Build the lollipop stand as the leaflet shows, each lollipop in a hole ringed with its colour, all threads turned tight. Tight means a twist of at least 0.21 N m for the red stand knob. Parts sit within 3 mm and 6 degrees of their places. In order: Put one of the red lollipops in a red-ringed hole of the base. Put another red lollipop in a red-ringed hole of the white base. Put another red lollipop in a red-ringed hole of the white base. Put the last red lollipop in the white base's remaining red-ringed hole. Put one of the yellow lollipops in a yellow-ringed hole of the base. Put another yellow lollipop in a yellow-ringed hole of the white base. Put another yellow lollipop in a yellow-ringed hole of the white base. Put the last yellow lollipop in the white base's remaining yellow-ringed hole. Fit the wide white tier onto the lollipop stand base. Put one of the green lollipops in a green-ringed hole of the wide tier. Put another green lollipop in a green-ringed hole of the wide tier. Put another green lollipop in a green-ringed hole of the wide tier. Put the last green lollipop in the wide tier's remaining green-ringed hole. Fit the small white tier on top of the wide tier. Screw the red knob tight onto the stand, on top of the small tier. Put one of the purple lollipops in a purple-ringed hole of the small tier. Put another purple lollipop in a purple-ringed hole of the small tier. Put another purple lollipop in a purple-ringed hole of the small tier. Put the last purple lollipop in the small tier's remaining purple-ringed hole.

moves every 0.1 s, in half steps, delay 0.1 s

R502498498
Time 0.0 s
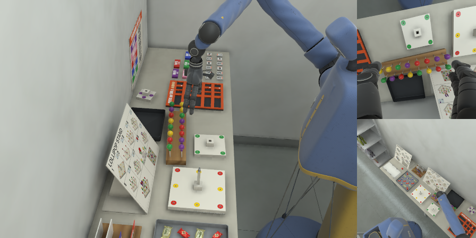C537 R523759634500600499471499404152t500408677i515590678m485590678e594649716

R502496498
R502490496e498496500
R500480496e496486500
R500470496e496476500
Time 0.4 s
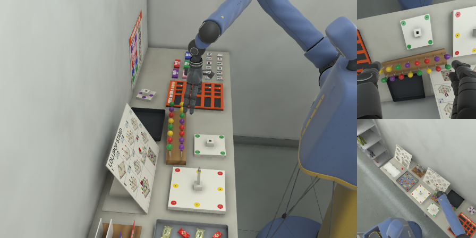C537 R524759634500600499471499404152t500408677i515590678m485590678e594649716

R502464496e496470502
R502458498e498464500
R502448498e500458500
R502446496e500458500
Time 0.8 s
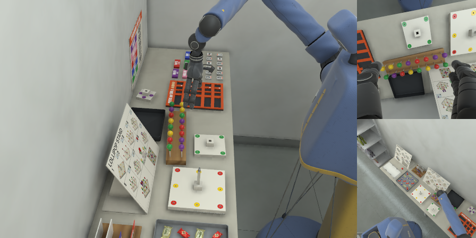C537 R523750634500600499471499404152t500408677i515590678m485590678e594642716

R502446496e498458500
R500454498e496460500
R500454498e498460500
R500456496e498462500
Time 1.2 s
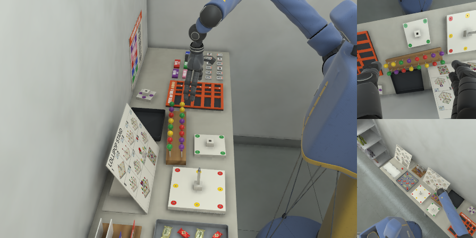C537 R523740634500600499471499404152t500408677i515590678m485590678e594632716

R502458496e496464500
R502458496e496464502
R502456498e496462502
R502454498e498460502
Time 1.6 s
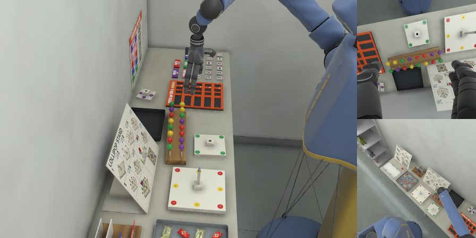C537 R523732634500600499471499404152t500408677i515590678m485590678e594623716

R502456496e496460500
R502454496e496460500
R502452496e498458500
R502452496e498460500
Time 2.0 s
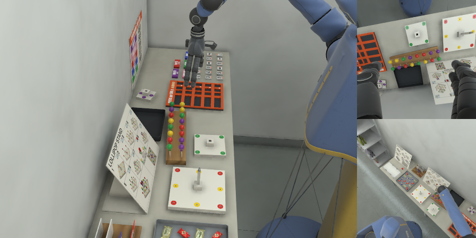C537 R523722634500600499471499404152t500408677i515590678m485590678e594614716

R502458496e496464500
R500458498e496464502
R500456498e496462502
R502452496e498460500
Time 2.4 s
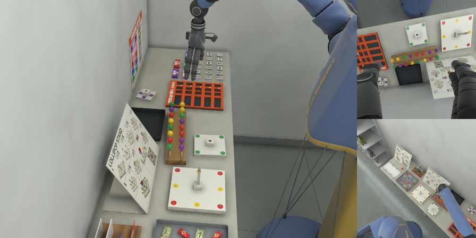C537 R523713634500600499471499404152t500408677i515590678m485590678e594605716

R502456496e498462500
R502458496e496464500
R502458496e496464502
R502454496e498462500
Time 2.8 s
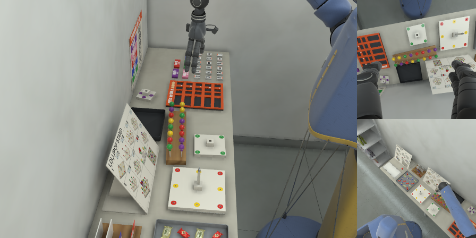C537 R523705634500600499471499404152t500408677i515590678m485590678e594596716

R502458496e496464502
R502458496e496462502
R502454496e496458500
R502452496e498458500
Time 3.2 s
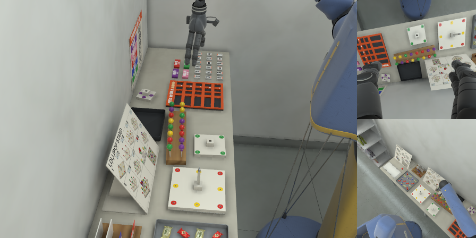C537 R523696634500600499471499404152t500408677i515590678m485590678e594588716

R502454496e498460502
R502462498e494466501
R500470498e492470501
R500478496e494480501
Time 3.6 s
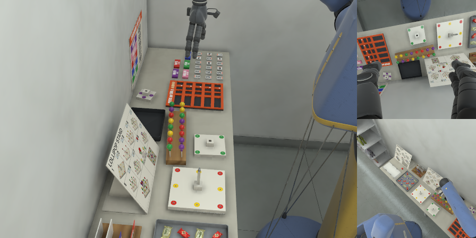C537 R523687634500600499471499404152t500408677i515590678m485590678e594579716

R502488496
hold
hold
hold
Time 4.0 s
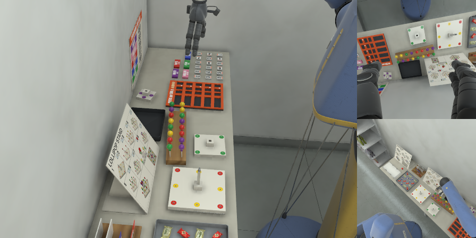C537 R523686634500600499471499404152t500408677i515590678m485590678e594576716

hold
B500500501
B501499510
B504496525
B506494541
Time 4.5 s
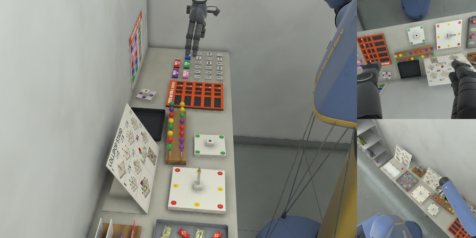C537 R523685631500600499473499404152t500408677i515590678m485590678e592576715

B508492555
B510491565
B511491570
B511491571
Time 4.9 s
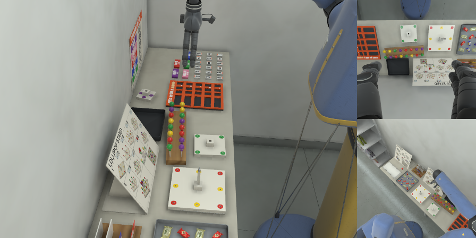C537 R517686611500600499486499401152t500408677i515590678m485590678e574576703

B510491566
B509492557
B507494544
B504496528
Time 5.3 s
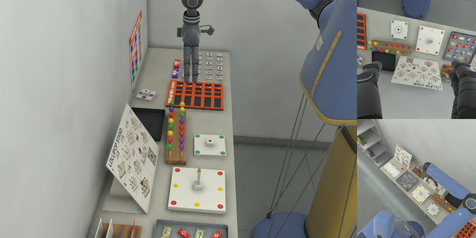C537 R515686580500600499507499400152t500408677i515590678m485590678e553575683

hold
hold
hold
hold
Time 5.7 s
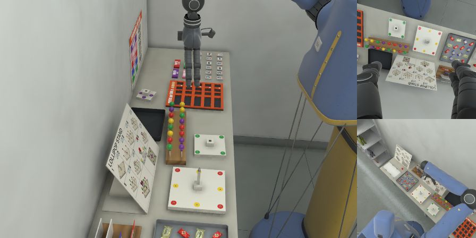C537 R515685575500600499510499401152t500408677i515590678m485590678e548575678

hold
R498508499t500506500i500494500m500494500
R497518505t500512500i500488500m500488500
R499528511t500511500i500489500m500489500
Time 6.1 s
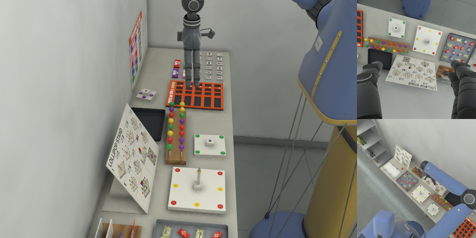C537 R515687575500600499510499401152t500412677i515586679m485586679e548576678

R498534512t500509499i500490499m500490499
R494542515t500507499i500489499m500489499
R493546517500496500500t500506500i500489500m500489500
R492554519500490500500t500506500i500488500m500488500e485528512
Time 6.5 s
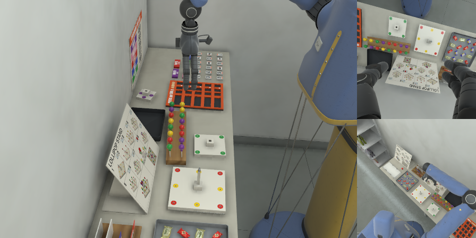C537 R513695579500600499510499401124t500425676i515571678m485571678e545580680

R492558520500482500500t500507500i500487500m500487500
R490558519499476502500t500508500i500488500m500488500
R492558520500474500500t500508500i500488500m500488500
R491556522502472501500t500509500i500488500m500488500
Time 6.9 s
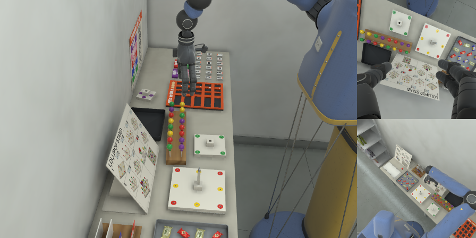C537 R511706582500600499522499402104t500432677i515558678m485558678e542586683

R492554520500472500500t500509500i500488500m500488500e487524507
R492552519499470502500t500510500i500488500m500488500
R492550519499470502500t500510500i500488500m500488500
R492548519500472500500t500510500i500488500m500488500
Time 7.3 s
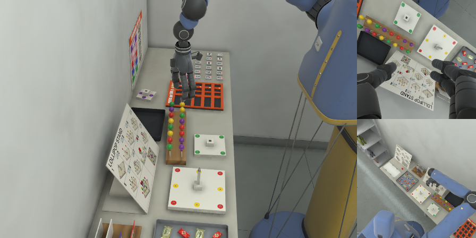C537 R508719588501600499544499410075t500444677i515542678m485542678e540591684

R492548519500472500500t500511500i500488500m500488500
R493548517500470500500t500512500i500495500m500495500e490522502
R494544515501470503500t500512500i500495500m500495500
R493544514501470503500t500512500
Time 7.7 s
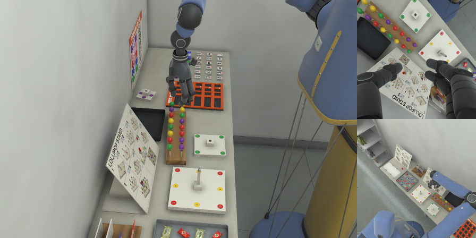C537 R506729591501600499560499420052t500456677i515531678m485531678e538596685

R494544515500472500500t500501500i500499500m500499500
R493544517500472500500t500505499i500494499m500494499
R493544517500472500500t500504500i500499500m500499500
R493544517500472500500e492520498
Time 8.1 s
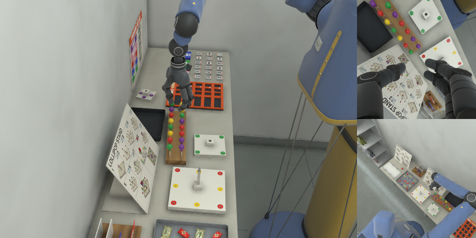C537 R504738595501600500575499434042t500464677i515528678m485528678e536600686

R492544516500470500500t500501500i500501500m500501500e491522500
R493544514499470502500t500507498i500495499m500495499e485540510
R494544515499472502500t500502500i500501500m500501500e482556522
R492548519500472500500e484554518
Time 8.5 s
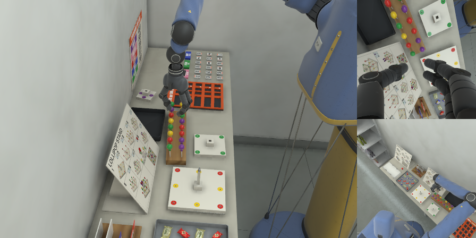C537 R502750599501600500589499454031t500471676i515525677m485525677e534605686

R492548519500472500500e484556517
R492550519499470502500e485560519
R493550517501470503500e487554516
R492552519502472501500e489540503
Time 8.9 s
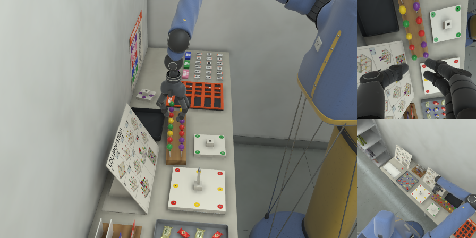C537 R499759603501600500596499471035t500471677i515528678m485528678e531616690

R492554519500472500500e490538502
R493554517500474500500e490552515
R493550517499478502500e491564522
R494546515499482502500e493554514
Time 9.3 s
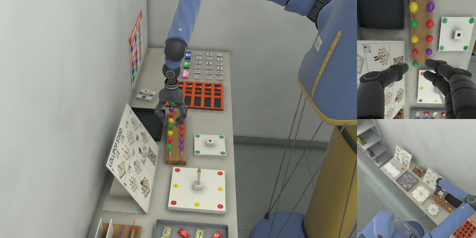C537 R497772607501600500600499493035t500471677i515528678m485528678e529624692

R496542512499484502500
R498538508500488500500
R497534505
R498530504
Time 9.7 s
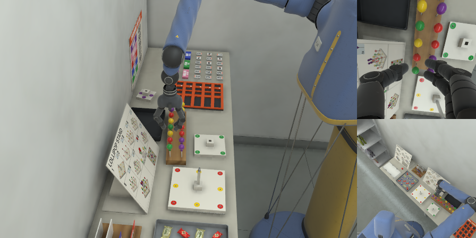C537 R496781610501600500600499503035t500471677i515528678m485528678e528632694

R501526503
R502522501
R502516501e497530505
R503508499e498526508
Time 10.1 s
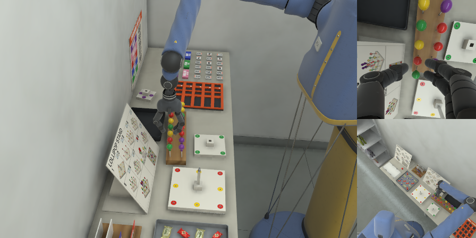C537 R495787611501600500600499503035t500471677i515528678m485528678e527637693

hold
hold
hold
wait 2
R502496496
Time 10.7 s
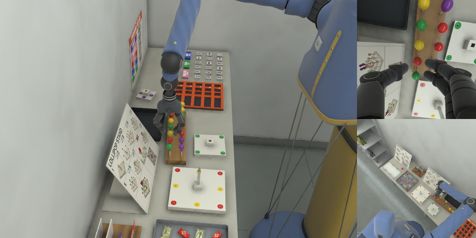C537 R495788611501600500600499503035t500471677i515528678m485528678e527639694

R503494495
hold
hold
hold
R504518500
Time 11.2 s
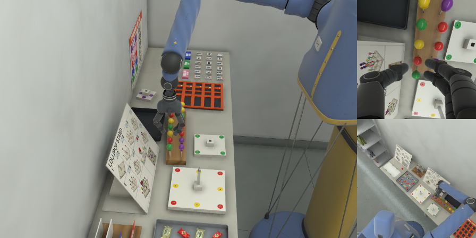C537 R495787610501600500600499503035t500471677i515528678m485528678e527639694

R504538500
R506550501
R503544499t500504500i500496500m500496500
R504536497t500505500
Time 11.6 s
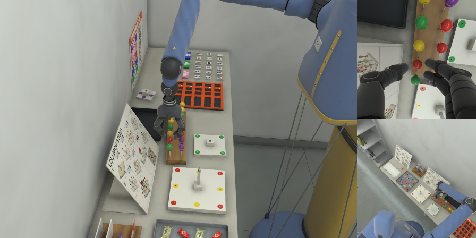C537 R496795611501600500600499503035t500471677i515528678m485528678e526644693

R504524497501498503500t500505500i500496500m500496500
R503512499t500505500i500496500m500496500
R504506500t500505500i500496500m500496500
Rt500505500i500496500m500496500
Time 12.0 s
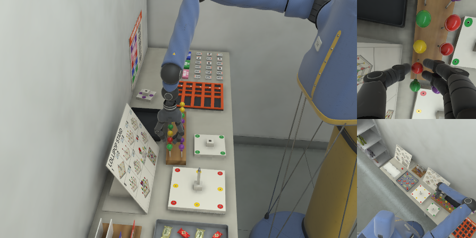C537 R495800611500600500600500504023t500477677i515523678m485523678e525649692

Rt500505500i500496500m500496500
Rt500499500i500501500m500499500
Rt500507497i500495498m500495498
Rt500514494i500490496m500490496
R501492498t500520492i500485495m500486495
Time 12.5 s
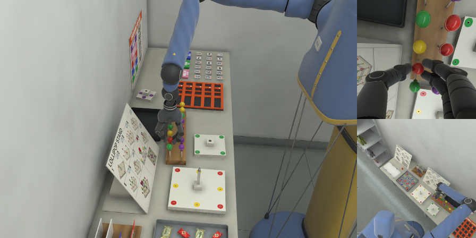C537 R496801611500600500600500504018t500480677i515521678m485520678e525649692

R501484498t500518492i500486495
R502472496i500486495m500486495
R504458497e503474504
R501436498t500517493e505458507
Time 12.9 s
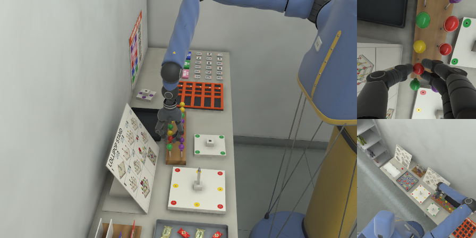C537 R496798611500600500600500504015t500482676i515520677m485520677e526647693

R499418497e508448511
R502410496e510446512
R504412497e511448510
R501424498
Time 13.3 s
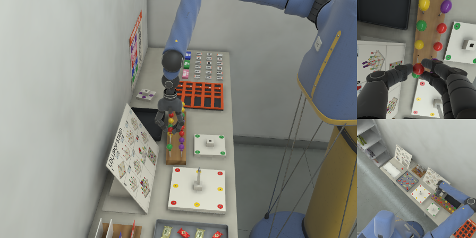C537 R496783611499600500600501504015t500482676i515520677m485520677e527636695

R501444498
R501468498
hold
hold
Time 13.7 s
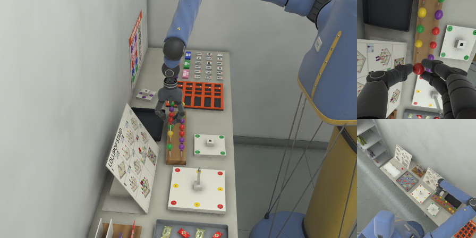C537 R496771611499600500600501504015t500482676i515520677m485520677e529629697

R504498497
hold
hold
hold
R504498497
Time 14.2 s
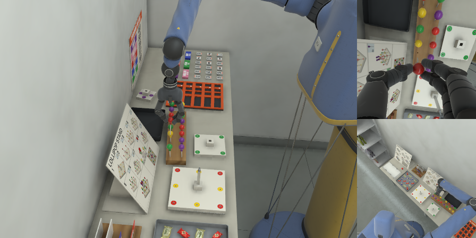C537 R496771611500600500600500504015t500482676i515520677m485520677e529629697

hold
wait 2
R518494474
R537492447
R554490415500496500500e486502441
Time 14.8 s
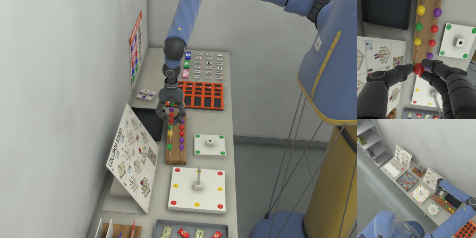C537 R497771609500600500600500504015t500482676i515520677m485520677e529629696

R566486397501492498500e485498422
R572482384503490499500e485496404
R573480382503488499500e489496401
R574476381500486500500e493494401
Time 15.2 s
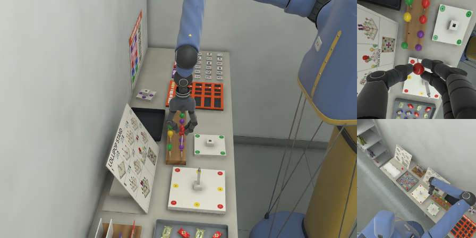C537 R511769587500600501600500509015t500482676i515520677m485520677e526628680

R575474383500486500500e497494399
R577474384501486498500e500494396
R576476382501486498500e505498387
R573480382501486498500e509500387
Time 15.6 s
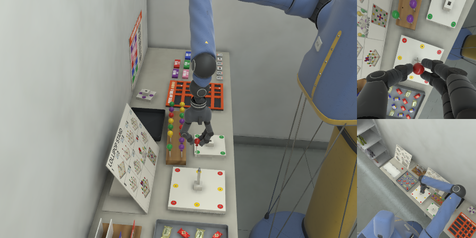C537 R526764562501600502598499520015t500482676i515520677m485520677e525626658

R575486383500486500500e515502386
R575490383500488500500
R572496389500488500500
R564508400500490500500
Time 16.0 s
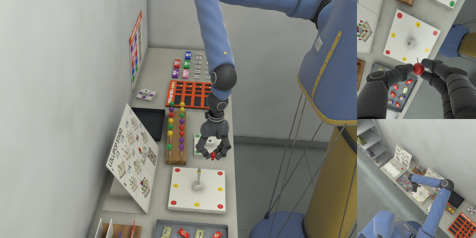C537 R540761541501600503596499528015t500482676i515520677m485520677e528625634

R554526415500492500500
R534558448500492500500e514546430
R517584475500494500500e505558455
R507594495
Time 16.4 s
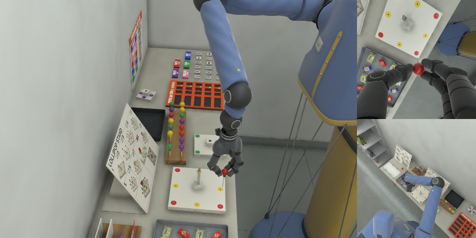C537 R551770523501600504594498535015t500482676i515520677m485520677e533631615

R504586502
R503566504
R504548502
R503522499
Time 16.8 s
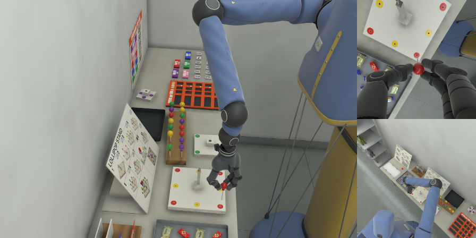C537 R551786523501600504594497535015t500482676i515520677m485520677e533644610

hold
R502498501
hold
hold
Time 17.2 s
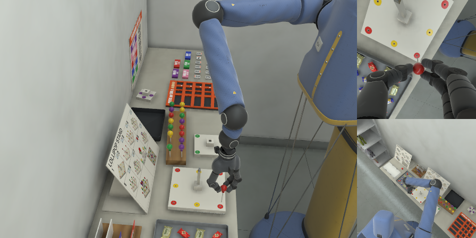C537 R551789523501600504594498535015t500482676i515520677m485520677e532646610

hold
R502498501
R501498503
hold
hold
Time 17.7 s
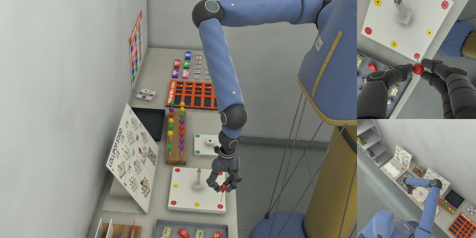C537 R551789523501600504594498535015t500482676i515520677m485520677e532646610

hold
R503512499
R501524498
R501528498
R501522498
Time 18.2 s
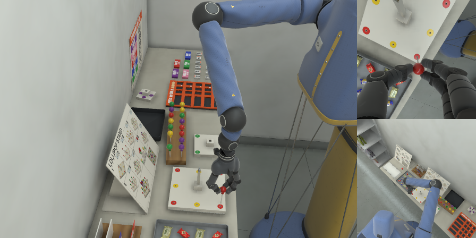C537 R551792523501600504594498535015t500482676i515520677m485520677e532648610

R503516499
R502512501t500516494i500485495m500485495
R502510501
R502508501e503504495
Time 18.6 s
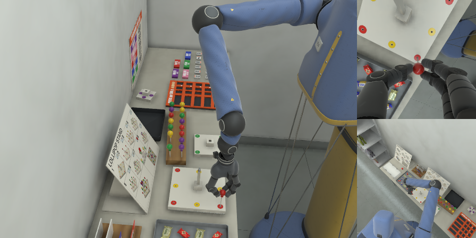C537 R551796523501600504594498535015t500482676i515520677m485520677e532651609

hold
R502500501
hold
hold
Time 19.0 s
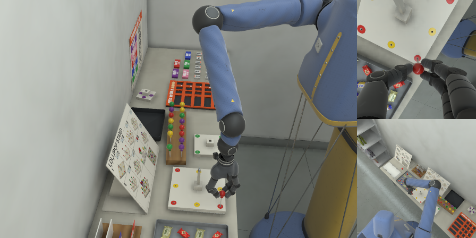C537 R551797523501600504594498535015t500482676i515519677m485519678e533651609

R503504504498498504500t500515494i500487496m500487495
R501510507497498505500t500513495i500489496m500489496
R503512508t500511495i500490496m500490496
R500510504t500510496i500491497m500491497
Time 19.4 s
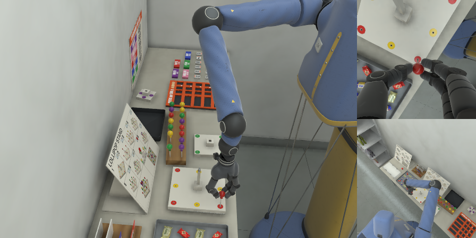C537 R550799524499600503593500536015t500482676i515519678m485519678e533652609

R502508501e493540514
R503504499t500507498i500494498m500494498e492544519
R502502501t500503499i500498499m500498499e495530509
Rt500499500i500501500m500501500
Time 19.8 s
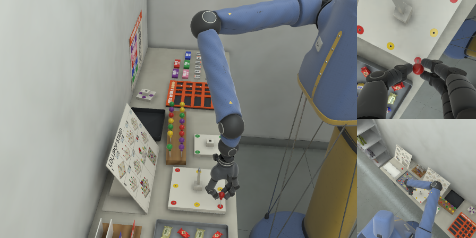C537 R550800524499600502593500536016t500481676i515519678m485519677e531658612

Rt500498500i500502500m500502500
Rt500497500i500503500m500503500
Rt500496500i500504500m500504500
Rt500492500i500507500m500507500
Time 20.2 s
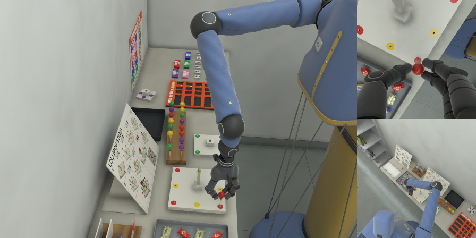C537 R550801524499600502593500536021t500478676i515522678m485522677e531659612

Ri500505500m500505500
hold
hold
hold
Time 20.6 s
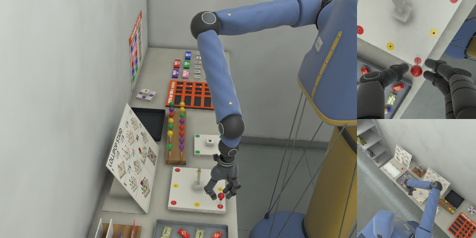C537 R550801524498600503593501536034t500471677i515528678m485527678e531659612

hold
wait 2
R500494491504500493500
R498492483507502486500t500504500i500496500m500497500
R498494483507502488500t500505500m500496500
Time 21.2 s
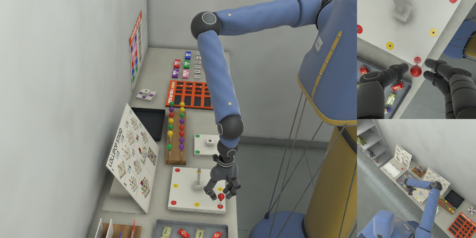C537 R550800523502600504593497536035t500471677i515528678m485528678e532659611

Rt500505500i500496500
Rt500505500i500496500m500496500
Rt500505500i500496500m500496500
Rt500505500i500496500
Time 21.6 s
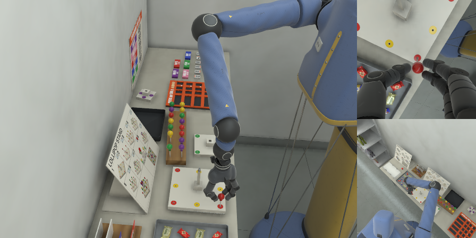C537 R550800522506600506593492535025t500476676i515523678m485524677e532660609

Rt500505500i500496500m500496500
Rt500499500i500501500m500496501
Rt500501500i500499500m500501501
Rt500508497i500494498m500497498
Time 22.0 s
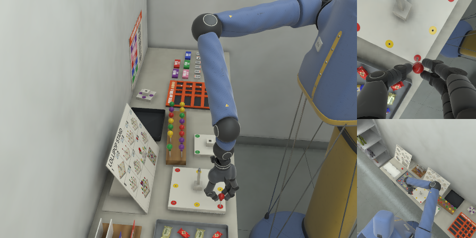C537 R550800522506600506593492535019t500479677i515522678m485520678e532660609

Rt500515494i500489496m500493496
Rt500514494i500489496m500490496
Ri500489496
R505494503498500504500t500513495i500488496
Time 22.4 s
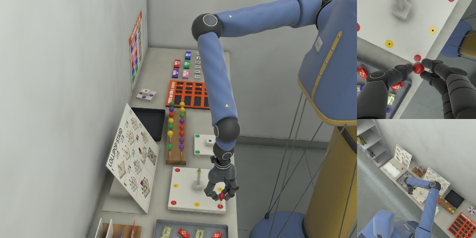C537 R550800522506600506593492535016t500482676i515521678m485520677e532660609

R506488505495500506500
R509484509492498507500
R510484507492498507500
R507488504493500505500
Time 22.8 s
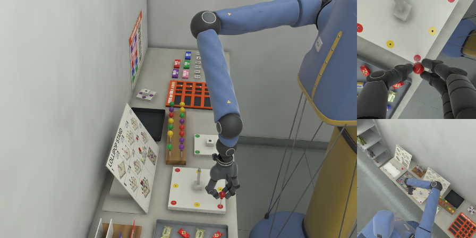C537 R551798523502600502593498536016t500482676i515520678m485520677e531658612

R504494502
hold
hold
hold
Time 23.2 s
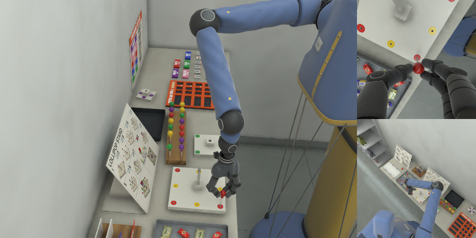C537 R551797524500600500594500535016t500482676i515520678m485520677e530657615

hold
R500504500503500499500t500511496i500490497m500492497
R496510503504500497500t500509497i500491498m500493498
R496512503t500508497i500492498m500494498
R499510502
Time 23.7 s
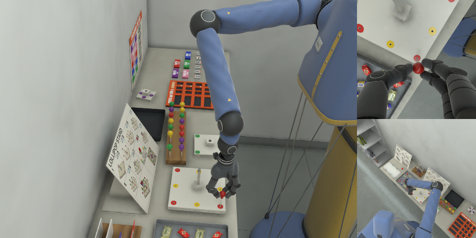C537 R551798524501600501593498536016t500482676i515521678m485520677e531658614

R502508501t500507498i500493498m500495499
R502504501t500505498i500495498m500496499
R502502501t500502500i500498500m500499500
Rt500499500i500501500m500501500
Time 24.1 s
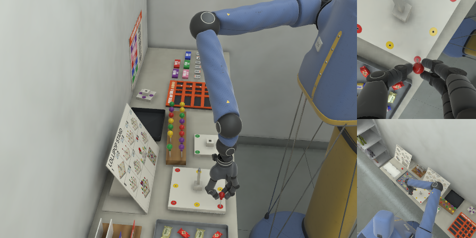C537 R550800524502600501593498536016t500481676i515521678m485520677e531659614

Rt500498500i500502500m500502500
Rt500497500i500503500m500503500
Rt500496500i500504500m500504500
Rt500492500i500506500m500507500
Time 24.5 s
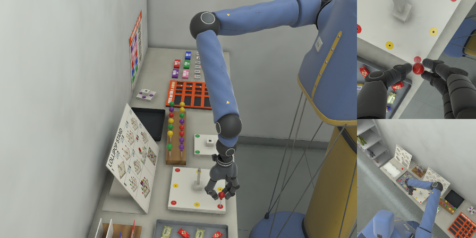C537 R550800524502600502593498535022t500478677i515523678m485522677e531660614

Rm500505501
Ri500503500
hold
hold
hold
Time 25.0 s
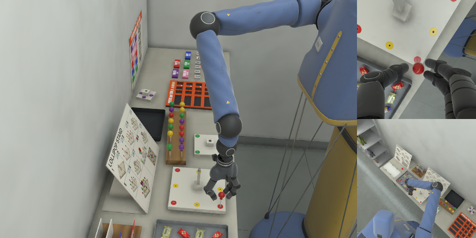C537 R550800524501600502593498535035t500471677i515528678m485528678e531660614

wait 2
R503472499
R503444499
R500422500500502500500e496444512
R500418504500504500500e496442516
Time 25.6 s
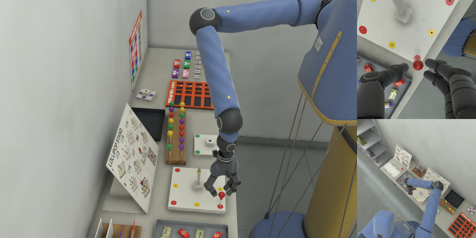C537 R550793524501600501594498535035t500471677i515528678m485528678e530656615

R492430523502508501500
R481446549502512501500
R468470583500518500500
R458482607500522500500
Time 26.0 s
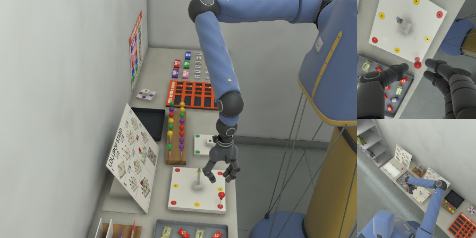C537 R548780531500600502596499529035t500471677i515528678m485528678e528645621

R453492620500526500500
R453496620500528500500e481494621
R456498619500530500500e488492622
R454498618502532501500
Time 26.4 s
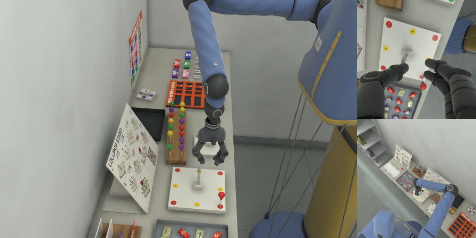C537 R537779555500600500600500510035t500471677i515528678m485528678e523644646

R455498616502532501500
R455498616502534501500
R454498618500532500500e509500620
R454500618502530501500e514496616
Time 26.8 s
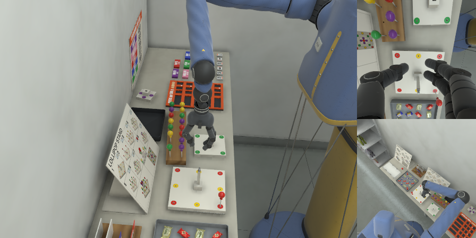C537 R528779577500600500599500489035t500471677i515528678m485528678e523643672

R452498617502530501500e519496614
R455500616502528501500e524502614
R458500611502524501500e526500602
R461506604502520501500e526504588
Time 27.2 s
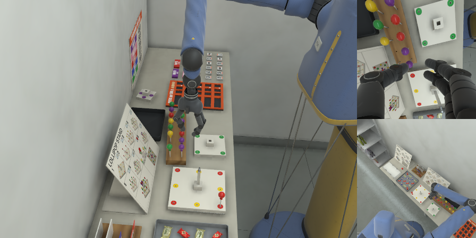C537 R517779605500600500594500466035t500471677i515528678m485528678e527642696

R466518586502516501500e523512573
R475528566502510501500e517520554
R485536537e507526529
R494536515e501526507
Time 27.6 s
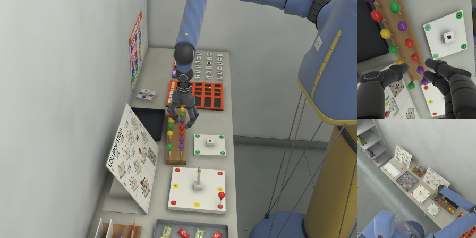C537 R510783621500600500590500457035t500471677i515528678m485528678e532644712

R501522503
R503506499
hold
hold
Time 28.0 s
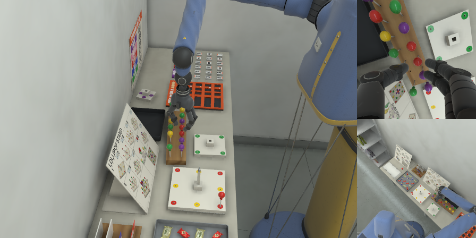C537 R509788624500600501590501457035t500471677i515528678m485528678e532647713

hold
hold
R500496496
R501496494
hold
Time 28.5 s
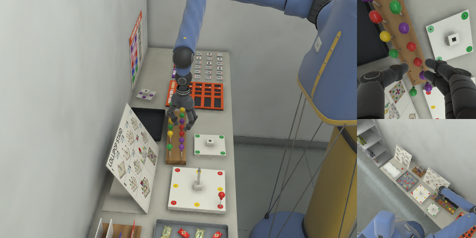C537 R509788624500600501590501457035t500471677i515528678m485528678e532647713

hold
hold
R503516499
R503534499
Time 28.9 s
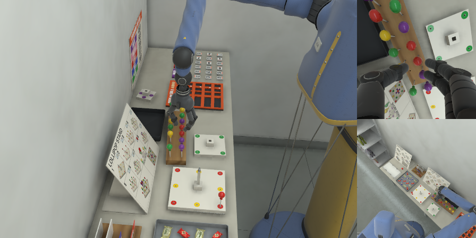C537 R509788623500600501590501457035t500471677i515528678m485528678e532647712

R503544499
R503542499t500504500i500495500m500495500
R503534499t500505500i500494500m500494500
R503524499t500505500m500494500e498516499
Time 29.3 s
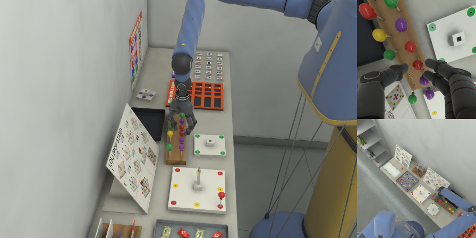C537 R509797623500600501590501457033t500472677i515527678m485527678e531653711

R504512497t500505500i500494500m500494500e498510499
R504504497t500505500i500494500m500494500e499506502
Rt500505500i500494500m500494500e499504502
R503498499t500501500i500499500m500499500
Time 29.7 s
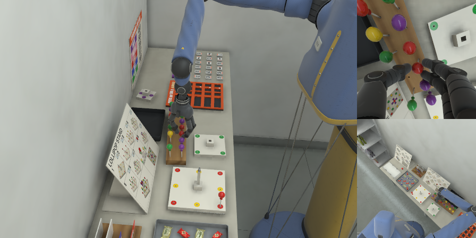C537 R509800623500600501590501457021t500477677i515521678m485521679e530655710

Rt500507497i500494497m500494497
Rt500515494i500489495m500489495
Rt500520491i500485494m500485494
R504492497
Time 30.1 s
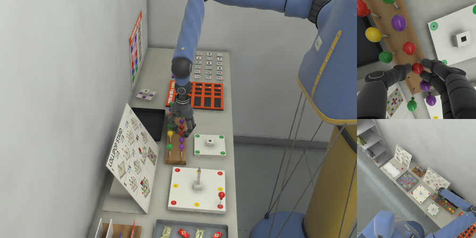C537 R509801624500600501590501457016t500479676i515518678m485518678e530655710

R504482497
R501470498
R501458498t500518493
R501438498
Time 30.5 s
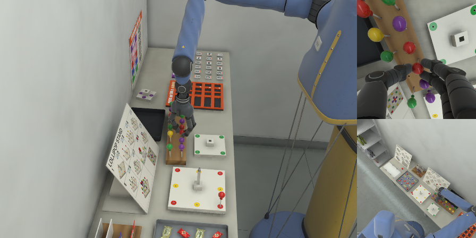C537 R509799623500600501590501457015t500480676i515518678m485518678e531653711

R503420499e509452518
R501410498e510442519
R501410498e511444517
R502426496e509458509
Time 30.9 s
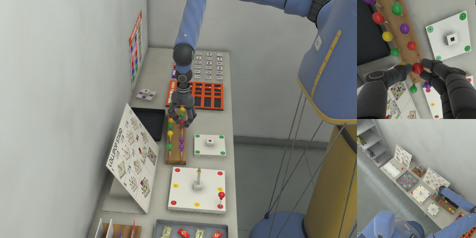C537 R509785624499600501590501457015t500480676i515518678m485518678e532644714

R502442496e507470508
R502468496e503486506
Re501496503
hold
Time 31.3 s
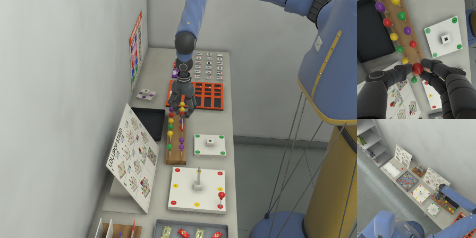C537 R509771623499600501590501457015t500480676i515518678m485518678e534636716

hold
R501496469
R499494434500496500500
R495498398502488501500e468502411
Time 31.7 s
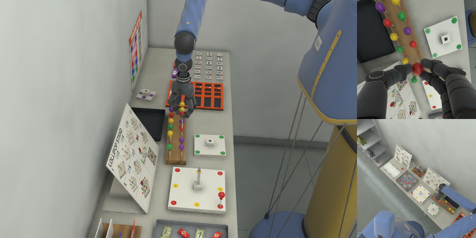C537 R509771623500600501590501457015t500480676i515518678m485518678e533636714

R493500376501482503500e466500385
R492504360501474503500e467506374
R492510360501470503500e472514372
R493518363499468502500e478520369
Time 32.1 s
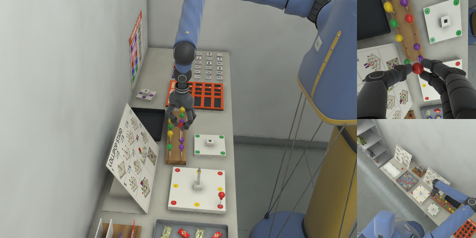C537 R507772598499600502595502469015t500481676i515518678m485518678e526637691

R491522362499466502500e485522366
R493522363499466502500e492522365
R494520361500466504500
R493514359500468504500
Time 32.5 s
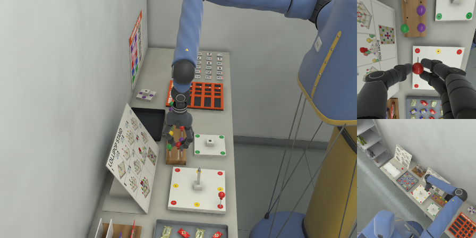C537 R505776569498600502600502492015t500481676i515518678m485518678e523640662

R492510360498470504500
R492504369498476504500e519514379
R493504384499484502500
R495516411499492502500
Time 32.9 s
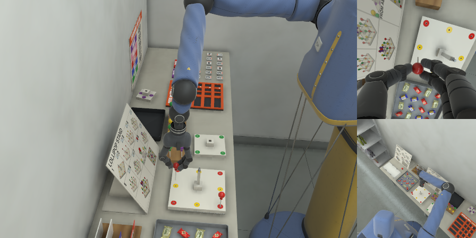C537 R503779544497600501599503512015t500481676i515518678m485518678e525643634

R499536438
R499544472
R501542494
R501524503
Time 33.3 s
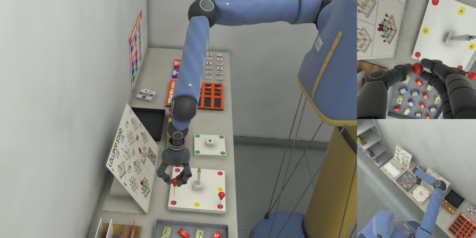C537 R502786526497600501598503517015t500481676i515518678m485518678e529650620

hold
hold
hold
hold
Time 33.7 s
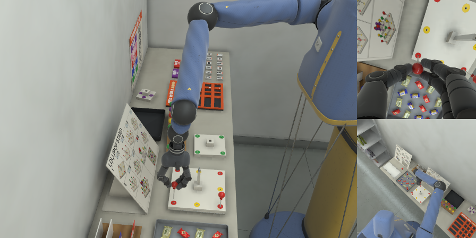C537 R502789527496600501598504517015t500481676i515518678m485518678e529652620

hold
hold
R502498501
hold
hold
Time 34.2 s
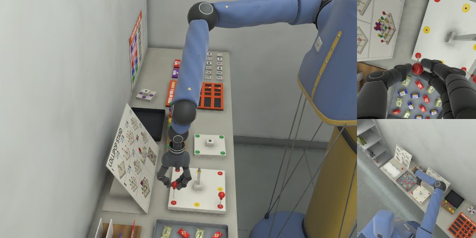C537 R502789527496600501598504517015t500481676i515518678m485518678e529652620

hold
R503510499
R503522499
R503526499
R501520498
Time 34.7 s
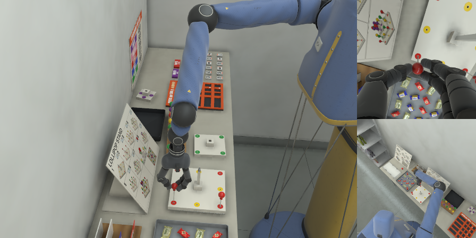C537 R502792527496600501598504517015t500481676i515518678m485518678e529654619

R503514499
R503512499
R503510499
R503510499
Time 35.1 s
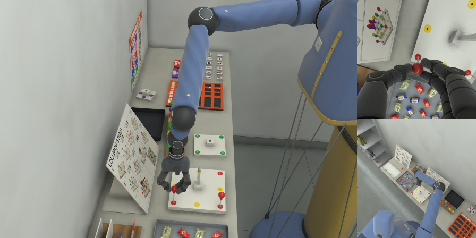C537 R502796527496600501598504517015t500481676i515518678m485518678e529657619

hold
R502500501
hold
hold
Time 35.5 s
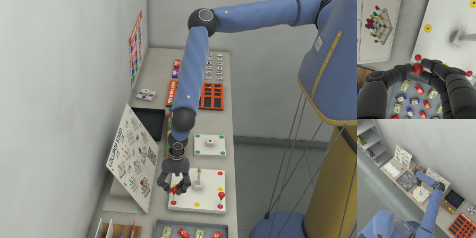C537 R502797527496600501598504517015t500481676i515518678m485518678e529658618

R501502503499500502500t500516493
R501508507496500503500t500514495i500488496m500488496
R501512507t500512495i500489496m500489496
R500510504t500511496i500490497m500490497
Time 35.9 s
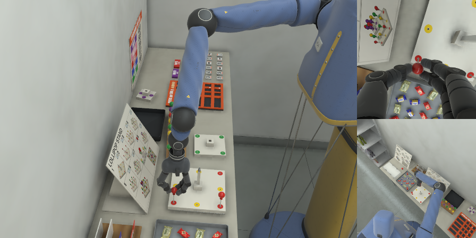C537 R502798528495600499598505517015t500480676i515518678m485518678e529659620

R501508503t500511496i500491497m500491497
R502504501t500508497i500493498m500493498
R502502501t500503499i500497499m500498499
Rt500499500i500501500m500501500
Rt500498500i500502500m500502500
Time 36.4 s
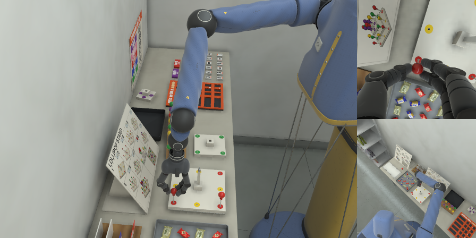C537 R502800528495600499598505517016t500480676i515519678m485518678e528660621

Rt500497500i500503500m500503500
Rt500496500i500504500m500504500
Rt500493500i500507500m500508500
Rt500495500
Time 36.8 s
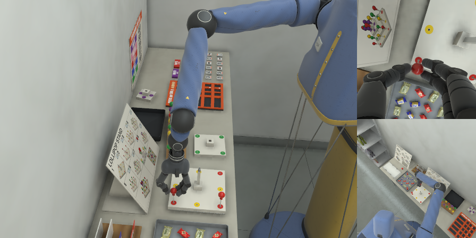C537 R502800528495600499598505517023t500476676i515522678m485521678e528660621

hold
Rt500499500
hold
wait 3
R503470499e499480497
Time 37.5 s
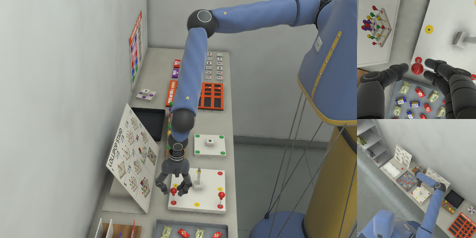C537 R502800528495600499598505517034t500471676i515528678m485528678e528660621

R504444502e497460505
R502430513
R506438532500504500500
R506452566501512498500
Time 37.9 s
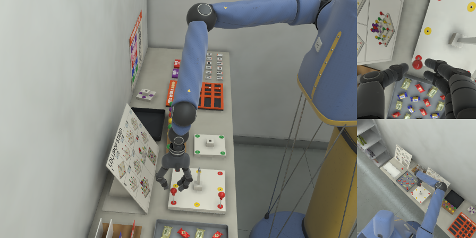C537 R502792529495600499598506517035t500471676i515528678m485528678e528653623

R508468601501520498500
R509482625501526498500e480484616
R512492633502530496500e483494622
R513494631502534496500e490498619
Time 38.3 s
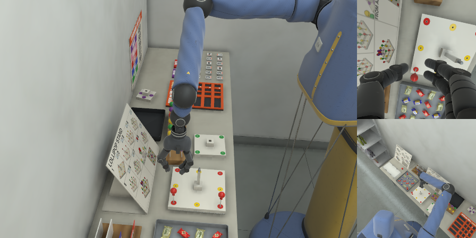C537 R503784548495600500600505504035t500471676i515528678m485528678e524647643

R513496631502536496500e495502622
R512494628502538496500e500506624
R512494628502540496500e506504623
R512494628502538496500e512502619
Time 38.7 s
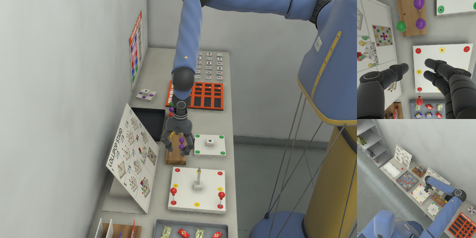C537 R505784576496600501598504479035t500471676i515528678m485528678e522646669

R513496629500536496500e519502623
R511494630500536496500e525502624
R512494628502534496500e530502620
R511494621501530498500e534502615
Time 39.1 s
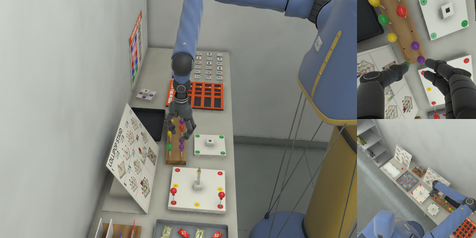C537 R507783603499600501588501453035t500471676i515528678m485528678e526646696

R510498614501526498500e536502603
R511506600501518498500
R509514582501512498500
R507520556
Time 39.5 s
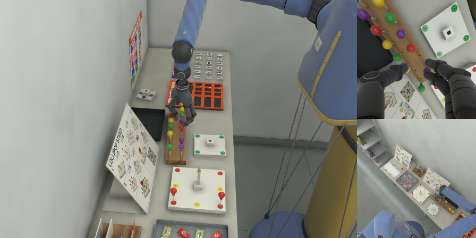C537 R509783628500600501578500438035t500471676i515528678m485528678e534646718

R504526531
R502518513
hold
hold
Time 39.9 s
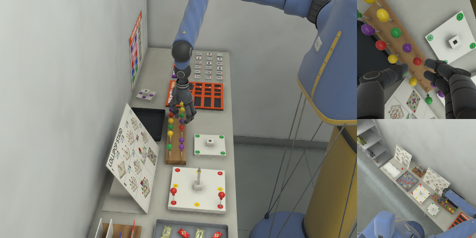C537 R509788636501600501576500436035t500471676i515528678m485528678e537649725

hold
hold
hold
R502498496
hold
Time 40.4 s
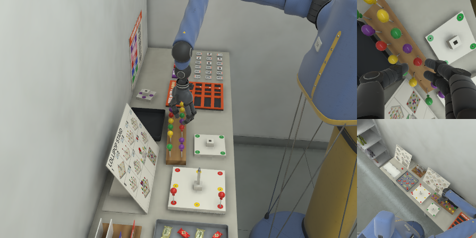C537 R509788637501600501576500436035t500471676i515528678m485528678e537649725

hold
hold
R504514497
R504532497e495520493
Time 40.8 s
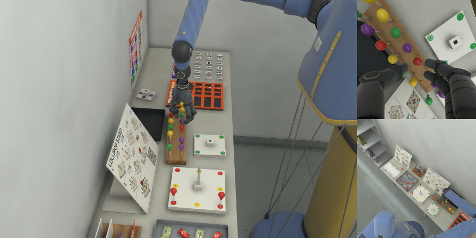C537 R509788636501600501577500436035t500471676i515528678m485528678e537649725

R504544500
R501542498t500504500i500495500m500496500
R504538497t500505500m500495500
R502520496i500495500m500495500
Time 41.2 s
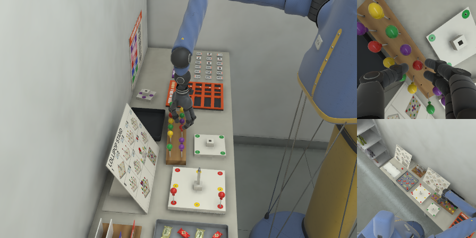C537 R510797636501600501576500436033t500471676i515527678m485527678e536654723

R504510497t500505500i500495500m500495500
R504504497t500504500i500495500m500495500
Rt500504500i500495500m500495500
R501498498t500505500i500495500m500495500
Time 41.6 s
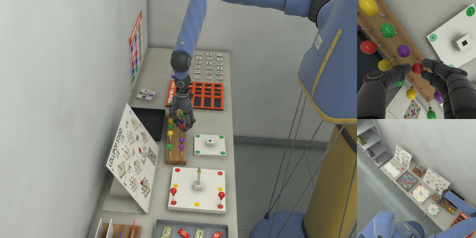C537 R510800636501600501577500436021t500478676i515520678m485521678e535656722

Rt500503499i500497499m500498499
Rt500510496i500492497m500493497
Rt500517493i500487495m500487495
R503492499t500519492i500486494m500486495
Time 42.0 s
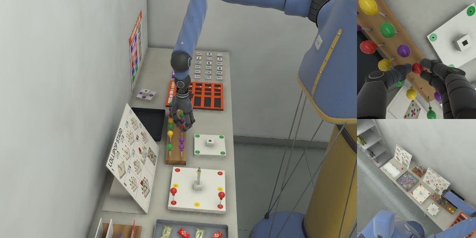C537 R510800636501600501576500436016t500480676i515518678m485519678e536657722

R501484498i500485494m500485494
R501470498
R502458496
R504438497
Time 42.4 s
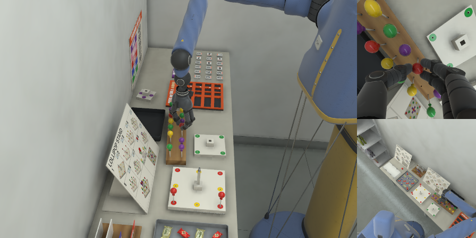C537 R509797636501600501576500436015t500481676i515518678m485518678e536655723

R503420499e508456511
R501408498e510446515
R501408498e510446512
R502422496e508456506
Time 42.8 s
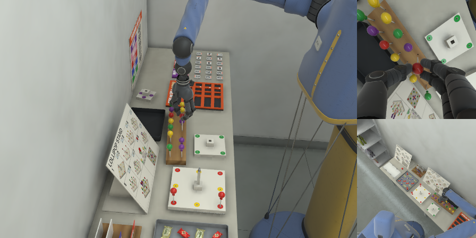C537 R510783636500600501577500436015t500481676i515518678m485518678e538646726

R504444497
R503472499
hold
hold
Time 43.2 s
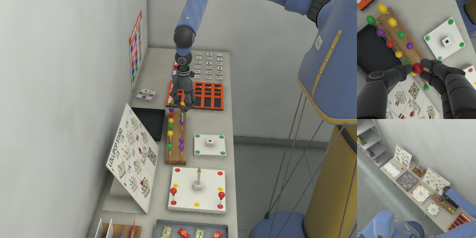C537 R510771636500600501577500436015t500481676i515518678m485518678e539639728

R504498497
R505496494
R520496474500498500500
R538496450500494500500
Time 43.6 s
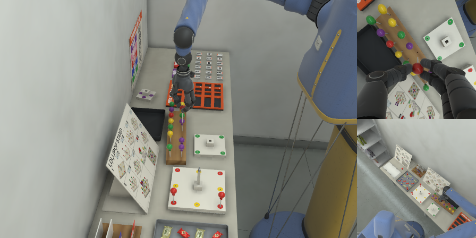C537 R510771636501600501577500436015t500481676i515518678m485518678e539638727

R555498421502480501500e471500444
R567500402502466501500e464498422
R576506391502452501500e462504410
R580516391499446502500e464512400
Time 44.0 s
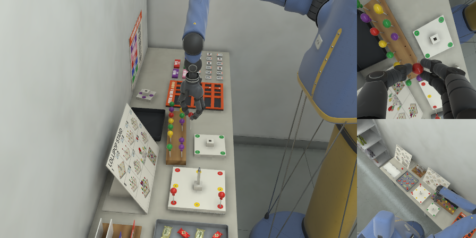C537 R521771619500600502587501450015t500481676i515518678m485518678e533638716

R580524391499442502500
R578528394499442502500
R577526391497444501500
R577518391497450501500e480516388
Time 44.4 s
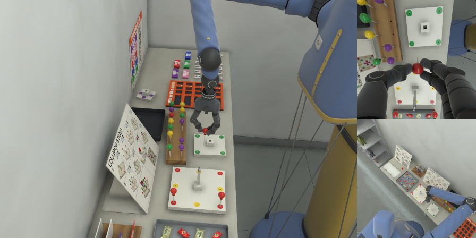C537 R536776599498600502599502485015t500481676i515518678m485518678e526641692

R574510397499460502500
R566506408499472502500
R550518431498486499500
R535536455
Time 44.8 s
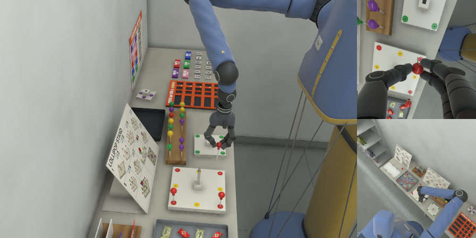C537 R552780577497600500599503515015t500481676i515518678m485518678e523644668

R517544480
R505540494
R503524499
hold
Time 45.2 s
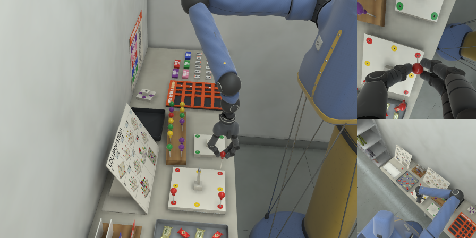C537 R555788573498600500599502516015t500481676i515518678m485518678e522652661

hold
hold
R503508499e499504497
R503520499
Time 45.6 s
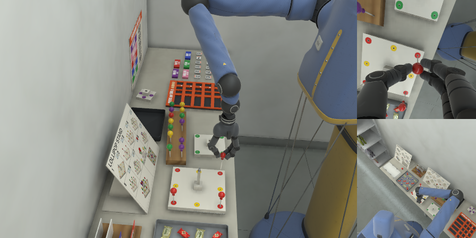C537 R555789572497600500599503516015t500481676i515518678m485518678e522653661

R501526498
R501524498
R503516499
R504510497
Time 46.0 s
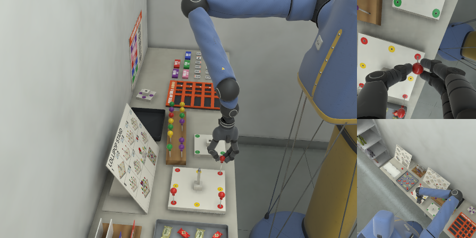C537 R555794573498600500599502516015t500481676i515518678m485518678e522656660

R504508497
R503510499
hold
hold
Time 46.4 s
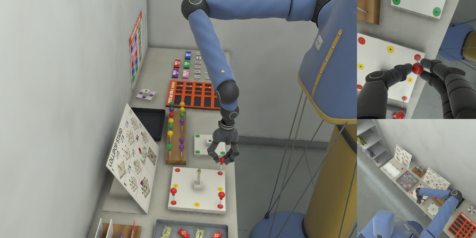C537 R555796573497600500599503516015t500481676i515518678m485518678e522658660

hold
R502506501501500503500t500516494i500487495m500488496
R500512504t500514495i500489496m500489497
R498514504t500512495m500490497
R499510502t500511496i500490497m500491497
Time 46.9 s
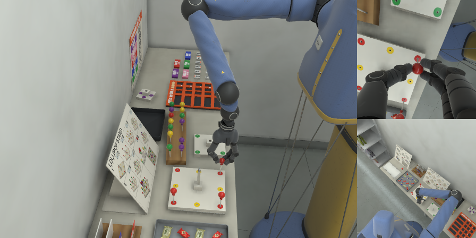C537 R555798573497600500599503516015t500480676i515518678m485519678e522659660

R500508500i500491497
R501504498t500508497i500493498m500494498
Rt500503499i500498499m500498500
R503502499t500499500i500501500m500501500
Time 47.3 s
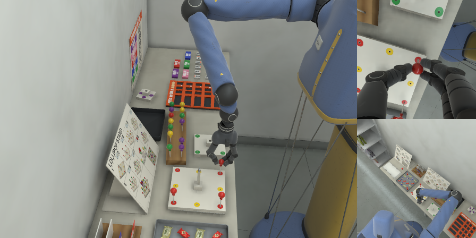C537 R554800574497600500599503516016t500480676i515518678m485519678e522661660

Rt500498500i500502500m500502500
Rt500497500i500503500m500503500
Rt500496500i500504500m500504500
Rt500493500i500508500m500507500
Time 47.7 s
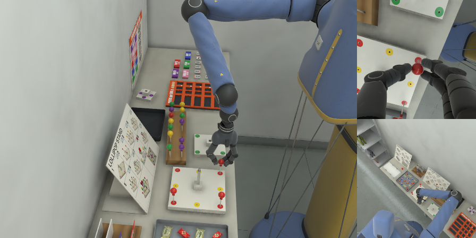C537 R554800574496600500599504516021t500477676i515520678m485521678e522661660

hold
hold
hold
hold
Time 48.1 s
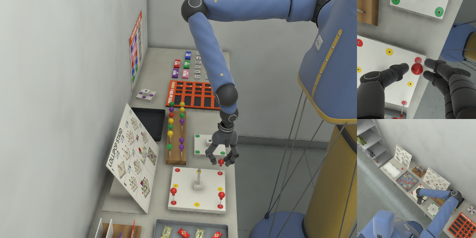C537 R554800574496600500599504516034t500471677i515528678m485528678e522661660

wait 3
R502472496
R501446498e497458510
R494432508e499446520
R487438525e501452537
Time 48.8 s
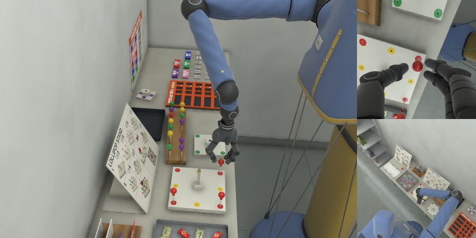C537 R554795574496600499599504516035t500471677i515528678m485528678e522657661

R469452551e503462572
R450470578501502498500e507470599
R435482597502506496500e512476615
R430490603502506496500e517482622
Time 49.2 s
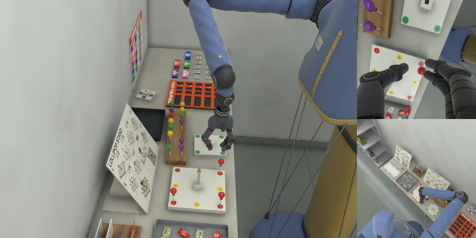C537 R547785584496600500599504515035t500471677i515528678m485528678e523648674

R429492605501506498500e523486616
R433494602501506498500e526488609
R433494602502508496500e529488603
R431494606502508496500e533488601
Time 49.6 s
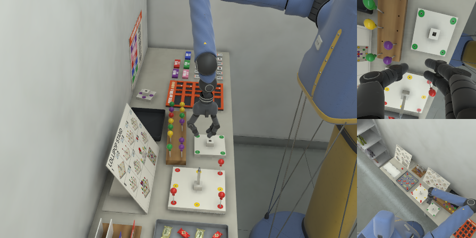C537 R532784606498600500599502511035t500471677i515528678m485528678e527644698

R430494608501508498500e536488596
R433494605501506498500
R429492605503506499500
R430494603503506499500
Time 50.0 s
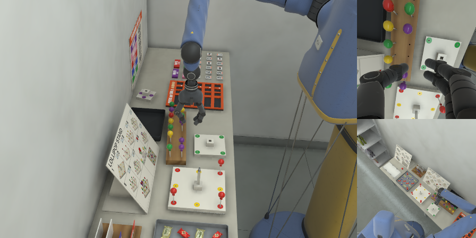C537 R519783626501600501600499506035t500470677i515528678m485528678e534641718

R434496599501506498500e533494562
R439498595501504498500
R448502581
R457510565502502501500
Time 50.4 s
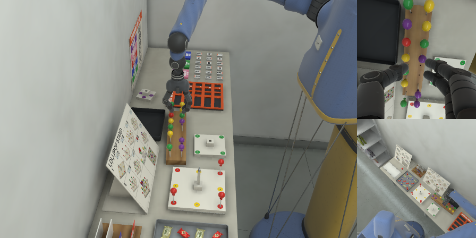C537 R503783650503600501600497502035t500470677i515528678m485528678e541639731

R473522542
R483526523e500530504
R495518509e500528504
hold
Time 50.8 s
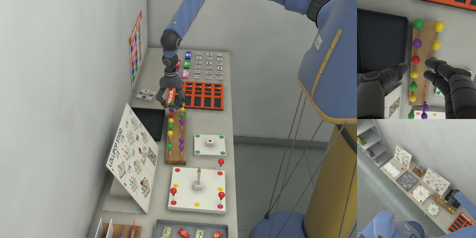C537 R496786660503600501600497501035t500470677i515528678m485528678e543643736

hold
hold
hold
hold
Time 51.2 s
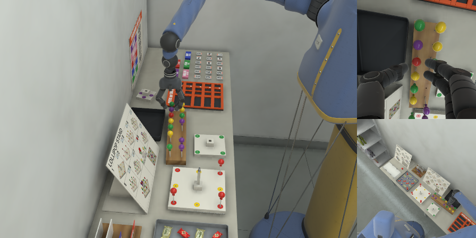C537 R496788661503600502600497501035t500470677i515528678m485528678e544644736

hold
R499496497
hold
R502496496
hold
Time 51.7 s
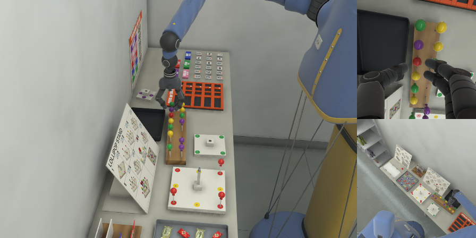C537 R495788661502600501600497501035t500470677i515528678m485528678e543644736

hold
R503516499
R503534499
R503546499
R501542498t500504500i500495500m500496500
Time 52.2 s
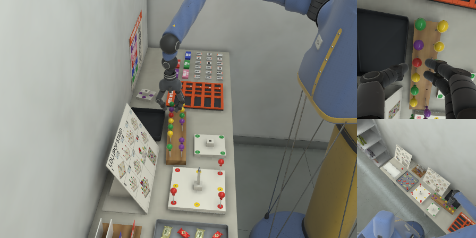C537 R495790661503600501600497501035t500470677i515528678m485528678e543646736

R504534497t500505500i500494500m500495500e497536496
R506524497t500505500
R504512497t500505500i500494500m500495500e504534509
R501500498t500505500i500494500m500495500e505532512
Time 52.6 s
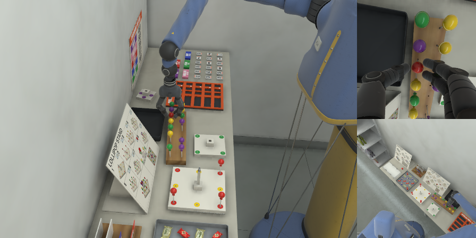C537 R496800661503600502600497501026t500475676i515523678m485524678e542653735

Rt500505500i500494500m500495500
Rt500502500i500494500m500495500
Rt500504498i500497498m500498499
Rt500511495i500492496m500493497
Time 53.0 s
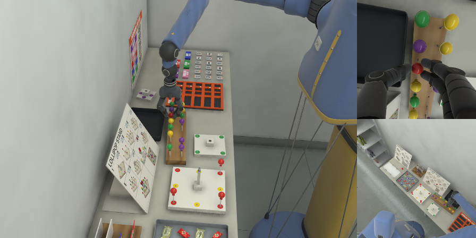C537 R495800661502600501600498501018t500478677i515518679m485520678e543656736

Rt500519492i500487494m500488495
Rt500519492i500486494m500486495
R503494499i500486495
R501488498
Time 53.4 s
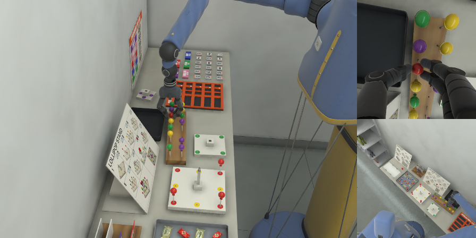C537 R495801661503600502600497501015t500481676i515518678m485519678e543656736

R502478496t500517493
R502466496
R503446499
R503426499
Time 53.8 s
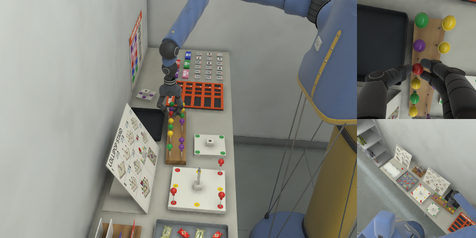C537 R495797661502600501600498501015t500481676i515518678m485519678e544654737

R502414496
R502408496e508450506
R501418498
R501432498
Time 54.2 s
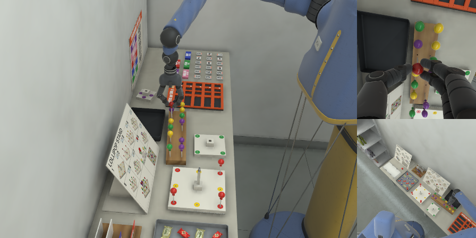C537 R495781661502600501600498501015t500481676i515518678m485519678e546645740

R504456497
R501478498
hold
R502498496501500498500
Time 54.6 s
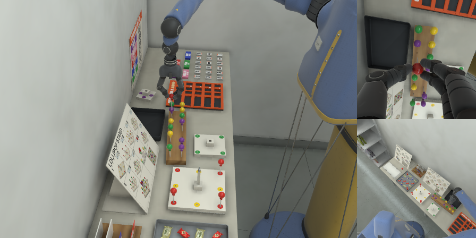C537 R496771661502600501600498501015t500481676i515518678m485519678e548640742

hold
hold
R507496474
R509496444
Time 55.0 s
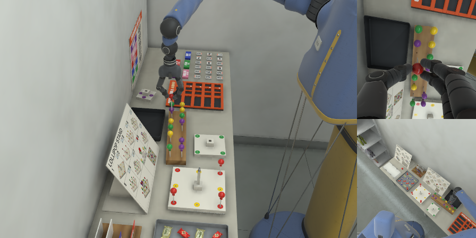C537 R495771661503600502600497501015t500481676i515518678m485519678e547640741

R513496412e465504446
R514498392501502503500e459502428
R517502378e453510417
R517508373499502502500e453518412
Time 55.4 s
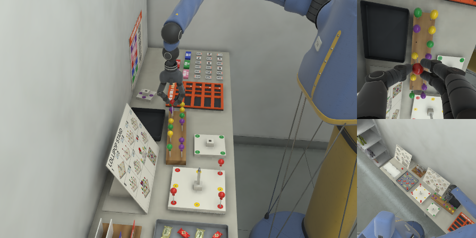C537 R497771648503600502600497501015t500481676i515518678m485519678e540640730

R519518374499502502500e455526409
R519524377498502504500e460526404
R518524376498502504500
R519522374498502504500
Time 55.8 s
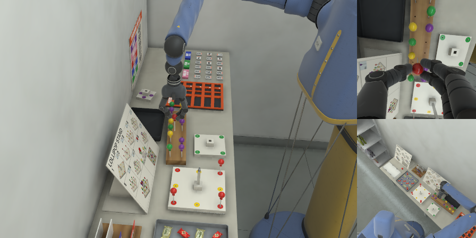C537 R500775619501600502600499499015t500481676i515518678m485519678e531644710

R517514373
R517508373500502504500e474520389
R517504387e481516402
R515506402e487518412
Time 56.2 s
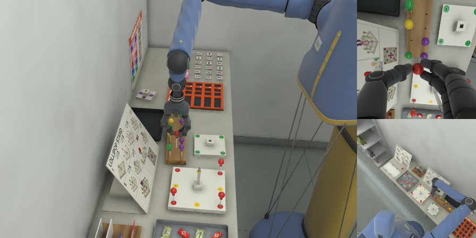C537 R503779593500600502600500497015t500481676i515518678m485519678e524649687

R511524431e491524439
R506536454e494528456
R505542478e497536476
R505538494e497536492
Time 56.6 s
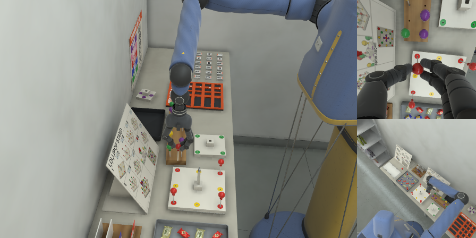C537 R505783577499600502600501497015t500481676i515518678m485519678e522652672

R503520499e497518501
hold
hold
hold
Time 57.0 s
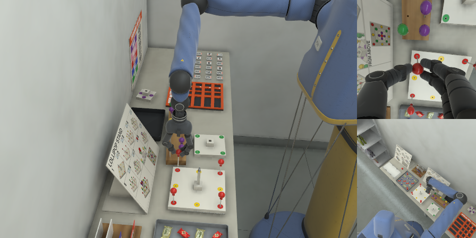C537 R506789576499600501600501497015t500481676i515518678m485519678e522656671

hold
hold
hold
R502496501
hold
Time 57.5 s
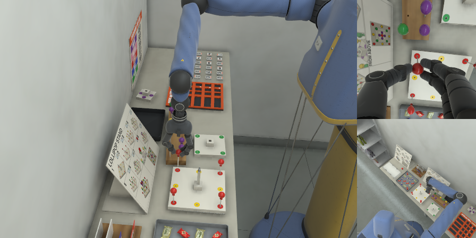C537 R506789576499600501600501497015t500481676i515518678m485519678e522656671

hold
R504498497
hold
R502504496
R499516497
R499524497
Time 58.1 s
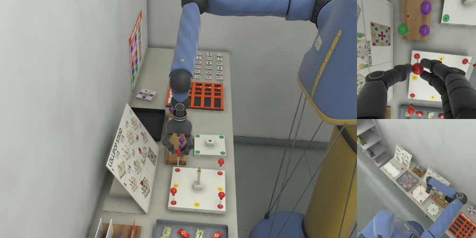C537 R506789576499600501600501497015t500481676i515518678m485519678e522657671

R502524496
R504518497
R504512497
R501510498
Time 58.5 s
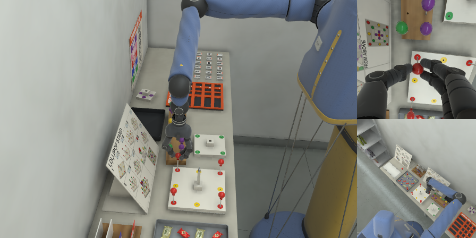C537 R505794576499600501600501497015t500481676i515518678m485519678e522660670

R501510498
R503508499m500486494
hold
hold
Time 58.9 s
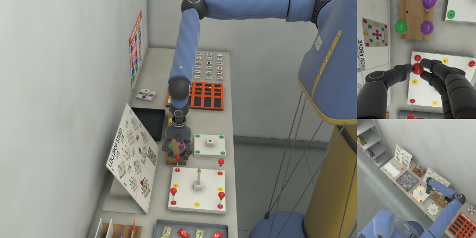C537 R505797576499600501600501497015t500481676i515518678m485519678e522662670

hold
R502502501499500502500t500514495i500488496m500488496
R500508504498500504500t500512495i500489496m500489496
R502512505t500511496i500490497m500490497
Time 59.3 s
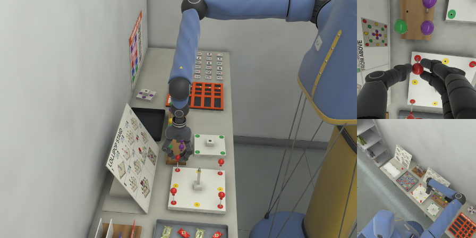C537 R505797576498600501600502497015t500481676i515518678m485519677e522662670

R501510503t500510497i500491497m500491497
R500508500m500492497
R501504498t500507498i500494498m500494498
Rt500503499i500498500m500498500
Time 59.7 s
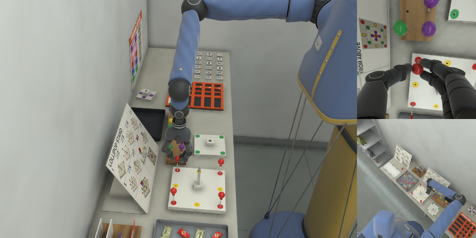C537 R505800577497600500600503497016t500480676i515517678m485519677e523664671

Rt500500499i500501500m500501500
Rt500498499i500502500m500502500
Rt500497500i500504500m500503500
R503500499t500496500i500504500m500504500
Rt500493500i500509500m500507500
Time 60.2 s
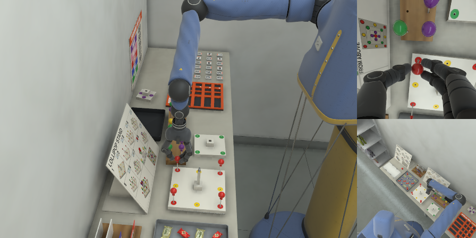C537 R505800577497600500600503497021t500477676i515520678m485521678e523664671

Rt500495500i500507499
Ri500505500
hold
hold
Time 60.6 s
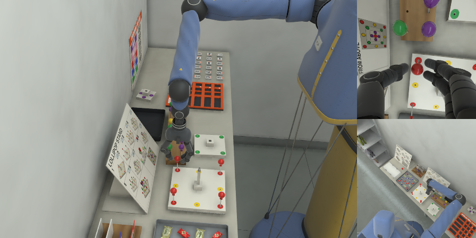C537 R505800578497600500600503497034t500471676i515528678m485528678e523664671

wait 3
R504472497
R503448499
R499434506
R498440521500502500500e501460528
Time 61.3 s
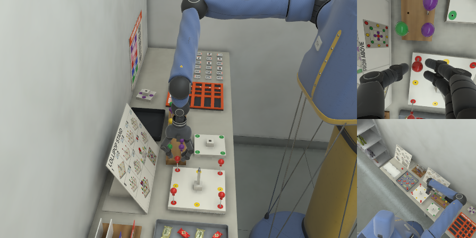C537 R505795577497600500600503497034t500471676i515528678m485528678e522661672

R489450551501508498500e503466551
R484464582502514496500e509476573
R479476604501522494500e514486593
R477482612501526494500
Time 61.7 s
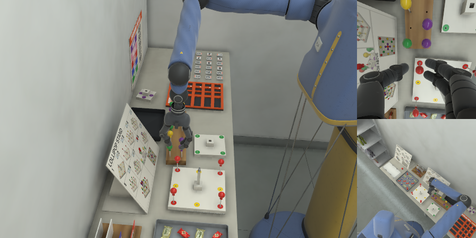C537 R503785588498600501600502492034t500471676i515528678m485528678e524654683

R478490610503524495500
R481494601502520496500
R485502585502514496500
R486510569503510499500e515504549
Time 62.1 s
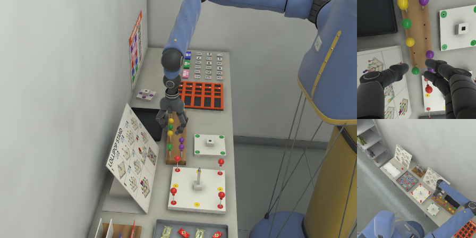C537 R498783611501600501597499475034t500471676i515528678m485528678e528652703

R491520547e509510530
R495524527e504512514
R501518512e501516507
Re499504502
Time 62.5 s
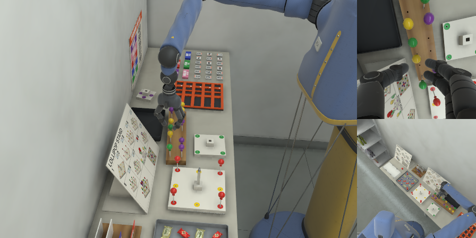C537 R495786622502600501596498471034t500471676i515528678m485528678e530654710

hold
hold
hold
hold
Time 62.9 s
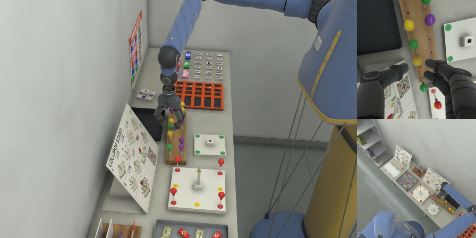C537 R495788623502600502596499471034t500471676i515528678m485528678e531654710

hold
R502496496
hold
hold
R504498497
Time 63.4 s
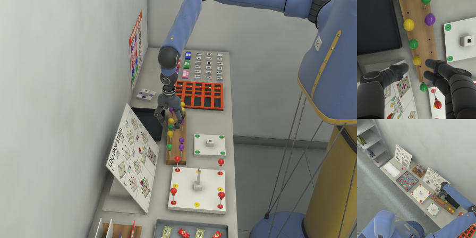C537 R495788623502600502596499471034t500471676i515528678m485528678e530654710

hold
R503508499
R504524500
R504540500
R504544500
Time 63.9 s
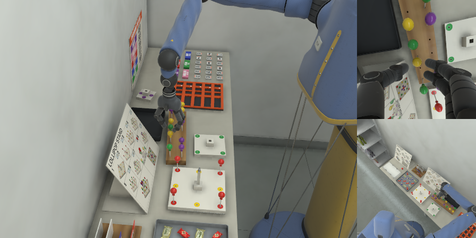C537 R495792623502600502596499471034t500471676i515528678m485528678e530655710

R503538499t500504501i500495500m500496501
R503530499
R503518499t500504500i500495500m500495500
R503508499t500506500i500495500m500494500
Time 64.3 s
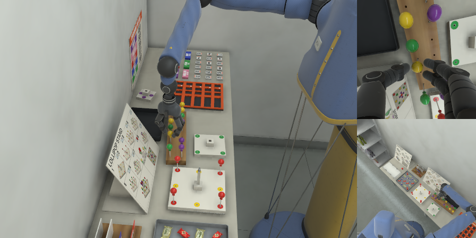C537 R495799623502600502596498471029t500474677i515525678m485526678e530661709

Rt500506500i500495500m500494500
Rt500505500i500495500m500495500
Rt500500499i500498500m500499500
Rt500508497i500495498m500494498
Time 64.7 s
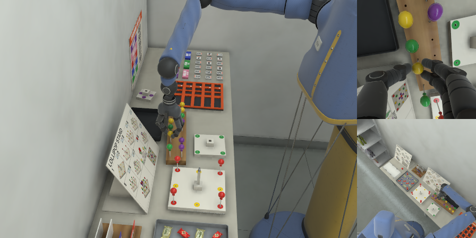C537 R495800623502600502596499471019t500479677i515520679m485520679e530662709

Rt500515494i500490496m500489496
R503496499t500521491i500486494m500484493
R503490499t500519492
R502478496i500486495m500484494
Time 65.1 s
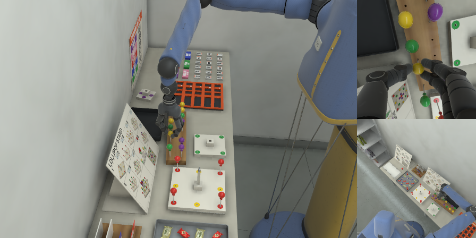C537 R495800623502600502596499471016t500481676i515519678m485519678e530662709

R502464496
R502446496
R503428499
R503414499e504446509
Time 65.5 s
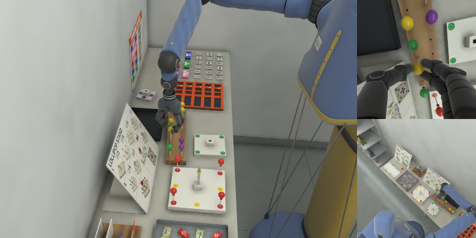C537 R495792623502600502596499471015t500481676i515519678m485519678e530658710

R501408498
R501416498
R501434498
R504458497
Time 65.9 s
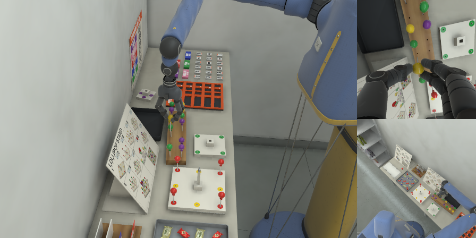C537 R495776623501600502596499471015t500481676i515519678m485519678e532647713

R502480496
hold
hold
hold
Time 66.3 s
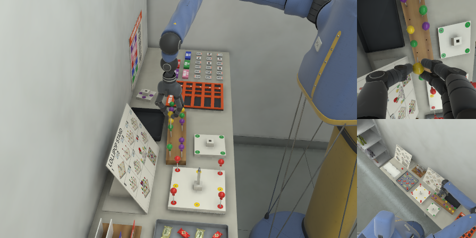C537 R495771623502600502596499471015t500481676i515519678m485519678e532644713

hold
hold
R504496500
hold
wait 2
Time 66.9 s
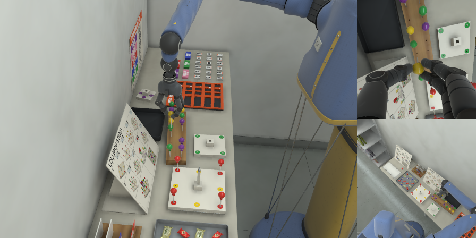C537 R496771623502600502596499471015t500481676i515519678m485519678e532644714

R511496470
R521494439500498500500
R530490405500492500500e475500431
R535486385500486500500e472494411
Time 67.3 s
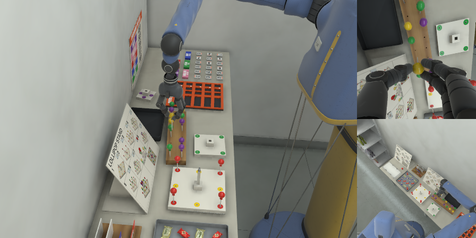C537 R497771618502600502596498472015t500481676i515519678m485519678e531645709

R541480370500482500500e473466384
R544480369500482500500e478458382
R542474368499480502500e484470385
R543474371499478502500e488484390
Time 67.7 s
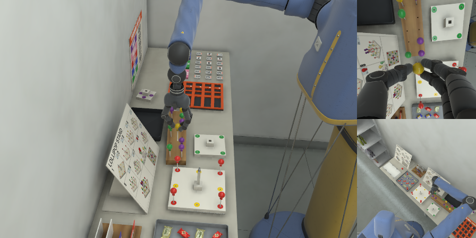C537 R505768593502600502599499483015t500481676i515519678m485519678e525638687

R543474371497476501500e492490390
R541476370497476501500
R542478368497476501500
R544482369500476500500
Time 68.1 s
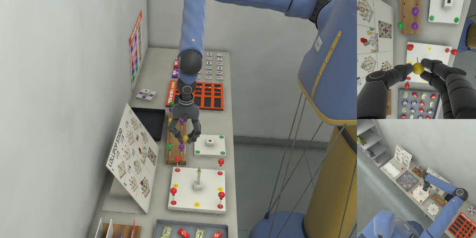C537 R512764569501600502600499497015t500481676i515519678m485519678e524635663

R541488370500478500500e511498379
R541496370497480501500
R537508386497482501500
R532526408499486502500
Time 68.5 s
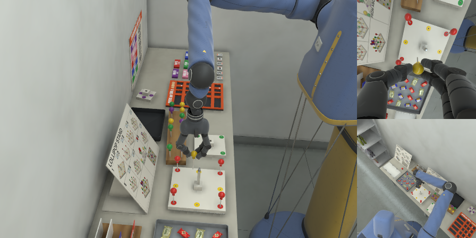C537 R522761539501600502599499515015t500481676i515519678m485519678e526635638

R520556445499488502500
R512584473497490501500
R505594494e500562482
R502584501e499558488
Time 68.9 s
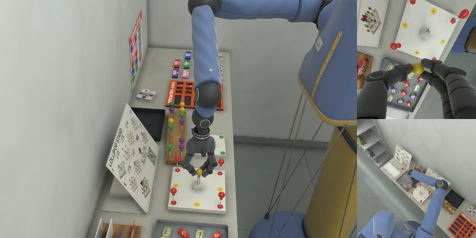C537 R526772525500600502597499525015t500481676i515519678m485519678e528643623

R503564504499500502500e496560500
R504544502e496550503
R504530500e496536503
hold
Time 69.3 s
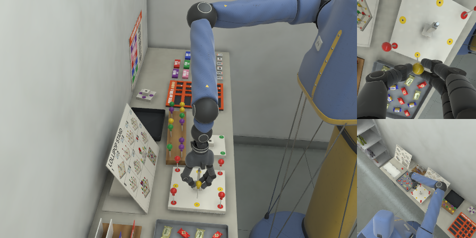C537 R526787525500600501597499525015t500481676i515519678m485519678e528654622

hold
hold
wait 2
R502498501
hold
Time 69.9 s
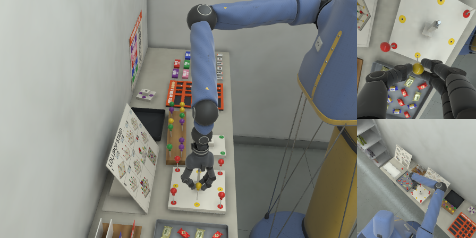C537 R526788525500600501597500525015t500481676i515519678m485519678e528655622

R502498501
hold
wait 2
R504512500
R505526498
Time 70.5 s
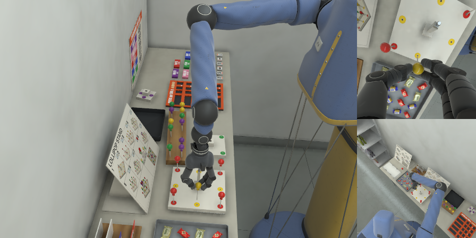C537 R526788525500600501597500525015t500481676i515519678m485519678e528655622

R505530498
R503522499
R502516501
R502512501
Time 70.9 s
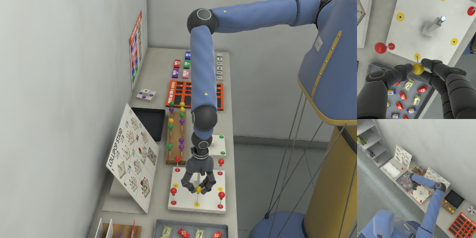C537 R526794525500600501597500525015t500481676i515519678m485519678e528659621

R502510501
R503510499
hold
hold
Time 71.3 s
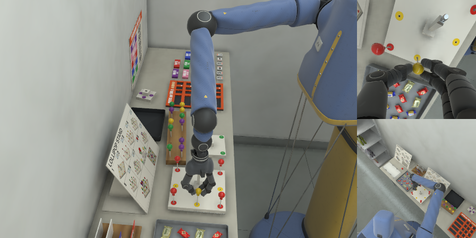C537 R526797525500600501597500525015t500481676i515519678m485519678e528661621

hold
hold
R500504504499500502500t500515494i500488495m500486495
R498510508t500513495i500489496m500488495
R499512506499500502500t500511496i500490497m500489496
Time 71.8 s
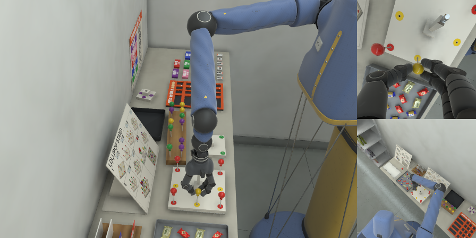C537 R526798526499600501597501525015t500481676i515519678m485519678e528662621

R501510503i500491497
R502508501t500510497i500492497m500490497
R502506501t500508498i500494498m500493498
Rt500503499i500498499m500498499
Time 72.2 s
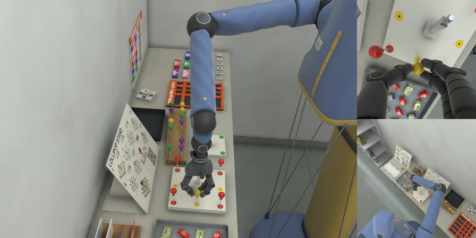C537 R526800526499600500597501525016t500480676i515519678m485519678e528663622

Rt500499500i500501500m500501500
Rt500498499i500502500m500502500
Rt500497499i500503500m500503500
Rt500496500i500504500m500504500
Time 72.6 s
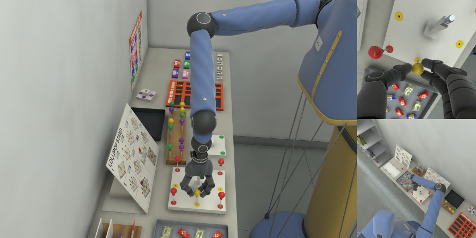C537 R526800527499600500597501525020t500478676i515521678m485521678e528664622

Rt500493500i500507500m500507500
hold
Rt500496500
hold
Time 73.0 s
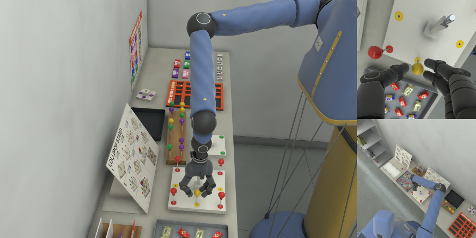C537 R526800527499600500597501525033t500471676i515527678m485527678e528664622

hold
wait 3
R503470499
R503442499
R500420500
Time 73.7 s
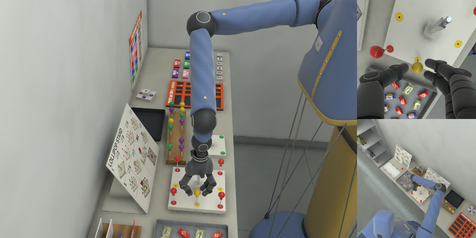C537 R526799527499600500597501525035t500471676i515528678m485528678e528663622

R500418504e495444513
R494428529501502498500
R487448559501504498500
R478470594501506498500
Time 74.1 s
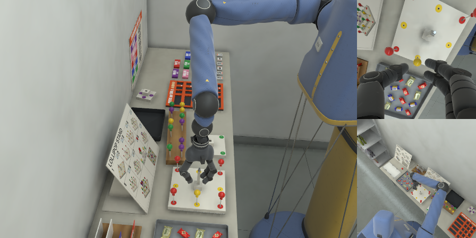C537 R525782531499600500597501524035t500471676i515528678m485528678e527651627

R473486617501506498500
R469494628501508498500e485488614
R470496631501508498500e491486617
R471498627501508498500e496488615
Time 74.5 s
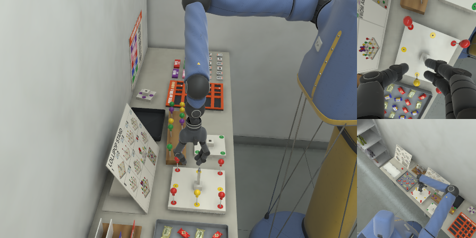C537 R519779555499600500598501519035t500471676i515528678m485528678e523647649

R472500626503508499500
R471496625503510499500
R470498626501510498500
R470498626501510498500e516492612
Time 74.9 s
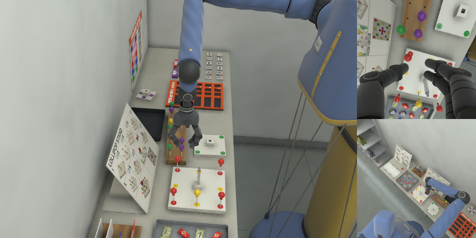C537 R512779581500600500599500513035t500471676i515528678m485528678e523645673

R470498626503510499500
R471496625503508499500
R472498626501508498500
R470498626501508498500e532494603
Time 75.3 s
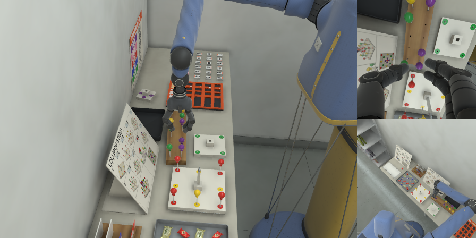C537 R505779608500600501600499507035t500471676i515528678m485528678e527643697

R471498625503508499500e533492592
R472500618503508499500e534496586
R476506614503506499500e533506578
R479516595503504499500e528508562
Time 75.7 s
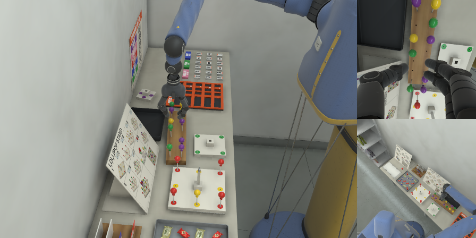C537 R499780634502600501600498501035t500471676i515528678m485528678e534641718

R483526575e519516542
R491536543e508526520
R497536519e501526507
R501524503e499520502
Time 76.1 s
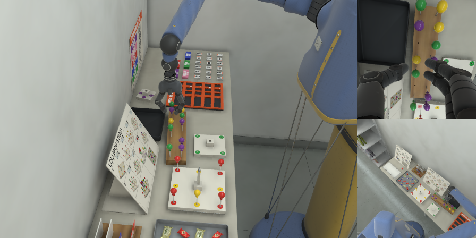C537 R495785648502600502600498500035t500471676i515528678m485528678e539644728

Re500508500
R504496497
hold
hold
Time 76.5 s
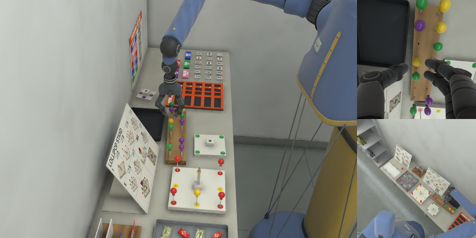C537 R495788649502600502600498500035t500471676i515528678m485528678e539646728

hold
hold
R500498496
hold
hold
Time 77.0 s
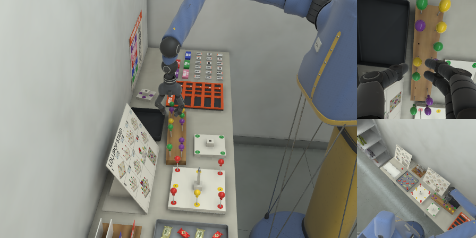C537 R495788648502600502600498500035t500471676i515528678m485528678e538646727

hold
R504514497
R504532497
R504544497
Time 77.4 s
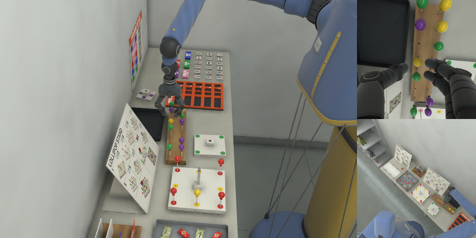C537 R495789648502600502600498500035t500471676i515528678m485528678e538646727

R504542497t500503500i500496500m500496500
R503534499t500504500
R503524499i500496500m500496500
R503512499t500504500i500495500m500496500
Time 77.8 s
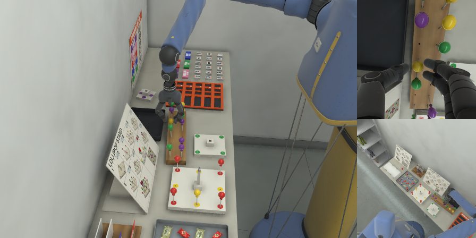C537 R495799648502600502600498500029t500474676i515525678m485525678e537652725

R504504497t500504500m500496500
Rt500504500i500496500m500496500
Rt500504500i500495500m500496500
Rt500504500m500496500
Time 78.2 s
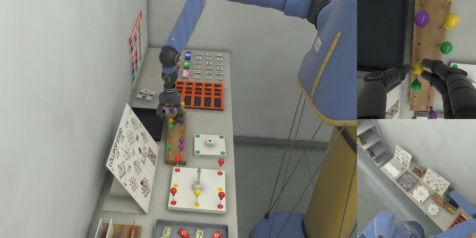C537 R495800648502600502600498500020t500478676i515521678m485521678e537654725

Rt500499500i500501500m500495500
Rt500506498i500495498m500496498
R503492499t500513494i500490496m500491496
R503484499t500515494
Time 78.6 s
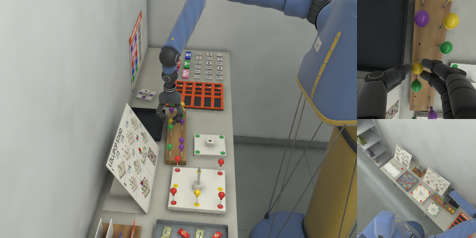C537 R495800648502600502600498500018t500478677i515519678m485519678e537654725

R501470498t500513495
R501456498m500491497e503472506
R502436496i500490497e505460507
R502420496e510456512
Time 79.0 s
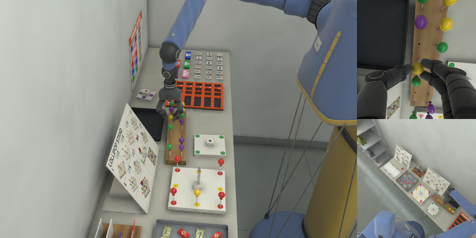C537 R495794648502600502600498500016t500480676i515518678m485519677e538650726

R502412496m500490497e511456513
R501410498t500514495i500488496m500489496e513454514
R501422498t500516493i500487495m500487495e511458510
R503444499t500517493i500486495e509474509
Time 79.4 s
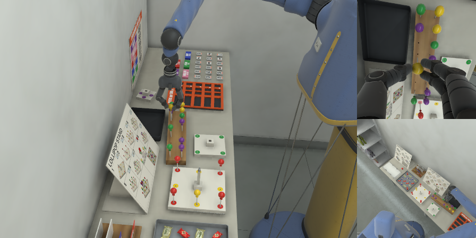C537 R495776648501600502600499500015t500481676i515518678m485519677e540640729

R502466496m500486495e504484502
hold
hold
hold
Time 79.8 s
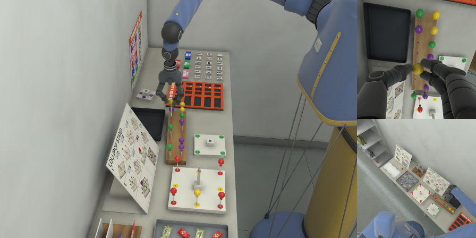C537 R495771648501600502600499500015t500481675i515518678m485518677e541636730

R516496474
R531494449
R547496419500498500500
R557498401500494500500e470506441
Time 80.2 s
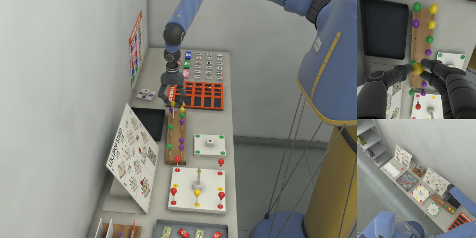C537 R499771642502600502600498500015t500481675i515518678m485518677e540636727

R564502391500492500500e466504428
R564504387500490500500e465508421
R568510384500490500500e464518413
R568512384499488502500e466522405
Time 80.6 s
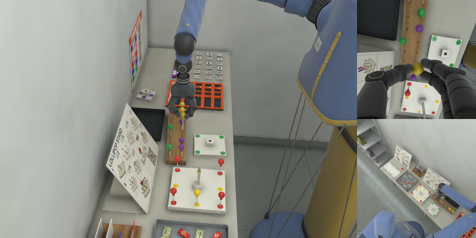C537 R512772619501600503600498506015t500481675i515518678m485518677e533636712

R566516388499488502500e470518403
R566516388500488500500
R567516386500488500500
R567514386499488502500
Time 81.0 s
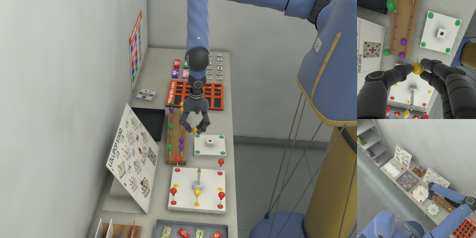C537 R525776596501600503599499515015t500481675i515518678m485518677e526640691

R567512386499488502500e485522386
R567508386500490500500e490516386
R567504386500490500500e496516383
R565502389499492502500e501518390
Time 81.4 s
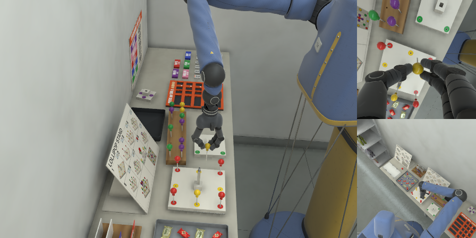C537 R539778572500600503597499522015t500481675i515518678m485518677e523644666

R558500397499494502500e506516399
R555504409e508518407
R539520435500498500500
R525538457
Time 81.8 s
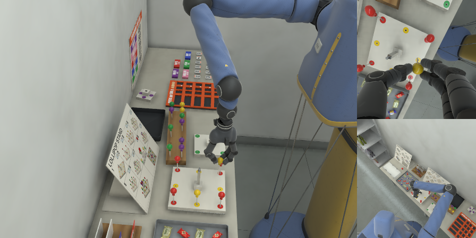C537 R551780552499600504597500526015t500481675i515518678m485518677e524647643

R515546481498498499500
R505538494
R503520499
R503506499
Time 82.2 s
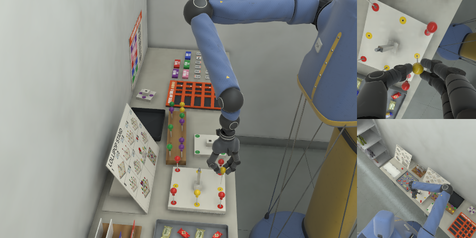C537 R553788548500600503596499527015t500481675i515518678m485518677e524654636

hold
hold
hold
hold
R502498501
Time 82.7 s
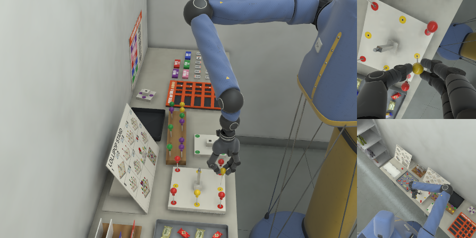C537 R553789548499600503596500527015t500481675i515518678m485518677e524654636

hold
R503498499
hold
hold
R504510497
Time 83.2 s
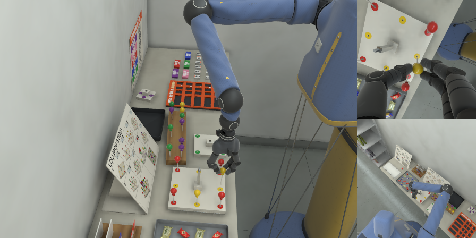C537 R553789548499600503596500527015t500481675i515518678m485518677e524654637

R502522496
R502528496
R501524498
R503518499
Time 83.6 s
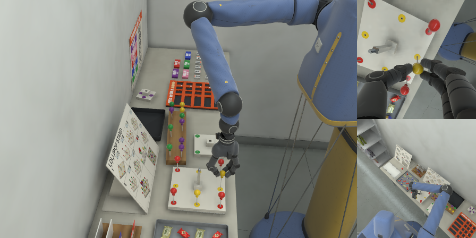C537 R553793548500600503596500527015t500481675i515518678m485518677e524657636

R503512499
R504508497
R504508497
R504506497
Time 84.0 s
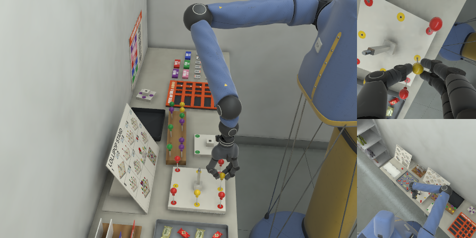C537 R553796548499600503596500527015t500481675i515518678m485518677e525660636

hold
hold
hold
R501504503498500504500t500514495i500488496m500488496
R501508507t500512496i500489496m500490496
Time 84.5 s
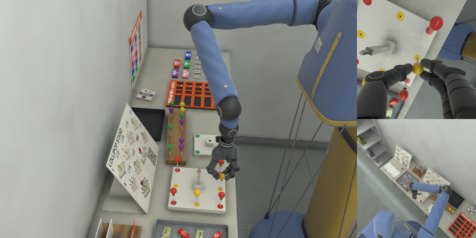C537 R553797548499600503596500527015t500481675i515518678m485518677e525661635

R501512507t500511497i500490497m500491497
R500510504499500502500t500510497i500491497
R502508501t500509497m500492498
R503504499t500507497i500494497m500494498
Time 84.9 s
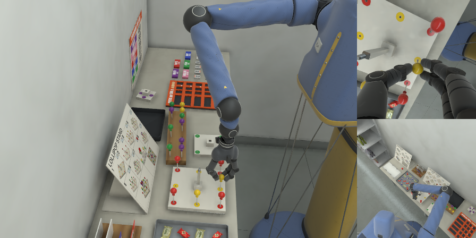C537 R552800549497600502596502527016t500480676i515518678m485518677e524662637

Rt500502499i500498499m500498499
Rt500499500i500501500m500501500
Rt500498500i500502500m500502500
Rt500497500i500503500m500503500
R501500498t500496500i500504500m500504500
Rt500493500i500508500m500508500
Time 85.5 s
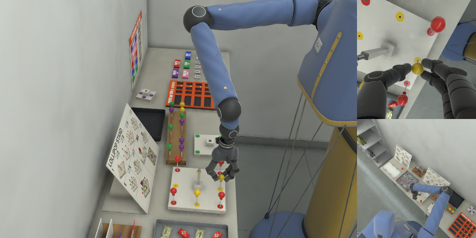C537 R552800549497600502596502527021t500477676i515520678m485521678e524663637

Rm500506500
hold
hold
hold
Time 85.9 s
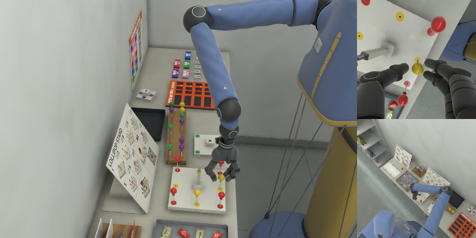C537 R552800549497600502596502527034t500471676i515527678m485527678e524663637

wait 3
R503470499e499478502
R502442501e496456507
R496430516500502500500
R488438539501504498500
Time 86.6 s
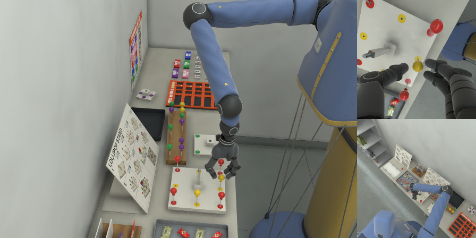C537 R552795549497600501596502527035t500470676i515528678m485528678e524658637

R474456575501510498500
R464472608501516498500e491474617
R458486627501522498500e495480631
R458492632501524498500
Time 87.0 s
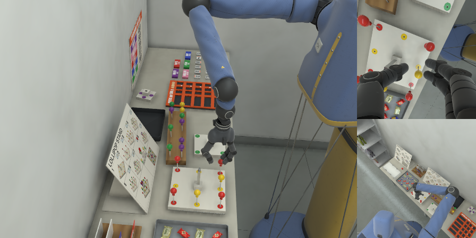C537 R548785560497600502597502522035t500470676i515528678m485528678e522650654

R456494631501526498500
R460498628503526499500
R458494627502528501500e522488634
R458494627500528500500e530488631
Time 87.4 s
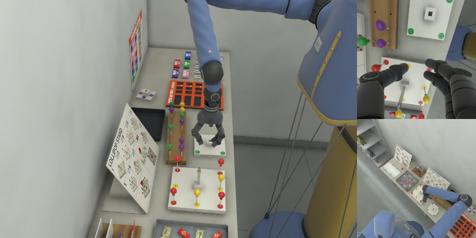C537 R539784588499600502600501505035t500470676i515528678m485528678e524648683

R457494629501530498500
R459494630501530498500
R456494631503530499500e548496624
R457494629502528501500e553492618
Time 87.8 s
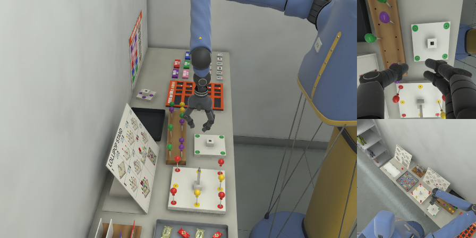C537 R528783619500600502598500481035t500470676i515528678m485528678e531646712

R458494627500526500500e559496612
R460494628501526498500e560498606
R459494625500522500500e562498598
R460498619502520501500e558500587
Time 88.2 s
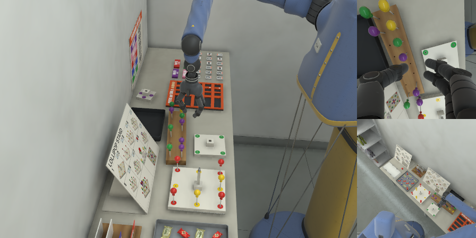C537 R519783646501600501593499462035t500470676i515528678m485528678e543645736

R467508605502514501500e549508566
R472510583502510501500
R481520558
R489526533
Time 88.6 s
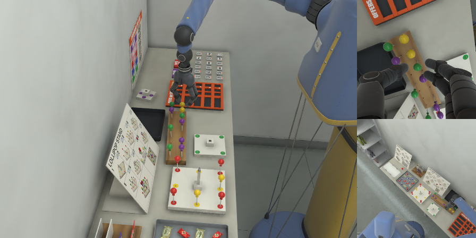C537 R511784669501600501588499452035t500470676i515528678m485528678e554645751

R497520514
hold
hold
hold
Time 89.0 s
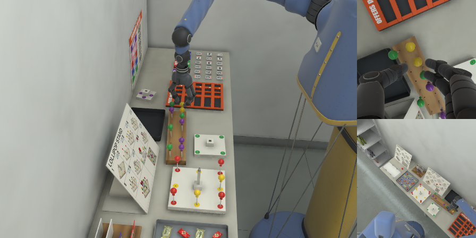C537 R509788674501600502588500452035t500470676i515528678m485528678e555648753

hold
hold
R502496496
hold
R502496496
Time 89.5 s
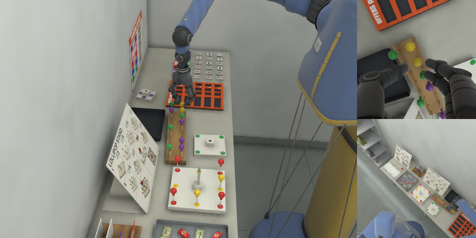C537 R510788674501600502588500452035t500470676i515528678m485528678e555648753

hold
hold
R502516496
R502534496e497538501
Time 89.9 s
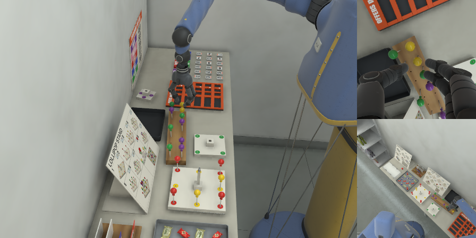C537 R509788674501600502588500452035t500470676i515528678m485528678e555648753

R504546497e499556502
R503544499t500504500i500496500m500497500e500550504
R504536500500500500500i500495500m500496500
R501520498t500504500
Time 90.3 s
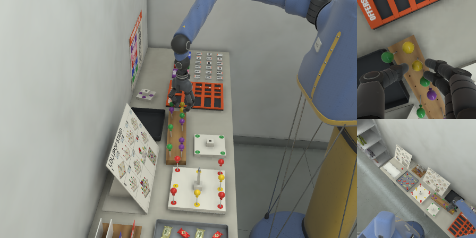C537 R509798673502600502588499452032t500472676i515527678m485527678e554656752

R502512496t500504500i500495500m500496500
R502504496t500504500i500495500m500496500
Rt500504500
R503498499t500504500i500495500m500496500
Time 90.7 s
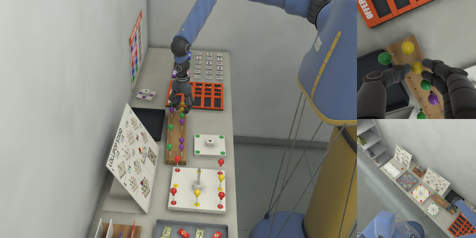C537 R509801673501600502587500452022t500477676i515521678m485522678e554658752

Rt500499500i500501500m500496500
hold
Ri500501500m500500501
R504492497t500508498i500494498m500497499
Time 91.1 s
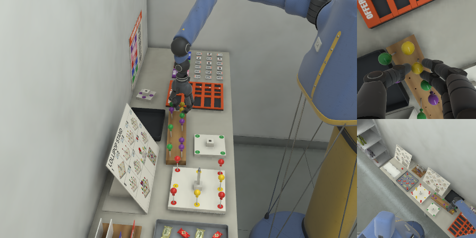C537 R509801673501600502587500452021t500477676i515521678m485519678e554658752

R504484497t500513496i500490497m500493497
R501470498t500509497i500492498m500494498
R501456498t500509497i500491498m500493498
R501436498t500511496i500490497m500492497
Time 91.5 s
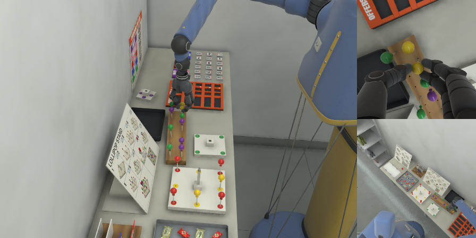C537 R509797673501600502588500452016t500480676i515519678m485518678e555657752

R503420499t500512495i500489496m500491496e511458510
R502410496t500514494i500487495m500490496e512454511
R501408498t500516494i500486495m500489496e514456512
R502426496t500517493i500485494m500487495e512466511
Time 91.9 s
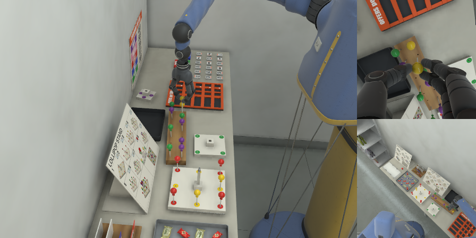C537 R509783673501600502588500452015t500480676i515519678m485518677e557649755

R501444498
R501470498
R501486498
hold
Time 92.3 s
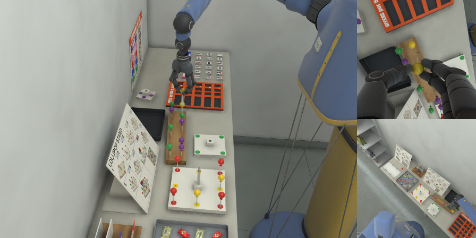C537 R509771673501600502588500452015t500481676i515519678m485517677e559643757

hold
R502496470
R500494439500498500500
R498494404500494500500e448496436
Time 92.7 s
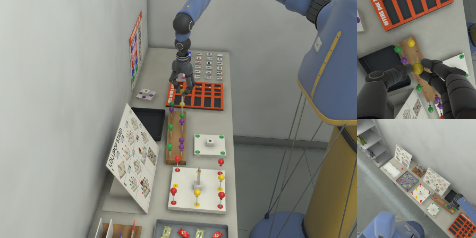C537 R509771670501600502588500452015t500481676i515519678m485517677e558643755

R495492384500488500500
R495492371502484501500
R496494367502482501500e434498398
R498494366500482500500e438498391
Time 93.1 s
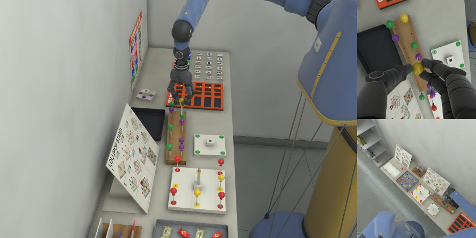C537 R508770650501600502591500458015t500481676i515519678m485517677e545642738

R496494365499480502500e444502392
R496496365499478502500e449506387
R497498368499478502500e455504384
R496496365499478502500
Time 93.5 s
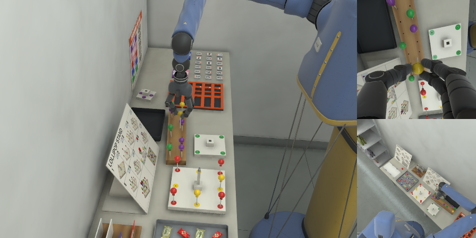C537 R507770622501600503596500472015t500481676i515519678m485517677e533641714

R497496363499478502500
R498496366500478500500
R497498368500478500500e477504373
R496496367499480502500
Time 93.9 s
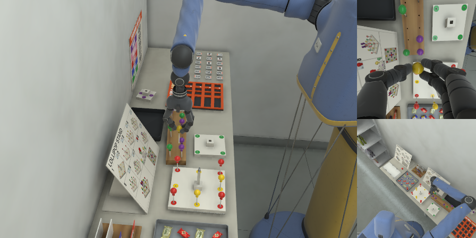C537 R506770590500600503599500490015t500481676i515519678m485517677e525642688

R497496368499480502500
R497498372499482502500
R497504381499486502500e500508387
R499524407499490502500e503522404
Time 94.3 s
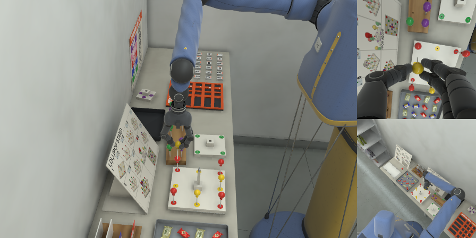C537 R505770566500600504600500502015t500481676i515519678m485517677e523643662

R501546433499492502500
R502564462i500484494m500488496
R500570487498498504500
R502562501
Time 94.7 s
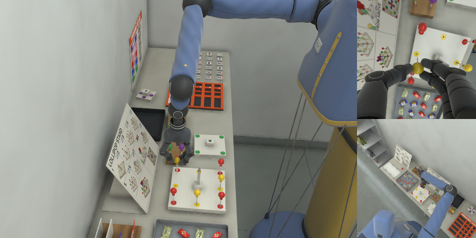C537 R504780551500600504600500508015t500481676i515519678m485517677e523649645

R504546502
R503522499
hold
hold
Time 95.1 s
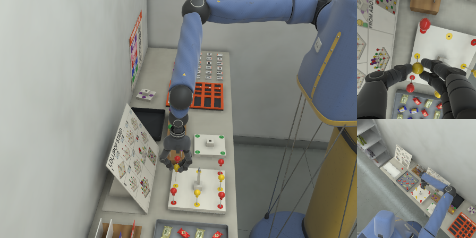C537 R504789551498600503600501508015t500481676i515519678m485517677e523656644

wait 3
R503498499
R504498500
hold
R503498499
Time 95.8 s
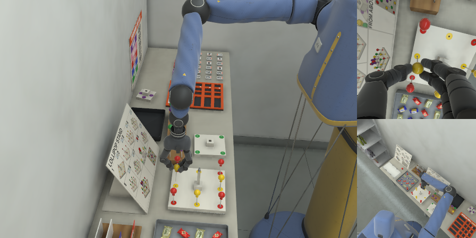C537 R504789551498600503600502508015t500481676i515519678m485517677e523656645

hold
hold
R502510496
R500520496
R501524498
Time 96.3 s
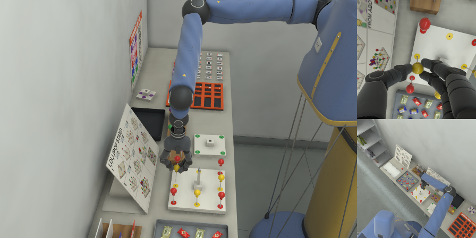C537 R504790551498600503600502508015t500481676i515519678m485517677e523657645

R501520498
R501516498
R501512498
R503510499
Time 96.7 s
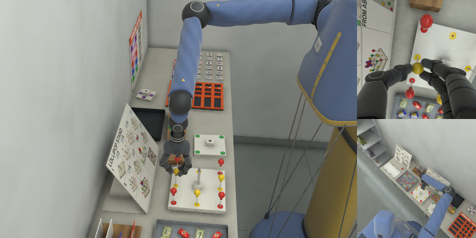C537 R504795551498600503600501508015t500481676i515519678m485517677e523660644

R504510497
hold
hold
hold
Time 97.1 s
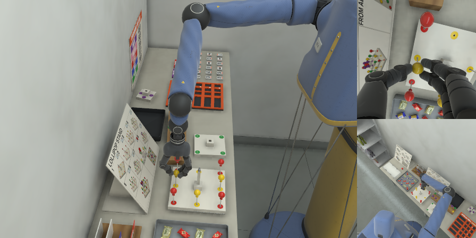C537 R504797551498600503600501508015t500481676i515519678m485517677e523662643

R503504504499500502500t500515494i500485494m500490496
R501510507t500513495i500487495m500491497e501504507
R501512507499500502500t500511496m500493498
R501508503t500510497i500489496m500494498
R503508499t500510497
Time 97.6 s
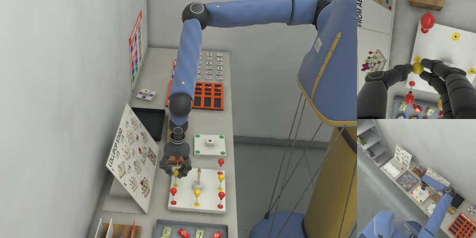C537 R503799552497600502600502508015t500480676i515519678m485517677e523662644

Rt500507497i500492497m500496498
R503500499t500503499i500497499m500499500
R503500499t500499500i500501500m500501500
Rt500498500i500502500m500502500
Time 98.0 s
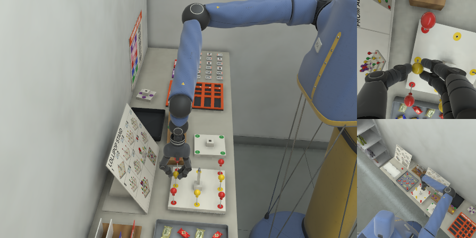C537 R503800552497600502600503508016t500479676i515519678m485518677e523663644

Rt500497500i500503500m500503500
Rt500496500i500504500m500504500
Rt500493500i500507500m500508500
Rt500495500
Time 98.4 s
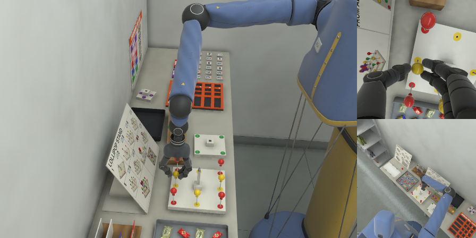C537 R503800553497600502600503508022t500477676i515521678m485520677e523663644

hold
Rt500499500
hold
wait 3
R503496504489500494500
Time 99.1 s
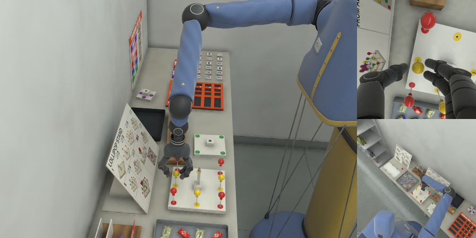C537 R503800553497600502600503508034t500471676i515528678m485528677e523663644

R501494507481500490500t500504500i500496500m500497500
R499496511484500492500i500495500
Rt500504500i500495500m500496500
Rt500504500i500495500m500496500
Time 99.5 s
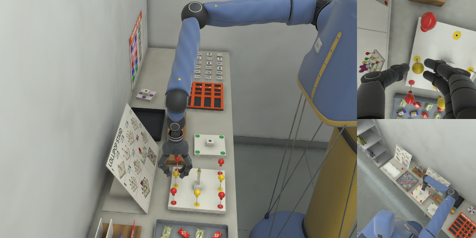C537 R503800554502600494600499508029t500474676i515525678m485526677e522665653

Rt500504500i500495500
Rt500504500i500495500m500496500
Rt500504500i500495500
Rt500499500i500499500m500496501
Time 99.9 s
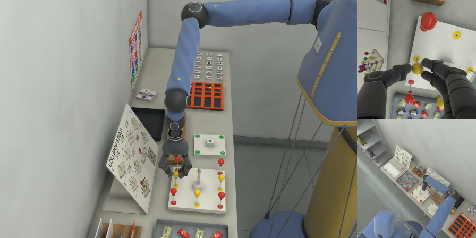C537 R503800553502600493600498508020t500478676i515520678m485522677e522665654

Rt500499500m500496501
Ri500501499m500496500
Rt500508497i500494498m500497498
Rt500515495i500489497m500493497
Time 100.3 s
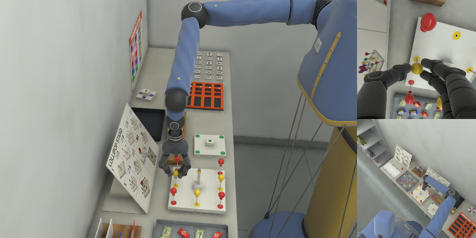C537 R503800554502600493600498508019t500477677i515519678m485519679e522665654

R504496497t500510497i500493498m500496498
R503492495502500501500t500510497i500492498m500494498
R504488493505500503500t500512496i500490497m500492497
R504484488510500503500t500513495i500489496m500491496
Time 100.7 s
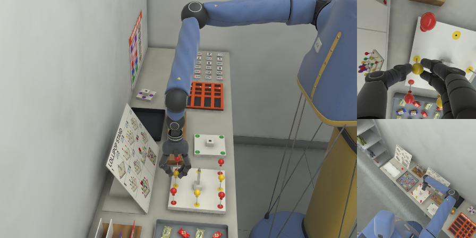C537 R503799553502600493600499508016t500480676i515518678m485519678e522665654

R504482488512500504500t500513495i500488496m500490496
R502486492t500514494i500487495m500489496
R502494496504500502500
hold
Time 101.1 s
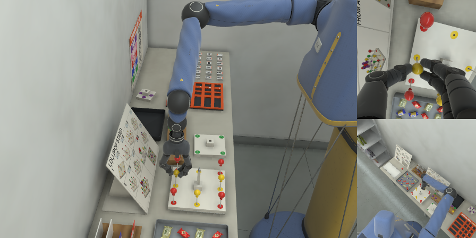C537 R504797552500600499600500508015t500480676i515518678m485518678e523662647

Rt500514495
Rt500513495i500488496m500491497
R502504501t500511496i500490497m500492497
R501510503499500502500t500510497i500491497m500493498
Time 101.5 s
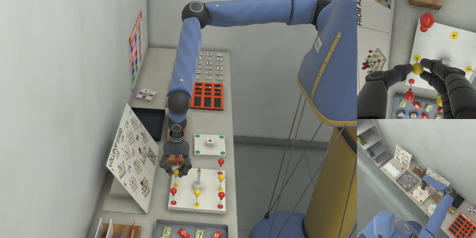C537 R504797552500600500600500508015t500480676i515518678m485518678e523662647

R500512504t500509497m500494498
R499510502t500509497i500492497
R500506500t500508497m500495498
R503504499t500506498i500494498m500496499
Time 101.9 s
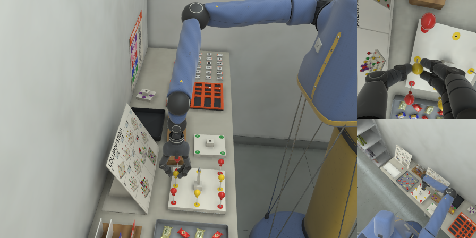C537 R503799553499600499600501508016t500480676i515518678m485518678e523664648

Rt500502500i500498500m500499500
R504500497t500499500i500501500m500501500
Rt500498500i500502500m500502500
Rt500497500i500504500m500504500
Rt500496500i500505500m500505500
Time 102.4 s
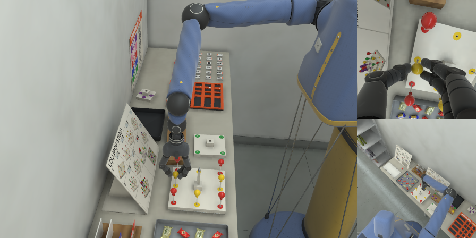C537 R503800553499600499600501508019t500478677i515519678m485520678e523664647

Rt500494500i500508500m500507500
hold
hold
hold
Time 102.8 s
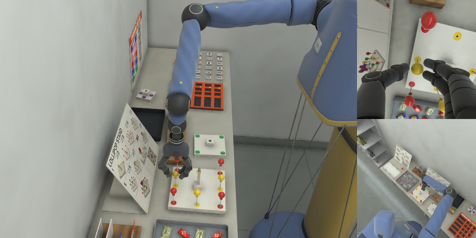C537 R503800553499600499600501508030t500473677i515525678m485525678e523664647

hold
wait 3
R503470499
R502440501
R501428519500502500500e495452527
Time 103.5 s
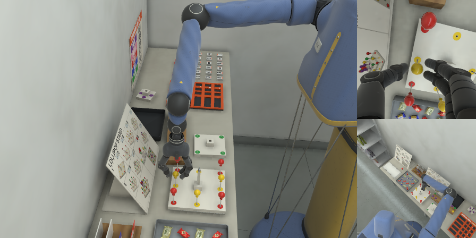C537 R503799553499600499600501508034t500471677i515528678m485527678e523663648

R506438544500504500500
R506454582500510500500
R507472616501516498500
R506486634501520498500e505490624
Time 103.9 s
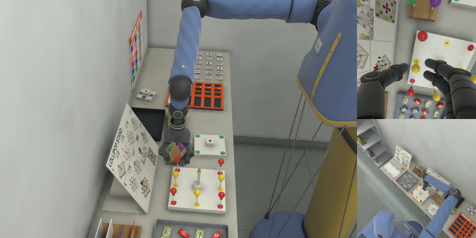C537 R504787559499600499600502506034t500471677i515528678m485527678e522654659

R507492637501522498500e511492625
R509494638503526499500e516492624
R512496637504526497500e523496625
R511494639503526499500e530496624
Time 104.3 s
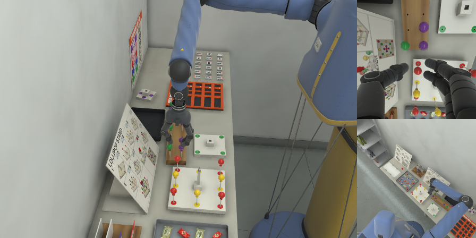C537 R505784587499600499600501491034t500471677i515528678m485528678e524651686

R511496639503528499500e536500625
R509494638503528499500e542498626
R509494638501528498500e549502618
R508494640501528498500e555496619
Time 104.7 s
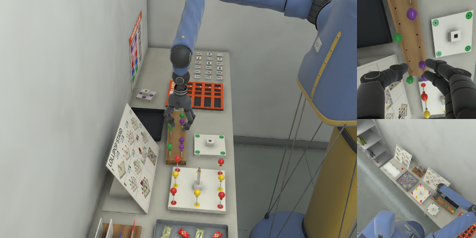C537 R506784620499600500595501469034t500471677i515528678m485528678e532650713

R510494636503528499500
R509492638503526499500
R510496636503524499500
R509496633501522498500e572498599
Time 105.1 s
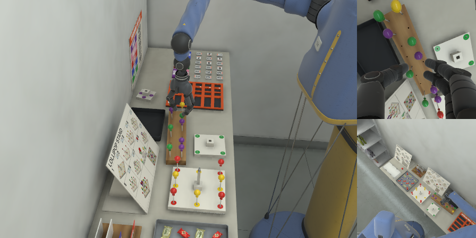C537 R508783650500600501587501451034t500471677i515528678m485528678e545649738

R510498627501520498500
R508502610503514499500
R506510591503510499500
R506522562
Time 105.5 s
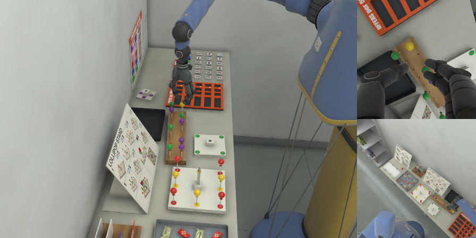C537 R509783676501600501580500439034t500471677i515528678m485528678e559649757

R504528536
R501518514
hold
R504498497
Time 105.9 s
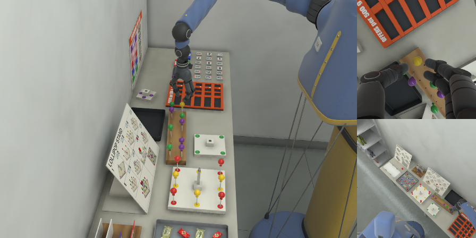C537 R509788686501600501578500438034t500471677i515528678m485528678e564652762

hold
hold
hold
R501496498
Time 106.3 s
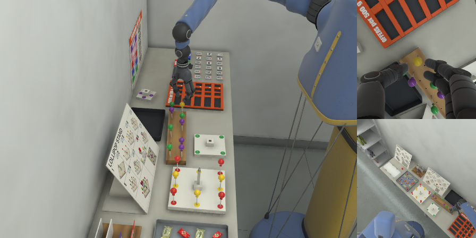C537 R510788686501600502578500438034t500471677i515528678m485528678e564652763

Re497498496
R502496496
R502496496
hold
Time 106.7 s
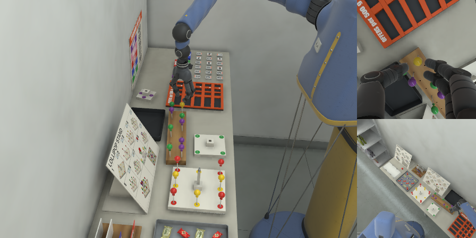C537 R509788686501600502578500438034t500471677i515528678m485528678e564652762

hold
R503514499e494504495
R503534499
R504544497
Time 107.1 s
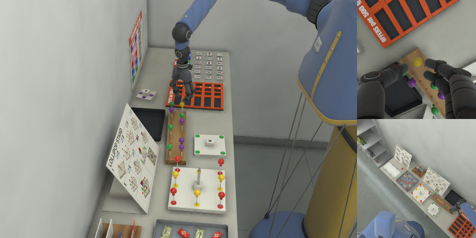C537 R509790686501600502578500438034t500471677i515528678m485528678e563652762

R505544498t500505500i500496500m500497501
R503532499t500506500i500495500m500496501
R503522499t500506500i500495500m500495500
R503512499t500506500i500495500m500494500
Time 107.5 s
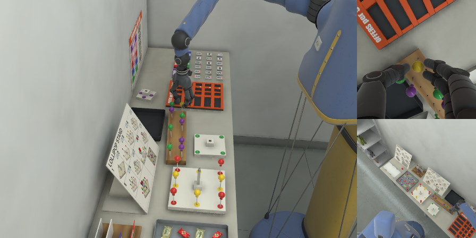C537 R509798686501600502578500438028t500474677i515525678m485526678e561656760

R503504499t500506500i500495500m500494500
R504500497t500506500i500495500m500494500
Rt500502499i500499499m500499499
Rt500508497i500494498m500494498
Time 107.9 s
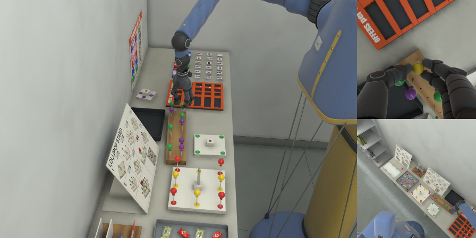C537 R509800686501600502578500438018t500480678i515521679m485520679e561657760

Rt500515493i500489495m500489495
Rt500520491i500485494m500484494
R503492499
R503484499i500485495
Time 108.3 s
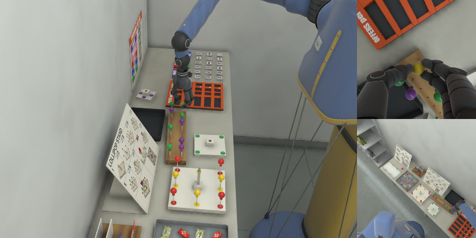C537 R509801686501600502578500438015t500482676i515520677m485519678e561657760

R501470498
R502456496
R502436496
R501418498e512456511
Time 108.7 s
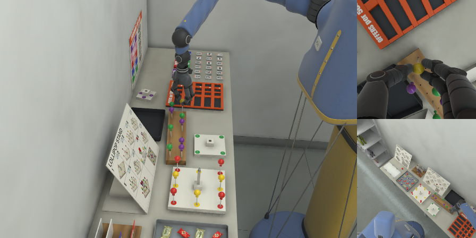C537 R510794686501600501578500438015t500482676i515520678m485519678e563655761

R501408498
R502410496
R502426496
R503446499
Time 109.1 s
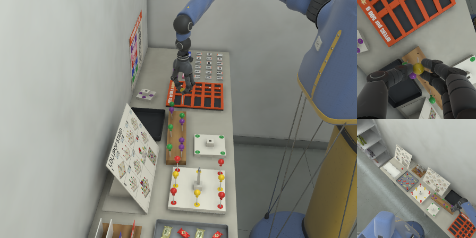C537 R510776686500600501578501438015t500482676i515520678m485519678e566646764

R501468498
hold
hold
hold
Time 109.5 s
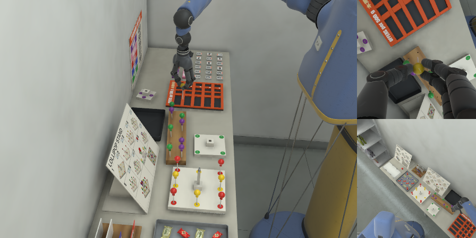C537 R509771686501600501578500438015t500482676i515520678m485519678e567643765

R508496472
R512494443500498500500e470496471
R518496410500490500500e452494450
R520498389500484500500e442496438
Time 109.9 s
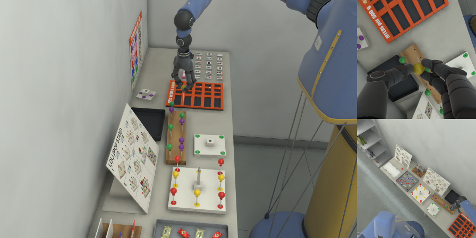C537 R510771681501600501579500438015t500482676i515520678m485519678e564643762

R524502377500478500500e435502425
R524504373500474500500e433504417
R526508373499472502500e437508417
R526510373497472501500e440512412
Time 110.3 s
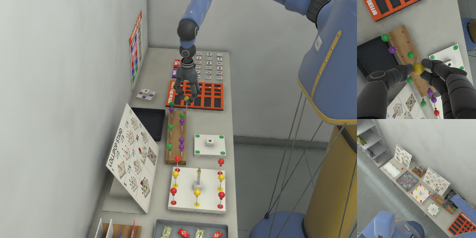C537 R515772654501600502588501453015t500482676i515520678m485519678e550642746

R526514373497470501500e440514403
R523518374500468500500e441516397
R524516373500468500500e445518390
R525514371497468501500e453518392
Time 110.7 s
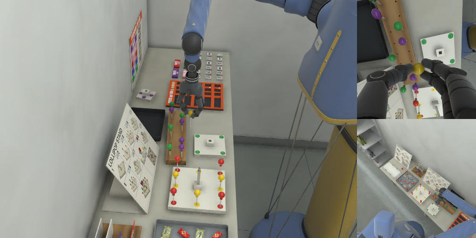C537 R519775631500600502595501470015t500482676i515520678m485519678e537644724

R527510372497470501500e459516393
R527508372497472501500e464516388
R523502374497476501500e470512389
R524502377498478499500e474510389
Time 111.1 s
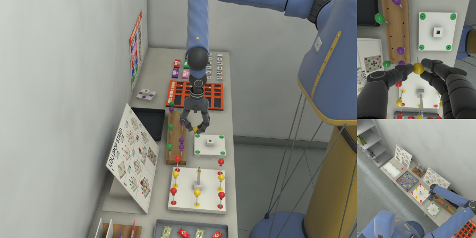C537 R525778601499600501600501494015t500482676i515520678m485519678e527646699

R522500385500482500500
R521506400499488502500
R516522427
R511536454
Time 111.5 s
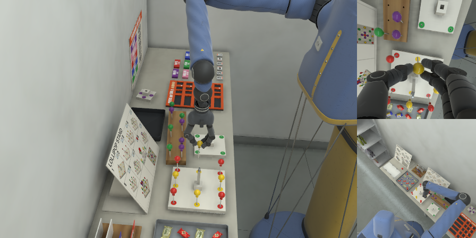C537 R528779580499600501600500505015t500482676i515520678m485519678e523648676

R507542479
R504538493
R503522499
hold
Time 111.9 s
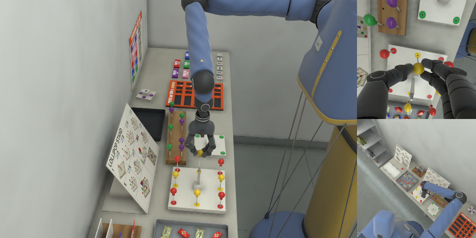C537 R529788574499600501600501505015t500482676i515520678m485519678e522655670

hold
hold
hold
R502508496
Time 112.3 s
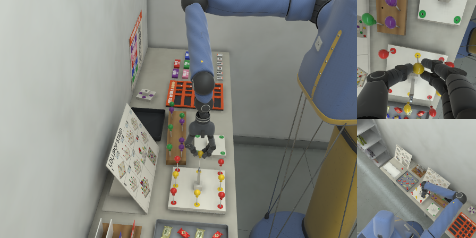C537 R530789574499600500600501505015t500482676i515520678m485519678e522656670

R504520497e497512496
R504526497
R501522498
R501516498
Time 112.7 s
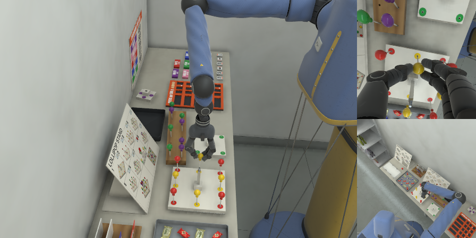C537 R530793574499600500600501505015t500482676i515520678m485519678e522658669

R503512499
R504510500
R503510499
Rt500517493m500484494
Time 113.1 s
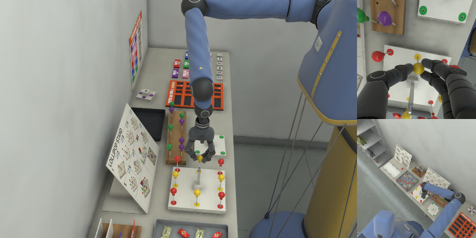C537 R530796574499600500600501505015t500482676i515520678m485519678e522660669

hold
hold
R502504501499500502500t500516494i500486495m500486495
R502510505t500514495i500488496m500487496
R502512505499500502500t500512495i500489496m500489496
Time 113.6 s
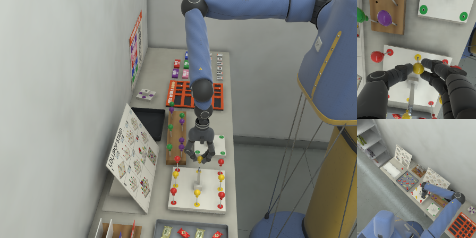C537 R529797574499600500600501505015t500482676i515520678m485519678e522661669

R501510503t500511496i500490497
R502508501i500491497m500490497
R501504498t500508497i500493498m500493498
R501502498t500503499i500498499m500498499
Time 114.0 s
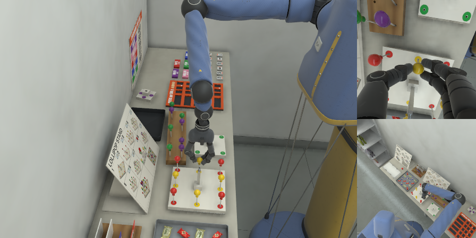C537 R529800575498600500600502505015t500481676i515520678m485519678e522663670

Rt500499500i500501500m500501500
R503500499t500498500i500502500m500502500
Rt500497500i500503500m500503500
Rt500496500i500504500m500504500
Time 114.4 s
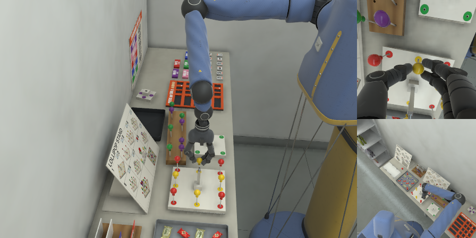C537 R529800575498600500600502505018t500480677i515521678m485521678e522663670

Rt500491500i500508500m500507500
Rt500493500i500505500m500505500
hold
hold
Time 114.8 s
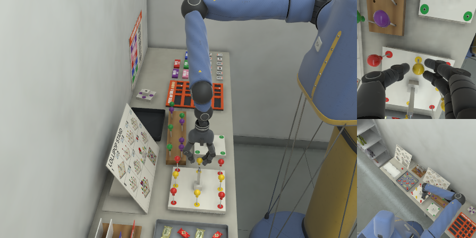C537 R529800575498600500600502505033t500472677i515528678m485527678e522663670

hold
hold
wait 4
R504498500
hold
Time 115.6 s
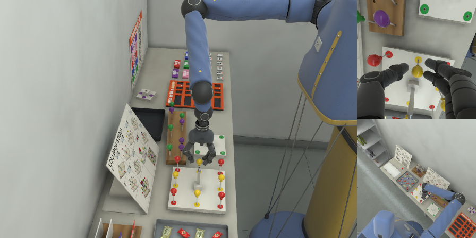C537 R529800575498600500600502505035t500471677i515528678m485528678e522663670

hold
hold
R499496488505500494500
R499494481511500488500t500505500i500496500m500496500
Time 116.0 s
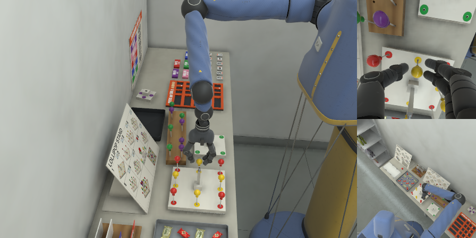C537 R529800575498600500600502505035t500471677i515528678m485528678e522663670

R499494481509500491500i500495500m500495500
Rt500505500
Rt500505500i500495500m500495500
Rt500505500i500495500m500495500
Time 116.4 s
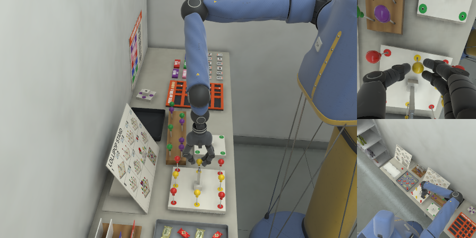C537 R529800573504600505600496505026t500475677i515524678m485524678e522663664

Rt500505500i500495500m500495500
R503498499t500502500i500495500m500495500
Rt500504498i500498499m500498499
Rt500511495i500493497m500493497
Rt500518492i500488495m500488495
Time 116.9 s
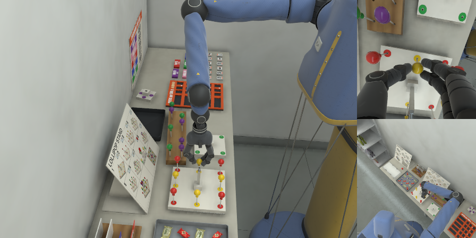C537 R529800573503600505600496505018t500479677i515520678m485519678e522663664

Rt500519492i500486495m500486495
R504494500499500502500m500486495
R505488503496500503500i500486495
R507484504493500505500
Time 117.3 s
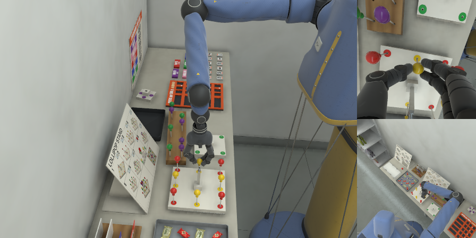C537 R529800573503600505600496505015t500481676i515519678m485519678e522663664

R507484504493500505500
R505488503495500504500
hold
hold
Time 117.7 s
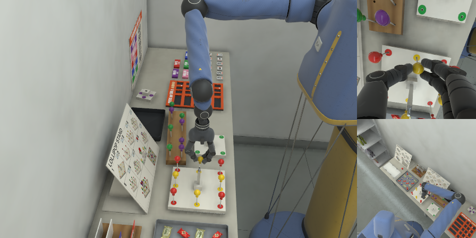C537 R530797574500600500600500505015t500481676i515519678m485519678e522662669

R504498497
R503498499t500516493i500487495m500487495
R499504502t500514495i500489496m500489496
R498510504501500498500t500512496i500490497m500490497
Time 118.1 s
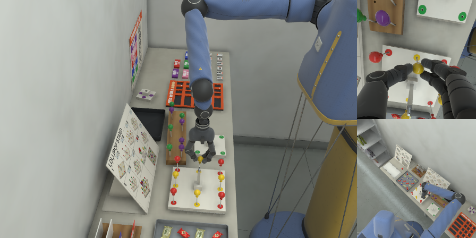C537 R530797574500600500600500505015t500481676i515519678m485519678e522662669

R498514504t500511496i500491497m500491497
R497512501t500510496i500492497e500504500
R501508498m500492497
R504504497t500507497i500494498m500494498
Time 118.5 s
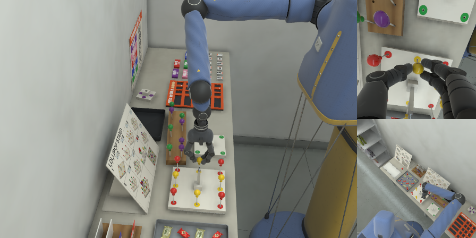C537 R529800575501600500600499505016t500481676i515519678m485519678e522663670

Rt500503499i500498499m500498499
Rt500499500i500501500m500501500
Rt500498500i500502500m500502500
Rt500497500i500503500m500503500
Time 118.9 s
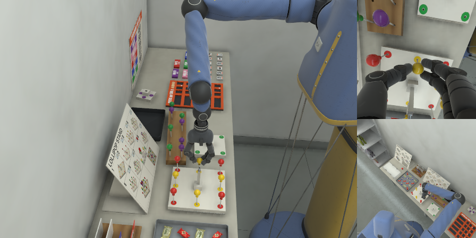C537 R529800575501600500600499505017t500480676i515520678m485520677e522663669

Rt500496500i500504500m500504500
Rt500492500i500507500m500507500
Rt500494500
hold
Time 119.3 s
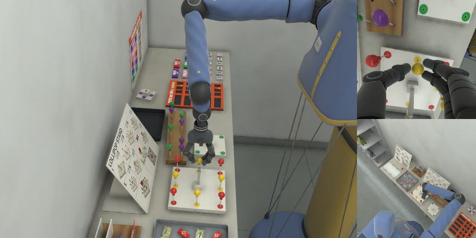C537 R529801575501600500600499505027t500475676i515525678m485524677e522663669

hold
R501498498
hold
hold
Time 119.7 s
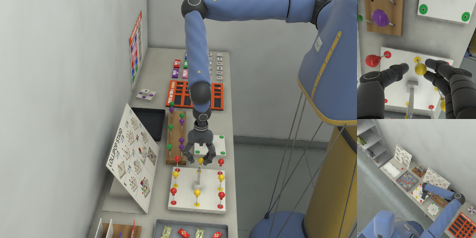C537 R529801575501600500600499505034t500471676i515528678m485528678e522663669

hold
R510494498495500504500
R516492499493500510500t500504500i500497500m500497500
R513492500i500496500m500496500
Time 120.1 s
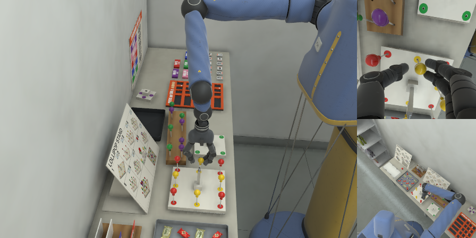C537 R530800575499600498600501505034t500471676i515528678m485528678e522663670

Rt500504500
Rt500504500i500496500m500496500
Rt500504500i500496500m500496500
Rt500504500i500496500
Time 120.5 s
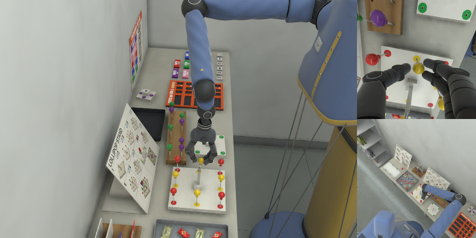C537 R531800575497600497600504505024t500477676i515524678m485523677e522663672

R503498499t500504500i500496500m500496500
Rt500504500i500496500
Rt500499500i500501500m500496500
Rt500506498i500496499m500496499
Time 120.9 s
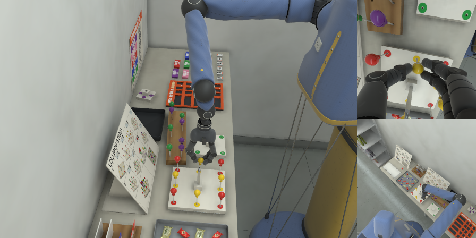C537 R531800575497600497600504505018t500480677i515521678m485520678e522663672

Rt500513495i500490497m500491497
Rt500517493i500488496m500490496
Rt500512495i500491497m500492497
R501494498501500498500t500513495i500490497m500490497
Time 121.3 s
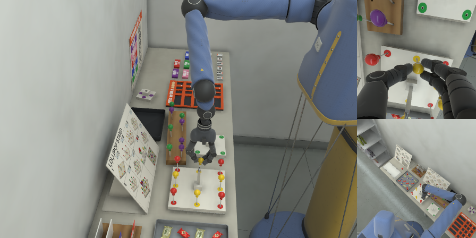C537 R531800575497600497600504505016t500481676i515520678m485519678e522663672

R500488496502500496500i500489496
R497484494505500496500m500489496
R497484492505500496500t500514494
R498488495504500497500
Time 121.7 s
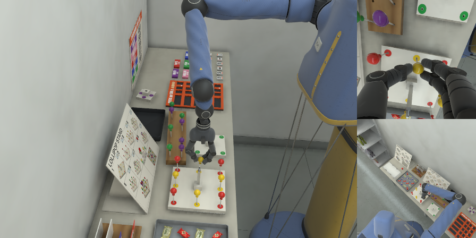C537 R530798575499600499600501505015t500481676i515519678m485519678e522662671

Rt500515494i500488496
Rm500488496
hold
Rm500489496
R498504499501500498500t500513495i500490497m500490497
R495510502t500512496i500491497m500491497
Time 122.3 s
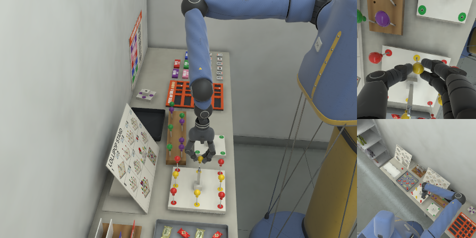C537 R530797575500600500600500505015t500481676i515519678m485519678e522661670

R496512503501500498500t500511496
R497510501i500492497m500492497
R500508500t500510496
R503504499t500508497i500494498m500494498
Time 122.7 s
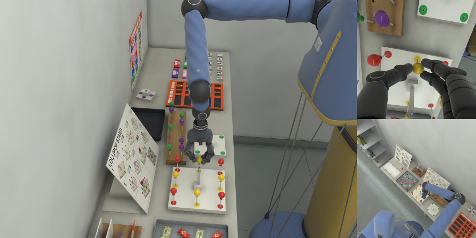C537 R529800575502600500600498505016t500481676i515520678m485519677e522663670

Rt500503499i500498500m500498500
Rt500499500i500501500m500501500
Rt500498500i500502500m500502500
Rt500497500i500503500m500503500
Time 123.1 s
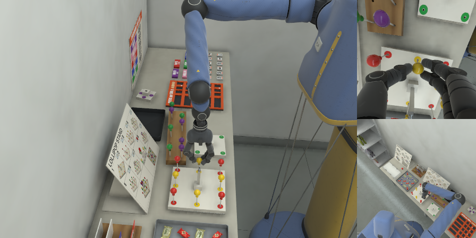C537 R529800575502600500600498505017t500480676i515520678m485520678e522663670

Rt500496500i500504500m500504500
Rt500492500i500507500m500507500
Ri500505500
hold
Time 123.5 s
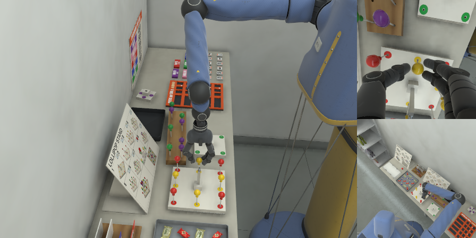C537 R529800575502600500600498505030t500473677i515526678m485525678e522664670

hold
hold
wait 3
R501470498
R504444502t500495500i500505500m500505500
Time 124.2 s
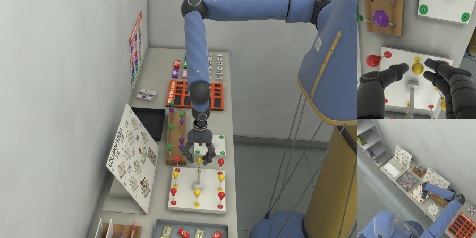C537 R529800575502600500600498505035t500470677i515528678m485528678e522664670

R509434521t500492500i500509500m500509500
R520448549e503462554
R531464584500504500500e507470585
R541478612500506500500e517478610
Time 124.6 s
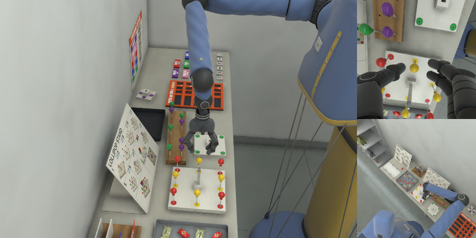C537 R531789580501600500600499505049t500464677i515535678m485535678e523656676

R548492629500506500500t500499500
R547496631500506500500
R546506623502506501500
R542514613503506499500e535506604
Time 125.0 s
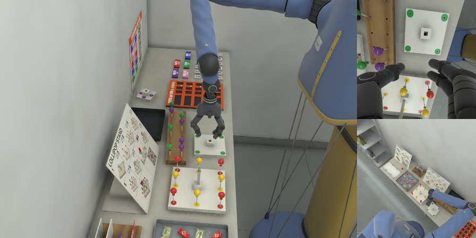C537 R540787609500600499600500500052t500462677i515537678m485537678e528653701

R534532586503504499500
R523546555
R513554527
R506548510
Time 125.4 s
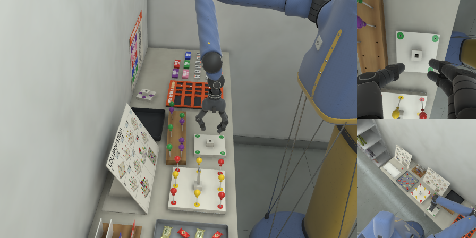C537 R546795625500600500600500498052t500462677i515537678m485537678e533657718

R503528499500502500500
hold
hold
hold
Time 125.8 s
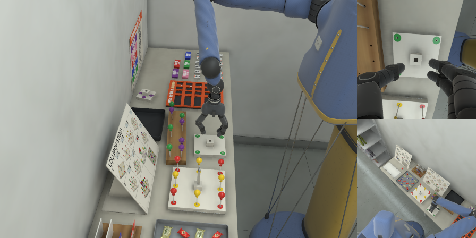C537 R546800626500600500600500497052t500462677i515537678m485537678e534662719

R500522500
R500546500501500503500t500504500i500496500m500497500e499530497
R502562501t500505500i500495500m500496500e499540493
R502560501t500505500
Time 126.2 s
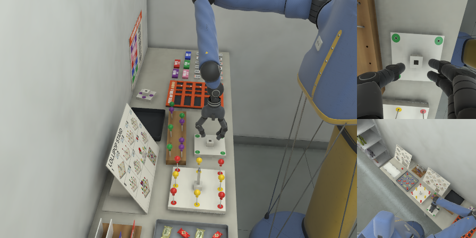C537 R546807626499600500600501497049t500464677i515535678m485536678e534665718

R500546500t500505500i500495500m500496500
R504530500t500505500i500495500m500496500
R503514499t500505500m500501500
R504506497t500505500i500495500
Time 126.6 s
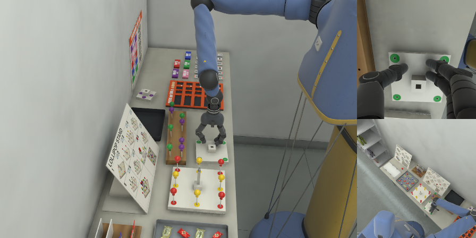C537 R546815626500600500600501497039t500469677i515530678m485532678e534672717

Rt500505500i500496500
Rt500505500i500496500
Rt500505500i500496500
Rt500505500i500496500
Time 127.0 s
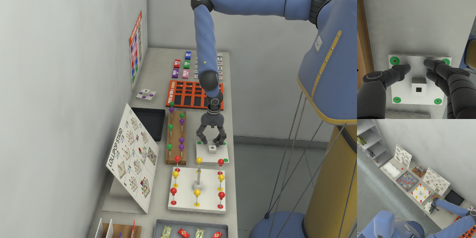C537 R546816626499600500600501497031t500476676i515524678m485535678e534673716

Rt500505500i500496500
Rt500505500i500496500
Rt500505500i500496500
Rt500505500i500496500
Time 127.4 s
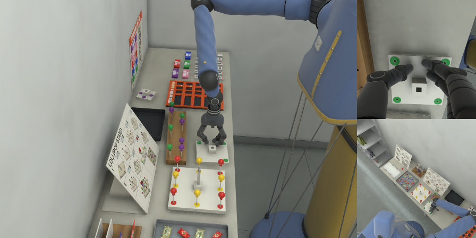C537 R546816626499600500600501497022t500482676i515520678m485535678e534673717

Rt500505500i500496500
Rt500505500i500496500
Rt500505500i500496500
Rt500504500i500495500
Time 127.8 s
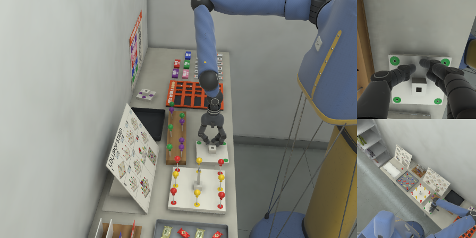C537 R546816626499600500600501497015t500488676i515516678m485535678e534673717

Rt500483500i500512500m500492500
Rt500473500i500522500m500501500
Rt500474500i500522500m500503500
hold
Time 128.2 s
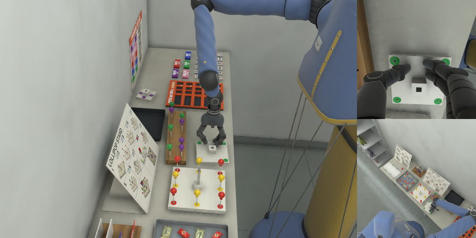C537 R546816626499600500600501497028t500476677i515523678m485531678e534673717

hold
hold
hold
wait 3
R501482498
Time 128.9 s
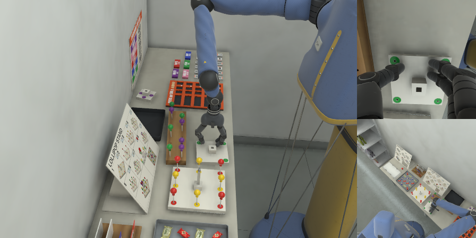C537 R546816626499600500600501497052t500462677i515536678m485536678e534673717

R501454498
R502428496e499448511
R502414492500498500500
R505426473501498498500
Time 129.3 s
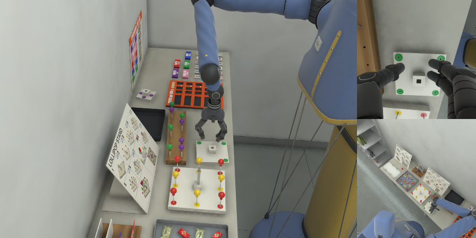C537 R546806626499600500600501497052t500462677i515536678m485536678e534667718

R509452448501498498500
R510482438501498498500
R511506445501498498500
R509514466
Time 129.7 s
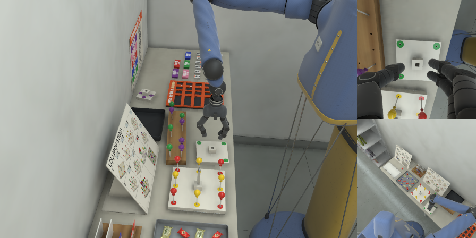C537 R547798617500600500600500499052t500462677i515536678m485536678e531661711

R504506484
hold
hold
hold
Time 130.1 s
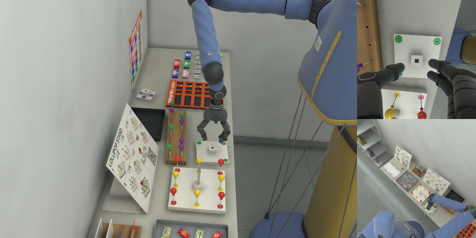C537 R548800614500600500600500499052t500462677i515536678m485536678e529663706

R504522497e500512496
R505548496t500504500i500496500m500496500
R506564497t500505500i500495500
R504562497t500505500i500495500m500496500
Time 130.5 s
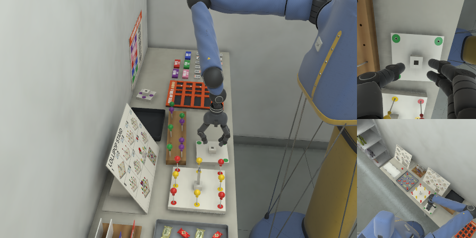C537 R548806613500600500600500499049t500463677i515535678m485535678e529666705

R504548500t500505500i500495500m500496500
R503530499t500505500i500495500m500496500
R503514499t500505500i500495500m500496500
Rt500502500i500495500m500496500
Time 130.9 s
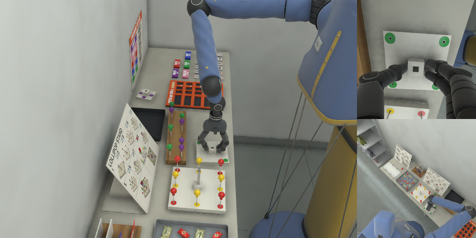C537 R548816613500600500600500499037t500469677i515528678m485530678e529674704

R503500499t500499500i500495500m500496500
Rt500499500i500501500m500496500
Ri500501500m500496501
Rt500501500i500499500m500501501
Rt500510497i500492498m500494498
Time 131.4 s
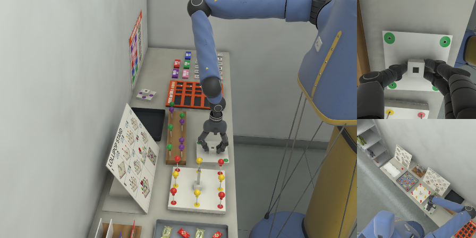C537 R549816613500600500600500499035t500469677i515527678m485526678e530675704

Rt500519493i500485495m500487495
R501486498t500525490i500480493m500481493
R501466498t500523491
R502436496e497452510
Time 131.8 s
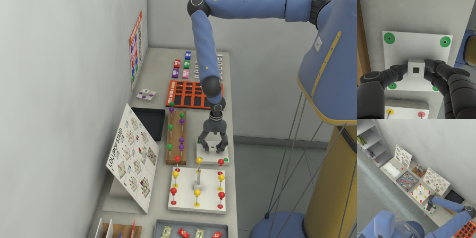C537 R548815614500600500600500499030t500472676i515525678m485525678e530675704

R504408497e497430510
R502384496
R502370496
R500368491
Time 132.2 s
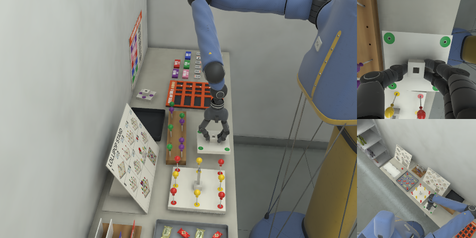C537 R548799614500600500600500499030t500472676i515525678m485525678e529662706

R495378479e503416499
R488402453503502499500e493428467
R477436420503504499500e482452432
R470466389e475482406
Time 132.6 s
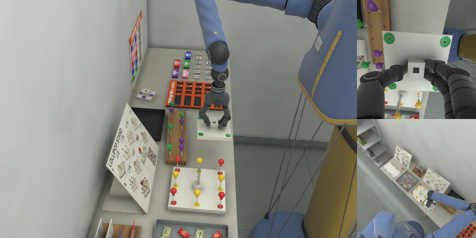C537 R547773608500600500600500498030t500472676i515525678m485525678e529645705

R465486373500504500500e475500392
R464496370500504500500e479508390
R463496372500504500500e483510390
R464496375499504502500e489510392
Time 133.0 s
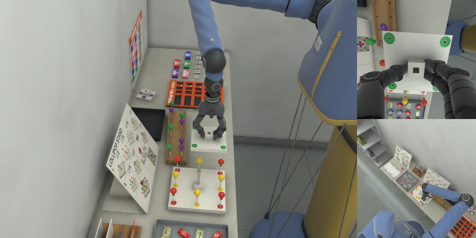C537 R539771582501600501600499495030t500472676i515525678m485525678e524643682

R467496379497504501500e494510400
R469498387e499510402
R474500403499502502500
R481510429
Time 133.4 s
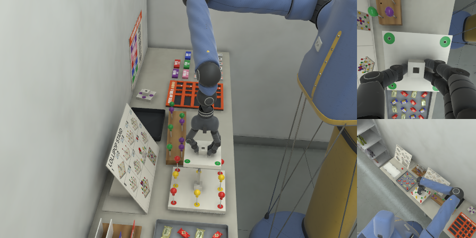C537 R531771558501600500600499493030t500472676i515525678m485525678e523644659

R488518453
R494520477
hold
hold
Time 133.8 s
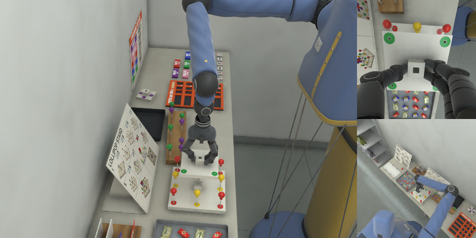C537 R529775549501600500600499492030t500472676i515525678m485525678e523648648

hold
R504496497
R503504499
R504516505499500497500
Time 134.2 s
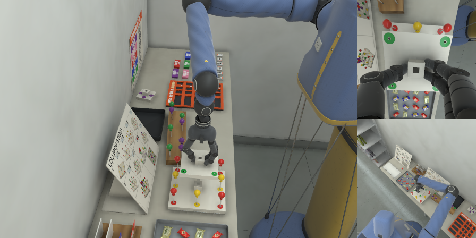C537 R529775549500600500600500493030t500472676i515525678m485525678e523648649

R505522507
R504522505
R504518500
R504516497
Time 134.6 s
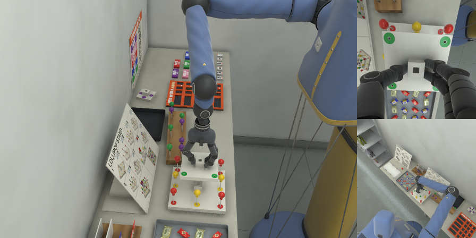C537 R529780551502600499600498493030t500472676i515525678m485525678e523651650

R502516496
R502518496
R503522499
R503530499
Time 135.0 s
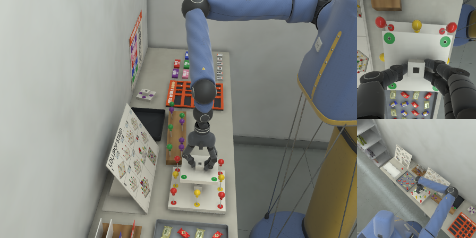C537 R529784550502600499600498493030t500472676i515525678m485525678e523655649

R504536497e498524490
R504536497
R504536497
R503540499
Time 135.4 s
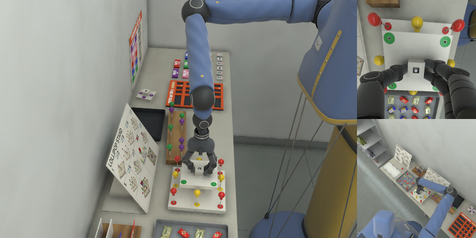C537 R529792550502600500600498493030t500472676i515525678m485525678e523659648

R503538499
R503536499
R504532497
R504522497
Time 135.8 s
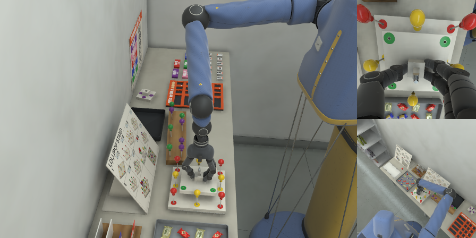C537 R529801550502600500600498492030t500472676i515525678m485525678e523665647

R504512497
hold
hold
R503498499
Rt500517494i500485495m500487496
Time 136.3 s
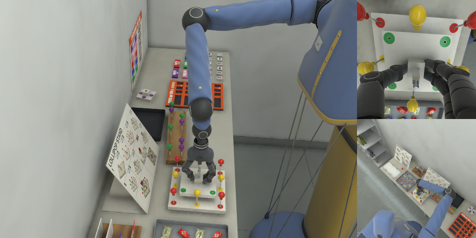C537 R529804550502600499600498493030t500472676i515525678m485525678e523668646

Rt500506499i500495499m500495499
Rt500499500i500501500m500501500
Rt500498500i500502500m500502500
Rt500497500i500503500m500503500
Rt500497500i500504500m500504500
Rt500497500
Rt500499500i500504500m500504500
Rt500499500
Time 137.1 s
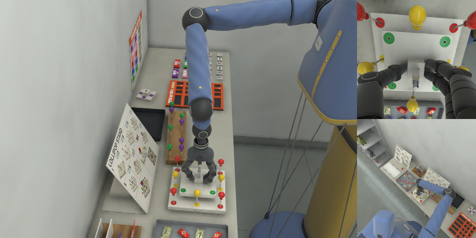C537 R529804550502600499600498493040t500467676i515529678m485529678e523668646

hold
Rt500501500
Rt500501500
R503496499t500500501
Rt500499500
Rt500499500
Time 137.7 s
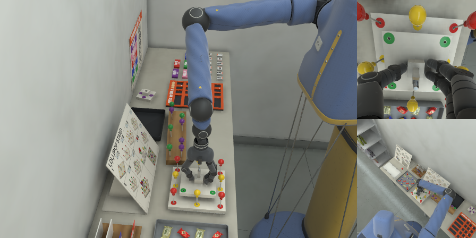C537 R529804550502600499600498493042t500467676i515532678m485532678e523668646

Ri500501500
R501498498
R501494498t500504500i500496500m500496500
R501472498t500503499i500497499m500498499
R503444499t500509498i500493498m500493498e496462503
R504422497502504501500t500502500i500498500m500498500e497448510
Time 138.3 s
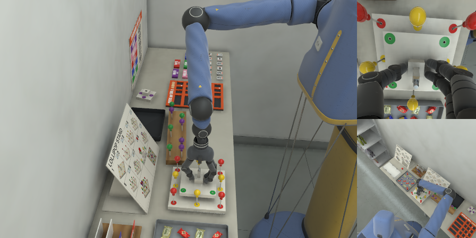C537 R529802551502600499600498492039t500469676i515530678m485530678e523667647

R501410498502510501500t500508498i500494499m500494499e498446512
R494420508502516501500t500501501i500500501m500500501e496456520
R483434523502524501500t500497501i500501501m500502501e496464534
R466460552503536499500i500503501m500503501
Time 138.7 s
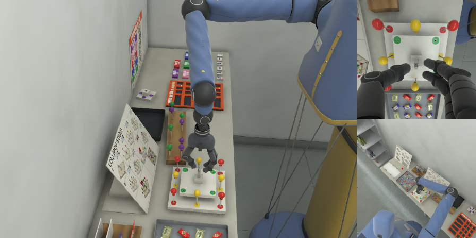C537 R528785551501600499599499486027t500475675i515525677m485525677e523655650

R447472576503546499500
R438488592502554501500
R436494593502556501500
R437498594502556501500e505482577
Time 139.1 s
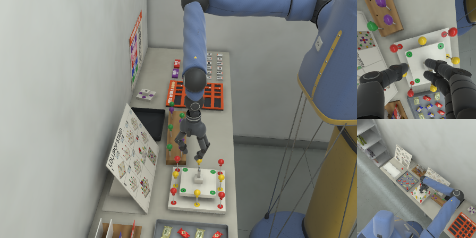C537 R520779563501600500592499461035t500471676i515528678m485528678e522653665

R436498591502556501500e507464565
R435498593504554502500e509476565
R439508590504546500500
R447520579502534501500
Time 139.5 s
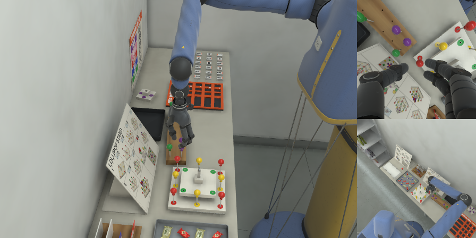C537 R505779585501600501566500425035t500470676i515528678m485528678e523649681

R457528561502522501500
R476538537
R492538511
R500522500
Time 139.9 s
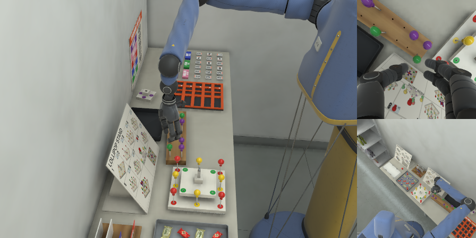C537 R495785599501600502551501414035t500470676i515528678m485528678e525654690

R504506497499500502500
hold
hold
R504516500
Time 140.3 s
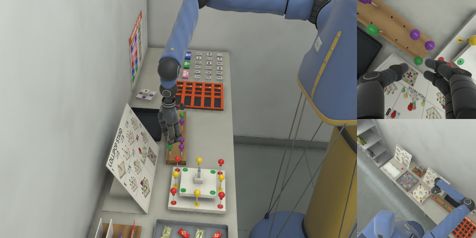C537 R495788599501600501551501414035t500470676i515528678m485528678e525656690

R505534498e497524489
R508546497e498528487
R505540496t500504500i500496500m500496500
R505534498i500495500m500495500
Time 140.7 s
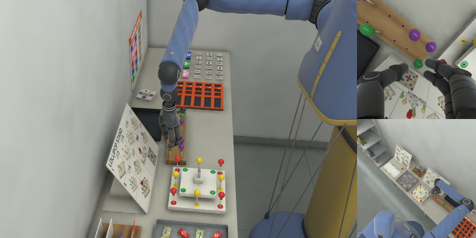C537 R495793599501600502551501414035t500470676i515528678m485528678e525659689

R503522499t500504500m500495500
R503512499t500504500i500495500m500495500
R502506496t500504500i500495500m500495500
Rt500504500i500495500m500495500
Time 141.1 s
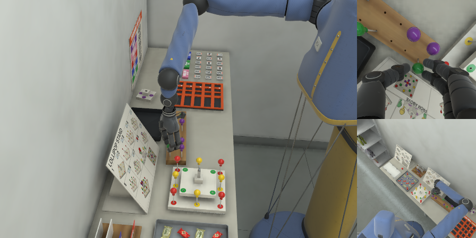C537 R496800599501600502551501414025t500475676i515523678m485523678e525663688

Rt500504500i500495500m500495500
Rt500499500i500500499m500499500
Rt500506498i500495498m500495498
R503496499t500514494i500490496m500490496
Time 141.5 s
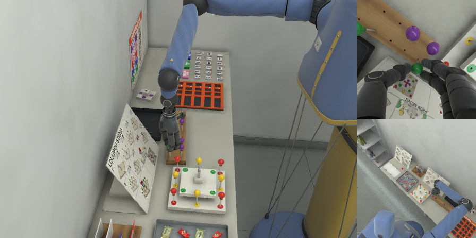C537 R495801599501600501551501414019t500477677i515519678m485519678e525663688

R503492499t500520492i500486495m500486494
R503484499
R503470499i500486495
R503456499
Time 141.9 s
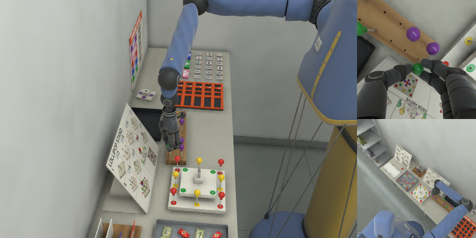C537 R496800599501600501551501414015t500480676i515518677m485518677e525663688

R501436498
R501422498e501450507
R502410496
R502410496
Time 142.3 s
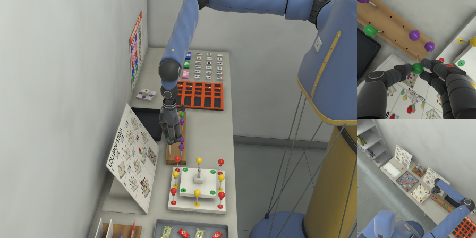C537 R495788599500600501551501414015t500480676i515518677m485518677e525655691

R503424499
R503444499
R501468498
R502488496
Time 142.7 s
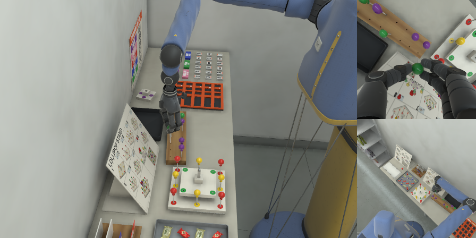C537 R496772599500600501551501414015t500480676i515518677m485518677e526646693

hold
hold
R519496476500498500500
R537494452500492500500e493496462
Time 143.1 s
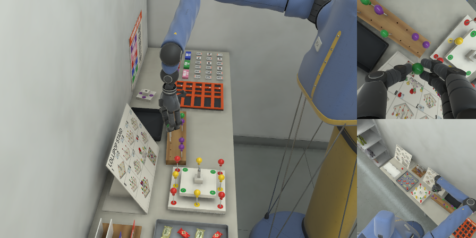C537 R496771599501600501551501414015t500480676i515518677m485518677e526645693

R554490427502476501500
R563486411501460503500
R568482405499448502500
R564482412499444502500
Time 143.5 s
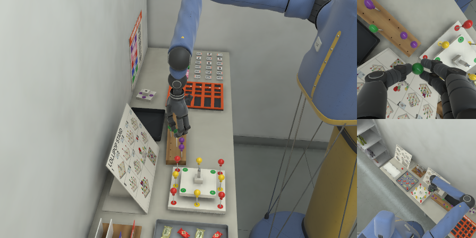C537 R505770586500600502564501423015t500480676i515518677m485518677e524643682

R561478419497442501500e497478433
R556476423497442501500
R553474424497442501500
R555476425497444501500
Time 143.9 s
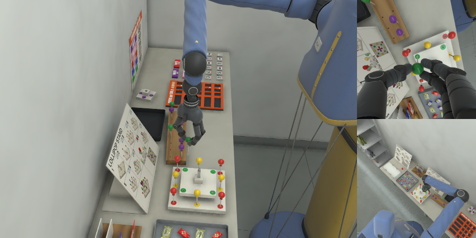C537 R517766569498600500590502456015t500480676i515518677m485518677e523638667

R557478422497444501500
R560482416497444501500e506480429
R564488412496444500500e508484425
R564496412496448500500
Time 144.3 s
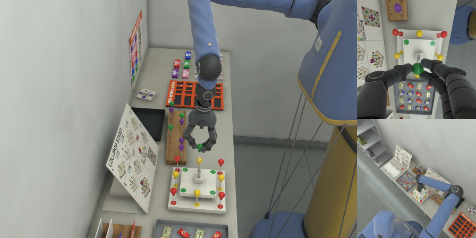C537 R529762552497600498600503496015t500480676i515518677m485518677e524634653

R559514422497458501500
R547534437497470501500
R529554461498486499500
R513564484
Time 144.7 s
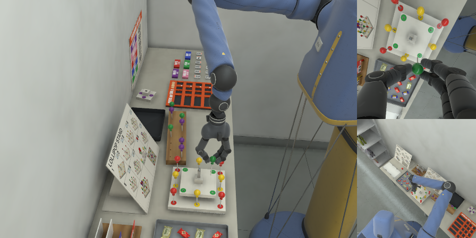C537 R541765536498600495596503527015t500480676i515518677m485518677e526635637

R504558497
R502542501e498526495
R504522500e499514497
R504506497
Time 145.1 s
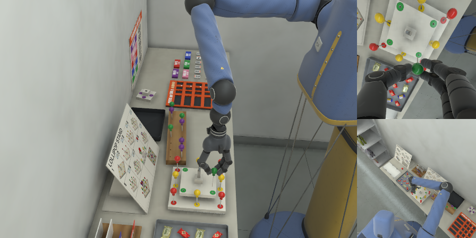C537 R542777534499600495596503528015t500480676i515518677m485518677e526643633

hold
hold
R507510499
R509524500
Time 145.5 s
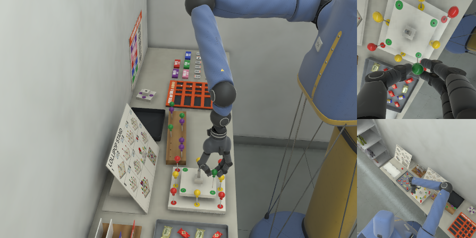C537 R542778534499600495596503528015t500480676i515518677m485518677e526644633

R509528500
R505524498
R504518497
R501512498
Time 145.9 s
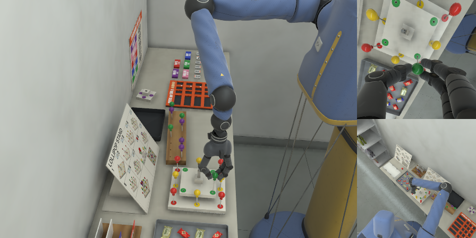C537 R543783534499600495596503528015t500480676i515518677m485518677e525648632

R501508498
R503510499
hold
hold
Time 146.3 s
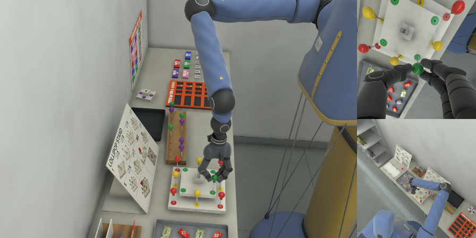C537 R543786534499600495596503528015t500480676i515518677m485518677e525650632

hold
R502508496502498501500
R502520496503498499500
R502530496
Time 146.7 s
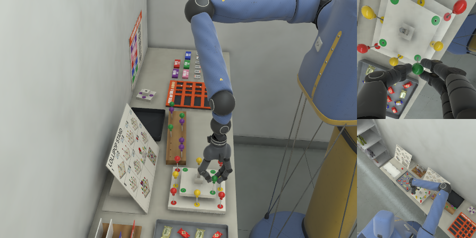C537 R543788534498600495596503529015t500480676i515518677m485518677e526650631

R501530498
R501526498
R503520499
R503514499
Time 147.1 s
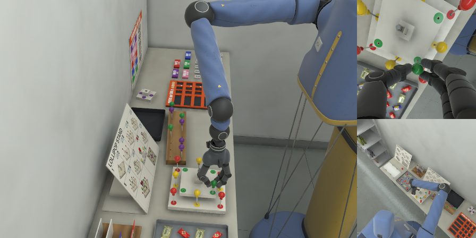C537 R543793534499600496596502529015t500480676i515518677m485518677e526655630

R503508499t500513495i500489496m500490496
Rt500504499i500496499m500496499
Rt500499500i500501500m500501500
Rt500498500i500502500m500502500
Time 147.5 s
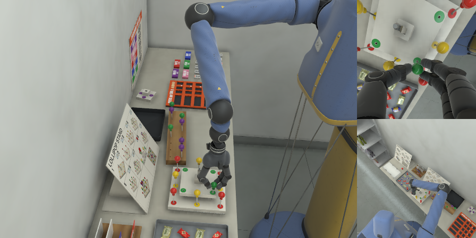C537 R543796534499600496596502529017t500479676i515519678m485518678e526657629

Rt500497500i500503500m500503500
Rt500496500i500504500m500504500
Rt500495500i500505500m500506500
Rt500497500
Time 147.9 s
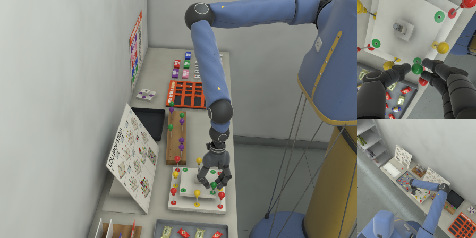C537 R543796534499600496596502529023t500476676i515522678m485521678e526657630

hold
hold
hold
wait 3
R503468499t500497500i500502500m500502500
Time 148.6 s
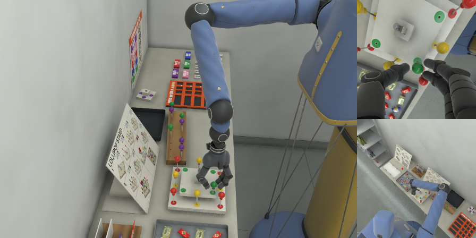C537 R543796534499600496596502529030t500473676i515526678m485526678e526657630

R502440501e499456506
R497424510502502501500e498444517
R490432524503504499500i500501500e496452529
R476454559501510498500e490470567
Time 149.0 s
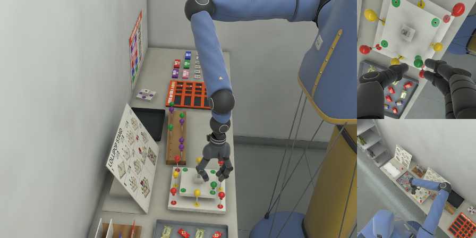C537 R542785535498600496596503528035t500470676i515527678m485527678e526649631

R455464594501516498500e487472595
R449488618503520499500e487488611
R443492626503522499500e490492621
R444498629503524499500e496494624
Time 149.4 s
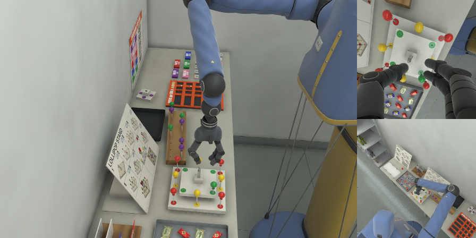C537 R534779552499600497598502518035t500470676i515528678m485528678e523643649

R445496627503526499500e501494623
R446498625505528498500e506498614
R445498622505528498500e510498609
R443498626503528499500e517496610
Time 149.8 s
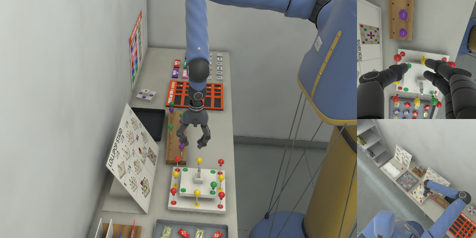C537 R521779582499600499600501497035t500470676i515528678m485528678e523641674

R444498624503528499500
R444498624503528499500
R444498624503526499500
R446500621503522499500e528498589
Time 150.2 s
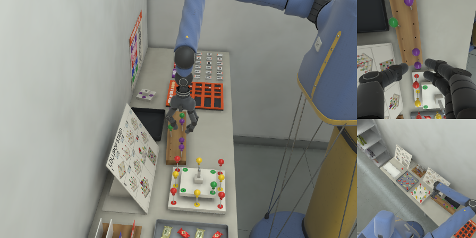C537 R508779609500600500597500477035t500470676i515528678m485528678e528640698

R449504613504518500500e526496575
R459516596504514500500e520508556
R467528575503510499500
R480538546
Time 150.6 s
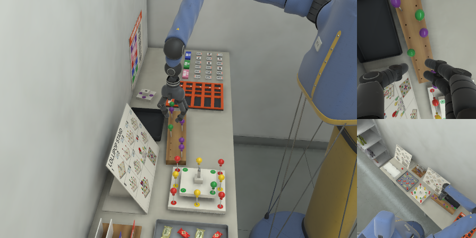C537 R498781631501600501594499465035t500470676i515528678m485528678e533640715

R493540521
R500526504
hold
hold
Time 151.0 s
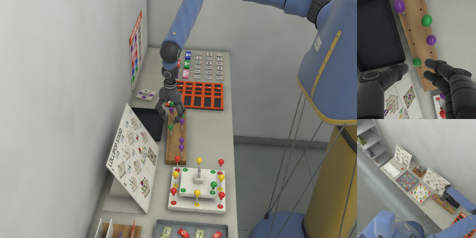C537 R496788636502600502593499464035t500470676i515528678m485528678e534645718

hold
R501516498
R501534498
R501546498
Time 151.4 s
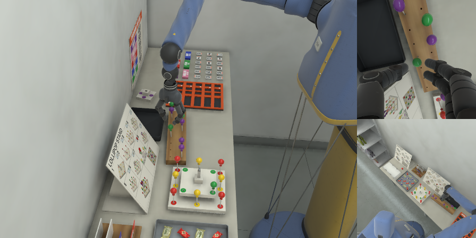C537 R496791636501600502594499465035t500470676i515528678m485528678e534646718

R499540497t500503500i500496500m500496500e494524490
R503534499t500504500
R503522499i500496500m500496500
R504512497t500504500i500496500m500496500
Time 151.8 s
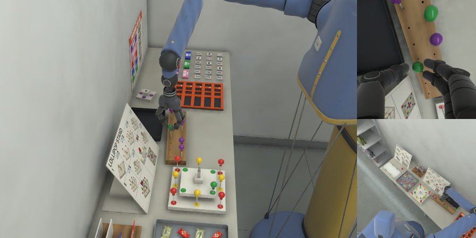C537 R495799636501600502593499464029t500473676i515525678m485524678e532651715

R504504497t500504500i500496500m500496500
Ri500496500m500496500
Rt500504500i500496500m500496500
Rt500499500i500496500m500496500
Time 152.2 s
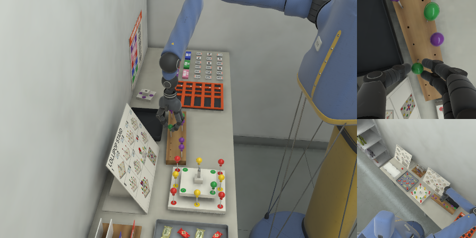C537 R495801636501600502593500464022t500477676i515521678m485521678e532653715

Rt500499500i500499500m500501500
Rt500507498i500495498m500496498
R503492499t500515495i500491497m500491497
R503484499t500520492i500487495m500486495
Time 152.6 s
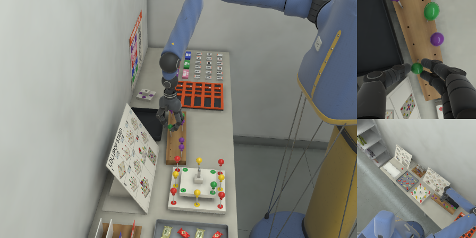C537 R495801636501600502593500465018t500478676i515519678m485519677e532653715

R501470498t500517493i500486495
R501456498t500517493i500485494m500486495
R501436498
R501420498e509454514
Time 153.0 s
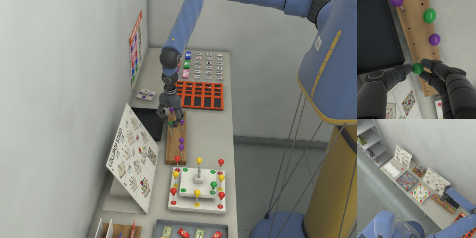C537 R495794636501600502594500465016t500480676i515518678m485517677e533650716

R502410496e510448512
R502410496e511448510
R502424496e509462509
R501444498e506474505
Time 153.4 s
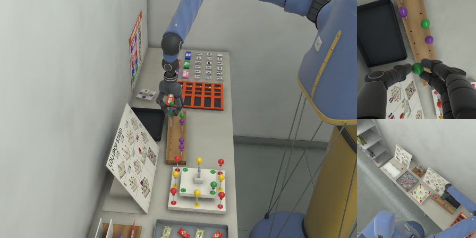C537 R495776636500600502594500465016t500480676i515518678m485517677e535639720

R503470499e504484502
hold
hold
hold
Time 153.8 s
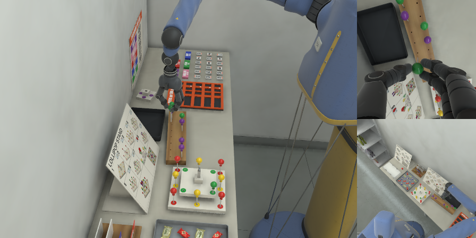C537 R495771636501600502594500465016t500480676i515518678m485517677e536634720

R508496472
R512494443500498500500
R516492409500492500500
R518492388500486500500e468500415
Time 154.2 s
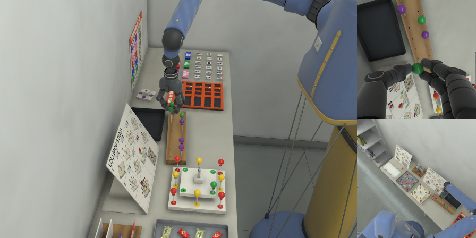C537 R496771631501600502594499465016t500480676i515518678m485517677e535635716

R521492373499482502500e466500401
R522490372499478502500e470502398
R525492371497476501500e474504398
R524492373497474501500
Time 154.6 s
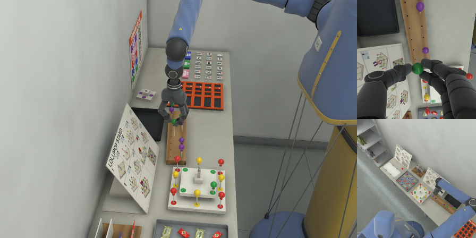C537 R501769603500600502598500479016t500480676i515518678m485517677e528634697

R524492373497474501500
R524492368497474501500
R521494369497474501500e491504384
R523496370499474502500e495504385
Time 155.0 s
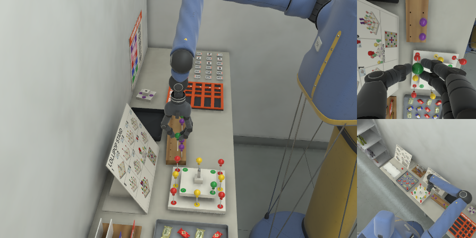C537 R504769580500600500600500495016t500480676i515518678m485517677e524635674

R523494370497478501500e501506383
R523498374497482501500
R519498386497486501500
R519504399499490502500
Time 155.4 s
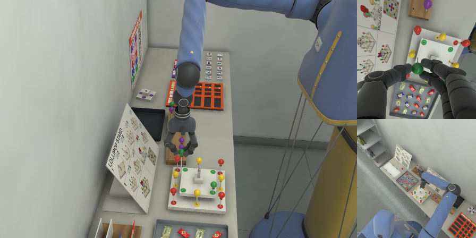C537 R509768550500600500599500513016t500480676i515518678m485517677e524635650

R513520428499494502500
R512538452
R507544479
R504538493e499528488
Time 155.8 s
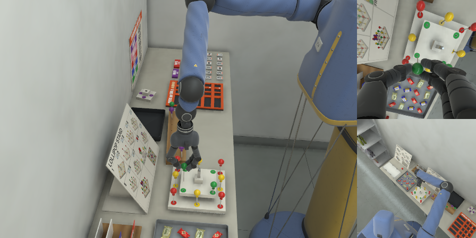C537 R512774536500600500599500517016t500480676i515518678m485517677e526640634

R502522501e499514497
hold
R503498499
hold
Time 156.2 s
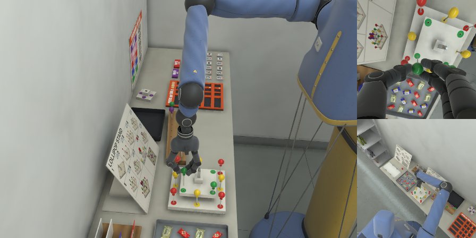C537 R512778536500600499599500517016t500480676i515518678m485517677e526643633

R502500496
R501510498
R501520498
R503524499
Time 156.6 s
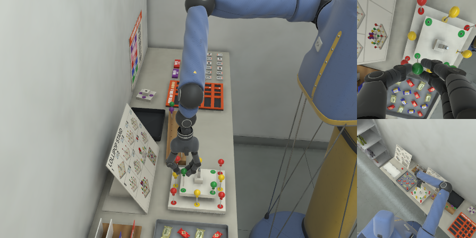C537 R511780536500600499599500517016t500480676i515518678m485517677e526644632

R504522497
R504518497
R504512497
R503508499
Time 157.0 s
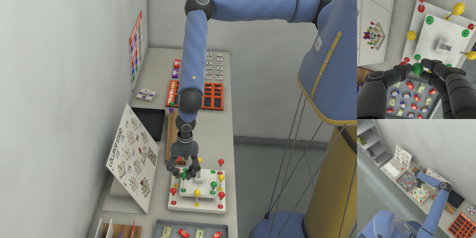C537 R511785536500600499599500517016t500480676i515518678m485517677e526648631

R503508499
R503506499
hold
hold
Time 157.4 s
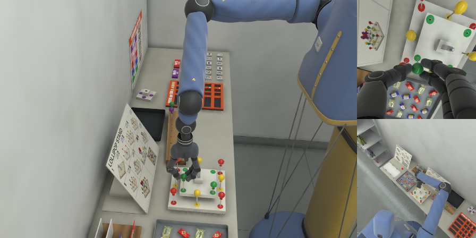C537 R512786536500600499599500517016t500480676i515518678m485517677e526649631

hold
R503508499499500502500
R504518500498500504500
R504528500
R503530499499500502500
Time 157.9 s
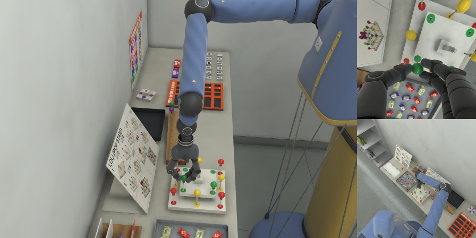C537 R512789536498600498599502517016t500480676i515518678m485517677e525650632

R505528498
R503520499
R503512499
R503506499t500513495i500489496m500490497
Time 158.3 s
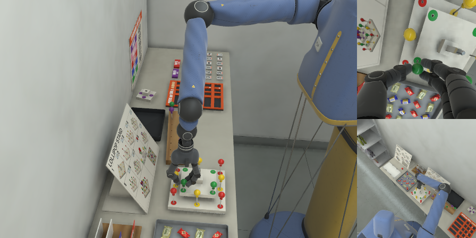C537 R512794536498600498599502517016t500480676i515518678m485517677e526655631

R503502499t500504499i500496499m500497499
Rt500499500i500501500m500501500
Rt500498500i500502500m500502500
Rt500497500i500503500m500503500
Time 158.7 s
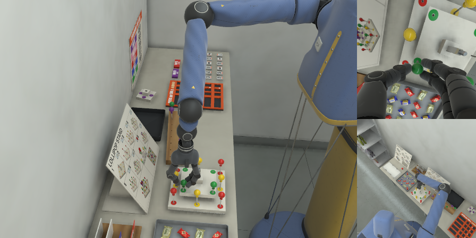C537 R512795536498600498599502517019t500478676i515520678m485519678e526655631

Rt500496500i500504500m500504500
hold
Ri500503500m500504500
Ri500502500m500503500
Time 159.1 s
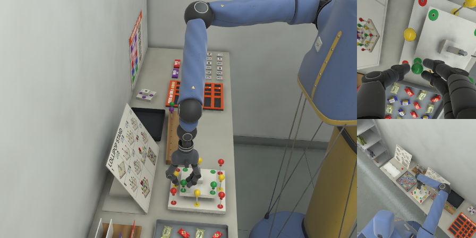C537 R512796536498600498599502517026t500474676i515523678m485522678e526656631

Rt500499500i500502500m500503500
hold
hold
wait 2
R503470499t500497500i500502500m500502500
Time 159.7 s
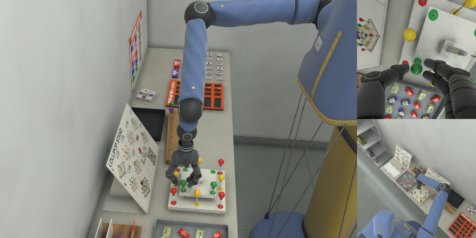C537 R512796536498600498599502517030t500473676i515526678m485526678e525656631

R502440501e498458508
R502424510
R502430526500502500500
R502452564501506498500
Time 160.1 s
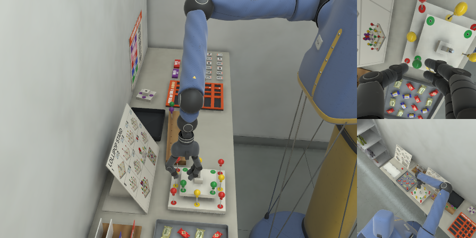C537 R512784538498600498599503517035t500470676i515528678m485528678e525648633

R499468601501510498500
R498486628501514498500e491480613
R499494635501516498500e495488617
R500496638504516497500e499490622
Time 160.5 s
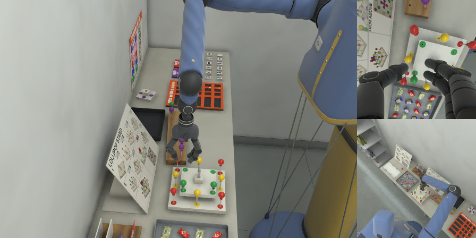C537 R511779559498600498600503509035t500470676i515528678m485528678e523642652

R500494638504518497500
R502498634504518497500
R501498636503518499500e515496621
R501498636503520499500e522494622
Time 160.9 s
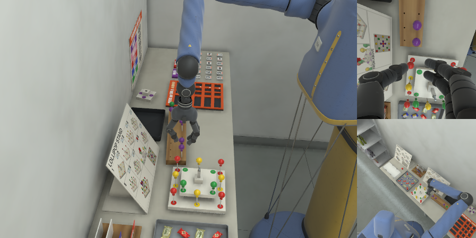C537 R511779588499600499600501496035t500470676i515528678m485528678e524640679

R499498635504520497500e526498618
R501500636504518497500e533498619
R498498637504518497500e539494620
R500496633501518498500e544494614
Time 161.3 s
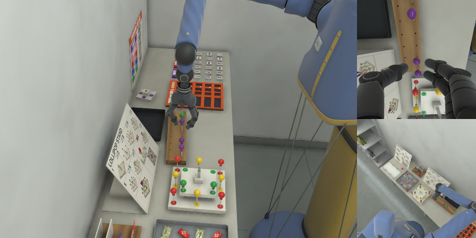C537 R510779617499600501598501482035t500470676i515528678m485528678e530638704

R499496635503518499500
R502500630503514499500
R500506624503512499500
R501516602501510498500e547538586
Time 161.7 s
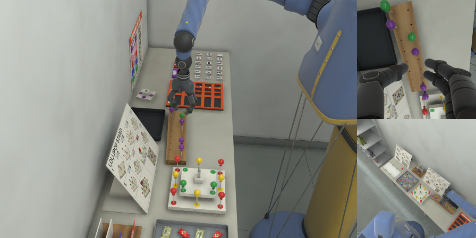C537 R510779646500600501596500471035t500470676i515528678m485528678e540637729

R501528580501506498500e540550571
R502538548
R500538521502502501500
R503524504
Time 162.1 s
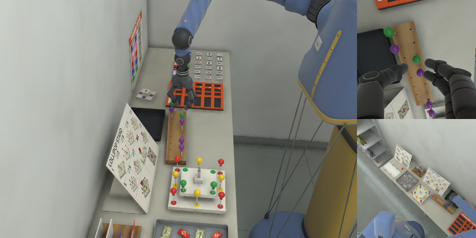C537 R509786661502600501594499467035t500470676i515528678m485528678e548645743

R504508497502500501500
hold
hold
R502514501
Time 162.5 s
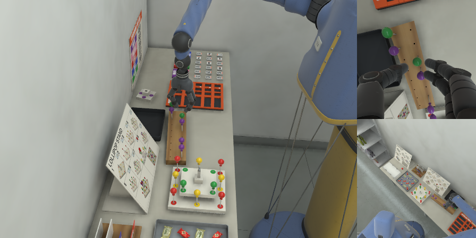C537 R510788661501600502594499467035t500470676i515528678m485528678e548647743

R500534500
R501546498
R501542498t500503500i500496500m500497500
R504532497t500504500i500495500m500496500
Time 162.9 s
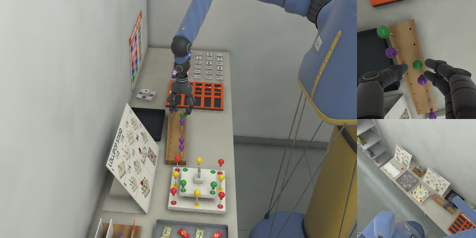C537 R509794661501600502594499467035t500470676i515528678m485528678e547651742

R504522497i500495500m500496500
R503512499t500504500i500495500m500496500
R503506499t500504500i500495500m500496500
Ri500495500m500496500e498498499
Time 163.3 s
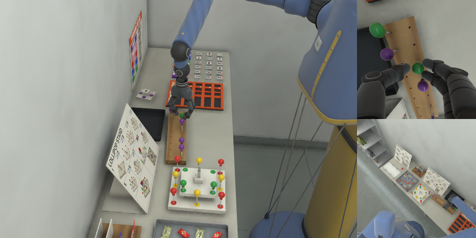C537 R509800661501600502594499467025t500475676i515522678m485523678e546655741

Rt500504500i500495500m500496500
Rt500499500i500495500m500496500
Rt500503499i500497499m500498499
Rt500510496i500493497m500493497
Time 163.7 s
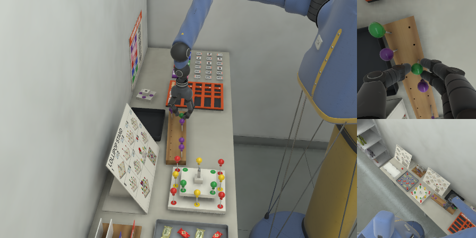C537 R509801661501600502594499467019t500477676i515518678m485520678e546654741

Rt500518493i500489495m500488495
R501496498t500518493i500488495m500487495
Rt500518493i500488495m500486495
hold
R501496498
hold
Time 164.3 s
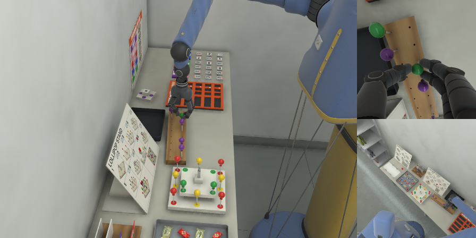C537 R509801661501600502594499467016t500480675i515516677m485519677e546654741

hold
R503490499
R504484497
R502470496
R501458498
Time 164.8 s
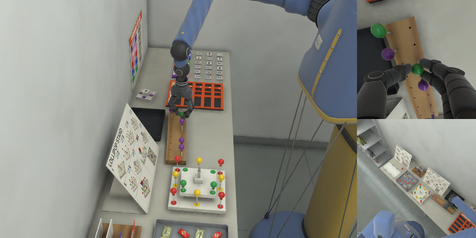C537 R509800661501600502594499467016t500480675i515516677m485519677e546653741

R503438499
R504420497e511456513
R502408496e513450514
R499410497e515452515
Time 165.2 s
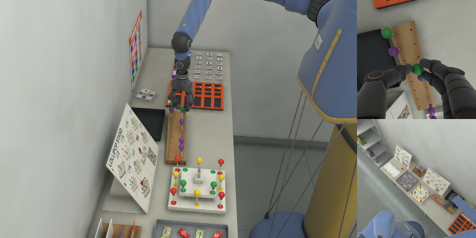C537 R509788661501600502594500467016t500480675i515516677m485519677e548646744

R501426498e512462511
R501444498
R504468497
hold
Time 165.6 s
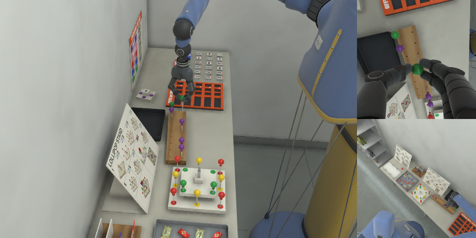C537 R509772661501600502594500467015t500480675i515516677m485519677e551638746

hold
hold
hold
hold
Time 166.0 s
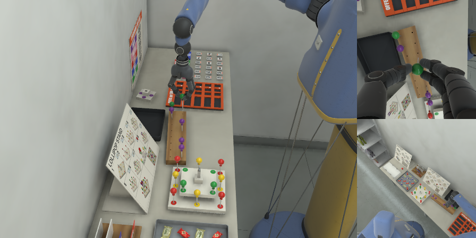C537 R509771661501600502594500467015t500480675i515516677m485519677e551637746

hold
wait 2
R512496473
R523494444
R533492411e463502449
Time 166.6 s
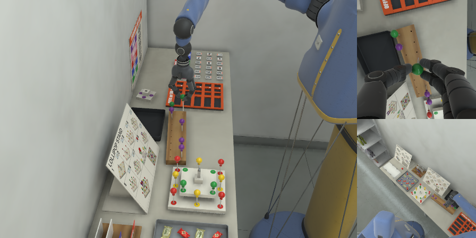C537 R511771658501600502594499467015t500480675i515516677m485519677e550637745

R540492394499500502500e458500437
R546492382e454502428
R548492378498502504500e454506419
R548492378e454508411
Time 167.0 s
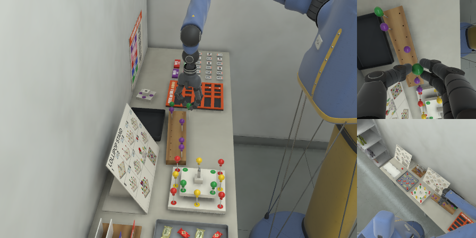C537 R519770636500600501594500467015t500480675i515516677m485519677e541637731

R549492377496502503500e458508412
R547490376e460508404
R547494376496500503500e462510396
R547496376e465512394
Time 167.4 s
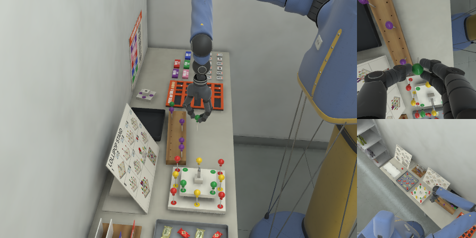C537 R528769610498600500594502465015t500480675i515516677m485519677e532637710

R546494377496500503500e472512390
R548496378e475514392
R547496380496502503500e481512386
R543500387
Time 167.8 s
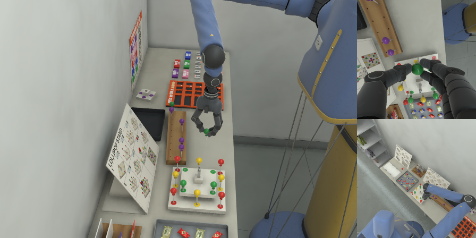C537 R538768585497600499594502465015t500480675i515516677m485519677e525639686

R538504402
R529520427
R519538456
R511544479
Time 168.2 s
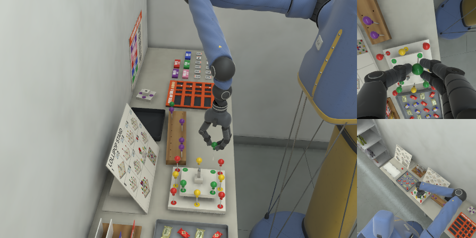C537 R544770568496600498593503464015t500480675i515516677m485519677e523643665

R505538494
R503520499
R503506499
hold
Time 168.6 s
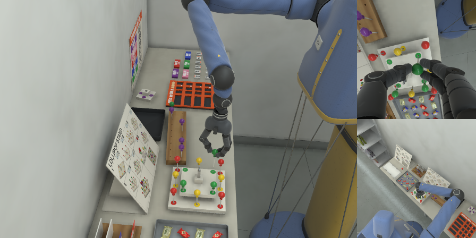C537 R545778566496600498593503464015t500480675i515516677m485519677e522649662

hold
hold
R502510496
R502522496
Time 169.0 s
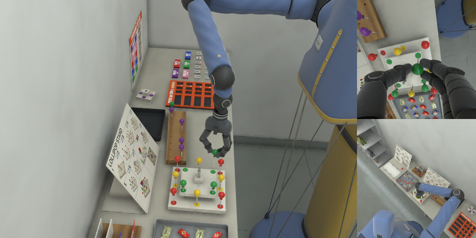C537 R545778565496600498593503465015t500480675i515516677m485519677e522649662

R503528499
R503522499
R503516499t500516494i500488496m500485495
R504512497
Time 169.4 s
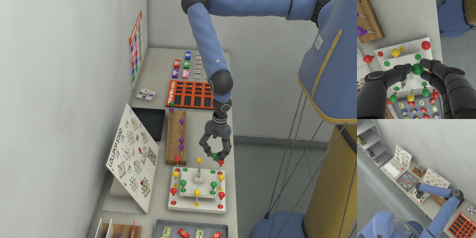C537 R545784565496600498593502464015t500480675i515516677m485519677e522653661

R503510499
R503510499
hold
hold
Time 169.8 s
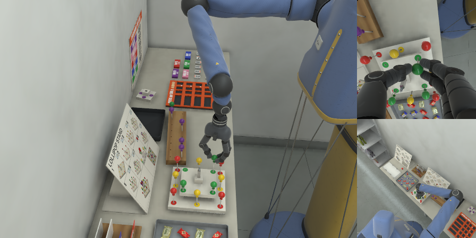C537 R545786565496600498593502464015t500480676i515516678m485519678e522655661

hold
R503508499501500503500
R503520499
R504530497
R502530496
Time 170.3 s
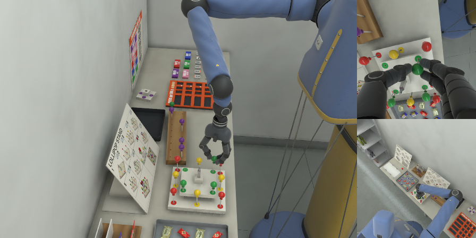C537 R545789566495600498593504465015t500480676i515516678m485519678e522657660

R501528498
R503520499
R503512499
R503506499t500512496i500491497m500488496
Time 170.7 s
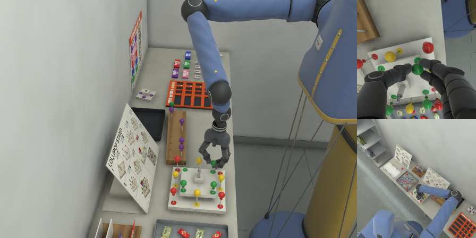C537 R545794565496600498593503464015t500480676i515516678m485519678e522662660

Rt500504499i500497499m500496499
Rt500499500i500501500m500501500
Rt500498500i500502500m500502500
Rt500497500i500503500m500503500
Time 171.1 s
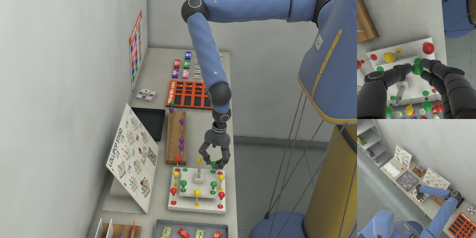C537 R545795566495600498593504464018t500478676i515517678m485520678e522662660

Rt500496500i500504500m500504500
Rt500495500i500509500m500505500
Rt500497500i500507500m500503500
hold
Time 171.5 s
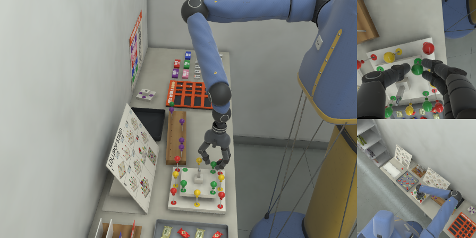C537 R545796566495600498593504464027t500474676i515521678m485525678e522662660

hold
hold
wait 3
R502472496t500498500i500502500m500502500
R502446501
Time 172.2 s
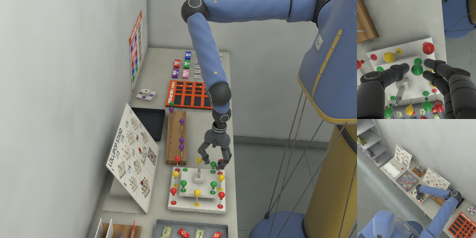C537 R545796566495600498593504464031t500472676i515526678m485526678e522662660

R493436521
R482446547
R468462583501500498500e504466590
R457478608e510472614
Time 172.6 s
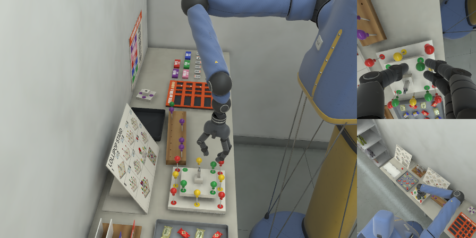C537 R544786569495600498593504464035t500471676i515528678m485528678e522655666

R452492622502498496500e516480628
R449496622e523484629
R452498622502498496500e528486623
R454498623504498497500
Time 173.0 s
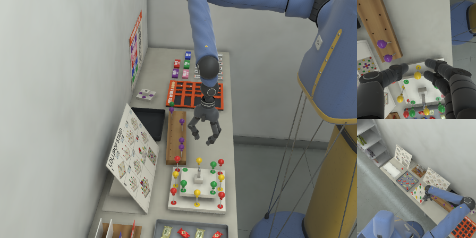C537 R534782591496600498594503465035t500471676i515528678m485528678e525649692

R451496623
R451496623503498499500e542490613
R450498625504498497500e544490605
R451496623e546488597
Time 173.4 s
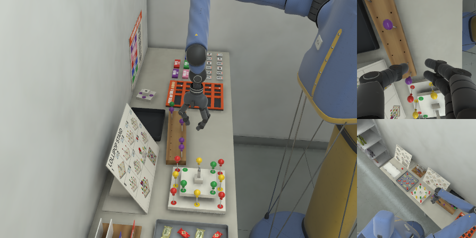C537 R522782621498600499594502467035t500471676i515528678m485528678e533647716

R451498623502500496500e547488590
R451496623501498498500
R452496622503498499500
R454498623
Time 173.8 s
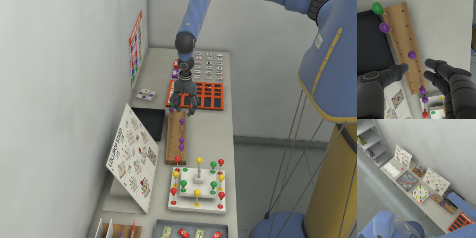C537 R511782647500600500595500468035t500471676i515528678m485528678e543644736

R451496619503500499500e544494559
R454500614503498499500e537494546
R461506595e529502535
R470514579e522510527
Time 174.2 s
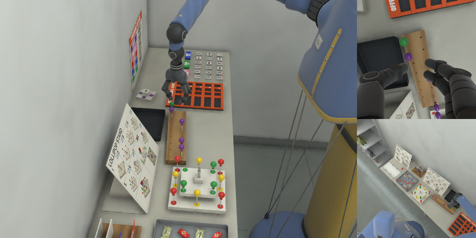C537 R502782670501600501595499469035t500471676i515528678m485528678e553643749

R481522553
R488526532502500501500
R496518512
R502506501
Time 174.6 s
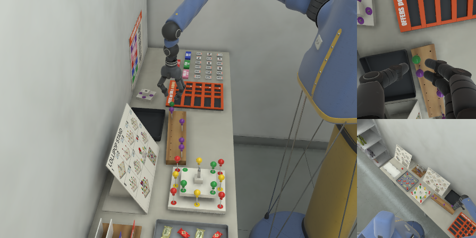C537 R496787686502600501595499469035t500471676i515528678m485528678e556645753

hold
hold
R503514499e498528499
R503534499e499548502
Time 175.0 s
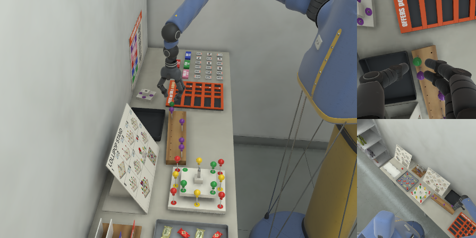C537 R496788686501600502595499469035t500471676i515528678m485528678e556645753

R503546499e497552501
R500542500t500503500i500496500m500496500
R501534498t500504500i500495500m500495500
R504522497i500495500m500495500
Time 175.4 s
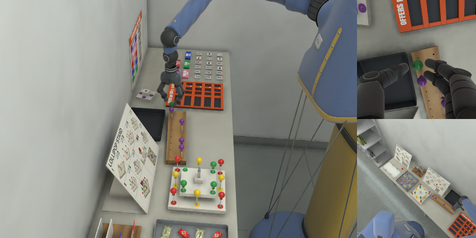C537 R495797686502600502595499469034t500471676i515527678m485527678e555654753

R504510497t500504500i500495500m500495500
R504504497t500504500i500495500m500495500
Rt500504500i500495500m500495500
Rt500504500i500495500m500495500
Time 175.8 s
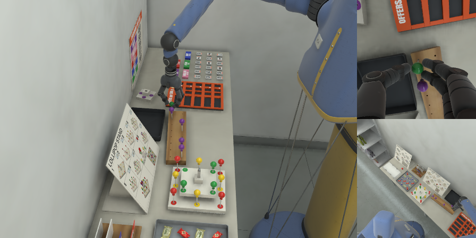C537 R495800686502600502595499469022t500476676i515521678m485521678e555656753

Rt500502499i500498499m500498499
Rt500509496i500493497m500493497
Rt500516493i500488495m500488495e501512503
R503492499t500518493i500486495m500486495
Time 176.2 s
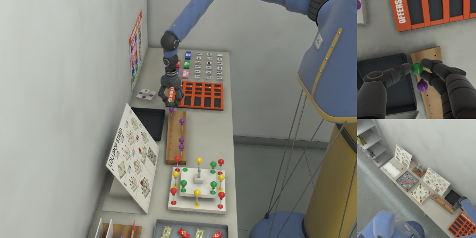C537 R495800686501600502595499469019t500478676i515519678m485519678e555656753

R503484499
R501466498i500486495
R501458498
R501438498
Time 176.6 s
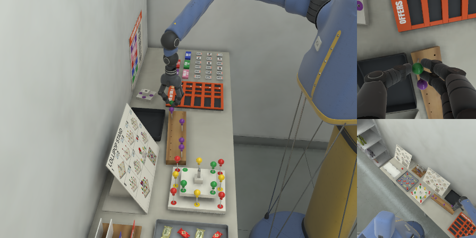C537 R495799686501600502595499469016t500480675i515518678m485518678e556655754

R502420496
R504410497e510456507
R504412497
R501422498
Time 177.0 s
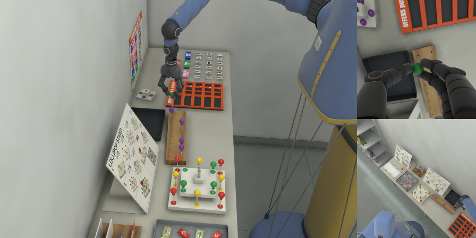C537 R496783686501600502595500469016t500480675i515518678m485518678e559648757

R503444499
R501468498
hold
R502498496
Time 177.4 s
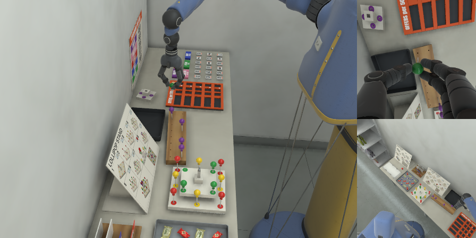C537 R495771686501600502595500469016t500480675i515518678m485518678e561642759

hold
R504496493
R507494470
R510494442500498500500
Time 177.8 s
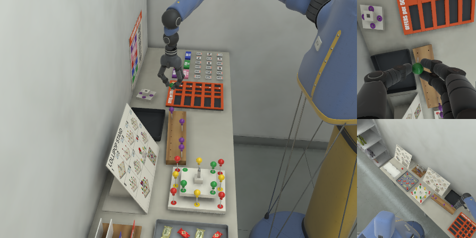C537 R495771686501600502595499469016t500480675i515518678m485518678e561642758

R514494408500496500500e459498454
R520492384500492500500e448496436
R521490369499490502500e446498431
R523492365499488502500e446502426
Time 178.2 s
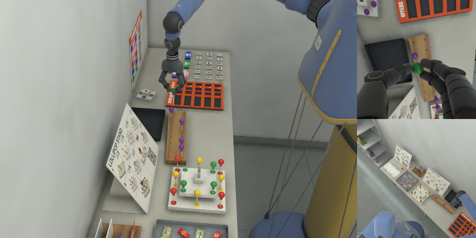C537 R497770673501600502596499471016t500480675i515518678m485518678e553642749

R522492367497486501500e447502420
R522492367497486501500e446504413
R523492365497486501500e449502408
R522492363497486501500
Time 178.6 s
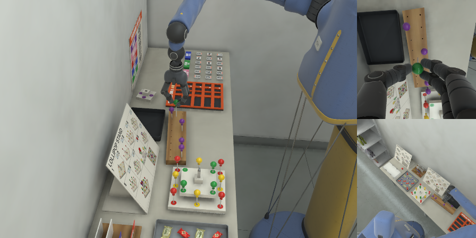C537 R502769642500600501598500481016t500480675i515518678m485518678e541641731

R522494367497484501500
R523494365497484501500
R523496365497486501500e462506396
R522496367497488501500e466504392
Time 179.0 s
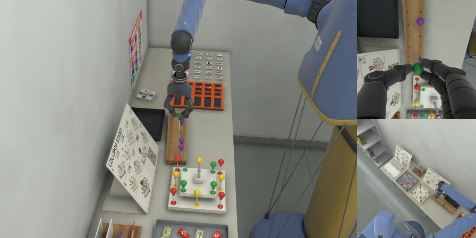C537 R506768617500600500600500491016t500480675i515518678m485518678e531642710

R521494364497488501500e471506388
R523498370499488502500e476510390
R521498378499490502500e481510398
R519504390499494502500e486518407
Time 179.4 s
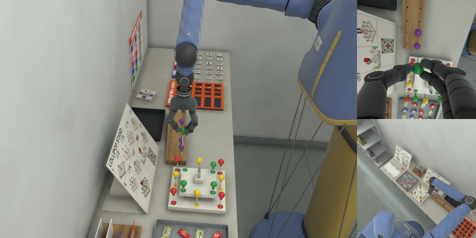C537 R511768586500600499600500501016t500480675i515518678m485518678e525642685

R515520420e491526432
R510536447e495530450
R506544476
R504536493
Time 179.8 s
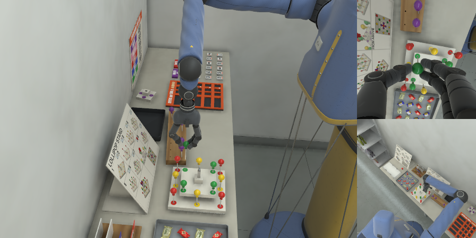C537 R513773568499600499600501504016t500480675i515518678m485518678e522646668

R503520499
hold
hold
R504498497
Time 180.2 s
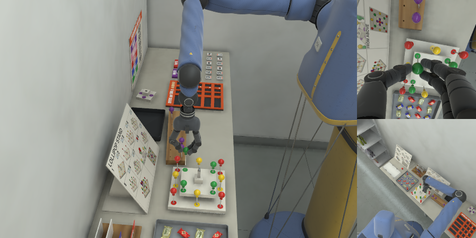C537 R513778567499600499600501504016t500480675i515518678m485518678e522650667

R502500496
R501512498
R501522498
R502526496
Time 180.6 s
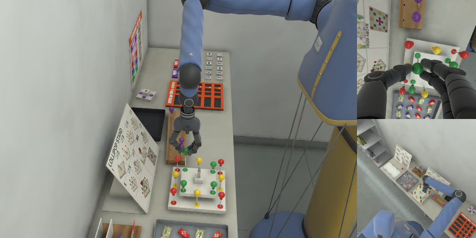C537 R513779567499600499600501504016t500480675i515518678m485518678e522651667

R502522496
R504516497
R503510499
R503508499
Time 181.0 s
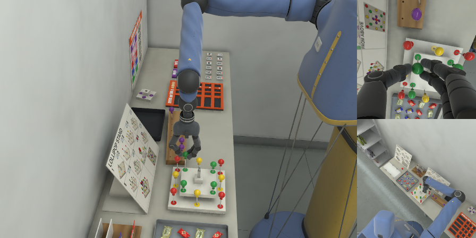C537 R513784567499600499600501504016t500480675i515518678m485518678e522654666

R503510499
hold
hold
hold
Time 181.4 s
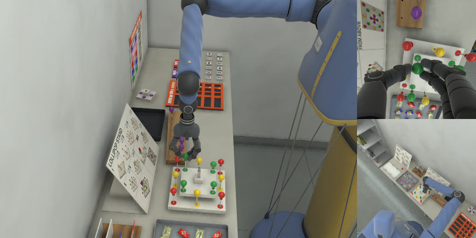C537 R513786567499600499600501504016t500480675i515518678m485518678e522656666

hold
R504508497499500502500
R505520498498500504500
R506528501
R503530499
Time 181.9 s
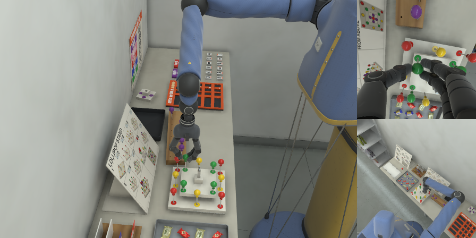C537 R514789567498600498600502504016t500480675i515518678m485518678e522658666

R503526499
R504522497
R503512499499498502500m500486494
R503506499t500512496i500489496m500489496
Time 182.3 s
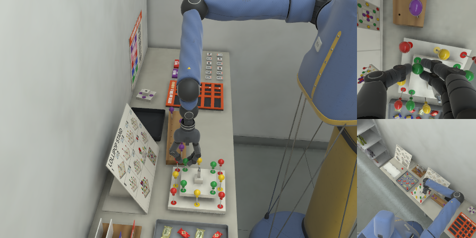C537 R514794567498600498600502504016t500480675i515518678m485518678e522662665

R503500499t500504499i500496499m500496499
Rt500499500i500501500m500501500
Rt500498500i500502500m500502500
Rt500497500i500503500m500503500
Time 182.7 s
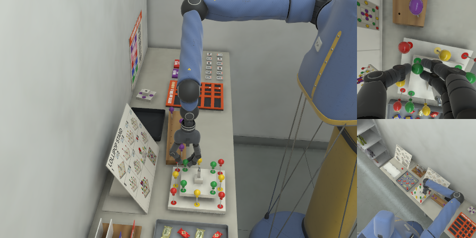C537 R514795567497600497600503504018t500478676i515519678m485518678e522662666

Rt500497500i500504500m500504500
hold
Ri500504500m500504500
Rt500499500m500503500
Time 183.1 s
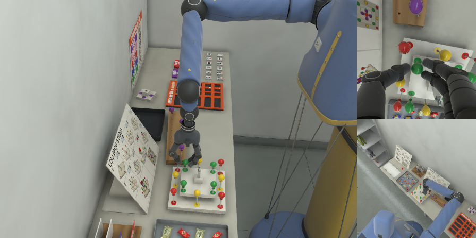C537 R514796567497600497600503504026t500475676i515523678m485523678e522662666

Rm500503500
Rt500498501
Ri500501500
hold
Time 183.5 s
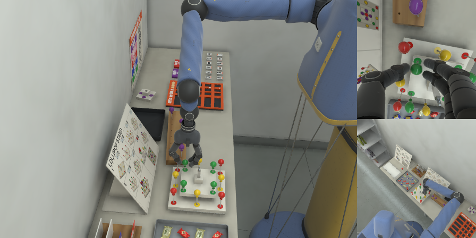C537 R514795567497600497600503504030t500473676i515525678m485526678e522662666

hold
R503470499e500478504
R501442503500502500500t500496500i500504500m500504500
R491434527500504500500t500489500i500511500m500511500
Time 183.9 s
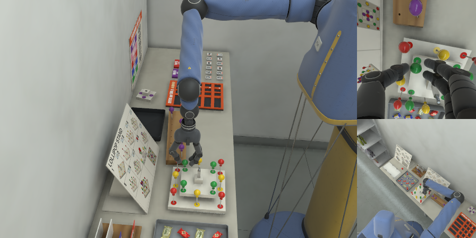C537 R514792567497600497600503504031t500473677i515526678m485526678e522661666

R485450560501508498500t500490500i500510500m500510500
R470466595501518498500
R463482618501528498500
R460494628501534498500
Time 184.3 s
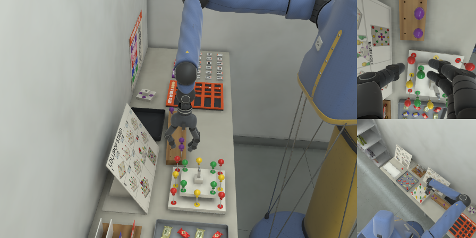C537 R509783582497600498600503495051t500462677i515536678m485536678e523653679

R459496630502538501500
R460498628502540501500
R460498628503544499500e530492597
R459498630501546498500e534488595
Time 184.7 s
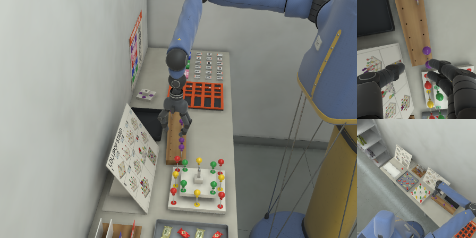C537 R500782609497600498594502467052t500462677i515537678m485537678e528654703

R460496628501546498500
R460496632503548499500
R459496630502550501500
R460498628502550501500e541506580
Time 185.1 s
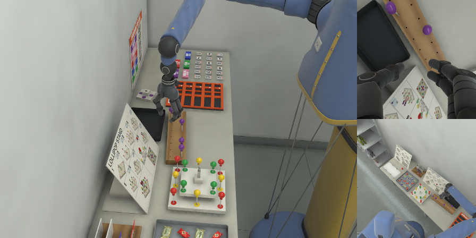C537 R491782637498600500578501437052t500462677i515537678m485537678e536653723

R459498630500552500500e543506572
R460496628501552498500e540506566
R460498628503552499500e536508560
R460498628502550501500e537508554
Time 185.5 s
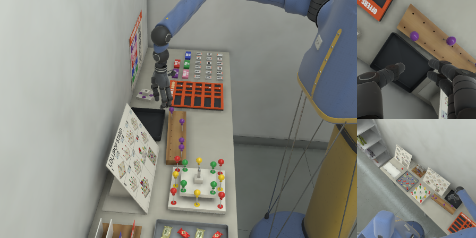C537 R482783665499600500549500413052t500462677i515537678m485537678e545653740

R456494631502550501500
R458496632502548501500
R460498628502546501500
R460496628500546500500e522508527
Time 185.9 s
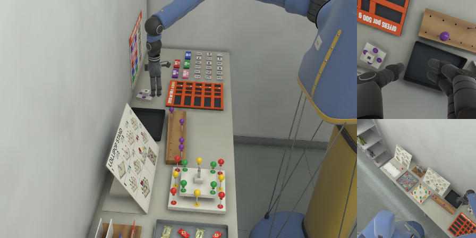C537 R472782692499600500516500401052t500462677i515537678m485537678e553655750

R462498629500544500500
R460498628502540501500
R462502624502538501500
R464512612502532501500
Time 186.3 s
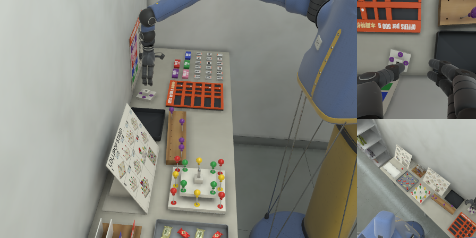C537 R463783720501600500485500401052t500462677i515537678m485537678e558657756

R471526593502526501500e491524486
R484548557502520501500e488532480
R493562526503514504500e485542481
R500564504e483546480
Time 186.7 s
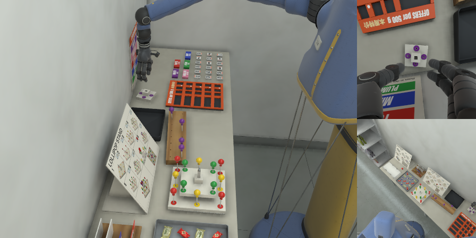C537 R458791737501600499467499406052t500462677i515537678m485537678e557661755

R502550496e485536481
R505528496502500501500
R504504497
R504496497
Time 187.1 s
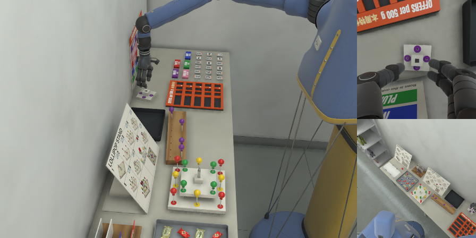C537 R457800738500600500465500406052t500462677i515537678m485537678e556667753

hold
hold
hold
R502496496
R502496496
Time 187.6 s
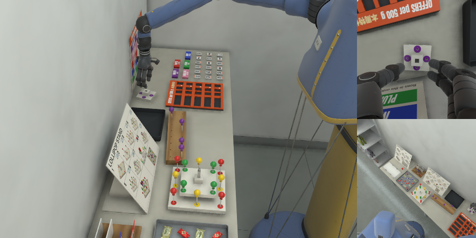C537 R457800738500600500465500406052t500462677i515537678m485537678e556667753

hold
hold
R502520496499496502500
R502544496500494504500t500505500i500496500m500496500
R504560497i500495500m500495500
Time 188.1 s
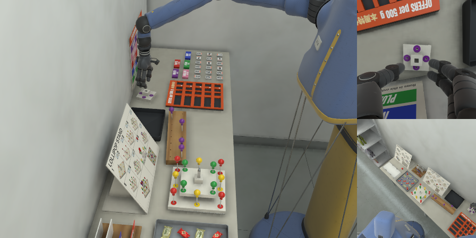C537 R457801737500600500466500406052t500462677i515537678m485537678e556668753

R501558498t500505500i500495500m500495500
R502546496t500505500i500495500m500495500
R504526497t500505500i500495500m500495500
R504510500t500505500i500495500m500495500
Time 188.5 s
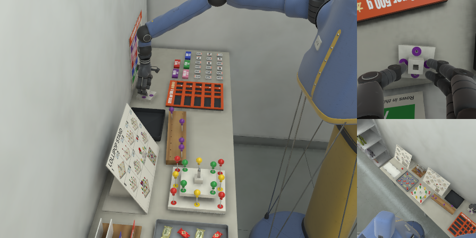C537 R457814737499600500468500405041t500468677i515531678m485531678e554675750

R503502499499500502500t500500499i500495500m500495500
Rt500499500i500499500m500495500
R503498499t500509497i500495498m500495498
Rt500520494i500489496m500490496
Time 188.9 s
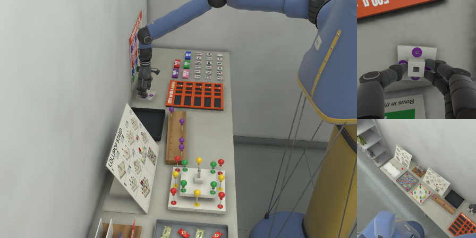C537 R457816737498600500468499405034t500470676i515527678m485526678e555676750

Rt500527490i500483494m500484494
Rt500524491
R504496497i500482494m500483494
hold
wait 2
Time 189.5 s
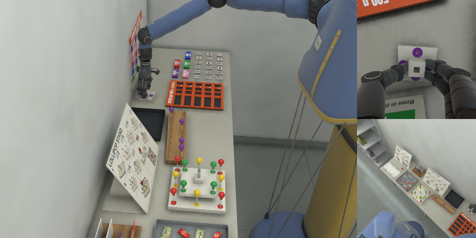C537 R457816737498600500468499405030t500474676i515526677m485526677e555677750

hold
hold
hold
R504496500
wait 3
R502474496
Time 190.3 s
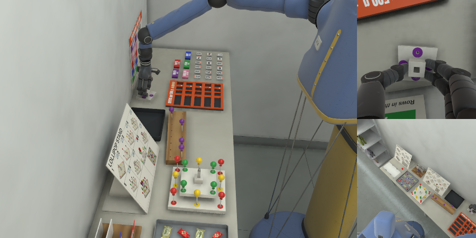C537 R457816737498600500468499405030t500474676i515526677m485526677e555676750

R502450496
R501416498e503458511
R504390497e502444514
R502366496e507438517
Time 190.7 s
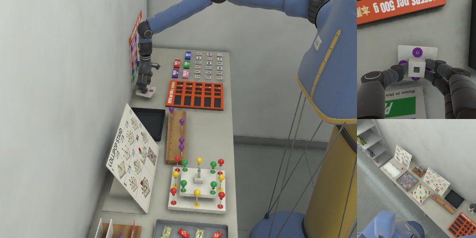C537 R457808737498600500468499405030t500474676i515526677m485526677e556671753

R503364495501496498500e508438511
R508372481501490498500
R513390462499484497500
R525424427499478497500
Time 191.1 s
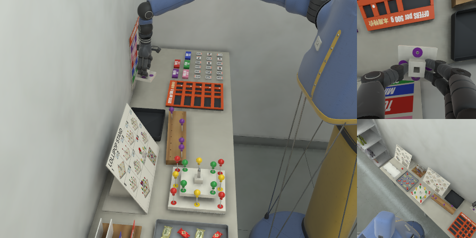C537 R458779735497600500472499404030t500474676i515526677m485526677e561657759

R539458396499474497500
R548482374501470498500e487488486
R550492370500468500500e484494483
R549494368498466499500e477496474
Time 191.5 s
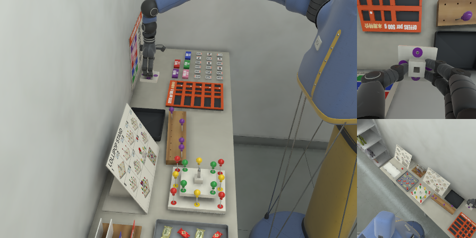C537 R466771714497600500491500400030t500474676i515526677m485526677e561651760

R554498368499464497500e473502470
R550494370498464499500e470498466
R551498369498462499500e468502463
R550496366496460498500e464500456
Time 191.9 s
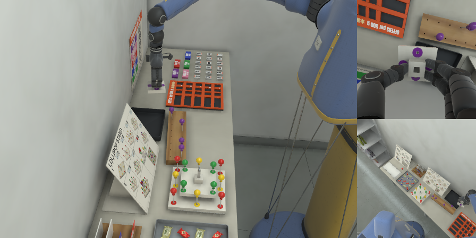C537 R476771688498600500517500401030t500474676i515526677m485526677e557650755

R551498369499460497500e462504453
R549494372498460499500e459500445
R551496369498458499500e455500436
R551496369498458499500e456498434
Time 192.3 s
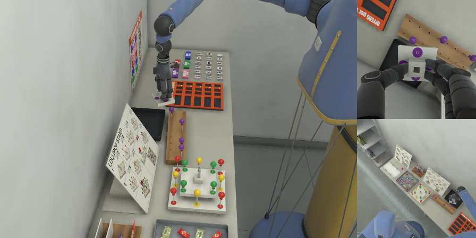C537 R486771660498600499545500411030t500474676i515526677m485526677e549649745

R551498369498460499500e456502429
R550496370498460499500e456504425
R550492370498460499500e455504413
R551496369500460500500e455502409
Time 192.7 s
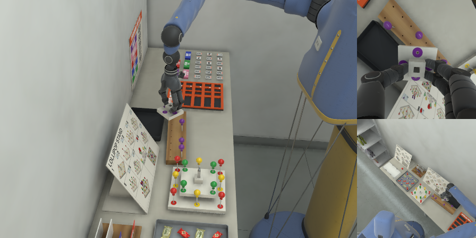C537 R495771637499600498566499425030t500474676i515526677m485526677e539648729

R550500370500460500500e458506403
R548494369498460499500e461498398
R550496370498462499500
R551496369498464499500
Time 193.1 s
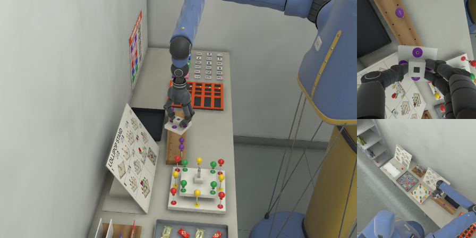C537 R506771606500600498587499450030t500474676i515526677m485526677e530648709

R553498370500466500500
R550496370500466500500e476504381
R550496370498468499500e483502382
R549496372498472499500e488500381
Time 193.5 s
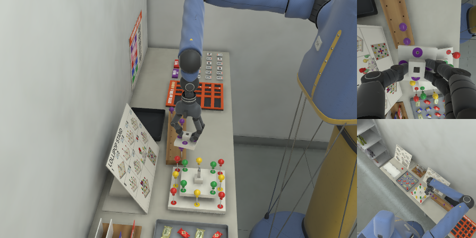C537 R517771579500600498596499474030t500474676i515526677m485526677e524648684

R546496382500476500500e493486384
R541498397499480502500e500468387
R534504414497484501500e504480412
R525514439
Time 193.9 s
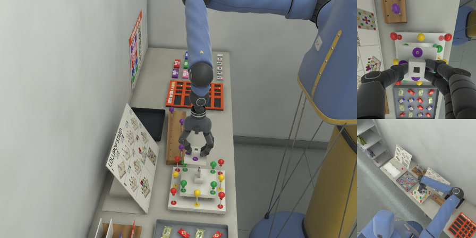C537 R525772556501600499599499490030t500474676i515526677m485526677e522645659

R517520464
R508516484
R503504495500500500500
R503498499
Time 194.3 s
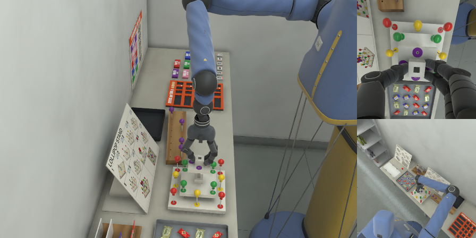C537 R528775549501600498600499492030t500474676i515526677m485526677e523646650

hold
hold
hold
hold
R503498499
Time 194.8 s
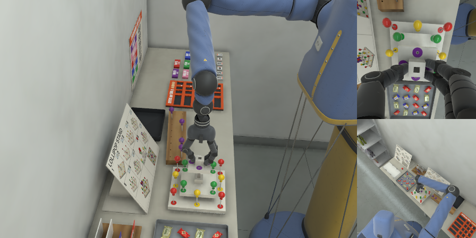C537 R528775549501600498600499492030t500474676i515526677m485526677e523646650

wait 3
R505508503
R506520505502498501500
R506524505
R502520501
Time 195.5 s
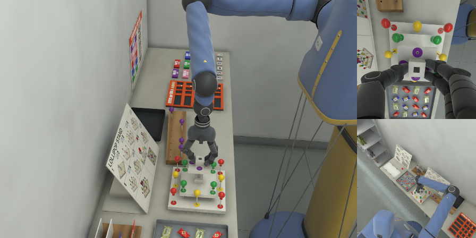C537 R529777550501600498600499493030t500474676i515526677m485526677e523648650

R503518499
R504516497
R504516497
R502518496
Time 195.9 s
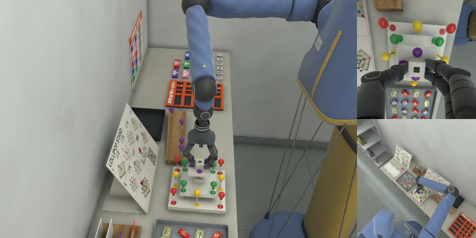C537 R529782551501600499600499493030t500474676i515526677m485526677e523651649

R502524496
R503528499
R504528500
R503528499
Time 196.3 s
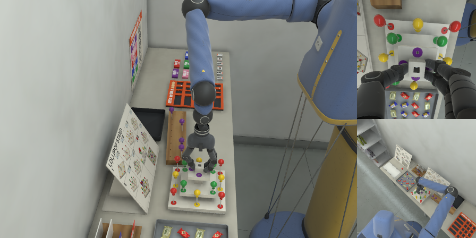C537 R529787550501600499600499493030t500474676i515526677m485526677e523655648

R504524497e501516494
R504516497e501508494
R504506497
hold
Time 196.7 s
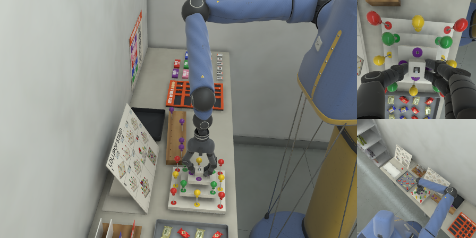C537 R529792550501600499600499493030t500474676i515526677m485526677e523658647

hold
R502498501
Rt500517494i500486496m500487496
Rt500506498i500495499m500495499
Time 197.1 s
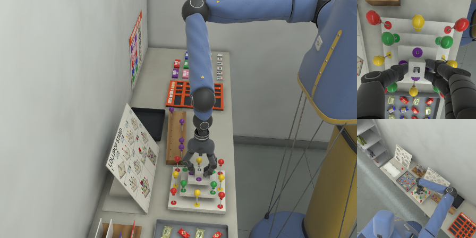C537 R529793550501600498600499493030t500474676i515526677m485526677e523658647

Rt500499500i500501500m500501500
Rt500498500i500502500m500502500
Rt500497500i500503500m500503500
Rt500497500i500503500m500503500
Rt500497500i500503500m500503500
Rt500497500
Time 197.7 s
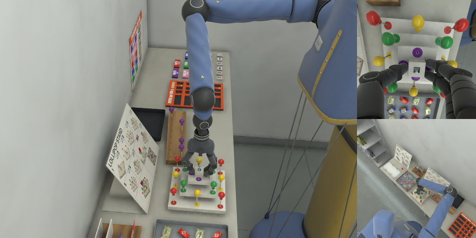C537 R529793551501600499600499493037t500470676i515529678m485529678e523658647

hold
Ri500501500m500501500
R501496498t500499500
hold
hold
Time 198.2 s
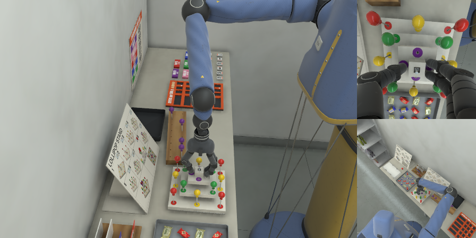C537 R528793551501600498600499493043t500467676i515532678m485532678e523658648

hold
R504472497
R502444496
R496414495
R491398491500498500500
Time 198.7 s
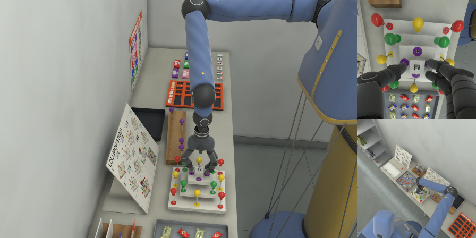C537 R528788550501600498600499493043t500466676i515532678m485532678e523654649

R475390483502490501500e505424494
R459396474503482499500e509424478
R448410466503478499500m500501500
R446428465502478501500
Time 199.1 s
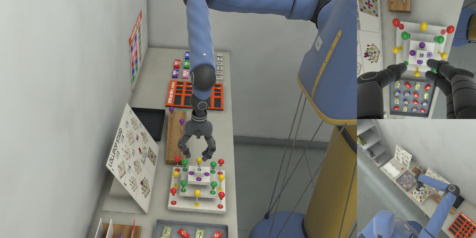C537 R523766548500600499600500500043t500466676i515532678m485532678e524639648

R449446469502480501500
R458460476502486501500
R478478486
R494490495
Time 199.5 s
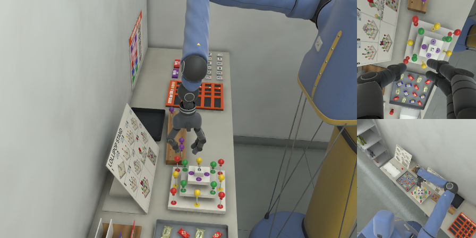C537 R513754542501600500599499514044t500466676i515532678m485533678e526631642

hold
hold
hold
B500504500
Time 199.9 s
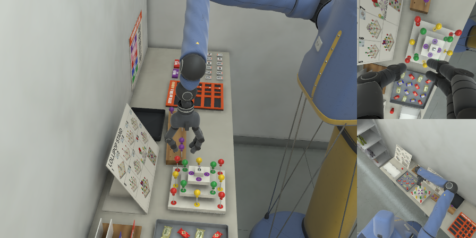C537 R511753541500600500599500514044t500466676i515532678m485533678e526630642

B501511500
B502518499
B502526497
B503533497
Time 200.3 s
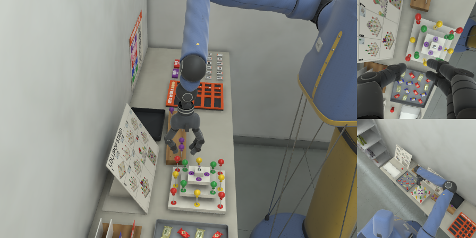C537 R511753538500600500599500514044t500466676i515532678m485533678e526630637

B503541496
B504547496
B504553495
B505558495
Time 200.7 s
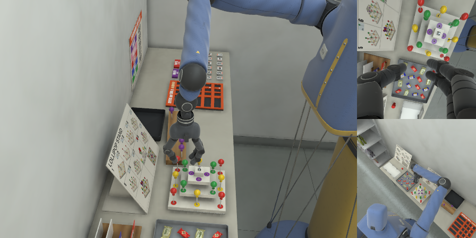C537 R511753523500600500599500513044t500466676i515532678m485533678e527630623

B505563494
B506566494
B506570494
B506572493
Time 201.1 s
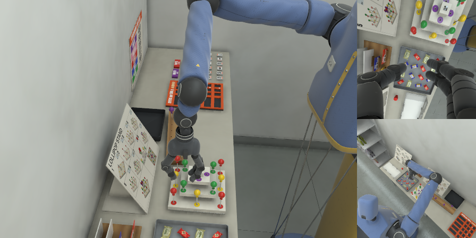C537 R510753500500600500599500511044t500466676i515532678m485533678e527630600

B506573493
B506573494
B506573494
B506570494
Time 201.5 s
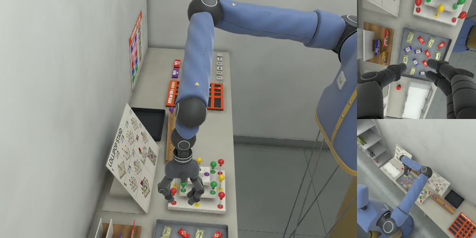C537 R508753473500600500600500509044t500466676i515532678m485533678e527630573

R503498499 B506568494
B506566494
B505562494
B505557495
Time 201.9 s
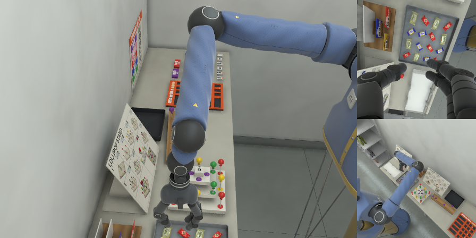C537 R506753447500600500600500508044t500466676i515532678m485533678e527630547

B504552495
B504545496
B503539496
B502531497
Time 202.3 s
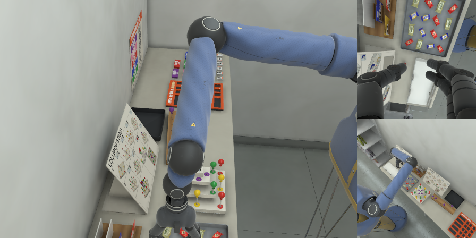C537 R504753428500600500600500506044t500466676i515532678m485533678e526630527

B502524498
B502515499
B501508499
hold
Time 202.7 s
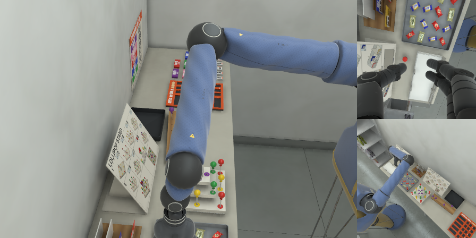C537 R503753418500600500600500506044t500466676i515532678m485533678e526630518

hold
hold
hold
hold
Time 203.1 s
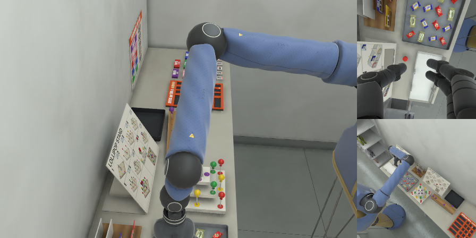C537 R503753419500600500600500505044t500466676i515532678m485533678e526630517

R491520485
R478544476500498500500t500499500i500502500m500501500
R469562470500490500500
R467564469500478500500i500501500
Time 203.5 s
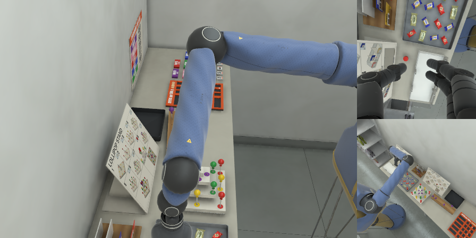C537 R501758416500600500600500506044t500466676i515532678m485533678e526633514

R471558471499462502500
R478548474499450502500
R482540480499442502500e507506453
R484538482499442502500
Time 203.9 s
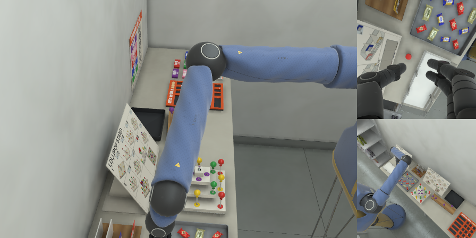C537 R494770411501600500595499530046t500465676i515533678m485533678e526640505

R484536482499442502500
R485538485499442502500
R485538485499442502500
R486542486500442500500e503536471
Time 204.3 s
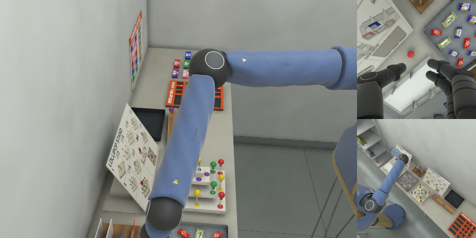C537 R490779407500600500574499567046t500465676i515533678m485533678e528641496

R487548484500442500500e500562480
R486556486500446500500e498574484
R488564486499464502500e501586483
R493570491499482502500e505584487
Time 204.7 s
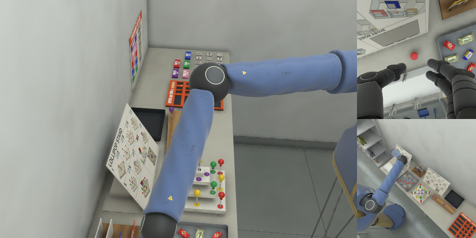C537 R487789404501600501541499591046t500465676i515533678m485533678e528650491

R500566496
R501550498
R503524499
R504506502
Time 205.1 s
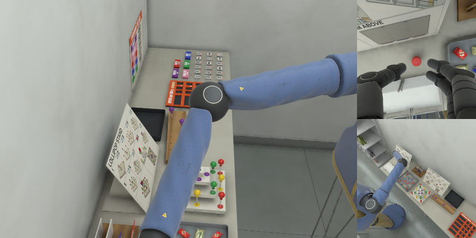C537 R485802403501600500534500594046t500465676i515533678m485534678e529663488

hold
hold
hold
hold
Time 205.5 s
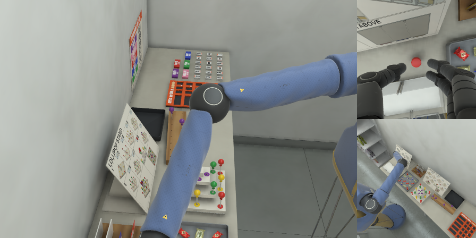C537 R485804403500600500534500594046t500465676i515533678m485534678e529664488

R500498500
hold
R502498501
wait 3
R506518496e504536495
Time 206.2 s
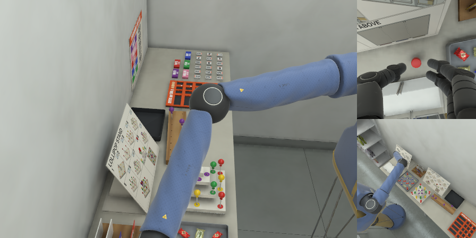C537 R485804403500600500534500594046t500465676i515533678m485534678e529664488

R509542493t500503500i500496500m500496500e509560495
R510558496t500504500e511564485
R506554496t500504500i500496500m500496500e512552481
R505542498t500504500i500496500m500496500
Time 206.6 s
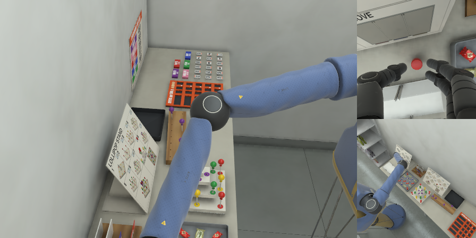C537 R486811402500600500534500594041t500468676i515531678m485531678e530672487

R505526498t500504500i500496500m500496500
R503512499t500504500i500496500m500496500
R503506499t500504500i500496500m500496500
Rt500504500i500496500m500496500
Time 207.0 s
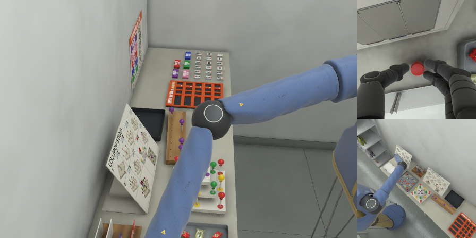C537 R486818402500600500534500594032t500472676i515526678m485527678e531678486

Rt500504500i500496500m500496500
R502498501t500504500i500496500m500496500
Rt500499500i500496500m500496500
R502492501t500503499i500498499m500498499
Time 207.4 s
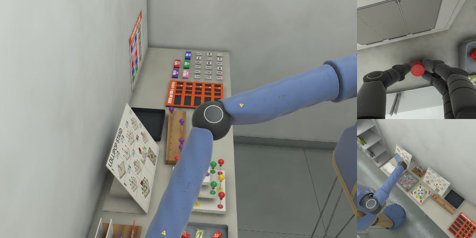C537 R486819402500600500534500594023t500476676i515522678m485522678e531678486

R503470499t500511496i500493497m500493497
R503440499t500519493i500488496m500489496
R502404501500498500500t500519493i500487496m500487496
R502380501500496500500i500486495
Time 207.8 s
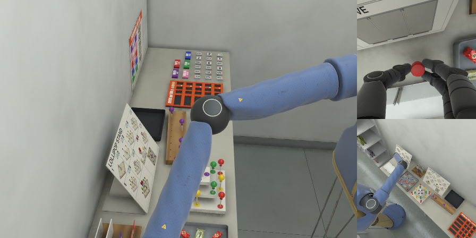C537 R487811402499600500534500594020t500478676i515521677m485521677e530674487

R500368500501494498500m500486495
R502366501501490498500
R506376518501488498500
R512392540501488498500
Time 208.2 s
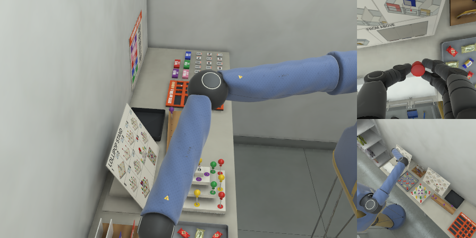C537 R487784403499600500528501596020t500479676i515521678m485521677e527656493

R522426576501488498500
R530454610501486498500
R536480632501484498500
R539492635501484498500e497472627
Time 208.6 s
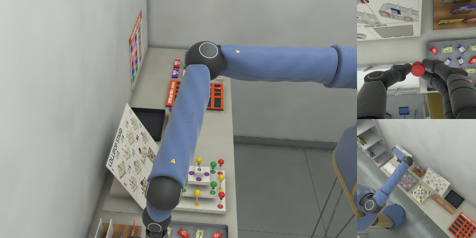C537 R491770420499600500519500598020t500479676i515521678m485521677e525642511

R540498634502482496500e503476623
R539498634502482496500e508480620
R539498629502482496500e514482623
R540500632501482498500e520482619
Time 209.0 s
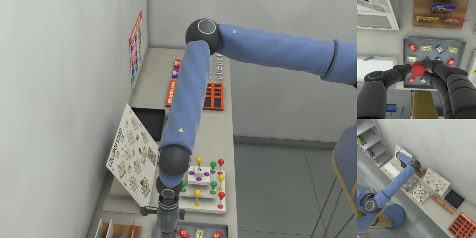C537 R499770448499600500507500600020t500479676i515521678m485521677e525635538

R540498632501482498500
R540498632501482498500
R538498631501482498500
R540498632501482498500
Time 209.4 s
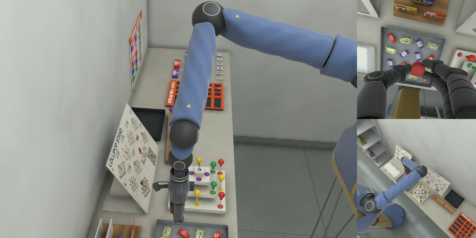C537 R506770472499600499495501600020t500479676i515521678m485521677e531631564

R541498630503482499500e548488613
R539496629503482499500e553488611
R538496627501484498500e560490610
R538498631501486498500e568494613
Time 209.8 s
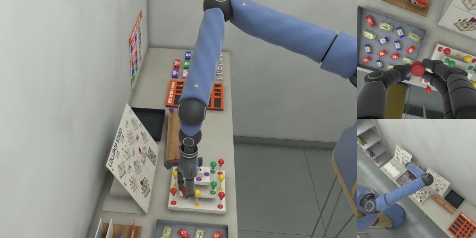C537 R515770503499600500480500598020t500479676i515521678m485521677e541628589

R540498632501486498500e575496611
R540498627501486498500e579500607
R538498622503486499500e580504599
R535500612503488499500
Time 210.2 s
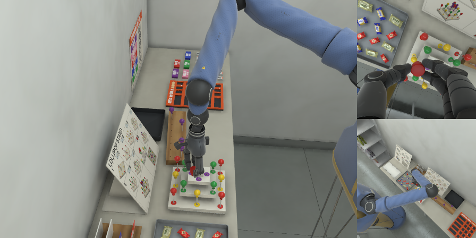C537 R522770531499600499470501596020t500479676i515521678m485521677e557627613

R529510597503492499500e576538588
R525522575501494498500e568566581
R516532546e543574553
R509534521502498501500e524564532
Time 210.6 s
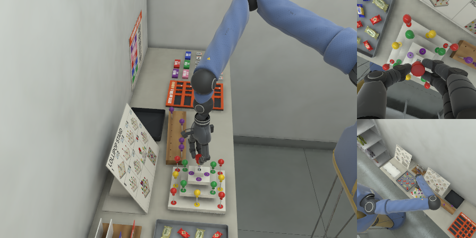C537 R528774550500600499465501594020t500479676i515521678m485521677e573634631

R503520503e508542512
Re506520507
hold
R503496497
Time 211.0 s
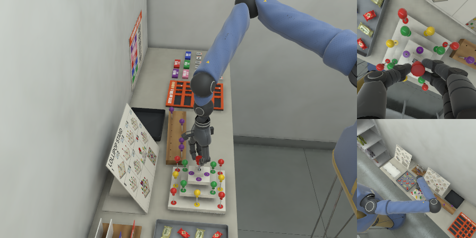C537 R528778552500600500464500593020t500479676i515521678m485521677e576642635

hold
hold
R502504494
R504508491502500501500
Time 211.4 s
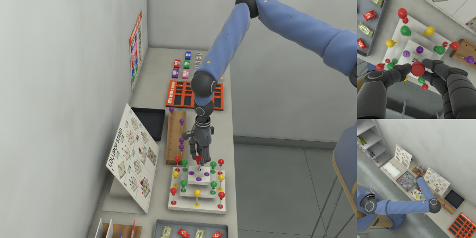C537 R528778552499600500464500593020t500479676i515521678m485521677e576642635

R506510490
R506510492
R505510493
R503510497
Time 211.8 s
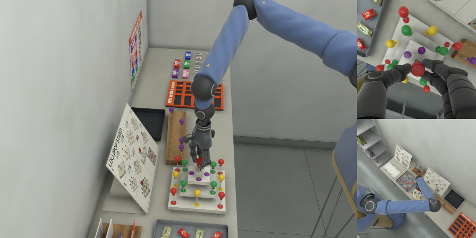C537 R529781551499600501464499593020t500479676i515521678m485521677e574644633

R503510499
R503510499
R502510496
R502516496e502520505
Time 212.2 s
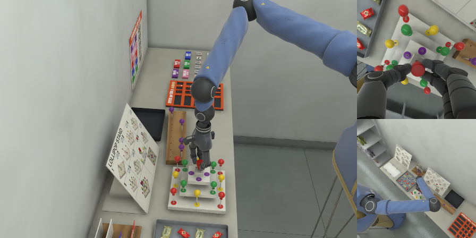C537 R529782551499600501464499593020t500479676i515521677m485521677e574645633

Re504524506
hold
hold
hold
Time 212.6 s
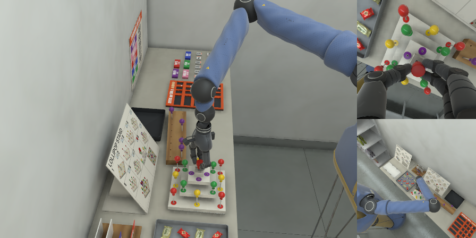C537 R529783550499600501464499593019t500479675i515521677m485521677e574647633

R501500498
R501486498
R503476499
R505468498
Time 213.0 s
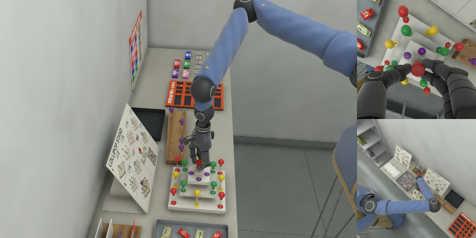C537 R528782551499600501464499593020t500479676i515521677m485521677e574647634

R506474496
hold
hold
hold
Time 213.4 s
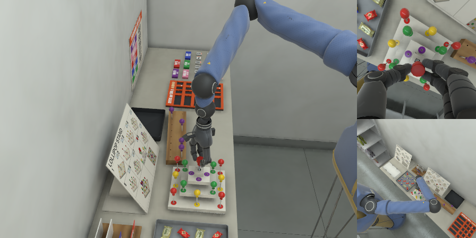C537 R529778550499600501464499593020t500479676i515521677m485521677e575645634

hold
hold
hold
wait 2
R502506496
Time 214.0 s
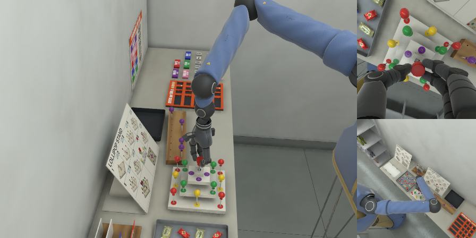C537 R529778550499600501464499593020t500479676i515521677m485521677e575645634

R502514494502500501500
R502516496
R502512496
R503510499
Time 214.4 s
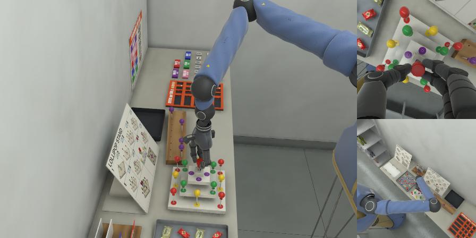C537 R529781550499600501464498593020t500479676i515521677m485521677e574646633

R503510499
R503512499
R503512497e498502499
R503506497e497500497
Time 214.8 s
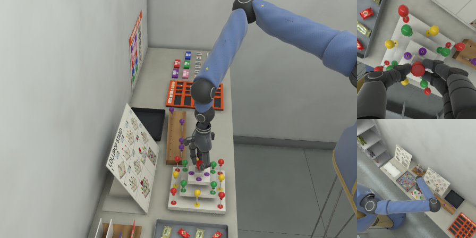C537 R528783550499600501464498593020t500479676i515521677m485521677e573648633

Re503500503
hold
hold
R503500499500526500500t500516494i500487496m500487496
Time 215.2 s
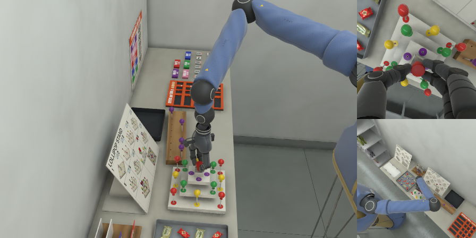C537 R528784550499600501464498593020t500479676i515521677m485521677e573647633

R501500498500554500500t500514495i500488497m500489497
R501500498500580500500t500513495i500489497
R501500498500594500500t500512496i500490497m500490497e502518501
R501502498500602500500t500511496i500491497m500491497
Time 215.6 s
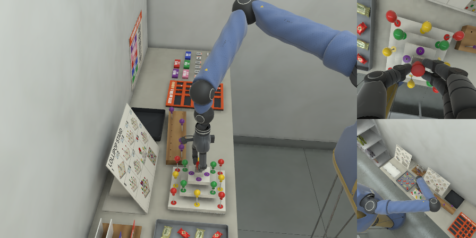C537 R528784550499600501497499600020t500479676i515521678m485521677e573649633

R500502500500604500500
R500500500500604500500
R500502500503604499500m500492498
R500502500503604499500t500510497i500492498
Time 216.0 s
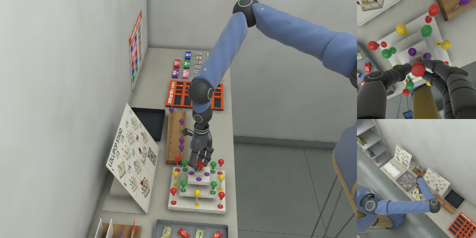C537 R528784550501600500565499576020t500479676i515521677m485521677e574652634

R502502501500604500500
R504502502500602500500
R504502502500604500500e508500508
R504502502502604501500
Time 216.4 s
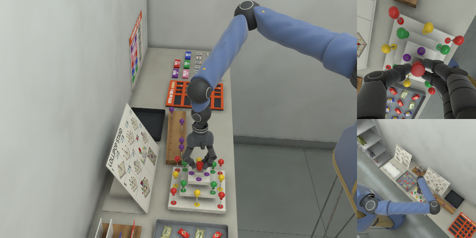C537 R527784551502600499599498513021t500478676i515521678m485521677e576657636

R504502500502604501500
R506502500500604500500
R506502500500604500500e513512510
R506502500500602500500
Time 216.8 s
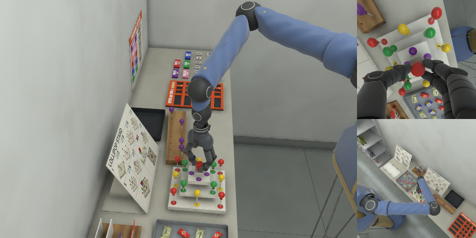C537 R527784551501600498582498442020t500478676i515521678m485521678e578658637

R506502500500600500500
R507502499500600500500e512518507
R507502499501598498500
R507502499500600500500e507512503
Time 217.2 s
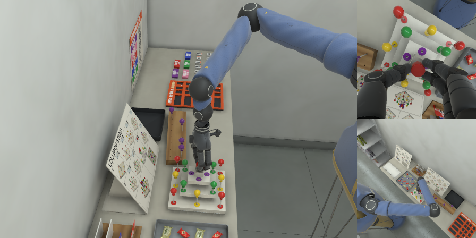C537 R528784552500600497523497403020t500478676i515521678m485521678e581659639

R508502497500602500500
R508502497500600500500
R506502496500598500500e506514502
R506502496500600500500
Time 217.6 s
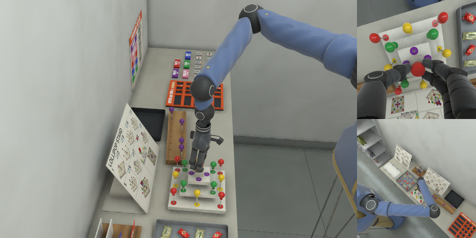C537 R528784552498600497454497411020t500478676i515521678m485522678e582662640

R506502496501600498500
R506502496501600498500e500510500
R504502495500594500500t500507498i500494499m500495499
R502502494502584501500t500502500i500499500m500499500
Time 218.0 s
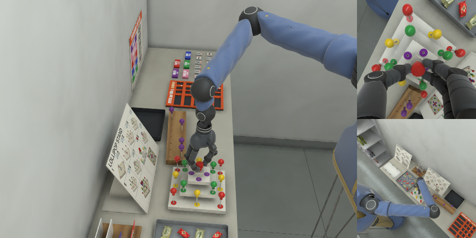C537 R529784551498600498407497463020t500479676i515521678m485522678e582663640

R502502496500564500500t500499500i500501500m500501500
R502502496500536500500t500498500i500502500m500502500
Rt500497500i500504500m500503500
Rt500497500i500504500m500504500
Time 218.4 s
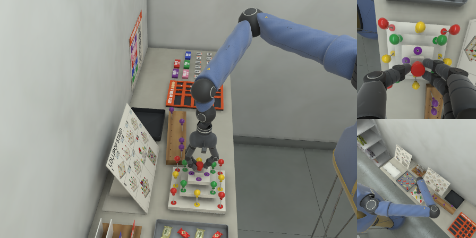C537 R529785551497600499400497507023t500477676i515523678m485523678e582665639

Rt500497500
hold
Rt500498500
hold
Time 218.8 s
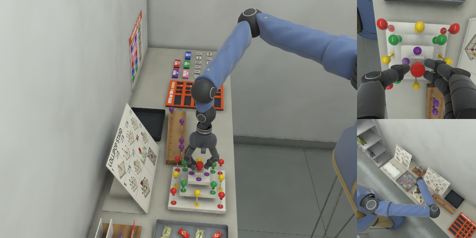C537 R529785551497600499400497509031t500473676i515527678m485527678e581665639

R502496496
Rt500499500
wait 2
R503496499500474500500e502492501
R503496499500446500500
R503496499500424500500
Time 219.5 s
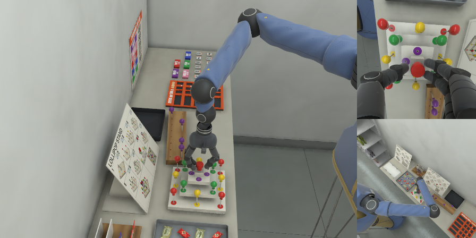C537 R529785551497600499400497503033t500471677i515527678m485527678e581665639

R503498499501412498500
R502498501500404500500e502492501
R500498500500402500500
R500496500500402500500
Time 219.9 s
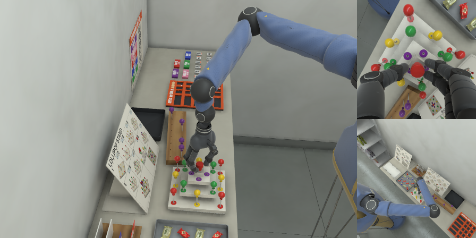C537 R529785551498600498416498445033t500471677i515527678m485527678e581663639

R501496498500404500500e498488499
R501496498500404500500
R501496498500402500500
R501498498500400500500
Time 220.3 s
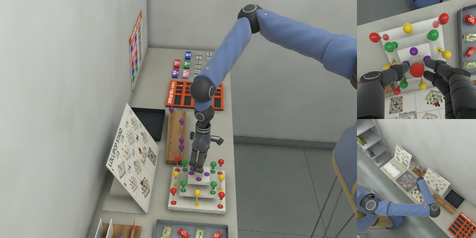C537 R528785551499600498472497404033t500471677i515527678m485527678e581661639

R501498498500398500500e493488495
R499496497500398500500
R500494496500400500500
R502498496500398500500e493490495
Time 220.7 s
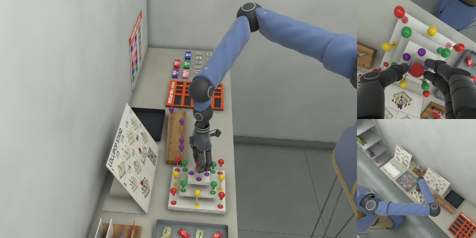C537 R528785551501600498543498410033t500471677i515527678m485527678e579658638

R502496496499398502500
R502496496499398502500
R503496497502400501500e493490497
R502496496502400501500
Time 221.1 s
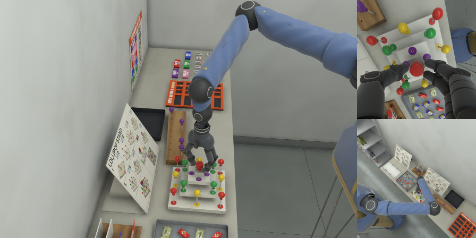C537 R528784551501600498592498462033t500471677i515527678m485527678e578656637

R502496496500400500500
R503498497500398500500e498488499
R503496497499400502500
R502496496497398501500
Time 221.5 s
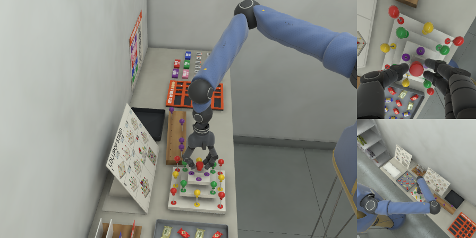C537 R528785551501600500597499524033t500471677i515527678m485527678e576654635

R503498497498400499500e500488500
R503496497500400500500
R503496497500400500500
R503496497500398500500e500494500
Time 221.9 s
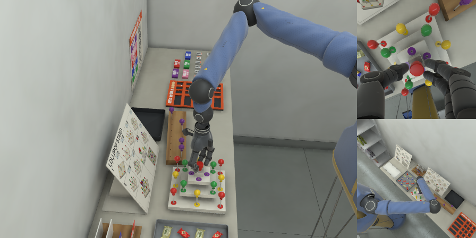C537 R528784551500600500548500588033t500471677i515527678m485527678e575651635

R503496497497398501500
R503496497497398501500e501486498
R505498498500404500500t500505500i500495500m500495500
R504496495500416500500
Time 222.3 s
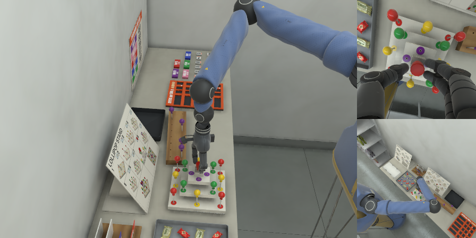C537 R528784550500600499486501599033t500471677i515527678m485527678e575649634

R504496495500434500500t500505500i500495500m500495500
R505498498500464500500t500505500i500499500m500495500
Rt500505500m500501500
Rt500501500i500498499m500499500
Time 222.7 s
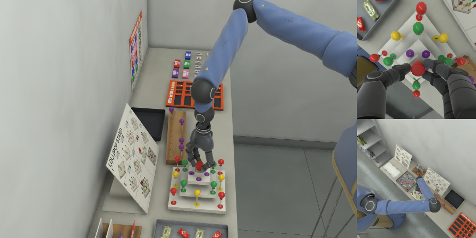C537 R529784550500600500436500577024t500476676i515524679m485523678e574647634

R503498497500500500500t500504498i500494498m500496498
Rt500508496i500490497m500491497
R502498496500506500500t500507497i500491497m500492497
R502496496500528500500m500493498
R502496496500554500500t500508497m500493498e503502503
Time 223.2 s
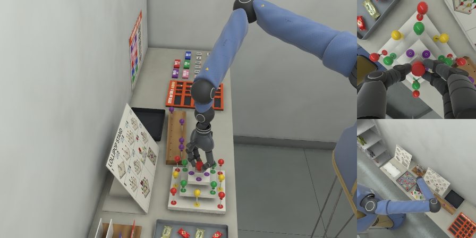C537 R529784550500600499436500577021t500479676i515523678m485522678e574647634

R500496496500578500500t500509497i500491498m500492498
R500496496500594500500t500510496i500490497m500491497
R500496496500602500500
R499496497502602501500e503512503
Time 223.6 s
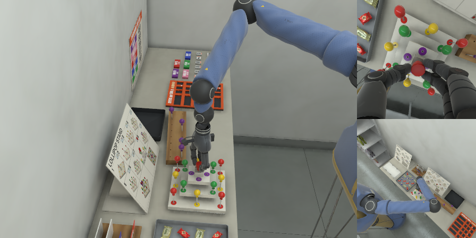C537 R528784550500600499481501598021t500479676i515523678m485521678e575649634

R499496497502602501500
R499496497500602500500
R500496500500602500500e511516509
R502496501500600500500
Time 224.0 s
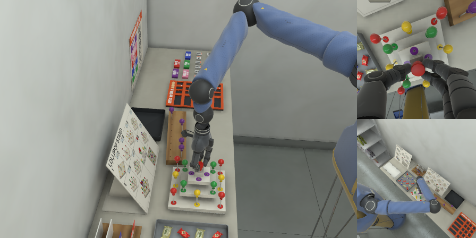C537 R528784550500600499553501585021t500479676i515523678m485521677e575652635

R502496501502602501500e507512505
R502496501502602501500
R502498501502602501500
R502496501500600500500e508512508
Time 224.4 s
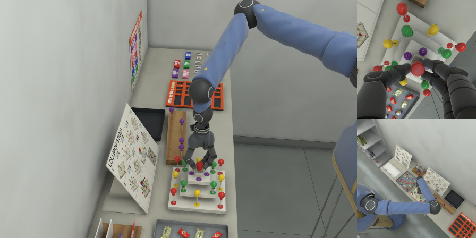C537 R527784550500600499596500528021t500478676i515522678m485521677e576654636

R504496502500600500500
R504496502500602500500
R504496502500602500500e508512506
R506496500501600498500
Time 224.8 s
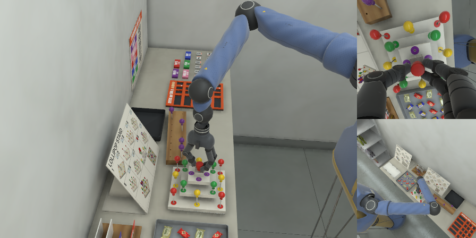C537 R527784551499600499590500456021t500478676i515522678m485520677e578657637

R506496500503600499500
R506496500502602501500t500511496m500493498e507510505
R509496499500602500500
R509496499500602500500
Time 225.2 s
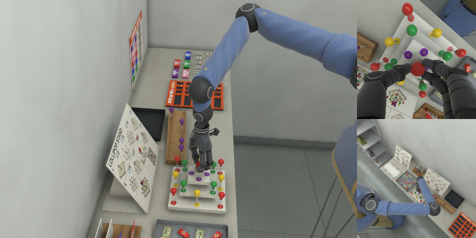C537 R528785551500600500538500407021t500478676i515522678m485520677e579659638

R509498499501602498500e507510505
R508496497501598498500e504510502
R508496497500598500500
R509498495502596501500e507514505
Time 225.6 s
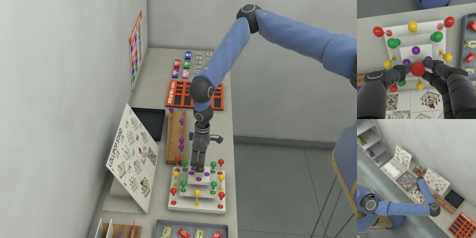C537 R528784552500600499467499406021t500478676i515522678m485521677e580661638

R509496495502596501500e502510501
R507496494501596498500e500506500
R507498494500598500500e504510502
R505496493500594500500t500507498i500494499m500495499e504508502
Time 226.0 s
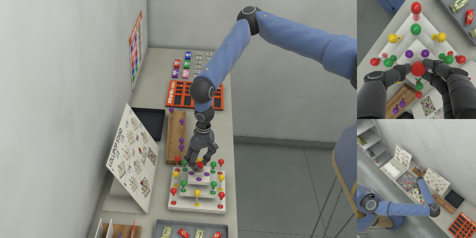C537 R529785552500600500414499450021t500478676i515522678m485521678e580663639

R503496493500582500500t500502500i500499500m500499500
R502498494500562500500t500499500i500501500m500501500
R502498494500534500500t500498500i500502500m500502500
Rt500496500i500503500m500503500
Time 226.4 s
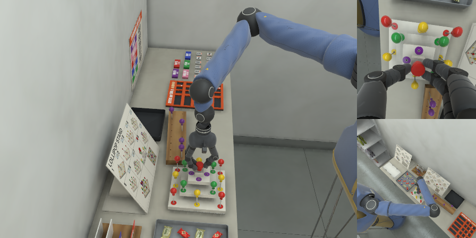C537 R529784551499600500400500506023t500478676i515523678m485522678e580664639

Ri500503500m500503500
hold
hold
R501496498500474500500t500498500m500501500
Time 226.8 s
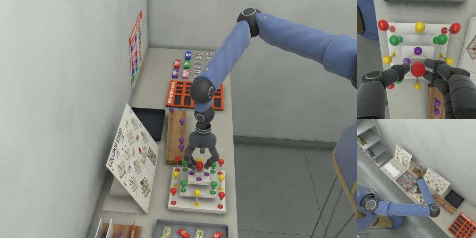C537 R529785551500600499401500511030t500474676i515527678m485526678e580665639

R501496498500446500500t500498500m500501500
R503496499500424500500t500498500m500501500e500492500
R503498499500410500500
R501496498500404500500
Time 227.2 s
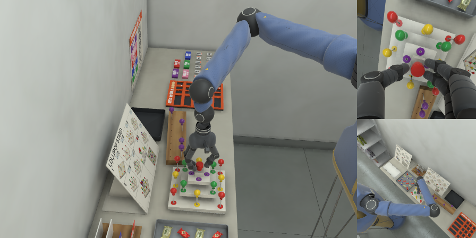C537 R529785551500600499402500478032t500472676i515527678m485527678e580664638

R503498499500404500500e500492500
R502496501500402500500
R500496500500400500500
R501498498500400500500e501490503
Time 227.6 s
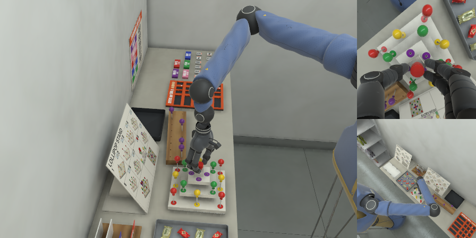C537 R529785551500600499440499420033t500471676i515527678m485527678e580662638

R501498498500398500500
R501496498500398500500
R501496498500400500500e500492500
R501496498500400500500
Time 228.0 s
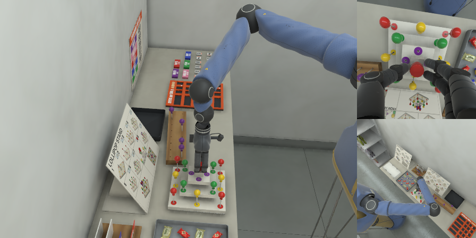C537 R528785551500600499509499400033t500471676i515527678m485527678e579660638

R499496497500398500500e498490499
R502498496500398500500
R502498496500400500500e498490499
R502496496500400500500
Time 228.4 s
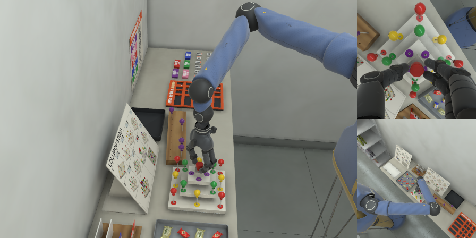C537 R528785551500600499573500432033t500471676i515527678m485527678e578658637

R502496496500400500500e496488498
R502498496500398500500
R502498496500398500500e498490499
R503496497500400500500
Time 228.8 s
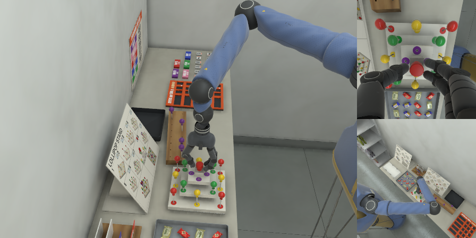C537 R528785551500600500600500498033t500471676i515527678m485527678e577655636

R504496495500398500500e498486499
R504496495498398499500
R502496496498398499500
R503498497500400500500e500492500
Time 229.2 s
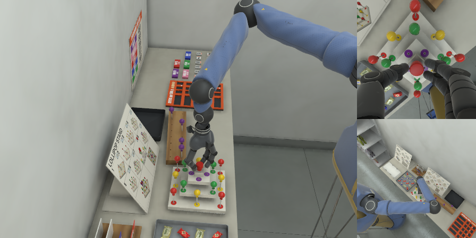C537 R528784550500600499575500566033t500471676i515527678m485527678e576652635

R503496497499400502500
R503496497500398500500e497488497
R503496499500398500500
R505498498500400500500e497488497
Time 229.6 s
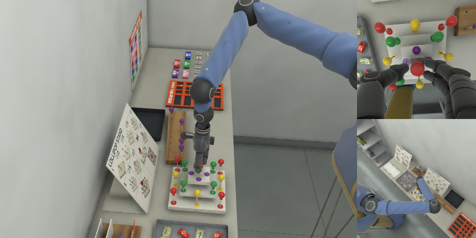C537 R528785550500600499521501598033t500471676i515527678m485527678e575650635

R505498498500404500500t500505500i500494500m500495500
R504496495500418500500
R504498495500438500500i500494500m500495500
R503496497500466500500t500505500i500499499m500495500
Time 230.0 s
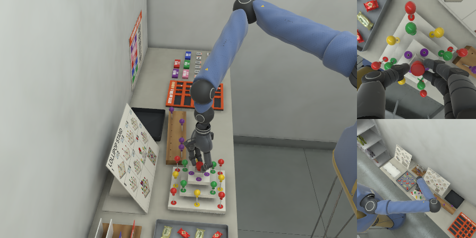C537 R529785550500600500447500585027t500475676i515524679m485524678e574648634

Rm500500499
Rt500501500i500497499m500499500
R503498497500500500500t500504498i500493498m500496498
Rt500508496i500489497m500491497e503496503
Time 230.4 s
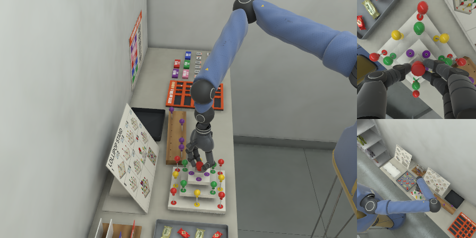C537 R529785550500600500435500576024t500477677i515525678m485523678e574648634

Rt500511496i500488497m500489497
Rm500490497
R503496497500508500500i500489497
R502496494500530500500
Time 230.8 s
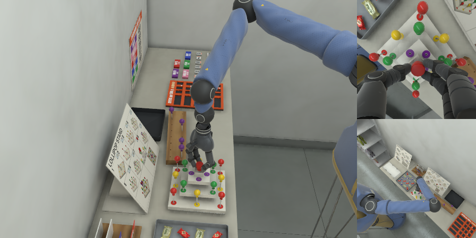C537 R529785550500600500435500576021t500478676i515523678m485521678e574647633

R502496494500558500500
R502496496500582500500e505512504
R500496496500596500500
R500496496500602500500
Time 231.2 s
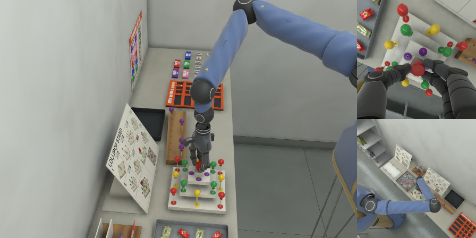C537 R529785550500600499475501597021t500478676i515523678m485521678e574648634

R499496497500602500500e507518505
R499496497500600500500
R501496498502600501500e505512504
R500496500502602501500
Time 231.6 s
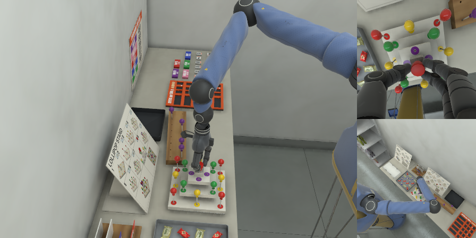C537 R528785550500600499546501589021t500478676i515522678m485521678e575651635

R500496500500602500500
R500496500500602500500
R502498501502602501500
R502496501502602501500e503506503
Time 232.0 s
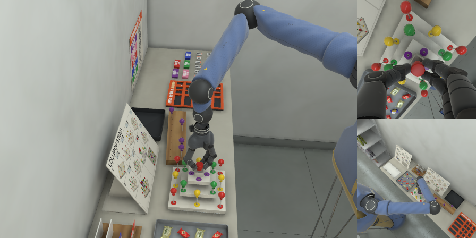C537 R527785550500600499594500534021t500478676i515522679m485520678e576655636

R502496501500600500500
R504498502500600500500t500511496m500493498
R504496502500602500500e508512506
R506496502502600501500
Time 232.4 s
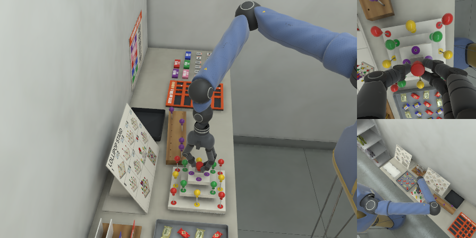C537 R527785551500600499593500463021t500478676i515522678m485520678e578657637

R506498500503602499500
R506498500501602498500e507512505
R506496500500600500500
R509496499500600500500
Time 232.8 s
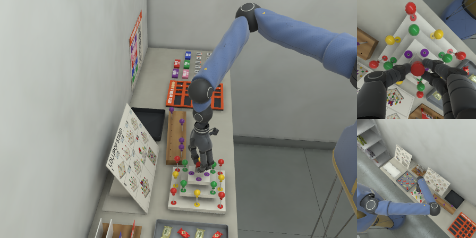C537 R528785551500600499552499415021t500478676i515522678m485520678e578659637

R509498499500598500500e508510506
R509498499500596500500e506508502
R508496497503598499500e503508503
R508498497501598498500
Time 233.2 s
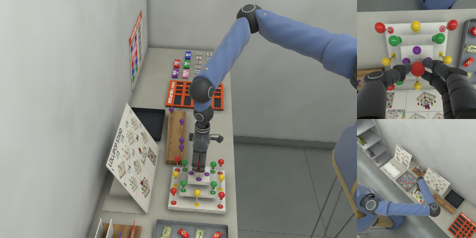C537 R528785552499600499475499403021t500478676i515522679m485521678e580660638

R509498495500596500500
R509496495500596500500e506510502
R509496495501596498500e502506501
R508498492501598498500e502510501
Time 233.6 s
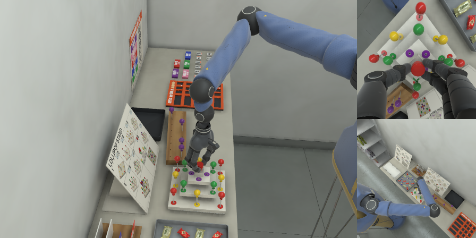C537 R529785552499600499418499442021t500478676i515522679m485521678e581663639

R506498492500594500500t500507497i500493498m500495498e504512502
R503498493500580500500t500502500i500498500m500499500e502508501
R502496494500562500500t500499500i500501500m500501500
R502496494500534500500t500498500i500502500m500502500
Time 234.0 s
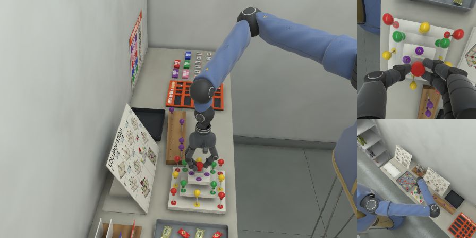C537 R529785551500600499400500501022t500477677i515523679m485522678e581664639

Rt500497500i500504500m500503500
Rt500495500i500505500m500504500
Ri500504499m500505500
Rt500497500i500502499m500503500
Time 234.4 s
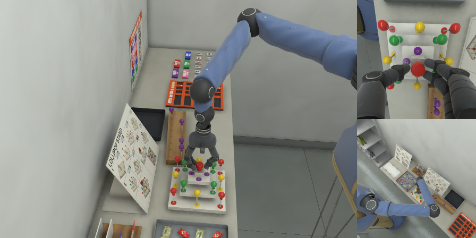C537 R529785551500600499401500511031t500473677i515527679m485526678e581665639

R501498498500488500500i500500499
R501498498500464500500
R503498499500438500500
R503496499500420500500e500492500
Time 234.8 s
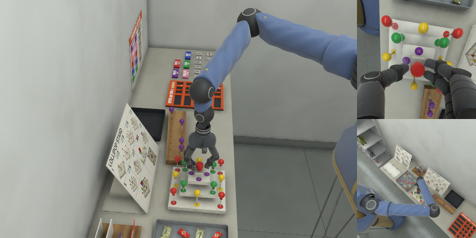C537 R529785551500600499400500494034t500471677i515528678m485528678e580665639

R503496499500408500500
R501496498500404500500
R503498499500404500500e500494500
R501498498500402500500
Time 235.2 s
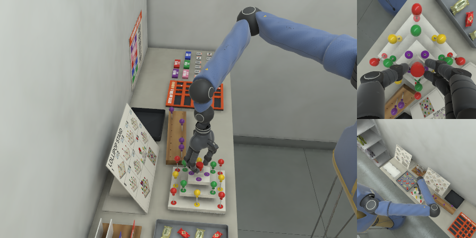C537 R529785551500600499425499434034t500471677i515528678m485528678e580663638

R501496498500402500500e498488499
R500496500500402500500
R500496500500402500500
R503498499500400500500e498490499
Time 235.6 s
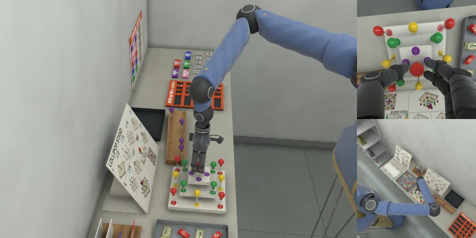C537 R528785551500600499478499402034t500471677i515528678m485528678e579661638

R502498496499398502500
R499496497500400500500
R501496498500398500500e497492497
R502498496500398500500
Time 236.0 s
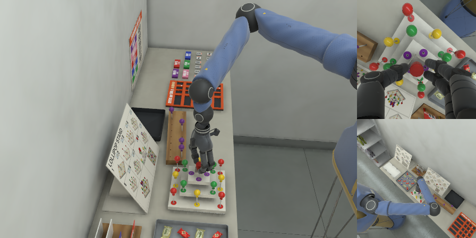C537 R528785551500600499556500417034t500471677i515528678m485528678e578659637

R502496496500400500500
R502496496500400500500e496488498
R502496496500400500500
R502498496500398500500
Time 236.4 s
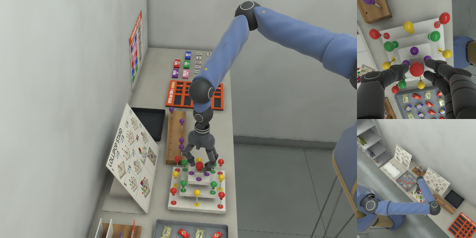C537 R528785551500600500597500476034t500471677i515528678m485528678e577657637

R503498497500398500500e498490499
R503496497498398499500
R502496494498400499500
R503498497500400500500e500492500
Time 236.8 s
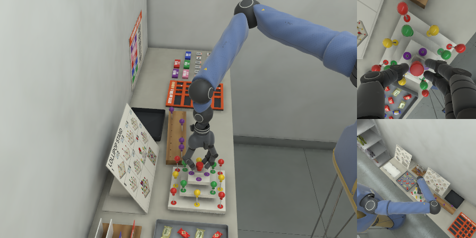C537 R528785551500600499588500547034t500471677i515528678m485528678e576654636

R503496497499400502500
R503496497500398500500e498488499
R503496497500398500500
R503498497500398500500e495484496
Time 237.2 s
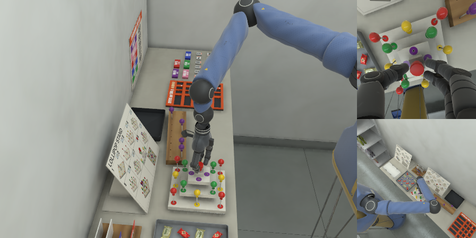C537 R528784550500600500534500594034t500471677i515528678m485528678e575652635

R505500498498398499500
R503494499498400499500
R503496497500408500500t500505500i500496500m500494500e500490500
R506498496500420500500
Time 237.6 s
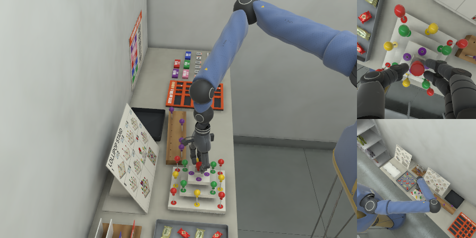C537 R528785550500600499463501593034t500471677i515528678m485528678e575649634

R506498496500444500500t500505500i500496500
R503494497500474500500t500505500i500495500m500494500
Rt500505500i500501500m500499500
Rt500501500i500499500m500498500
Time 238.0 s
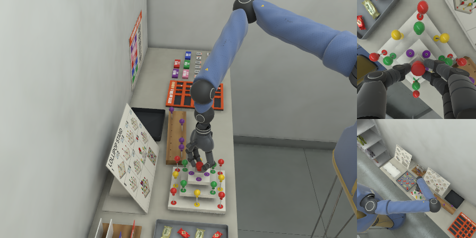C537 R529785550500600499435500576024t500477677i515525678m485522679e574647634

Rt500504498i500496498m500495498
R502498496500514500500t500508497i500491498m500491497
R502498496500538500500e503502503
R500496496500566500500t500508497
R500496496502586501500t500509497i500492498m500491497
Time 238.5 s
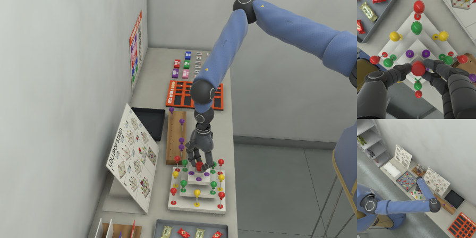C537 R529785550500600499444501583022t500479676i515524678m485522678e574648634

R500498496502596501500t500510496i500491497m500490497
R499498497500600500500t500511496
R499496497500604500500
R498496499502602501500
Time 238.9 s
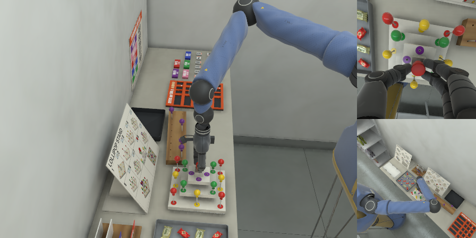C537 R528785550500600499507501600021t500479676i515523678m485521678e575651635

R500496500502600501500
R500496500502600501500
R500498500502602501500
R501498503500602500500e503496503
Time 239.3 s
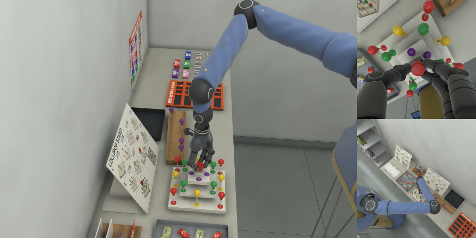C537 R528785550500600499566500575021t500479676i515523678m485521678e576655636

R501496503500602500500
R504498502502602501500
R504498502502602501500e508512508
R506498502502600501500
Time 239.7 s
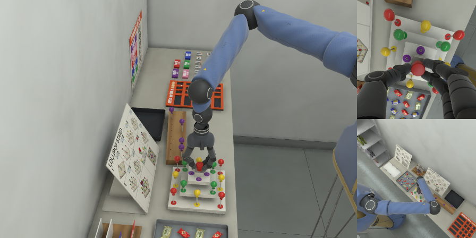C537 R527785551500600499600500502021t500478676i515523678m485520678e577656636

R506496502500600500500
R506498502501602498500e507512505
R508498501501602498500
R508496501502602501500
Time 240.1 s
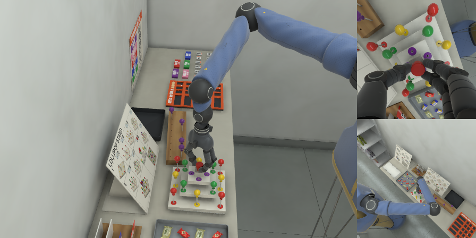C537 R527785551500600499576500435021t500478676i515523678m485520678e578658637

R509498499502600501500e510512508
R509498499500598500500e507506505
R510496498501598498500
R510496498501596498500
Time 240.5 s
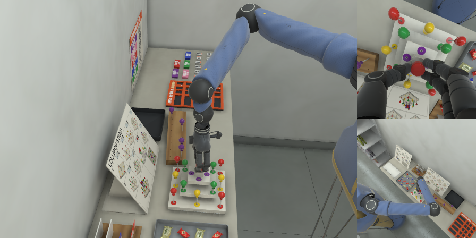C537 R528785552499600499513499401021t500478676i515523678m485520678e579660638

R510498498501596498500
R510498496500596500500e508512506
R509498495500596500500e504506502
R509498493500598500500e504508502
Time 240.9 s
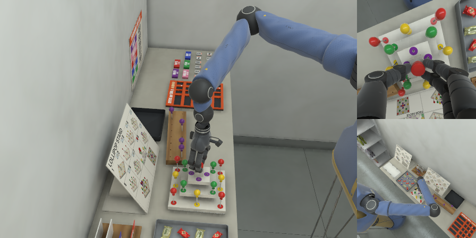C537 R528785552499600499446499416021t500479676i515523678m485521678e580662639

R508498492500596500500e504512502
R508498492500596500500e504512502
R506496492501590498500t500505498i500496499m500496499e500508500
R503496493501576498500t500499500i500499500m500499500
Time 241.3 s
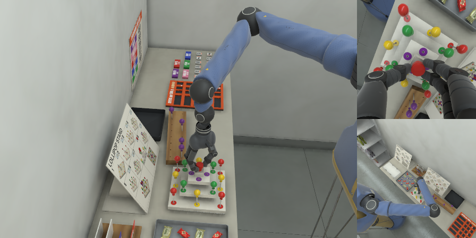C537 R529785552499600499404499472021t500479676i515523678m485521678e581664639

R501498492500554500500t500498500i500501500m500501500
R500498494500526500500t500497500i500503500m500503500
Rt500497500i500504500m500504500
Rt500495500i500505500m500506500
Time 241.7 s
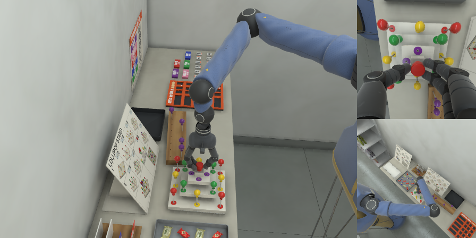C537 R529785551500600500401500512025t500476677i515525678m485523679e580665638

Ri500502500m500505499
Rm500502499
R503496499500496500500i500499500
R503496499500474500500
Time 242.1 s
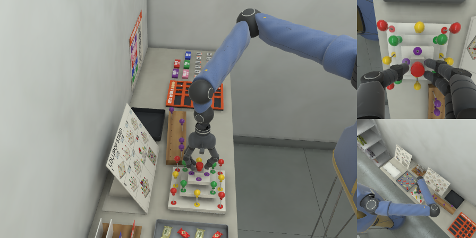C537 R529785551500600500401500511034t500471677i515528678m485528678e580665638

R503496499500448500500
R503498497499424502500e502492501
R503498499499410502500
R501496498500404500500
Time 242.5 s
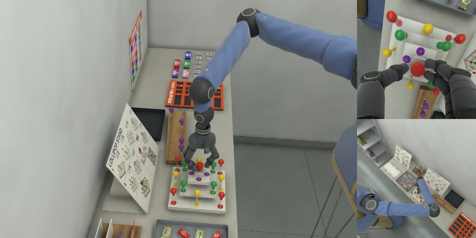C537 R529785551500600500402500479034t500471677i515528678m485528678e580664638

R503496499500404500500e500492500
R501496498500402500500
R500498500500404500500
R501496498500404500500e500492500
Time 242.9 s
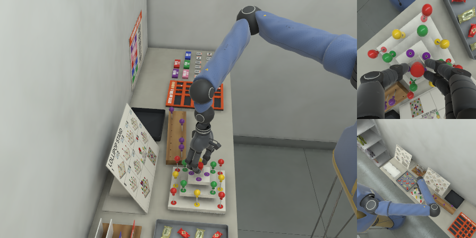C537 R529785551499600499432499426034t500471677i515528678m485528678e580662638

R501498498500402500500
R501496498500400500500
R503498499500398500500e500492500
R501496498500398500500
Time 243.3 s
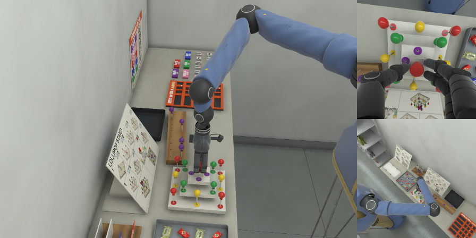C537 R528785551500600499506499400034t500471677i515528678m485528678e579661638

R501496498500398500500
R502498496500400500500e498490499
R502498496500398500500
R500496496500400500500
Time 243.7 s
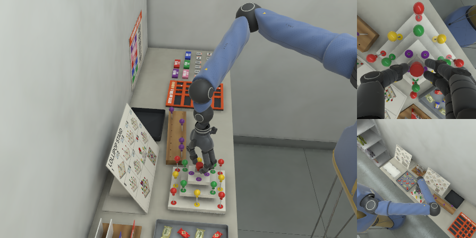C537 R528785551500600499572500430034t500471677i515528678m485528678e578658637

R502496496500400500500e498490499
R502496496500400500500
R502496496500398500500e496488498
R503498497500398500500
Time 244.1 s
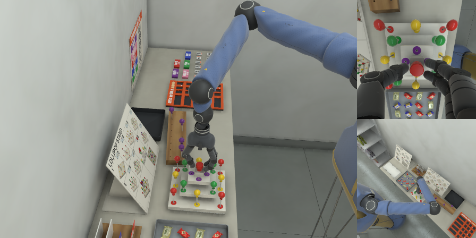C537 R528785551500600499600500496034t500471677i515528678m485528678e577656636

R503498497500398500500e498486499
R504498495500400500500
R502494496498398499500
R503496497498398499500e502490501
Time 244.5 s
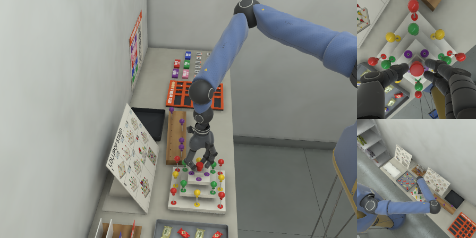C537 R528785551500600500577500564034t500471677i515528678m485528678e575653635

R503498499500398500500
R503498497499400502500
R503494497500398500500e498484499
R505496498500398500500
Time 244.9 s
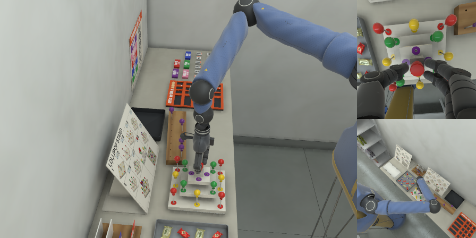C537 R528785550500600499514501599034t500471677i515528678m485528678e575651635

R503496497500402500500t500505500i500495500m500496500
R506500496500416500500
R504496495500434500500t500505500i500495500m500496500e500490500
R505498498500464500500t500505500i500495500m500496500
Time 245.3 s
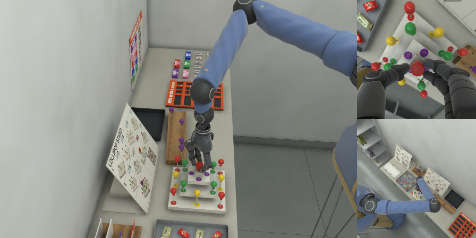C537 R529785550500600500448500585028t500475677i515524678m485525678e574648634

Rt500505500i500499500m500496500
R503496497t500501500i500498499m500501500
Rt500504498i500495498m500497499
R503498497500506500500t500508497i500491497m500494498
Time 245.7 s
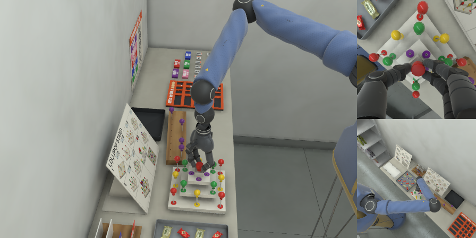C537 R529785550500600500435500576023t500478677i515524679m485523678e574647633

R502498496500528500500
R502496496500554500500
R502496496500578500500m500494498e505512504
R499496497500594500500t500509497i500490498m500492498
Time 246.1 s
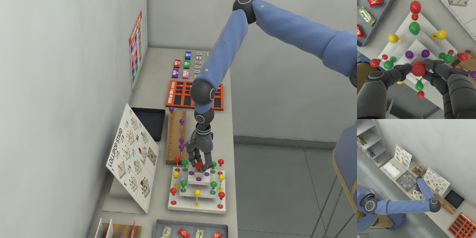C537 R529785550500600500451500587022t500479676i515523678m485523678e574648634

R499496497500600500500t500510496i500490497
R501496498500600500500t500511496i500489497m500492498e507516505
R501496498502602501500
R501496498502602501500e505514504
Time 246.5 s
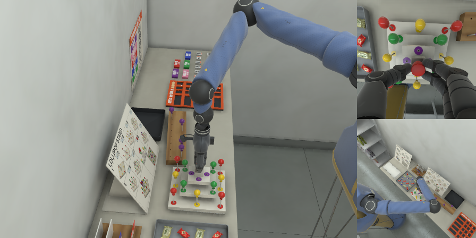C537 R528785550500600499509501600021t500479676i515523678m485522678e575651635

R500498500500602500500
R502498501500602500500
R502496501502602501500
R502498501502600501500e503508503
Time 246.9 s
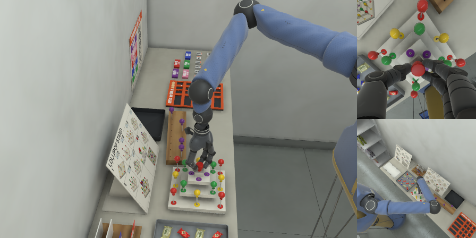C537 R528785550500600499580501560021t500479676i515522678m485522678e576654636

R502498501500602500500
R504496502500602500500
R504498502500602500500
R504498500502600501500e505510504
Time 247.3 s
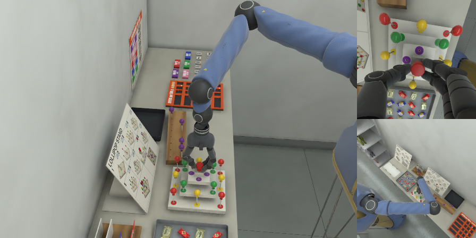C537 R527785551500600499600500491021t500478677i515522678m485521678e577656637

R506496500503600499500
R506498500501600498500
R506498500500602500500e508510506
R506498500502602501500
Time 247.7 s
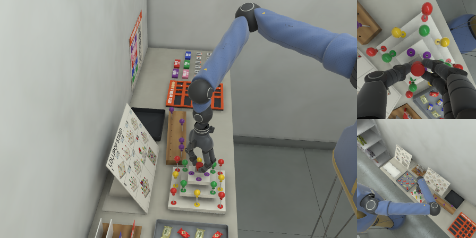C537 R527785551500600499575500434021t500478677i515522678m485521678e578659637

R507498499500600500500
R507498499500598500500e508512506
R507496499500596500500
R508498497501598498500
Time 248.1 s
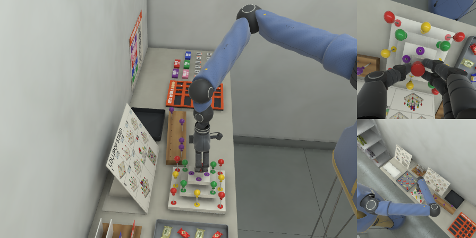C537 R528785552499600499512499401021t500478677i515522678m485521678e580661638

R508498497501598498500e504510502
R509498495500598500500
R507498494502596501500
R507498494500596500500e504510502
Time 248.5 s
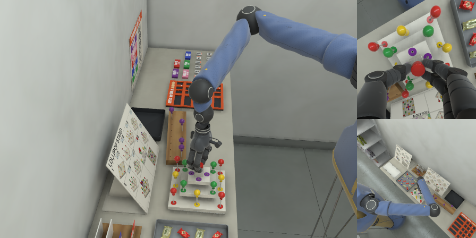C537 R528785552500600499437499422021t500478677i515522678m485522678e580662639

R507498494500596500500e502504501
R505498493500596500500t500508497i500494498m500494498
R502498494501584498500t500502499i500498499m500498499
R499498497501566498500t500498500i500502500m500499500
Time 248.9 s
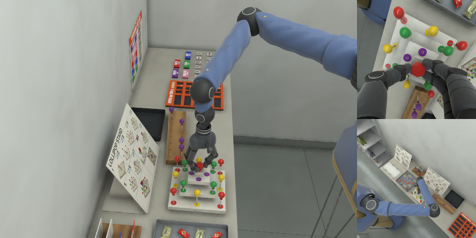C537 R529785551499600499402499480021t500479676i515521678m485524678e580664639

R500498500500538500500t500497500i500504500m500500499
Rt500497500i500505500m500502499
Rt500495500i500505500m500504500
R502496496t500495500i500504500
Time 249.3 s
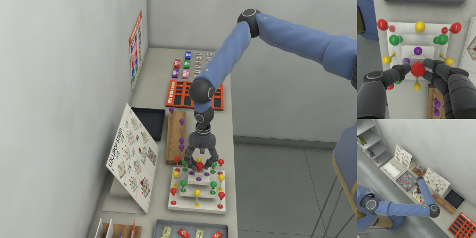C537 R529785551500600499401500511026t500476676i515525678m485525678e581665639

Ri500502500m500502500
hold
R502498496
hold
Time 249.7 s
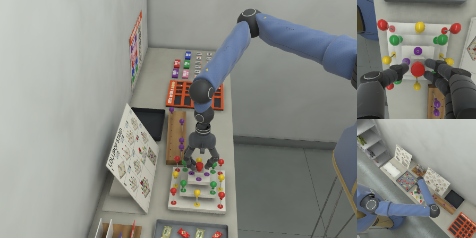C537 R529785551500600499401500510034t500471677i515528678m485528678e581665639

hold
R501496498
hold
R502496496500484500500
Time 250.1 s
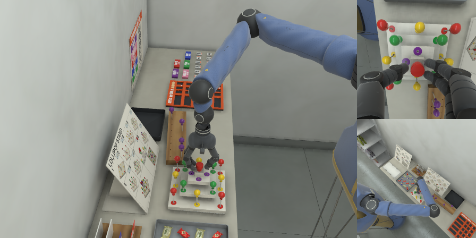C537 R529785551500600499401500510034t500471677i515528678m485528678e580666639

R503498497500462500500
R503498499500436500500e500494500
R502498501500414500500
R501496498500404500500e498490499
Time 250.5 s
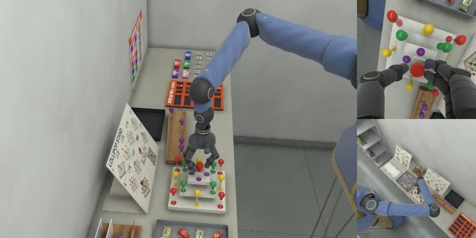C537 R529786551500600499403500476035t500471677i515528678m485528678e580665638

R503496499500402500500
R501496498500400500500e498490499
R502498501500400500500
R500496500500408500500t500505500i500495500m500496500
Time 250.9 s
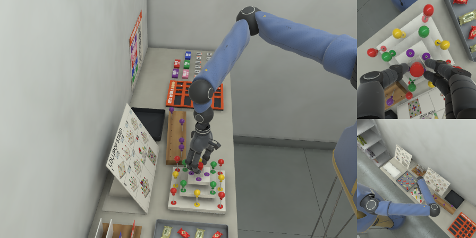C537 R528785551500600499435499424035t500471677i515528678m485528678e579663638

R502496501500424500500e503490503
R502496501500448500500t500505500i500495500m500496500
R503498499500474500500t500505500i500495500m500496500
R503498499t500505500i500495500m500496500
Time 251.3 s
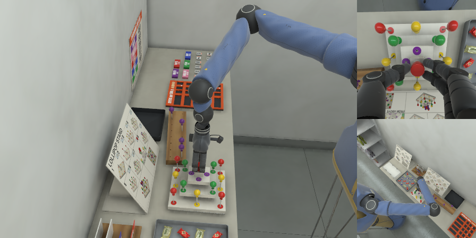C537 R528785552500600499487499401025t500476677i515523678m485524678e579661638

Rt500499500i500498500m500501500
Rt500507498i500494498m500496499
Rt500515494i500488495m500489496
Rt500517493i500487495m500488496
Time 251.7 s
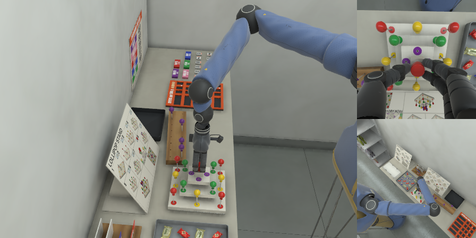C537 R528785552500600499488499401022t500477677i515521678m485523678e579661638

R503498499t500514495i500489496m500490497
R503498499t500515495i500488496m500489497
Rt500514495
Ri500487496
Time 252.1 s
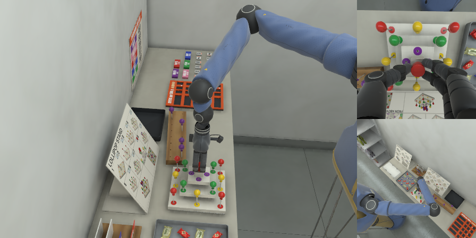C537 R528785552500600499488499401020t500479676i515521678m485522677e579661638

Rt500515494m500488496
R503498499500502500500t500516494i500486495
R503498499500518500500m500487496
R503498497502536501500t500517493i500485495m500486496
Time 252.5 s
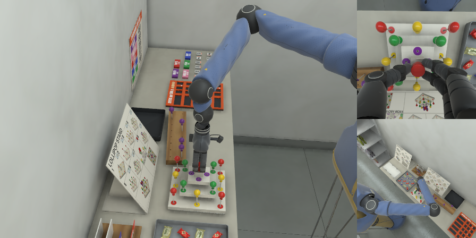C537 R528785552500600499486499401020t500479676i515521678m485522678e579661638

R505498498502558501500t500519492i500484494m500485495
R505498498500576500500t500520491i500483493m500484494e507504505
R505498498500584500500
R504498495502586501500i500483494
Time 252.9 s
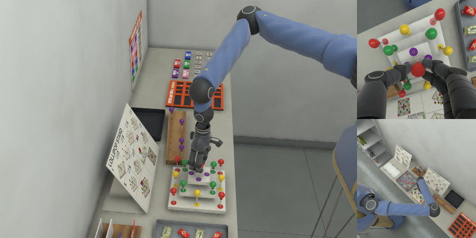C537 R529785552500600499445499416020t500479676i515520678m485522678e580662639

R503498497502574501500
R501498498500556500500t500519492i500486495m500481493
R499498502500534500500
Ri500490496m500478493
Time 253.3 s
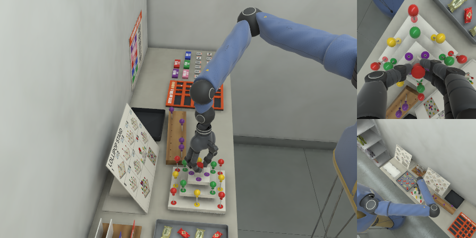C537 R530786550500600499414499450018t500480675i515516677m485525678e580664639

hold
hold
R498496504502520501500e500496500
R498498504502536501500
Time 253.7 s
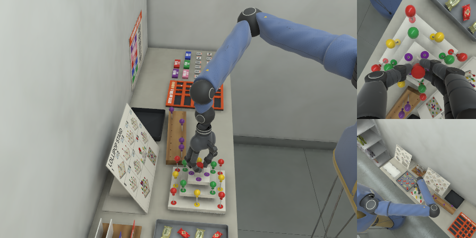C537 R530786550500600499412499452018t500480675i515516677m485525678e581664639

R498498504500544500500
R498496506500542500500
R499496508502530501500i500494497m500477492
Ri500491496m500480494
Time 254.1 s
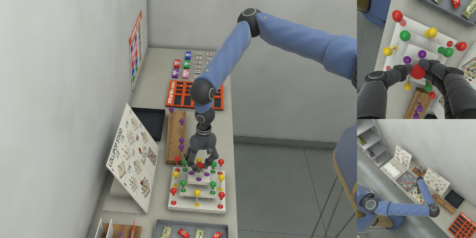C537 R529786550500600499403499477016t500480675i515513676m485526678e580665639

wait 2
R499496508t500510496i500496498m500490497
R497496507t500499500i500501500m500499500
Rt500498500i500502500m500501500
R496496509t500497500i500503500m500502500
R497496507t500497500i500504500m500504500
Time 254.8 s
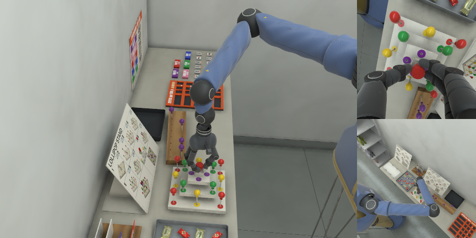C537 R529786550499600499402499480020t500478676i515514677m485527679e580665638

Rt500495500i500511500m500505499
Rt500494500i500514501m500501499
Rt500496501i500513501m500498500
R503492497500500500500i500509501m500497500
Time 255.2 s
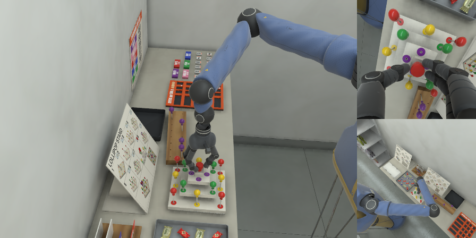C537 R529786551499600499402499481032t500473676i515524677m485531678e581665639

R502470494i500502501
R501448498t500499500i500498500e501458503
R495440511500498500500e506442507
R488444530501496498500e517454516
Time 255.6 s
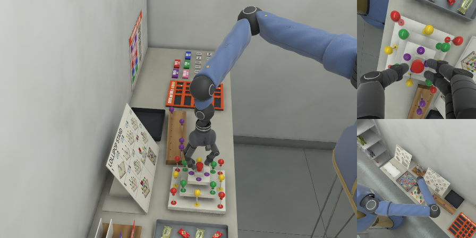C537 R529781551499600499402499481036t500471677i515530678m485528678e581661639

R476460564501484498500e536474524
R465474594501470498500e549484533
R458486610501456498500e548488531
R456494616502450496500
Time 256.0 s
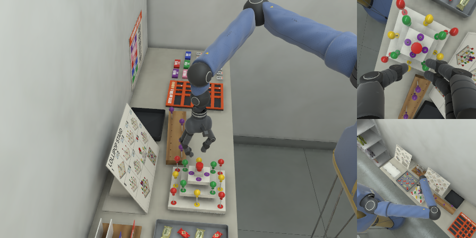C537 R525773561500600499404500473036t500470677i515529678m485528678e587653644

R455500613503448497500
R457504608503450499500
R464516591503458499500e512504507
R471530575502466501500e504506502
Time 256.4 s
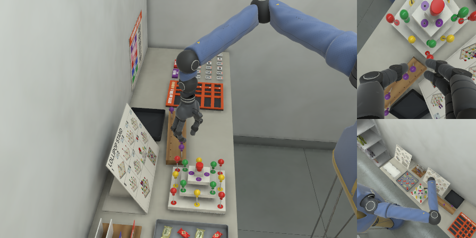C537 R514772588502600500422502438036t500470677i515529678m485528678e594653648

R483546545504476502500e494514498
R494558519504484502500e487522495
R501556503e483524493
R502544496
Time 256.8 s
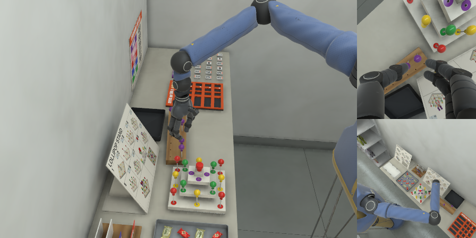C537 R509782599502600502435503424036t500470677i515529678m485528678e594655648

R504522495
R503506497
hold
hold
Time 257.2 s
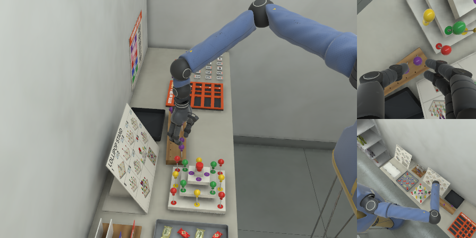C537 R509788599502600502436503423036t500470677i515529678m485528678e592657647

hold
hold
R503514497
R505532498
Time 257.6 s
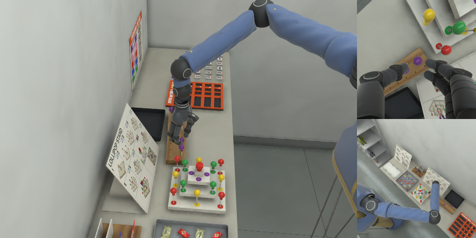C537 R509788599502600502436503424036t500470677i515529678m485528678e593657647

R505542498
R503540497t500504500i500496500m500496500
R503534497t500505500m500495500
R503522497t500505500i500496500m500495500
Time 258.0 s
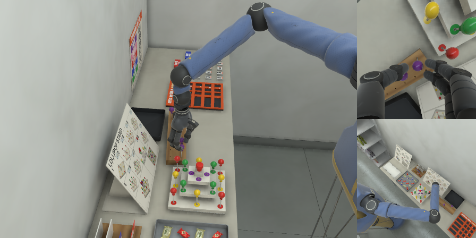C537 R510798599502600502436503424032t500472677i515527678m485527678e591661646

R503512499t500505500i500496500m500495500
R503504499t500505500i500496500m500495500
Rt500505500i500496500m500495500
Rt500505500i500496500m500495500
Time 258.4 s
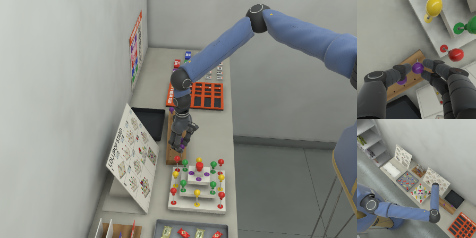C537 R510801599502600502436503424022t500478677i515523678m485521678e590663645

Rt500501500i500501500m500499500
Rt500507497i500495498m500495498
Rt500514494i500490496m500489495
R503492499t500519492i500485495m500485494
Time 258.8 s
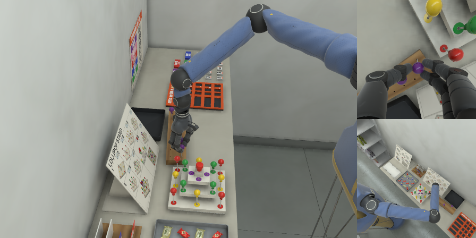C537 R510800599502600502436503424017t500480676i515521678m485519678e590663646

R503484497e500492500
R503470497e500488500
R502456496i500486495m500486495e505484504
R503438497e512478507
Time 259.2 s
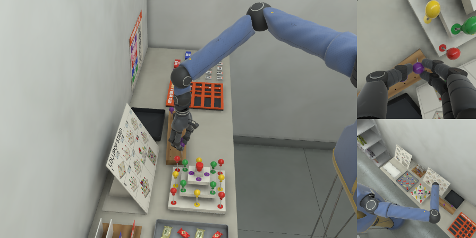C537 R510798599502600502436503424015t500482676i515521677m485518677e591661646

R501422498e515476511
R501406498e514466508
R503412497e512472507
R499418497
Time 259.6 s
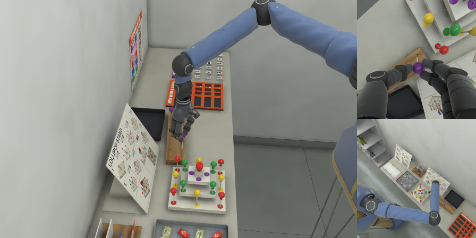C537 R510784599501600502436502423015t500482676i515521677m485518677e595655648

R502444496
R502470496
hold
hold
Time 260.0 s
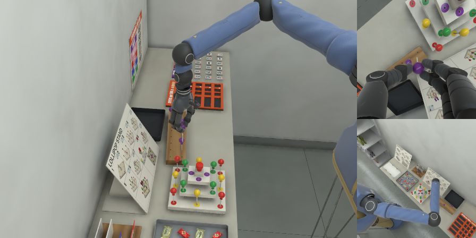C537 R510771599501600502436503423015t500482676i515521677m485518677e597651649

hold
R512494472500502500500
R522488442500506500500
R532478409499516502500
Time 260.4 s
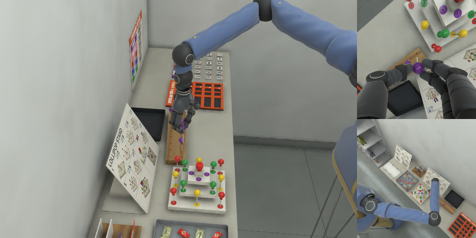C537 R511771596502600502435503424015t500482676i515521677m485518677e596651649

R537468390497530503500e481494488
R540450383497542503500e479486487
R540436384497548503500e480484490
R539436386497546503500e476486486
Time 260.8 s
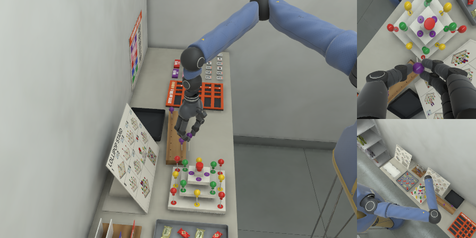C537 R517765577500600501422500438015t500482676i515521677m485518677e592649647

R540446384497544503500e465480479
R537472390497536503500e454464465
R534498397497526501500e446448458
R525532430498512499500e456476464
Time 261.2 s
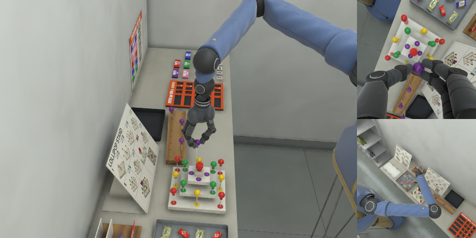C537 R526755551496600499406496467015t500482676i515521677m485518677e584643641

R515552459498504499500e472510480
R509556484e489528495
R506546496e496528500
R503522499
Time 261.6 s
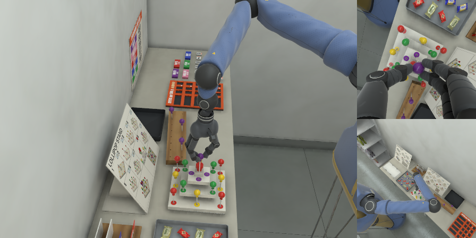C537 R528765543497600499405497470015t500482676i515521677m485518677e576642635

R503506497
hold
hold
hold
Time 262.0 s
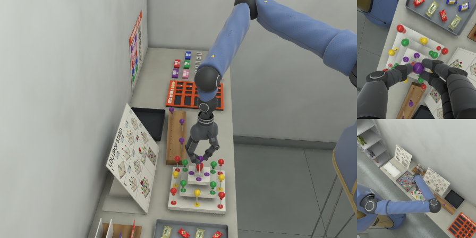C537 R529768543497600498405497470015t500482676i515521677m485518677e575644634

hold
R503510499
R503524499
R503528499
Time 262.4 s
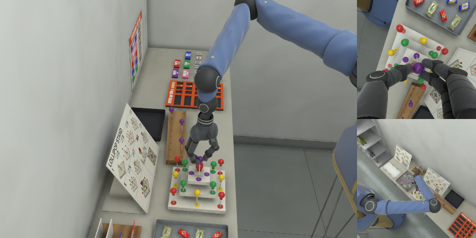C537 R528769543497600498405497470015t500482676i515521677m485518677e575644634

R503522497
R503514497
R503510497
R503510497
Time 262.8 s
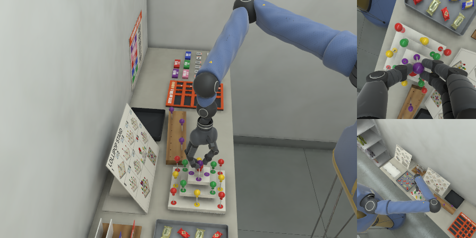C537 R528774543497600498405497470015t500482676i515521677m485518677e574648634

R503510499
hold
hold
hold
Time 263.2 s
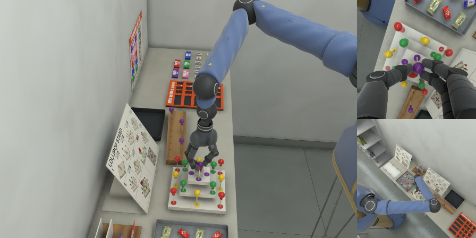C537 R529776544497600498405497470015t500482676i515521677m485518677e574649634

hold
R503508497
R504520495e498510499
R503528497e498516499
R502528496499500502500e500518500
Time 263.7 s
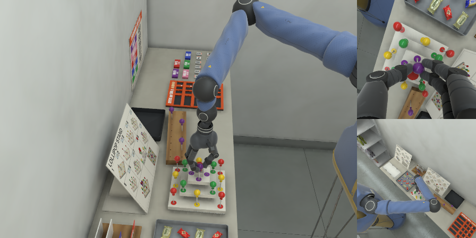C537 R529779543497600498405496470015t500482676i515521677m485518677e574650634

R503526497e503516503
R503520497
R503512499
R503508499t500513495i500489496m500490496
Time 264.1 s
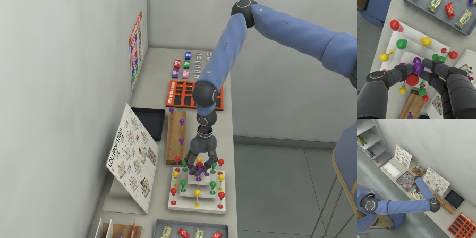C537 R529785543496600498405496470015t500482676i515521677m485518677e573652633

Rt500504499i500496499m500496499
Rt500499500i500501500m500501500
Rt500498500i500502500m500502500
Rt500497500i500503500m500503500
Ri500503500m500503500
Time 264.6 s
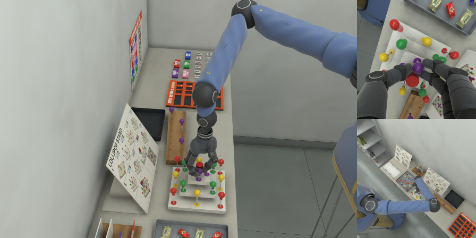C537 R529785543496600498405496470018t500480676i515522678m485519678e573653633

hold
R503496497t500498500i500501500m500502500
Rt500497500i500499500
Rm500501500
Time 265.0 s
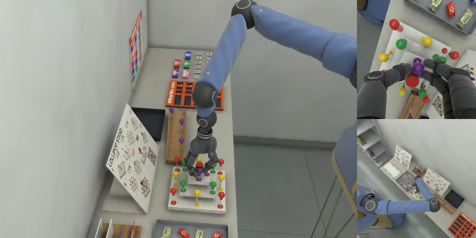C537 R529785543496600498405496470024t500477676i515525678m485522678e573653633

Rm500501500
hold
hold
R502470496t500496500i500504500m500504500
R502442501
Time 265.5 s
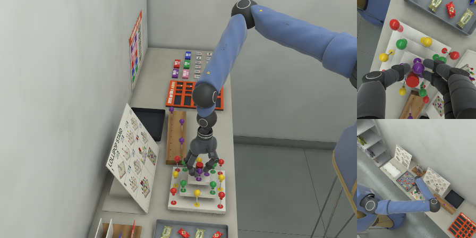C537 R529785543496600498405496470026t500475676i515524678m485524678e573653633

R496432520500496500500
R489446547501490498500m500502500e540470530
R478462584502474496500e555476540
R471478611502458496500e564488544
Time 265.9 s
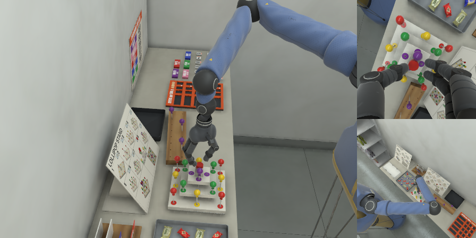C537 R527773550496600498406496465034t500471676i515528678m485528678e578648637

R468490623502446496500e563496541
R467496621502440496500e554496536
R470498613503438497500e538496523
R470496613503438497500e532496518
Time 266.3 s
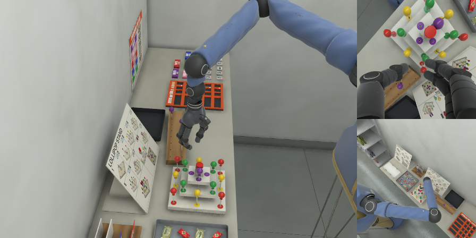C537 R520772576500600497427498432034t500471676i515528678m485528678e591645646

R471496611505438498500e526498515
R471500611504440500500e520500510
R472510608504446500500e514502508
R475524596504454500500e502506501
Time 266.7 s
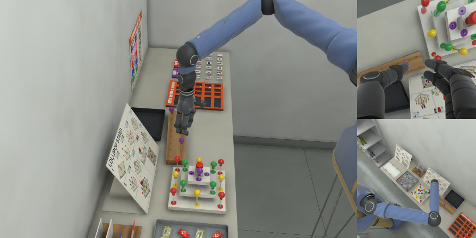C537 R513772600502600500463500407035t500471676i515528678m485528678e597644649

R483544562504468500500
R493560532504478502500
R499562508502488501500e488536497
R503548499e492540499
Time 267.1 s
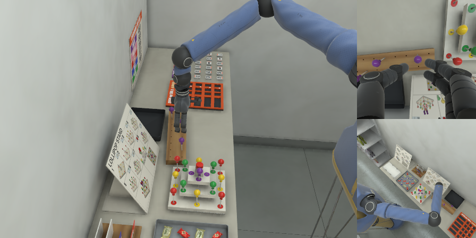C537 R510783612502600502484502401035t500471676i515528678m485528678e597647649

R504528495e497530501
hold
hold
hold
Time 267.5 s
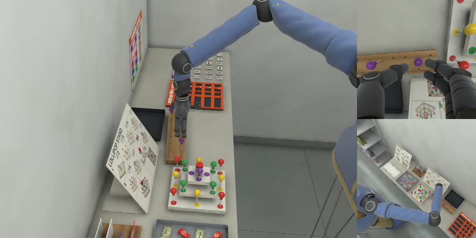C537 R510788612502600502485502401035t500471676i515528678m485528678e596652649

hold
hold
R501516498
R502534496
R502544496
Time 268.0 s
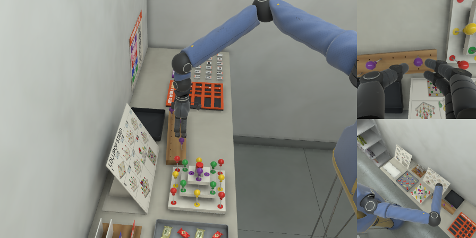C537 R510788612502600502485502401035t500471676i515528678m485528678e596652649

R501542498t500504500i500497500m500496500
R503534499i500496500m500495500
R503522497t500504500
R503510497t500504500i500496500m500495500
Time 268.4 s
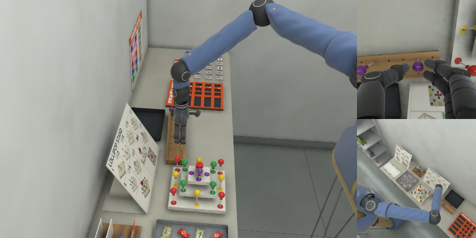C537 R509798612503600502485502401031t500473676i515526678m485526678e593656647

R501502498t500504500i500496500m500495500
R501498498t500504500i500496500m500495500
Rt500504500i500496500m500495500
Rt500499500i500496500m500495500
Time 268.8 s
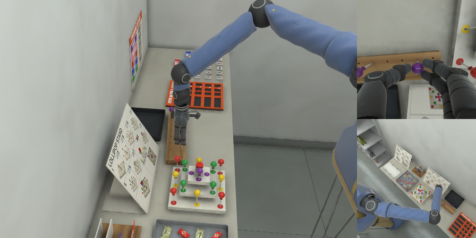C537 R509801612502600502485502401020t500478676i515521678m485520678e593657647

Rt500503499i500498500m500498499
Rt500511496i500494498m500493497
R503492497t500519492i500489496m500489495
R503484497t500519492i500487495m500487495
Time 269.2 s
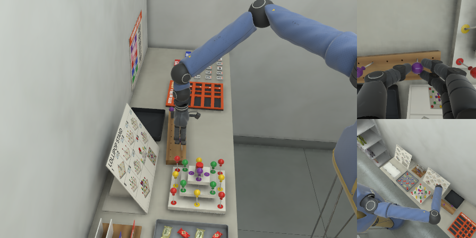C537 R509801612502600502485502401017t500479676i515519678m485518678e593657647

R503470499t500518493i500486495m500486495
R503456499t500518493e505480504
R501436498
R501420498
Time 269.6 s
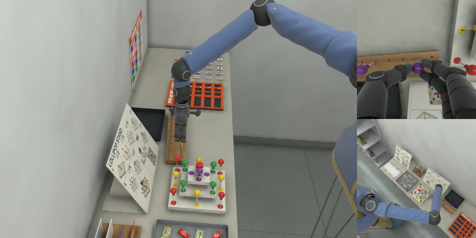C537 R510796612502600502485502401015t500481676i515519678m485518678e594655648

R502410496
R502408496
R502422496
R503442497e506480502
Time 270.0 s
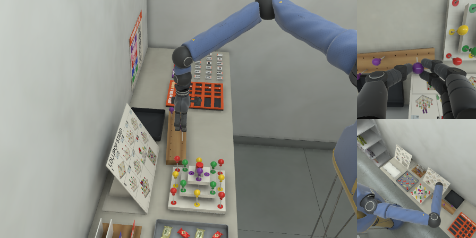C537 R509779612501600502485502401015t500481676i515519678m485518678e599649651

R501468498e495484496
Re493494495
hold
hold
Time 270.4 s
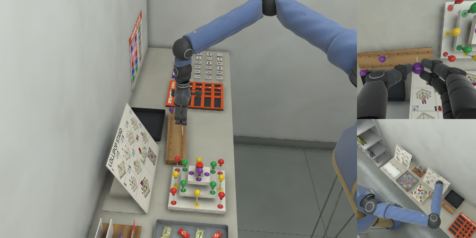C537 R510771612502600502485502401015t500481676i515519678m485518678e600646651

hold
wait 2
R503496497
hold
hold
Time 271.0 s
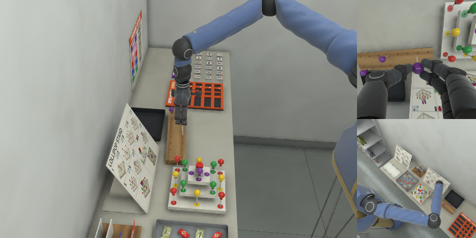C537 R510771612502600502485502401015t500481676i515519678m485518678e600646651

R507494468
R514488436500504500500
R519478402499510502500
R522468386499516502500e474488485
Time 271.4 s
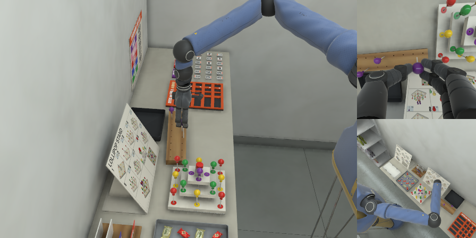C537 R511770604502600502483502402015t500481676i515519678m485518678e599646650

R523450377497522501500e472484484
R522434379495526502500e475478483
R523436377495526502500e473476482
R525446378496524500500
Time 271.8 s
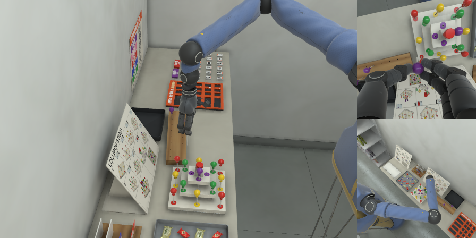C537 R515761582500600500469500405015t500481676i515519678m485518678e594642647

R521470383496520500500
R521500394498514499500
R514534426498508499500e456512471
R509554454
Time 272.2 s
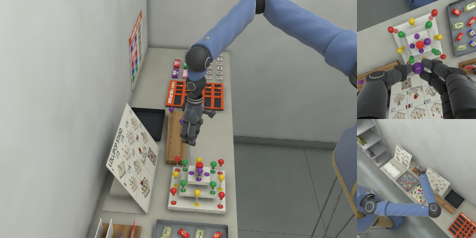C537 R520756556499600499455498411015t500481676i515519678m485518678e584640640

R508558482t500517493i500485494
R506546496
R503524499
hold
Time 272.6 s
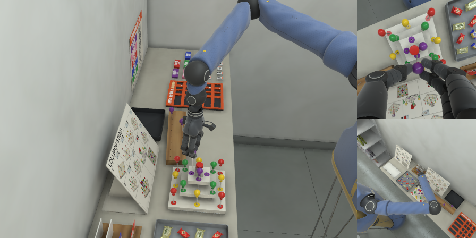C537 R520767553500600498455498411015t500481676i515519678m485518678e579644637

hold
R503496497
R503500499
R501512498
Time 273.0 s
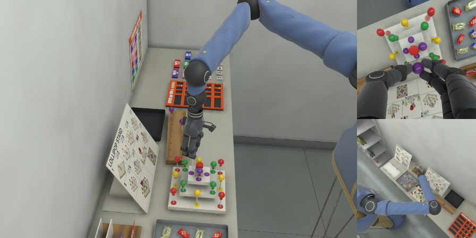C537 R520768552499600498455498411015t500481676i515519678m485518678e578645637

R501522498
R501524498
R502522496
R503516497
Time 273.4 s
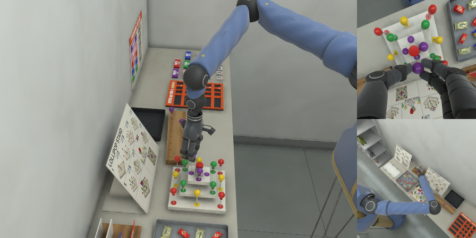C537 R520773553500600498455498411015t500481676i515519678m485518678e578647636

R503510497e500504500
R501508498e501502503
R503508497e501506503
R503510499e501506503
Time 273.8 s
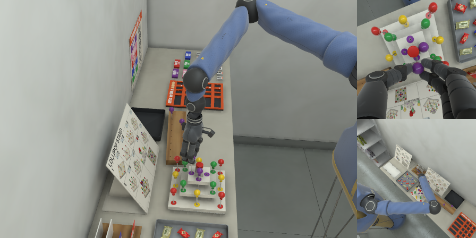C537 R520775552499600498455497411015t500481676i515519677m485518678e577648636

R503508499
hold
hold
R504500500
R504492500
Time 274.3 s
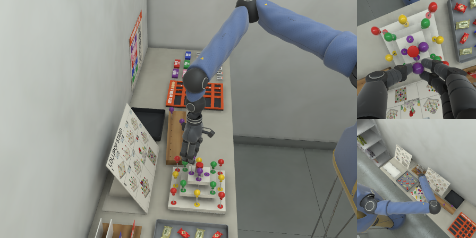C537 R520775552499600498455497411015t500481675i515519677m485518678e577648636

R504490500
R504492500
R504498500
R503504499
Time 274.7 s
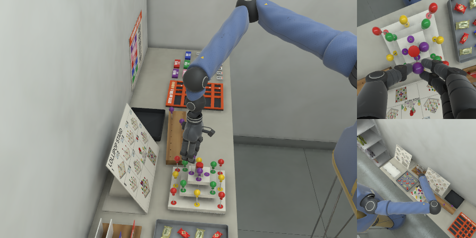C537 R520774553499600497455497411015t500481676i515519677m485518678e577647636

R503508499
R503508497
R503508497
R503508499
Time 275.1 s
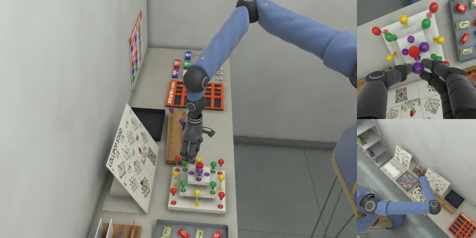C537 R520775553499600498455497411015t500481676i515519677m485518678e577648636

hold
hold
R503494497
R503480497
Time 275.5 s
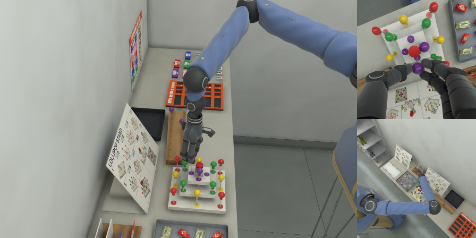C537 R520775553499600497455497411015t500481675i515519677m485518678e577648636

R503460497
R503444497
R503450497e509474504
R503464497e506482502
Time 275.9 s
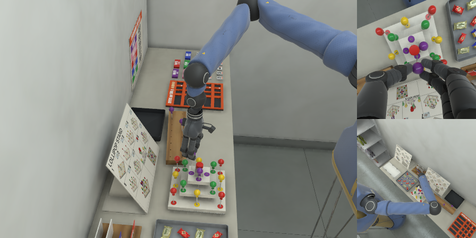C537 R520768553499600497455497411015t500481676i515519677m485518678e579645637

hold
R499500497
R500518500
R503522499
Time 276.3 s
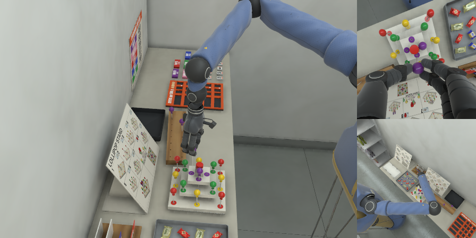C537 R520765553499600498455497411015t500481676i515519677m485518678e579643637

R503514497
hold
hold
hold
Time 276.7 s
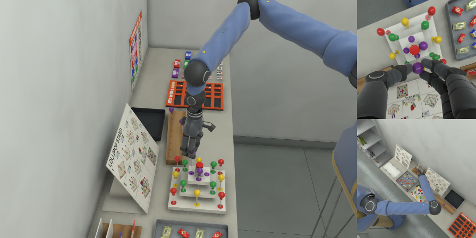C537 R520768553499600498455498411015t500481676i515519677m485518678e579645637

R502510496
R500524496
R500528496
R502522496
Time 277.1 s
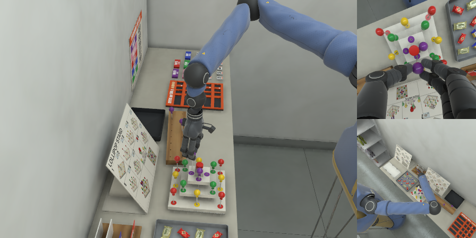C537 R520770553500600498455498411015t500481676i515519677m485518678e578646637

R503514497
R503510499
R503508499
R503508497
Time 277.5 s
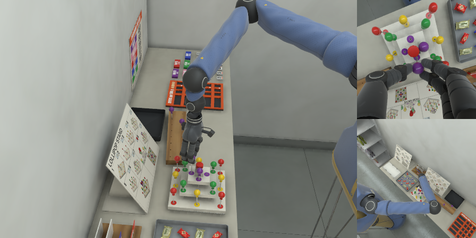C537 R520775553499600498455498411015t500481676i515519677m485518678e577648636

R502504496
hold
hold
Rt500516494m500485494
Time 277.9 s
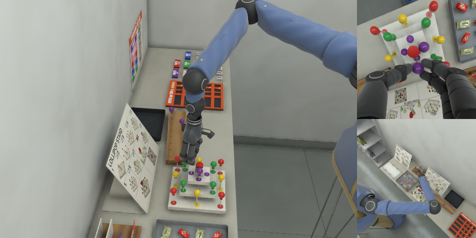C537 R520776552499600498455498411015t500481676i515519677m485518678e577649636

R503498499
R503508499499500502500e505504504
R504520500e503506503
R504528500
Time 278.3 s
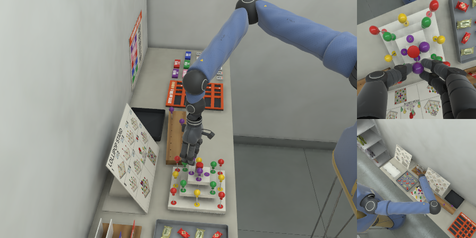C537 R520777553499600497455497411015t500481676i515519677m485517678e577649636

R503530499
R503528497
R503520497
R503510499
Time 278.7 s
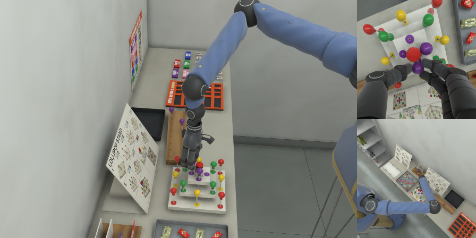C537 R520784553499600497455497411015t500481676i515519677m485517678e576652635

R503504499t500512495i500488495m500489496
Rt500504499i500496499m500496499
Rt500499500i500501500m500501500
R501502498t500498500i500502500m500502500
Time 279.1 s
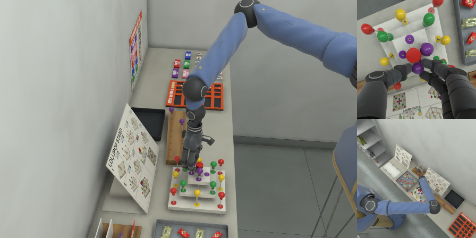C537 R520785553499600497455497411016t500480676i515519677m485518678e576653635

Rt500497500i500504500m500504500
hold
hold
Rt500499500m500503500
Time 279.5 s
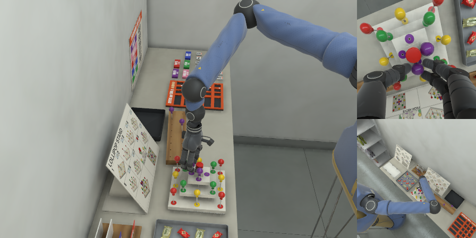C537 R520786553499600497455497411023t500477676i515523677m485521678e576653635

Rt500498500
hold
hold
hold
R503470497t500496500i500505500m500504500
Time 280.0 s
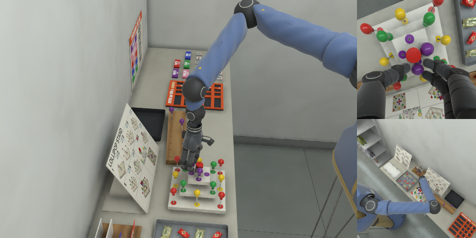C537 R520786553499600497455497411026t500475676i515523677m485524678e576653635

R502444501
R500434515500498500500
R500444537500496500500e537474526
R494458571500492500500e551478534
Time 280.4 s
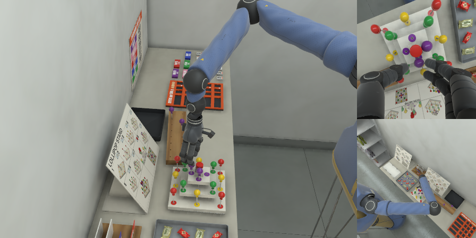C537 R520776555498600497456497410034t500471676i515528677m485527678e579650638

R490474602501486498500e561490541
R488488623502482496500e565498542
R487496629503480497500e562502539
R488496627503476499500e556504532
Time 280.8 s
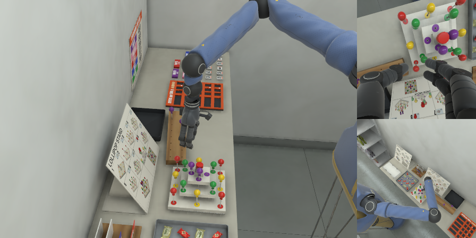C537 R517772577500600497465497406034t500471676i515528677m485528678e591647646

R489494625503474499500e551502528
R490496628504474500500e545502523
R490498628504474500500e534504517
R487496629504474500500e529504514
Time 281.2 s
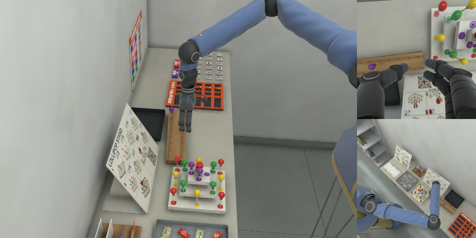C537 R515772601501600498481498402035t500471676i515528677m485528678e602647652

R488498627504476500500e518502508
R488500627504476500500
R488502621504478500500
R491510609504482500500
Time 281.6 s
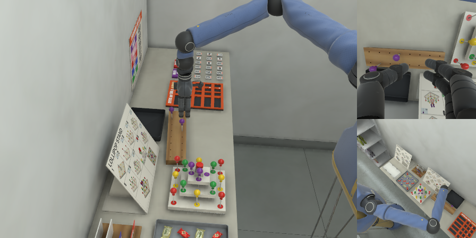C537 R511772632502600500501500400035t500471676i515528677m485528678e609647655

R493526588504486500500
R496546557504490500500e478512491
R498560525504494502500
R498556504504496502500e481530494
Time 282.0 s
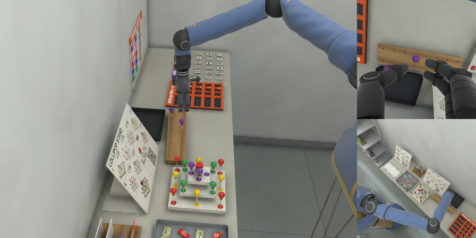C537 R510780649503600501511501401035t500471676i515528677m485528678e608649655

R503546497e486534496
R506526496e494526500
hold
hold
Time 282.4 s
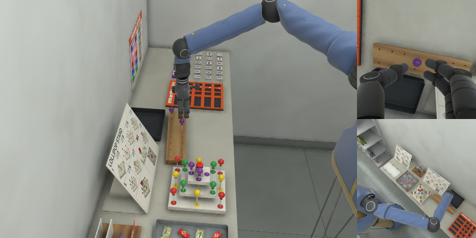C537 R510788649502600502512502401035t500471676i515528677m485528678e606654654

hold
hold
hold
R499496497
R499496497
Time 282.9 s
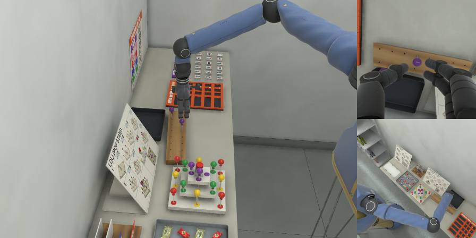C537 R510788649502600502512502401035t500471676i515528677m485528678e607654654

hold
hold
R504514500
R504534502
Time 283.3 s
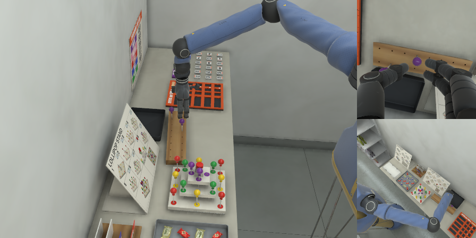C537 R509788649502600502512502401035t500471676i515528677m485528678e606654654

R504544502
R502540501t500504500i500497500m500497500
R503532499m500496500
R502522496t500504500i500497500m500496500
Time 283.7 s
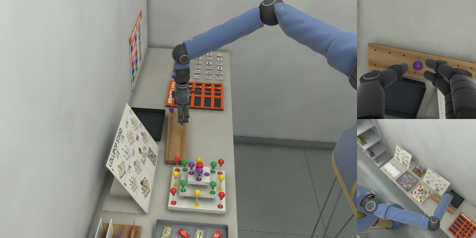C537 R510797650502600502511502401033t500472676i515528677m485527678e604658653

R503512497t500504500i500497500m500496500
R501504498t500504500i500497500m500496500
Rt500504500i500497500m500496500
Rt500504500i500497500m500496500
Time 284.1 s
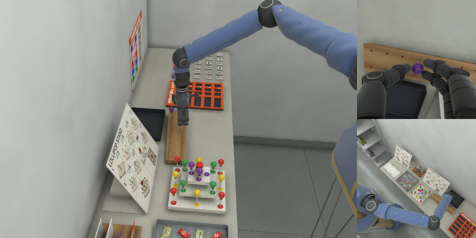C537 R510801650502600502512502401025t500476676i515524677m485523678e603659652

Rt500504500i500497500m500496500
Rt500499500i500497501m500499500
Rt500503499i500499500m500498499
Rt500510496i500494498m500493497
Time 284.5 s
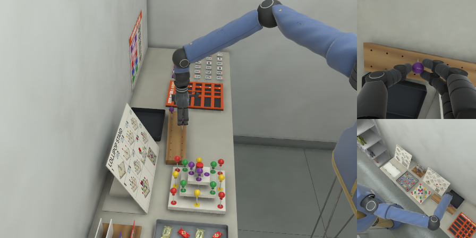C537 R509801650502600502512502401019t500479677i515521678m485519678e603659652

R505496498t500518493i500489496m500488496
Rt500519492i500487495m500486495
Ri500486495m500485495
hold
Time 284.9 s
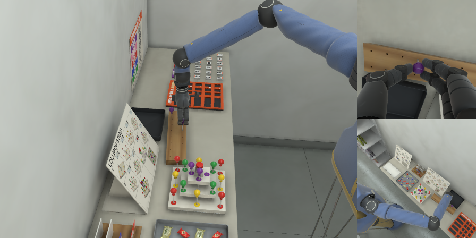C537 R510801650502600502512502401015t500482676i515521678m485519677e603659653

hold
R503490499
R503482499
R503470499e496488498
R501456498
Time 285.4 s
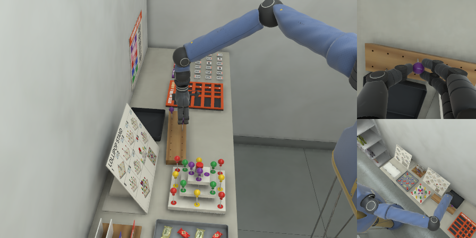C537 R510799650502600502512502401015t500482676i515521678m485518678e604659653

R502434496
R503420497
R501408498
R502410496
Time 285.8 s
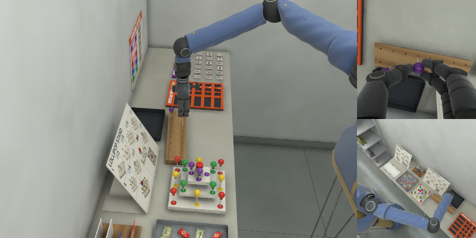C537 R510785650501600502512502401015t500482676i515521678m485518678e607654655

R502424496
R501442498e500484500
R502468496e494490498
R502486496e491496496
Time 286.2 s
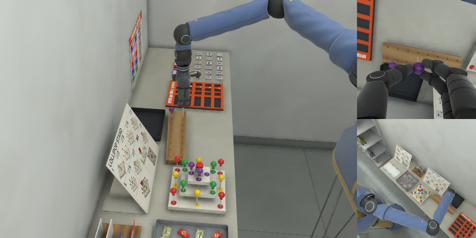C537 R510771650501600502512502401015t500482676i515521678m485518678e611650656

Re491502496
hold
hold
R511494470
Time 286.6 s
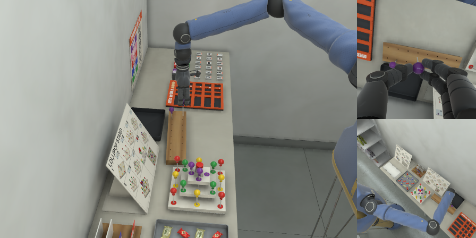C537 R510771650502600502512502401015t500482676i515521678m485518678e611650656

R519492439
R526488407500496500500
R532482388497494501500e506498502
R535476376497492501500e502494501
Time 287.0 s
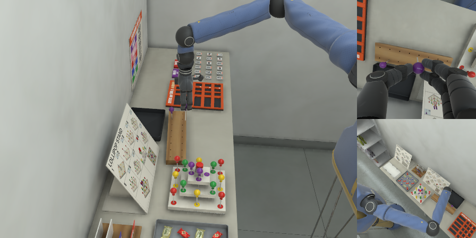C537 R513770636502600503513502401015t500482676i515521678m485518678e612650657

R536468372497492501500e496492498
R534462371496492500500e491490496
R534458371496490500500e482486490
R534458371496490498500e478486491
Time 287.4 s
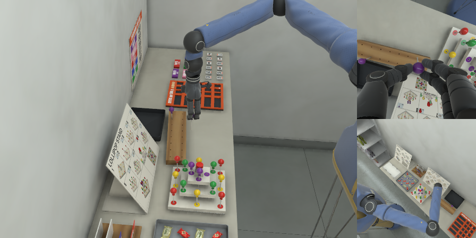C537 R520763610500600501519501402015t500482676i515521678m485518678e612648657

R534458373496490498500e472486488
R535460369496490498500e465482485
R538470368496490498500e456486480
R536478368496492498500e446488473
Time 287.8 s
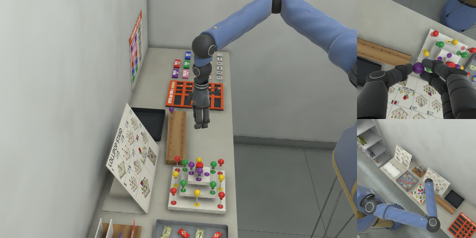C537 R528756584499600500526500403015t500482676i515521678m485518678e606644654

R532488371496492498500e440482468
R530502381496494498500e436472462
R527516399496496498500e443476465
R520536432e457500473
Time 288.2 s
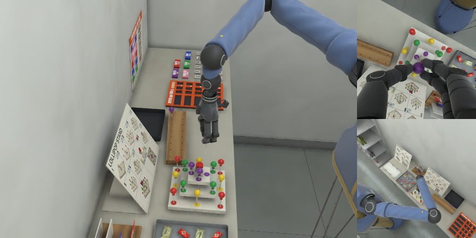C537 R533755561499600499530499405015t500482676i515521678m485518678e593639646

R514556462e473524487
R506556485e485530494
R504544495t500516493i500485494
R503522497499500502500
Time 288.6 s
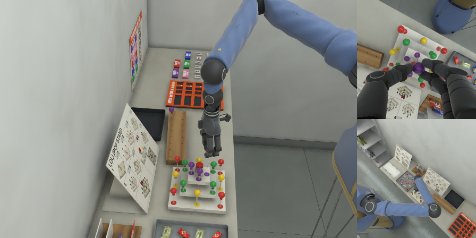C537 R536766551500600498531498405015t500482676i515521678m485518678e584641640

R503506497
hold
hold
R500510496
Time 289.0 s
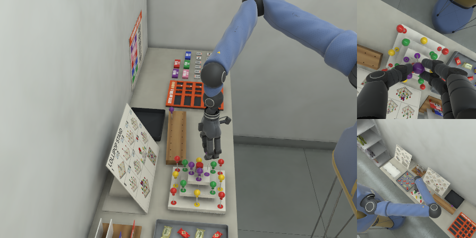C537 R536768551500600498531498405015t500482676i515520677m485518678e584643640

R499522497
R499526497
R502522496
R503516497
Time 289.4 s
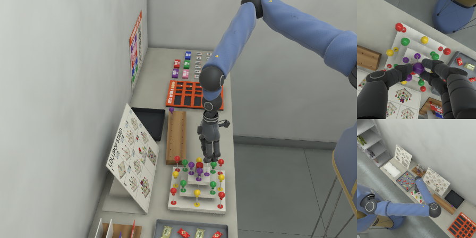C537 R535773551500600498531498405015t500482676i515520677m485518678e582645640

R503510497
R503508497
R503508497
R503506497
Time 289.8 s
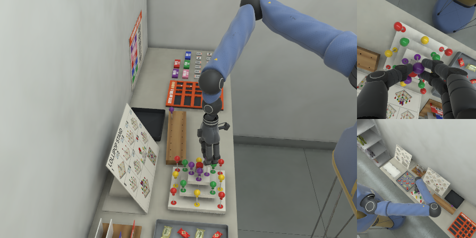C537 R536776551500600498531498405015t500482676i515520677m485518678e582646640

hold
hold
hold
R501506498
R500518500498500499500e503508503
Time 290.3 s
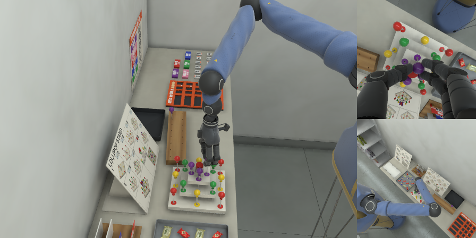C537 R536777551500600498531498405015t500482676i515520677m485518678e582647639

R502528501
R503530499
R503528497
R501518498
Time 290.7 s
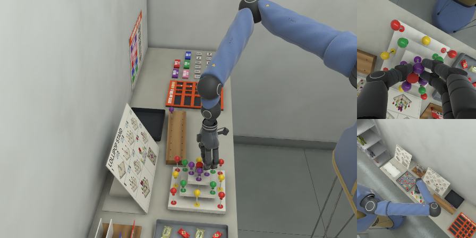C537 R535782551500600497531497405015t500482676i515520677m485518678e581649639

R503510499
R503504497t500512495i500489496m500489496
Rt500504499i500496499m500496499
R502500496t500499500i500501500m500501500
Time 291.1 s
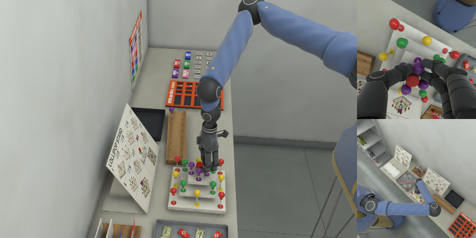C537 R535785551500600497531497405016t500481676i515520677m485518678e580651639

Rt500498500i500502500m500502500
Rt500497500i500503500m500503500
Ri500503500m500503500
R503496499
Rt500498500i500501500m500502500
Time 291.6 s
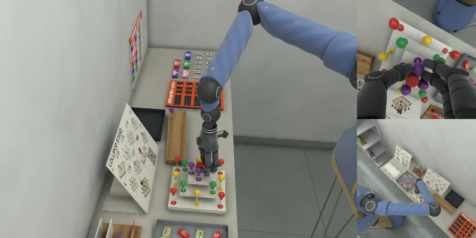C537 R535786551500600497531497405022t500478676i515524678m485521678e580651639

Rt500497500i500499500
Rm500501500
hold
hold
R502470496t500496500i500504500m500505500
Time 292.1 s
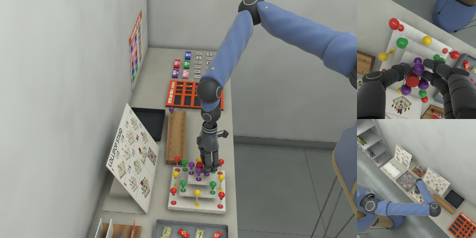C537 R535786551500600497531497405026t500475676i515524678m485523678e580651639

R500444500e517472511
R495432517500498500500
R489442543t500498500
R477460577501496498500
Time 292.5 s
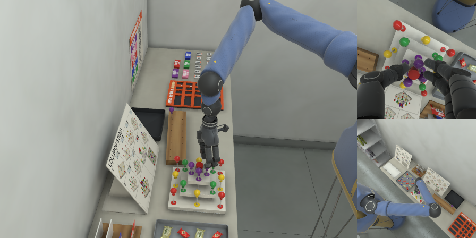C537 R535779552500600497531497405033t500472676i515527678m485527678e583647641

R469480606503492499500e559494535
R462490621503490499500e561496536
R461494625503488499500e556502532
R460496626503486499500e549506527
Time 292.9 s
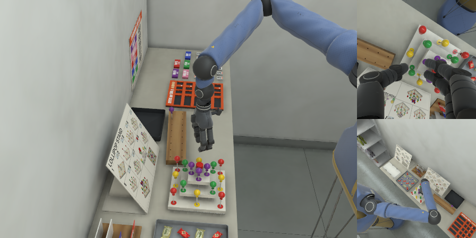C537 R528772573500600497536497407035t500470676i515528678m485528678e596645648

R460498626503486499500e541504521
R462498623504486500500e527504513
R461496625504486502500e520504508
R460496626504484502500e511502505
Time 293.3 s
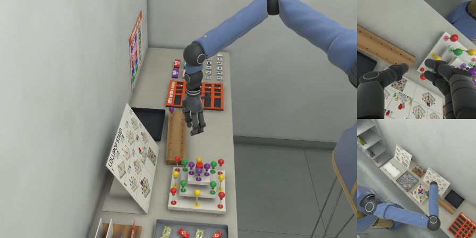C537 R521772597502600497544497410035t500470676i515528678m485528678e604646653

R460496626504484500500e502500501
R460494626504484500500e493500497
R460496626504486502500e489502495
R460496626504486502500e482502492
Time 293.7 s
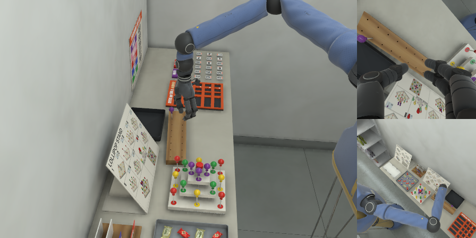C537 R512771624502600499554498416035t500470676i515528678m485528678e606645654

R460498626504486502500e468500484
R461500625506486500500
R461500620506488502500
R463508608504490502500e451530477
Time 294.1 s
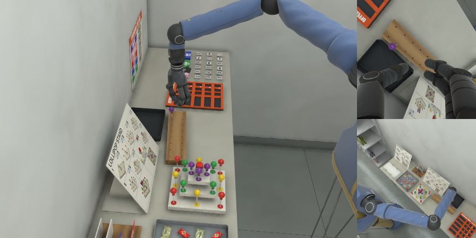C537 R502772654503600500564498423035t500470676i515528678m485528678e602645652

R471524590504492502500
R483548556504494502500
R492560525504496502500
R500560506e474556489
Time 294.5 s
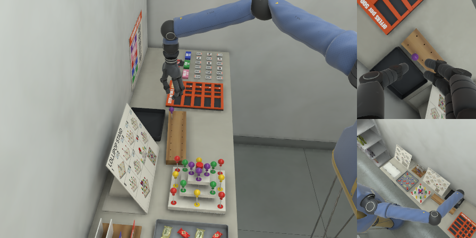C537 R496778674502600501568499427035t500470676i515528678m485528678e594650648

R501546498
R503526497
R502506496
hold
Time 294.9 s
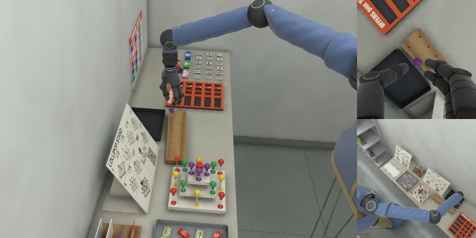C537 R495788675502600502569500427035t500470676i515528678m485528678e592657646

hold
hold
R502496496
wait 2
R502494496
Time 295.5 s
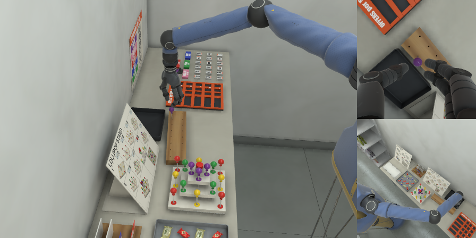C537 R495788675502600502569500427035t500470676i515528678m485528678e592657647

hold
hold
hold
R503516497
R506534496
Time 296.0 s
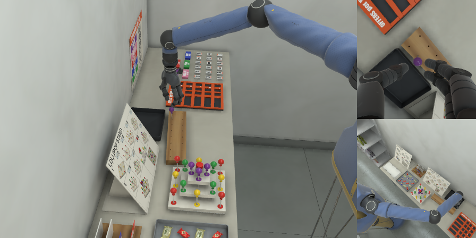C537 R495788675502600502569500427035t500470676i515528678m485528678e592657646

R506544496
R503540497t500504500i500497500m500496500
R503532497i500496500m500495500
R503522497t500504500m500495500
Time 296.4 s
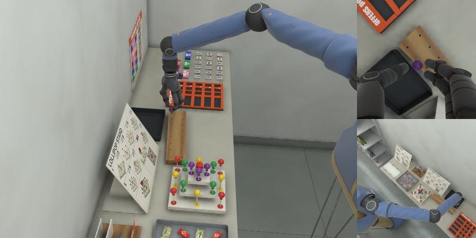C537 R495796674502600502569500427035t500470676i515527678m485528678e589662645

R503510497t500504500i500496500m500495500
R503504497t500504500i500496500m500495500
Rt500504500m500495500
Rt500504500i500496500m500495500
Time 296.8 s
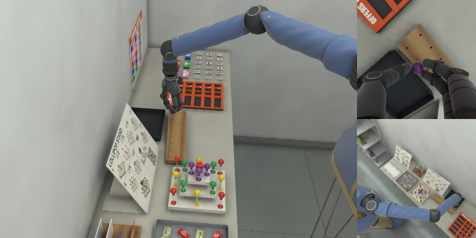C537 R495801674502600502569500427024t500476676i515523678m485522678e589664645

Rt500504500i500496500m500495500
Rt500499500m500500499
Rt500506498i500496499m500495498
Rt500514495i500492497m500490496
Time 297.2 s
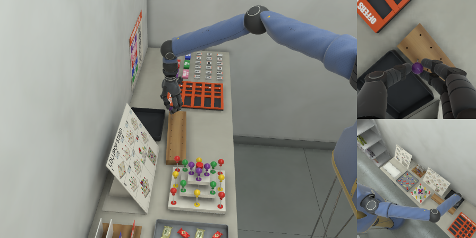C537 R495801674502600502569500427018t500478677i515519678m485518678e589664645

Rt500518493i500490496m500487496
Rt500513495i500492497m500490497
Rt500513495i500491496m500489496
hold
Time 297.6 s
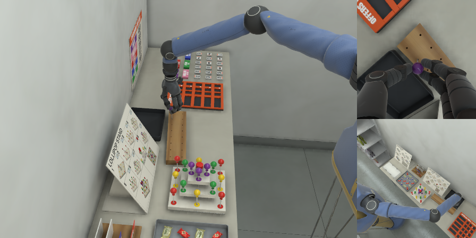C537 R495801674502600502569500427016t500480676i515519678m485518678e589664645

hold
R504490500
R504482500
R503468497t500514495i500489497m500488496
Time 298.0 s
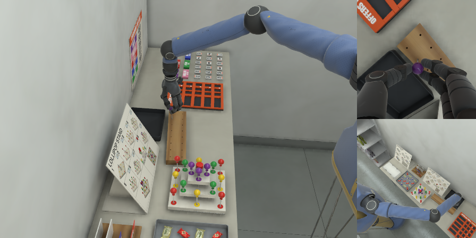C537 R495801675502600502569500427016t500480676i515519677m485518678e589664645

R503456497
R503434499t500515494i500489496m500487496
R503418497e499466502
R502408496t500516493i500488495m500486495
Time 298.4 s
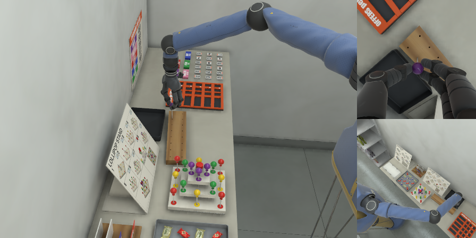C537 R496792675502600502569500427015t500480676i515519678m485518678e592660647

R502410496t500518492i500486495m500485494
R503424499
R502442496
R502468496
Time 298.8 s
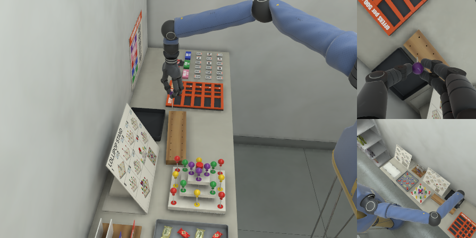C537 R496775675501600502569501427015t500481676i515519678m485517678e596652649

hold
R503496499
hold
R506494492
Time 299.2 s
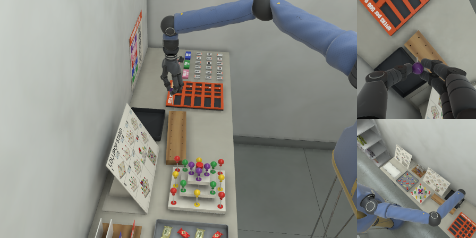C537 R496771675502600502569500427015t500481676i515519678m485517678e596650649

R511494468500498500500
R518492440500494500500
R528488408500486500500
R535482385500478500500e531492515
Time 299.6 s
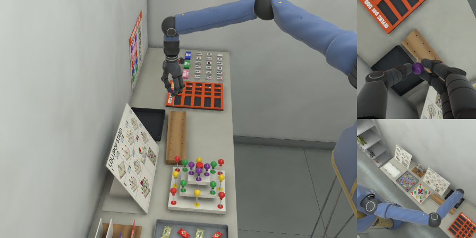C537 R497771671502600502570500428015t500481676i515519678m485517678e599650650

R537476370497472501500e524486510
R538472367496468500500
R539468367494464498500
R538464368494460498500
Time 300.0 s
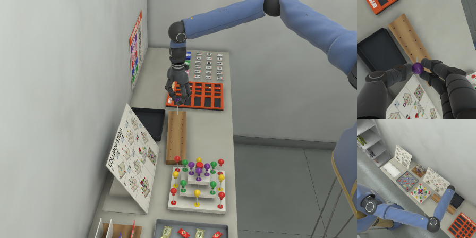C537 R504767644500600503582501443015t500481676i515519678m485517678e607647654

R538462368494458498500
R539462367494458498500e493486497
R537462366496458498500e479480489
R537466366497460497500e471480486
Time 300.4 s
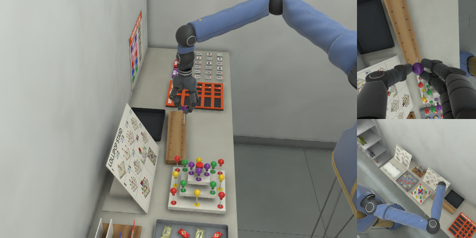C537 R512760617500600501595500469015t500481676i515519678m485517678e608645655

R537474364495460496500e468490484
R537480366495462496500e462490482
R539488365494464498500e454486474
R538494368496468498500
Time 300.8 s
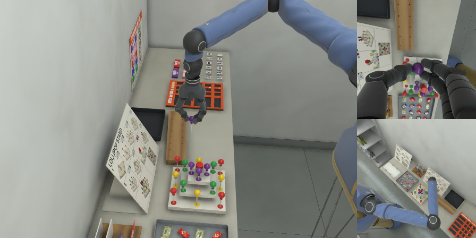C537 R520755589501600500600499498015t500481676i515519678m485517678e602641651

R534502378497476497500
R530514391497482497500
R522538427496490498500
R512558460498496499500e473522487
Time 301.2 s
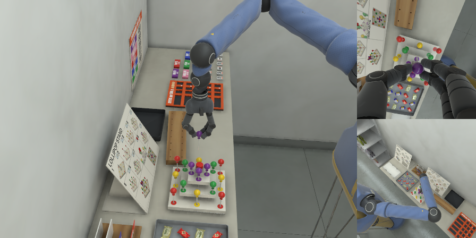C537 R527756564502600499599498516015t500481676i515519678m485517678e589639644

R507560483
R504546495
R503524499
hold
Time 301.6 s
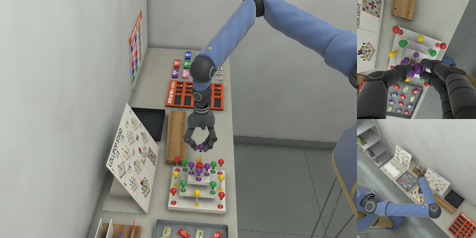C537 R528767559503600499598497518015t500481676i515519678m485517678e584644641

hold
hold
hold
hold
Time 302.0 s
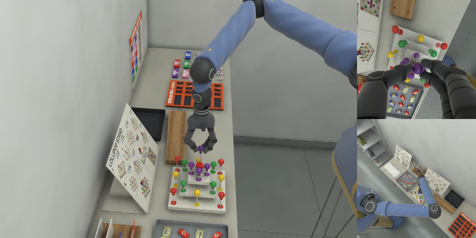C537 R528768559503600499598498518015t500481676i515519678m485517678e584644641

hold
R501498498
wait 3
R502508496
R502520494
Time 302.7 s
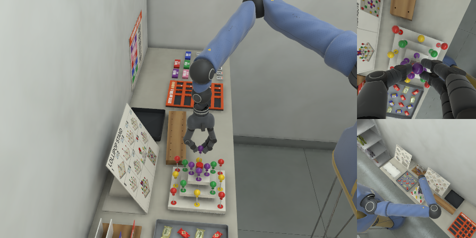C537 R528769559503600499598498518015t500481676i515519678m485517678e584645641

R502524496
R503522497
R503516497
R503510497
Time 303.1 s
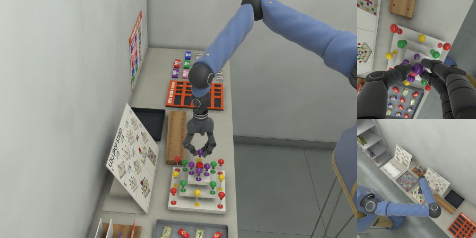C537 R528774559503600499598497518015t500481676i515519678m485518678e583647640

R503508499
R503508499
hold
R502500496
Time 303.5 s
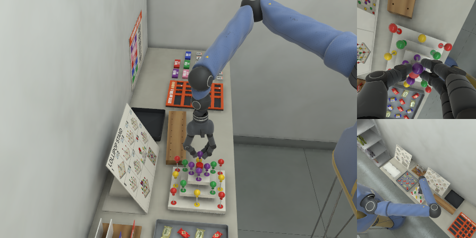C537 R528776559503600499598498518015t500481676i515519678m485517678e583648640

hold
hold
R505508498498500504500
R507520499500500506500e508510506
R508528501
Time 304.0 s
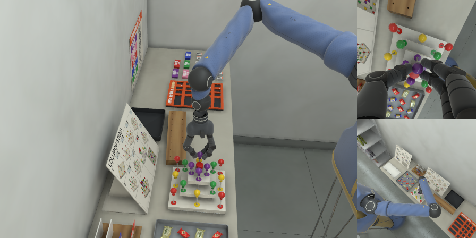C537 R527777558503600499598498518015t500481676i515519678m485517678e583649641

R505528498
R503526497
R501520498
R501512498
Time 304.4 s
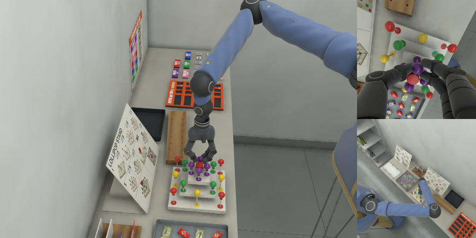C537 R528784559500600498598500518015t500481676i515519678m485517678e582652640

R503506497t500513495i500489496m500488496
Rt500504499i500496499m500496499
Rt500499500i500501500m500501500
Rt500498500i500502500m500502500
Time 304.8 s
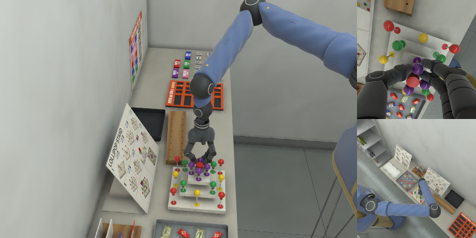C537 R528785559500600498598500518015t500480676i515519678m485518678e582653640

Rt500497500i500504500m500503500
Rt500497500m500503500
hold
Rm500503500
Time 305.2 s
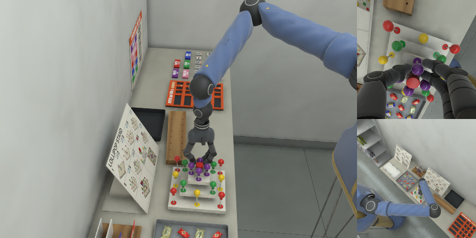C537 R528786559500600498598500518021t500477676i515522678m485520678e582653640

Rt500499500i500501500
hold
Rm500501500
hold
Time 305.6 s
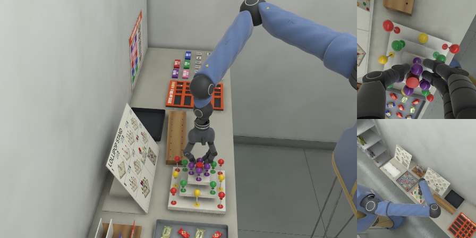C537 R528786559500600498598500518025t500475676i515523678m485523678e582653640

hold
hold
R501486498
R501476498
R503466497
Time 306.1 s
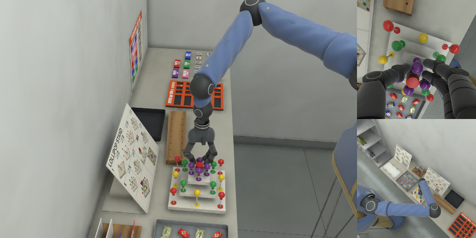C537 R528785559500600498598500518026t500475676i515524678m485524678e582653640

R503460497t500495500i500504500m500504499
R503452499t500487500i500513500m500513499e510474506
R501446498t500480500i500521500m500521500e509476504
R502440496t500476500i500525500m500525500e511478505
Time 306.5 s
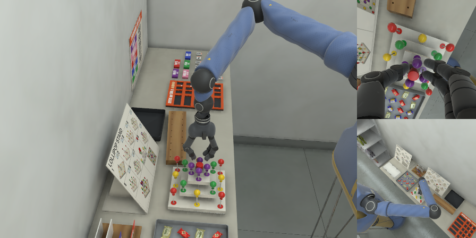C537 R528779559500600498598501518031t500472676i515526678m485526678e584649642

R502436496e514478508
R501432498501498498500t500490500m500510500e511472505
R502434496e509472504
R500436494503496499500e507476503
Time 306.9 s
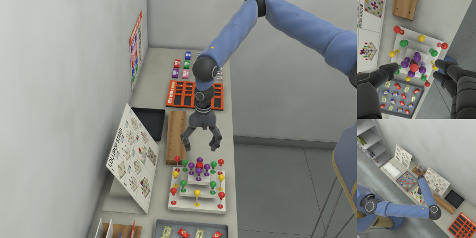C537 R528765559500600498598500518082t500447677i515551678m485552678e587643643

R500436494e506472500
R500442494502496501500e507460499
R499444493e503454493
R499448491501498498500e502460494
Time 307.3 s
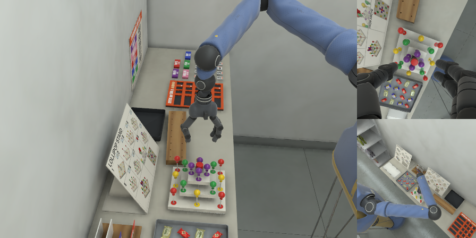C537 R528754558500600499598500520084t500446677i515552678m485552678e588636642

R499454491501498498500e500474494
R498458490e502480496
R498460490502498501500e500470494
R501466492e501466492
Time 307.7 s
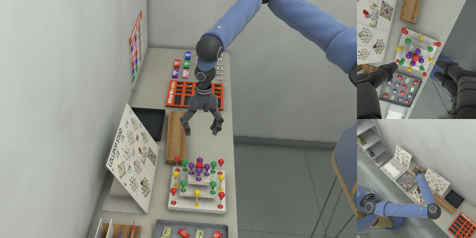C537 R527743557500600499598500522084t500446677i515553678m485552678e588629641

R501470492e501470492
R501476492e503482497
R499480493500498500500
R500488496
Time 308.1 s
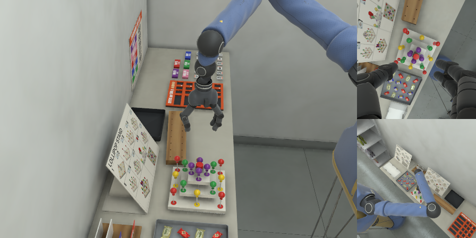C537 R527738556500600500597500523084t500446677i515553678m485552678e588622639

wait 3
R503496497
hold
R504496495
hold
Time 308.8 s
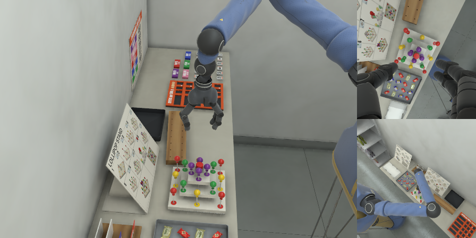C537 R527736555500600500597500524084t500446677i515553678m485552678e588621639

R503496497
hold
hold
hold
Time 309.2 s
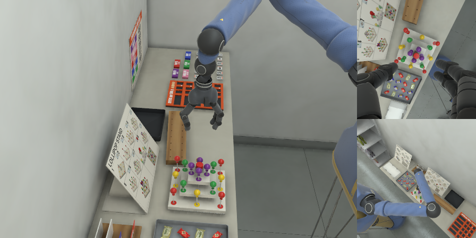C537 R527736555500600500597500524084t500446677i515553678m485552678e588621639

hold
hold
hold
hold
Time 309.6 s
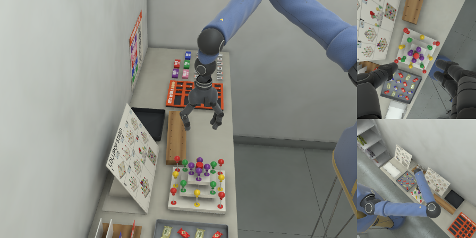C537 R527736555500600500597500524084t500446677i515553678m485552678e588621639

done
